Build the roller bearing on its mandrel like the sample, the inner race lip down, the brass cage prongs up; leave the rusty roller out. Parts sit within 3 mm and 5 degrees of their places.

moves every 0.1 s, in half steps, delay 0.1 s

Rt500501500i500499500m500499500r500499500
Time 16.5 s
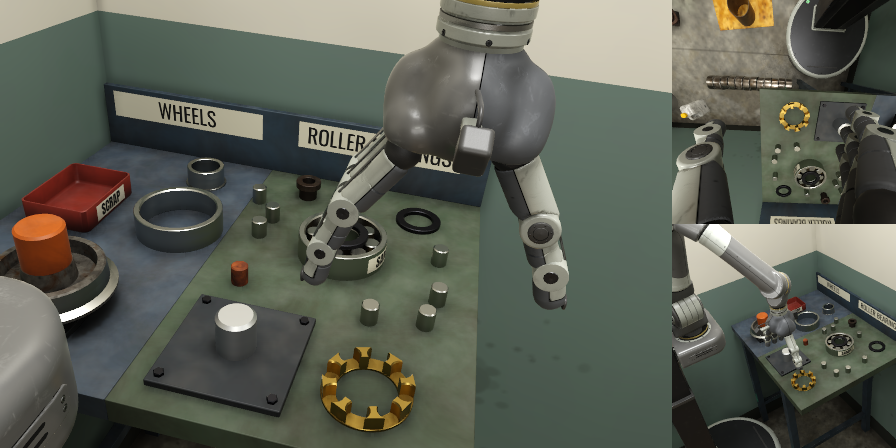C531 R525565347500600500402500521152t500408676i530590678m500590678r470590678e461434304

R496500508t500509500i500491500m500491500r500491500
R489500520t500512500i500488500m500488500r500488500
R477500543t500511499i500489499m500489499r500489499
R464500565t500508499i500490499m500490499r500490499
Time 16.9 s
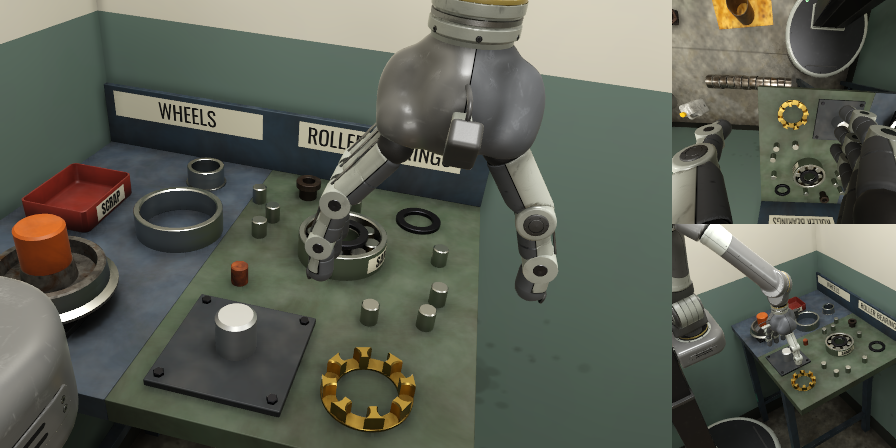C531 R523565352500600500402500521136t500419676i530578678m500578678r470578678e461434305

R456500583t500507500i500489500m500489500r500489500
R450500591t500506500i500488500m500488500r500488500
R448500591t500507500i500488500m500488500r500488500
R448500591t500507500i500488500m500488500r500488500
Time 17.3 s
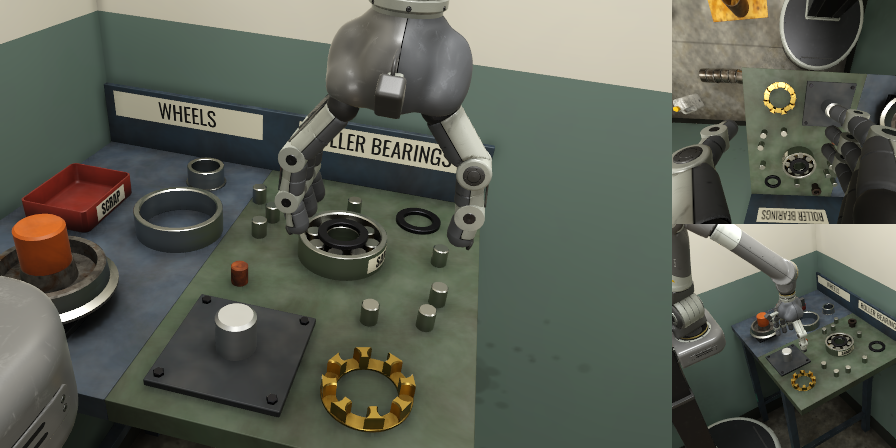C531 R512565371500600499402500521115t500426676i530564678m500564678r470564678e464435310

R451500593t500508499i500488500m500488500r500488500
R451500593t500509499i500495500m500495500r500495500
R450500591t500510499i500495500m500495500r500495500
R450500591t500510500i500497500m500497500r500497500
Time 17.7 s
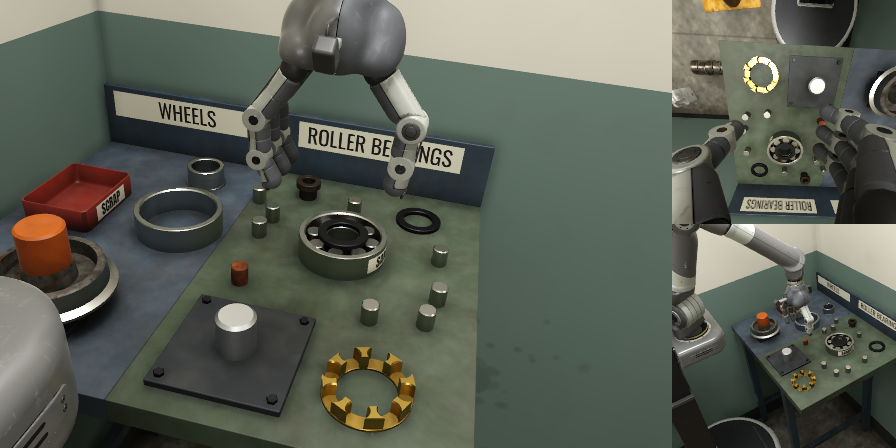C531 R502565392500600499402500521096t500436676i530555678m500555678r470555678e469438318

R450500591t500511500
R451500593t500505501i500496500m500496500r500496500
R451502593t500502500i500499500m500499500r500499500
R449504593t500502500i500499500m500499500r500499500
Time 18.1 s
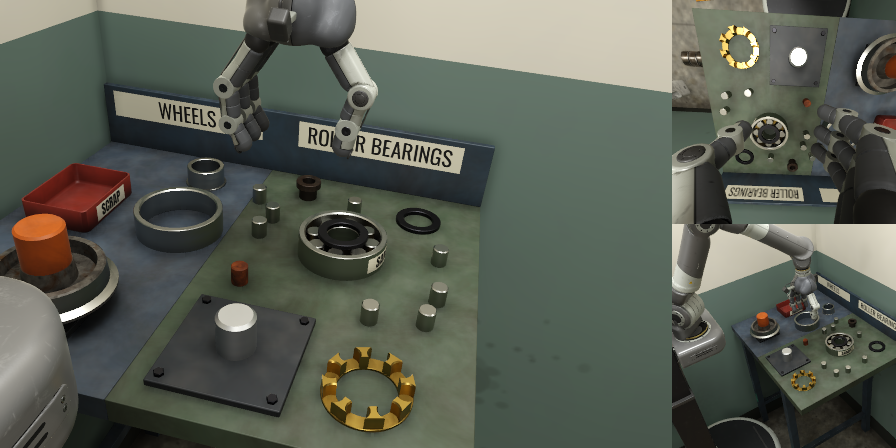C531 R492565410500600499402500521084t500444676i530551678m500551678r470551678e473442327

R448504591t500510499i500495500m500495500r500495500e518534562
R450506591t500502500i500501500m500501500r500501500
R452510591i500501500m500501500r500501500
R450512591
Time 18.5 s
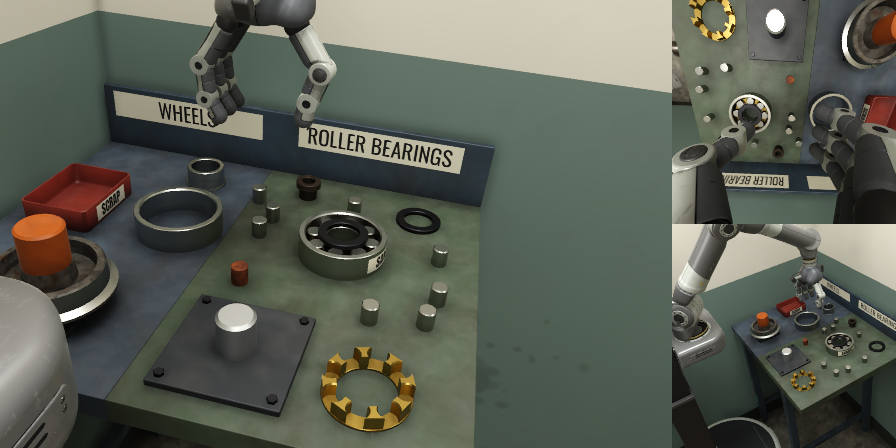C531 R480567433500600499402500521079t500448676i530550678m500550678r470550678e477452346

R448514591
R450518591
R452524589
R452528589
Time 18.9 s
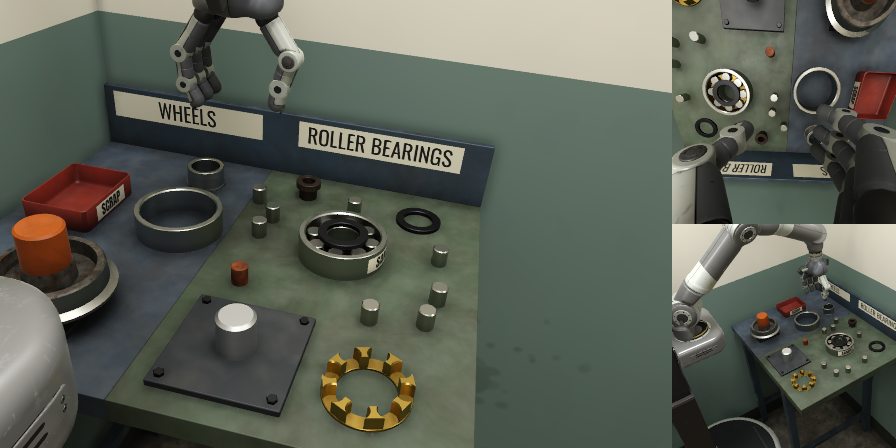C531 R470570450500600499402500521081t500446676i530551678m500551678r470551678e475460358

R452534587
R454540585
R456548581
R460558577
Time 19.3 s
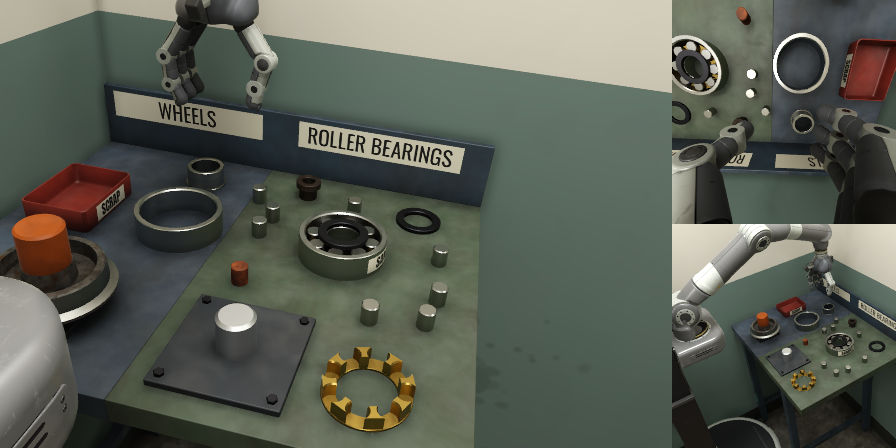C531 R459580472500600499402500521081t500446676i530551678m500551678r470551678e467480379

R464568567
R470580559
R479586545
R487590530
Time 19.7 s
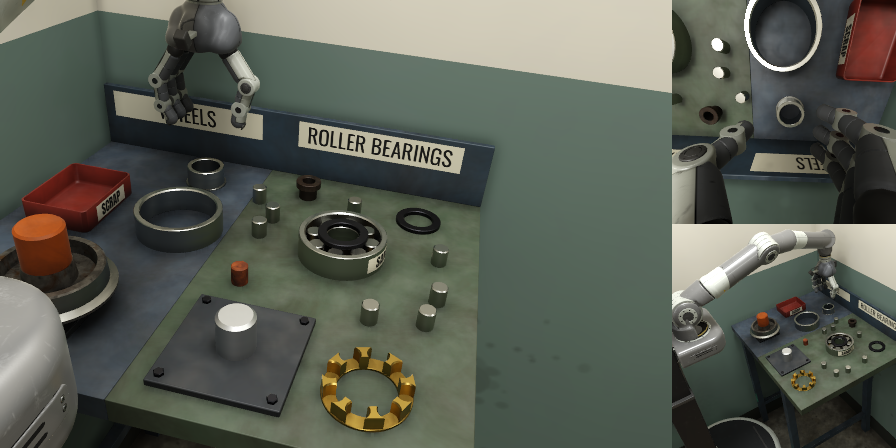C531 R452594484500600499402500521081t500446676i530551678m500551678r470551678e460495389

R492574516
R498552506
R502528502
R502512500
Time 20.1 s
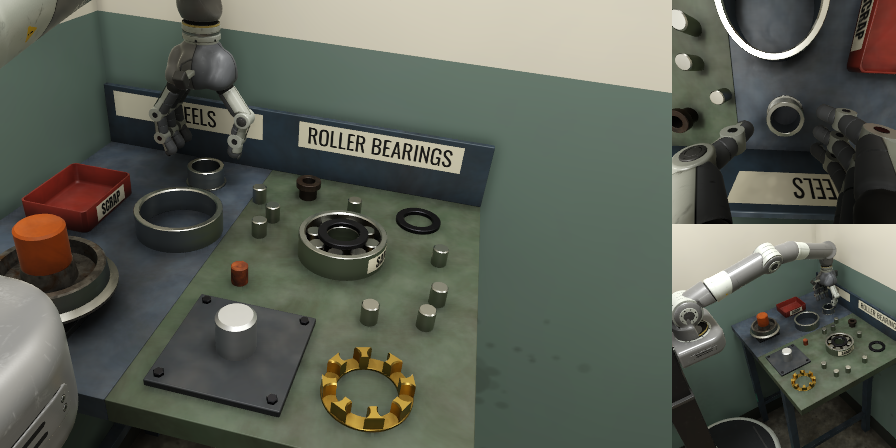C531 R451608487500600499402500521081t500446676i530551678m500551678r470551678e457509393

R502504500
hold
R500500500
R500500500
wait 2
R498512500t500505500i500495500m500495500r500495500
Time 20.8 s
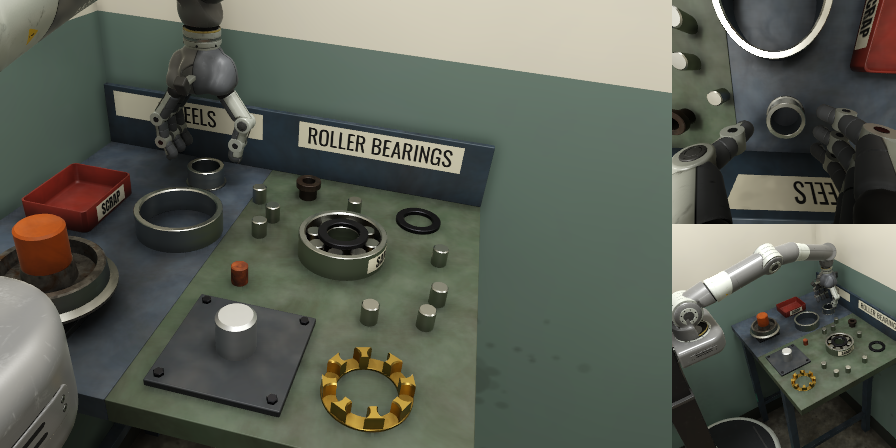C531 R451610487500600500402500521081t500446676i530551678m500551678r470551678e457510393

R496524502
R496532504i500495500m500495500r500495500
R496532504t500505500i500495500m500495500r500495500
R498530500t500505500i500495500m500495500r500495500
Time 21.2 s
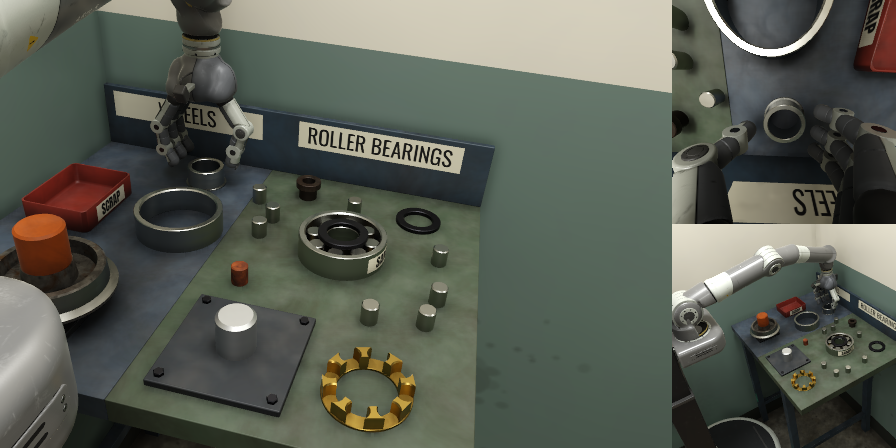C531 R450615487500600500402500521072t500450676i530546678m500546678r470546678e456515394

R500524500t500505500i500495500m500495500r500495500
R500516500t500505500i500495500m500495500r500495500
R500508500t500505500i500495500m500495500r500495500
R500504500t500500499i500495500m500495500r500495500
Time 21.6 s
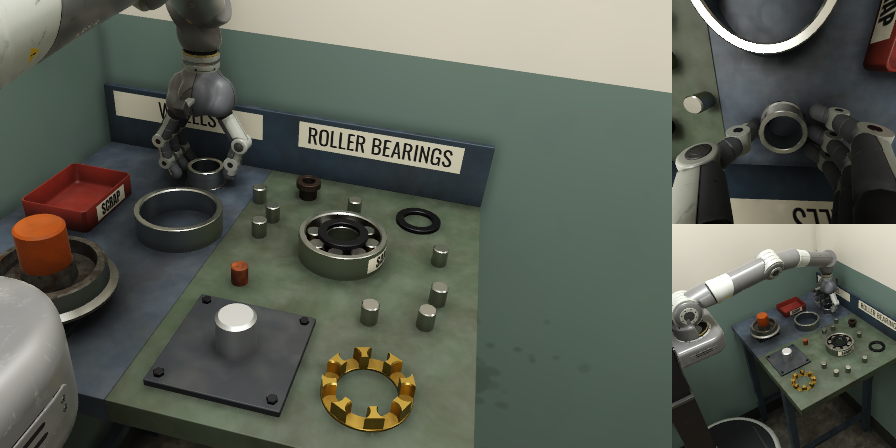C531 R450619488500600500402500521063t500455676i530541678m500541678r470541678e456517395

Ri500495500m500501500r500495500
Ri500495500r500495500
Ri500495500r500495500
Rt500500501i500495500r500495500
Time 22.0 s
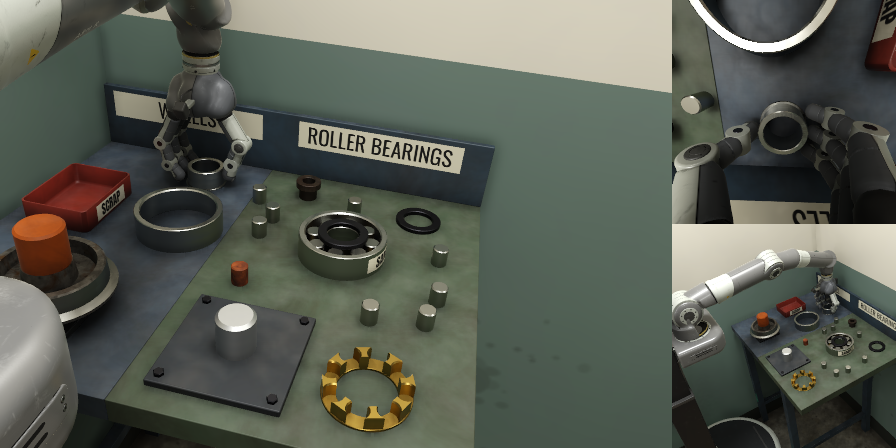C531 R450620488500600500402500521063t500455675i530536678m500541678r470536678e456517395

Ri500495500r500495500
Ri500495500r500495500
Ri500495500r500495500
Ri500495500r500495500
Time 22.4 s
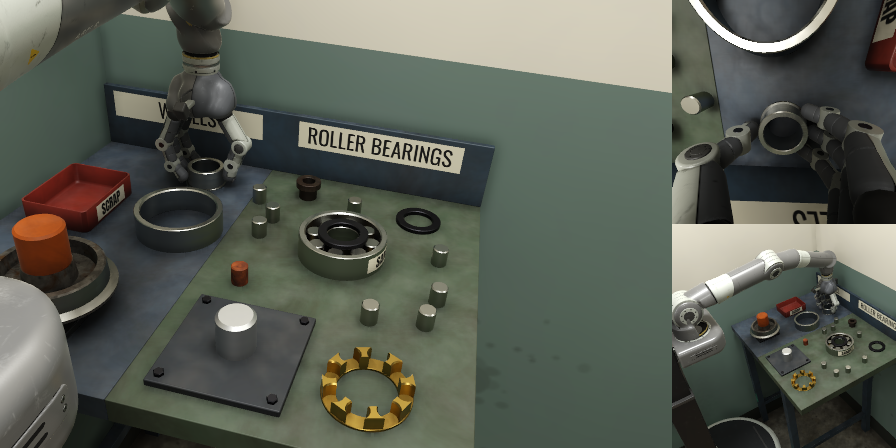C531 R450620488500600500402500521064t500454676i530529678m500542678r470529678e456517395

Ri500499500r500495500
Ri500499500r500499500
Rt500510498i500495498m500495499r500497498
Rt500518496i500491497m500491498r500493497
Rt500524494i500488496m500488498r500489496
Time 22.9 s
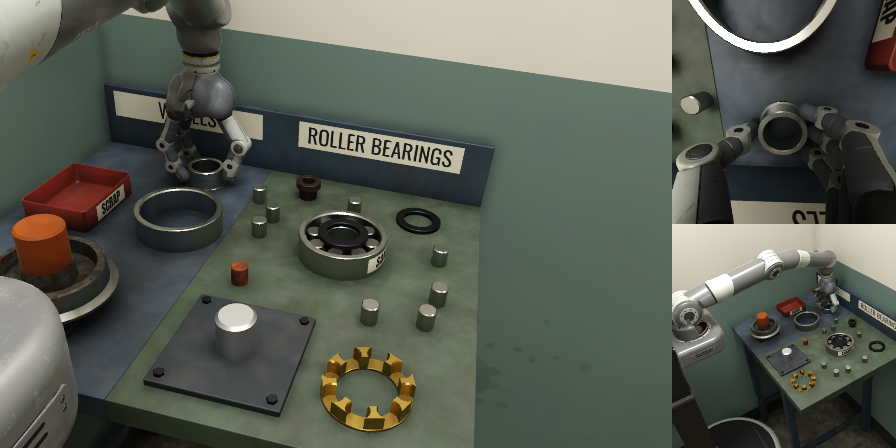C531 R450620488500600500402500521059t500457676i530527678m500540678r470526677e456517395

Rr500489497
Rt500523495i500487497m500488498r500488497
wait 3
R498496500
hold
hold
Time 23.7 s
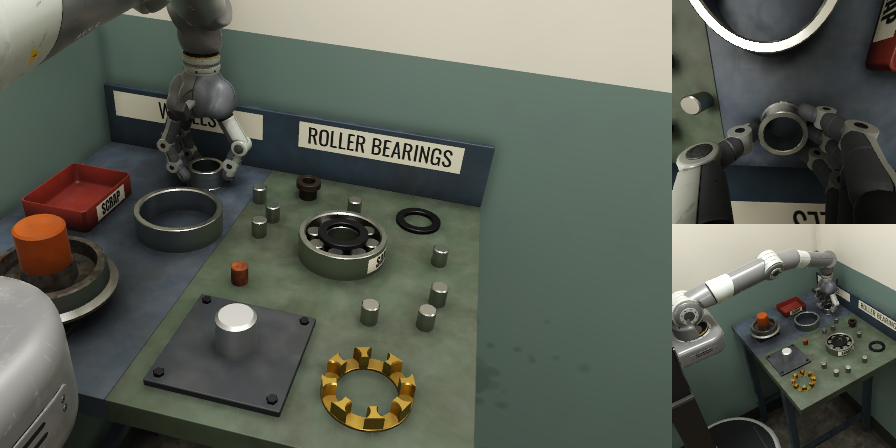C531 R450620488500600500402500521059t500457675i530526678m500539678r470525678e456517395

hold
R502482498
R502466496
R506440484e524442485
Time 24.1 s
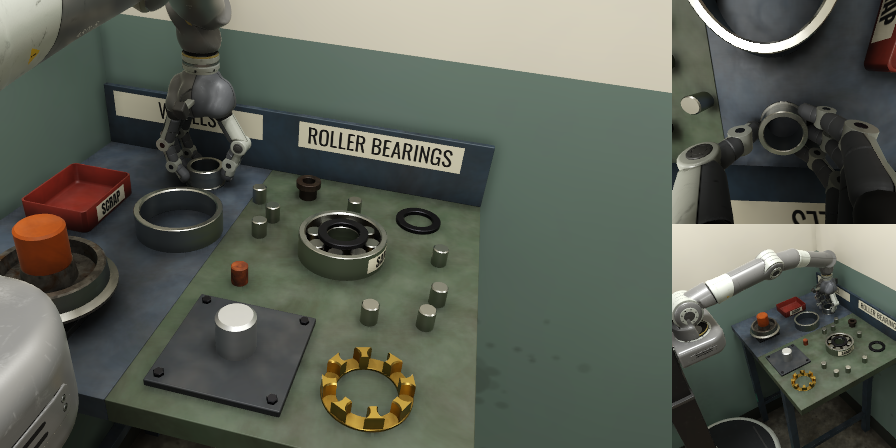C531 R450619488500600500402500521059t500457675i530526678m500539678r470525678e456516395

R511422466
R518426443
R522444423
R526460409
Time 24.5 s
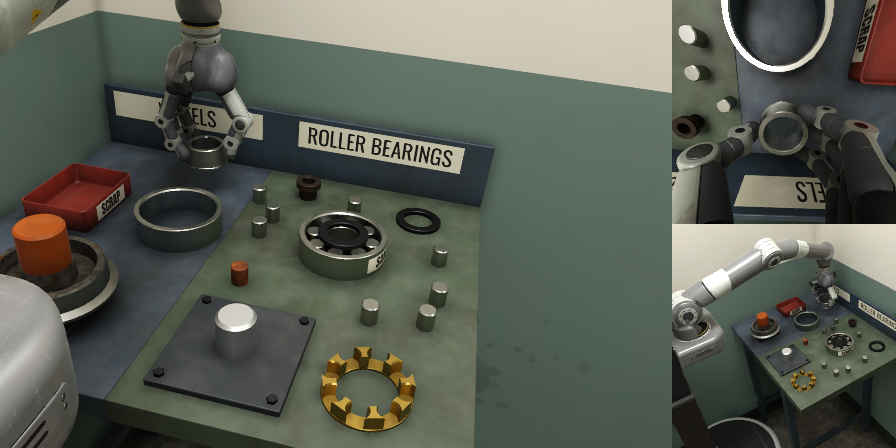C531 R453604478500600501402500521059t500457675i530526678m500539678r470525678e465493386

R529470401
R531480397
R531488397
R531494397e534444441
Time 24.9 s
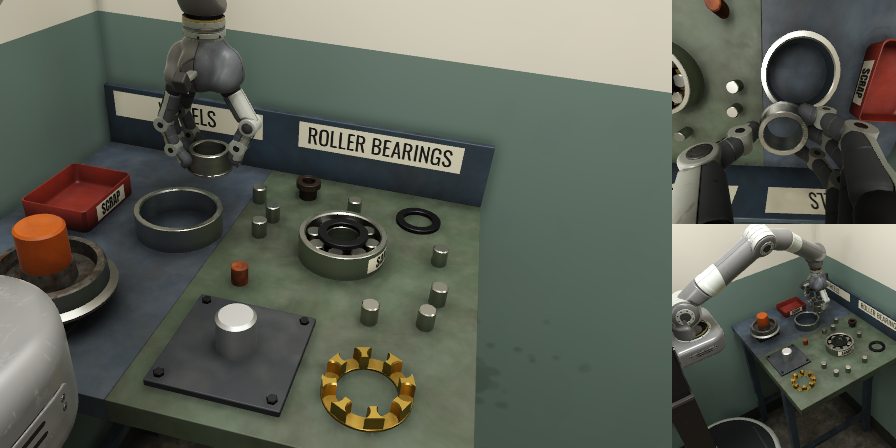C531 R458599459500600501402500521059t500457675i530526678m500539678r470525678e472478376

R529496397
R529496397
R531496397
R531498399
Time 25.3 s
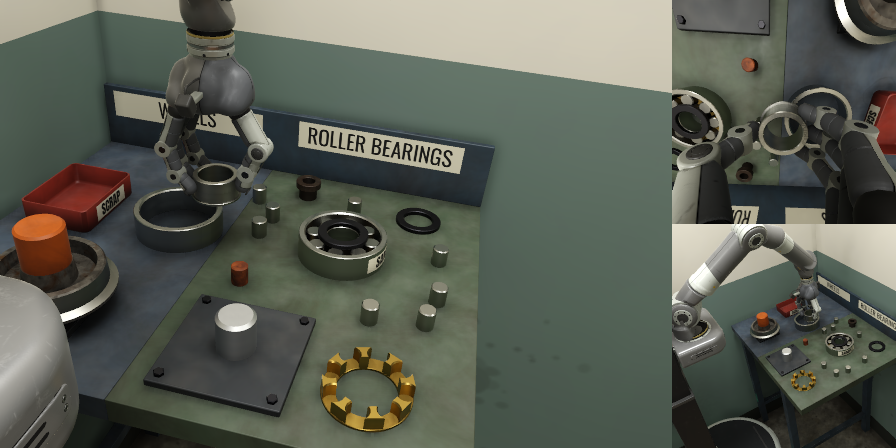C531 R465598434500600501402500521059t500457675i530526678m500539678r470525678e479463358

R531498399
R529498397
R529498397
R531498397
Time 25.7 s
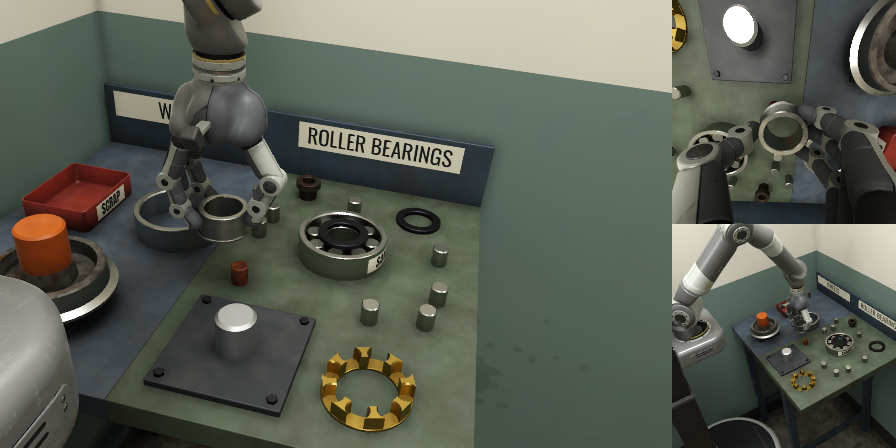C531 R471598414500600501402500521059t500457675i530526678m500539678r470525678e480455348

R531498399
R529502403
R526506409
R518514433
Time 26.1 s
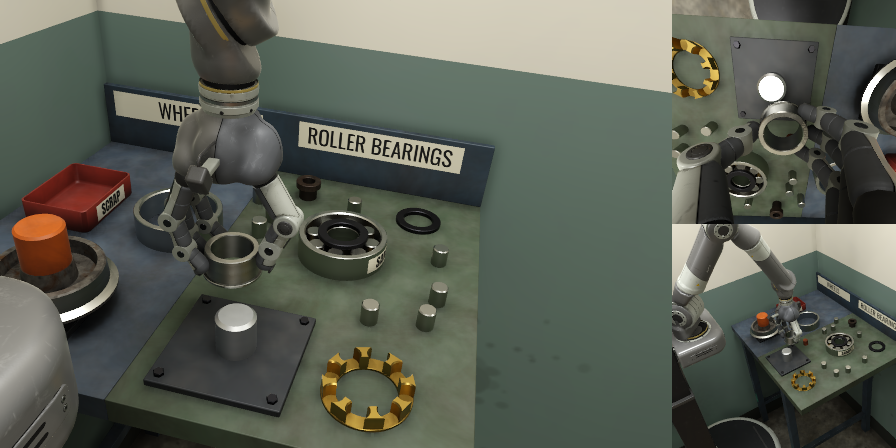C531 R478599389500600501402500521059t500457675i530526678m500539678r470525678e479447333

R511518466
R504516490
R502510498
R500504498
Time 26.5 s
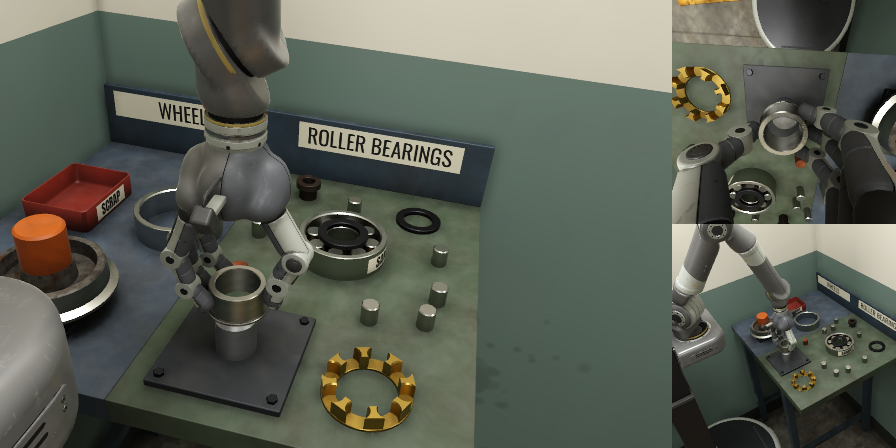C531 R480603382500600500402500521059t500457675i530526678m500539678r470525678e481448333

hold
R500500500
hold
hold
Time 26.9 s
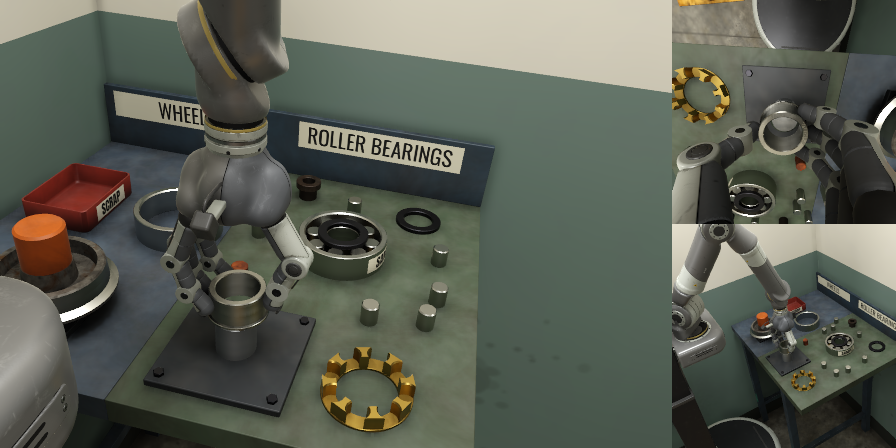C531 R480604382500600500402500521059t500457675i530526678m500539678r470525678e481448334

hold
R498498500
R496500498
R496502498
R498506498
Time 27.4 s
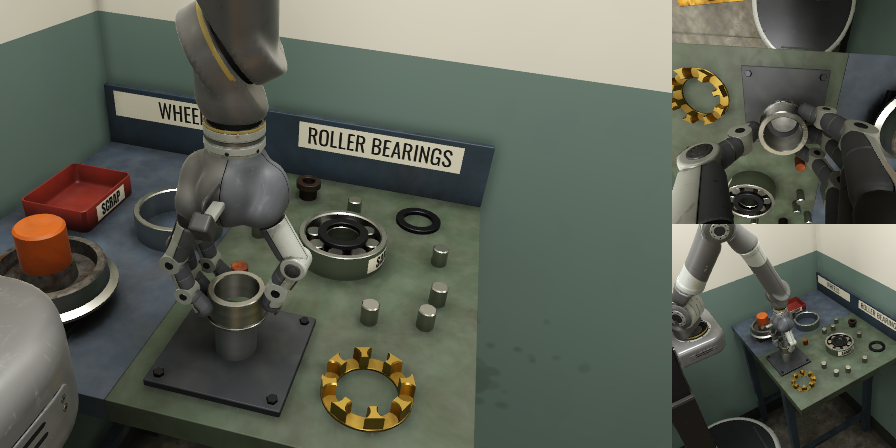C531 R480604382500600500402500521059t500457675i530526678m500539678r470525678e481448334

R500508500
R500508500
R498508500
R498508500
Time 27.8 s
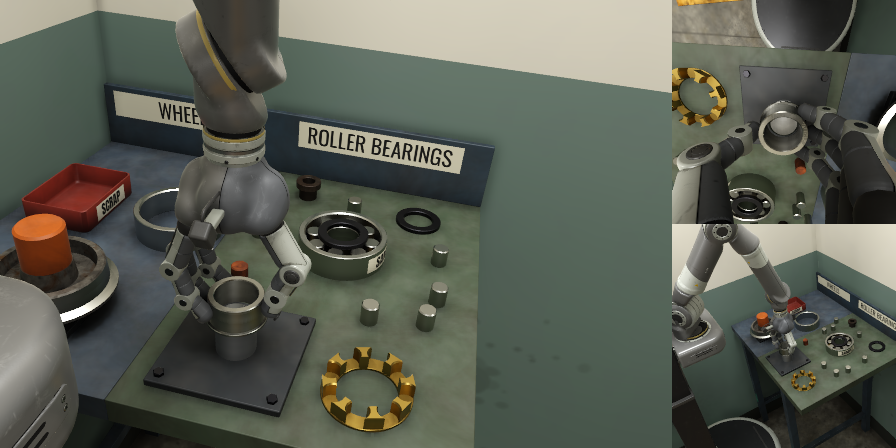C531 R480606382500600500402500521059t500457675i530526678m500539678r470525678e481449336

R500508500
R502508500
R500508500
R500508500
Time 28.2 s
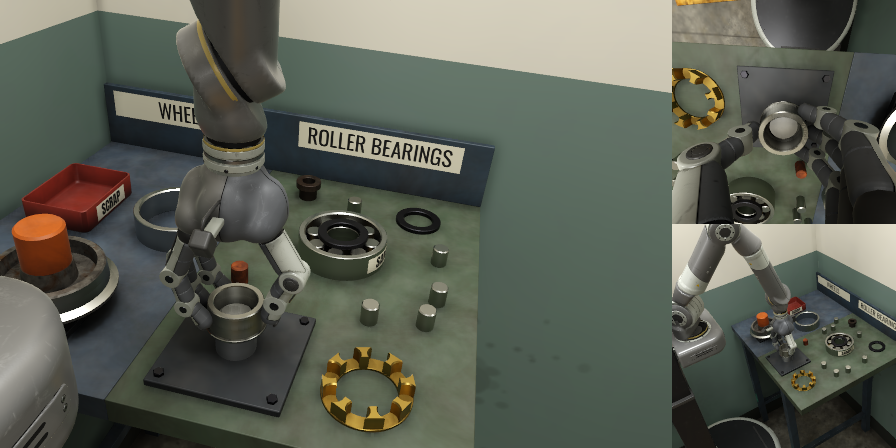C531 R480609382500600500402500521058t500457675i530526678m500539678r470525678e482451338

R500508500
R500508500i500486496
R500508500
R500508500
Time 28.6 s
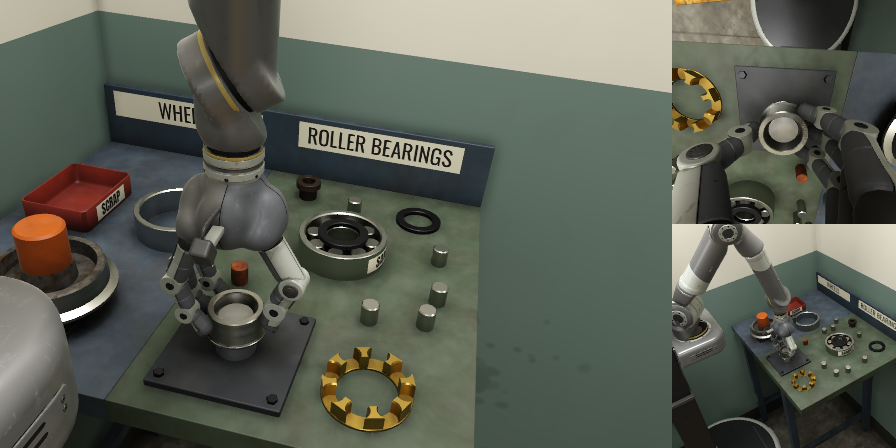C531 R480611382500600500402500521059t500457675i530526678m500539678r470525678e482452340

R500508500
R500508500
R500508500
R500508500
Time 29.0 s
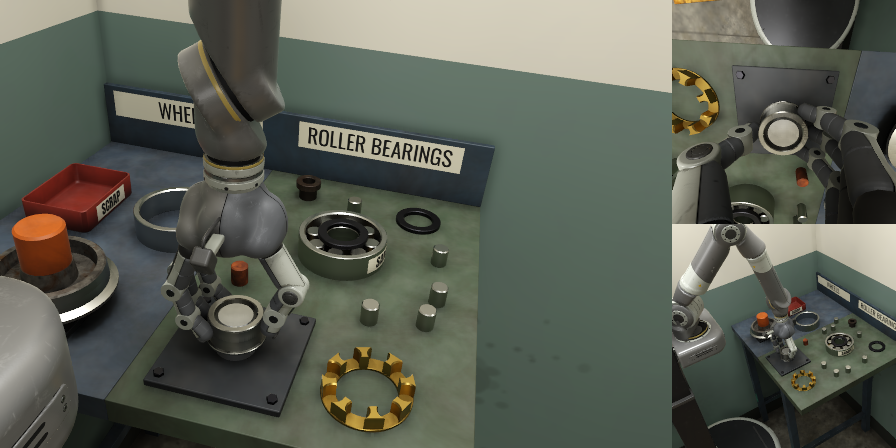C531 R480613382500600500402500521059t500457675i530526678m500539678r470525678e483453342

R500508500
R500508500
R500508500
R500508500
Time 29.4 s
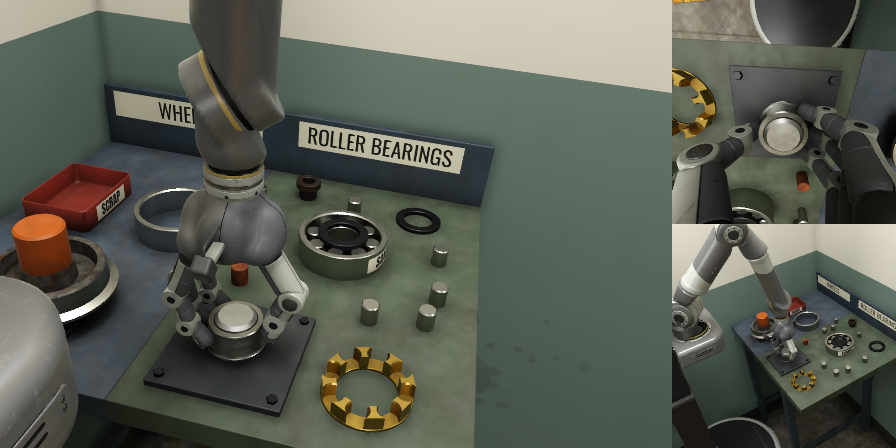C531 R480616382500600500402500521059t500457675i530526678m500539678r470525678e483455344

R500508500
R500508500e506508506
R500506500
hold
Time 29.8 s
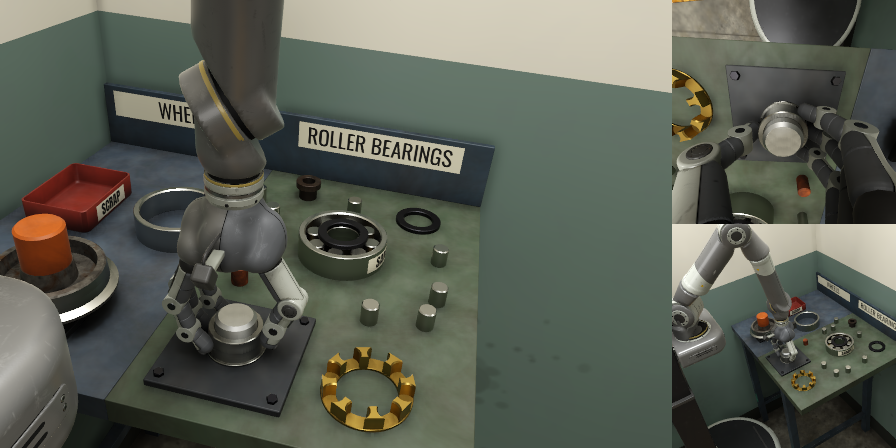C531 R480618382500600500402500521059t500457675i530526678m500539678r470525678e484456346

R500498500
hold
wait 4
Rt500513498i500492498m500493499r500493499
Rt500502500i500499500m500499500r500499500
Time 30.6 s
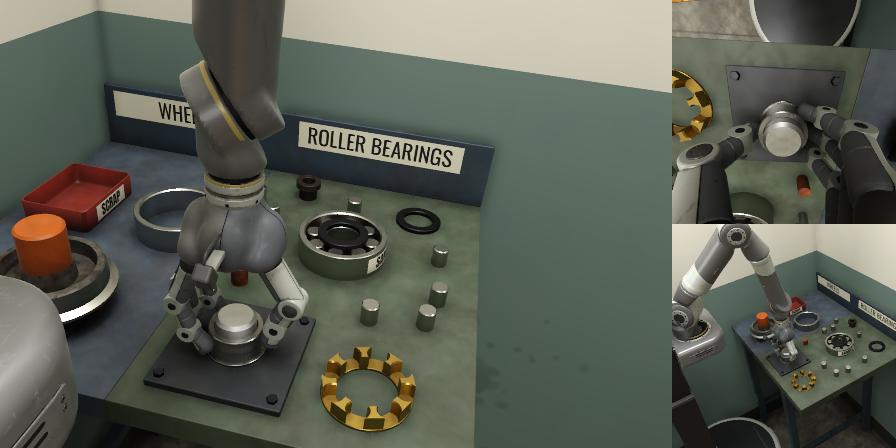C531 R480618382500600500402500521059t500457676i530526678m500539678r470525678e484456346

Rt500499500i500501500m500501500r500501500
R500498500t500498500i500503500m500503500r500503500
Rt500497500i500504500m500504500r500504500
R500498500t500494500i500509500m500506500r500509500
R500490500t500485500i500525499m500514500r500522500
R500478498t500479500i500525500m500521500r500529500
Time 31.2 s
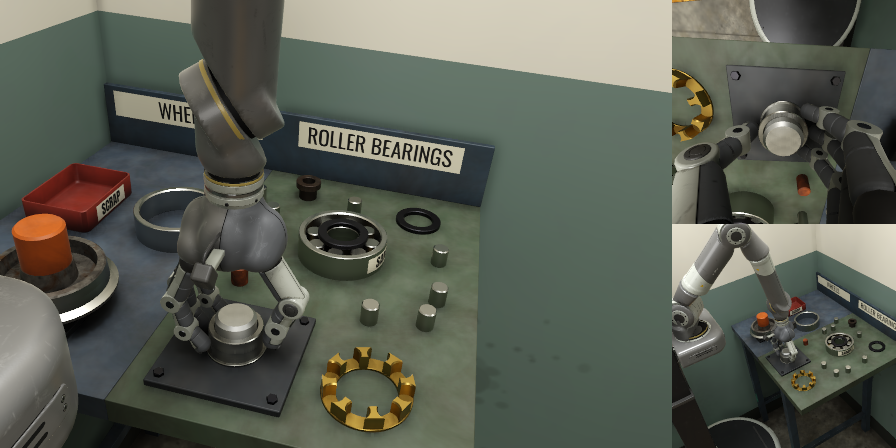C531 R480617382500600500402500521070t500452676i530534679m500545678r470533678e484456345

R504458498500504500500t500478500i500530500m500525500r500530500
R512446496500510500500t500479500i500524500m500521500r500526500
R532450489500528500500t500488499i500517499m500511499r500516499
R550464483500546500500t500495499m500503499
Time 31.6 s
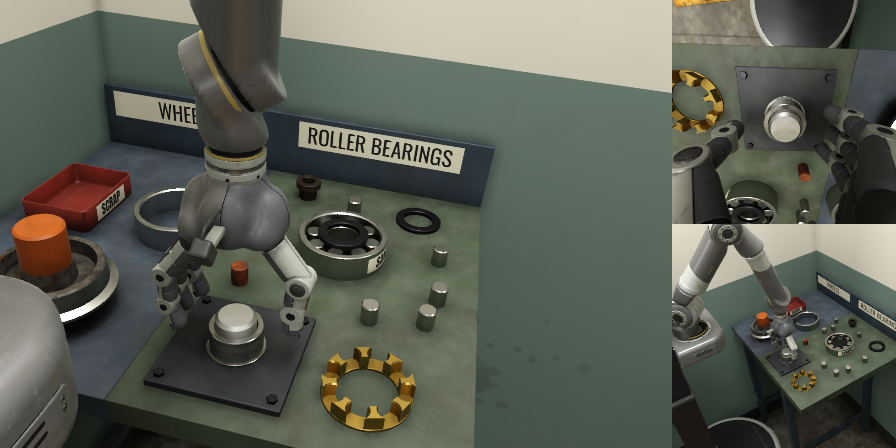C531 R482607381500600500404500527121t500428676i530568679m500572678r470567679e482449335

R560480482500554502500m500499500
R563490480498558502500
R563496480500558500500t500499500r500501500
R561498480500556498500
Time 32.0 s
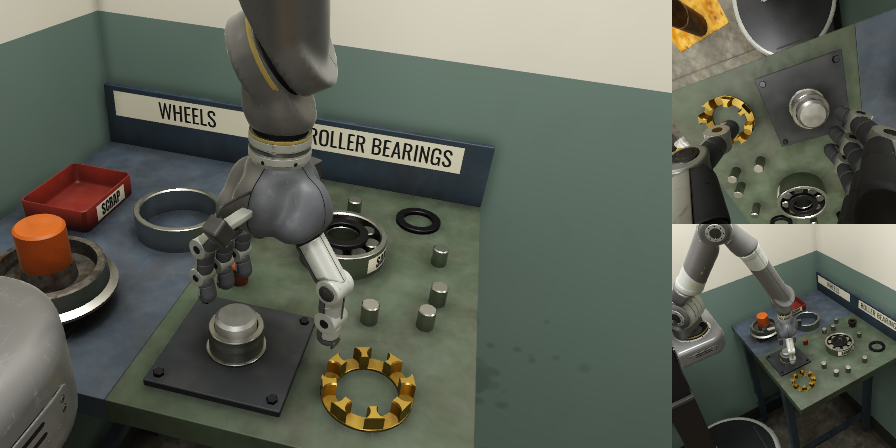C531 R493603378500600500420500560123t500426676i530572678m500573678r470572678e484448330

R563502480500556500500
R563504480500556500500
R563510480500556500500
R559518480498556500500
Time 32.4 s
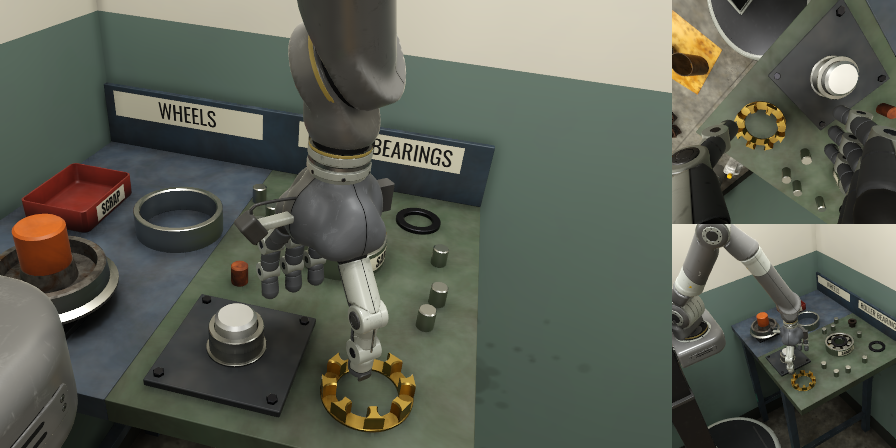C531 R509604373500600500458499591124t500425676i530572678m500572678r470573678e488450328

R552530483498548498500
R542540487500536498500
R524536491500522498500
R508526498
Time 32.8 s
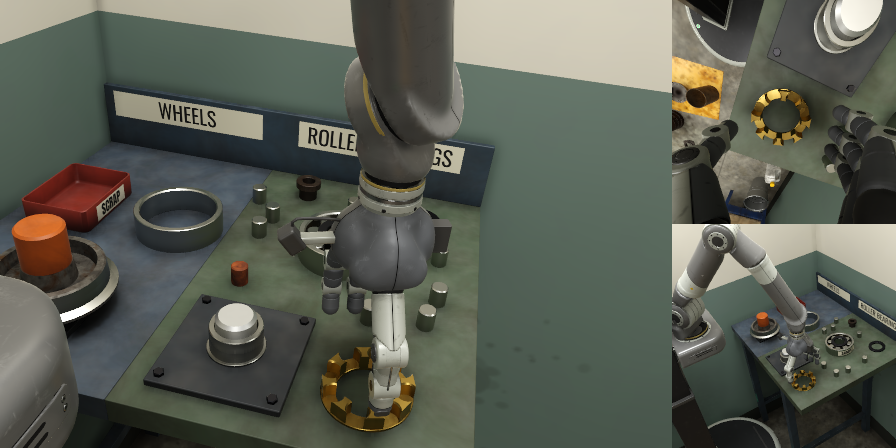C531 R519610369500600500488500599124t500425676i530572678m500572678r470573678e493454330

R500514500
R500506500
R500502500
R498502500
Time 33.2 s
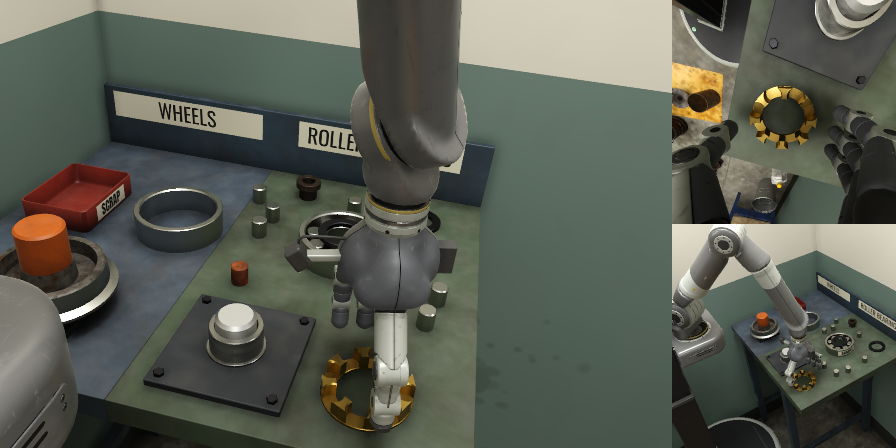C531 R520614369500600500491500600124t500425676i530572678m500572678r470573678e495456333

hold
R500500500
hold
hold
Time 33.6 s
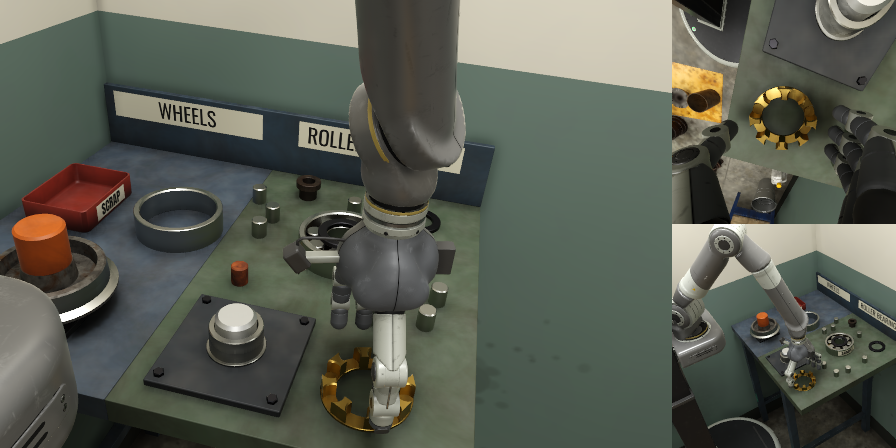C531 R520614369500600500491500600124t500425676i530572678m500572678r470573678e495457333

hold
hold
R500514500t500506500i500494500m500495500r500495500
R500526500
R500530500i500494500m500495500r500495500
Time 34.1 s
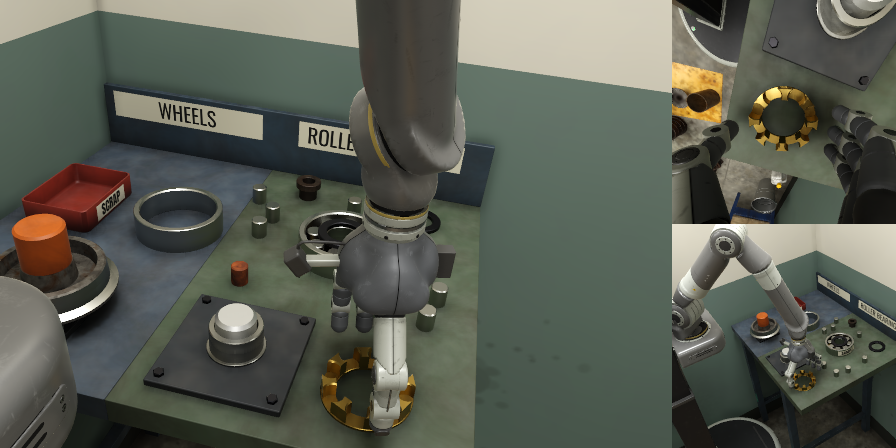C531 R520617369500600500491500600117t500428676i530568678m500569678r470569678e496458335

R500526500i500494500m500495500r500495500
R500520500t500502500i500494500m500495500r500495500
R500512500t500502500i500494500m500495500r500495500
R500506500t500504500i500494500m500495500r500494500
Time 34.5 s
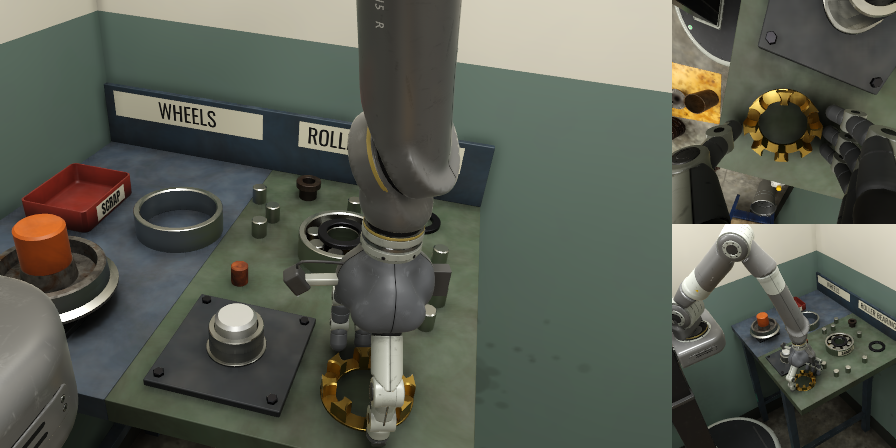C531 R520621369500600500491500600110t500431676i530563678m500564678r470564678e498461337

Rt500504500i500494500m500495500r500494500
Rt500505500i500494500m500495500r500494500
Rt500505500i500494500m500499500r500494500
Rt500500501i500494500r500495500
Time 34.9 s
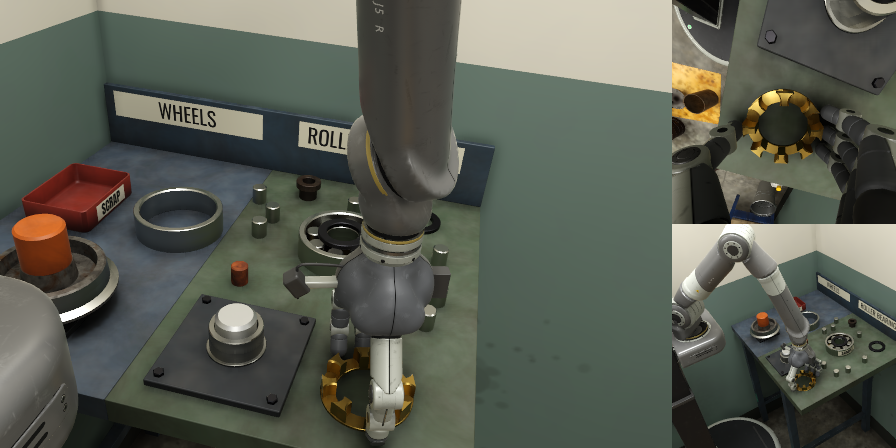C531 R520622369500600500491500600102t500434675i530555678m500560678r470557678e498462337

Ri500495500r500495500
Ri500499500r500495500
Rr500495500
Rr500495500
Rt500509500i500497500m500497500r500498500
Rt500519500i500493500m500492501r500494500
Rt500527498i500488499m500488500r500489499
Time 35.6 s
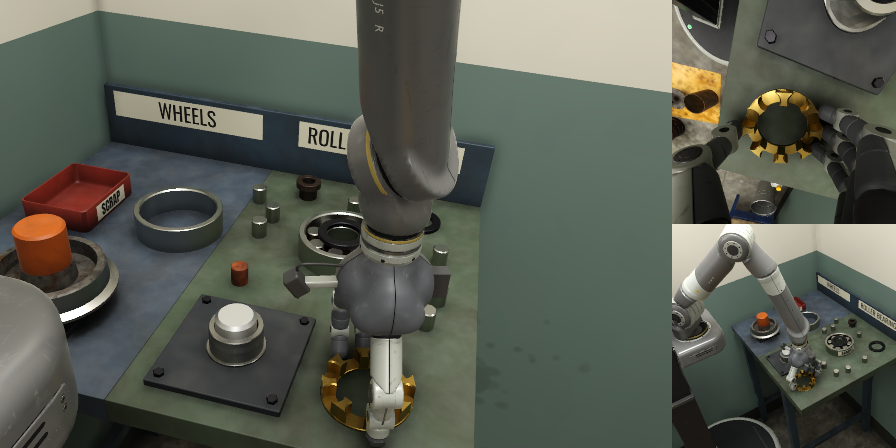C531 R520622369500600500491500600102t500435676i530552678m500560678r470551678e498462337

Rt500527498i500487499m500487500r500487499
Rt500527498i500485499m500485500r500485499
hold
hold
R500488500
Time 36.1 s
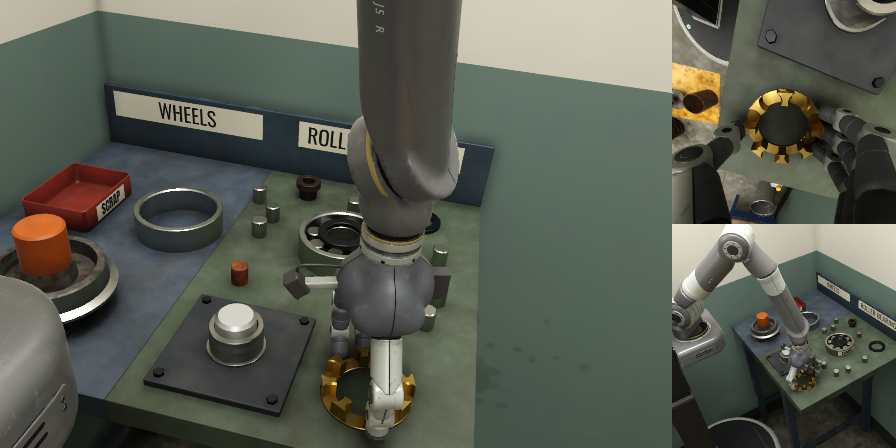C531 R520622369500600500491500600099t500437676i530552678m500560678r470551678e498462337

R498472500
R486448504500500500500
R472428509
R452432515500498500500
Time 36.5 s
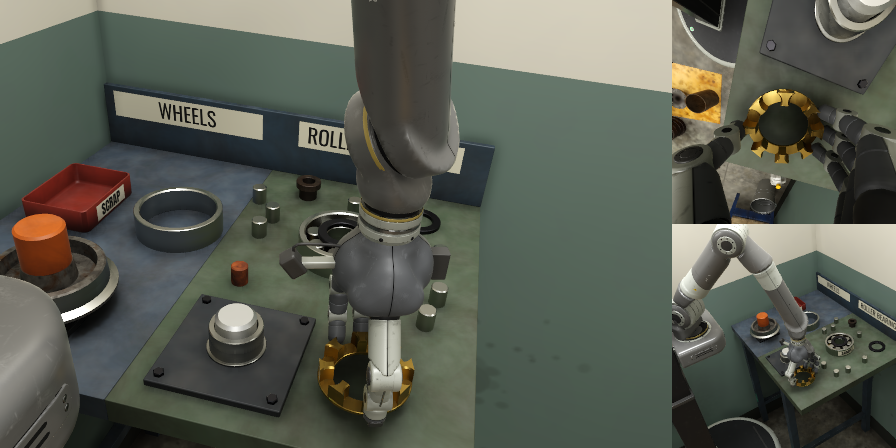C531 R518614370500600500491500600099t500437676i530552678m500560678r470551678e495458334

R433446524500496502500
R419464528500494502500
R415478528500494500500
R411488528498494500500
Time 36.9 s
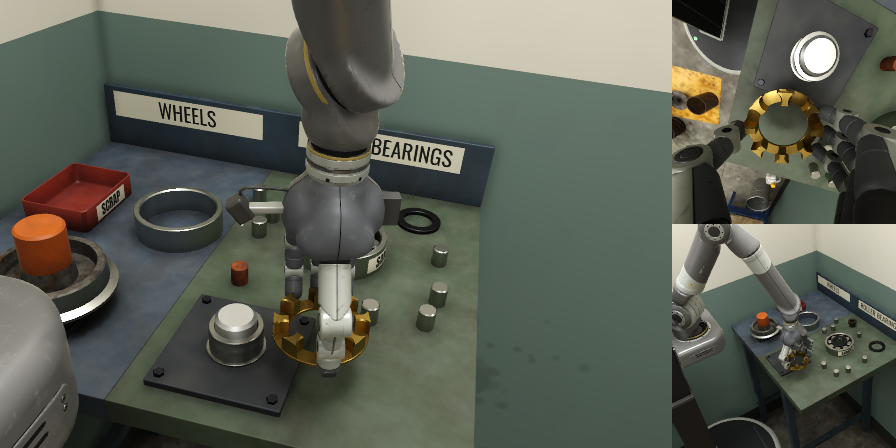C531 R503604375500600500488500599099t500437676i530552678m500560678r470551678e483448332

R413494530498494500500
R419504528500494502500
R429514524
R456522515
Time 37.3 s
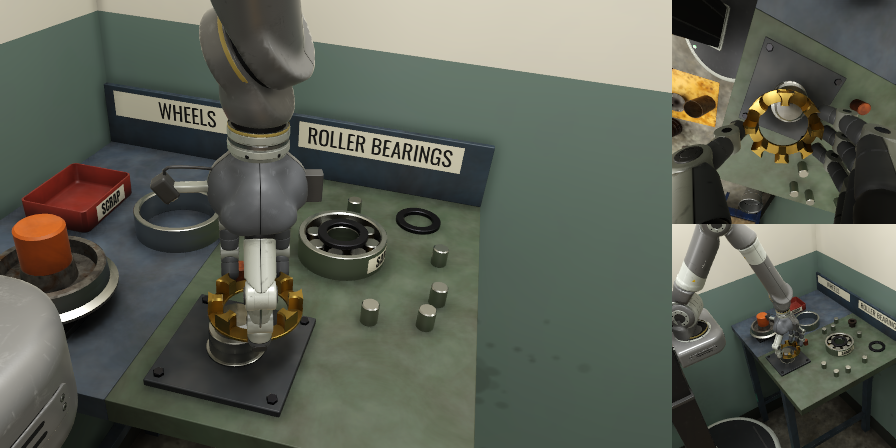C531 R482605382500600500484500599099t500437676i530552678m500560678r470551678e472447340

R484522506500498500500
R498516500
R500508498
R500504500
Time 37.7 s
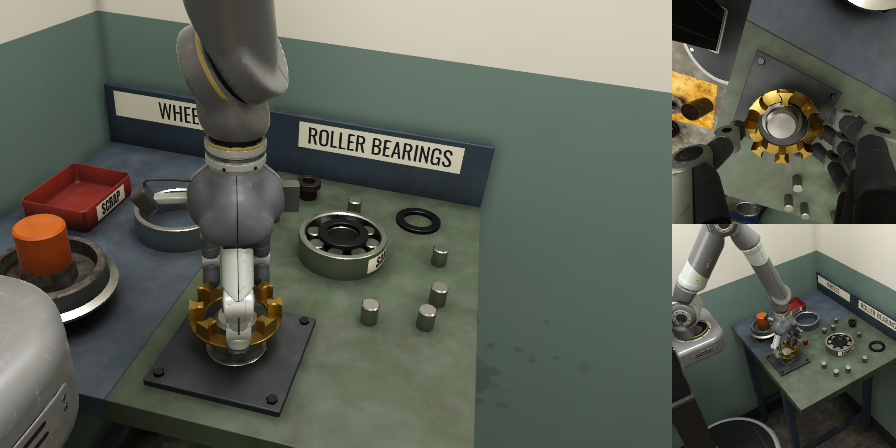C531 R480609383500600500483500599099t500437676i530552678m500560678r470551678e472449344

hold
hold
hold
R500498498
hold
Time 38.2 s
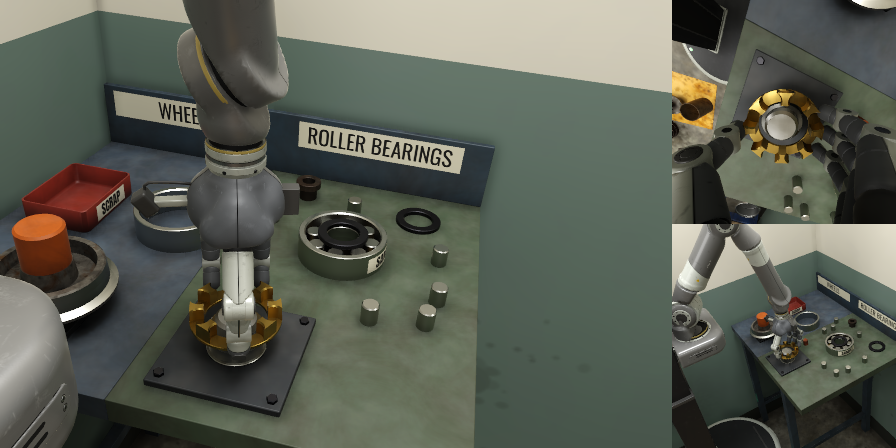C531 R480609383500600500483500599099t500437676i530552678m500560678r470551678e473449345

hold
R500498500
hold
hold
R500498500
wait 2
R502500500
R502502496
R500504496
R500504498
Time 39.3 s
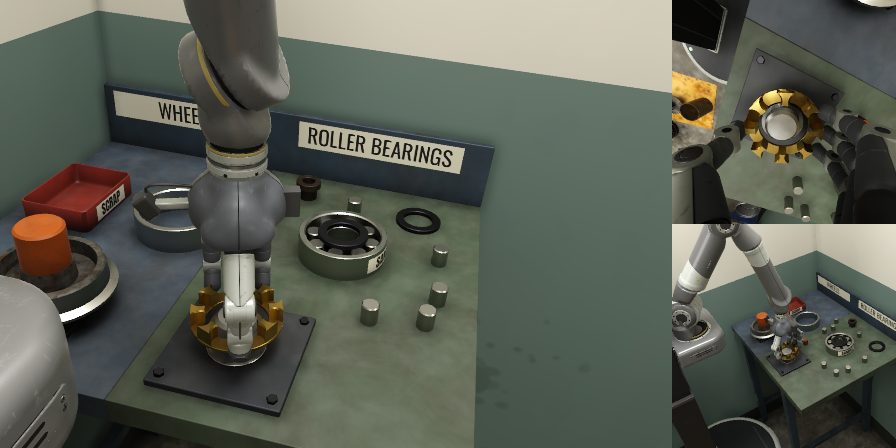C531 R481610382500600500483500599099t500437676i530552678m500560678r470551678e473450345

R500506500
R500508500
R500508500
R500506500
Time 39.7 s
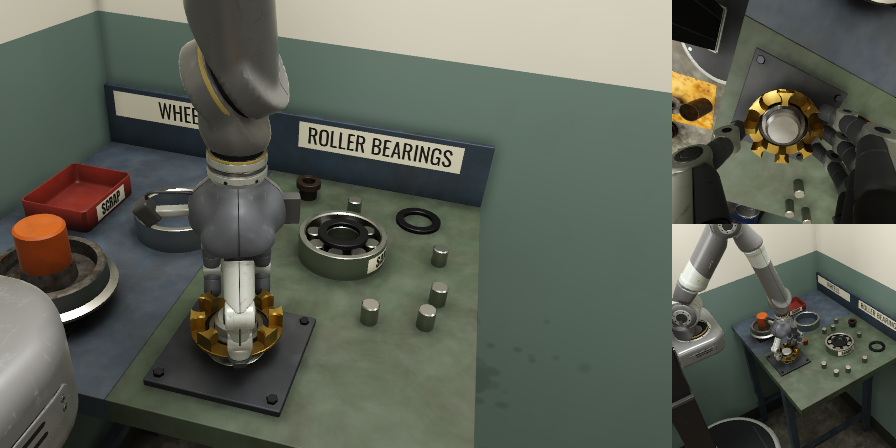C531 R481612382500600500483500599099t500437676i530552678m500560678r470551678e473451347

R500506500
R500508500
R500508500
R500508500
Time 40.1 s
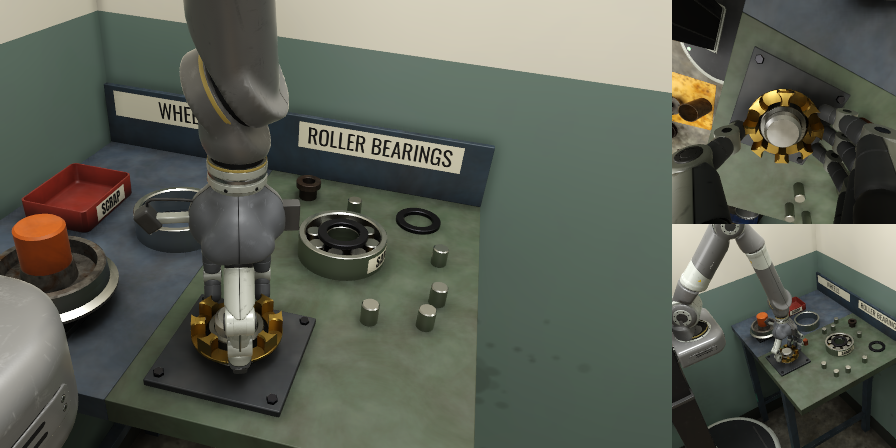C531 R481614382500600500483500599099t500437676i530552678m500560678r470551678e474452349

R498508498
R498508498
R500506500
R502506500
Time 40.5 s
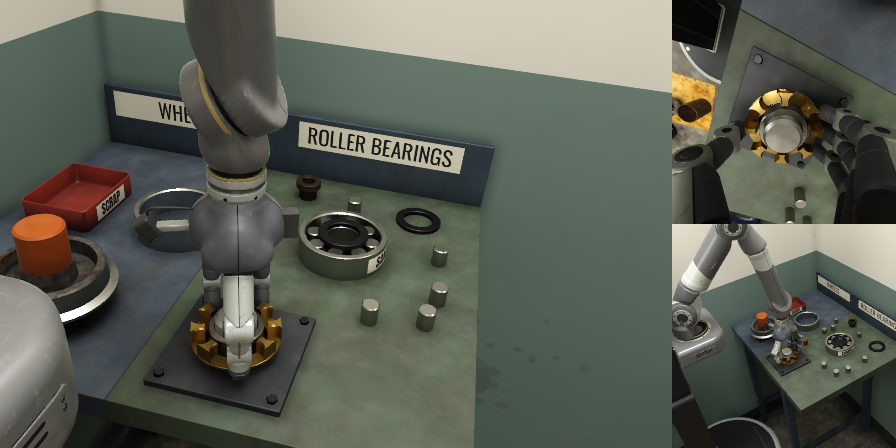C531 R480617382500600500483500599099t500437676i530552678m500560678r470551678e474454351

R500508500
R500508500
R500506500
R498506498
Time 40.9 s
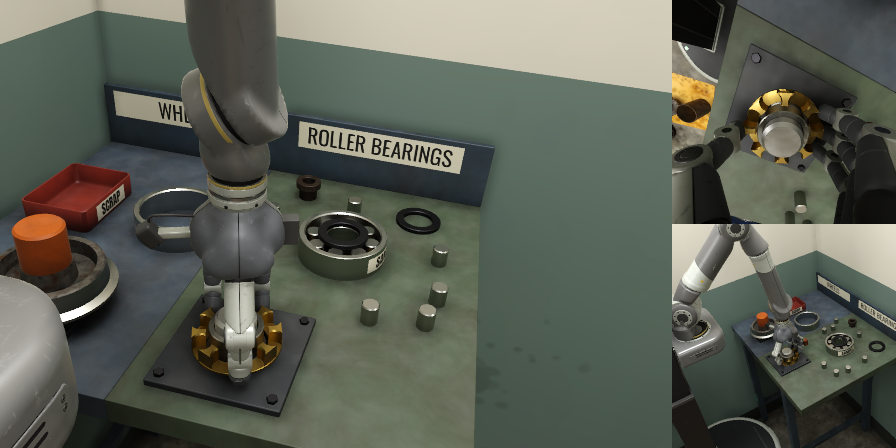C531 R481619382500600500483500599099t500437676i530552678m500560678r470551678e475455353

R500506500
R500498500
hold
hold
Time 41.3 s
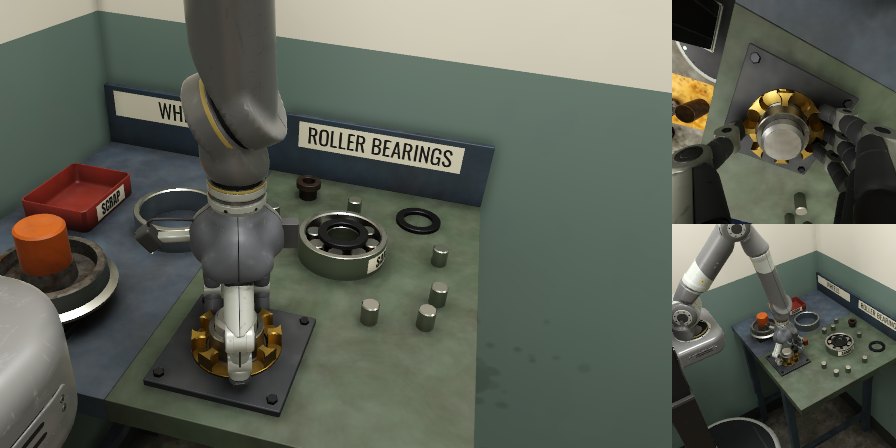C531 R481619382500600500483500599099t500437676i530552678m500560678r470551678e475456353

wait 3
R500496500500500500500t500524499i500487499m500487500r500487499
R500498500t500511500i500494500m500494500r500494500
Rt500499500i500501500m500501500r500501500
Rt500498500i500502500m500502500r500502500
Rt500498500i500503500m500503500r500503500
R500496500t500497500i500504500m500504500r500504500
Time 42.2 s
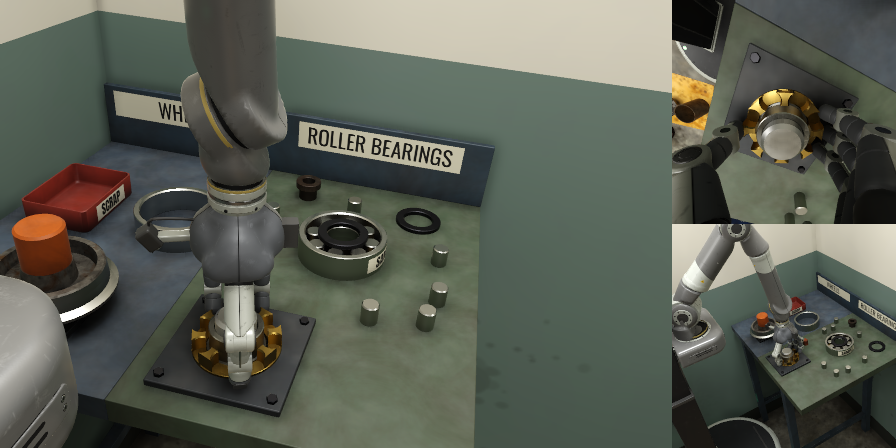C531 R481619382500600500483500599103t500435676i530553678m500561678r470553678e475456353

R500490500t500491500i500513500m500509500r500514500
R500484498t500485500i500519500m500515500r500519500
R500472498t500488500i500516500m500510500r500516500
R500462500t500494500m500504500
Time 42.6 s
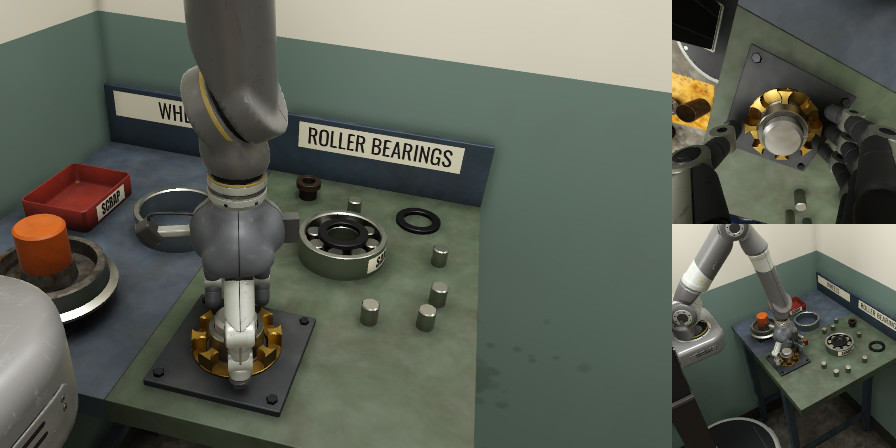C531 R481617382500600500483500599119t500427676i530565678m500570678r470565679e474454351

R500466500
R498478500t500501500
R500488500t500501500
R500494502
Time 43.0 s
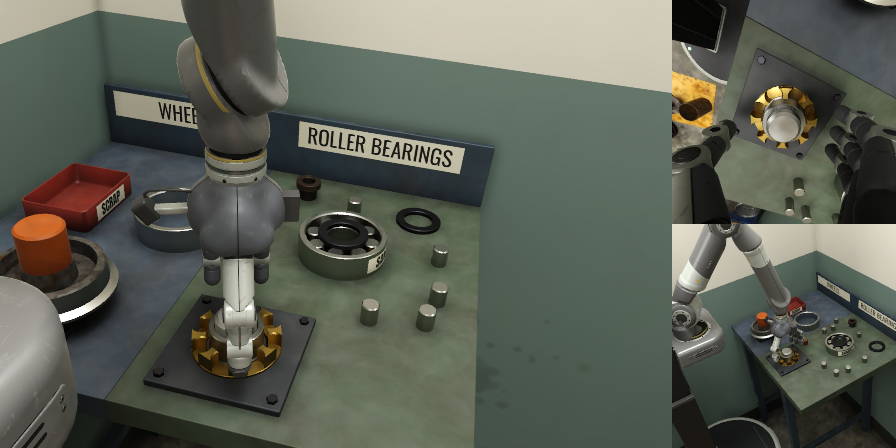C531 R481610382500600500483500599129t500423676i530574678m500575678r470574678e473450345

R500498500
R500498500
hold
hold
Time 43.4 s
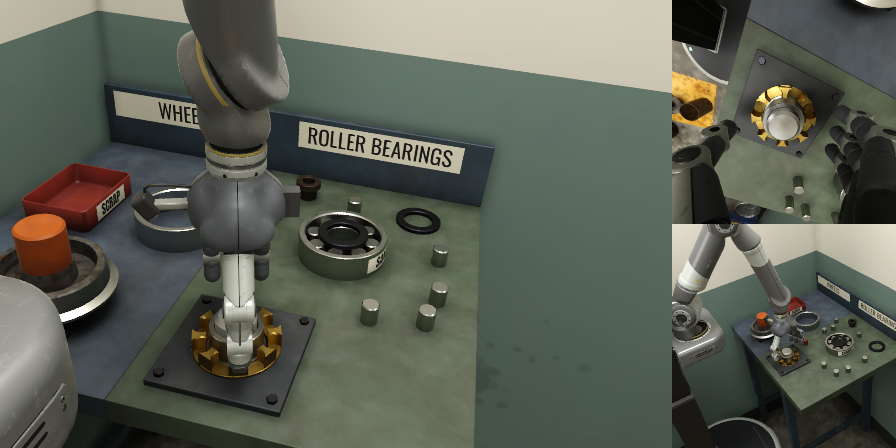C531 R480609382500600500483500599128t500423676i530574678m500575678r470574678e473449344

hold
Rt500499500i500504500m500501500r500504499
Rt500495501i500516497m500505501r500516497
Rt500490501i500534490m500510501r500529492
Rt500490501i500536487m500513500r500539484
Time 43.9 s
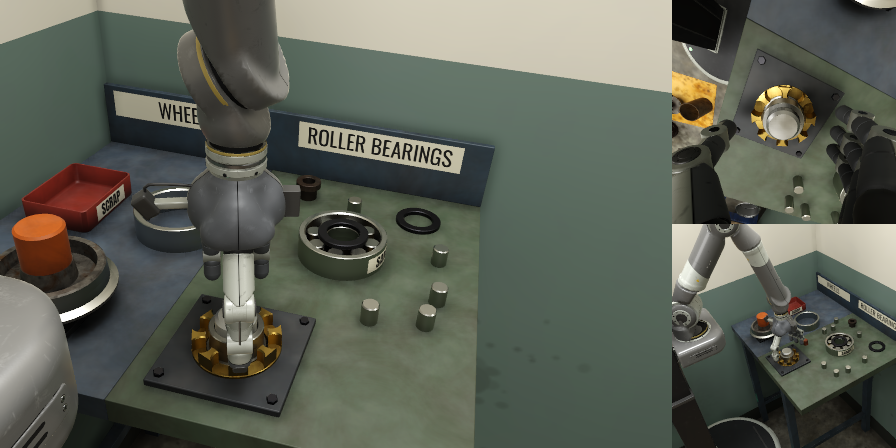C531 R481609382500600500483500599135t500420676i530584677m500578679r470583677e473449344

Rt500490499i500533482m500510499r500535481
Ri500519487r500523486
Rt500495499i500511491
Ri500505496
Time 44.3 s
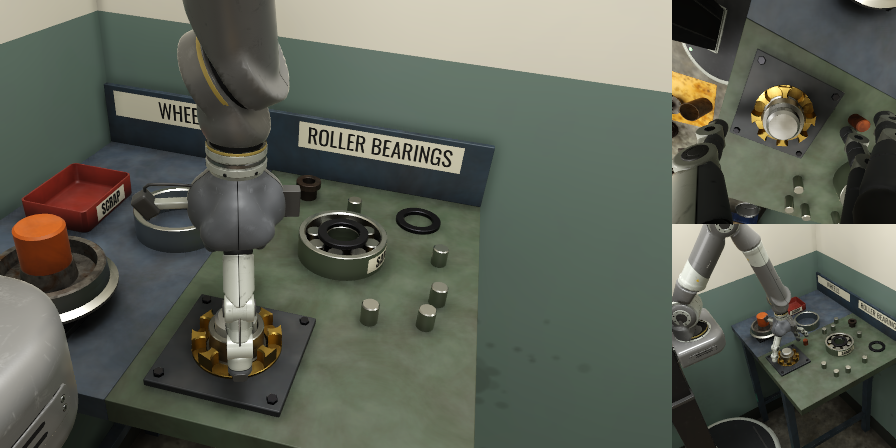C531 R481609382500600500483500599152t500410676i530620661m500590678r470621659e473449344

Rt500499500
R500496500t500510500m500492500
R500488502500498500500t500512500m500488500
R498482512500494500500t500511500m500489500
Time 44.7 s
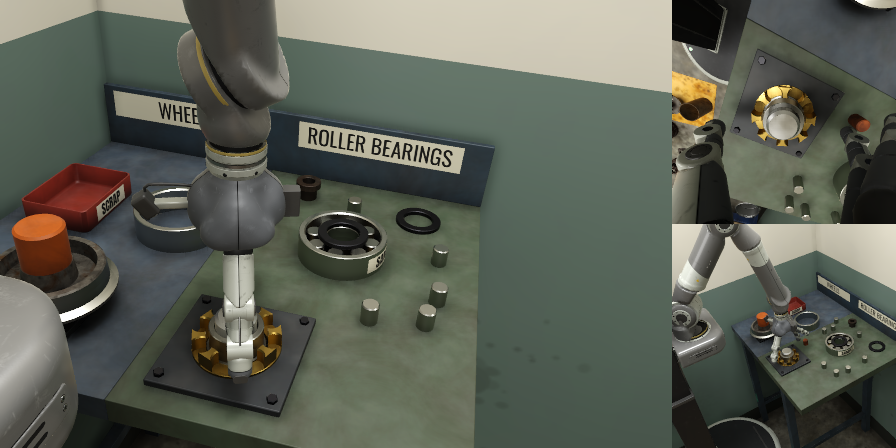C531 R481609382500600500483500599152t500409676i530625657m500588678r470625657e473449344

R499478528500490500500t500509499m500490499
R497480544500484500500t500508500m500489500
R497486554500480500500t500507500m500489500
R496494558500480500500t500506500m500488500
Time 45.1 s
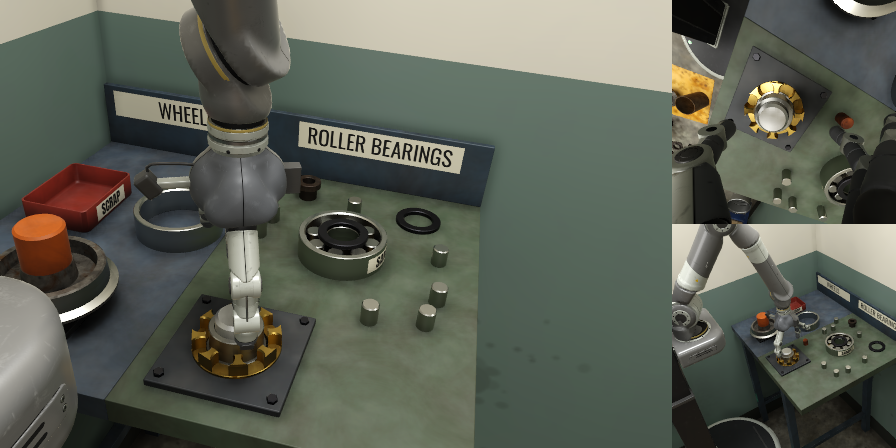C531 R480604389500600500473500596123t500424676i530625657m500571678r470625657e472449344

R496498558500480500500t500507500m500489500
R496500556500478500500t500507500m500489500
R498500556500478500500t500508499m500488500
R498500556500480500500t500508499m500488500
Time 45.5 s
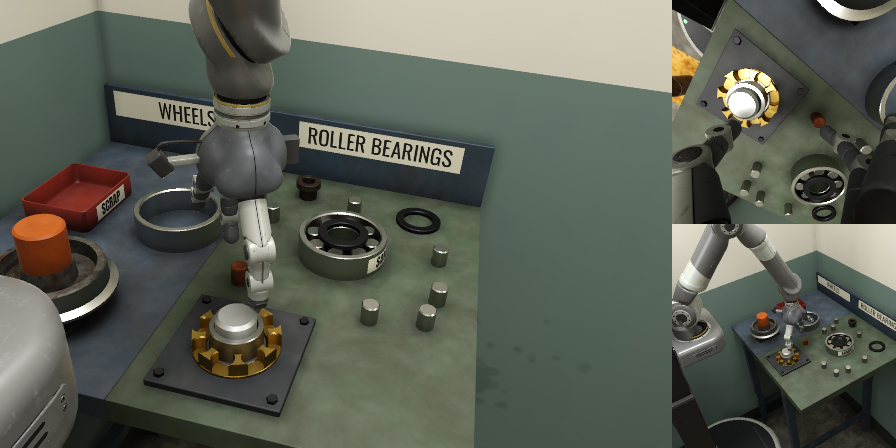C531 R479604402500600499458501591103t500431676i530625657m500557678r470625657e474453349

R496500558502480500500t500509500m500488500
R498500558502478500500t500509500m500489500
R498500556500478500500t500510500m500495500
R498500558500480500500t500510500m500496500
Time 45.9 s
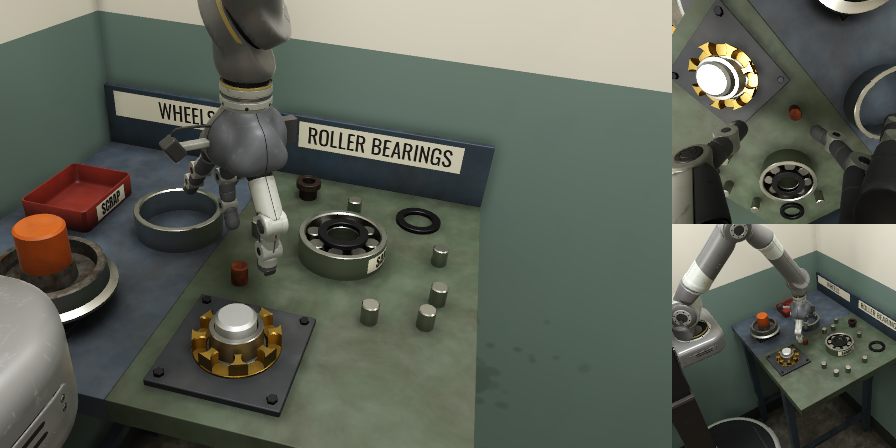C531 R479604413500600500445500584082t500439676i530625657m500545678r470625657e476457353

R496500558502480500500t500509500
R496500556502480500500t500511500
R498500556500478500500t500502500i500499501m500495499
R498500558500478500500t500508499i500496504m500484497r500497502
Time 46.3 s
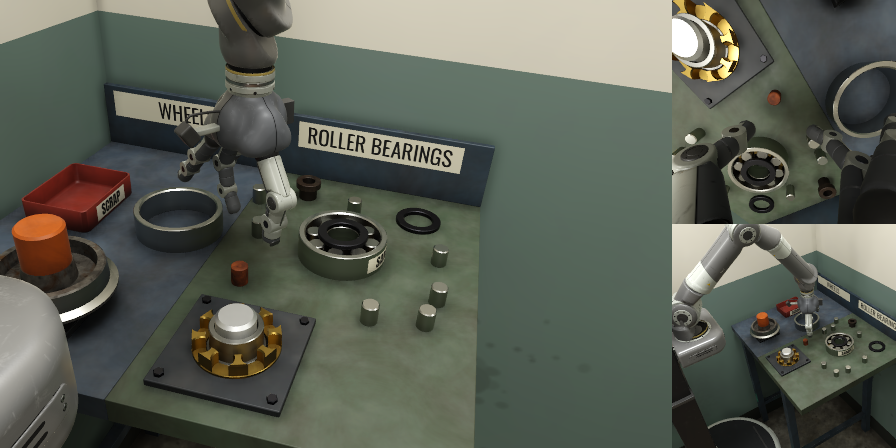C531 R478604426500600500433500574068t500450676i530625657m500541678r470625657e477462359

R496500558502480500500t500505500i500499500m500500499r500500499
R496500556502480500500t500509499i500499501m500493499r500499501
R498500556500478500500t500502500i500502498m500508501r500502498
R498500558500478500500m500506501r500501499
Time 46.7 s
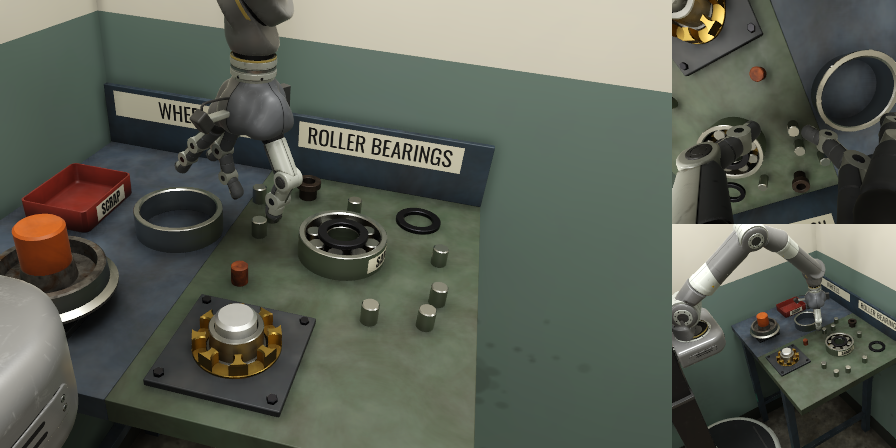C531 R477604439500600500421500562054t500457676i530623658m500535677r470624658e478469365

R496500558502480500500
R496500556502480500500i500503497r500505496
R498498556502478500500r500505496
R498500558500478500500
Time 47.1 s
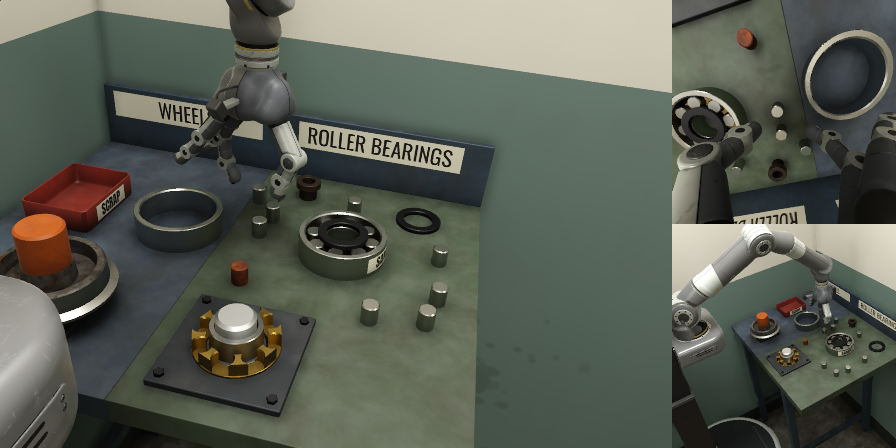C531 R477604453500600500411500546059t500457676i530621660m500540678r470622660e478479373

R498502558500480500500r500502498
R496504556502480500500
R495508554502480500500
R497516550500482498500
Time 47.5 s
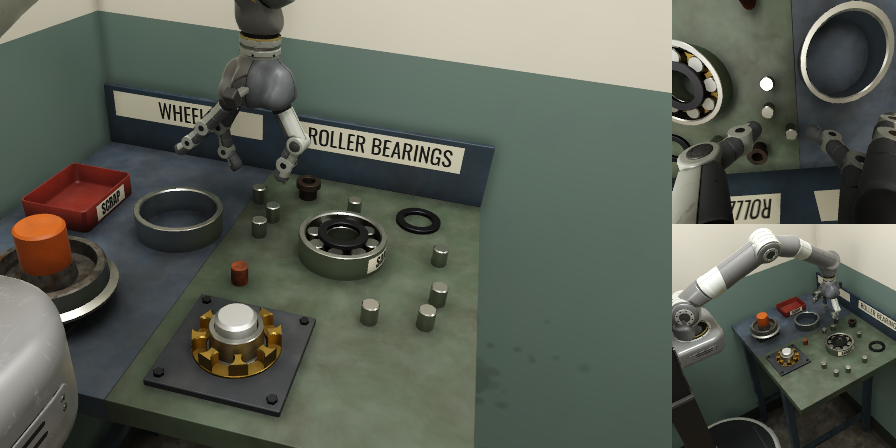C531 R476604464499600500406500533059t500457676i530622659m500540678r470625657e477486378

R497528544500484498500
R499530530502490500500
R500524512502496500500
R500514502502498500500
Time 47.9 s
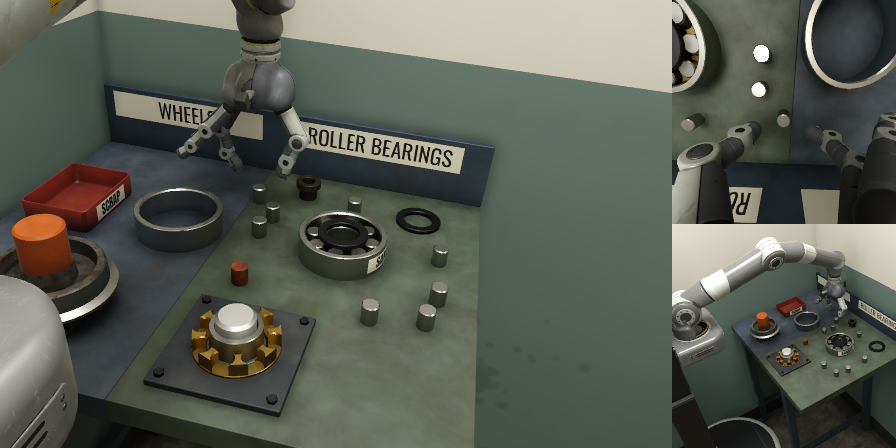C531 R476610474500600499402500522059t500457676i530622659m500540678r470625657e474498385

R500508500
R500504500
R500502500
hold
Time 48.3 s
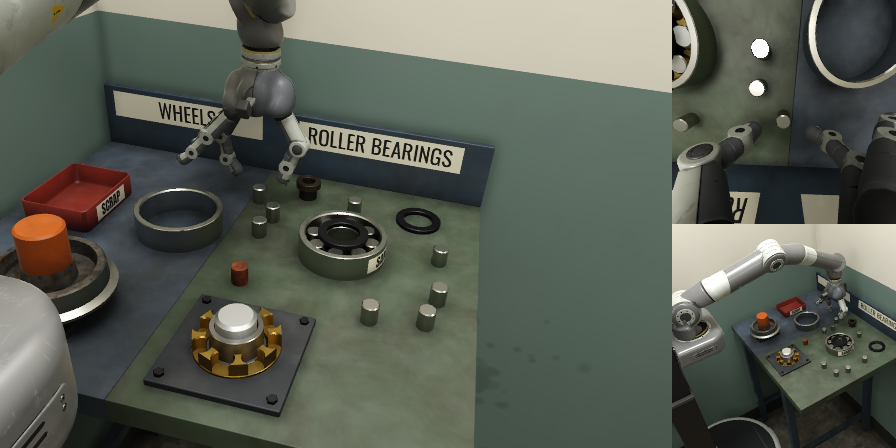C531 R476612474500600500402500521059t500457676i530622659m500540678r470625657e474499385

hold
R500506500t500505500i500503497m500495500
R502512500
R500514500
R500516500t500505500i500503497m500496500
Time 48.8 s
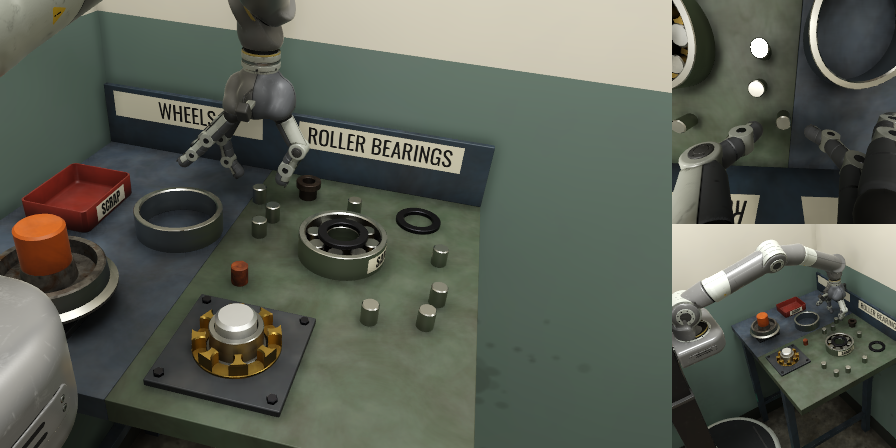C531 R476613474500600500402500521054t500460676i530622660m500537678r470625657e474500386

R500516498t500505500m500496500
R500516498t500505500m500496500
R500514500t500505500m500496500
R500512500t500505500m500496500
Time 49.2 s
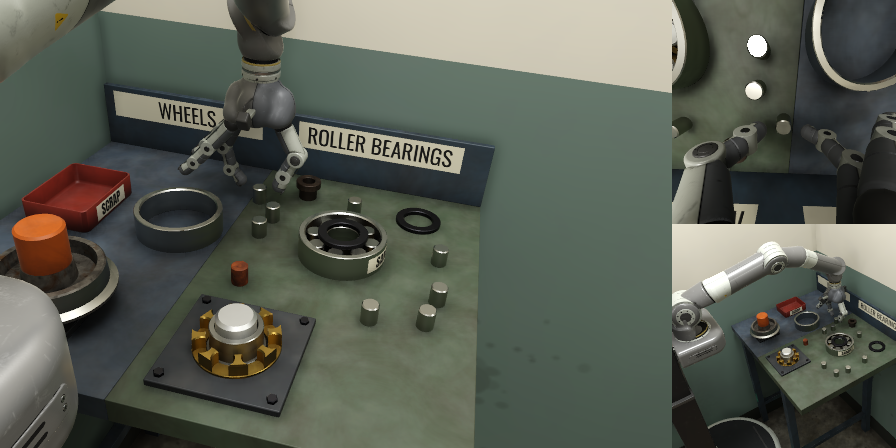C531 R476617474500600500402500521044t500465676i530621660m500533678r470625657e474502386

R500510500t500505500m500496500
R500506500t500505500m500496500
R500502500t500505500m500496500
Rt500505500m500496500
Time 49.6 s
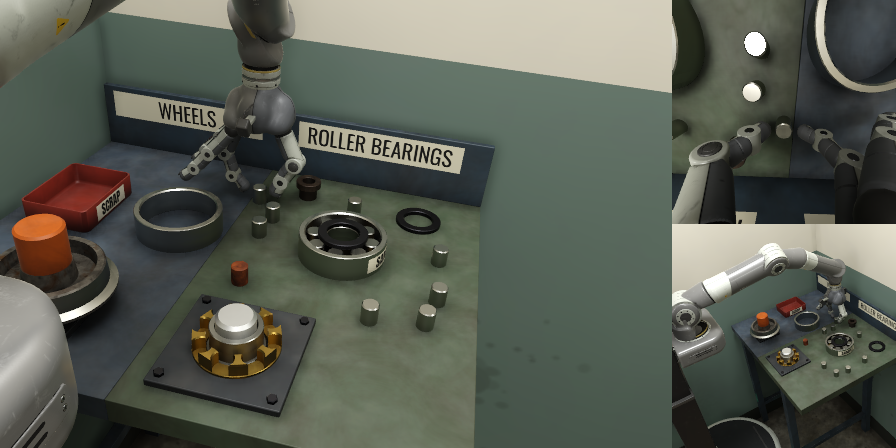C531 R476619474500600500402500521034t500471676i530621661m500528678r470625657e474503387

Rt500505500m500496500
R500500500t500505500m500496500
Rt500505500m500496500
Rt500505500m500496500
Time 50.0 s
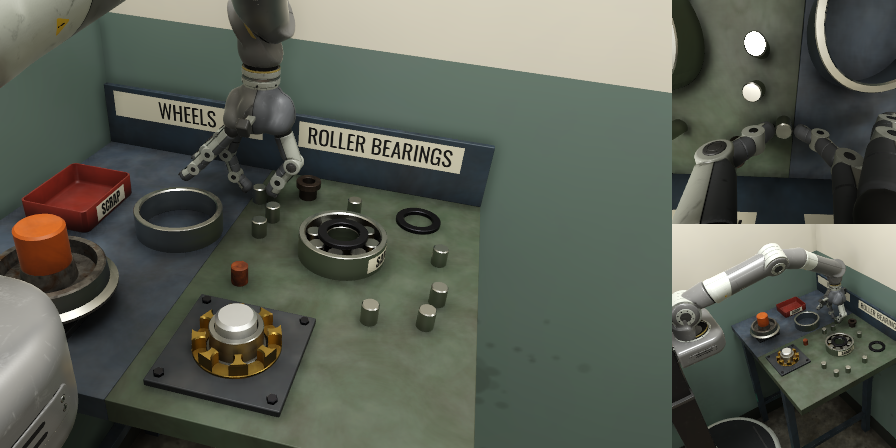C531 R476619474500600500402500521023t500477676i530621661m500523678r470625657e474503387

Rt500499500m500500501
Rt500503499i500503497m500494498r500498502
R500498500t500507497i500499501m500487495r500493506
R500488500t500512496i500495504m500483493
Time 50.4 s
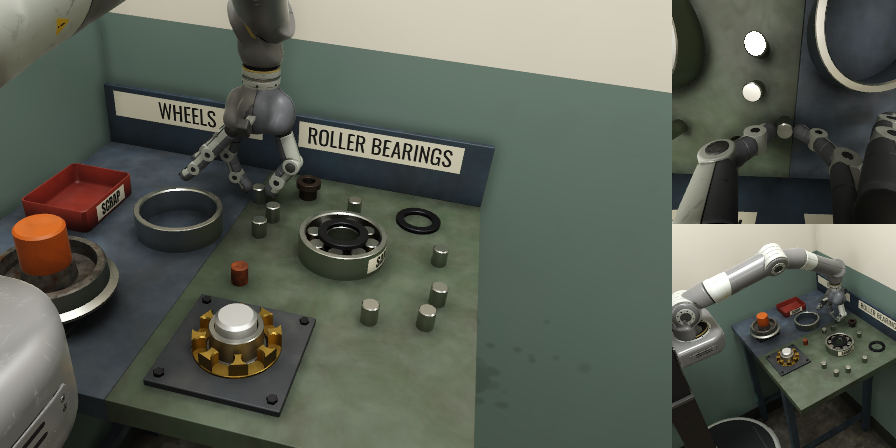C531 R476619474500600500402500521021t500477676i530621661m500522678r470625657e474503387

R500470496i500493506r500493506e508482492
R502448482i500492506r500492506
R505434462t500511496i500493505m500484494r500492506
R506438436r500492506
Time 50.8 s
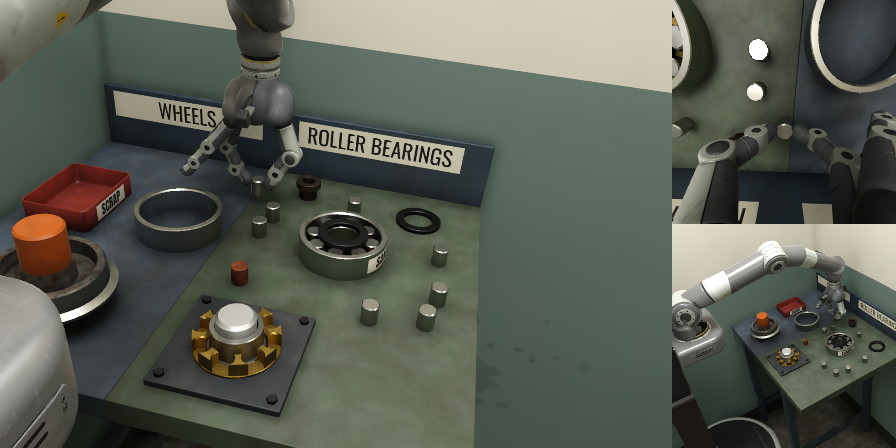C531 R476613472500600500402500521018t500479675i530613666m500521677r470616664e476498384

R508454416i500499501r500492505
R509472406
R509484404i500501499r500498501
R507492402r500496502
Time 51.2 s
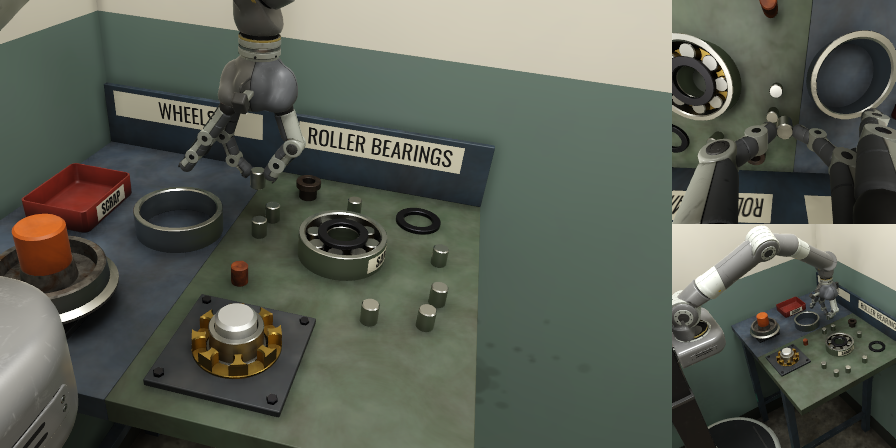C531 R478603453500600501402500521018t500479675i530608670m500521677r470605672e481475369

R507494402498502500500
R509498400i500497502r500495503
R509500400i500496502r500496502
R509500402
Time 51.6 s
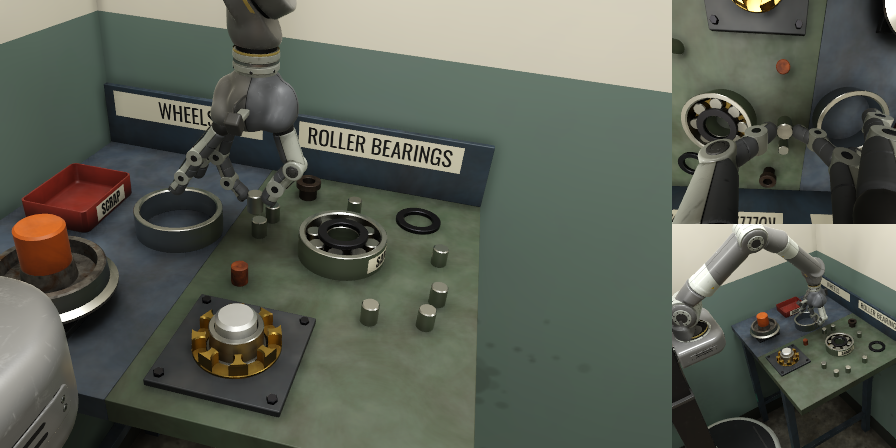C531 R479602431501600501402500522018t500479675i530606671m500521677r470602674e482463357

R509498402e509462446
R509498402i500496502r500498501
R509500402
R507504406i500496502r500497501
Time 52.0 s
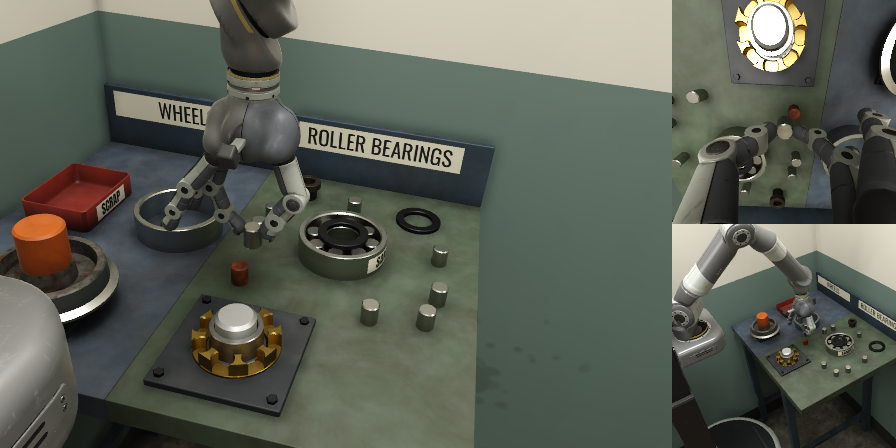C531 R481602412501600501402500522018t500479675i530603673m500521677r470599675e483457348

R508510416
R504516444i500497501
R503520474i500497501r500498500
R502518492
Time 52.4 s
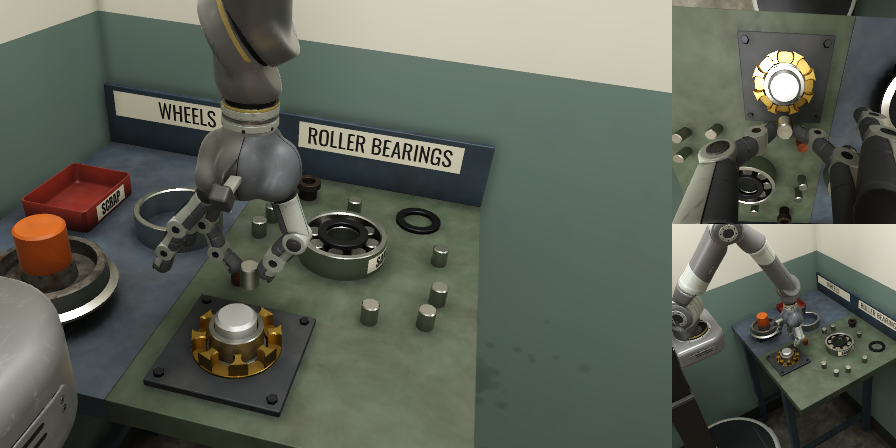C531 R482604394500600501402500522018t500479675i530598675m500521677r470596676e482452340

R500512498i500497501
hold
R500502500
hold
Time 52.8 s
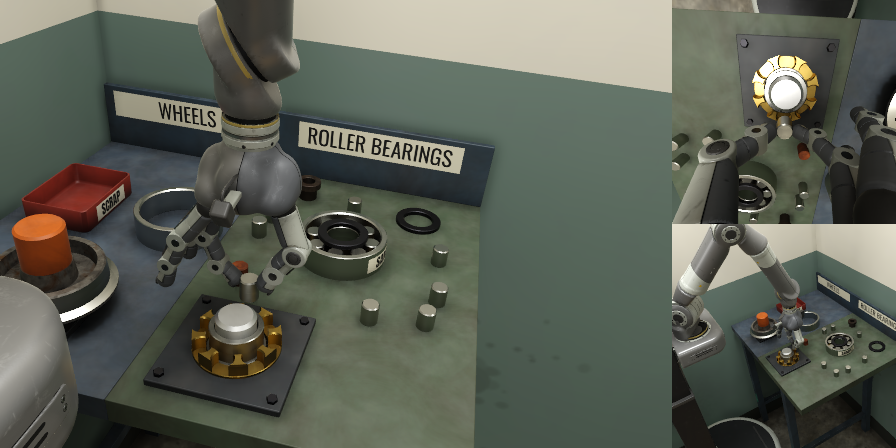C531 R483607393500600500402500522018t500479675i530594676m500521677r470594676e483453342

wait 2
R500500500
R500502498
R500504498
R500508498
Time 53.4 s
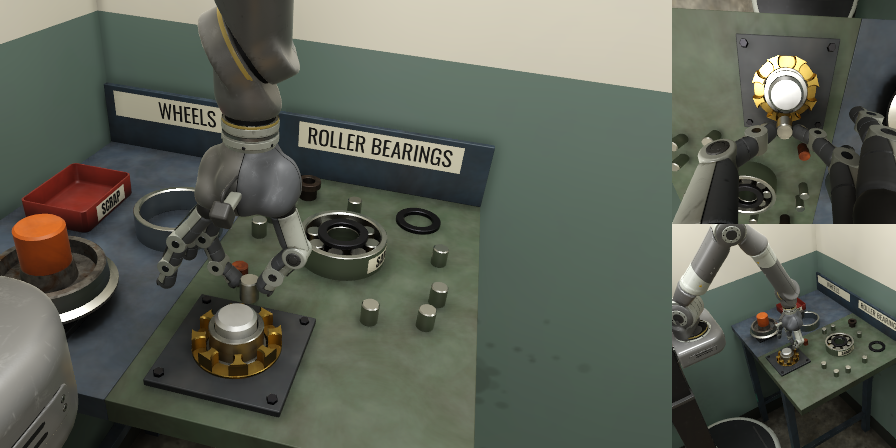C531 R483607393500600500402500522018t500479675i530594676m500521677r470594676e483453342

R500510500
R500510500
R500508500
R500508500
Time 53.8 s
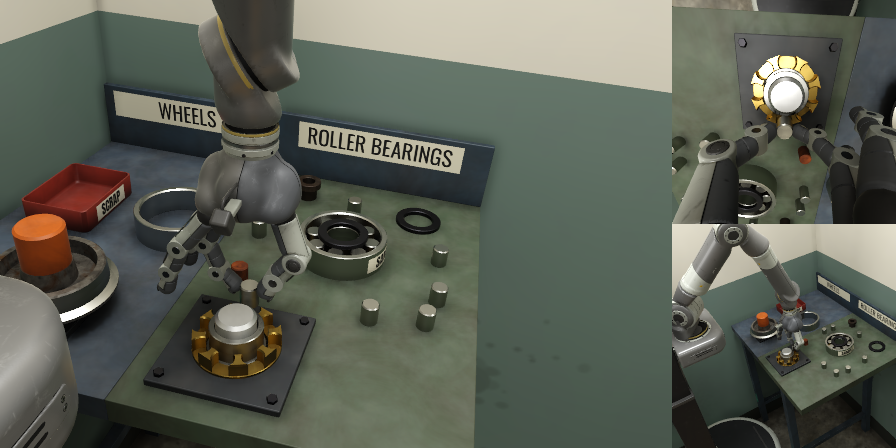C531 R483610393500600500402500522018t500479675i530594676m500521677r470594676e484455344

R500510500
R500510500
R500508500
R500508500
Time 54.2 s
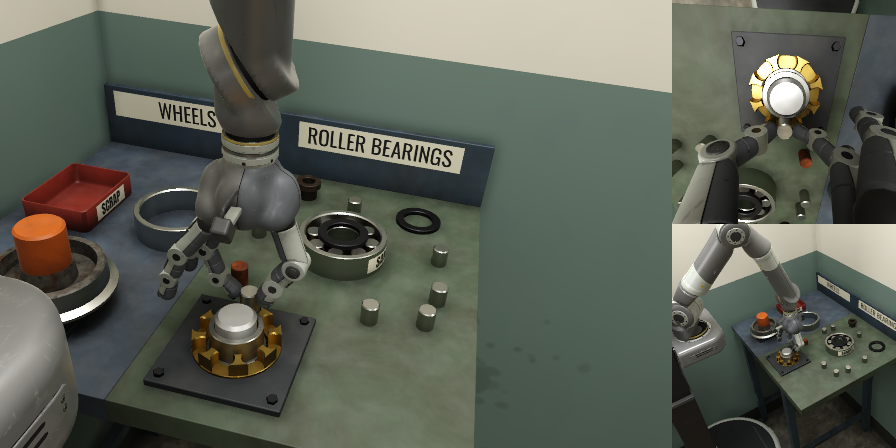C531 R483612393500600500402500522018t500479675i530594676m500521677r470594676e484456345

R498510500
R498510500
R500508500
hold
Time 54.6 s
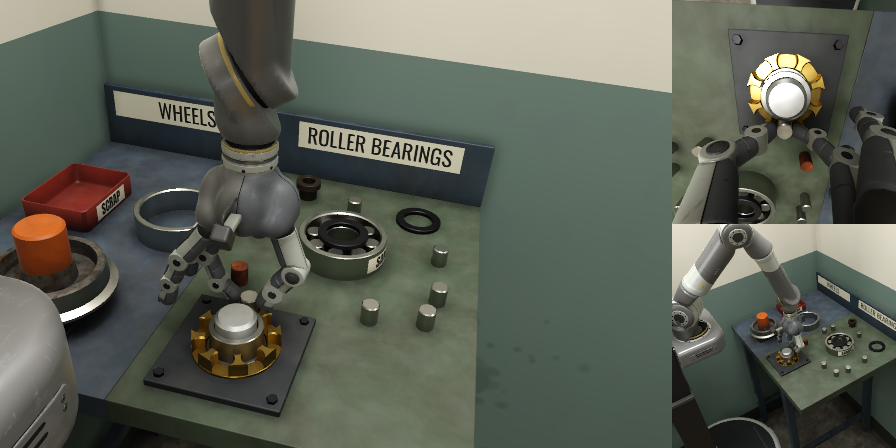C531 R483614393500600500402500522018t500479675i530594676m500521677r470594676e484457347

hold
hold
Rt500506498m500492497
R500498500t500501500m500499500
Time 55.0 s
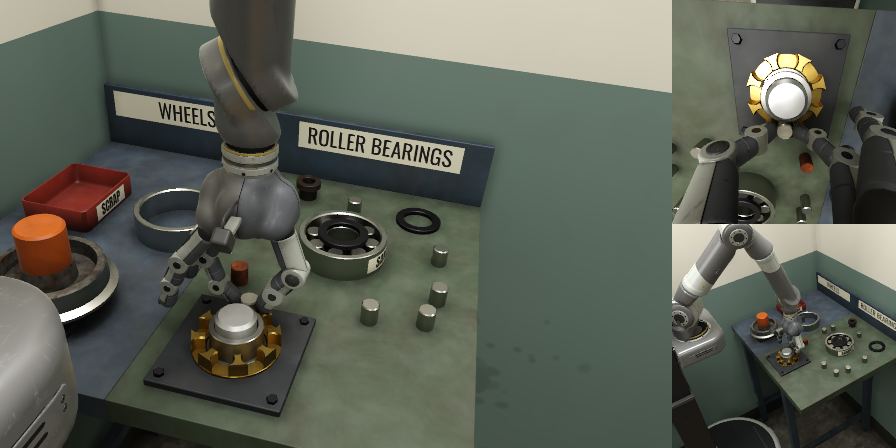C531 R483614393500600500402500522018t500479675i530594676m500521677r470594676e485457347

Rt500498500m500501500
R500494500t500497500m500502500
R500484500t500496500m500503500
R500474506500502500500t500491500i500509496m500508500r500509496
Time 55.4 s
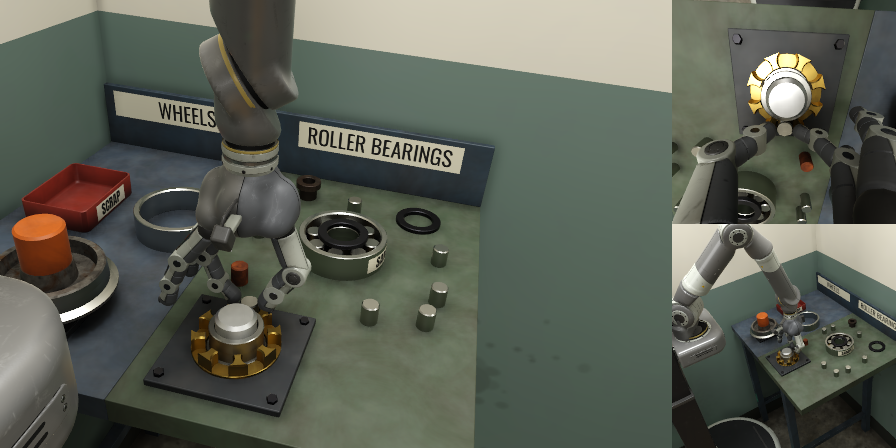C531 R483613393500600500402500522023t500476676i530594676m500523678r470594676e484456346

R499468534500508500500t500489500i500517491m500509500r500519490
R500468566500514500500i500517491r500518490
R498480590500516502500i500516489r500516489
R499494602500518502500i500514489r500513491
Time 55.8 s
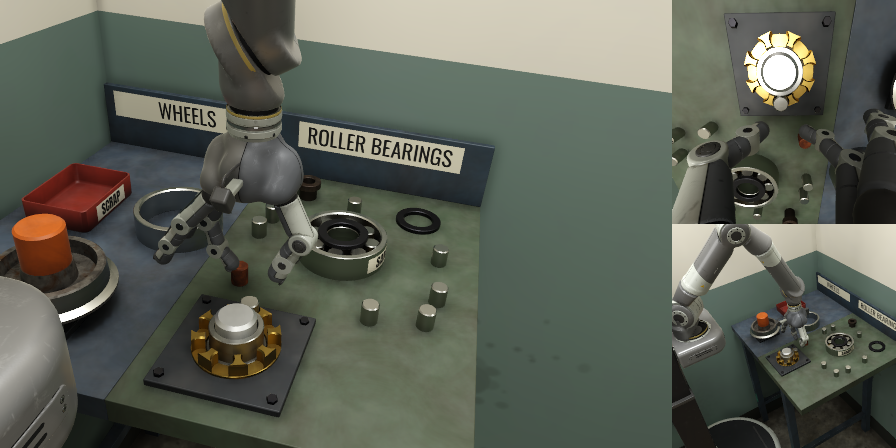C531 R483607403500600500404500529041t500467676i530611668m500531678r470611667e483456346

R501500604500518500500i500511491r500510493
R499500604500518498500i500508494r500506495
R499500604500518500500r500502498
R499500604502520500500r500502498
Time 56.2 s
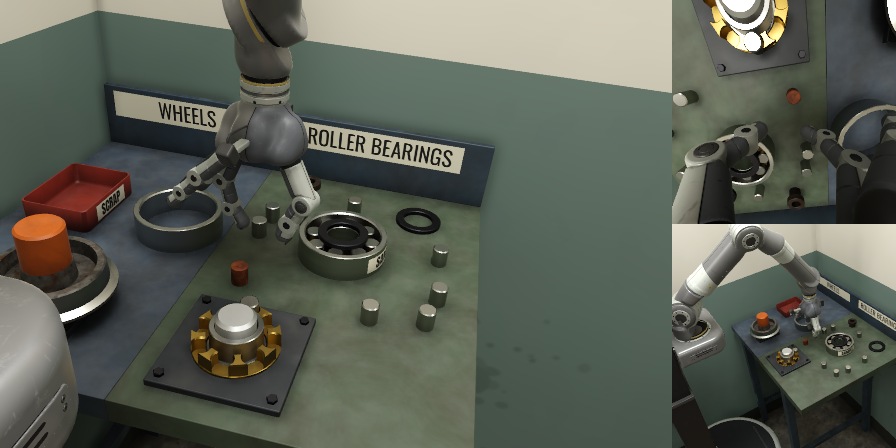C531 R483606429500600499410500544043t500466676i530625657m500532678r470623658e483467360

R501500604502520500500
R501500602502518498500
R501508598502518498500
R498514586502516500500
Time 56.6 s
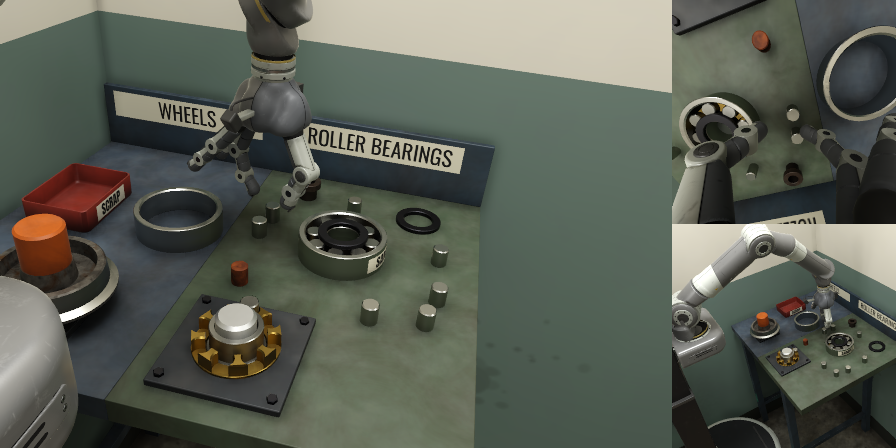C531 R483606449500600499417500555043t500465676i530625657m500532678r470624657e481475369

R500520556502510500500
R501522526
R500518508
R502510500
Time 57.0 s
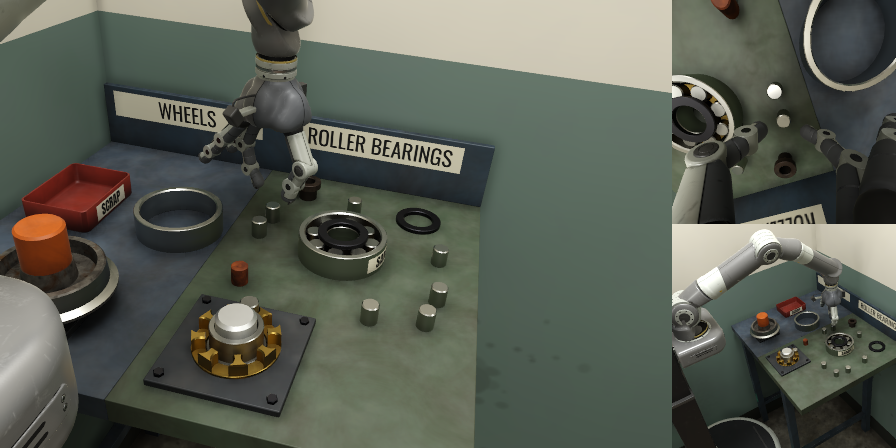C531 R483611459500600500420500560043t500465676i530625657m500532678r470624657e478486377

hold
hold
R500500500
hold
hold
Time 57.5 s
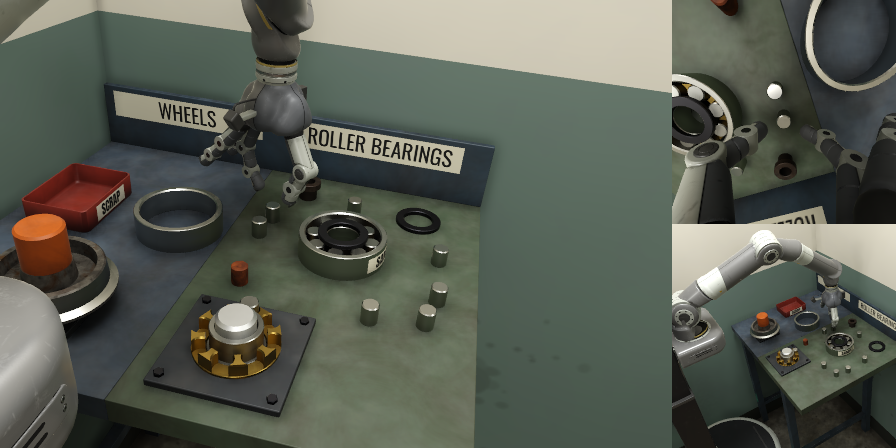C531 R483612459500600500420500560043t500465676i530625657m500532678r470624657e479487378

hold
R500512500t500504500m500497500
R500524500t500505500m500496500
R500528500m500496500
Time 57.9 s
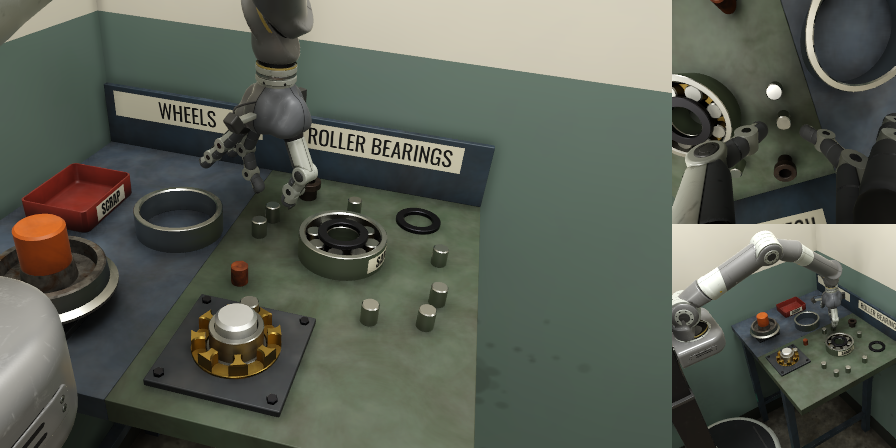C531 R483614459500600500420500560039t500468676i530625657m500530678r470624657e479488379

R500524500t500505500m500496500
R500518500t500505500m500496500
R500512502m500496500
Rt500505500m500496500
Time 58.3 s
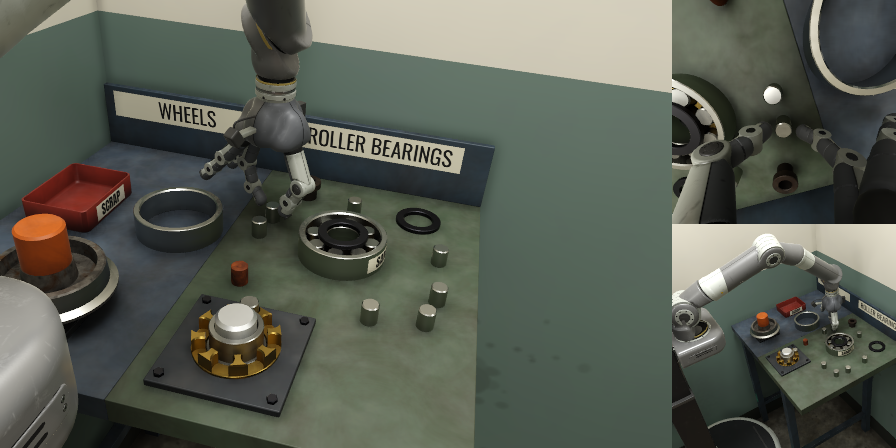C531 R483619459500600500420500560029t500473676i530625657m500526678r470624657e479491380

Rt500504500m500496500
Rt500504500m500496500
Rt500505500m500496500
Rt500501500m500496500
Rt500502499m500497499
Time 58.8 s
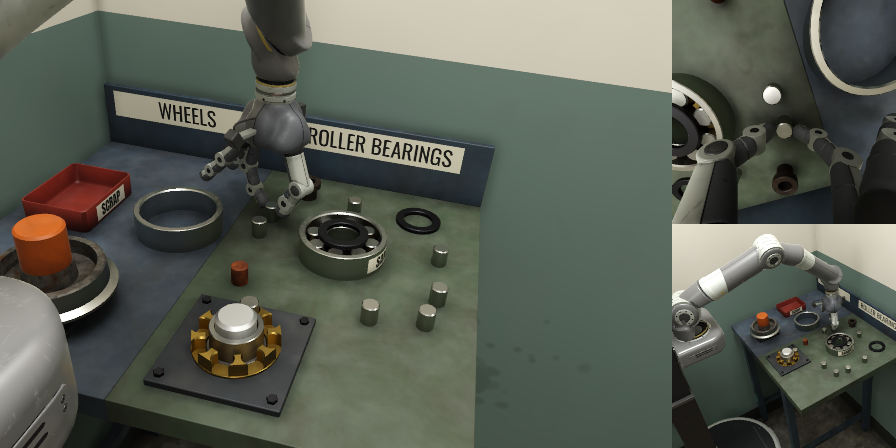C531 R483619459500600500420500560021t500477676i530625657m500521678r470624657e479491380

R500498500t500506498i500497502m500491497r500495504
R500488500t500511496i500493506m500485494r500493506
R500470496500502500500t500511496i500492506m500484494r500493506e506482490
R501448480500506500500t500512496i500492506m500483494r500492506
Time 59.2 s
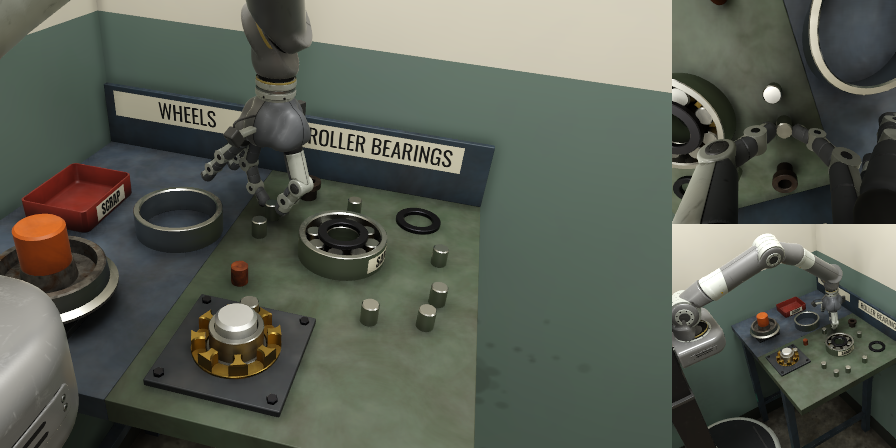C531 R483617459500600500420500560018t500478675i530620661m500520677r470620661e479490380

R505434460500510500500t500511496i500492506r500492506
R506438436500516500500i500492505r500492506
R510454414498522500500i500492505r500492505
R509472404498526502500i500492505r500492505
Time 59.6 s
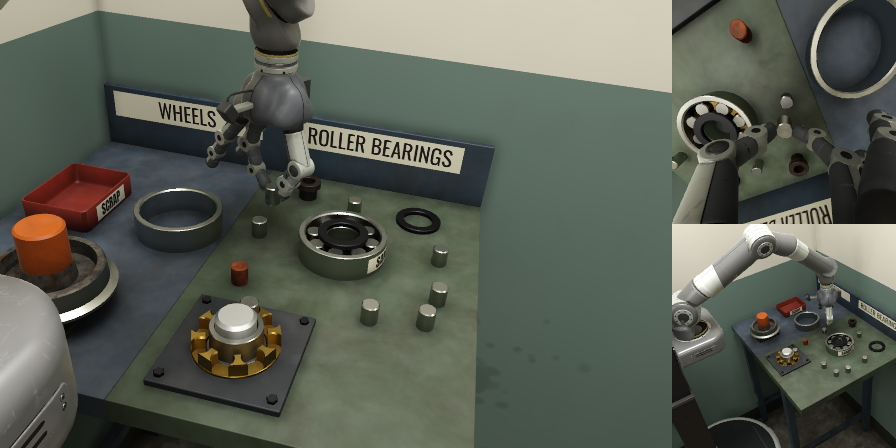C531 R484604446500600501428500570018t500479675i530609669m500520678r470609669e480473368

R509484400498526502500i500492505r500492505
R511492400498526500500i500492505r500492504
R511496400498528500500i500493504
R509498400498528500500
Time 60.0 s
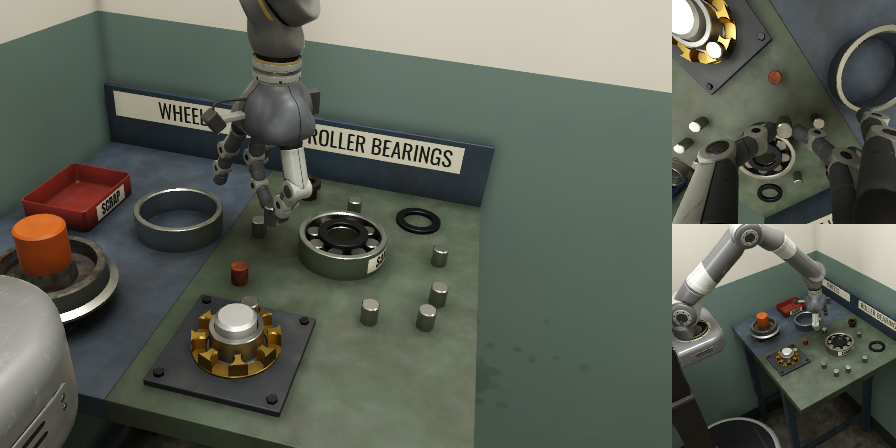C531 R486601424500600501444500583018t500479675i530600674m500520678r470599674e479460356

R509500400498526500500r500496502
R509500400498526500500
R511500400498526500500
R509504404498524500500
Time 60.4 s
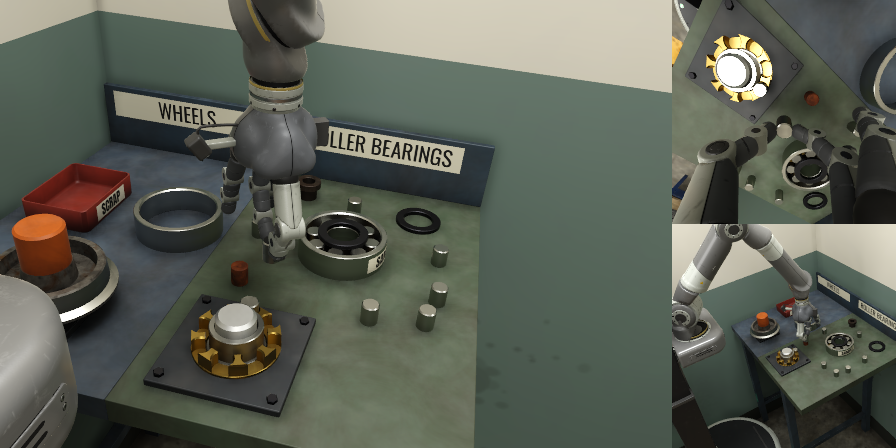C531 R488602404500600500460500592018t500479675i530598675m500520678r470596676e477454348

R510510414498522502500
R506518444500514502500
R503520472500508500500
R500516490
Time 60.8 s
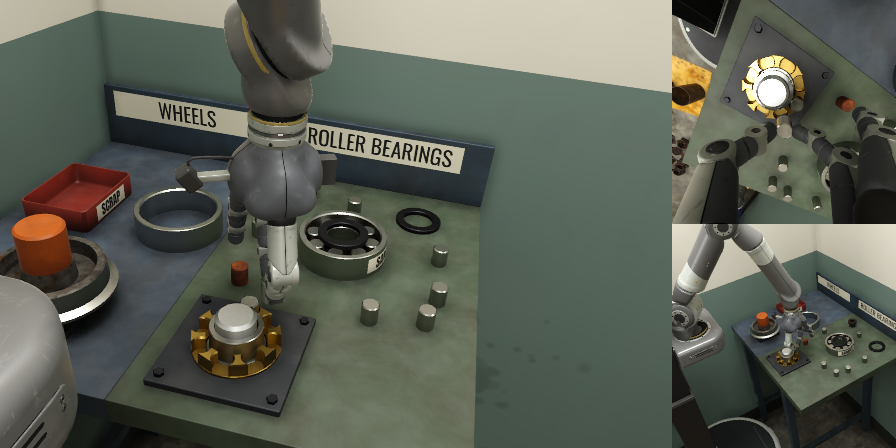C531 R490605388500600501474499596018t500479675i530598675m500520678r470595676e477449341

R498510498
R500506500
hold
hold
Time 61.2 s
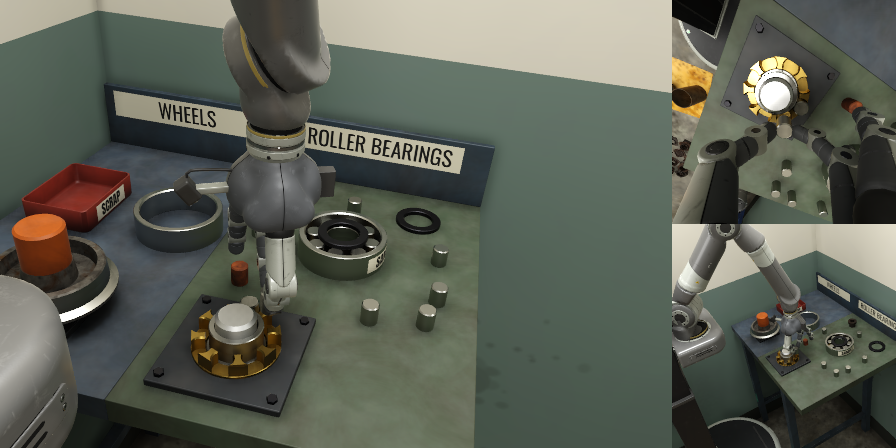C531 R490607388500600500474500596018t500479675i530598675m500520678r470595676e477450343

hold
R500500500
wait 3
R500500500
R500502500
R500504500
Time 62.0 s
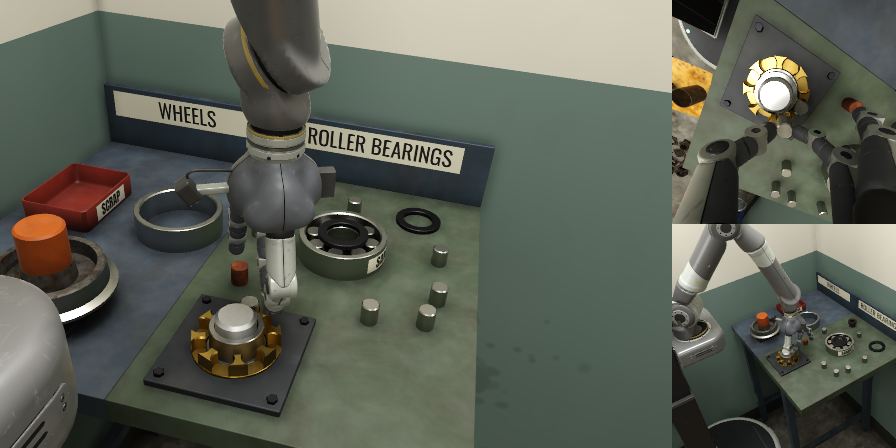C531 R490607388500600500474500596018t500479675i530598675m500520678r470595676e477451343

R500508500
R500510500
R500510500
R500510500
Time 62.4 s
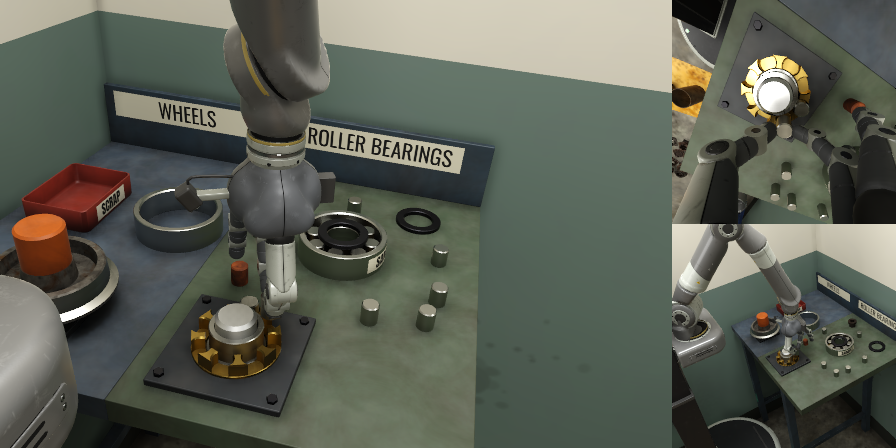C531 R490609388500600500474500596018t500479675i530598675m500520678r470595676e478452344

R500508498
R500508498
R500510500
R500510500
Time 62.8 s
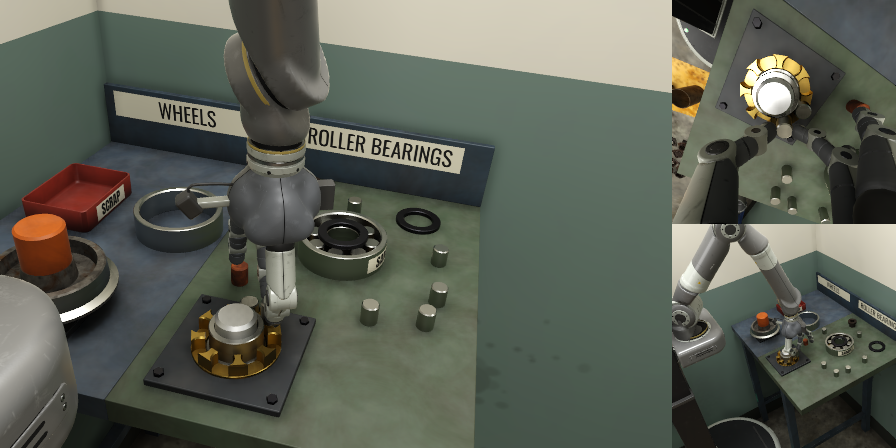C531 R490611388500600500474500596018t500479675i530598675m500520678r470595676e479453346

R500510500
R500508500
hold
hold
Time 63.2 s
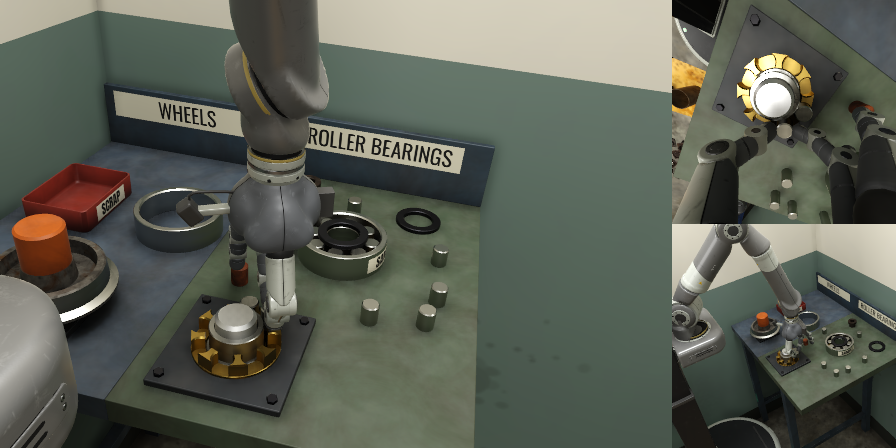C531 R490613388500600500474500596018t500479675i530598675m500520678r470595676e479454348

hold
Rt500505498m500491497
R500498500t500499500m500499500
Rt500498500m500501500
R500496500t500498500m500503500
R500486500t500497500m500504500
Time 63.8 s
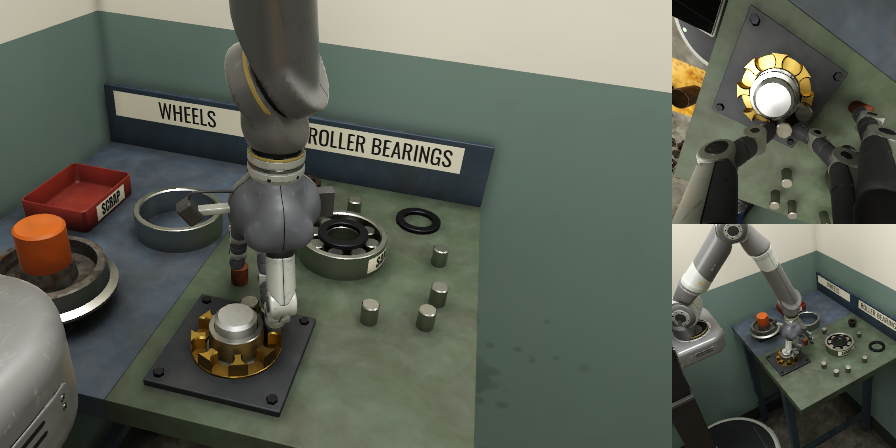C531 R490613388500600500474500596021t500477676i530598675m500521678r470595676e479454347

R498474504t500491500i500509495m500509500r500510495
R493466530t500490500i500516490m500509500r500517491
R488468558i500520487m500507500r500518489
R486480582498502500500t500495500i500516489r500514490
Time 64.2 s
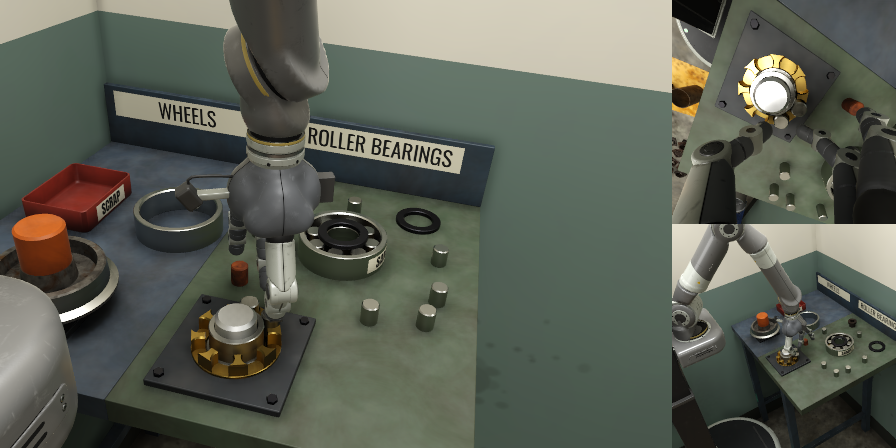C531 R489607393500600501474500596037t500469676i530608669m500530678r470608670e477452346

R485492592i500512491m500502500r500510492e499526538
R483498595500502500500i500507494r500510492
R481500595r500508494
R481500595502502500500i500502498
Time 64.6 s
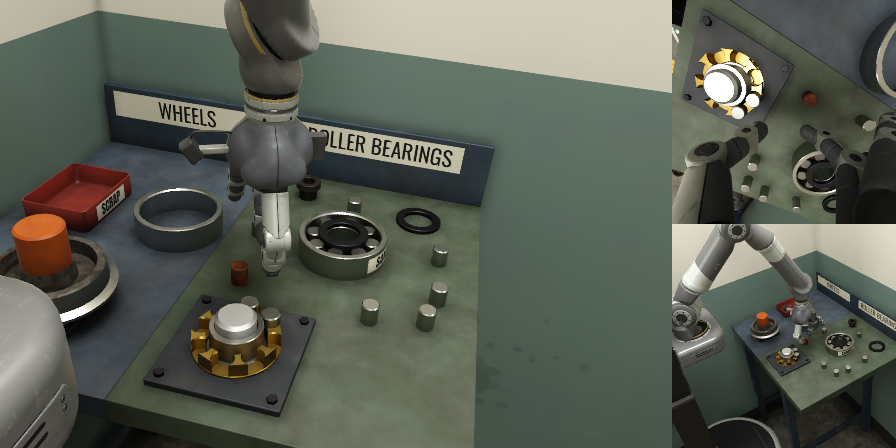C531 R486605410500600499475501597043t500466676i530623659m500532678r470620661e476456353

R483500595i500504497
R483500593502502500500
R483502593i500502498
R482512587500502500500r500502498
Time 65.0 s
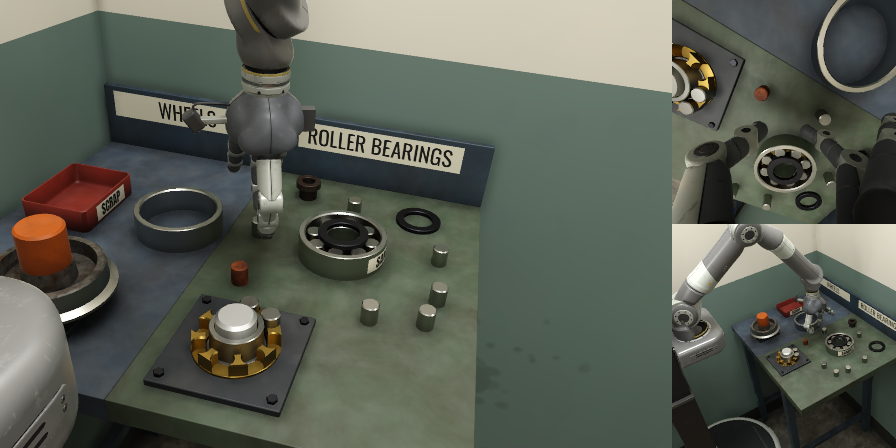C531 R482605431500600500477500597043t500466676i530624658m500533678r470623658e474464363

R486522576
R491526548
R497524520
R500516504
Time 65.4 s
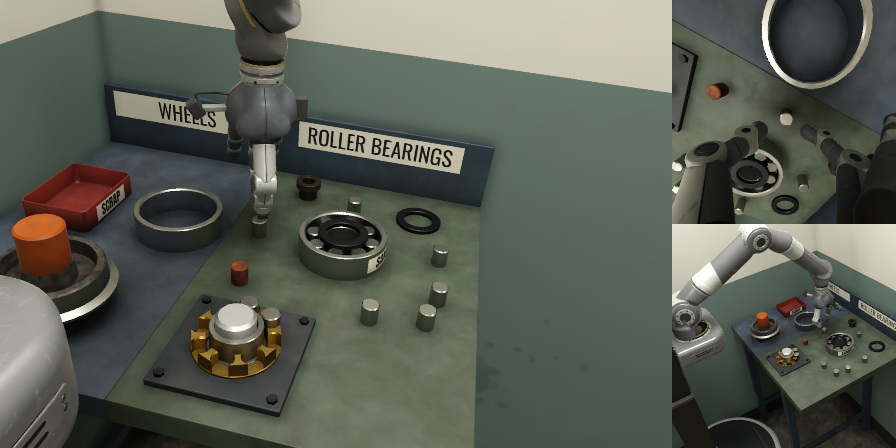C531 R479609447500600498477501597044t500466676i530625657m500533678r470623659e473475373

R500510500
Rr500503497
hold
hold
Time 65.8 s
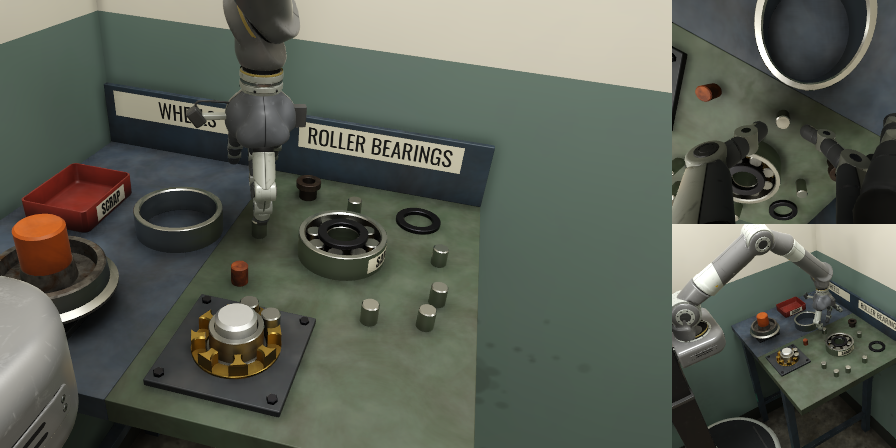C531 R479612447500600499477501597044t500466676i530625657m500533678r470623659e473477375

hold
R502514500t500504500m500496500r500502498
R502526500t500505500m500495500
R502528500m500495500
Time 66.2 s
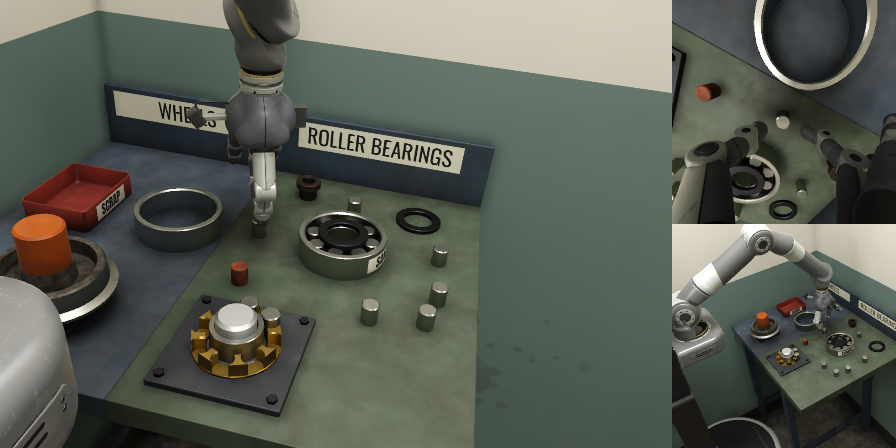C531 R479613447500600500477500597043t500466676i530625657m500532678r470622659e473477375

R502524500t500505500m500495500
R500518500t500505500m500495500
R500512500m500495500
Rt500504500m500495500
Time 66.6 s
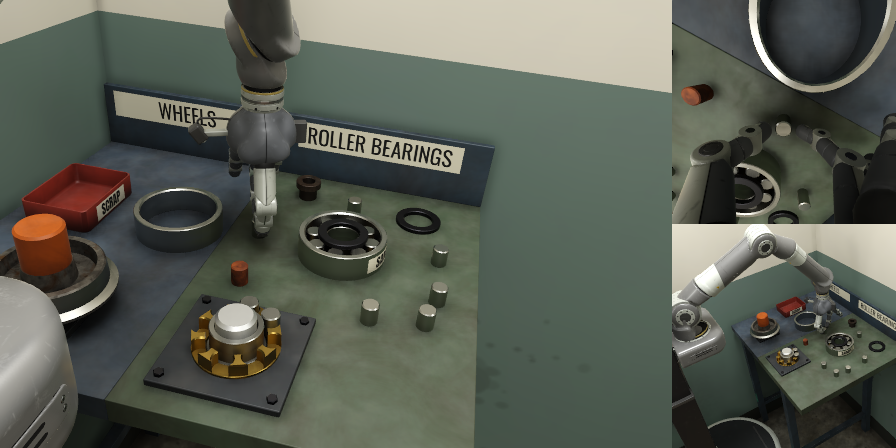C531 R479618447500600499477501597030t500472676i530625657m500526678r470621660e473481377

Rt500504500m500495500
Rt500504500m500495500
Rt500504500m500495500
Rt500502500m500496499
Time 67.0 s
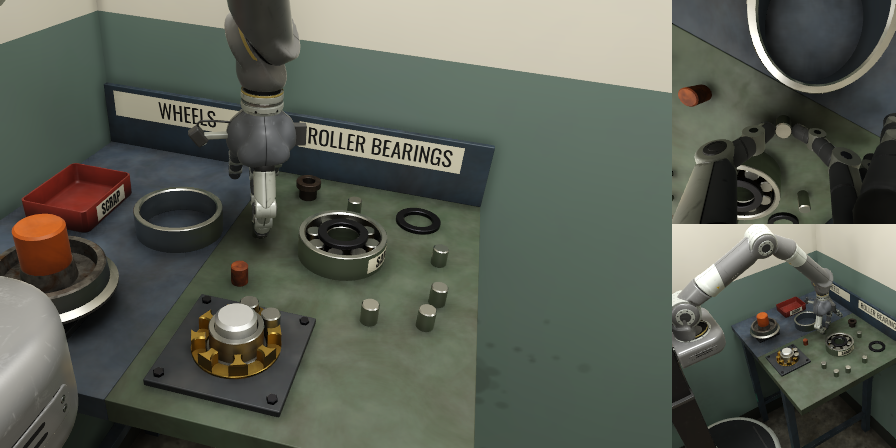C531 R479619447500600500477500597020t500476676i530625657m500520679r470621660e473481377

Rt500506498i500495504m500490496r500500499
R500498500t500510496i500493506m500484493r500496503
R500488500t500511496i500493506m500483493r500493505
R500472496502502500500t500512496i500492506m500483493r500494505
R504450482502506500500i500492506r500496503
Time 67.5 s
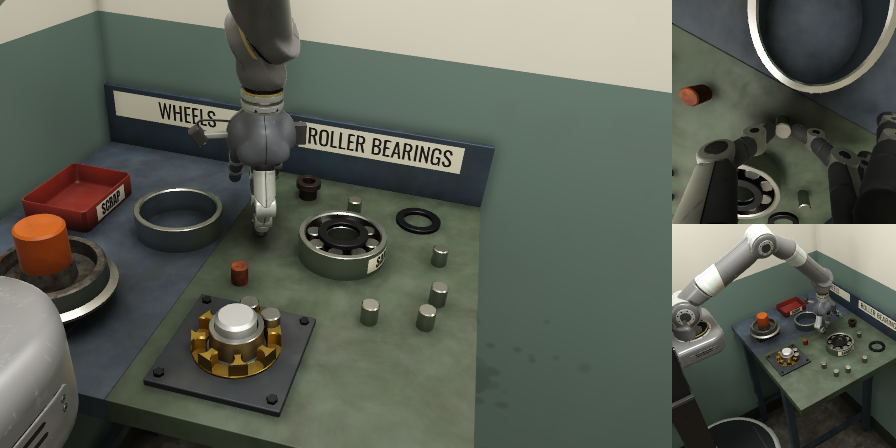C531 R479618447500600499477500597018t500477676i530619662m500519678r470614666e473480377

R507434464500512500500i500492506
R512438440498518500500i500492505r500498501
R516454420498524500500i500492505
R518472409500528500500i500492505
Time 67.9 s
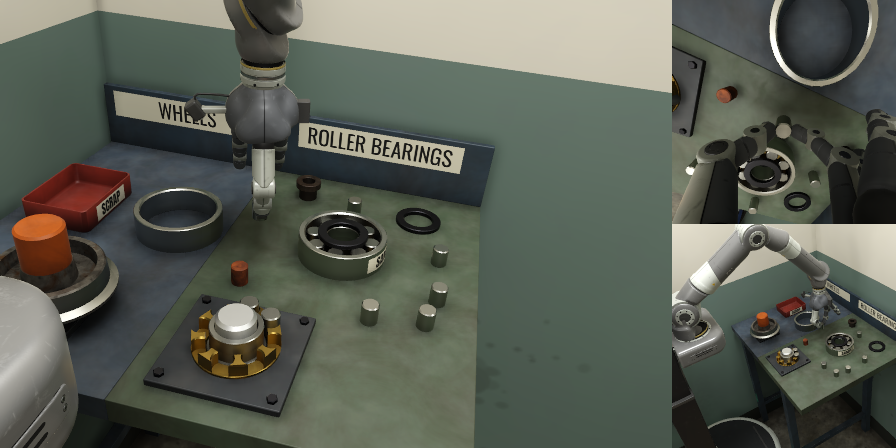C531 R481606440500600500486500599018t500477676i530610669m500519678r470609669e472469368

R517484405500530500500i500492504r500496502
R517492403498530500500i500494503r500495503
R517496403498530502500i500496502r500494503
R517498405498530502500i500496502r500495503
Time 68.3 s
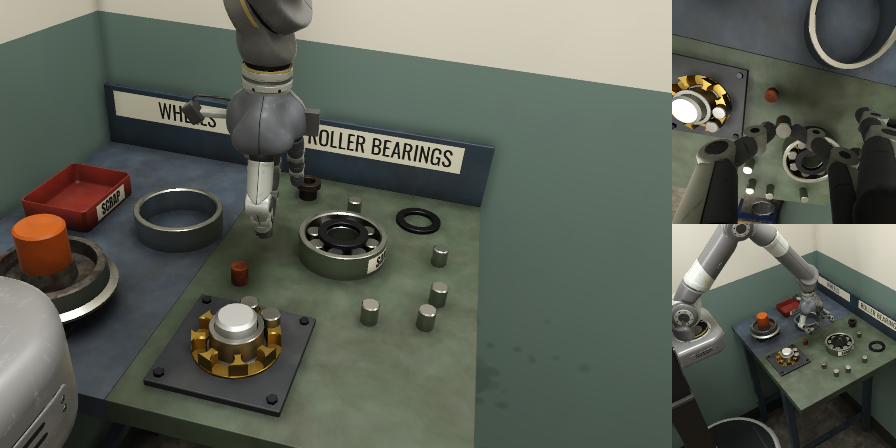C531 R484602419501600501508499600018t500477676i530600674m500519678r470605671e471457357

R517498403498530500500
R517498403498530500500r500496502
R517500405498530500500i500498501r500498501
R518506409498528500500
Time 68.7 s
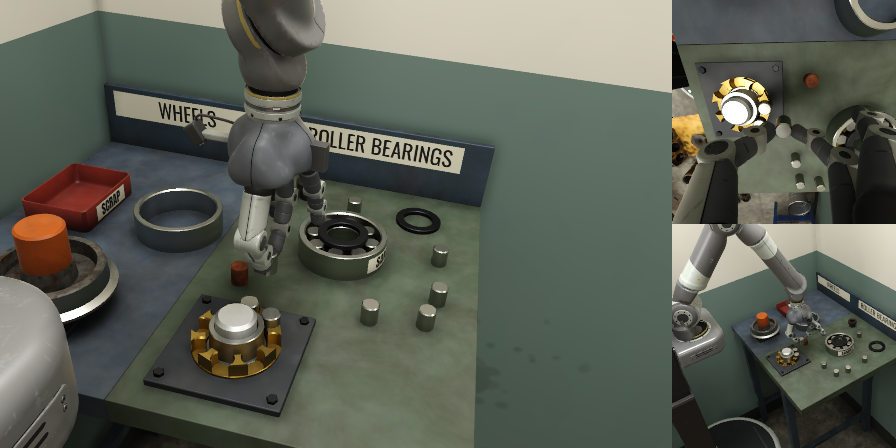C531 R488601398500600501531499595018t500477676i530596676m500519678r470600674e470449346

R516510420498524500500r500499500
R511516446498516500500
R505520474500508500500
R502518490r500497501
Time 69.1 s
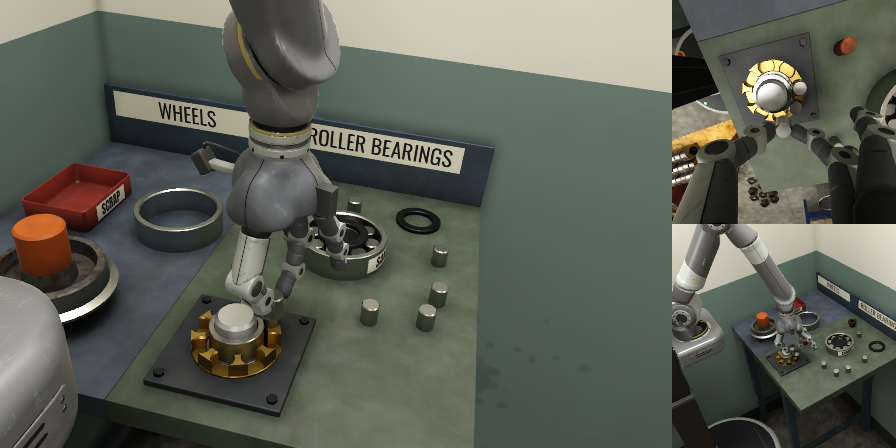C531 R491604381500600500548500588018t500477676i530595677m500519678r470598675e471447341

R500510498
R498504500498500500500
R500502502
hold
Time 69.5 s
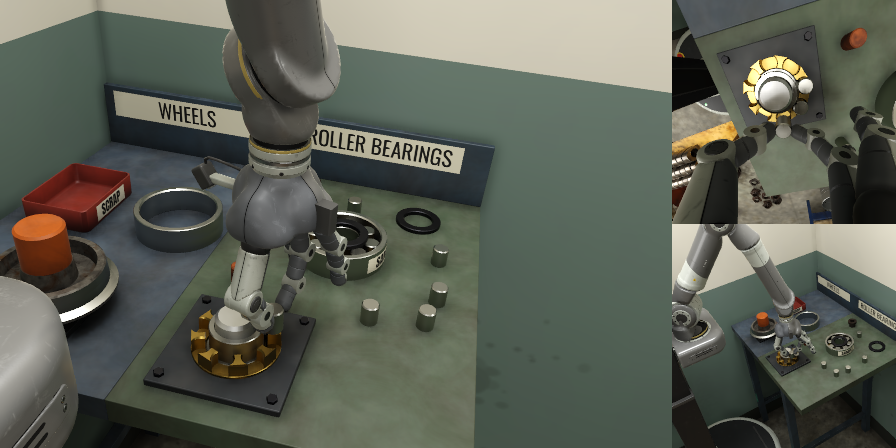C531 R491607380500600500549500587018t500477676i530595677m500519678r470595676e472448342

R500500500
hold
hold
hold
R500500500
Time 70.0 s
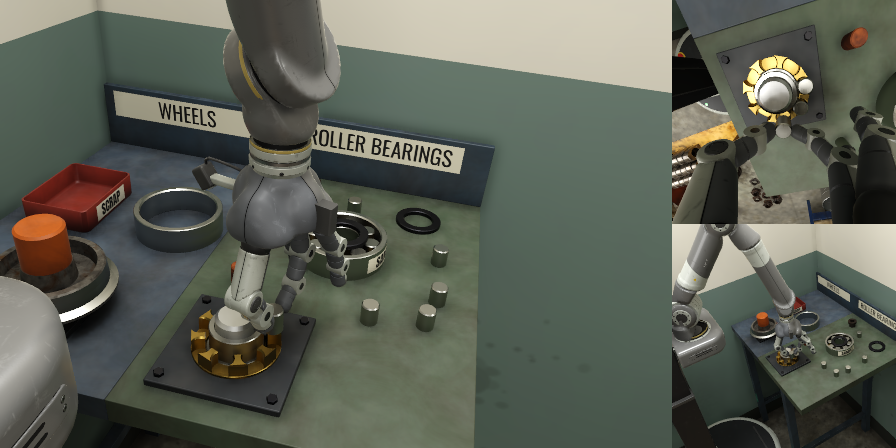C531 R491607380500600500549500587018t500477676i530595677m500519678r470595676e472448343

R500502498
R500504498
R500508498
R500510500
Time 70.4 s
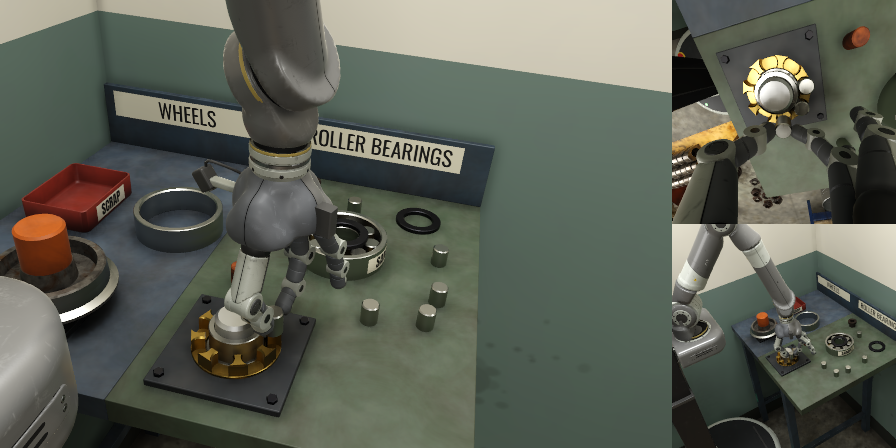C531 R491608379500600500549500587018t500477676i530595677m500519678r470595676e472449343

R500510500
R500510500
R500510500
R500510500
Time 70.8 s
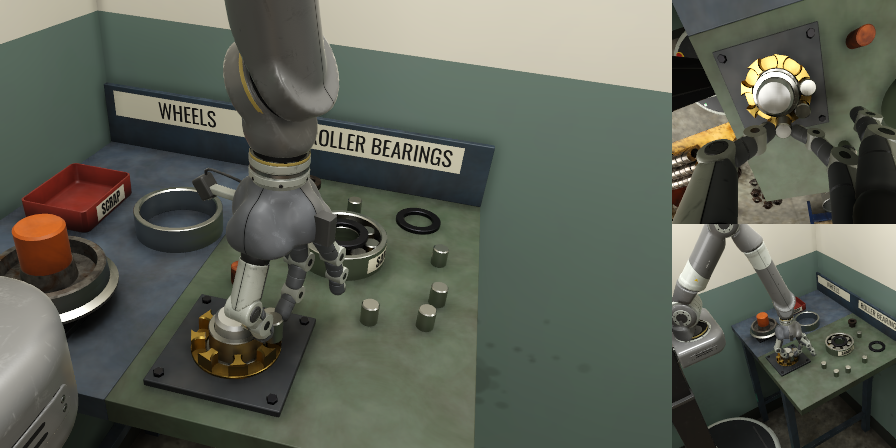C531 R491610379500600499549500587018t500477676i530595677m500519678r470595676e473450345

R500508500
R500508500
R500510500
R500508500
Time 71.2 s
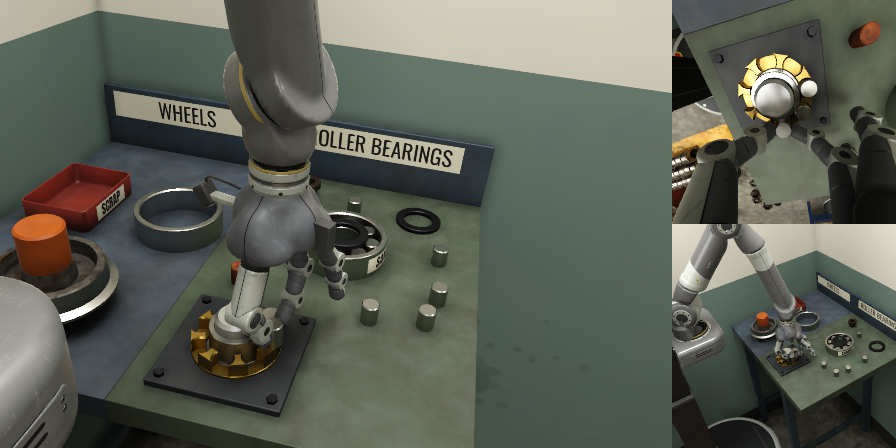C531 R491612380500600500549500587018t500477676i530595677m500519678r470595676e474451347

hold
hold
hold
Rt500506498m500491497
Rt500499500m500499500
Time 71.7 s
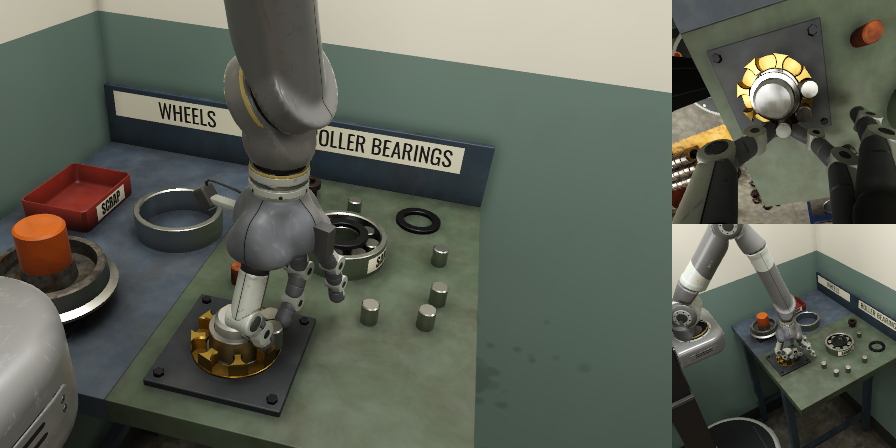C531 R491613380500600500549500587018t500477676i530595677m500519678r470595676e475452347

Rt500498500m500501500
R500496500t500497500m500502500
R500484500t500497500m500503500
R504472504t500492500i500510495m500510500r500510495e499484474
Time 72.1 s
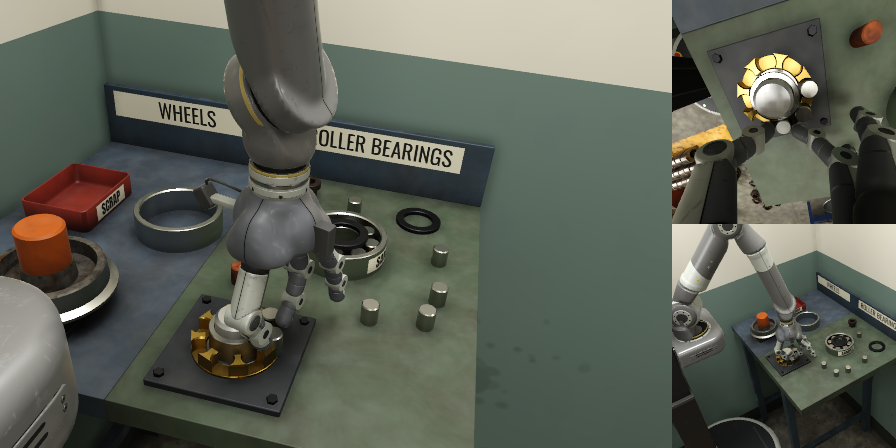C531 R491612380500600500549500587022t500475676i530595677m500521678r470595676e474452347

R527466525500502500500t500491500i500517491m500511500r500517491e507490478
R553468551i500517490r500517490
R568482568i500514491r500516489
R574494576500502500500i500509493r500514490
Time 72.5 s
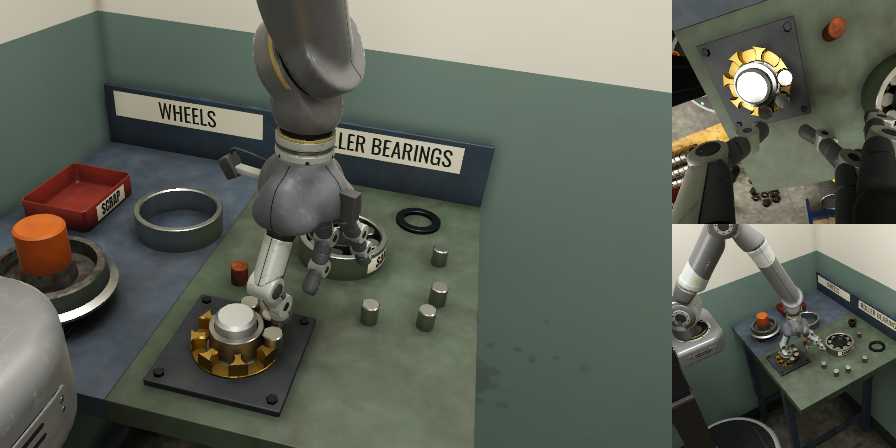C531 R501605389500600500549500587042t500466676i530613667m500532678r470613666e477452344

R578500576i500510492r500511492
R580500576500502500500i500508493r500506495
R578500576502502500500r500502498
R578500576i500503497r500502498
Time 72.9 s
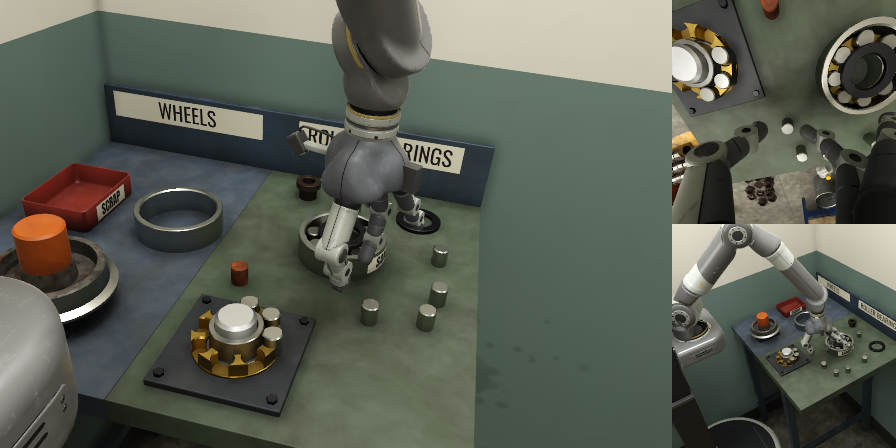C531 R517605404499600499551501586043t500466676i530622659m500532678r470623659e484458350

R578500576502502498500
R578500576i500501499
R576500576500502498500
R576502576
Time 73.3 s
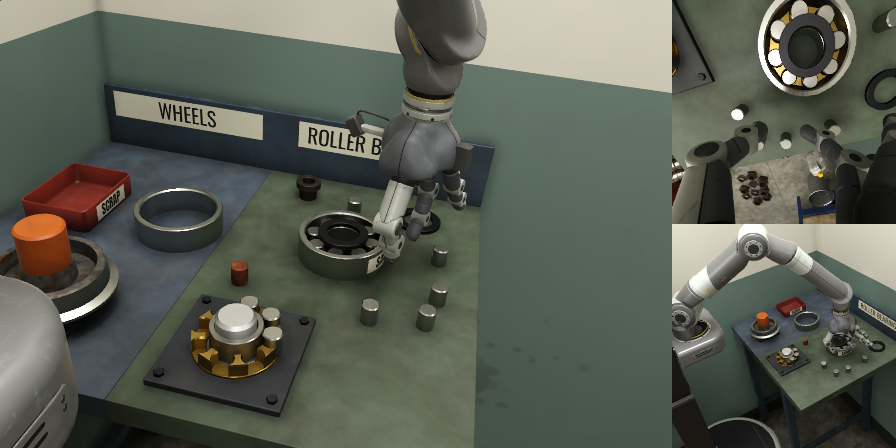C531 R536605422500600499552501585043t500466676i530624657m500532678r470623659e493474359

R572510574502502500500
R566518564
R543524541
R519526519
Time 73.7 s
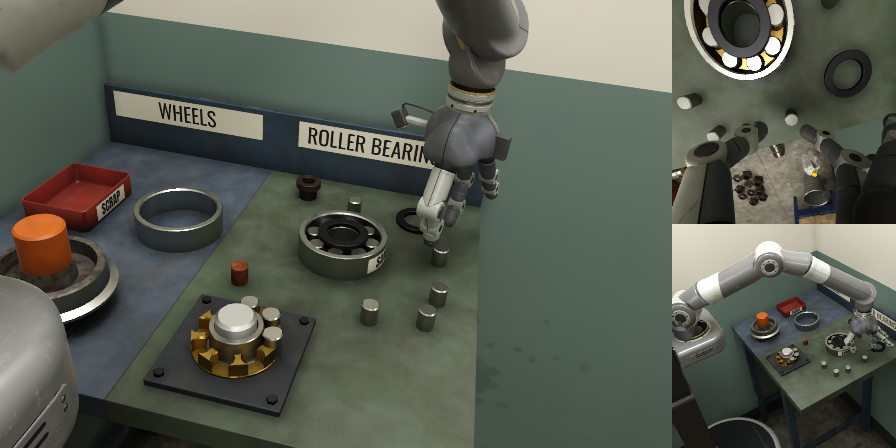C531 R549608435499600499553502585043t500466676i530624657m500532678r470623659e498489366

R504518506
R502508500
R502502500
R500502500
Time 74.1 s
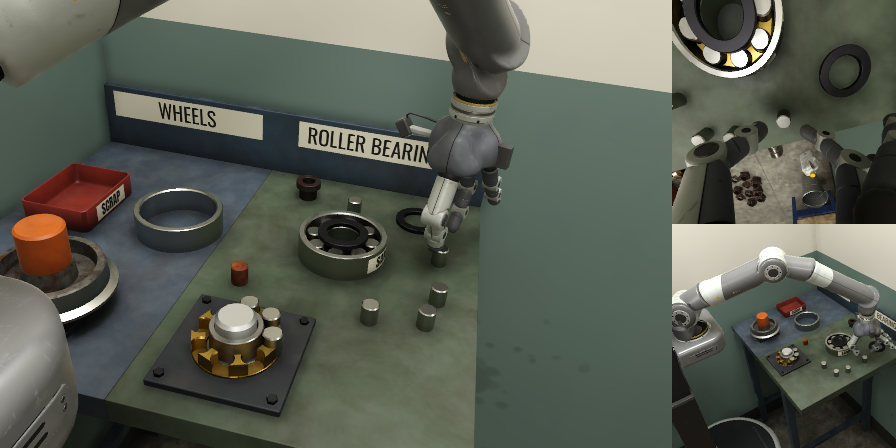C531 R550612436499600500553501585043t500466676i530624657m500532678r470623659e499494367

hold
hold
hold
R500510500t500504500m500495500r500502498
R498522500t500505500
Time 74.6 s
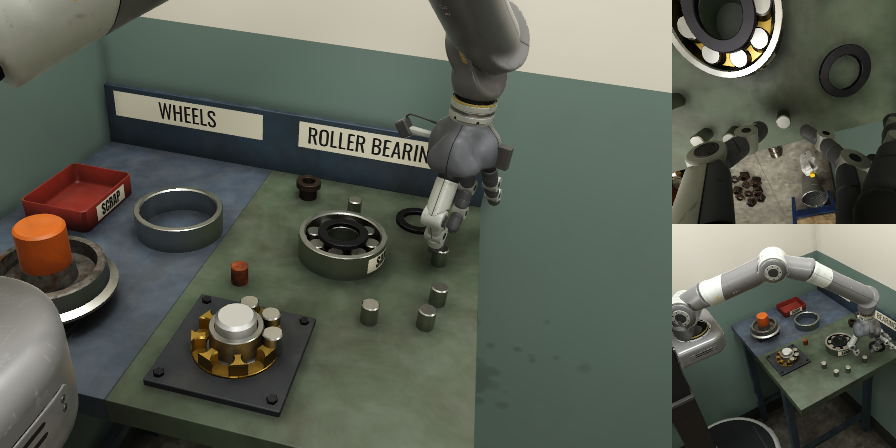C531 R550613436500600500553500585042t500466676i530624657m500531678r470623659e499494368

R498528502t500505500m500495500
R500524502t500505500m500495500
R500518500t500505500m500495500
R500512500t500505500m500495500
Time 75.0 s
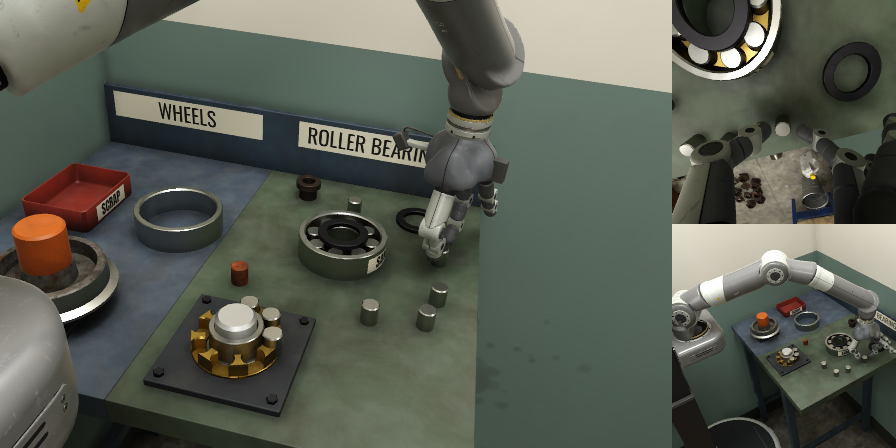C531 R550618437500600500553500585029t500472676i530624657m500525678r470622659e500498369

Rt500505500m500495500
Rt500505500m500495500
Rt500505500m500495500
Rt500501500m500498500
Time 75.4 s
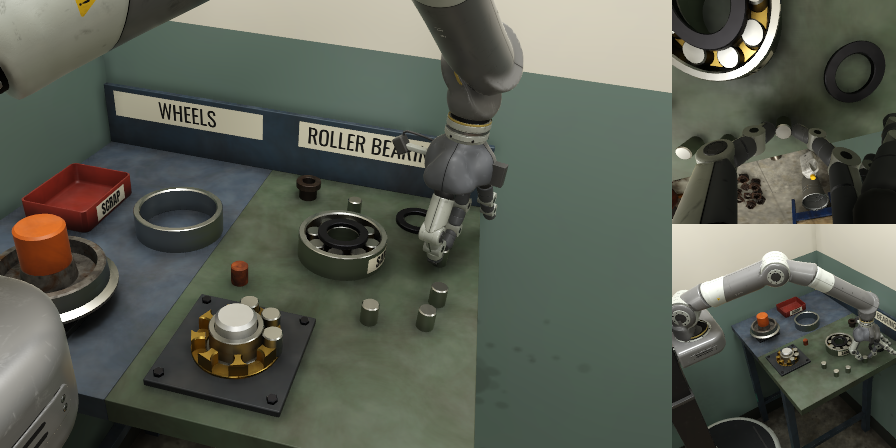C531 R550619437500600500553500585021t500477676i530624657m500521679r470622659e500498369

Rt500504498i500498502m500492497r500501499
Rt500508497i500493506m500486494r500498502
R500498500t500511495m500482492r500494505
R500484500t500511496i500492506m500483493r500492506
R496468498t500511496i500492506r500491506
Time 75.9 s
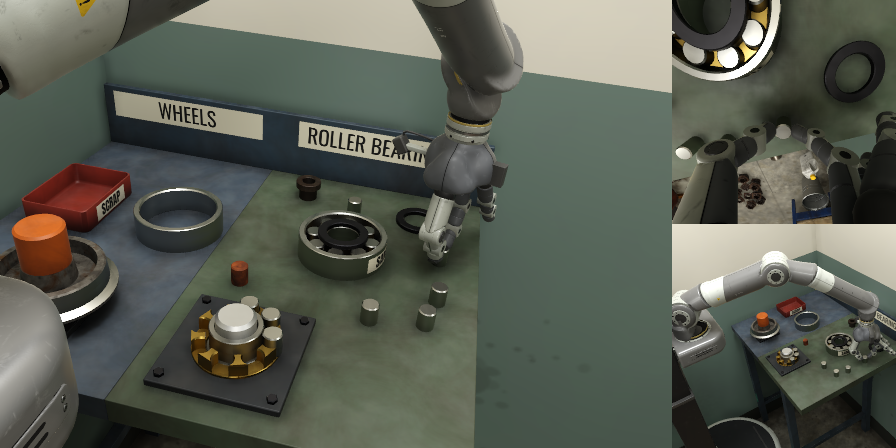C531 R550618437500600500553500585018t500478675i530617663m500519678r470615665e500497369

R482446488500502500500i500492506r500494504
R461432477i500492505r500498501
R439438462500504500500i500492505
R421456452500504500500i500492505r500503498
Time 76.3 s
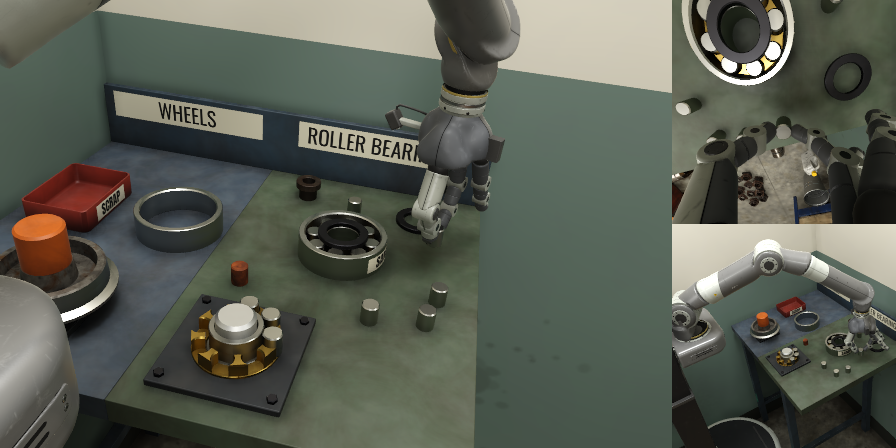C531 R544607433500600500554500584018t500478675i530609669m500519678r470604673e497487366

R412474446498504500500i500492505
R408484446498506500500i500492504
R408492444e463440471
R408496444498504502500
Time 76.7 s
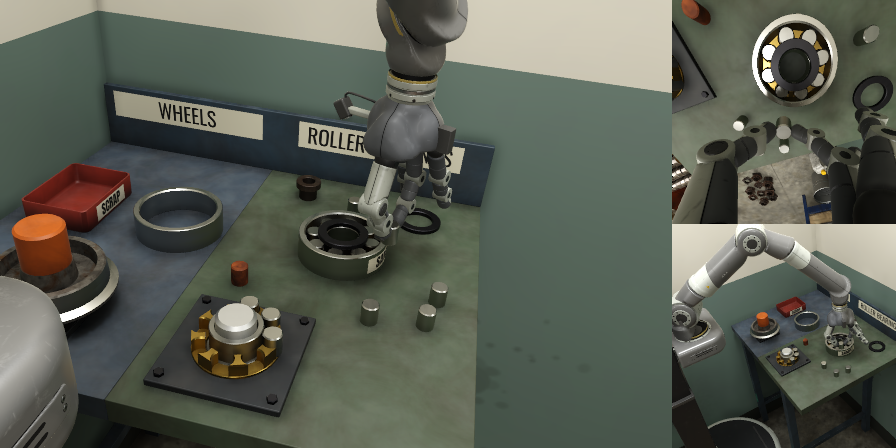C531 R522601420501600500557499582018t500478675i530598675m500519678r470604673e485465357

R408500444498506502500i500496501
R408500444
R408500444500504502500
R408498444500506502500
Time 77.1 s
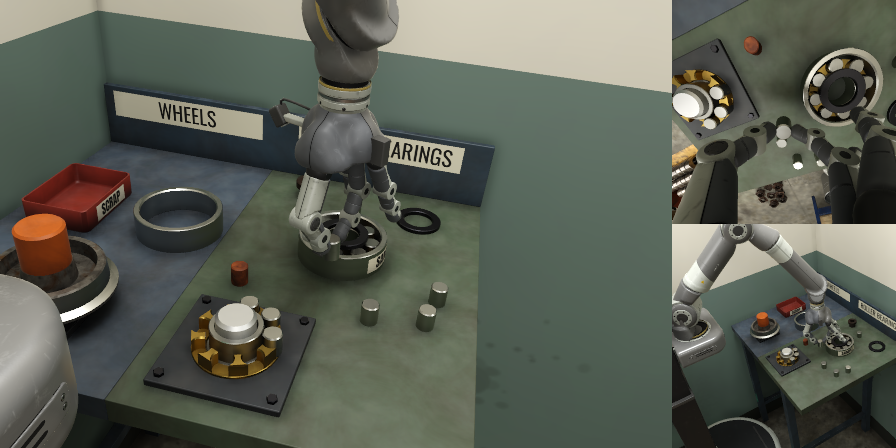C531 R504601409501600500560499580018t500478675i530594676m500519678r470604673e477457353

R410498444498506500500
R410500446498504500500
R413504448498504502500
R423510452498504502500
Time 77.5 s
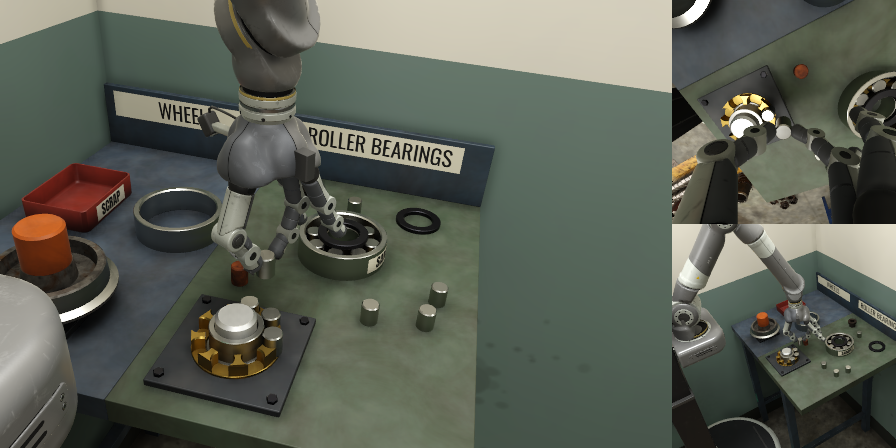C531 R482602396500600500563500577018t500478675i530594676m500519678r470604673e464448348

R449516469
R474522485
R492518494
R498510498
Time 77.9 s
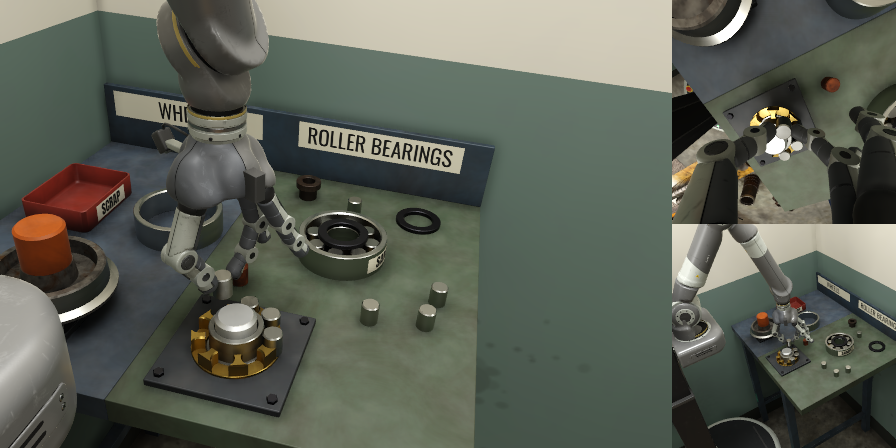C531 R474606391500600500564500577018t500478675i530594676m500519678r470604673e462448349

R500504500
hold
R502502502
hold
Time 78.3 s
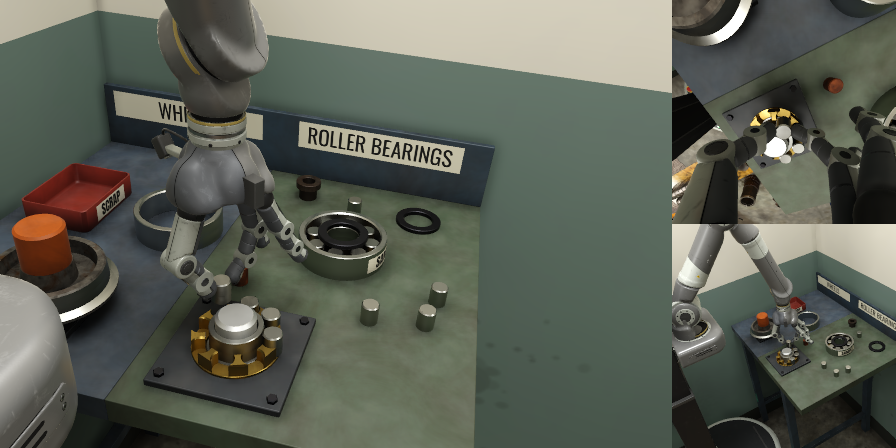C531 R474607391500600500564500577018t500478675i530594676m500519678r470604673e462449350

R500500500
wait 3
R500502500
R500504500
R500506500
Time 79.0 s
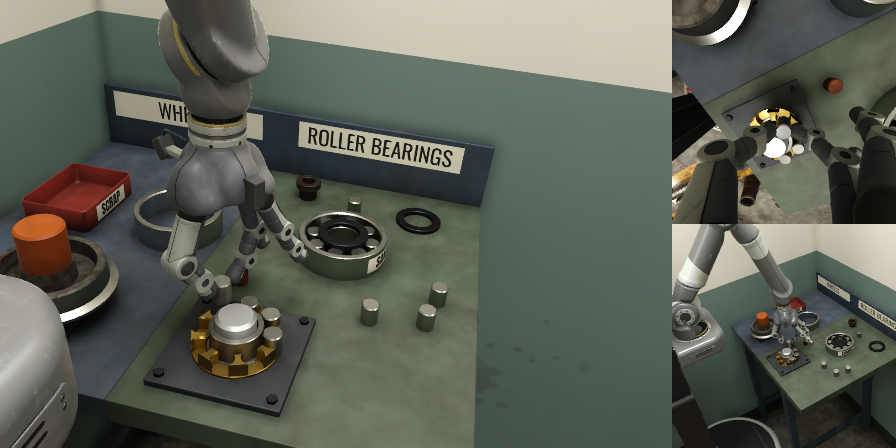C531 R474607391500600500564500577018t500478675i530594676m500519678r470604673e462449350

R500508500
R500510500
R500510500
R502510500
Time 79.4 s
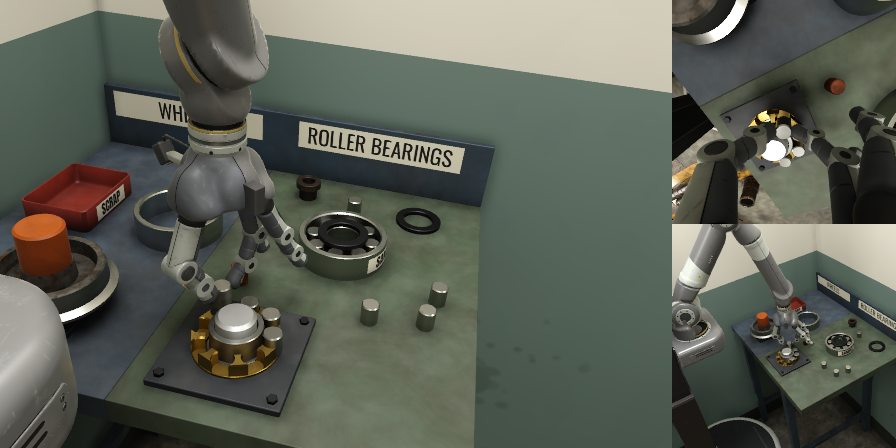C531 R474609392500600500564500577018t500478675i530594676m500519678r470604673e463450352

R500510500
R500510500
R500510500
R500508500
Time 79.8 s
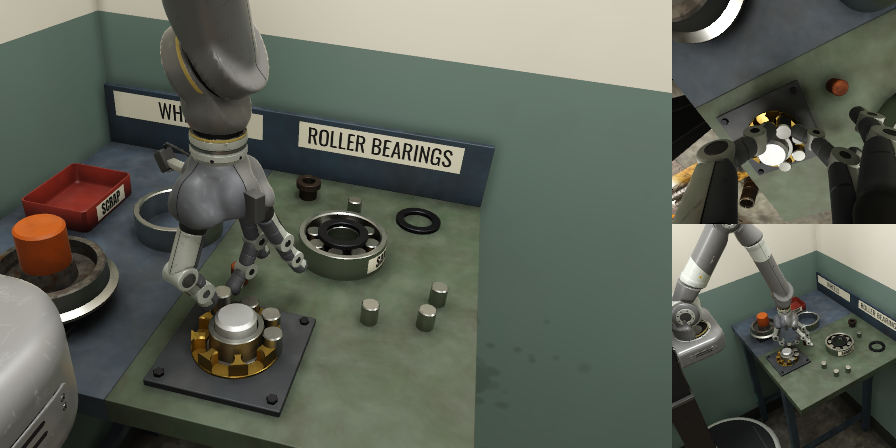C531 R474611392500600500564500577018t500478675i530594676m500519678r470604673e463451354

R500506500
hold
hold
R500500500
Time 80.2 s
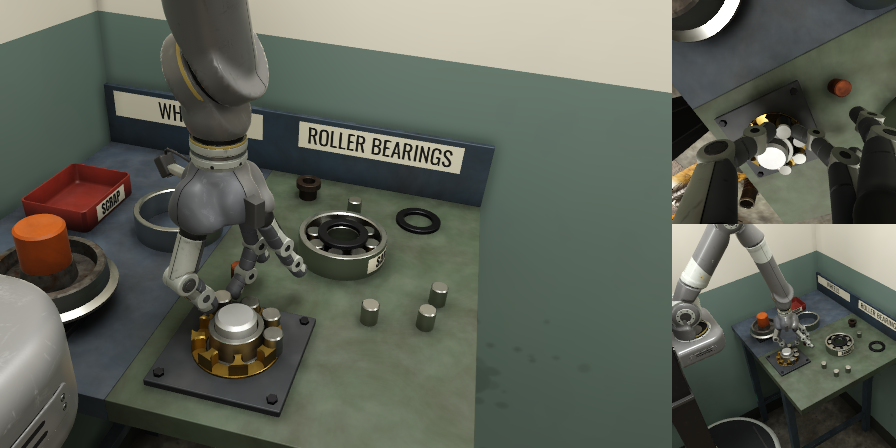C531 R474613392500600499564501577018t500477675i530594676m500519678r470604673e464452355

hold
Rt500506498m500491497r500502499
R500498500t500501500m500499500r500501500
Rt500498500m500501500
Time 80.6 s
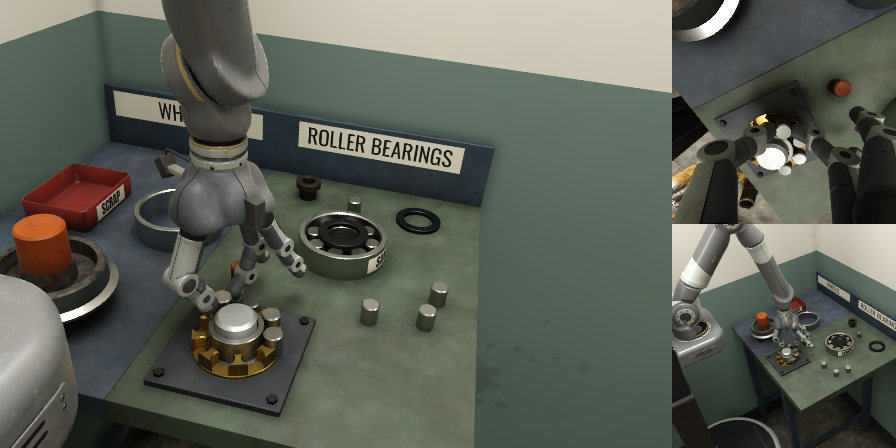C531 R474613392500600500564500577018t500477675i530594676m500519678r470605672e464452355

Rt500497500m500502500r500499500
R500490500t500496500m500503500
R500478500t500492500i500509496m500509500r500507496
R518470504500504500500t500491500i500519490m500511500r500516489
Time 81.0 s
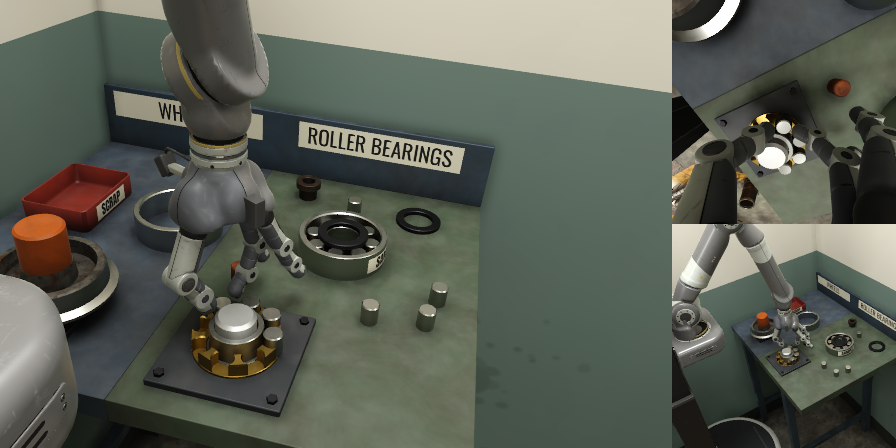C531 R474611392500600500564500577025t500474676i530594676m500522678r470600675e463451353

R548466513500512500500i500518490r500515490
R577472522500518500500i500516490r500516487
R591488526500520500500t500498500i500512491
R595498527500522500500i500510492
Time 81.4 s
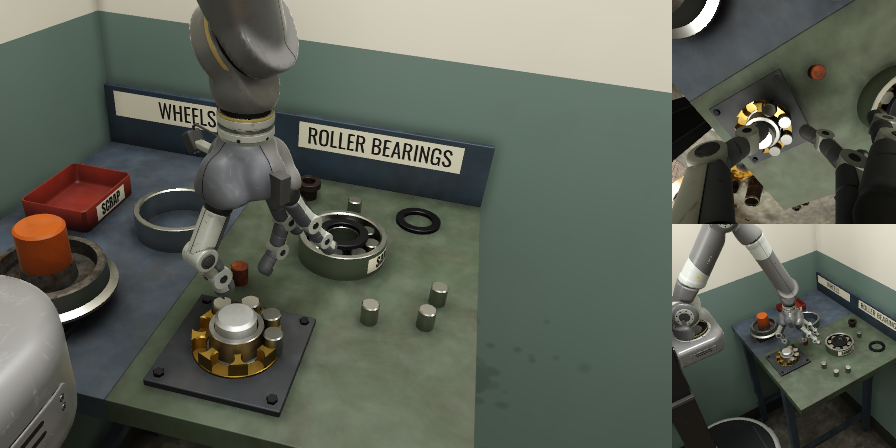C531 R484605394500600500570500571042t500467676i530613666m500532678r470614666e466450350

R597500529500522500500i500507494r500508493
R597500527500522500500
R599500527500522500500i500503498
R599500529500522498500r500506494
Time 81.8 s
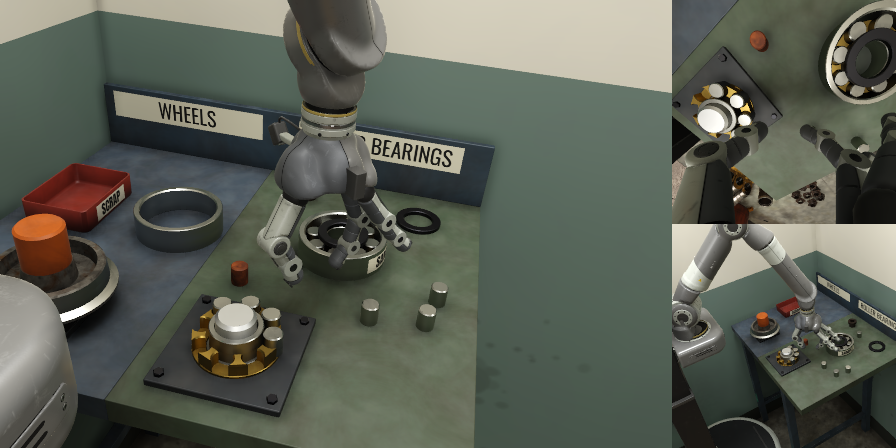C531 R505605400499600500581501559043t500466676i530623658m500532678r470618662e475455352

R597500529502520498500r500503497
R595500527502520498500r500503497e544536509
R597500527500522498500r500503497
R593506527500520500500r500507494
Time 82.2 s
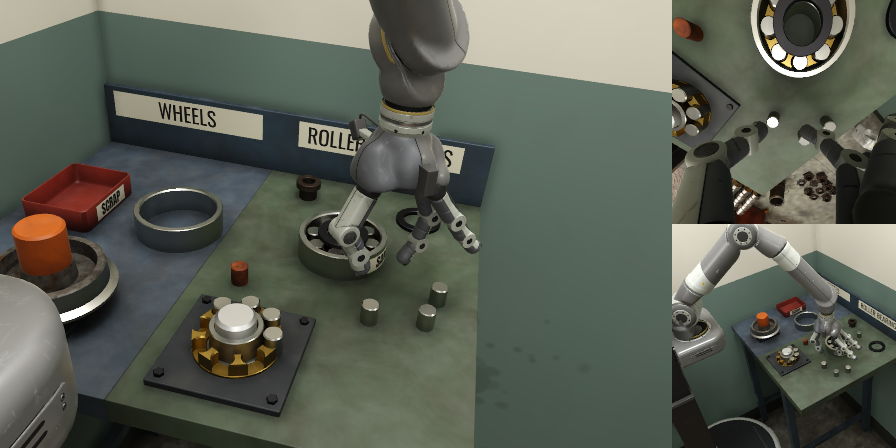C531 R527605406500600500589500545043t500466676i530625657m500532678r470618663e485463355

R585518526502518500500r500507494
R565526518502514498500r500508493
R534528507502508498500r500503497
R508524504
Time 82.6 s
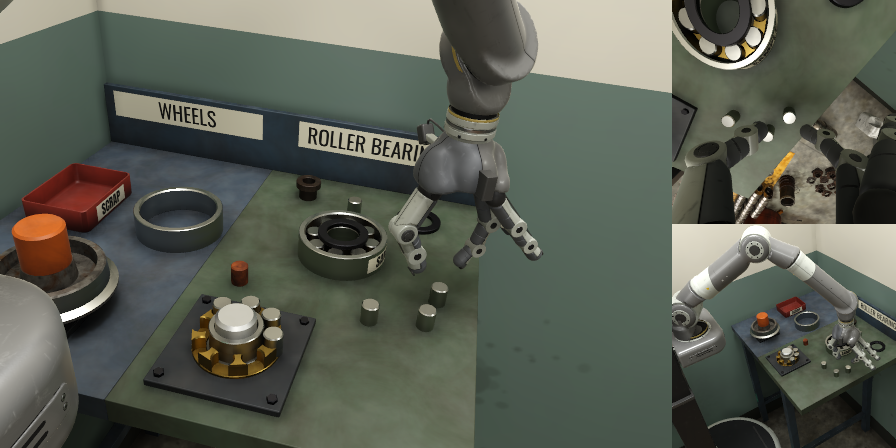C531 R545608411499600499595501532043t500466676i530625657m500532678r470624658e493474359

R500514502
hold
R500502500
hold
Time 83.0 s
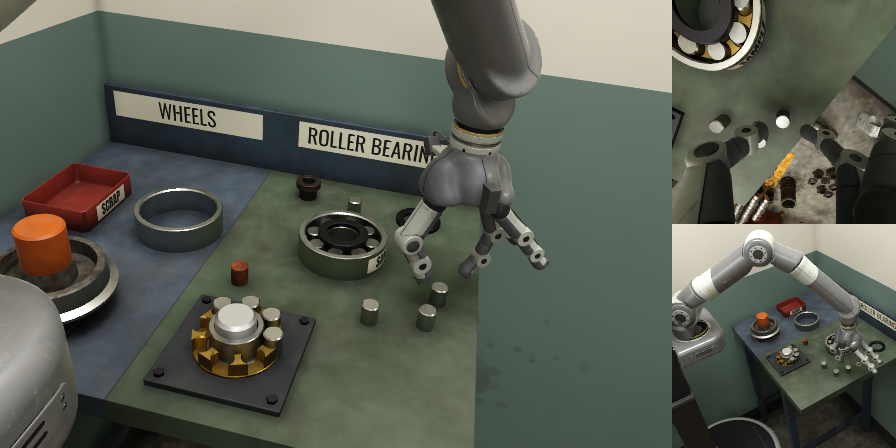C531 R546612412500600500595500531043t500466676i530625657m500532678r470625657e495477360

hold
hold
R498512500t500505500m500495500
R498524500
R500528500m500495500
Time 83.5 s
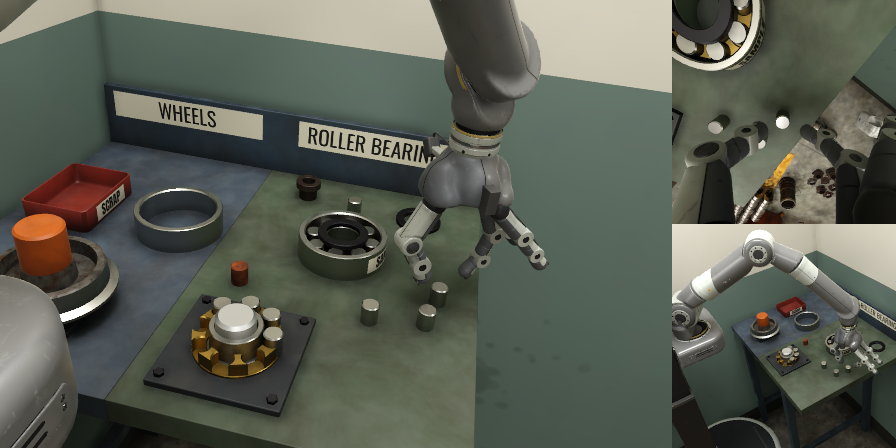C531 R546613412500600500595500531042t500466676i530625657m500532678r470625657e495477360

R500524500t500505500m500495500
R500518500t500504500m500495500
R500510502t500504500m500495500
Rt500504500m500495500
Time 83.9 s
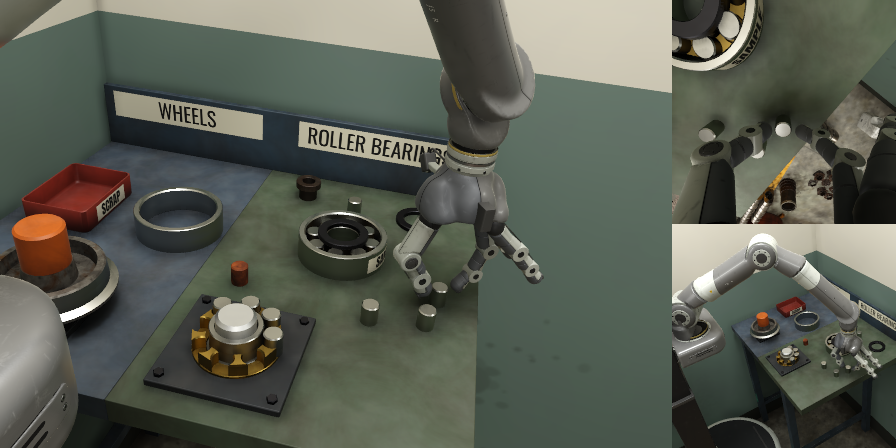C531 R546618412500600500595500531029t500472676i530625657m500525678r470625657e496480361

Rt500504500m500495500
Rt500504500m500495500
Rt500499500m500495500
Rt500503499i500499501m500494498r500498501
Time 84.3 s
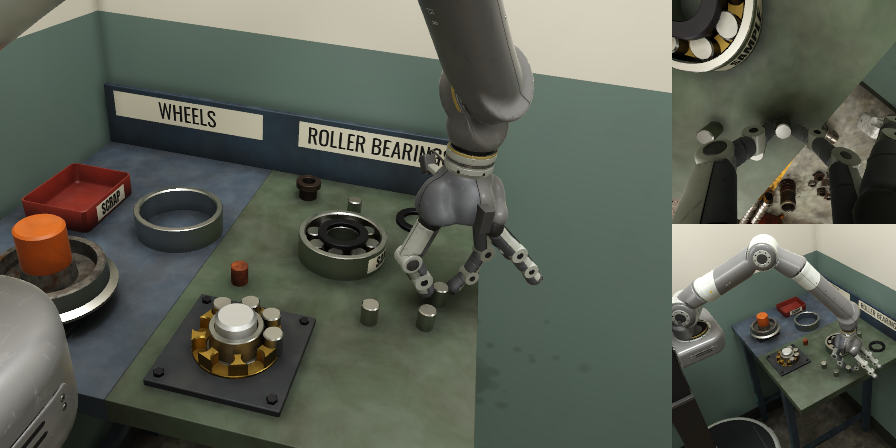C531 R546619412500600500595500531021t500476676i530625657m500520679r470625657e496481362

Rt500508497i500495504m500488495r500493506
Rt500513496i500491507m500484493r500493506
R500488498t500512496i500492507r500492506
R496470496t500512496i500492506m500484494r500492506
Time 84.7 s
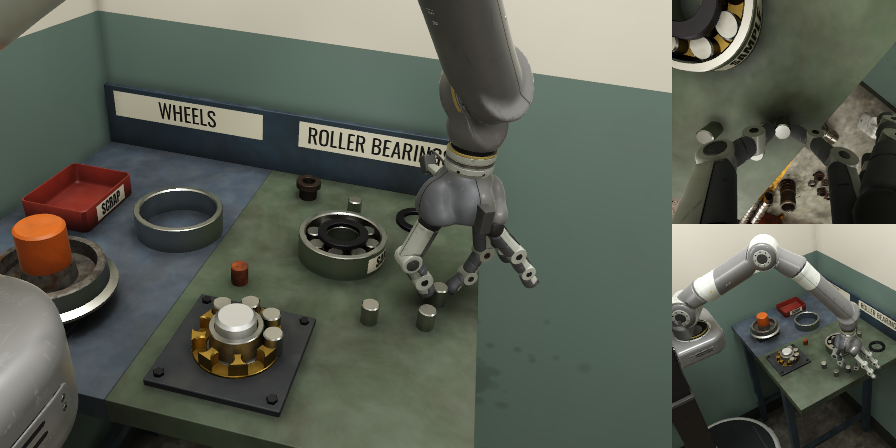C531 R546619412500600500595500531018t500476675i530618662m500518678r470619662e496481362

R484446488i500492506r500492506
R467432479i500492506r500492505
R447440465498502500500i500492505r500492505
R429456452r500492505
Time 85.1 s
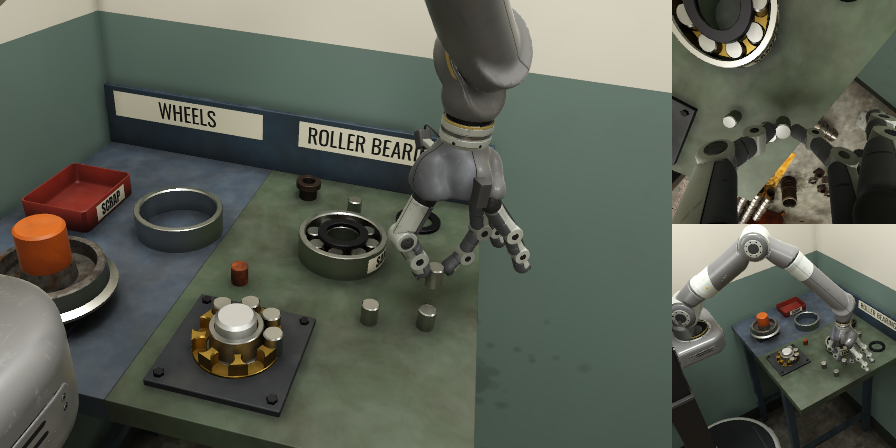C531 R541607409500600501595500531018t500477675i530610669m500518678r470609669e492472358

R420472446i500497502r500492505
R418482444500502500500i500496502r500492504
R416492442
R416498442i500497501r500495502
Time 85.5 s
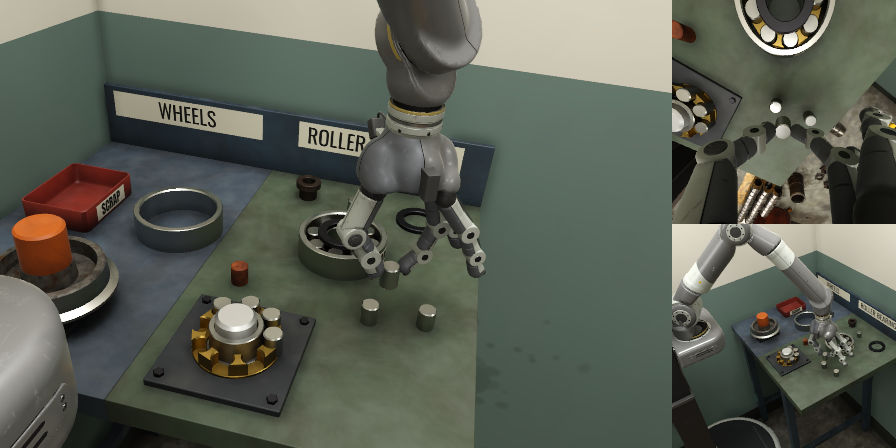C531 R521601395501600501596499529018t500477675i530602673m500518678r470598675e479455349

R416500444498502502500i500497501r500496502
R416498444i500496502
R414498442i500495502
R416500442
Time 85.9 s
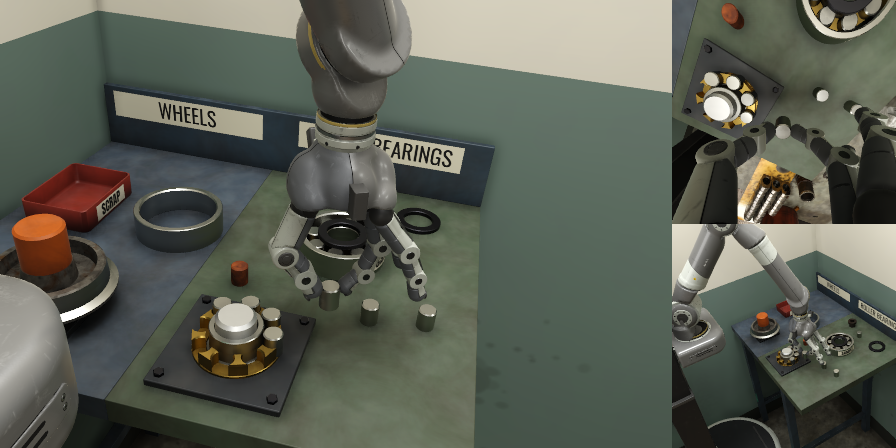C531 R502601383501600500596499528018t500477675i530598675m500518678r470595676e470447343

R420506446i500496501
R431510452498502502500
R453516469
R476520485
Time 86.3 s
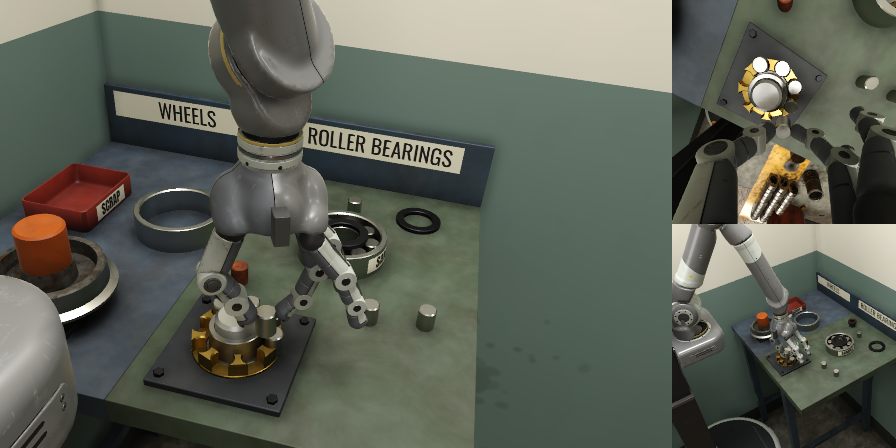C531 R488603373500600500596500527018t500477675i530594676m500518678r470594677e464444340

R492518494
R498510498
R500504500
hold
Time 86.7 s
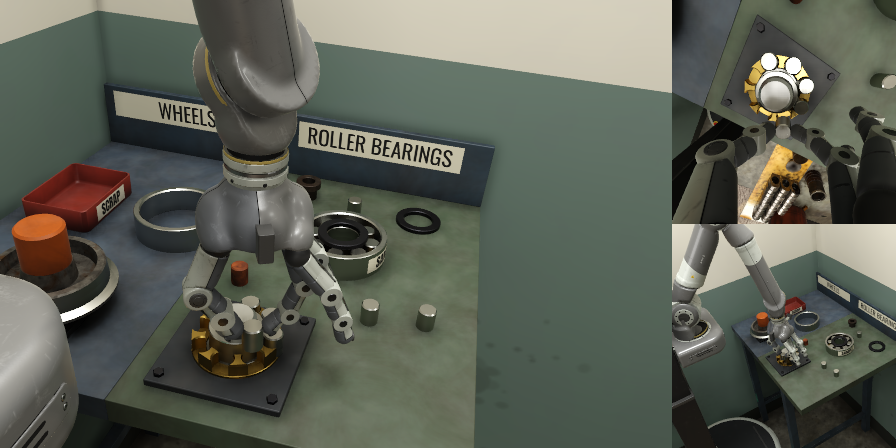C531 R486606372500600499596500527018t500477675i530594676m500518678r470594677e465445343

R502502500
hold
R500500500
hold
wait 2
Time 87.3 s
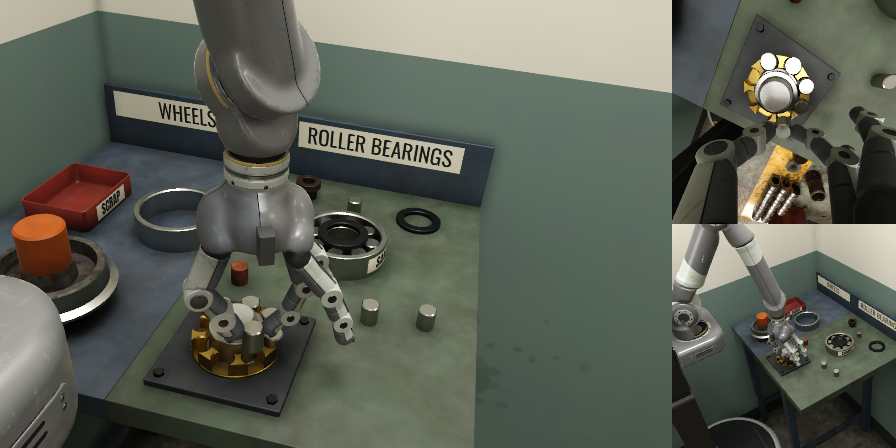C531 R486607372500600499596500527018t500477675i530594676m500518678r470594677e465446343

R500500500
R500502502
R500504502
R500506502
R500508500
R500510500
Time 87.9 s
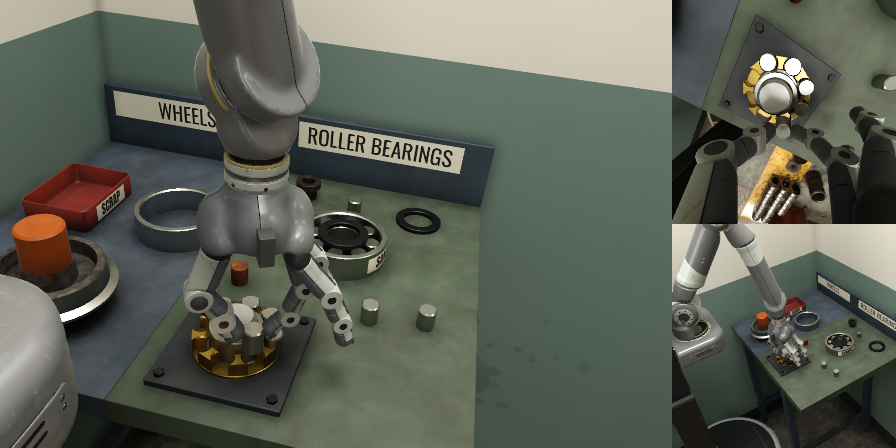C531 R486608373500600499596500527018t500477675i530594676m500518678r470594677e466446344

R500510500
R500508500
R500508500
R500510500
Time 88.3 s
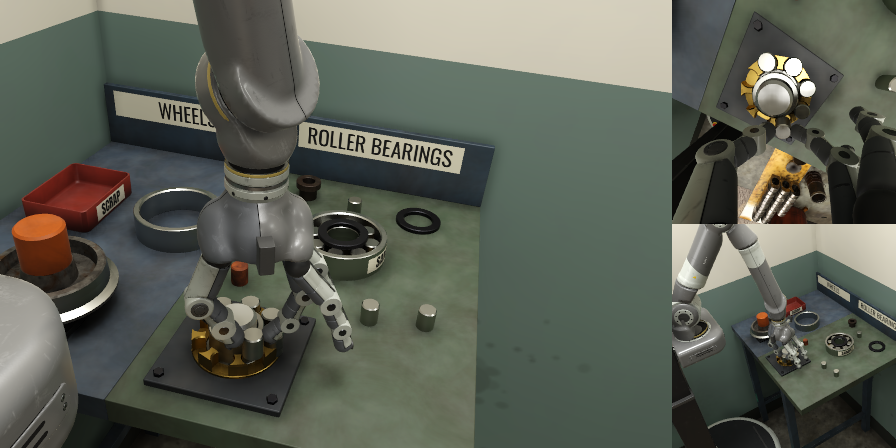C531 R486610373500600499596500527018t500477675i530594676m500518678r470594677e467448346

R500510500
R500508500
R498506498
hold
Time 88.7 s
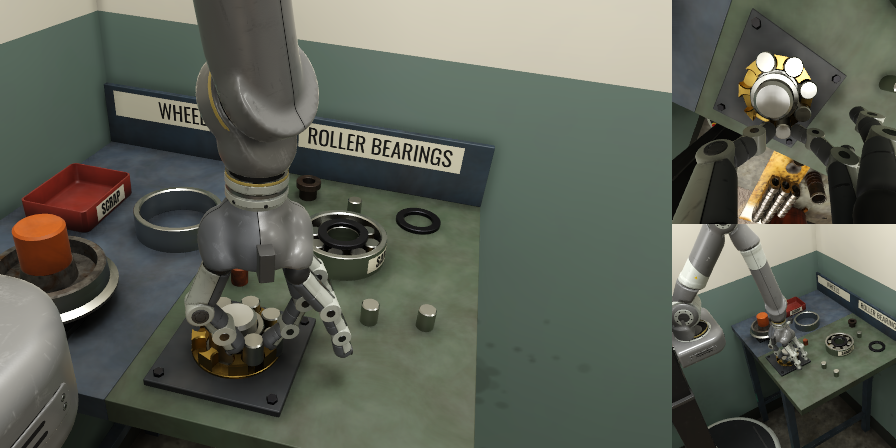C531 R486612373500600499596500527018t500477675i530594676m500518678r470594677e468449348

hold
R500500500
hold
Rt500506498m500491497
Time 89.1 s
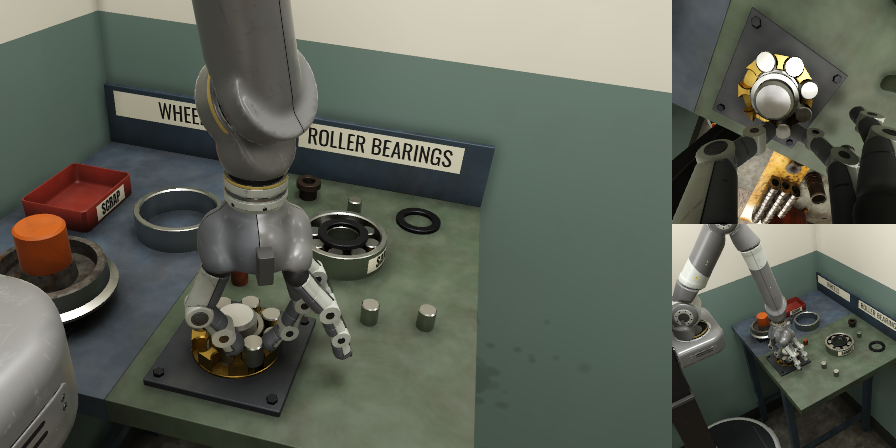C531 R486613373500600500596500527018t500477675i530594676m500518678r470594677e469450348

Rt500501500m500499500
R500498500t500498500m500501500
Rt500497500m500502500
R500490500t500496500m500503500
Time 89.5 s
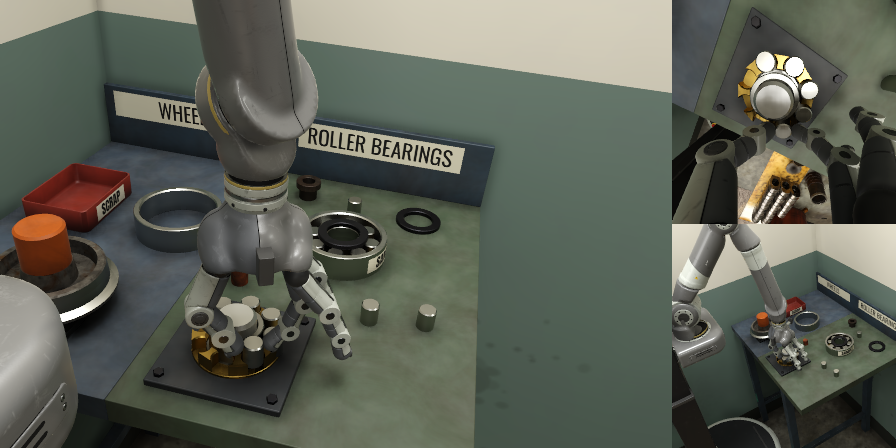C531 R486613373500600499596500527021t500476676i530594676m500520678r470594677e468449348

R500480500t500490500i500511495m500511500r500511494
R516470508i500520489m500512500r500517491
R543466521500502500500i500517490r500517490
R565472532i500516489r500516489
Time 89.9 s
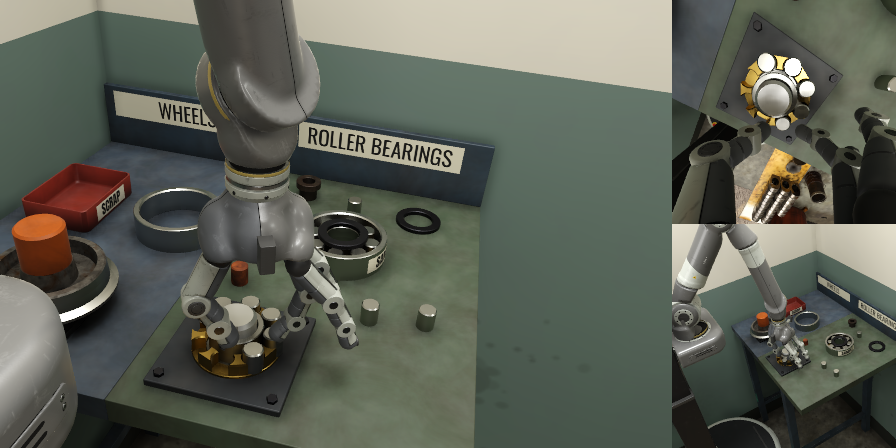C531 R488609373500600500596500527036t500468676i530604672m500528678r470603672e467447345

R579486540500502500500i500511492r500514489e534514499
R585496544i500508494r500511492
R587500544500502500500i500506495
R585500544i500505496r500503498
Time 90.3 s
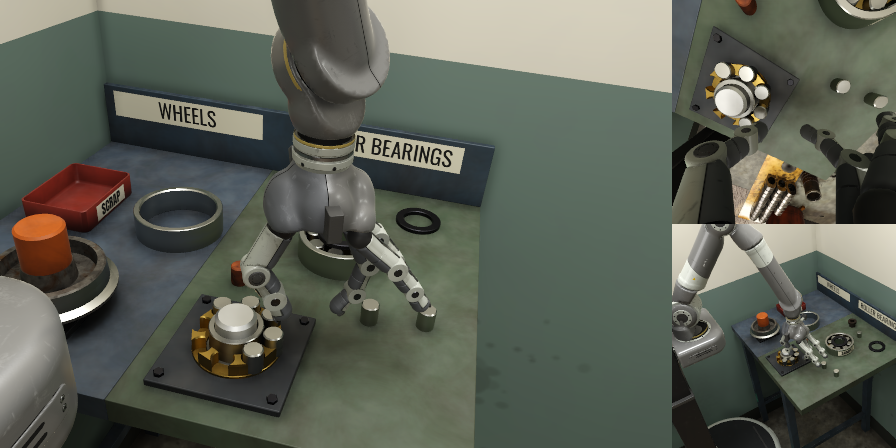C531 R507605383500600500597500526044t500466676i530620660m500533678r470623658e475451345

R585500544502504498500r500501499
R585500544
R587502544500502500500
R583508542500502500500r500502498
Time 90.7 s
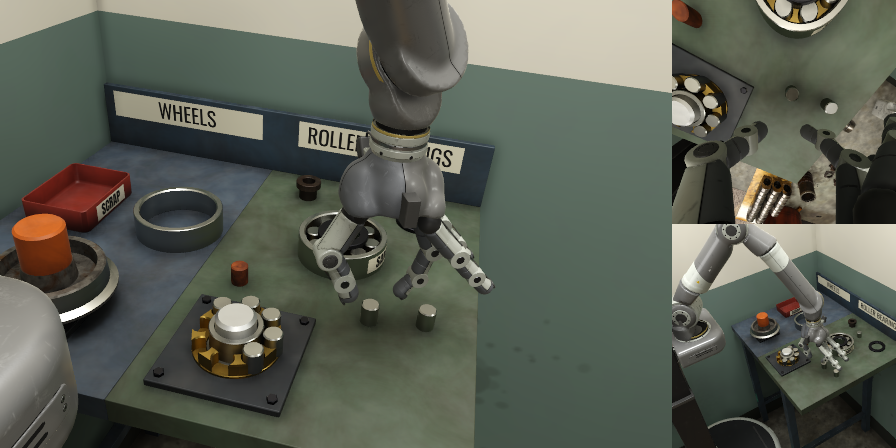C531 R525605392500600500597500524044t500465676i530625656m500533678r470623658e484459350

R577518538
R555526527502502498500
R528528513
R508522504
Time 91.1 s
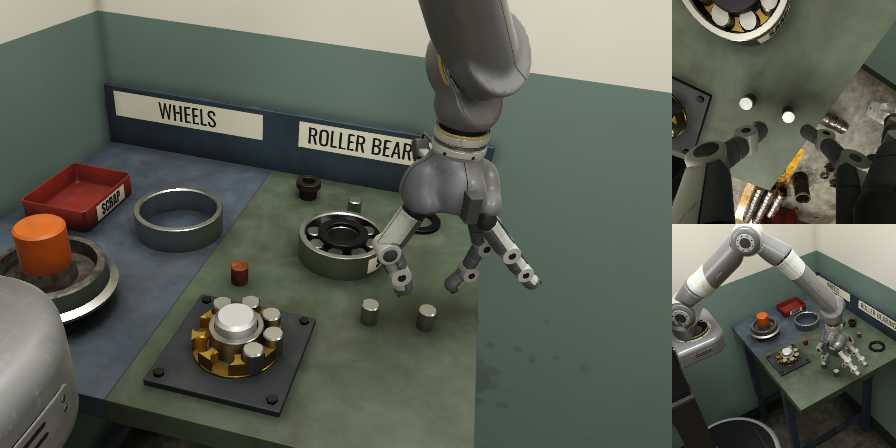C531 R539608399499600499597501523044t500465676i530625656m500533678r470623659e491467353

R500512502
R498506500
hold
hold
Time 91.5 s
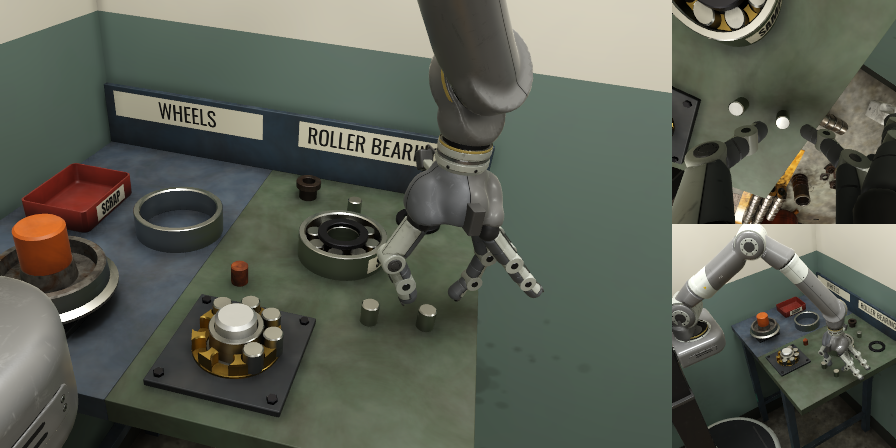C531 R540612400500600500597500522044t500465676i530625656m500533678r470623659e492469355

R500500500
hold
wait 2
R500512498t500505500m500494499r500502498
R500524498
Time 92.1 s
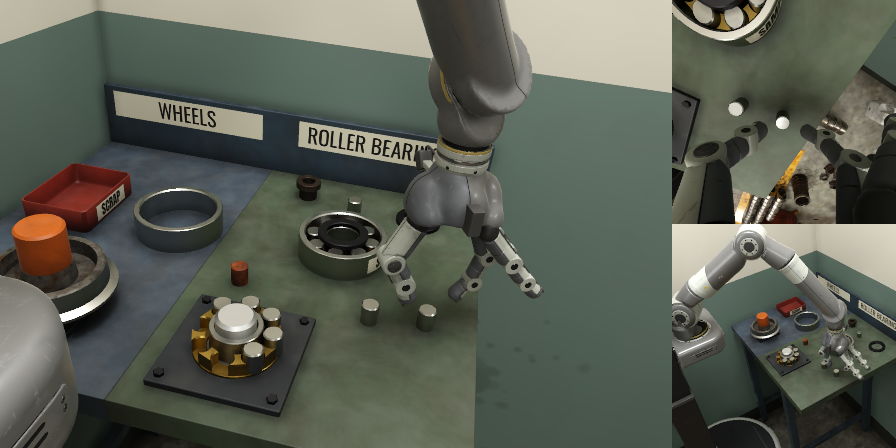C531 R540612400500600500597500522044t500466676i530625656m500533678r470623659e492469355

R500528500
R502524500t500505500m500496500
R500518498t500505500m500496500
R500510500m500496500
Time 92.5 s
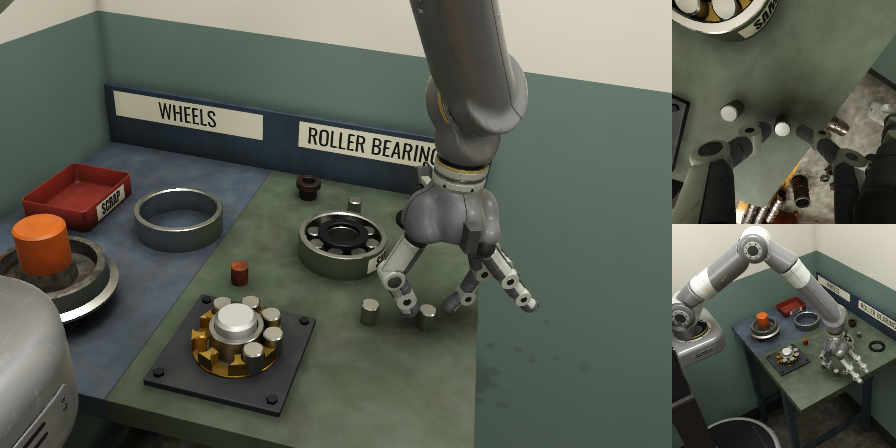C531 R541618399500600500597500522030t500472676i530625656m500526678r470622659e494473357

Rt500504500m500496500
R500502500t500504500m500496500
Rt500499500m500496500
Rm500496500
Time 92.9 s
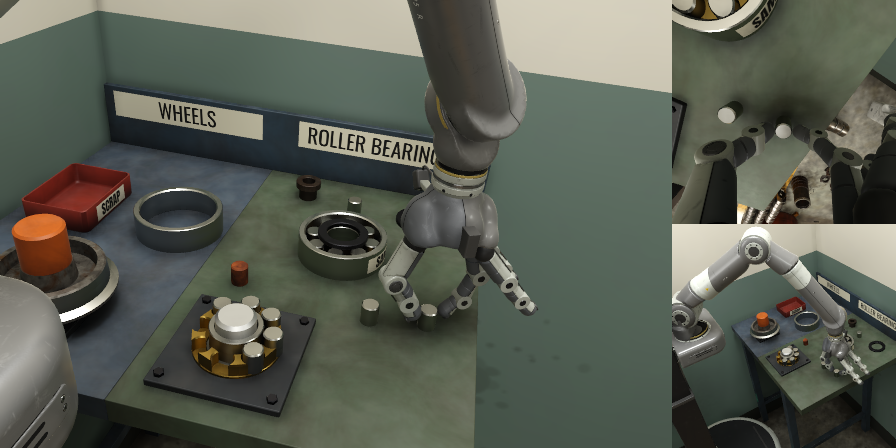C531 R541619399500600500597500522022t500476676i530625656m500521678r470622659e494473357

Rt500499500m500501500
Rt500505499i500498502m500495498r500501499
R498498500t500510497i500493506m500489495r500498502
R500486500t500513496i500493506m500484494r500494505
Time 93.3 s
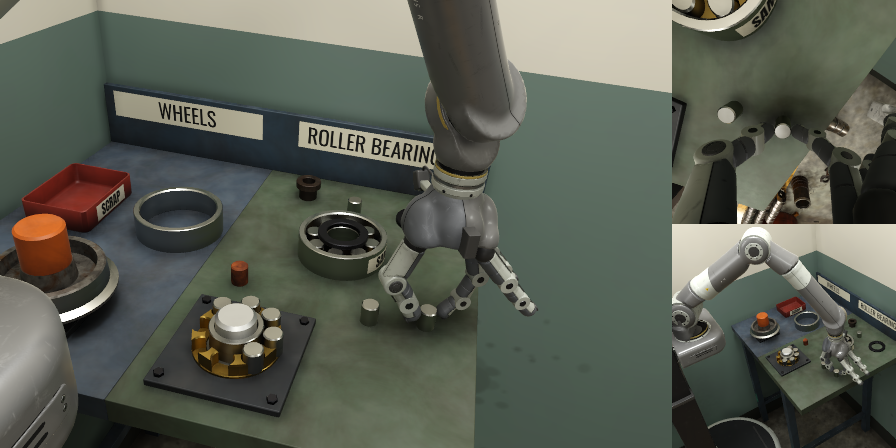C531 R541619399500600500597500522021t500475676i530624657m500520677r470622660e494473357

R498470498500502500500i500492506r500492507
R484446492500506500500i500492506r500491506
R468428487500510500500i500492506r500493505
R445432475500518500500i500492505r500493505
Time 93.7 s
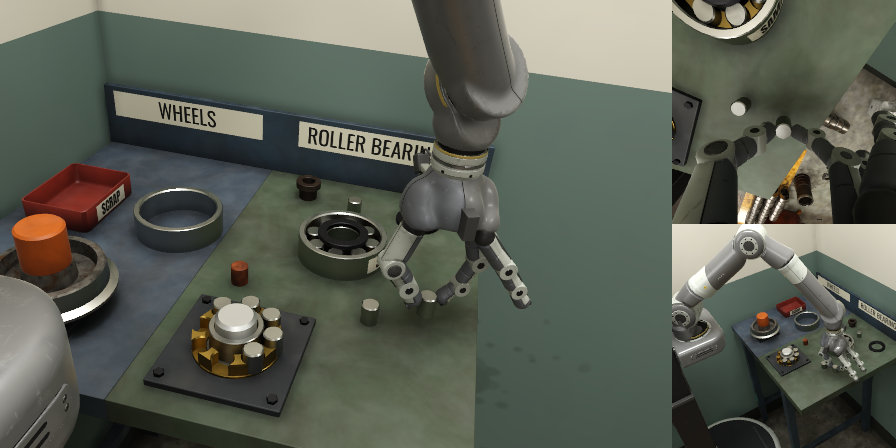C531 R537608398500600501598500518018t500477675i530613666m500519677r470611668e489465353

R425448466498524500500i500492505r500492505
R415464460498528500500i500492505r500495503
R411476460500530502500i500492505r500499500
R409486458500532502500i500492505r500498501
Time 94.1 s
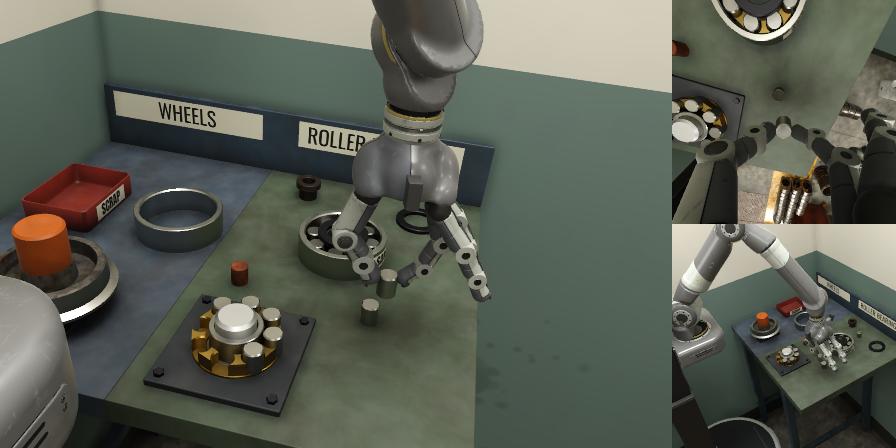C531 R522600391501600500600499500018t500477675i530605671m500519677r470604672e478455349

R409492456498532502500
R407496457498530500500i500496502r500495502
R407498459498530500500
R409500458498532502500i500499500r500497501
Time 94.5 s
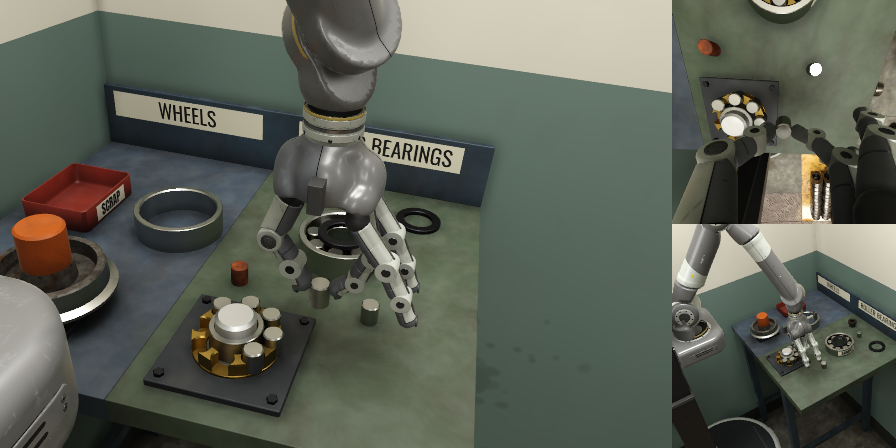C531 R499599380501600500596499473018t500477675i530597676m500519677r470600674e462445343

R411502458500530502500i500499500r500495502
R415514460500528500500
R425526466498524500500i500498501
R455530479498516502500
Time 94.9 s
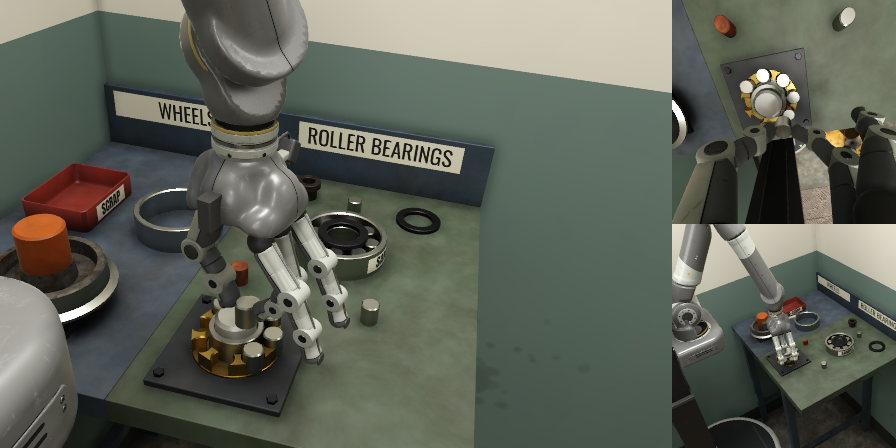C531 R482601373501600500589499455018t500477675i530596676m500519677r470596676e455442341

R482528492
R498520498
R500512498
R498504500
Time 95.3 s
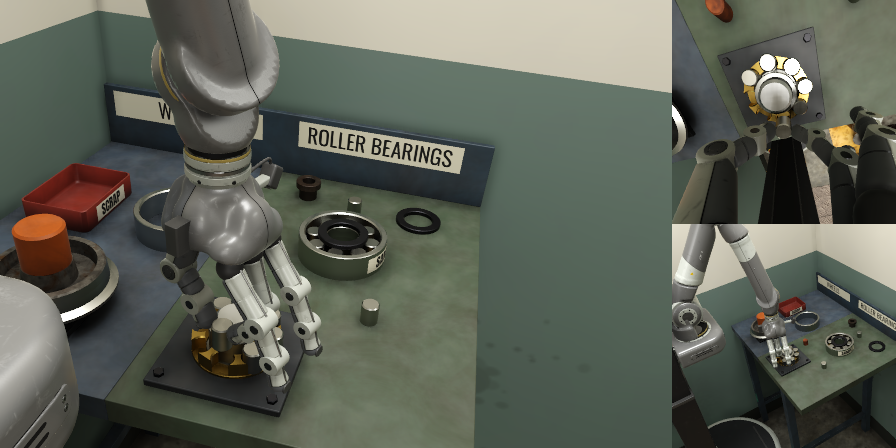C531 R478606371500600500587500451018t500477675i530595677m500519677r470595676e456444345

R500502500
hold
hold
hold
R500500500
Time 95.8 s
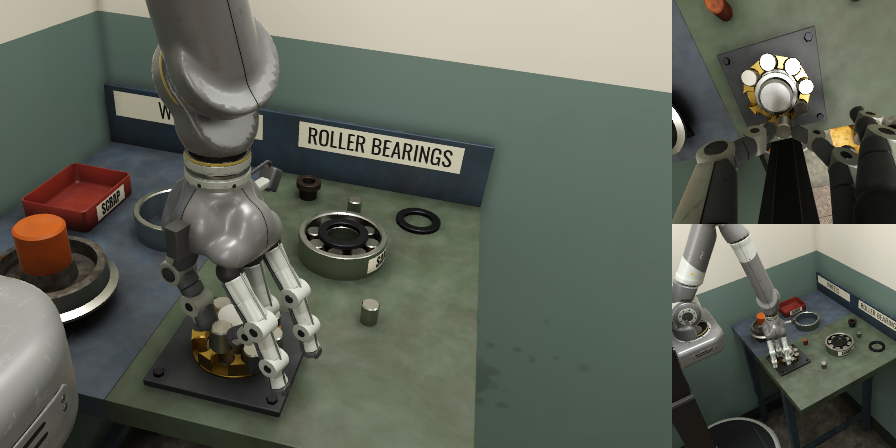C531 R478607371500600500587500451018t500477675i530595677m500519677r470595676e456445345

R500502500
R502506500
R502508500
R500508500
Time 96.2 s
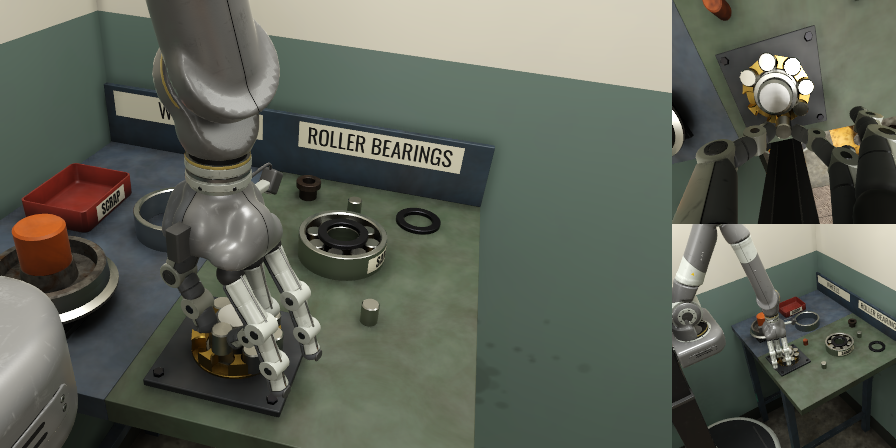C531 R478608371500600500587500451018t500477675i530595677m500519677r470595676e457445347

R498508500
R498508500
R500508500
R502510500
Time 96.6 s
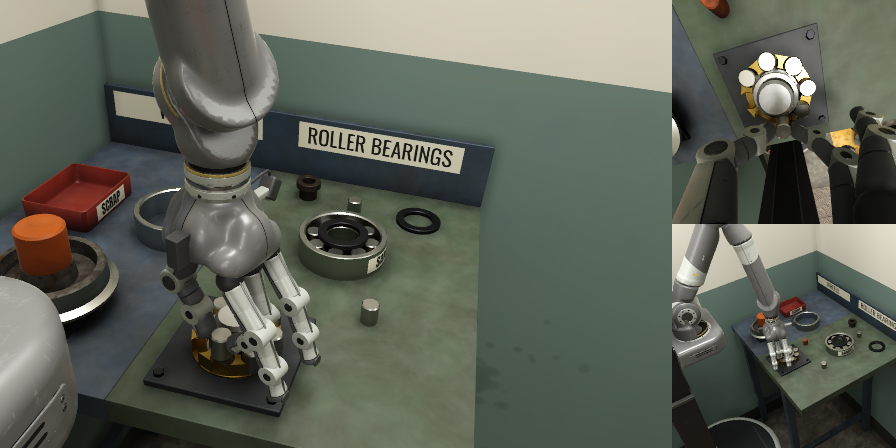C531 R478610371500600500587500451018t500477675i530595677m500519677r470595676e458447348

R502510500
R500508500
R498508500
R500506500
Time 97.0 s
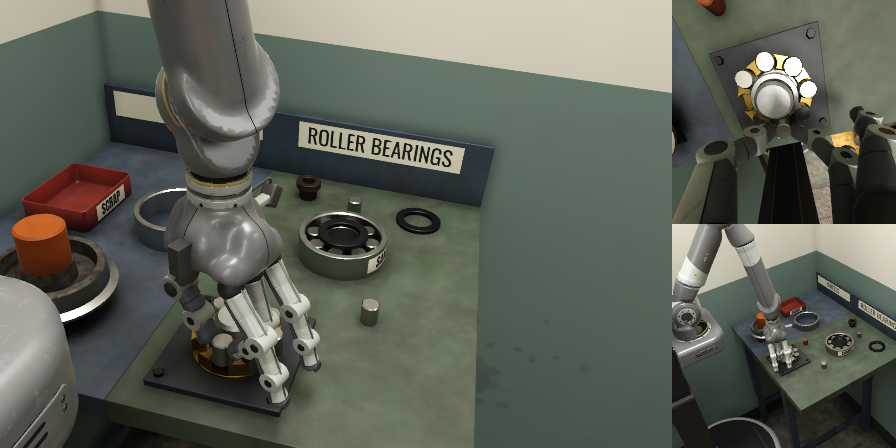C531 R478612371500600500587500451018t500477675i530595677m500519677r470595676e459448350

hold
R500500500
hold
hold
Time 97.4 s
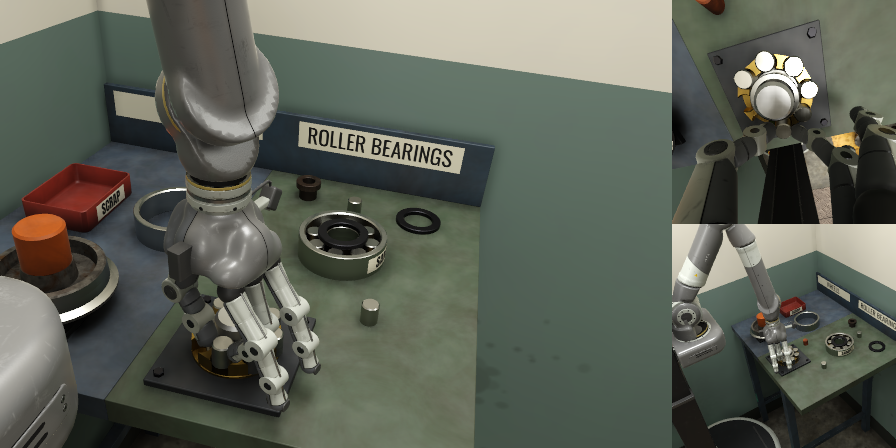C531 R478613371500600500587500451018t500477675i530595677m500519677r470595676e460449350

Rt500505499m500492498
R500498500t500501500m500499500
R500496500t500498500m500501500
R500494500t500497500m500502500
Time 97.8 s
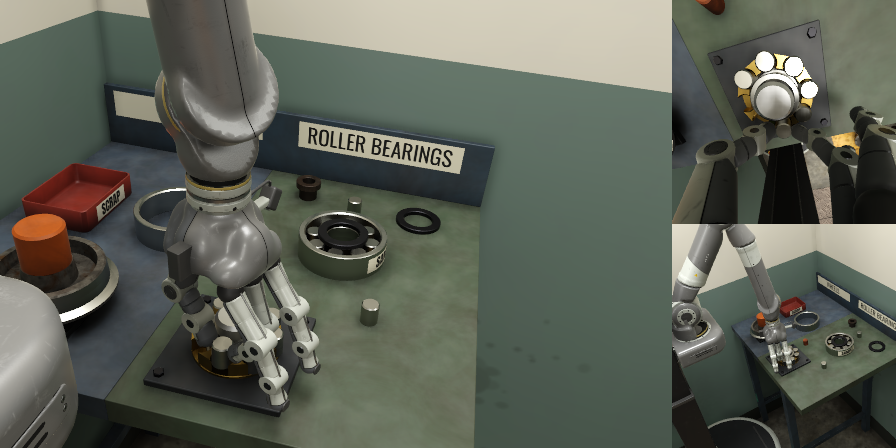C531 R478612371500600500587500451020t500477676i530595677m500520678r470595676e460448350

R500484500t500496499m500503499
R502474506t500491500i500510495m500509500r500510495e487482476
R513468536502502498500t500491500i500517491m500510500r500519489
R528468567i500522486m500508501r500520488
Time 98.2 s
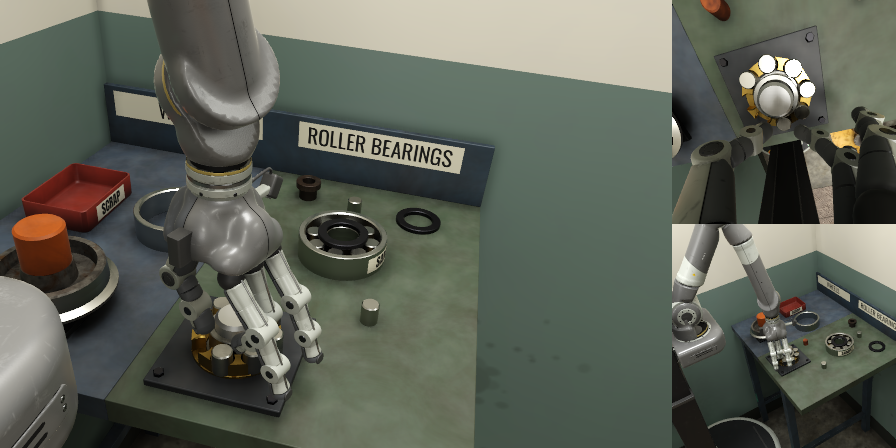C531 R479607374500600501587500450035t500469675i530603673m500528677r470604672e457446347

R536480589i500518487m500505501r500518488
R539494599502500500500r500511492
R541502601504502498500i500508493r500508494
R541502599504502498500r500504496
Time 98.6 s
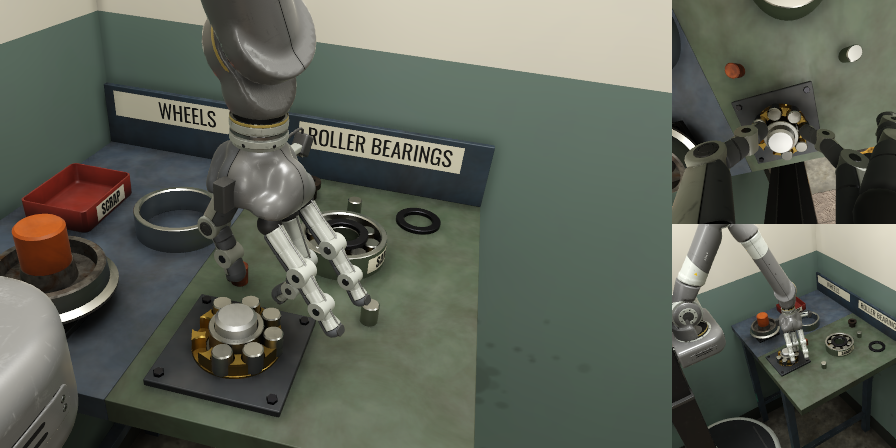C531 R487605392501600501586500450043t500466675i530620661m500532678r470621660e456448351

R539500601504500498500i500503497
R539500601504500498500
R541500601504502498500r500501499
R541500601504502498500i500501500
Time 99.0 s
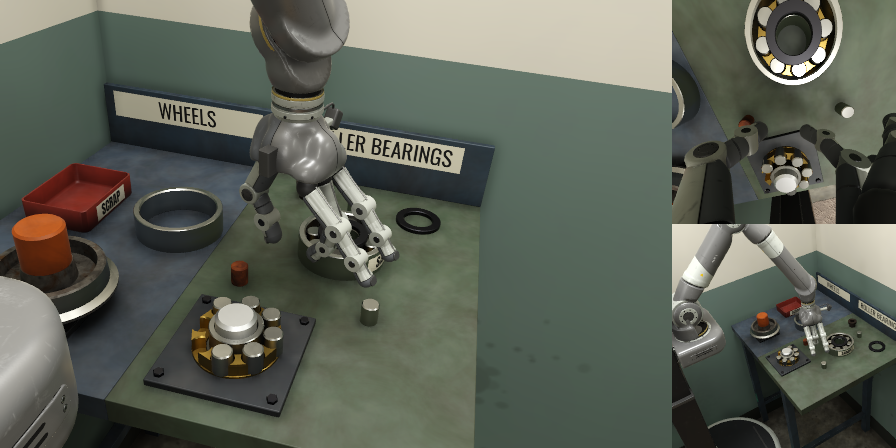C531 R496605414502600503586500449043t500466675i530624657m500532678r470624657e458457362

R541500601504502498500
R539500601506502498500r500501500e519548539
R539500599e521552537
R541498599504500498500e519558539
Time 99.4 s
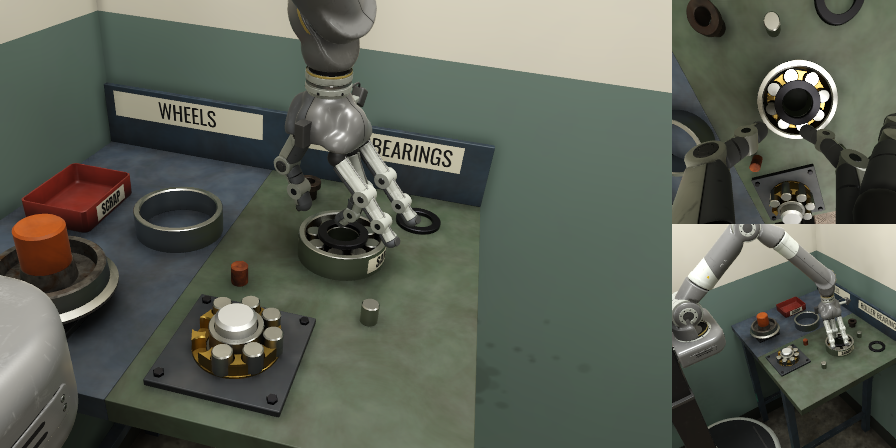C531 R505605437503600505585500448043t500466675i530625657m500532678r470625656e461467372

R541500601504500496500
R539502601506502498500
R537512595506502498500
R534520581
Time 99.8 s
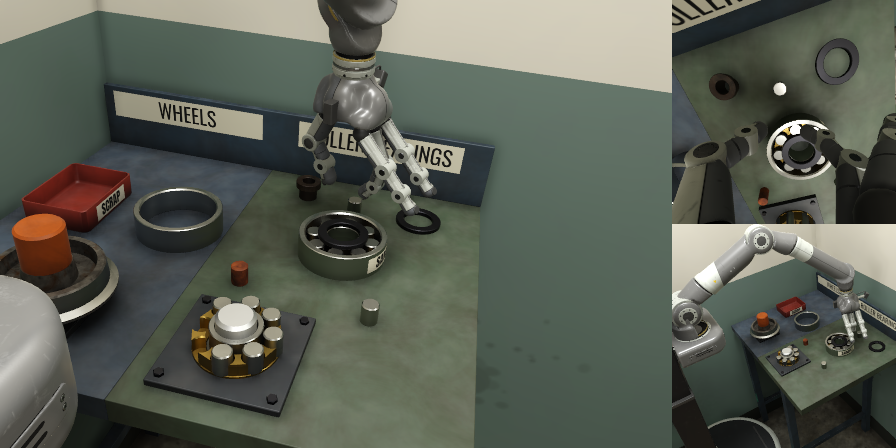C531 R513605459505600507585500447043t500466675i530625657m500532678r470625657e465482381

R521528551
R511530522
R504520506
R502508502
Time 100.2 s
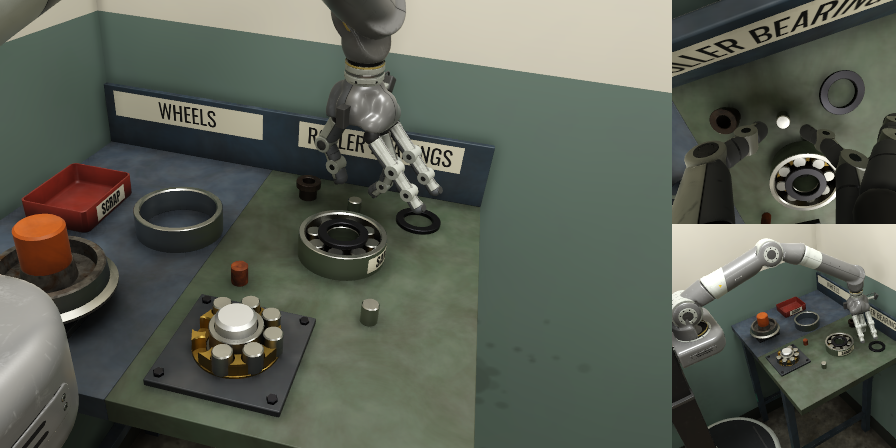C531 R517611468505600508585500447043t500466675i530625657m500532678r470625657e469497387

hold
R498502498
hold
hold
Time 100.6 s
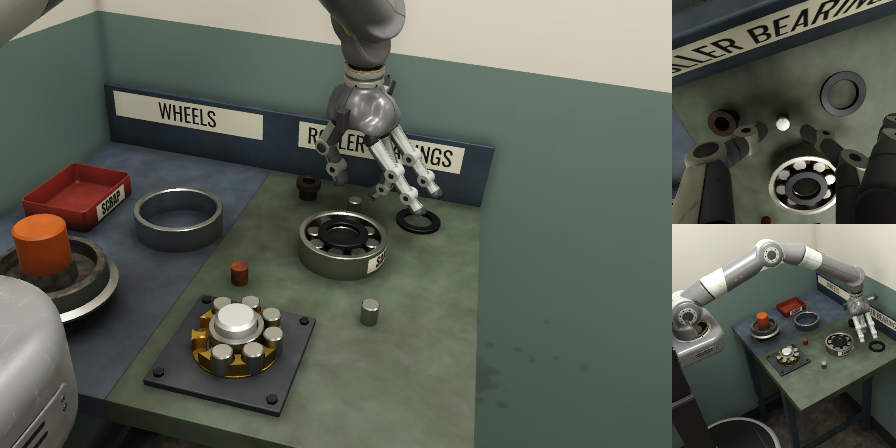C531 R517612468505599508585500447043t500466675i530625657m500532678r470625657e469498387

hold
R500512500t500504501m500495500
R500524498
R500528498t500504500m500495500
R500524500t500505500m500495500
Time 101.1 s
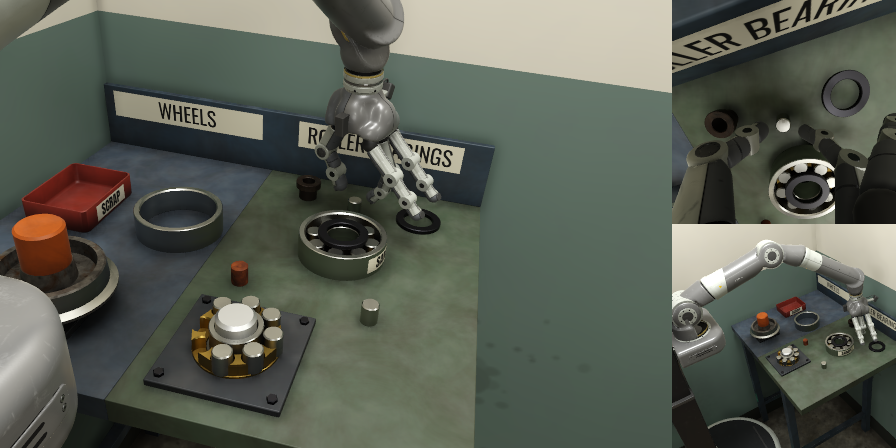C531 R517615468505600508585500447036t500468676i530625657m500528678r470625657e469500388

R500518498t500506500m500495500
R500512498m500495500
R500504500t500505500m500495500
Rt500506500m500495500
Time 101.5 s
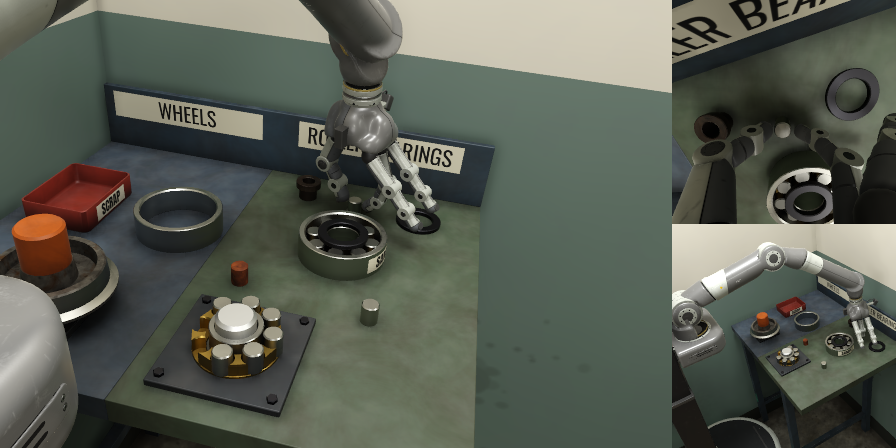C531 R517619468505600508585500447025t500474676i530625657m500523678r470625657e470502388

Rt500506500m500495500
Rt500501500m500499500
Rt500504498i500499501m500492497r500498502
Rt500508496i500495504m500485494r500494505
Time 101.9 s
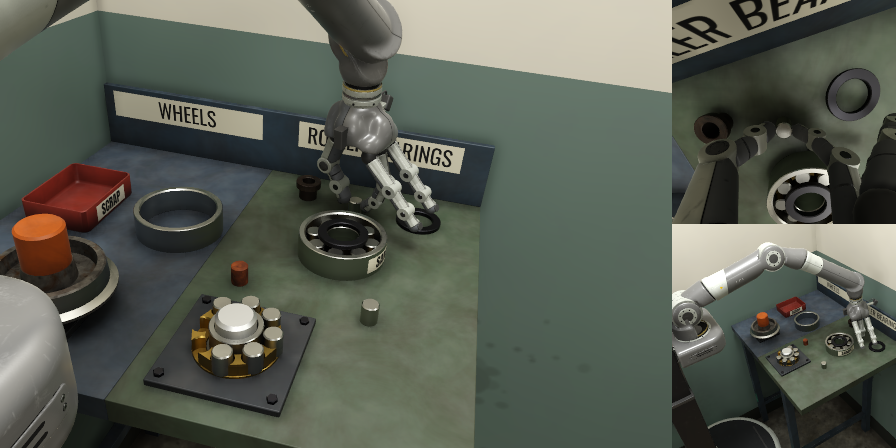C531 R517619468505599509585500447021t500477677i530625657m500521679r470625657e470502388

R500498500t500512495i500491507m500481492r500493506
R500486500i500492506r500493506
R498468496i500492506r500492506
R490446482500506500500i500492505r500492506
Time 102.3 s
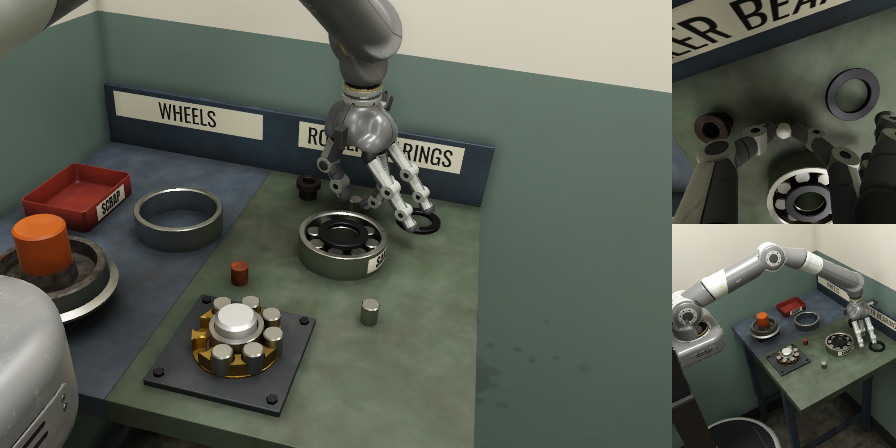C531 R517617468505599509585500447018t500478675i530616664m500519678r470618663e469499387

R479432465500512500500i500492505r500492506
R466438441500518500500i500492505r500492505
R458456421498524500500i500492505
R450474413498528502500i500492505r500497502
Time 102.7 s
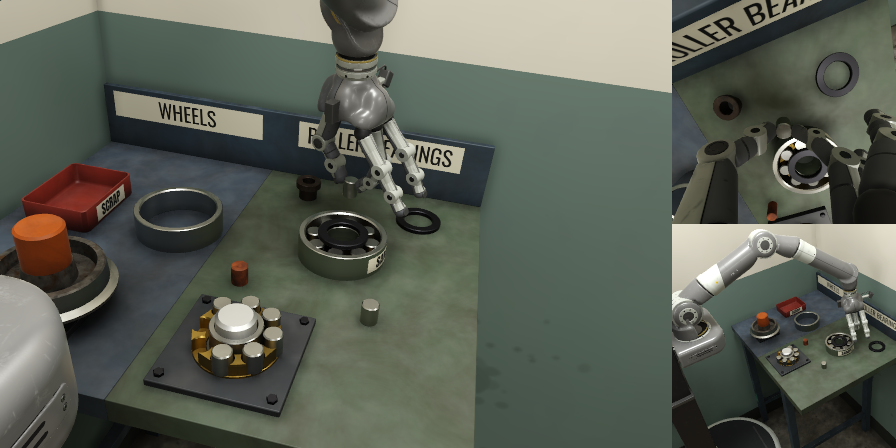C531 R513605460506599509580500440018t500478675i530608669m500519678r470609669e464485383

R450484411498530502500i500492504r500496502
R449492409498530500500i500492504
R449496409496528500500e461446463
R447500409496528500500i500496502r500497502
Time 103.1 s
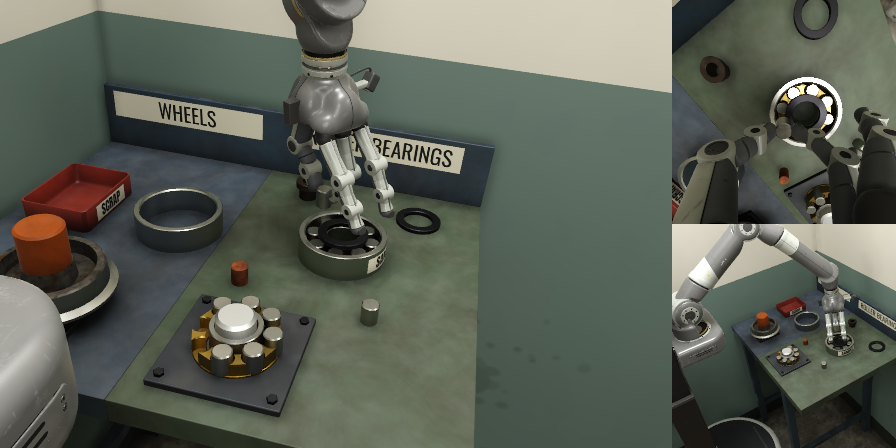C531 R500601439508599507563501422018t500478675i530597675m500519678r470602673e452465372

R449500409498530500500r500496502
R447500409498530500500
R447500409498528500500r500499500
R449500409498528500500r500499500
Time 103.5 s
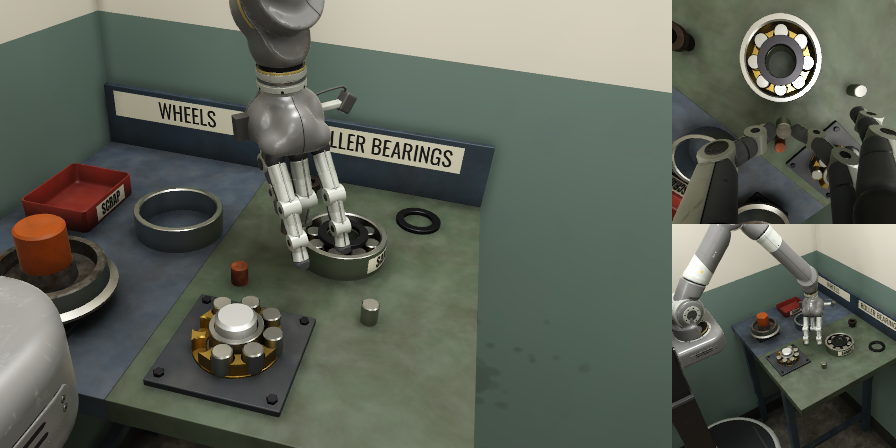C531 R490601421509599505546500411018t500478675i530595676m500519678r470599675e445458366

R449500409498528500500r500498501
R449500409498528500500
R450500411498528500500r500497501
R452504415498528500500
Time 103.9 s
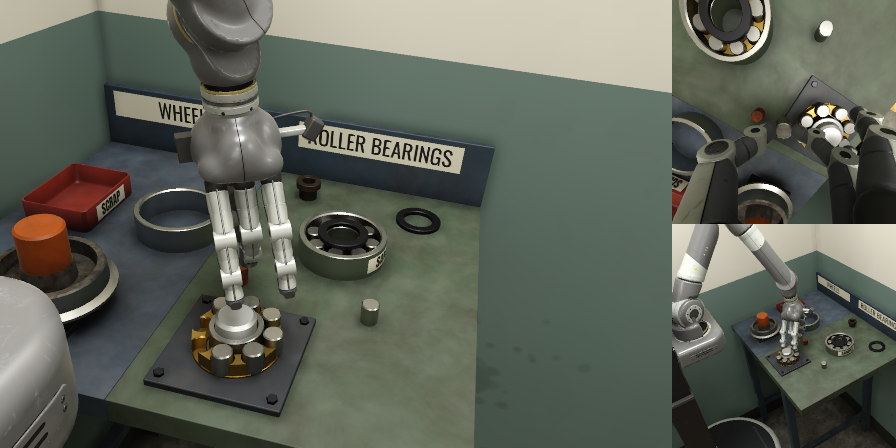C531 R479601401510599503526500403018t500478675i530595676m500519678r470597676e436450357

R456510425498524500500
R471518449500516500500
R485522474500508500500
R496516492498504500500
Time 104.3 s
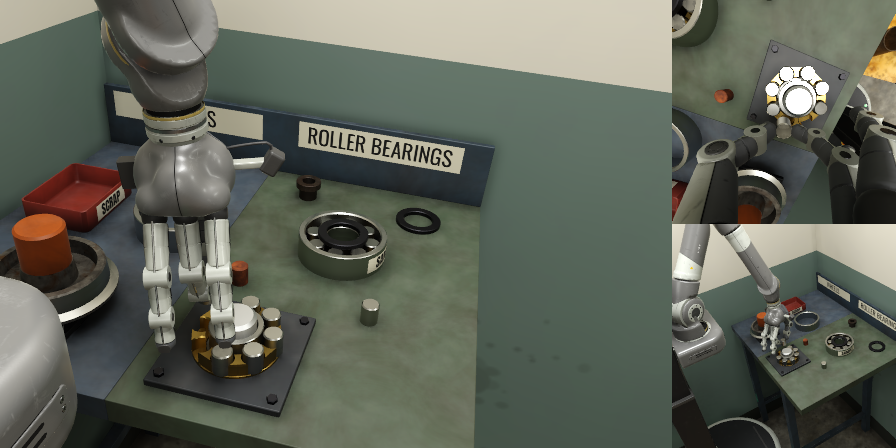C531 R470604385510599502509501400018t500478675i530595676m500519678r470595676e432447352

R498510498
R500506500
hold
hold
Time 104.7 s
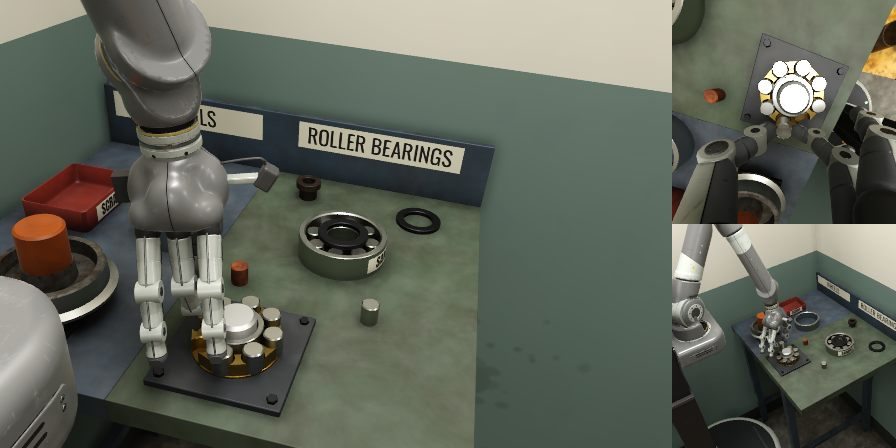C531 R469606384510599501507500400018t500478675i530595676m500519678r470595676e432448354

R500500500
hold
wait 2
R498500500
R498504500
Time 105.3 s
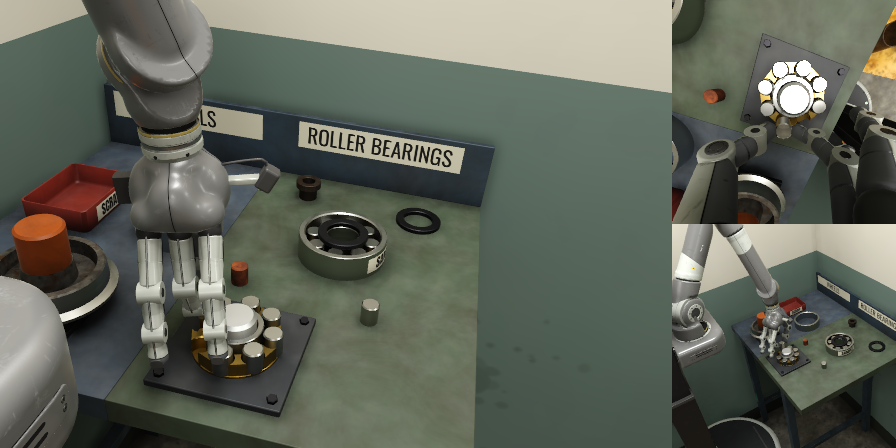C531 R469607384510599501507500400018t500478675i530595676m500519678r470595676e432448354

R498508500
R500508500
R500510500
R498510500
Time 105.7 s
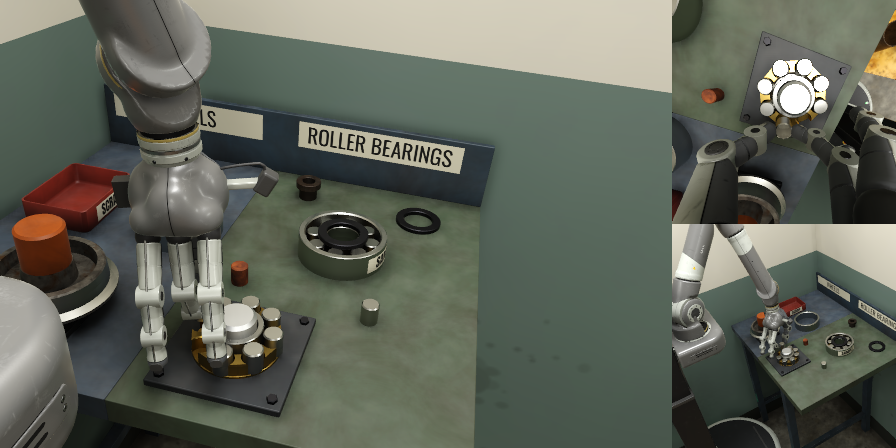C531 R469608384510599501507500400018t500478675i530595676m500519678r470595676e432449355

R500510500
R502508500
R500510500
R498510500
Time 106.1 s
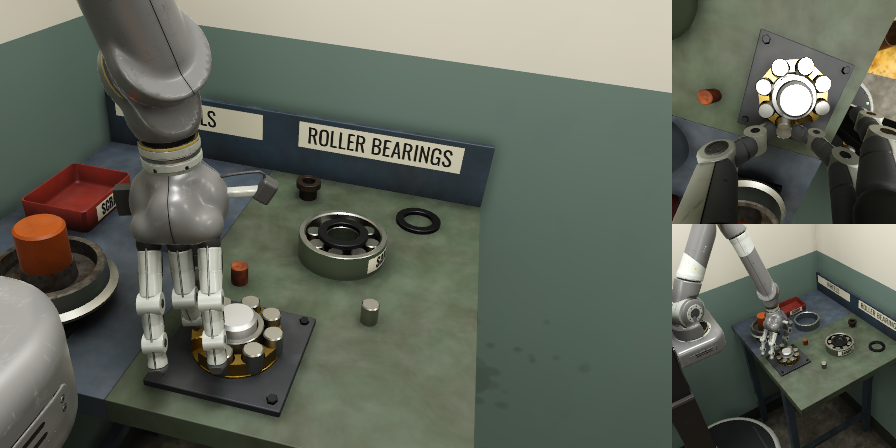C531 R469611384510599501507500400018t500478675i530595676m500519678r470595676e434451358

R500510500
R500508500
R500504500
hold
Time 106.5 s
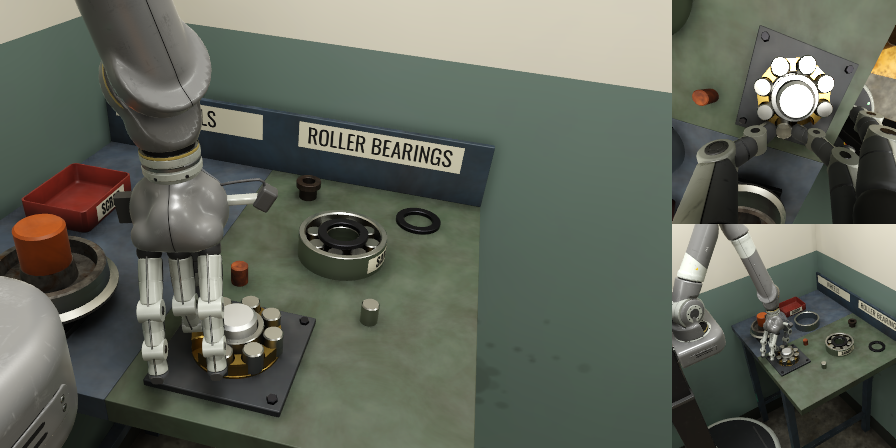C531 R469613384510599500507500400018t500478675i530595676m500519678r470595676e435452360

R500500500
hold
Rt500508497m500486495
Rt500503499m500495498
R500498500t500499500m500501500
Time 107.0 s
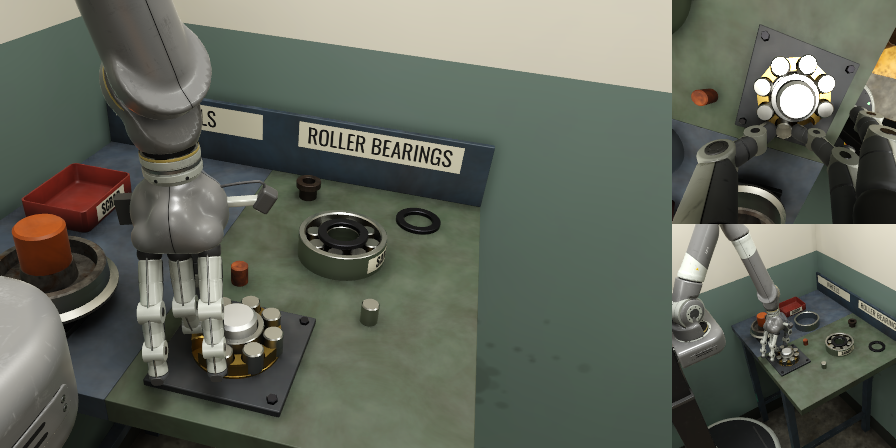C531 R469613384510599501507500400018t500478675i530595676m500519678r470595676e435452360

Rt500498500m500502500
R500496500t500497500m500503500
R500484500t500496500m500504500
R506470500t500490500i500515492m500511500r500515492
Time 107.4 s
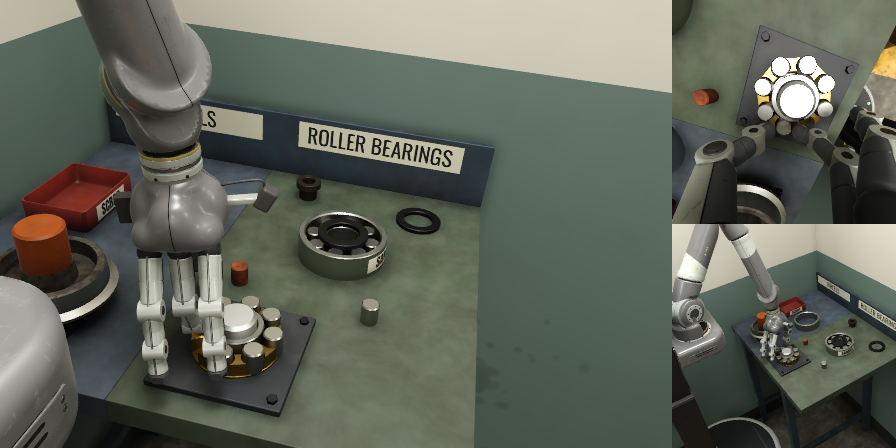C531 R469612384510599501507500400023t500475676i530595676m500522678r470595676e435452359

R532456509500498502500i500520489r500517491
R561454518t500493500i500520488r500517490e529482475
R589468526498498504500i500515489r500516489e552496497
R603486531498496506500i500511491r500513490e562512516
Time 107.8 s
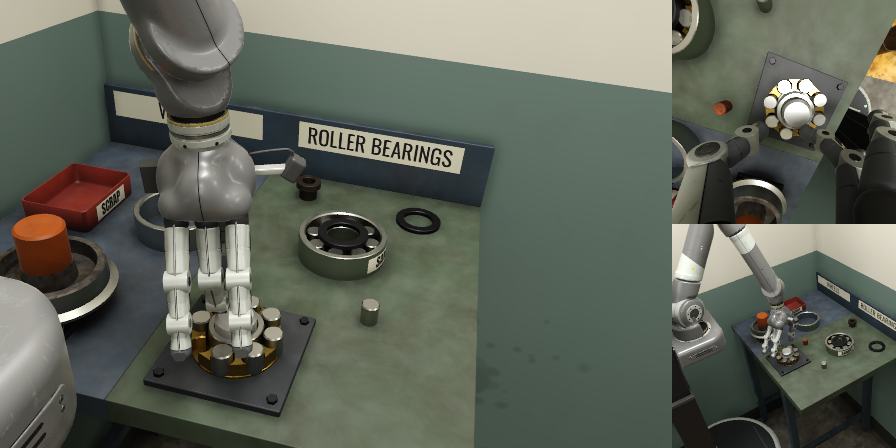C531 R481603388508600501508500400042t500466676i530616664m500532678r470614665e439448354

R607496533500496506500r500510492
R607500531500496506500i500505496
R605502531500496506500
R605506531500496506500
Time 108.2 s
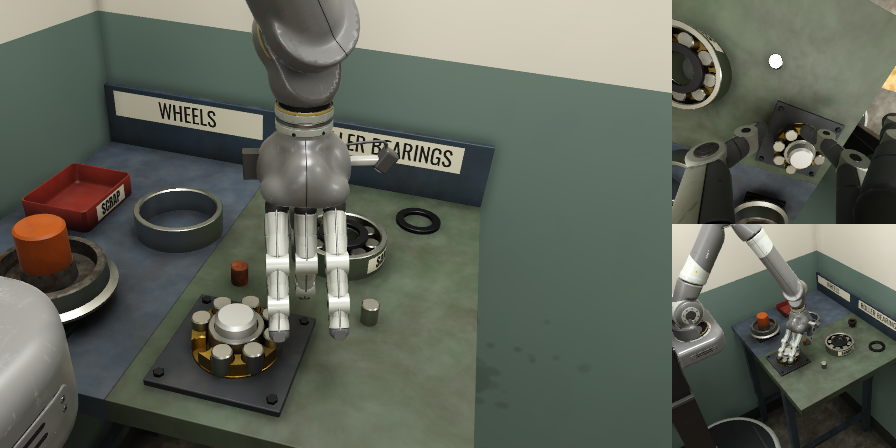C531 R501602394504600500511500401043t500466676i530624657m500532678r470624657e451452358

R595520529500496504500
R581534524500498504500
R548538515
R518534508
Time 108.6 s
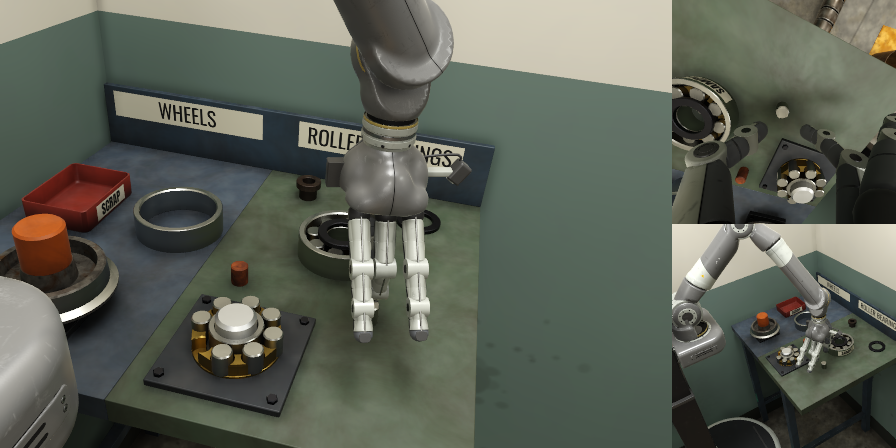C531 R521608399500600499513499401043t500466676i530625657m500532678r470625657e465462365

R502520502
R498508500
R500504498
hold
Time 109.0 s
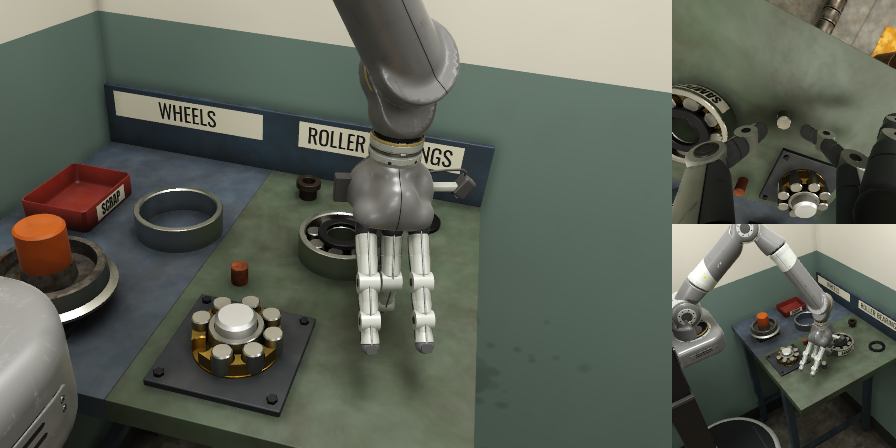C531 R522612400500600500513500401043t500466676i530625657m500532678r470625657e468466368

hold
R498500500
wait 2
R498512500t500504500m500496500
R498524500t500505500m500495500
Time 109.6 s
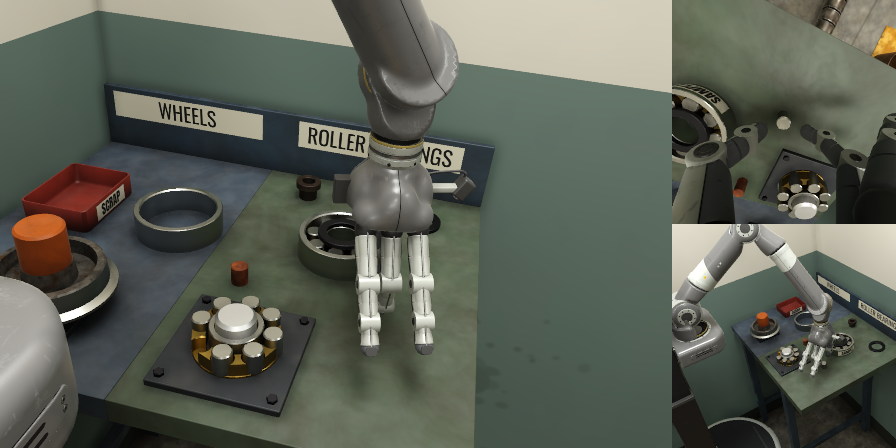C531 R522612400500600500513500401043t500466676i530625657m500532678r470625657e469466368

R498528500m500495500
R500524500t500505500m500495500
R500518498t500505500m500495500
R500510500m500495500
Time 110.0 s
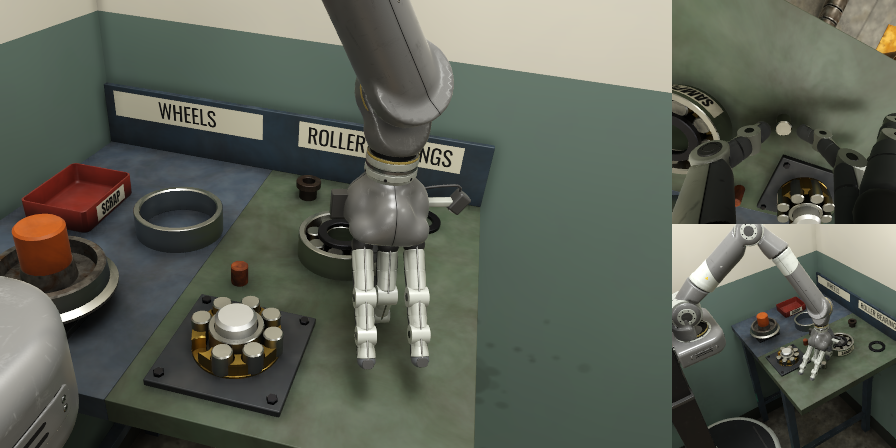C531 R521618400500600500513500401032t500471676i530625657m500526678r470625657e471470370

Rt500505500m500495500
Rt500504500m500495500
R500500500t500504500m500495500
Rt500499500m500495500
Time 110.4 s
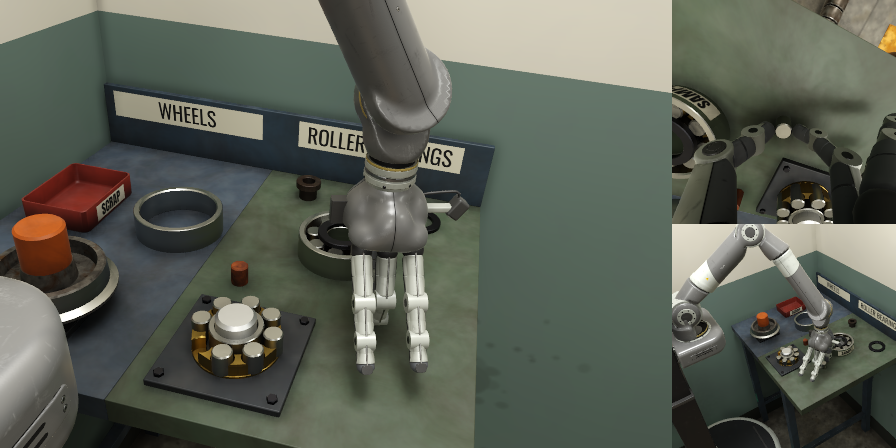C531 R521619400500600500513500401022t500475676i530625657m500521678r470625657e471470370

Rt500503499i500499501m500494498
Rt500508497i500496504m500489495r500496504
R500498500t500513496i500491507m500484493r500493506
R500488500i500491507r500491507
R498470498500498500500t500512496i500492506r500490508
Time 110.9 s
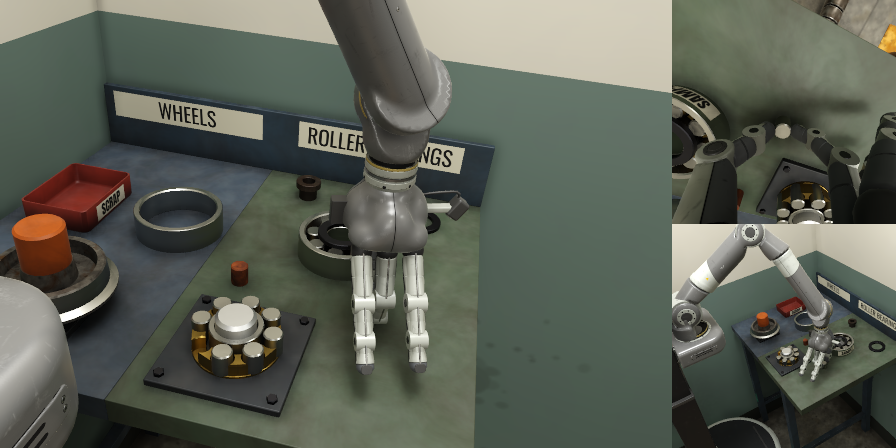C531 R521618400500600500513500401018t500477676i530618662m500519677r470619662e470469370

R486446492500496500500i500492506m500484494r500493505
R470430485500492500500i500492505r500497502
R447434475500488500500i500492505r500498501
R429448466500484500500i500492505r500497502e459440449
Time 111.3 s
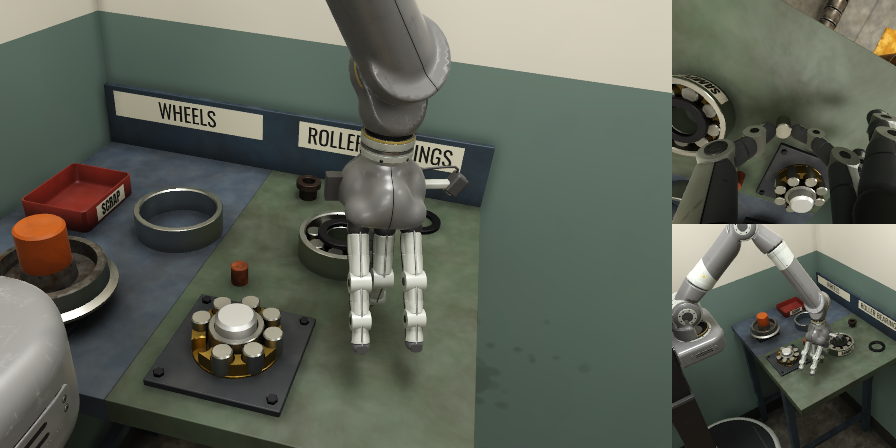C531 R517606398500600500518500402018t500477676i530609669m500519678r470609669e463458362

R419464460498480500500i500492505r500496502
R415476458498478502500i500492504r500496502
R411486458498478502500
R411492456500478500500r500495502
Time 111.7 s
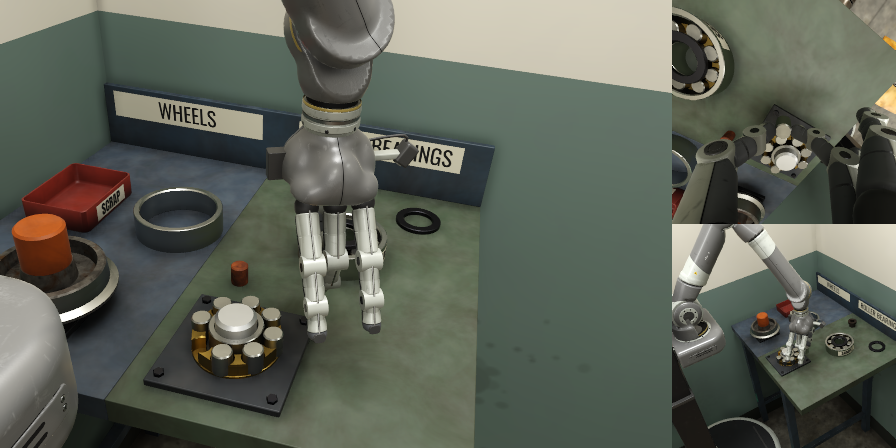C531 R501600390500600500531500405018t500477676i530601674m500519678r470605672e456450354

R411496456500480500500i500496501r500495503
R413502456498480502500r500494503
R419514460498480502500
R431526466500482500500
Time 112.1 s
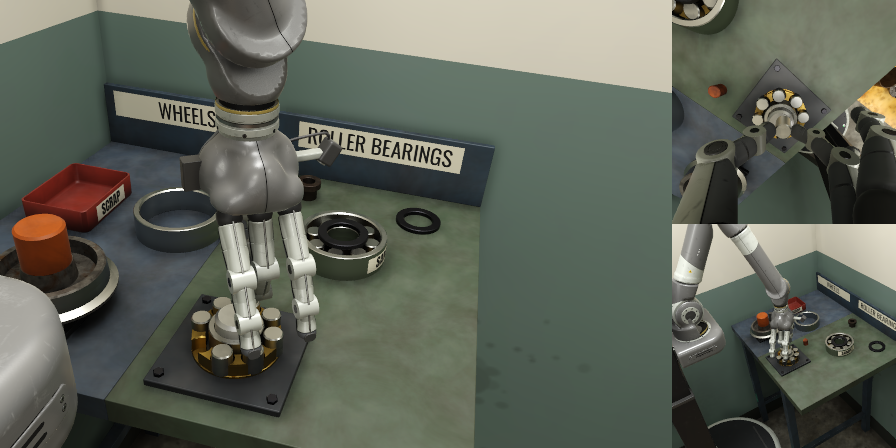C531 R481599381500600500546500411018t500477676i530595676m500519678r470600674e448443345

R457530479500490500500r500498501
R482528490498496502500
R496520498
R500510500
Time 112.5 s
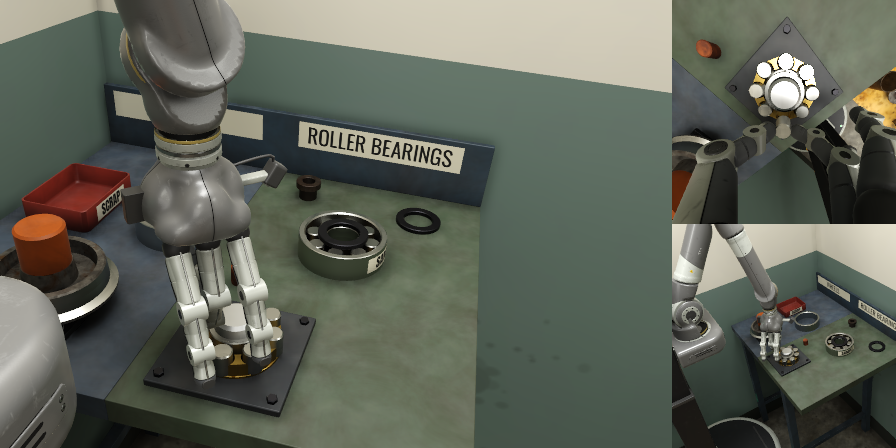C531 R471605376500600500553500415018t500477676i530594676m500519678r470597676e447444347

R500504500
hold
R502502502
hold
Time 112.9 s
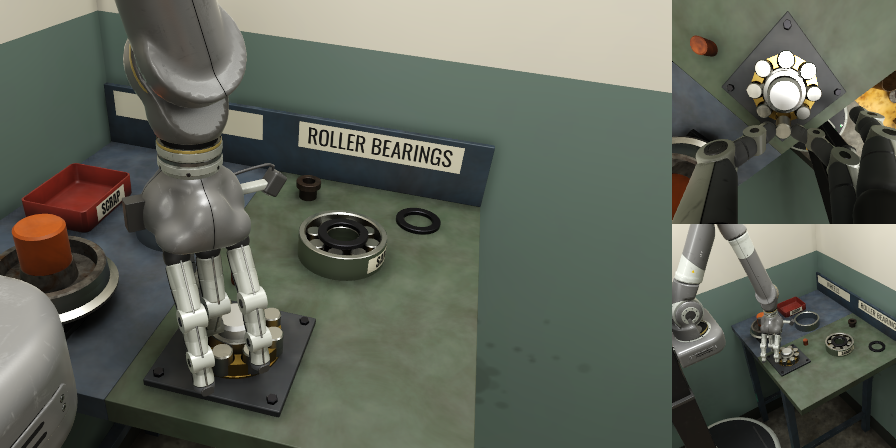C531 R471607376500600500553500415018t500477676i530594676m500519678r470596676e448445349

hold
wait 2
R500500500
R500502500
R500506500
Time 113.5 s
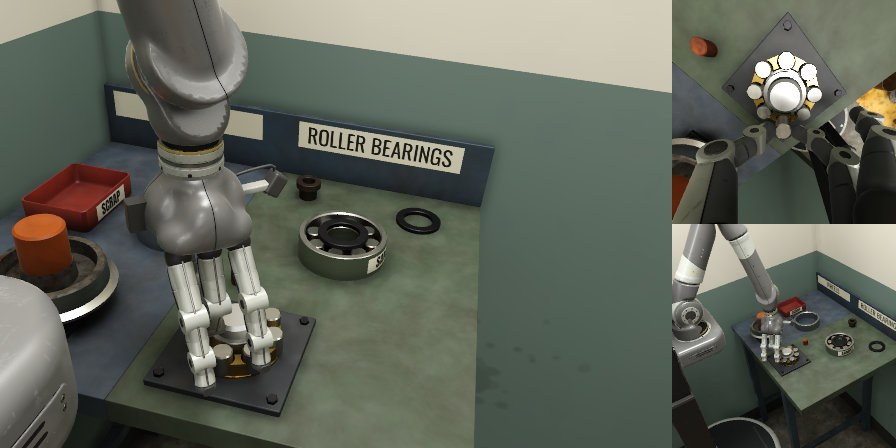C531 R471607376500600500553500415018t500477676i530594676m500519678r470596676e448445349

R500510500
R500510500
R500510500
R500510500
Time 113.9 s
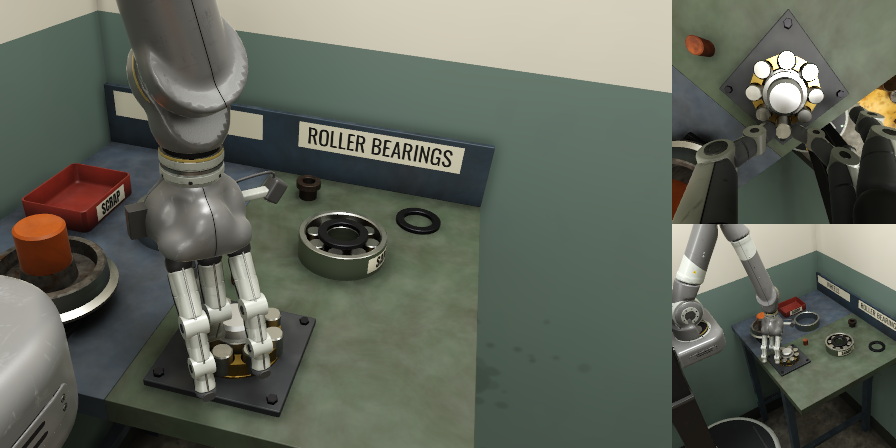C531 R471609376500600500553500415018t500477676i530594676m500519678r470596676e449447351

R500508500
R500508500
R500508500
hold
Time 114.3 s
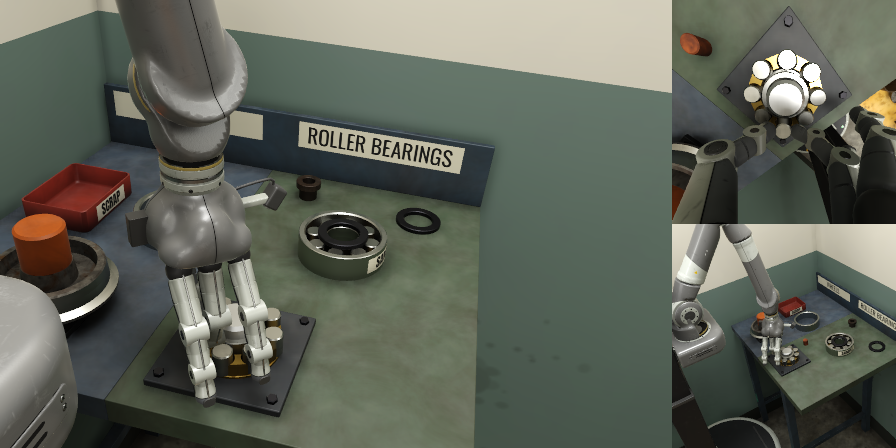C531 R471611376500600500553500415018t500477676i530594676m500519678r470596676e451448353

hold
hold
hold
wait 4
Rt500507498m500490497r500499500
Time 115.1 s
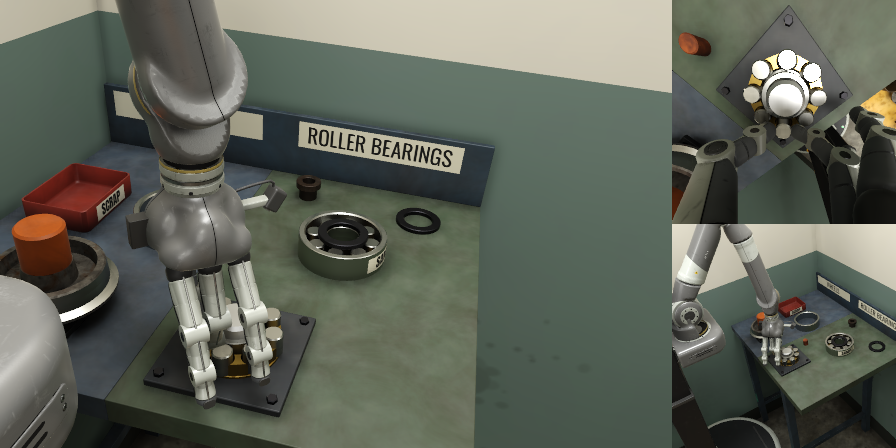C531 R471611376500600500553500415018t500477675i530594676m500519678r470596676e451448353

Rt500501500m500498500r500499500
Rt500499500m500501500r500501500
Rt500497500m500502500r500501500
Rt500496500m500503499
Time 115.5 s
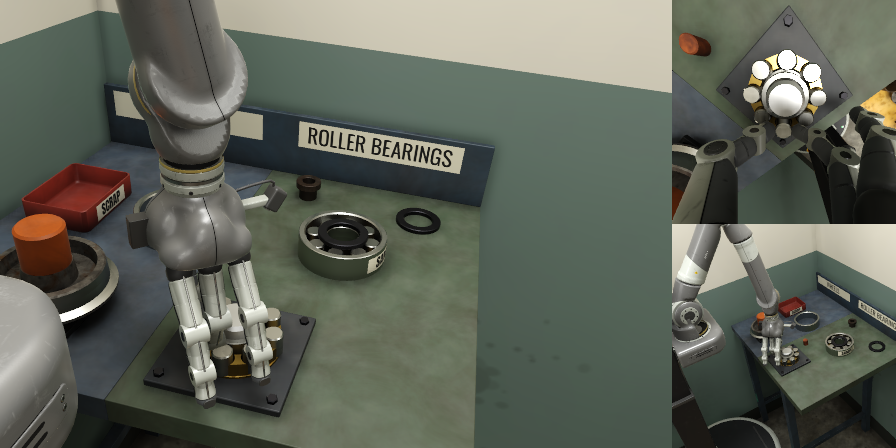C531 R471611376500600500553500415022t500476676i530594676m500521678r470597676e451448353

Rt500493500i500506498m500507499r500505497
Rt500493500i500518491m500508500r500515491
Rt500496500i500520489r500517490
Rt500498500i500518489r500518488
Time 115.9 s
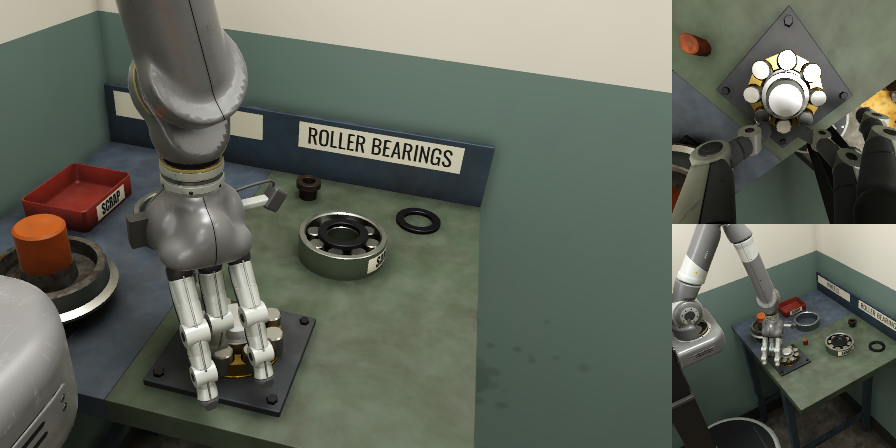C531 R471611376500600500553500415036t500469676i530609669m500528678r470609669e451448353

Ri500514490m500501500r500514489
R500498498i500510492r500510492
R500490498r500507495
R500478500i500503497
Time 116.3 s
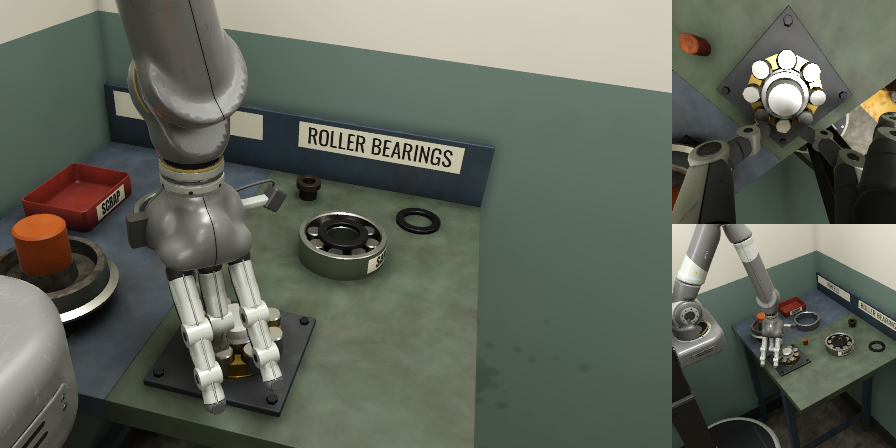C531 R471611376500600500553500415037t500469676i530622659m500529678r470622659e451448353

R500466500r500501499
R500462500
R500470500i500504497r500502498
R500480500
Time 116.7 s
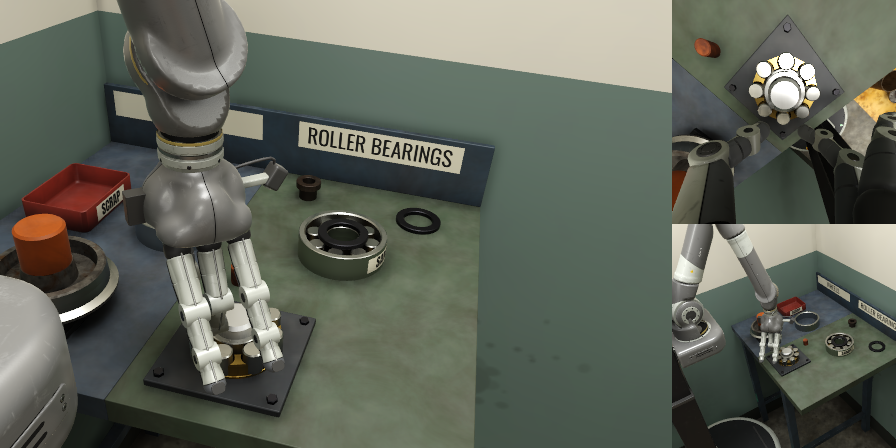C531 R471604376500600500553500415037t500469676i530621660m500529678r470622659e447444347

R502490502i500503497
R500494500i500501499
hold
hold
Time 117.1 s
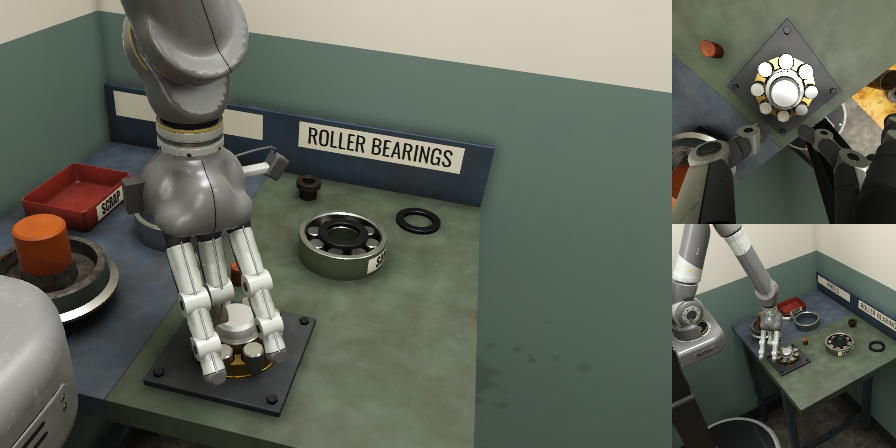C531 R471602376500600500553500415037t500469676i530625657m500529678r470623659e445442344

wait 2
Rt500494502m500506502
Rt500476506m500524505
Rt500457505m500539504
Rt500447499m500551499
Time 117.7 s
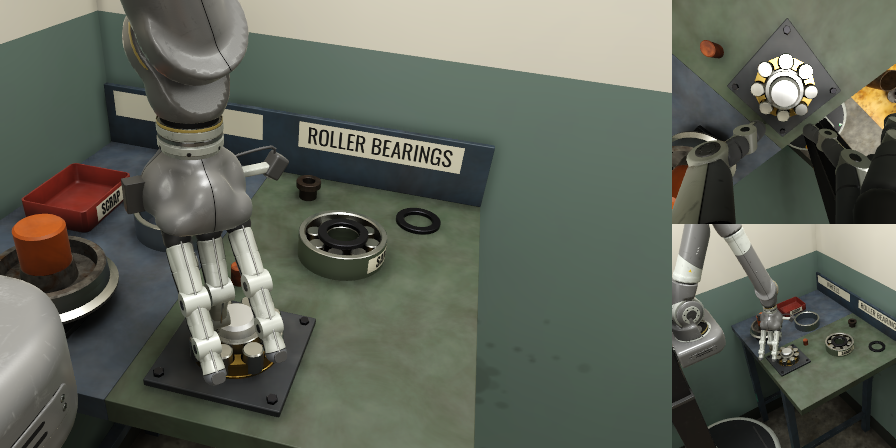C531 R471602376500600500553500415063t500457680i530625657m500543682r470623659e445442344

Rt500461496m500537496
Rm500523495
Rt500487495m500509497
hold
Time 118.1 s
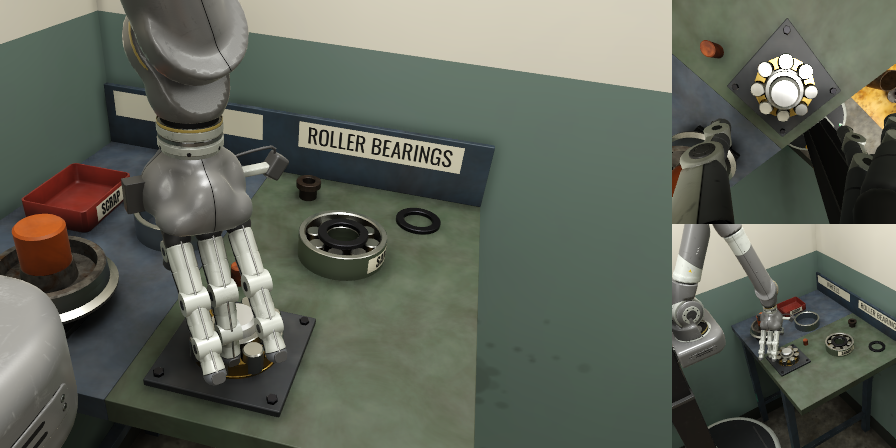C531 R471602376500600500553500415152t500413678i530625657m500588679r470623659e445442344

Rt500498498m500499499r500502498
R504498506500498500500t500509499m500490499
R508498514500496500500t500511500m500489500
R519500525500490500500t500511499m500489499
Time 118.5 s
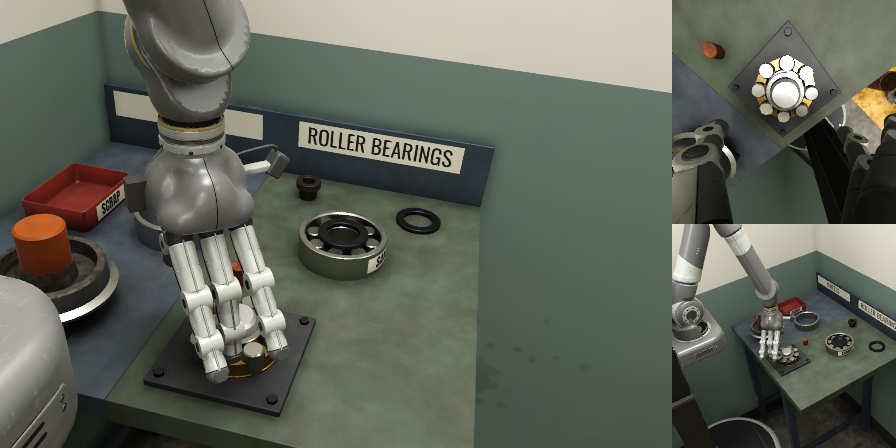C531 R472601377500600500554500416145t500414677i530625657m500583678r470622659e445442344

R527502535500486500500t500509500m500489500
R533500545502484500500t500508500m500489500
R535500549502482498500t500506500m500488500
R537500549502482498500t500506499m500488500
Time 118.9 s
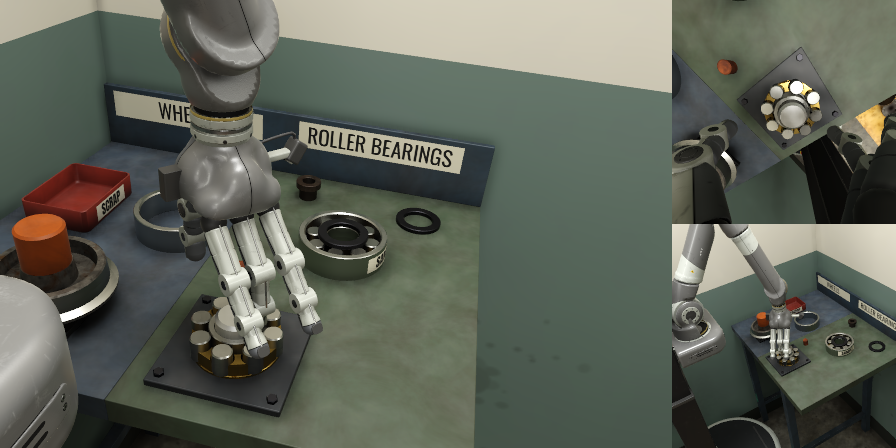C531 R478601385500600500563500422121t500425677i530625657m500569678r470622659e448445348

R537500551500482500500t500507499m500488500
R537500551500482500500t500508500m500488500
R537500549502482500500t500509500m500488500
R535498549502482500500t500509500m500488497
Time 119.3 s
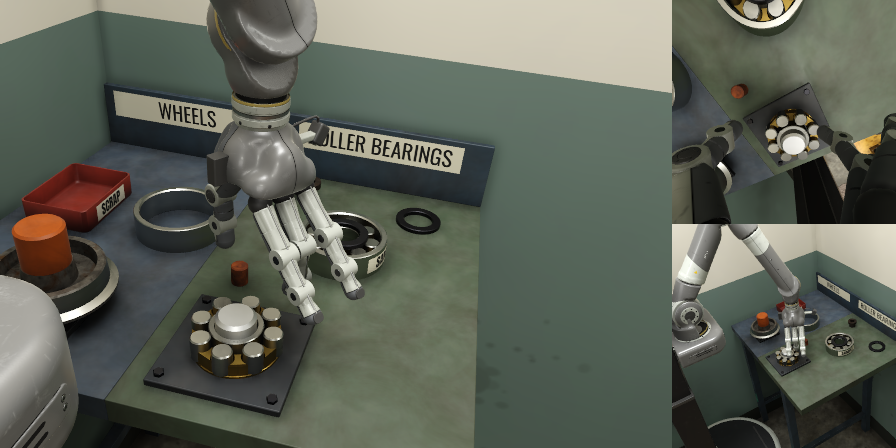C531 R486602396500600500573500432099t500432676i530625657m500554678r470622659e451449354

R537500549502482498500t500509500m500488491
R537500551502482498500t500509500m500487485
R535500549500482500500t500510500m500488486
R535500549502482500500t500510500m500496493
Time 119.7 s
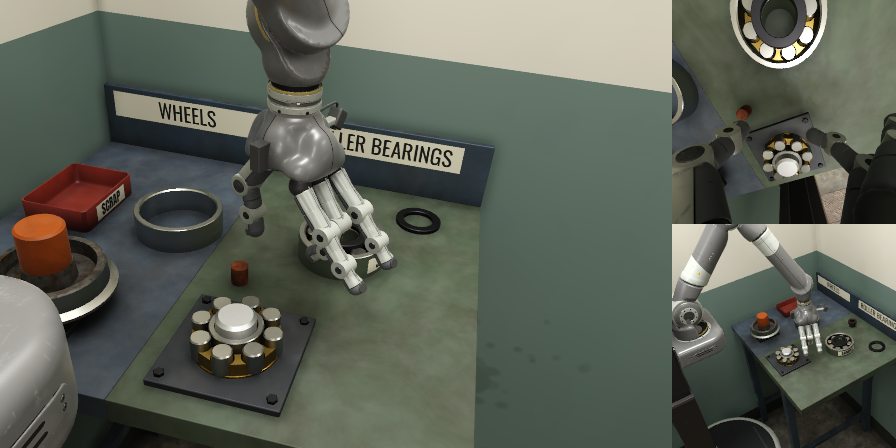C531 R495602408501600501583500445068t500443676i530625657m500535664r470622659e457455360

R537500549502482498500t500510496m500497496
R537500549502482498500t500512490
R535500549502482498500t500512485
R537500549502482498500t500512485
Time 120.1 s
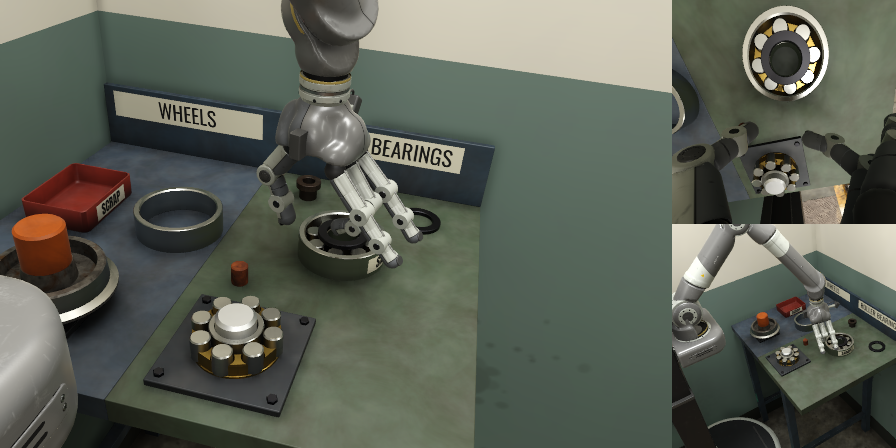C531 R502602418501600502589500455053t500456670i530625657m500533660r470622659e461459364

R537500549500482500500t500506497i500498501m500497499r500502498
R537498549500484500500t500495505i500499500m500500499
R537500551502482498500t500498502i500501500m500501500
R535500549502482498500t500502495r500503497
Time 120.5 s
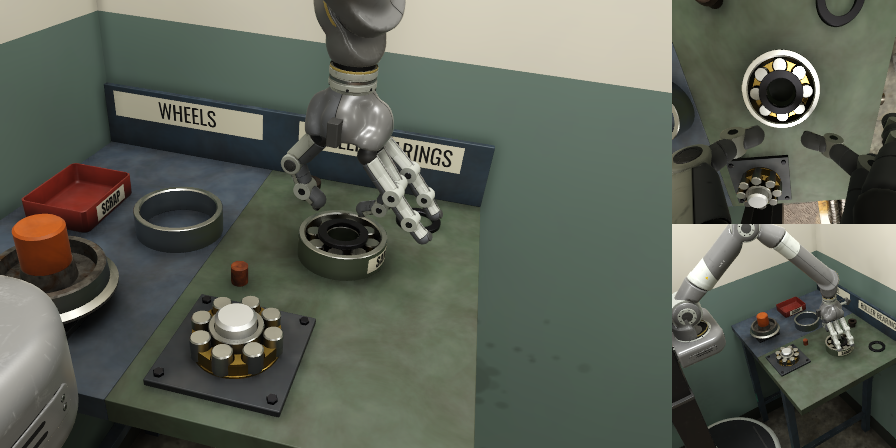C531 R511601429502600502595499468046t500461664i530623657m500531660r470621660e466465368

R535500549502482500500t500503496m500499500e530532515
R537500549502482500500t500503499i500495504m500493498r500501499e530536515
R537500549502482498500t500502498i500500501m500500501r500504497e526538517
R535502551502482498500i500499501m500498499r500503497e525542519
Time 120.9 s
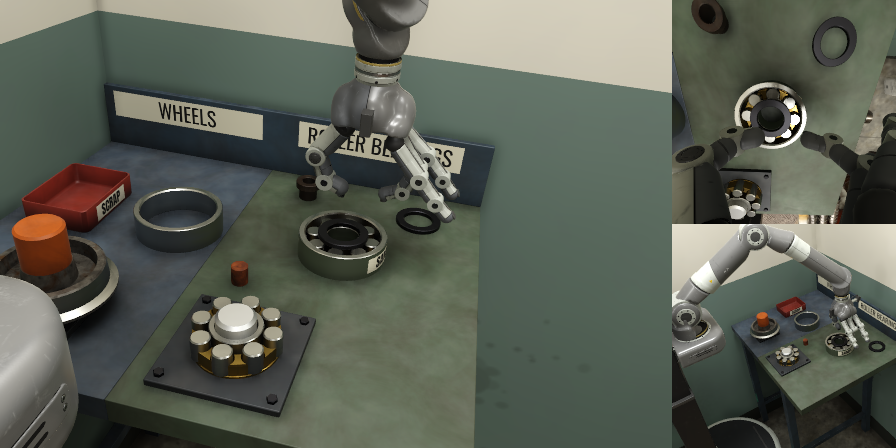C531 R519602440502600503598499482041t500464660i530623658m500529659r470620661e472473372

R537504549500482498500i500502498m500504501r500504496e527546519
R537508549500482498500t500500499
R537510549502482498500
R535514547502484498500
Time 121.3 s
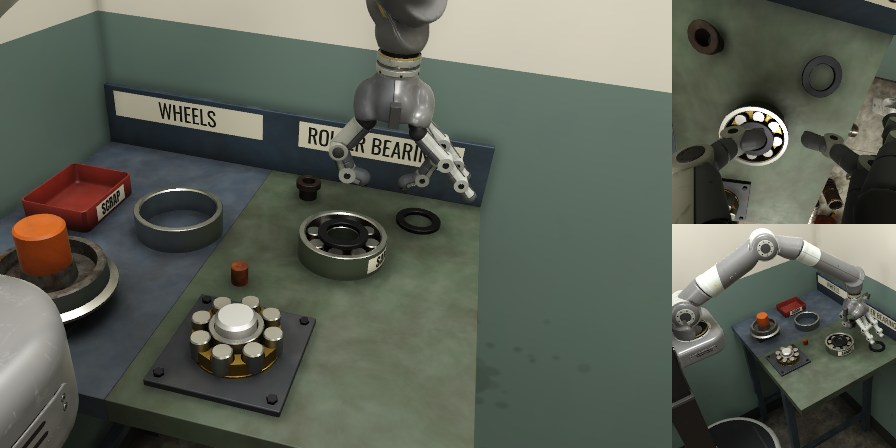C531 R528603452502600503600498498043t500466658i530624657m500532660r470624657e479487378

R533518547502484498500
R531526545502484500500
R531534539502486500500
R525542531502488498500
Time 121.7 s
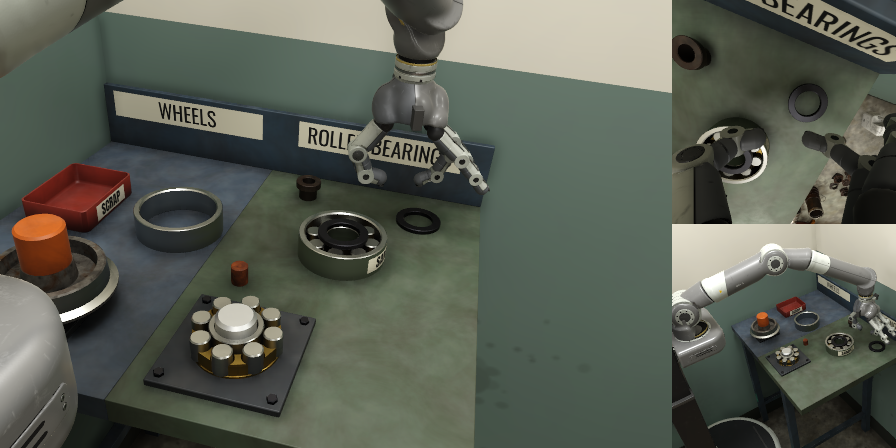C531 R535608461502600503600498508043t500465658i530624657m500532660r470625657e483499381

R517546522502492498500
R506538512
R502526504
R502514502
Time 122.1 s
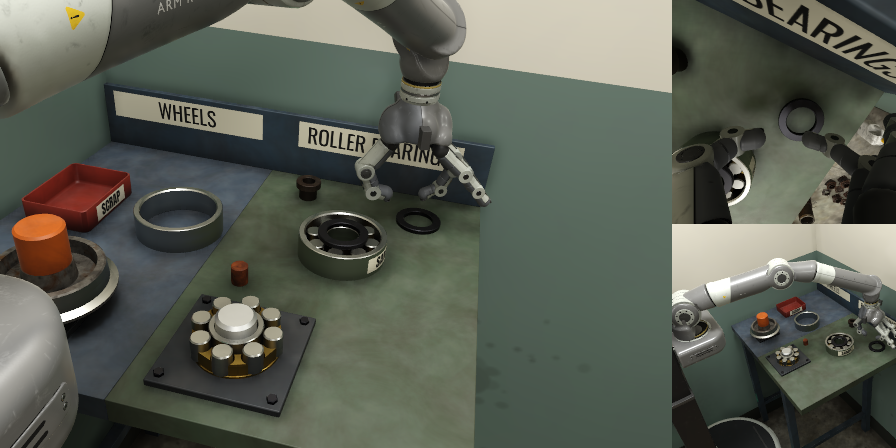C531 R538617465503600504599497513044t500465658i530624657m500532660r470625657e486514384

R500508500
R500504500500498500500
hold
hold
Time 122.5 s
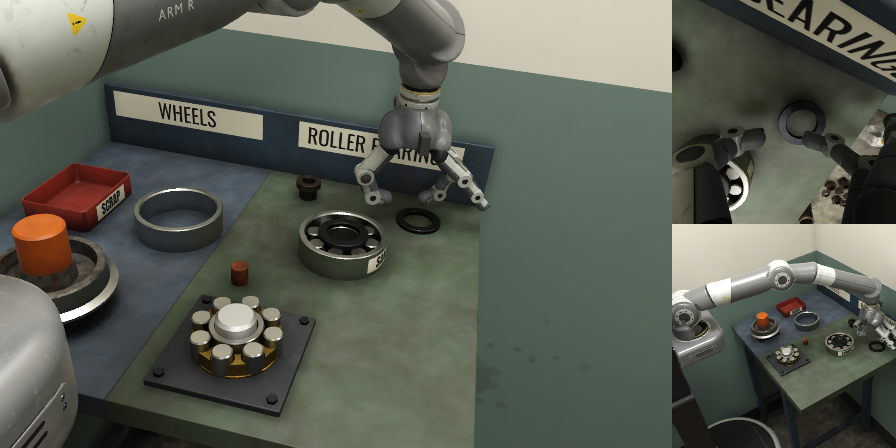C531 R538618465503600504599497514044t500465658i530624657m500532660r470625657e486515384

R500510500t500508500m500493500
R500520500t500506500m500495500
R502528502t500504499i500499502m500496499r500498502
R502526502t500502500i500501500m500497500r500500501
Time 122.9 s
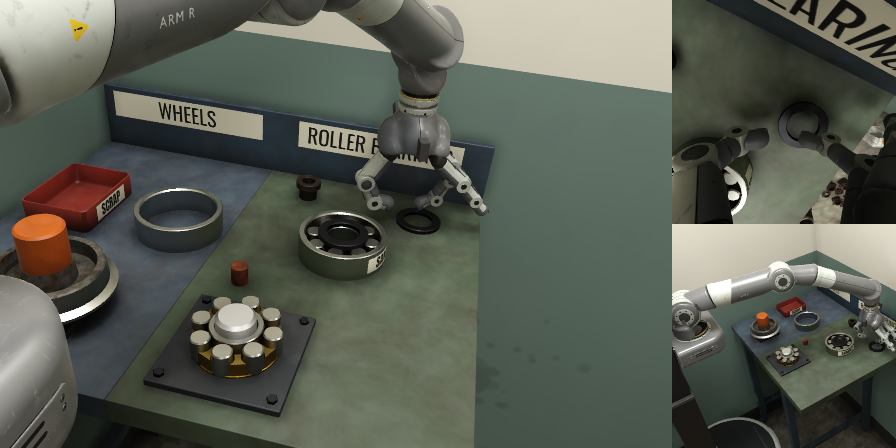C531 R538621465503600504599497514034t500470658i530624657m500528660r470625657e486517384

R502526500t500503500m500495500
R500520500
R500514500t500504500m500495500
R500508500r500501499
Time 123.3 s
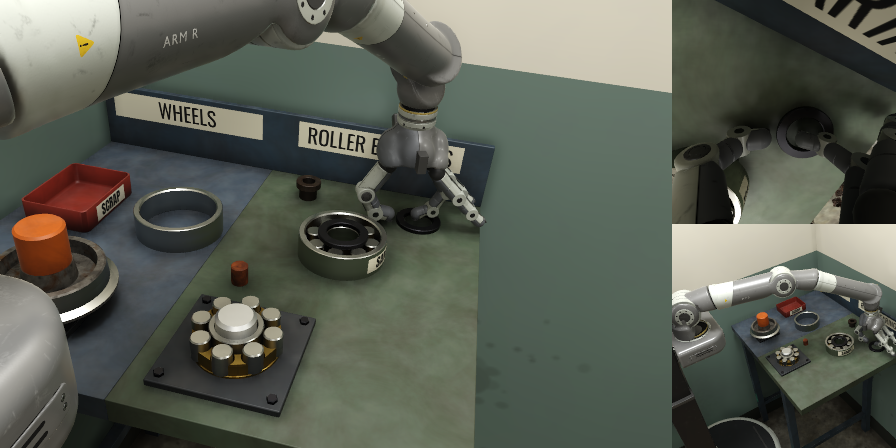C531 R538626465503600504599497514026t500473658i530625656m500523660r470623658e487523384

Rt500503500
Rt500499500i500499500
Rt500502498i500497502m500495498r500499500
Rt500502500i500500499m500500501r500502498
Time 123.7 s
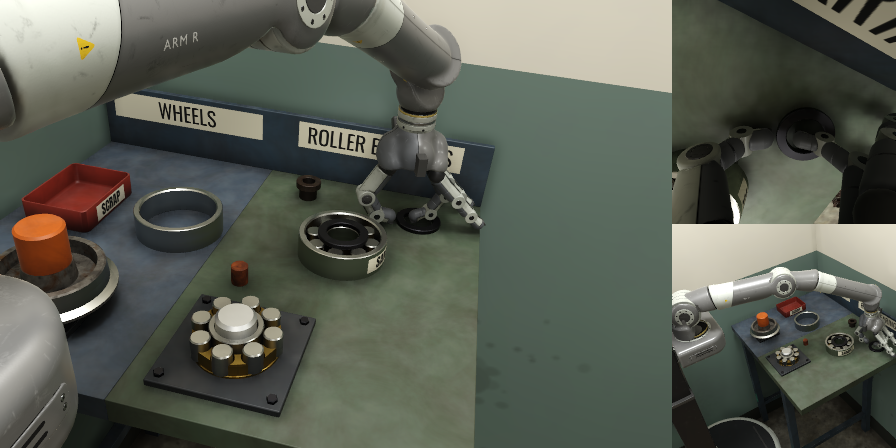C531 R538627465503600504599497514022t500475658i530621660m500520659r470622659e487523384

Rt500502499i500502498m500497499r500502498
Rt500504501i500506495m500496501
Rt500505500
Rm500496501
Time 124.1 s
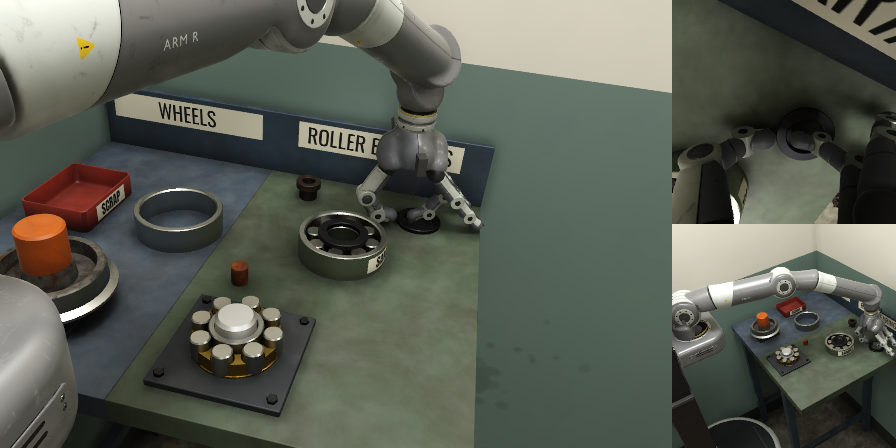C531 R538627465503600504599497514016t500478658i530621660m500517660r470621660e487523384

Rt500504500m500495500
Rt500504500m500495500
Rt500499500m500495500
Rt500500499m500499499
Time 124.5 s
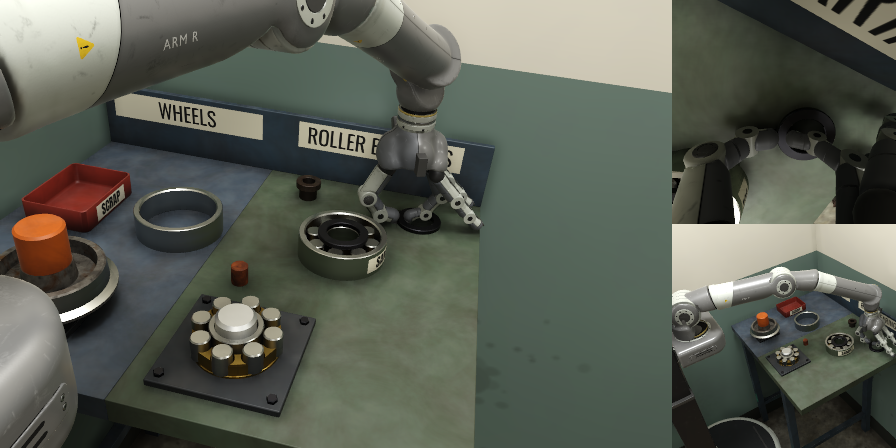C531 R538627465503600504599497514007t500482658i530625657m500512660r470621660e487523384

R500504500t500505497i500498502m500492495r500501499
R500506500t500510495i500494505m500486491r500498502
R500508500t500512493i500490508m500481488r500494505
R500510500t500512494r500492506
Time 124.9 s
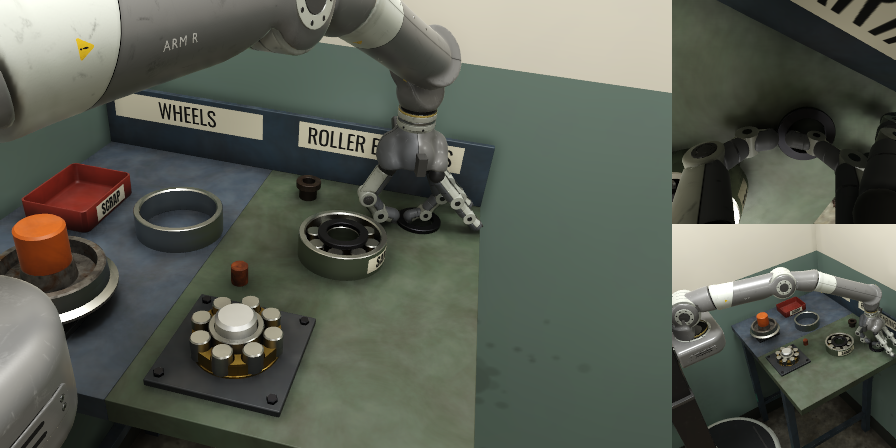C531 R538627465503600504599497514007t500482657i530621660m500512660r470619662e487523384

R500512498i500492506r500492506
Rt500512494i500492505r500494505
R500514498i500492505r500493504
Ri500492505m500480488r500495503
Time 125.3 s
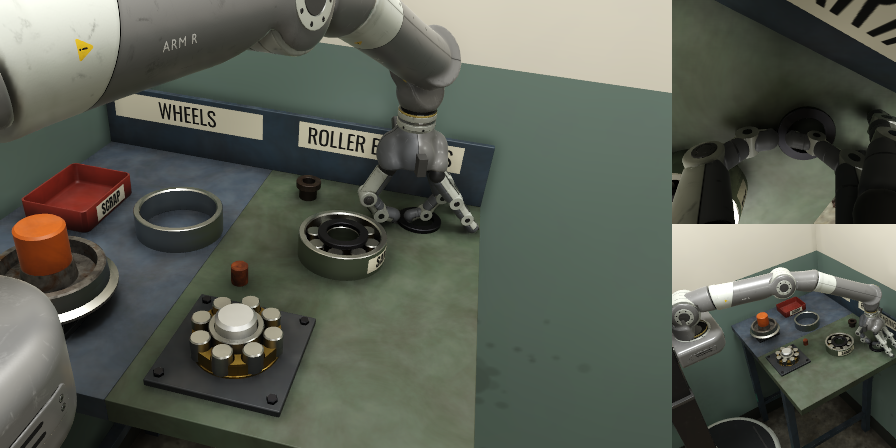C531 R538627465503600504599496514007t500482657i530609669m500512660r470612667e487524384

Ri500492505r500496503
Ri500492505
Ri500492505
hold
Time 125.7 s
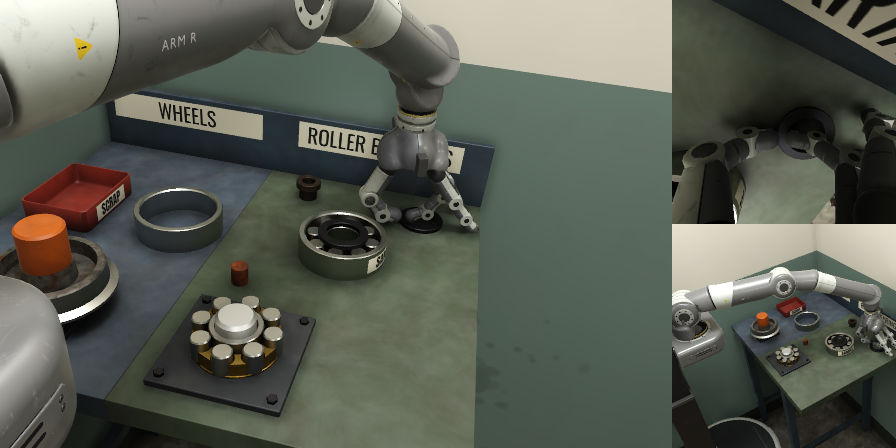C531 R539627465505600504599495514006t500482657i530606671m500512660r470610669e486523384

R494516496
Ri500495503
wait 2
R494514496
Ri500496502m500480487
R494516496
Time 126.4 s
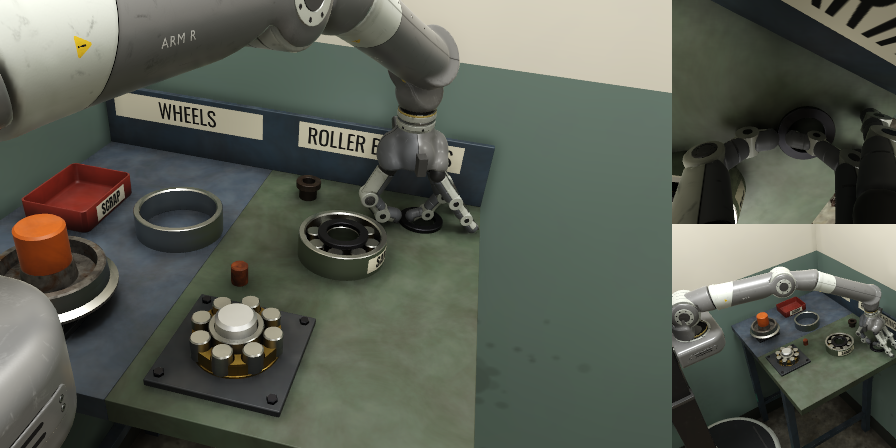C531 R539627465505600505599495514006t500482657i530606671m500512660r470610669e486523384

hold
Ri500494503
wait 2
R494508496i500493504
R494498496
R492478494
R490458490
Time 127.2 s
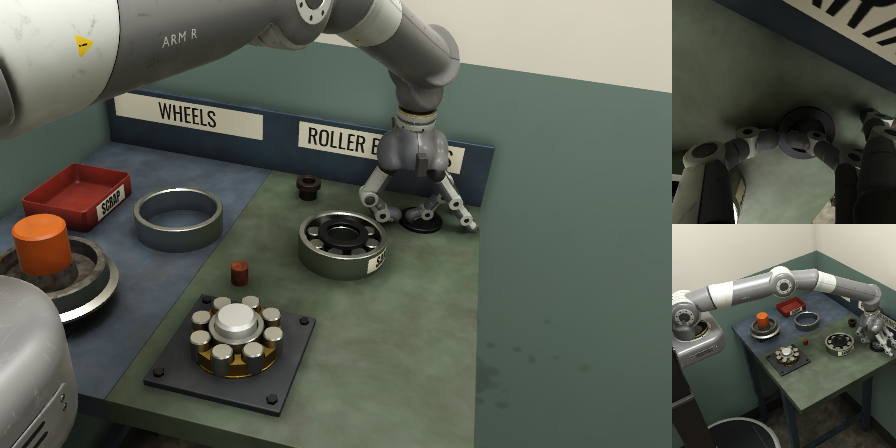C531 R538626465504600504599495514006t500482658i530603673m500512661r470609669e486520384

R485438480
R475430467500500500500
R463436453500500498500t500511494i500498501m500479485
R452448441
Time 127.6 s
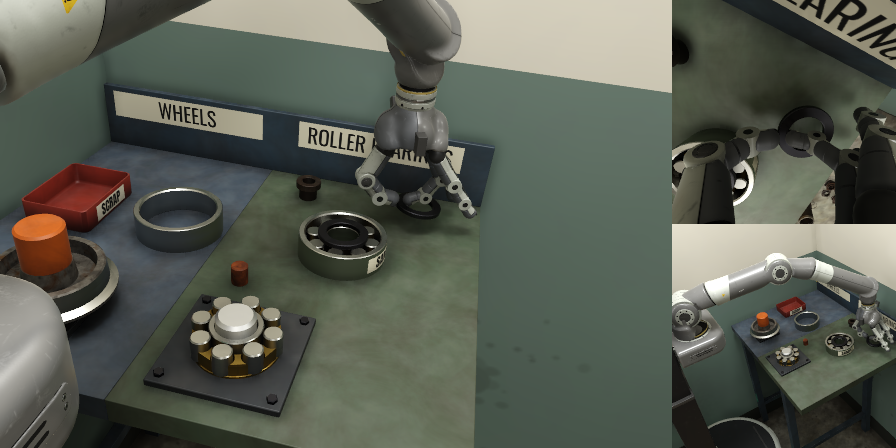C531 R534613460504600505599496514006t500483657i530599675m500512661r470608670e482498381

R446460431498500498500
R442468424
R438476418498502498500
R438482418
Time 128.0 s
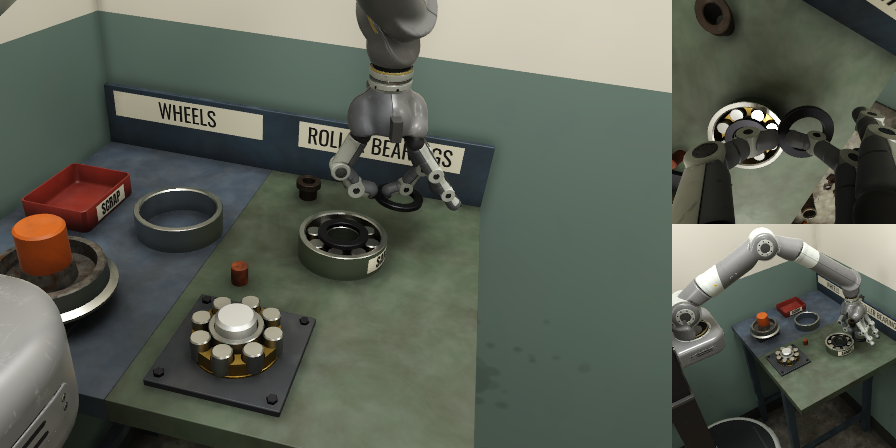C531 R524606447505600505599494514006t500483657i530597676m500512661r470608670e476480375

R438490418500500498500
R436494418
R436498416498500498500
R436498418
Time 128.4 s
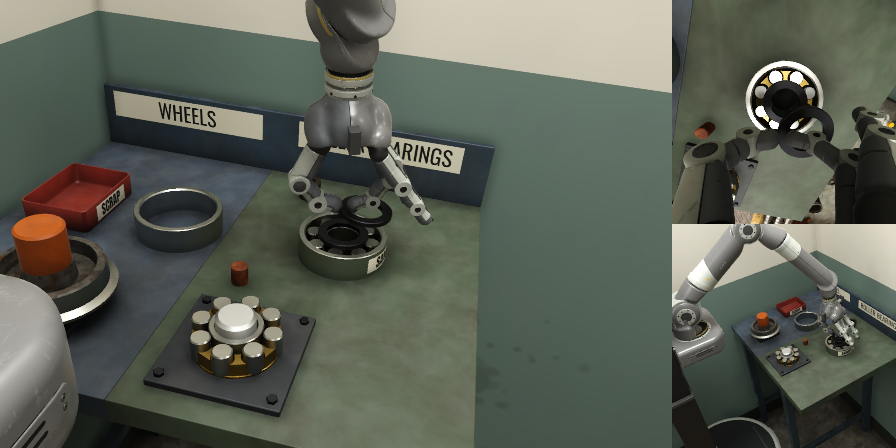C531 R508603426507600506599492513006t500483657i530597676m500512661r470608670e466461364

R436500418498500498500
R438500418
R438500416498500498500
R436498416
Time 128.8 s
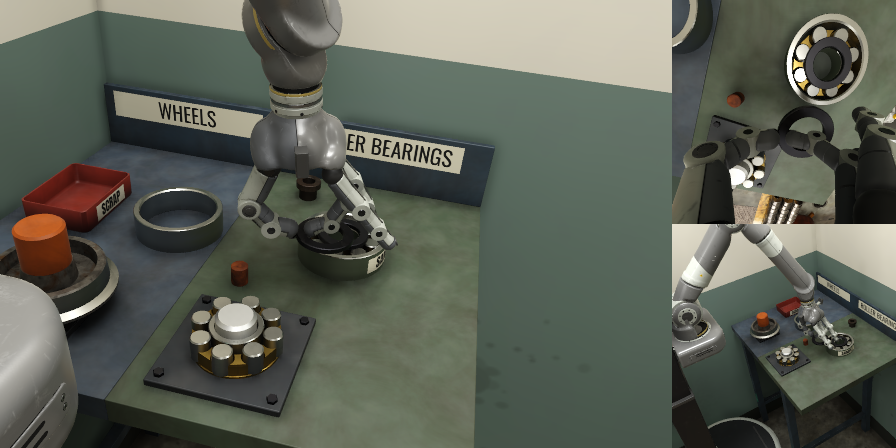C531 R494603408509599505599491513006t500483657i530597676m500512661r470608670e457452356

R434498418500500498500
R436500418
R440506422498500498500
R444512428498500498500
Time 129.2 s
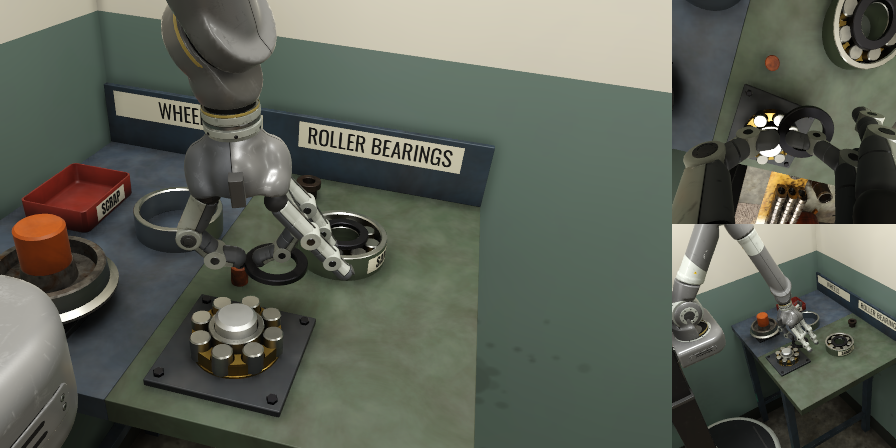C531 R481603392510599506599489513006t500483657i530597676m500512661r470608670e451446350

R461520449t500510495i500499500m500478484
R483526474
R496524494
R500514500i500498500
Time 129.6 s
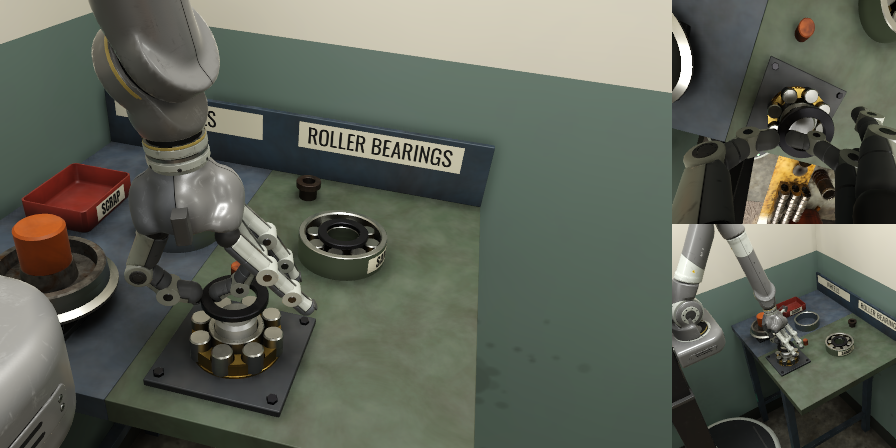C531 R472607380511599505598488513006t500482658i530596676m500512661r470608670e446445350

R500506500
R500502500500500498500
hold
hold
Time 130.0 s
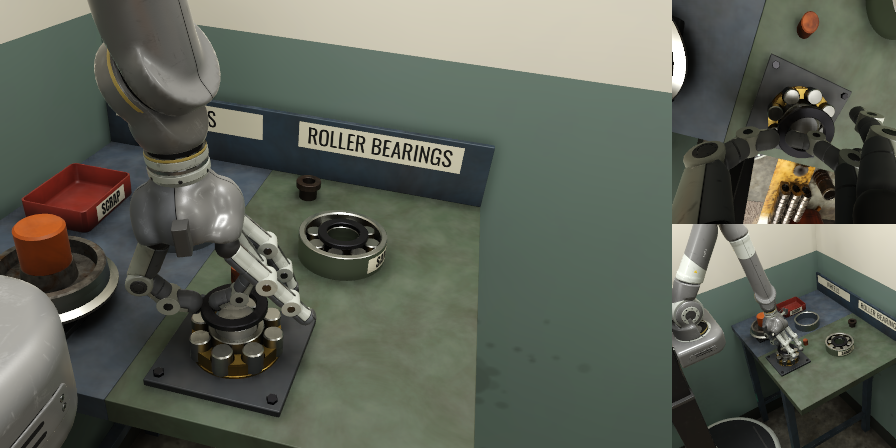C531 R472610380512599505598488513006t500482658i530594676m500512661r470608670e446447352

hold
R502500500500500502500
R504500502498500506500
R504500502498500508500
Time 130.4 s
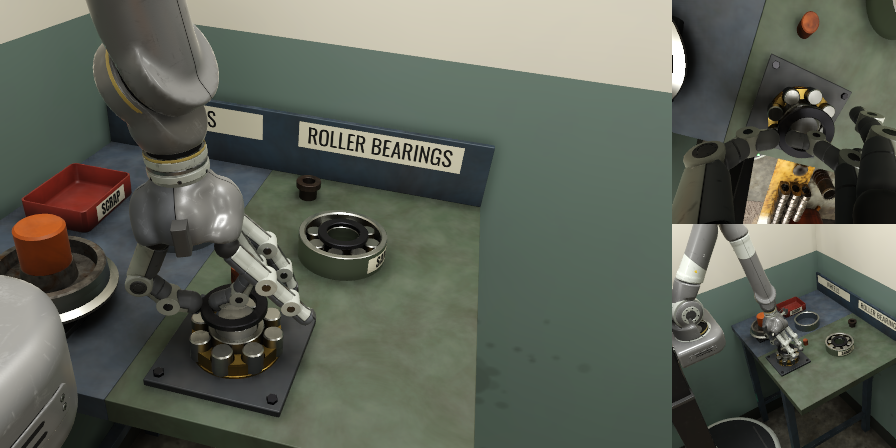C531 R472610380511599505599489513006t500482658i530594676m500512661r470608670e449447352

R504504500498500506500
R502506498
R498508500
R498508500
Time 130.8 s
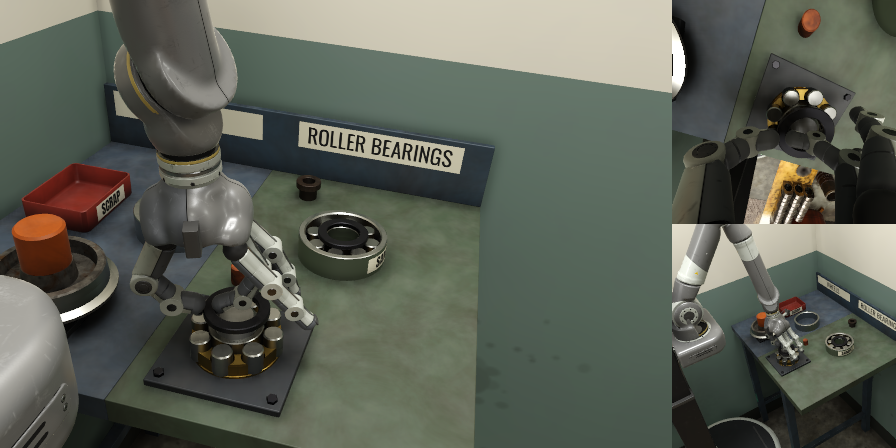C531 R473611381507600503599493513006t500482658i530594676m500512661r470608670e452448352

R500508500
R502506500
R500504500
R500498500
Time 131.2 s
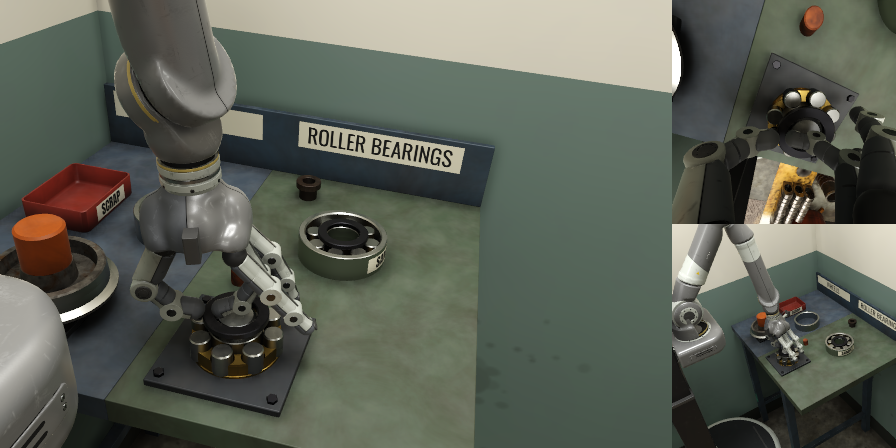C531 R473613381507600503599493513006t500482658i530594676m500512661r470608670e453449354

hold
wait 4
Rt500510495m500480485
Rt500504498m500490494
Rt500499500m500501500
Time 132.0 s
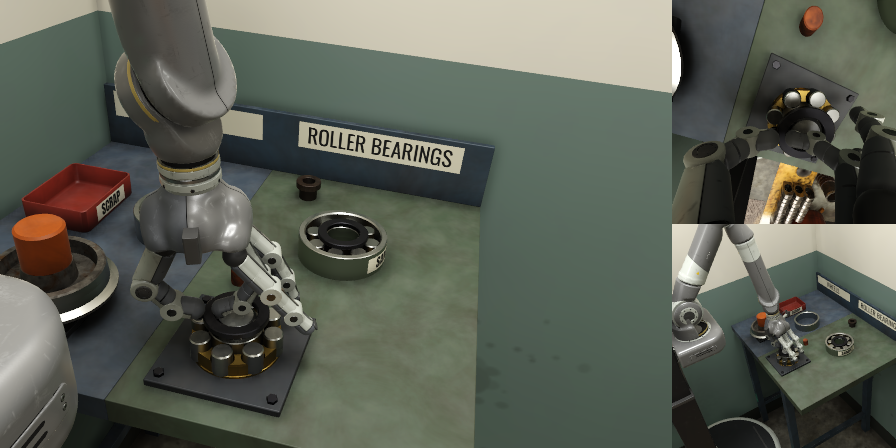C531 R473612381507600503599493513006t500482658i530594676m500512661r470608670e453449354

R500496500t500498500m500502500
R500490500t500497500m500503500
R500484498t500493500i500507497m500509500r500504497
R500472498t500492500i500515492m500511500r500508494
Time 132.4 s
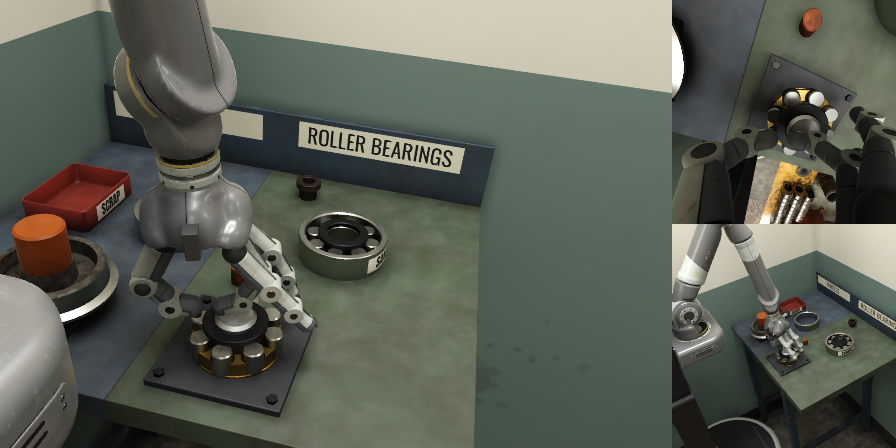C531 R473611381507600503599493513010t500480658i530594676m500514661r470608670e452448353

R500462500t500495500i500521488m500509499r500510492
R500466500i500519488r500508494
R500478500i500516489
R500488500r500512490
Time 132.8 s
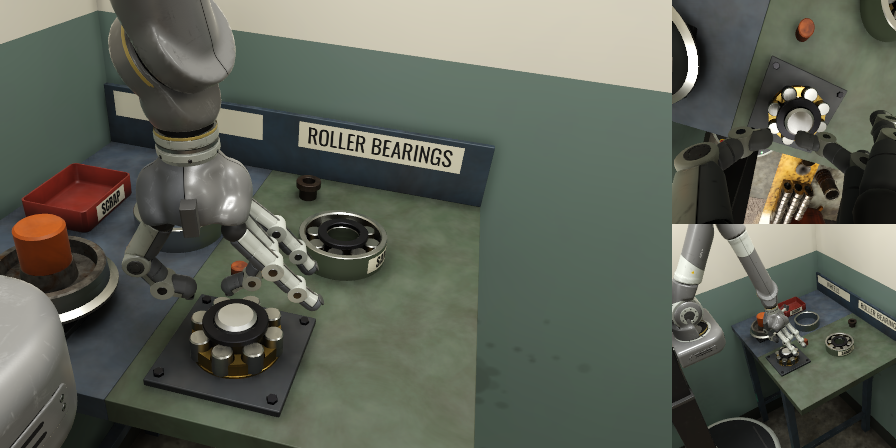C531 R473604380507600504599492513026t500474658i530616664m500524660r470614666e450444346

R500492500i500505495r500510492
R500496500i500502498r500508493
Ri500502498
Ri500503497
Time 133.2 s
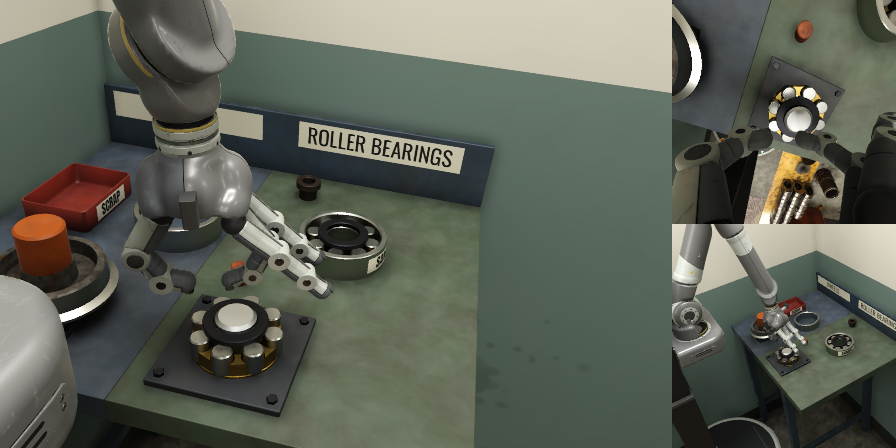C531 R473602381507600504599492513027t500474658i530621660m500524660r470624658e449443344

Ri500505496
hold
Ri500503497
hold
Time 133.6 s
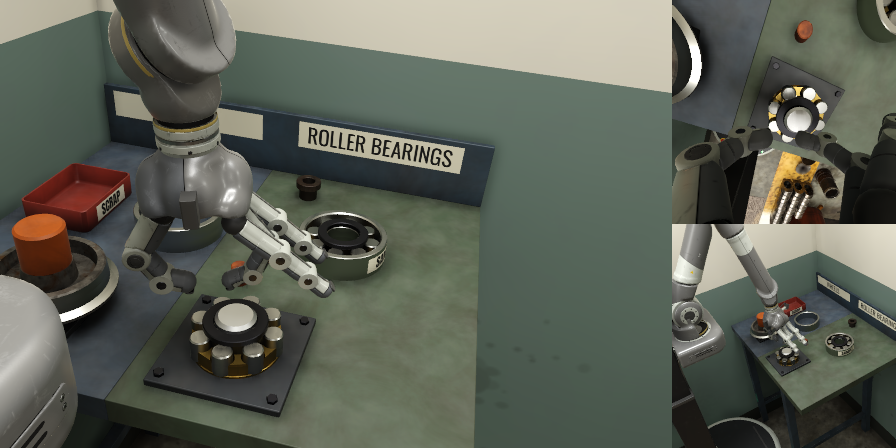C531 R473603381507600503599493513027t500474658i530625657m500524660r470625657e449443344

Rt500493508i500495504m500506506r500495504
Rt500473519i500485512m500528518r500485512
Rt500448520i500474517m500551519r500474517
Rt500446511i500473516m500557510r500472516
Ri500479511
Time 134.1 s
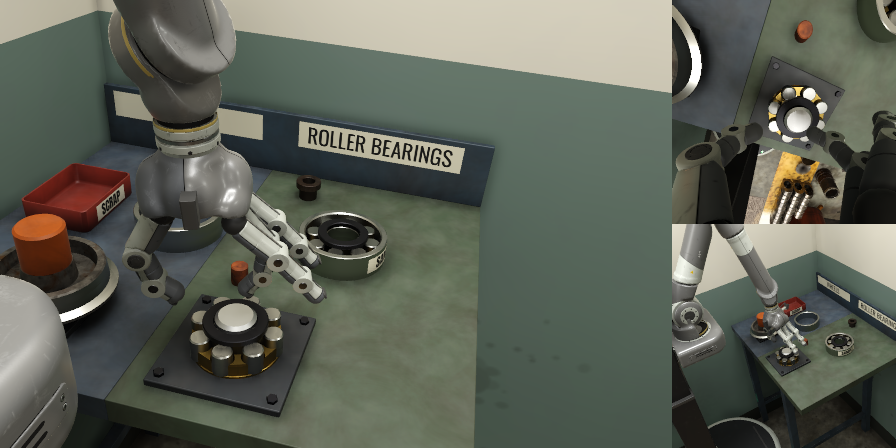C531 R473603381507600503599493513077t500451676i530612667m500551678r470611668e449443344

Rt500477496r500490504
Rm500506499r500496502
hold
R500498500t500501499i500496500m500497500r500495501
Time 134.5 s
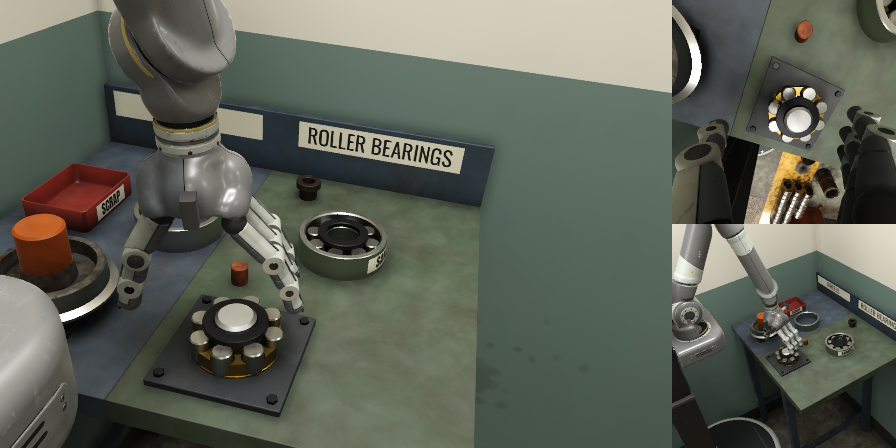C531 R473603381507600503599493513152t500409676i530591678m500590678r470591678e449443344

R498488504t500504502i500497501m500497501r500496501
R494476512t500502500i500497500m500498500r500497500
R485470538500500502500t500505502i500497501m500498501r500498501
R476474565t500500499i500499500m500499500r500500499
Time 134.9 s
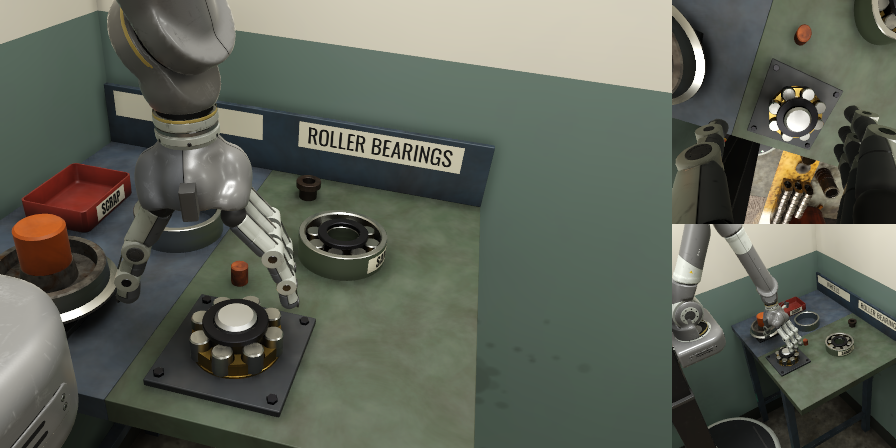C531 R472600382507600504599493513152t500411677i530588678m500588679r470587679e448442342

R470486583498500502500t500503501i500498500m500498500r500498500
R466496589498500502500t500498498i500501499m500501499r500501499
R466498591498500504500m500501499
R466498591
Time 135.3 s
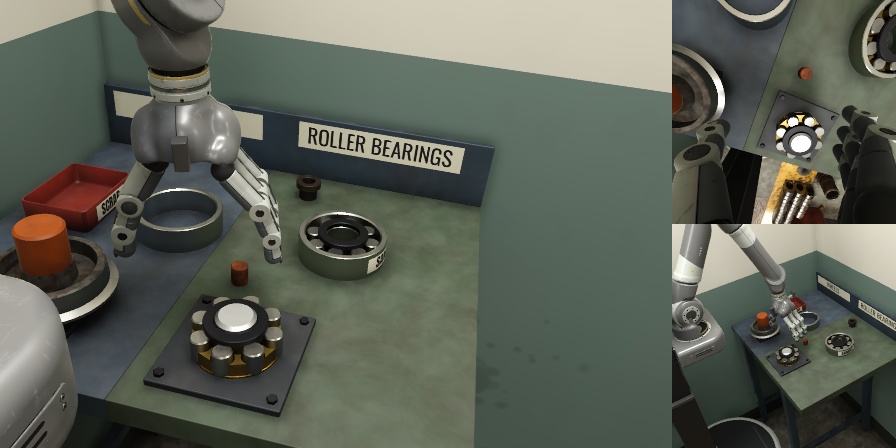C531 R466596398505600502599494513149t500413677i530585679m500586679r470586678e444444347

R465500593500500502500
R465502593500500502500t500499500
R466502591500500504500
R466502589500500504500
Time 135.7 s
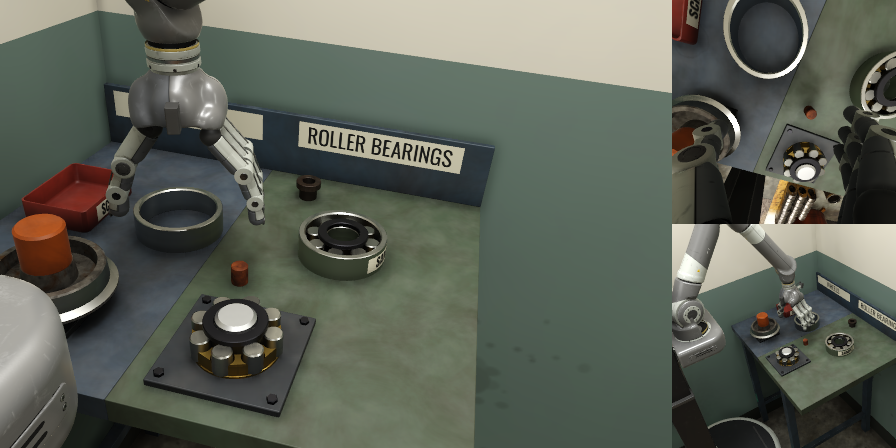C531 R459596419504600501599496513152t500411676i530587678m500587678r470587678e441451358

R466510589500498504500
R466520587
R472536577500500502500
R478548559
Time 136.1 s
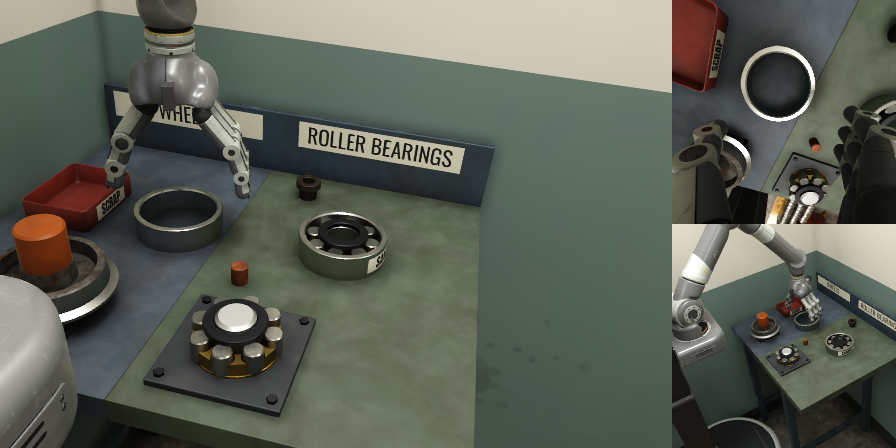C531 R451599439501600500599499514152t500411676i530587678m500587678r470587678e438460369

R489546534
R496534512
R500518500
R502508498
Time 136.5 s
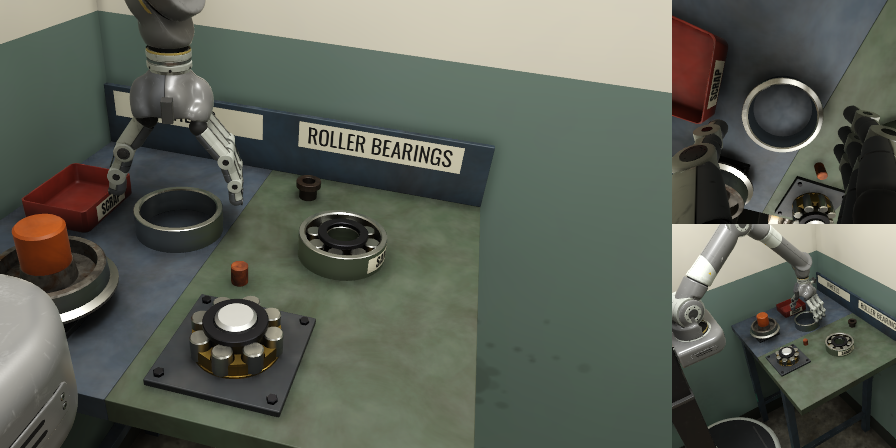C531 R448608447500600499599500514152t500411676i530587678m500587678r470587678e437470378

hold
R500502500
hold
hold
R500510500t500504500i500495500m500496500r500495500
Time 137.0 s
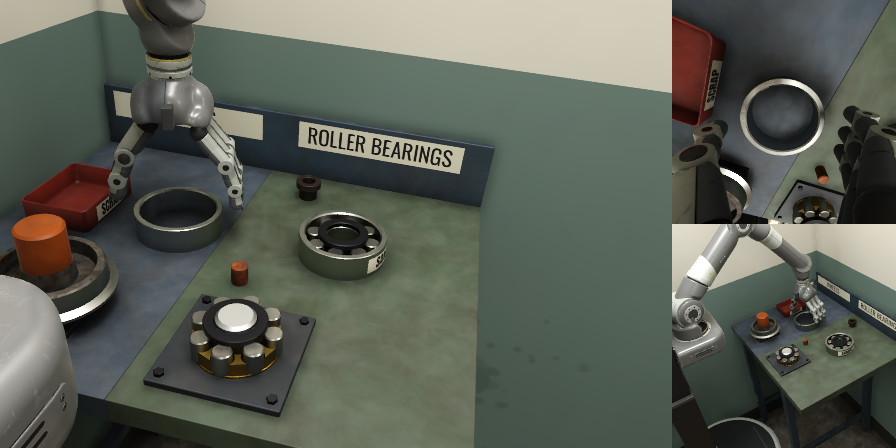C531 R448609447500600500599500514152t500411676i530587678m500587678r470587678e437470378

R500520500t500505500m500495500
R500528502t500505500i500495500r500495500
R500528502t500504500i500495500m500496500r500495500
R500526500i500495500m500496500r500495500
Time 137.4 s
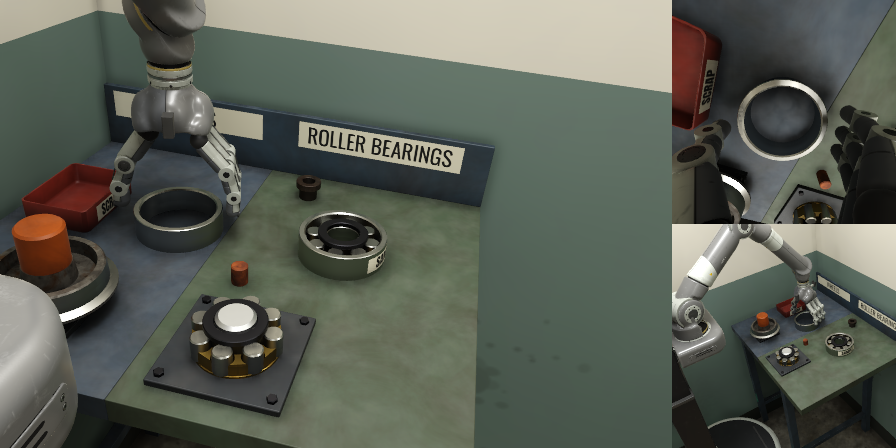C531 R448613447500600500599500514143t500415676i530582678m500582678r470582678e437473380

R500520500t500503500i500495500m500496500r500495500
R500514500t500503500i500495500m500496500r500495500
R500508500t500503500i500495500m500496500r500495500
R500504500i500495500m500496500r500495500
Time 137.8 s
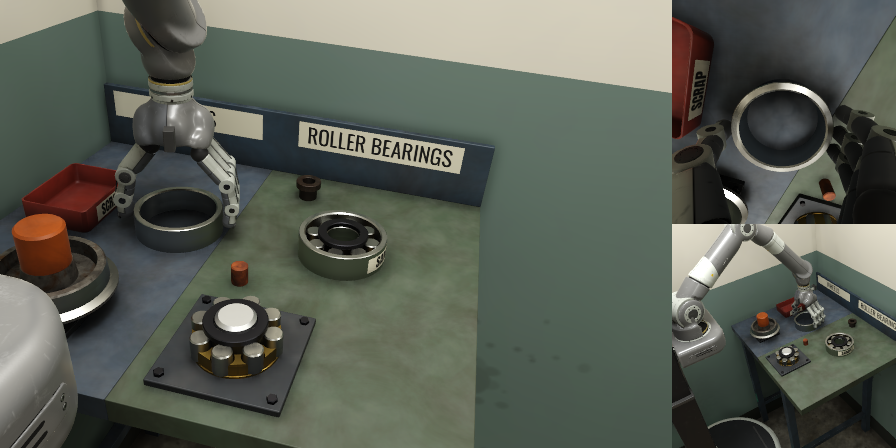C531 R448618447500600500599500514134t500419676i530575678m500576678r470574678e438476382

Rt500498500i500495500m500496500r500495500
Ri500495500m500501500r500495500
Ri500495500r500495500
Ri500495500r500495500
Ri500495500r500500501
Rt500513502i500496501m500496501r500496501
Rt500522502i500492501m500491501r500491501
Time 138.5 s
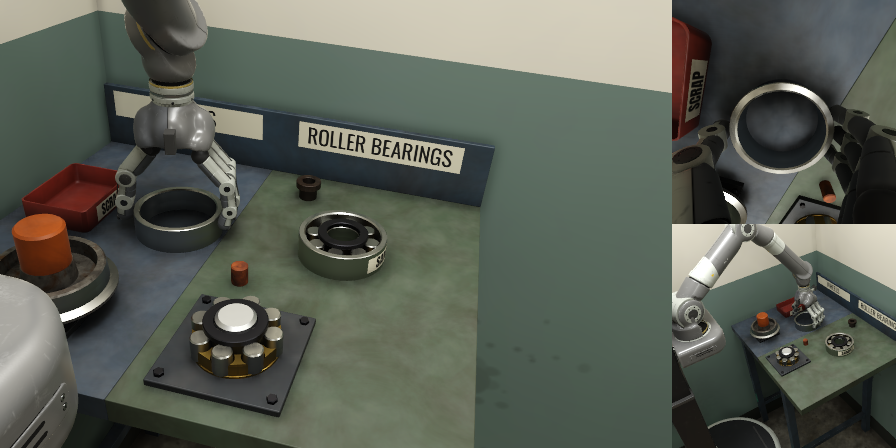C531 R448618448500600500599500514136t500417676i530567678m500576678r470568678e438476382

Rt500529502i500487501m500487501r500486500
Ri500485501m500488502r500485501
Rt500526502i500483501m500486502r500483501
R502498500500500502500
hold
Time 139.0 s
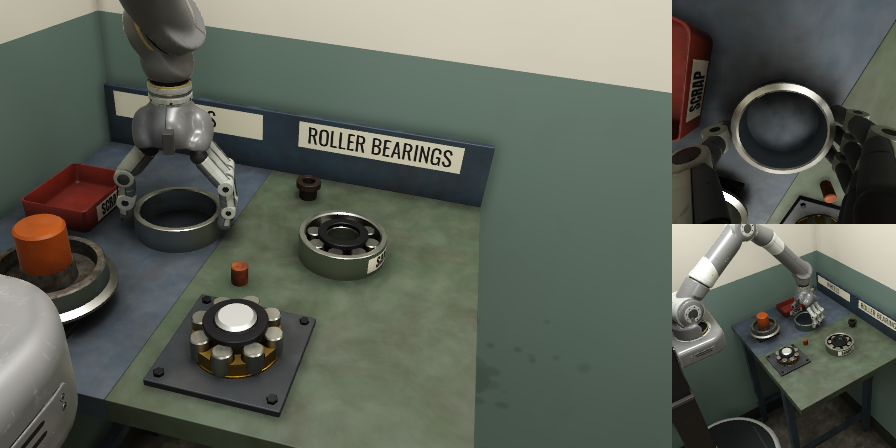C531 R448618448501600500599499514128t500422676i530567678m500574678r470568678e437476382

hold
R502490500
R502478498
R504456494e512472482
R508436486e511456470
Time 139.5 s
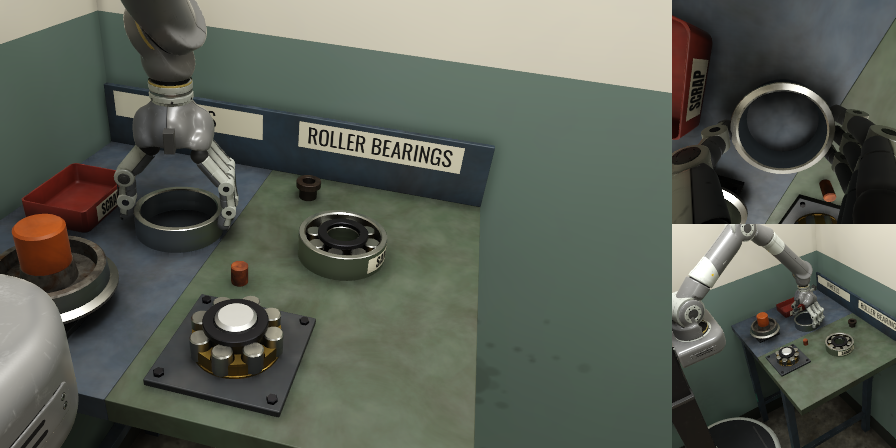C531 R448617447500600500599500514128t500422676i530567678m500574679r470568678e438473380

R517430466e513444458
R528428443
R538440427
R542458417
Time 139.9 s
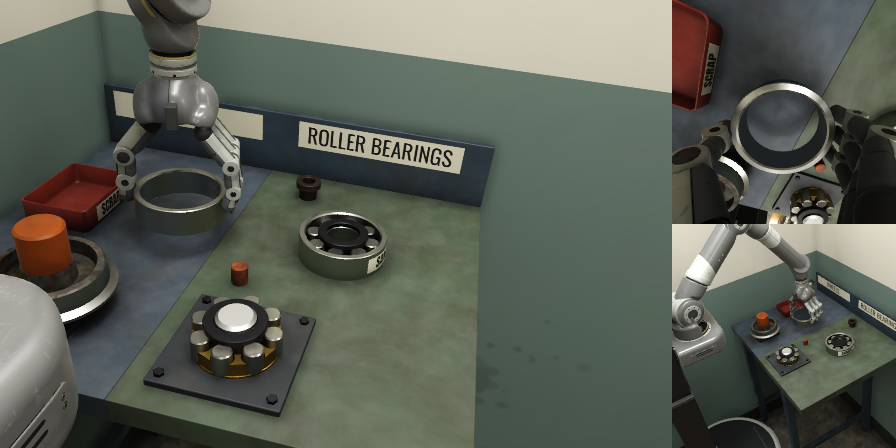C531 R453603438500600501599500514128t500422676i530567678m500574679r470568678e441460369

R544476413
R544482413
R544488411
R544492411
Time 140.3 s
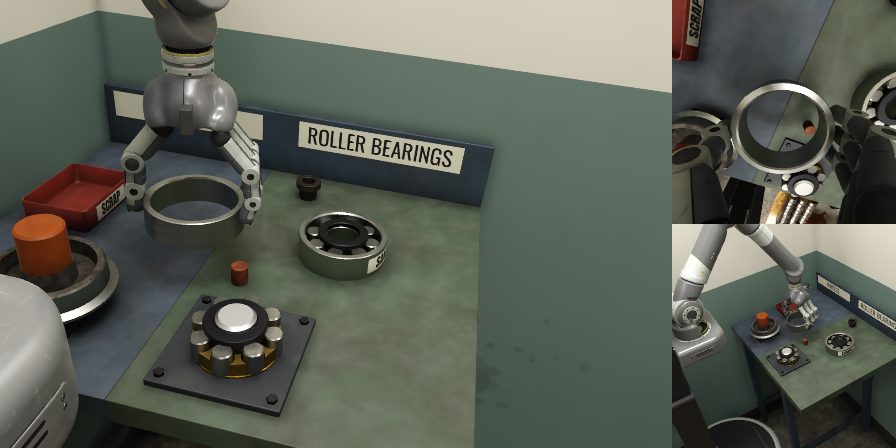C531 R461599422500600501599500514128t500422676i530567678m500574679r470568678e445453361

R544492413
R544492413
R544492413
R544494413
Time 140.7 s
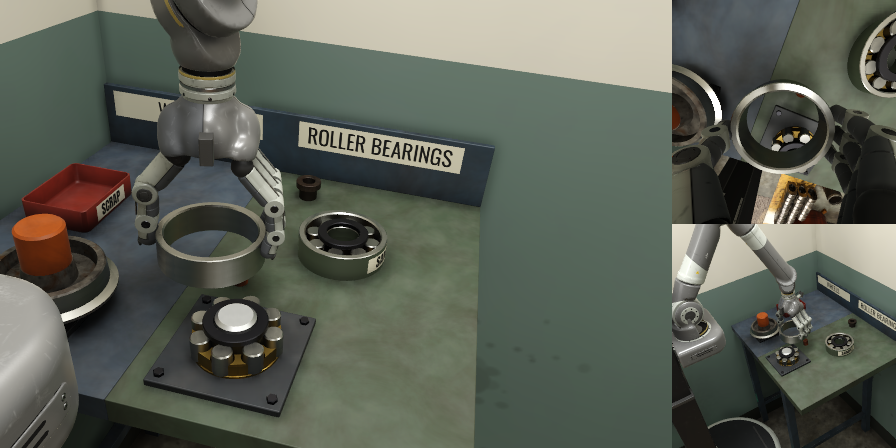C531 R471599402500600501599500514128t500422676i530567678m500574679r470568678e450447351

R542502417
R536510427
R521516455
R508518482
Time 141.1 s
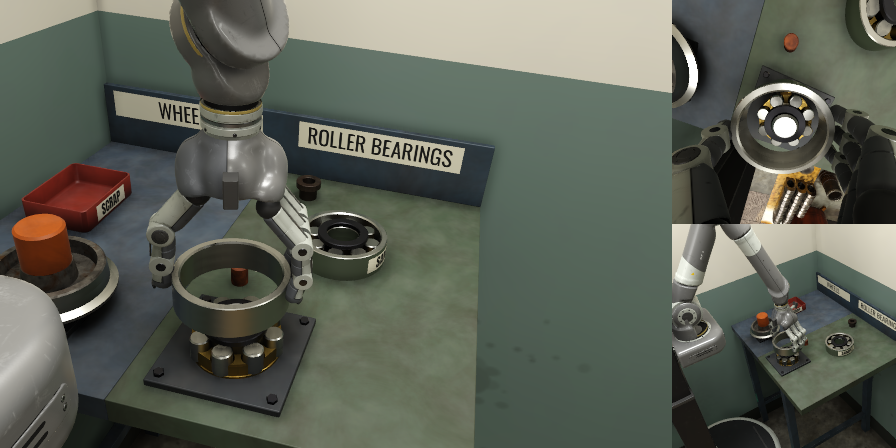C531 R480602383500600501599500514128t500422676i530567678m500574679r470568678e457444345

R500514496
R500504500
R502498500
R500496498
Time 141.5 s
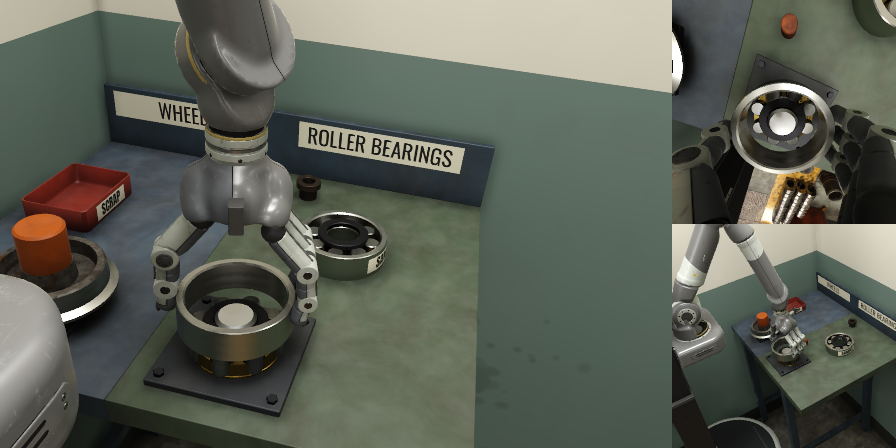C531 R481605382500600500599500514128t500422676i530567678m500574679r470568678e459446347

hold
hold
hold
hold
hold
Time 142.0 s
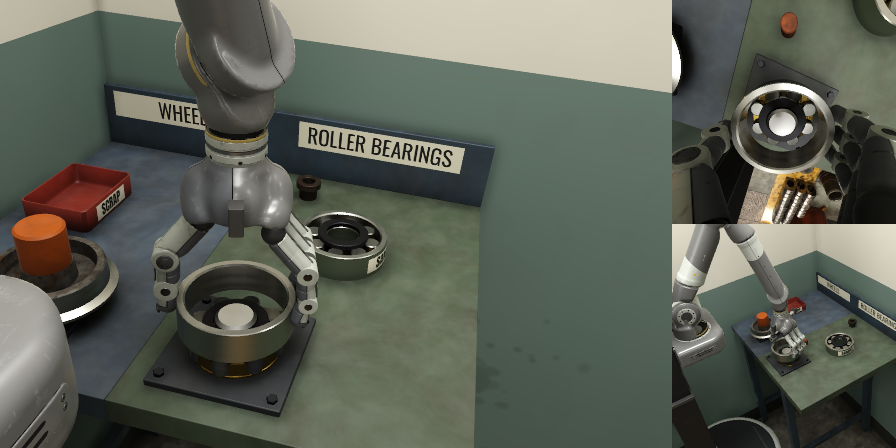C531 R481606382500600500599500514128t500422676i530567678m500574679r470568678e459446348

R500494500
R498496498
R498498498
R500500498
R500502500
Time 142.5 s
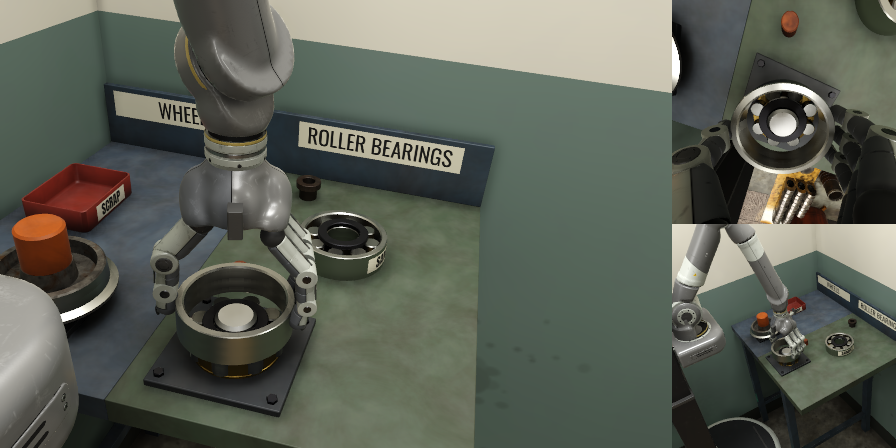C531 R480607382500600500599500514128t500422676i530567678m500574679r470568678e459447348

R500504500
R500504500
R500502498
R500502498
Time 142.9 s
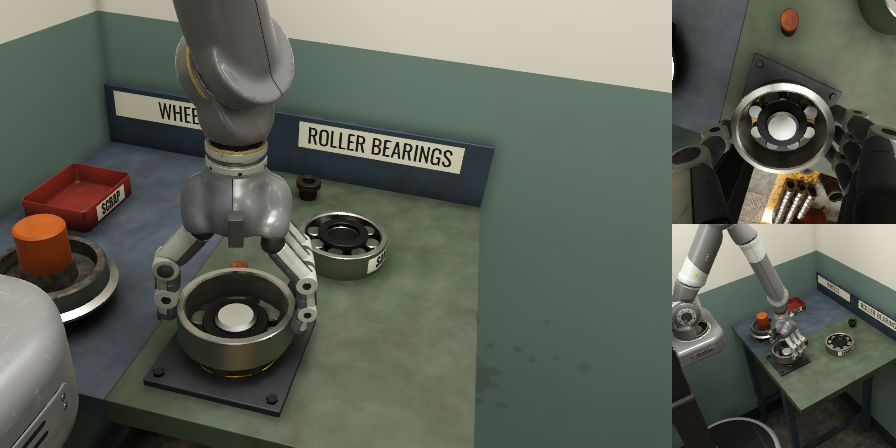C531 R481609382500600500599500514128t500422676i530567678m500574679r470568678e460448350

R498502498
R498504498
R500504498
R500502498
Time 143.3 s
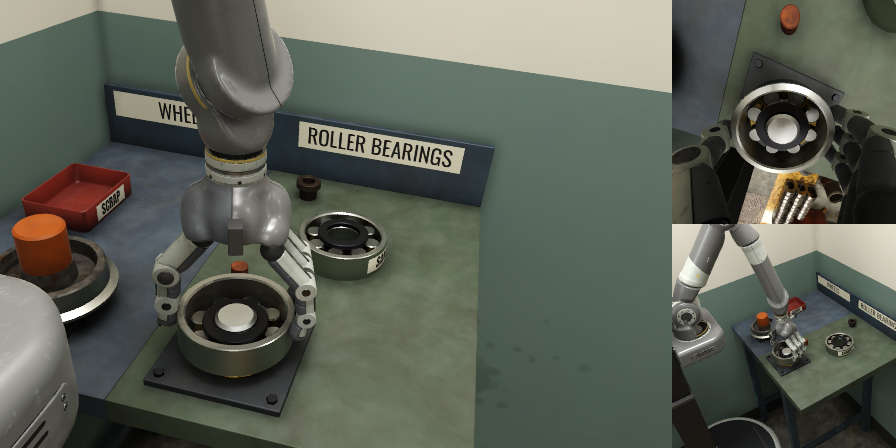C531 R480611382500600500599500514128t500422676i530567678m500574679r470568678e461449352

R500502498
R500502500
R500504500
R500504500
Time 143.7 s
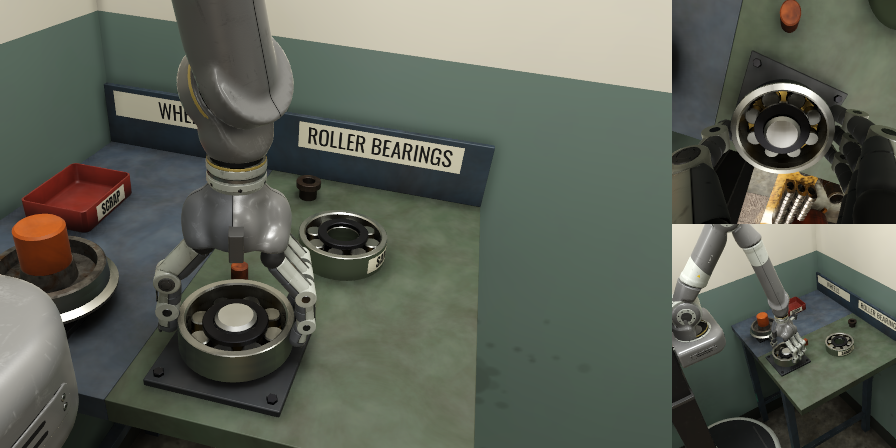C531 R481613382500600500599500514128t500422676i530567678m500574679r470568678e462451353

R500502498
R500502498
R500502500
R500500500
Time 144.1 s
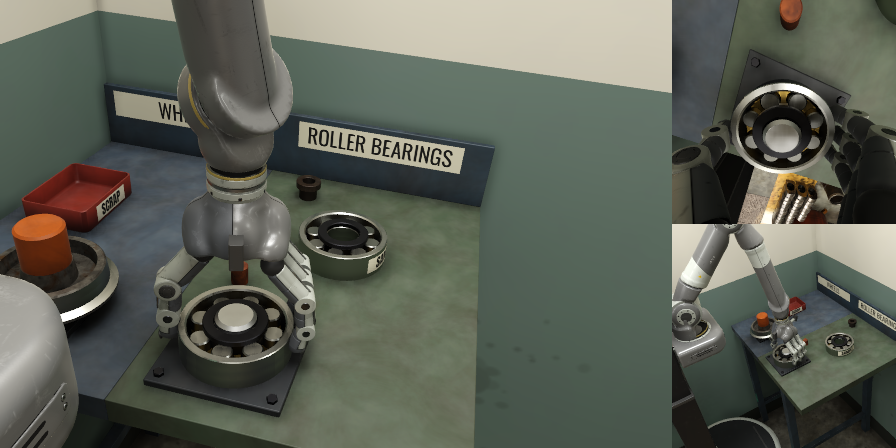C531 R481616382500600500599500514128t500422676i530567678m500574679r470568678e463453355

hold
hold
R500502498t500520503i500489501m500490502r500488501
Rt500507501i500496500m500497500r500496500
Rt500499500i500501500m500501500r500501500
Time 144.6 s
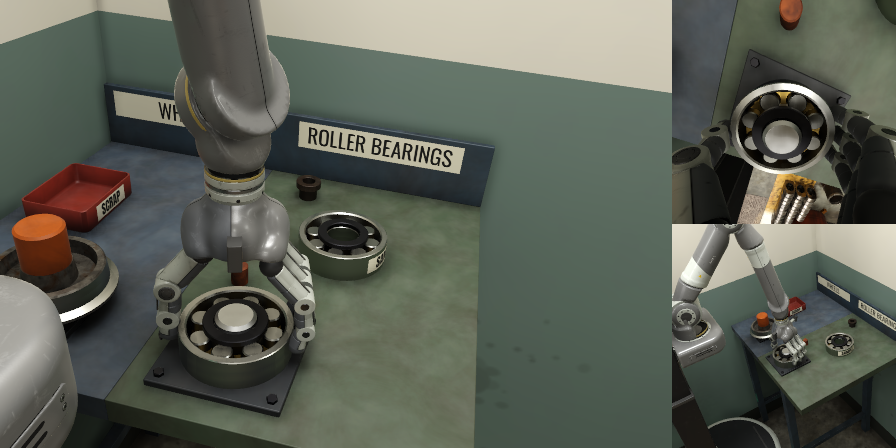C531 R480616382501600500599499514129t500422676i530567678m500574679r470568678e463453356

Rt500498500i500502500m500502500r500502500
R500500500t500497500i500503500m500503500r500503500
R500498500t500497500i500504500m500504500r500504500
R500486500t500491500i500511501m500511500r500515500
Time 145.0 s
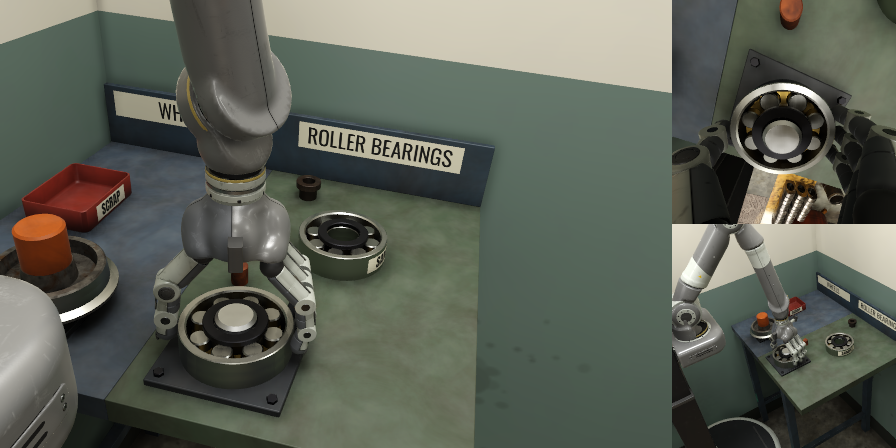C531 R480616382500600500599500514135t500418675i530570678m500577678r470571678e463453356

R500468500t500488500i500518500m500507501r500515501
R500440500t500491500i500515500m500506501
R498416498t500496500i500510499m500505500r500507500
R498402498i500504500
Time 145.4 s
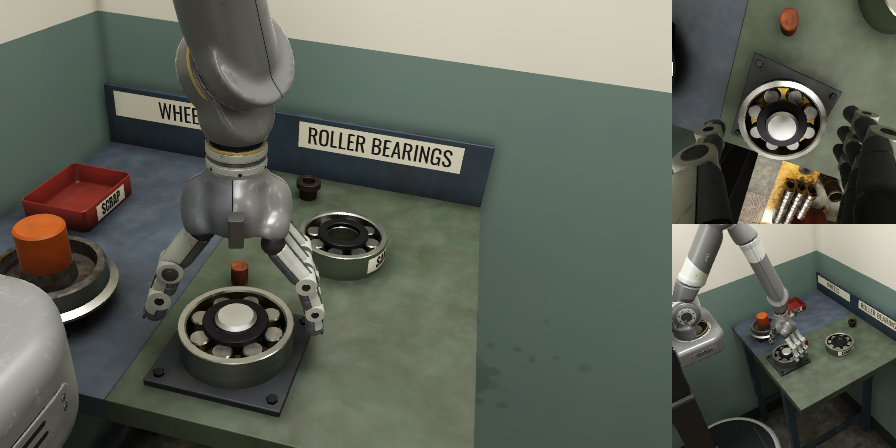C531 R480604382500600501599500514152t500407675i530589678m500588679r470587679e458445346

R500398496r500503499
R504402490
R504412484
R503442478t500501500
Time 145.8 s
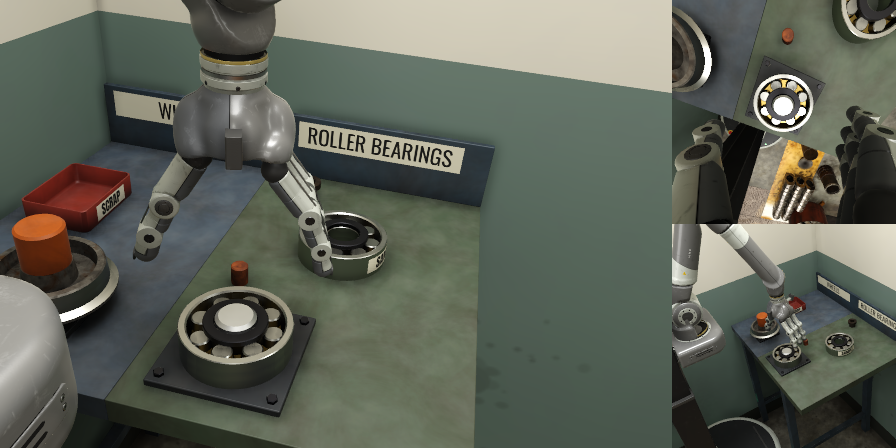C531 R481585380500600501599500514152t500407675i530591678m500591678r470590678e451437331

R503472476
R504492484
R502498492
hold
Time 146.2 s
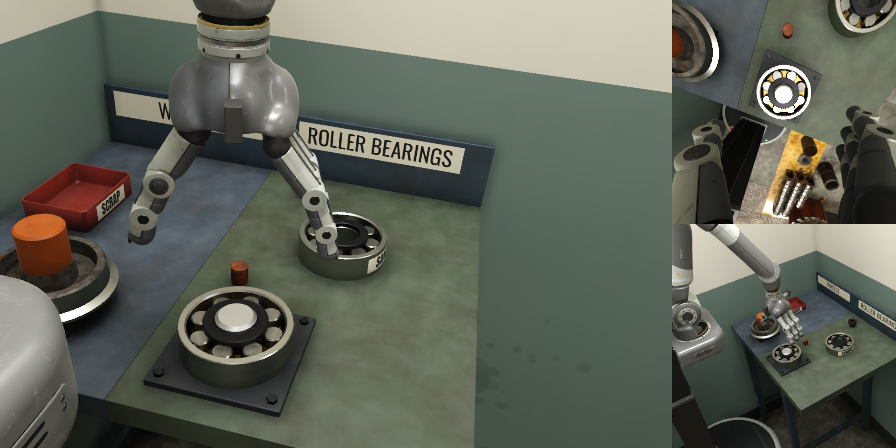C531 R481579376500600501599500514152t500408676i530591678m500591678r470590678e448434321

R500500498
hold
hold
hold
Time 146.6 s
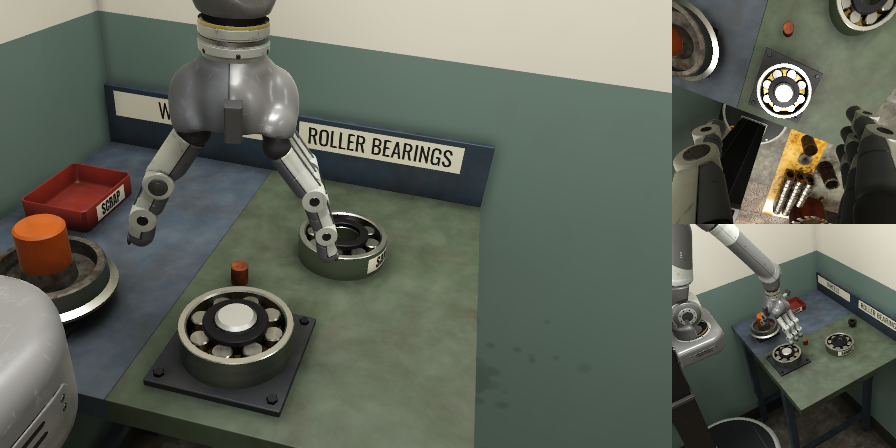C531 R481579375500600500599500514152t500408676i530591678m500591678r470590678e448434321

hold
hold
hold
hold
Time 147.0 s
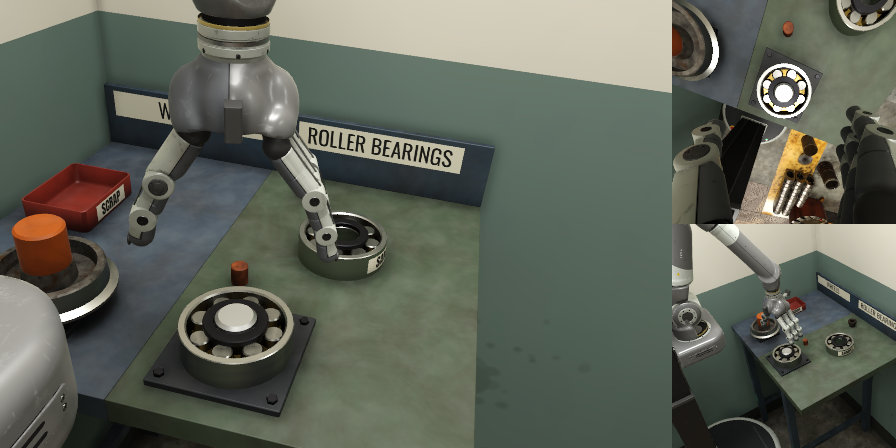C531 R481579375500600500599500514152t500408676i530591678m500591678r470590678e448434321

done
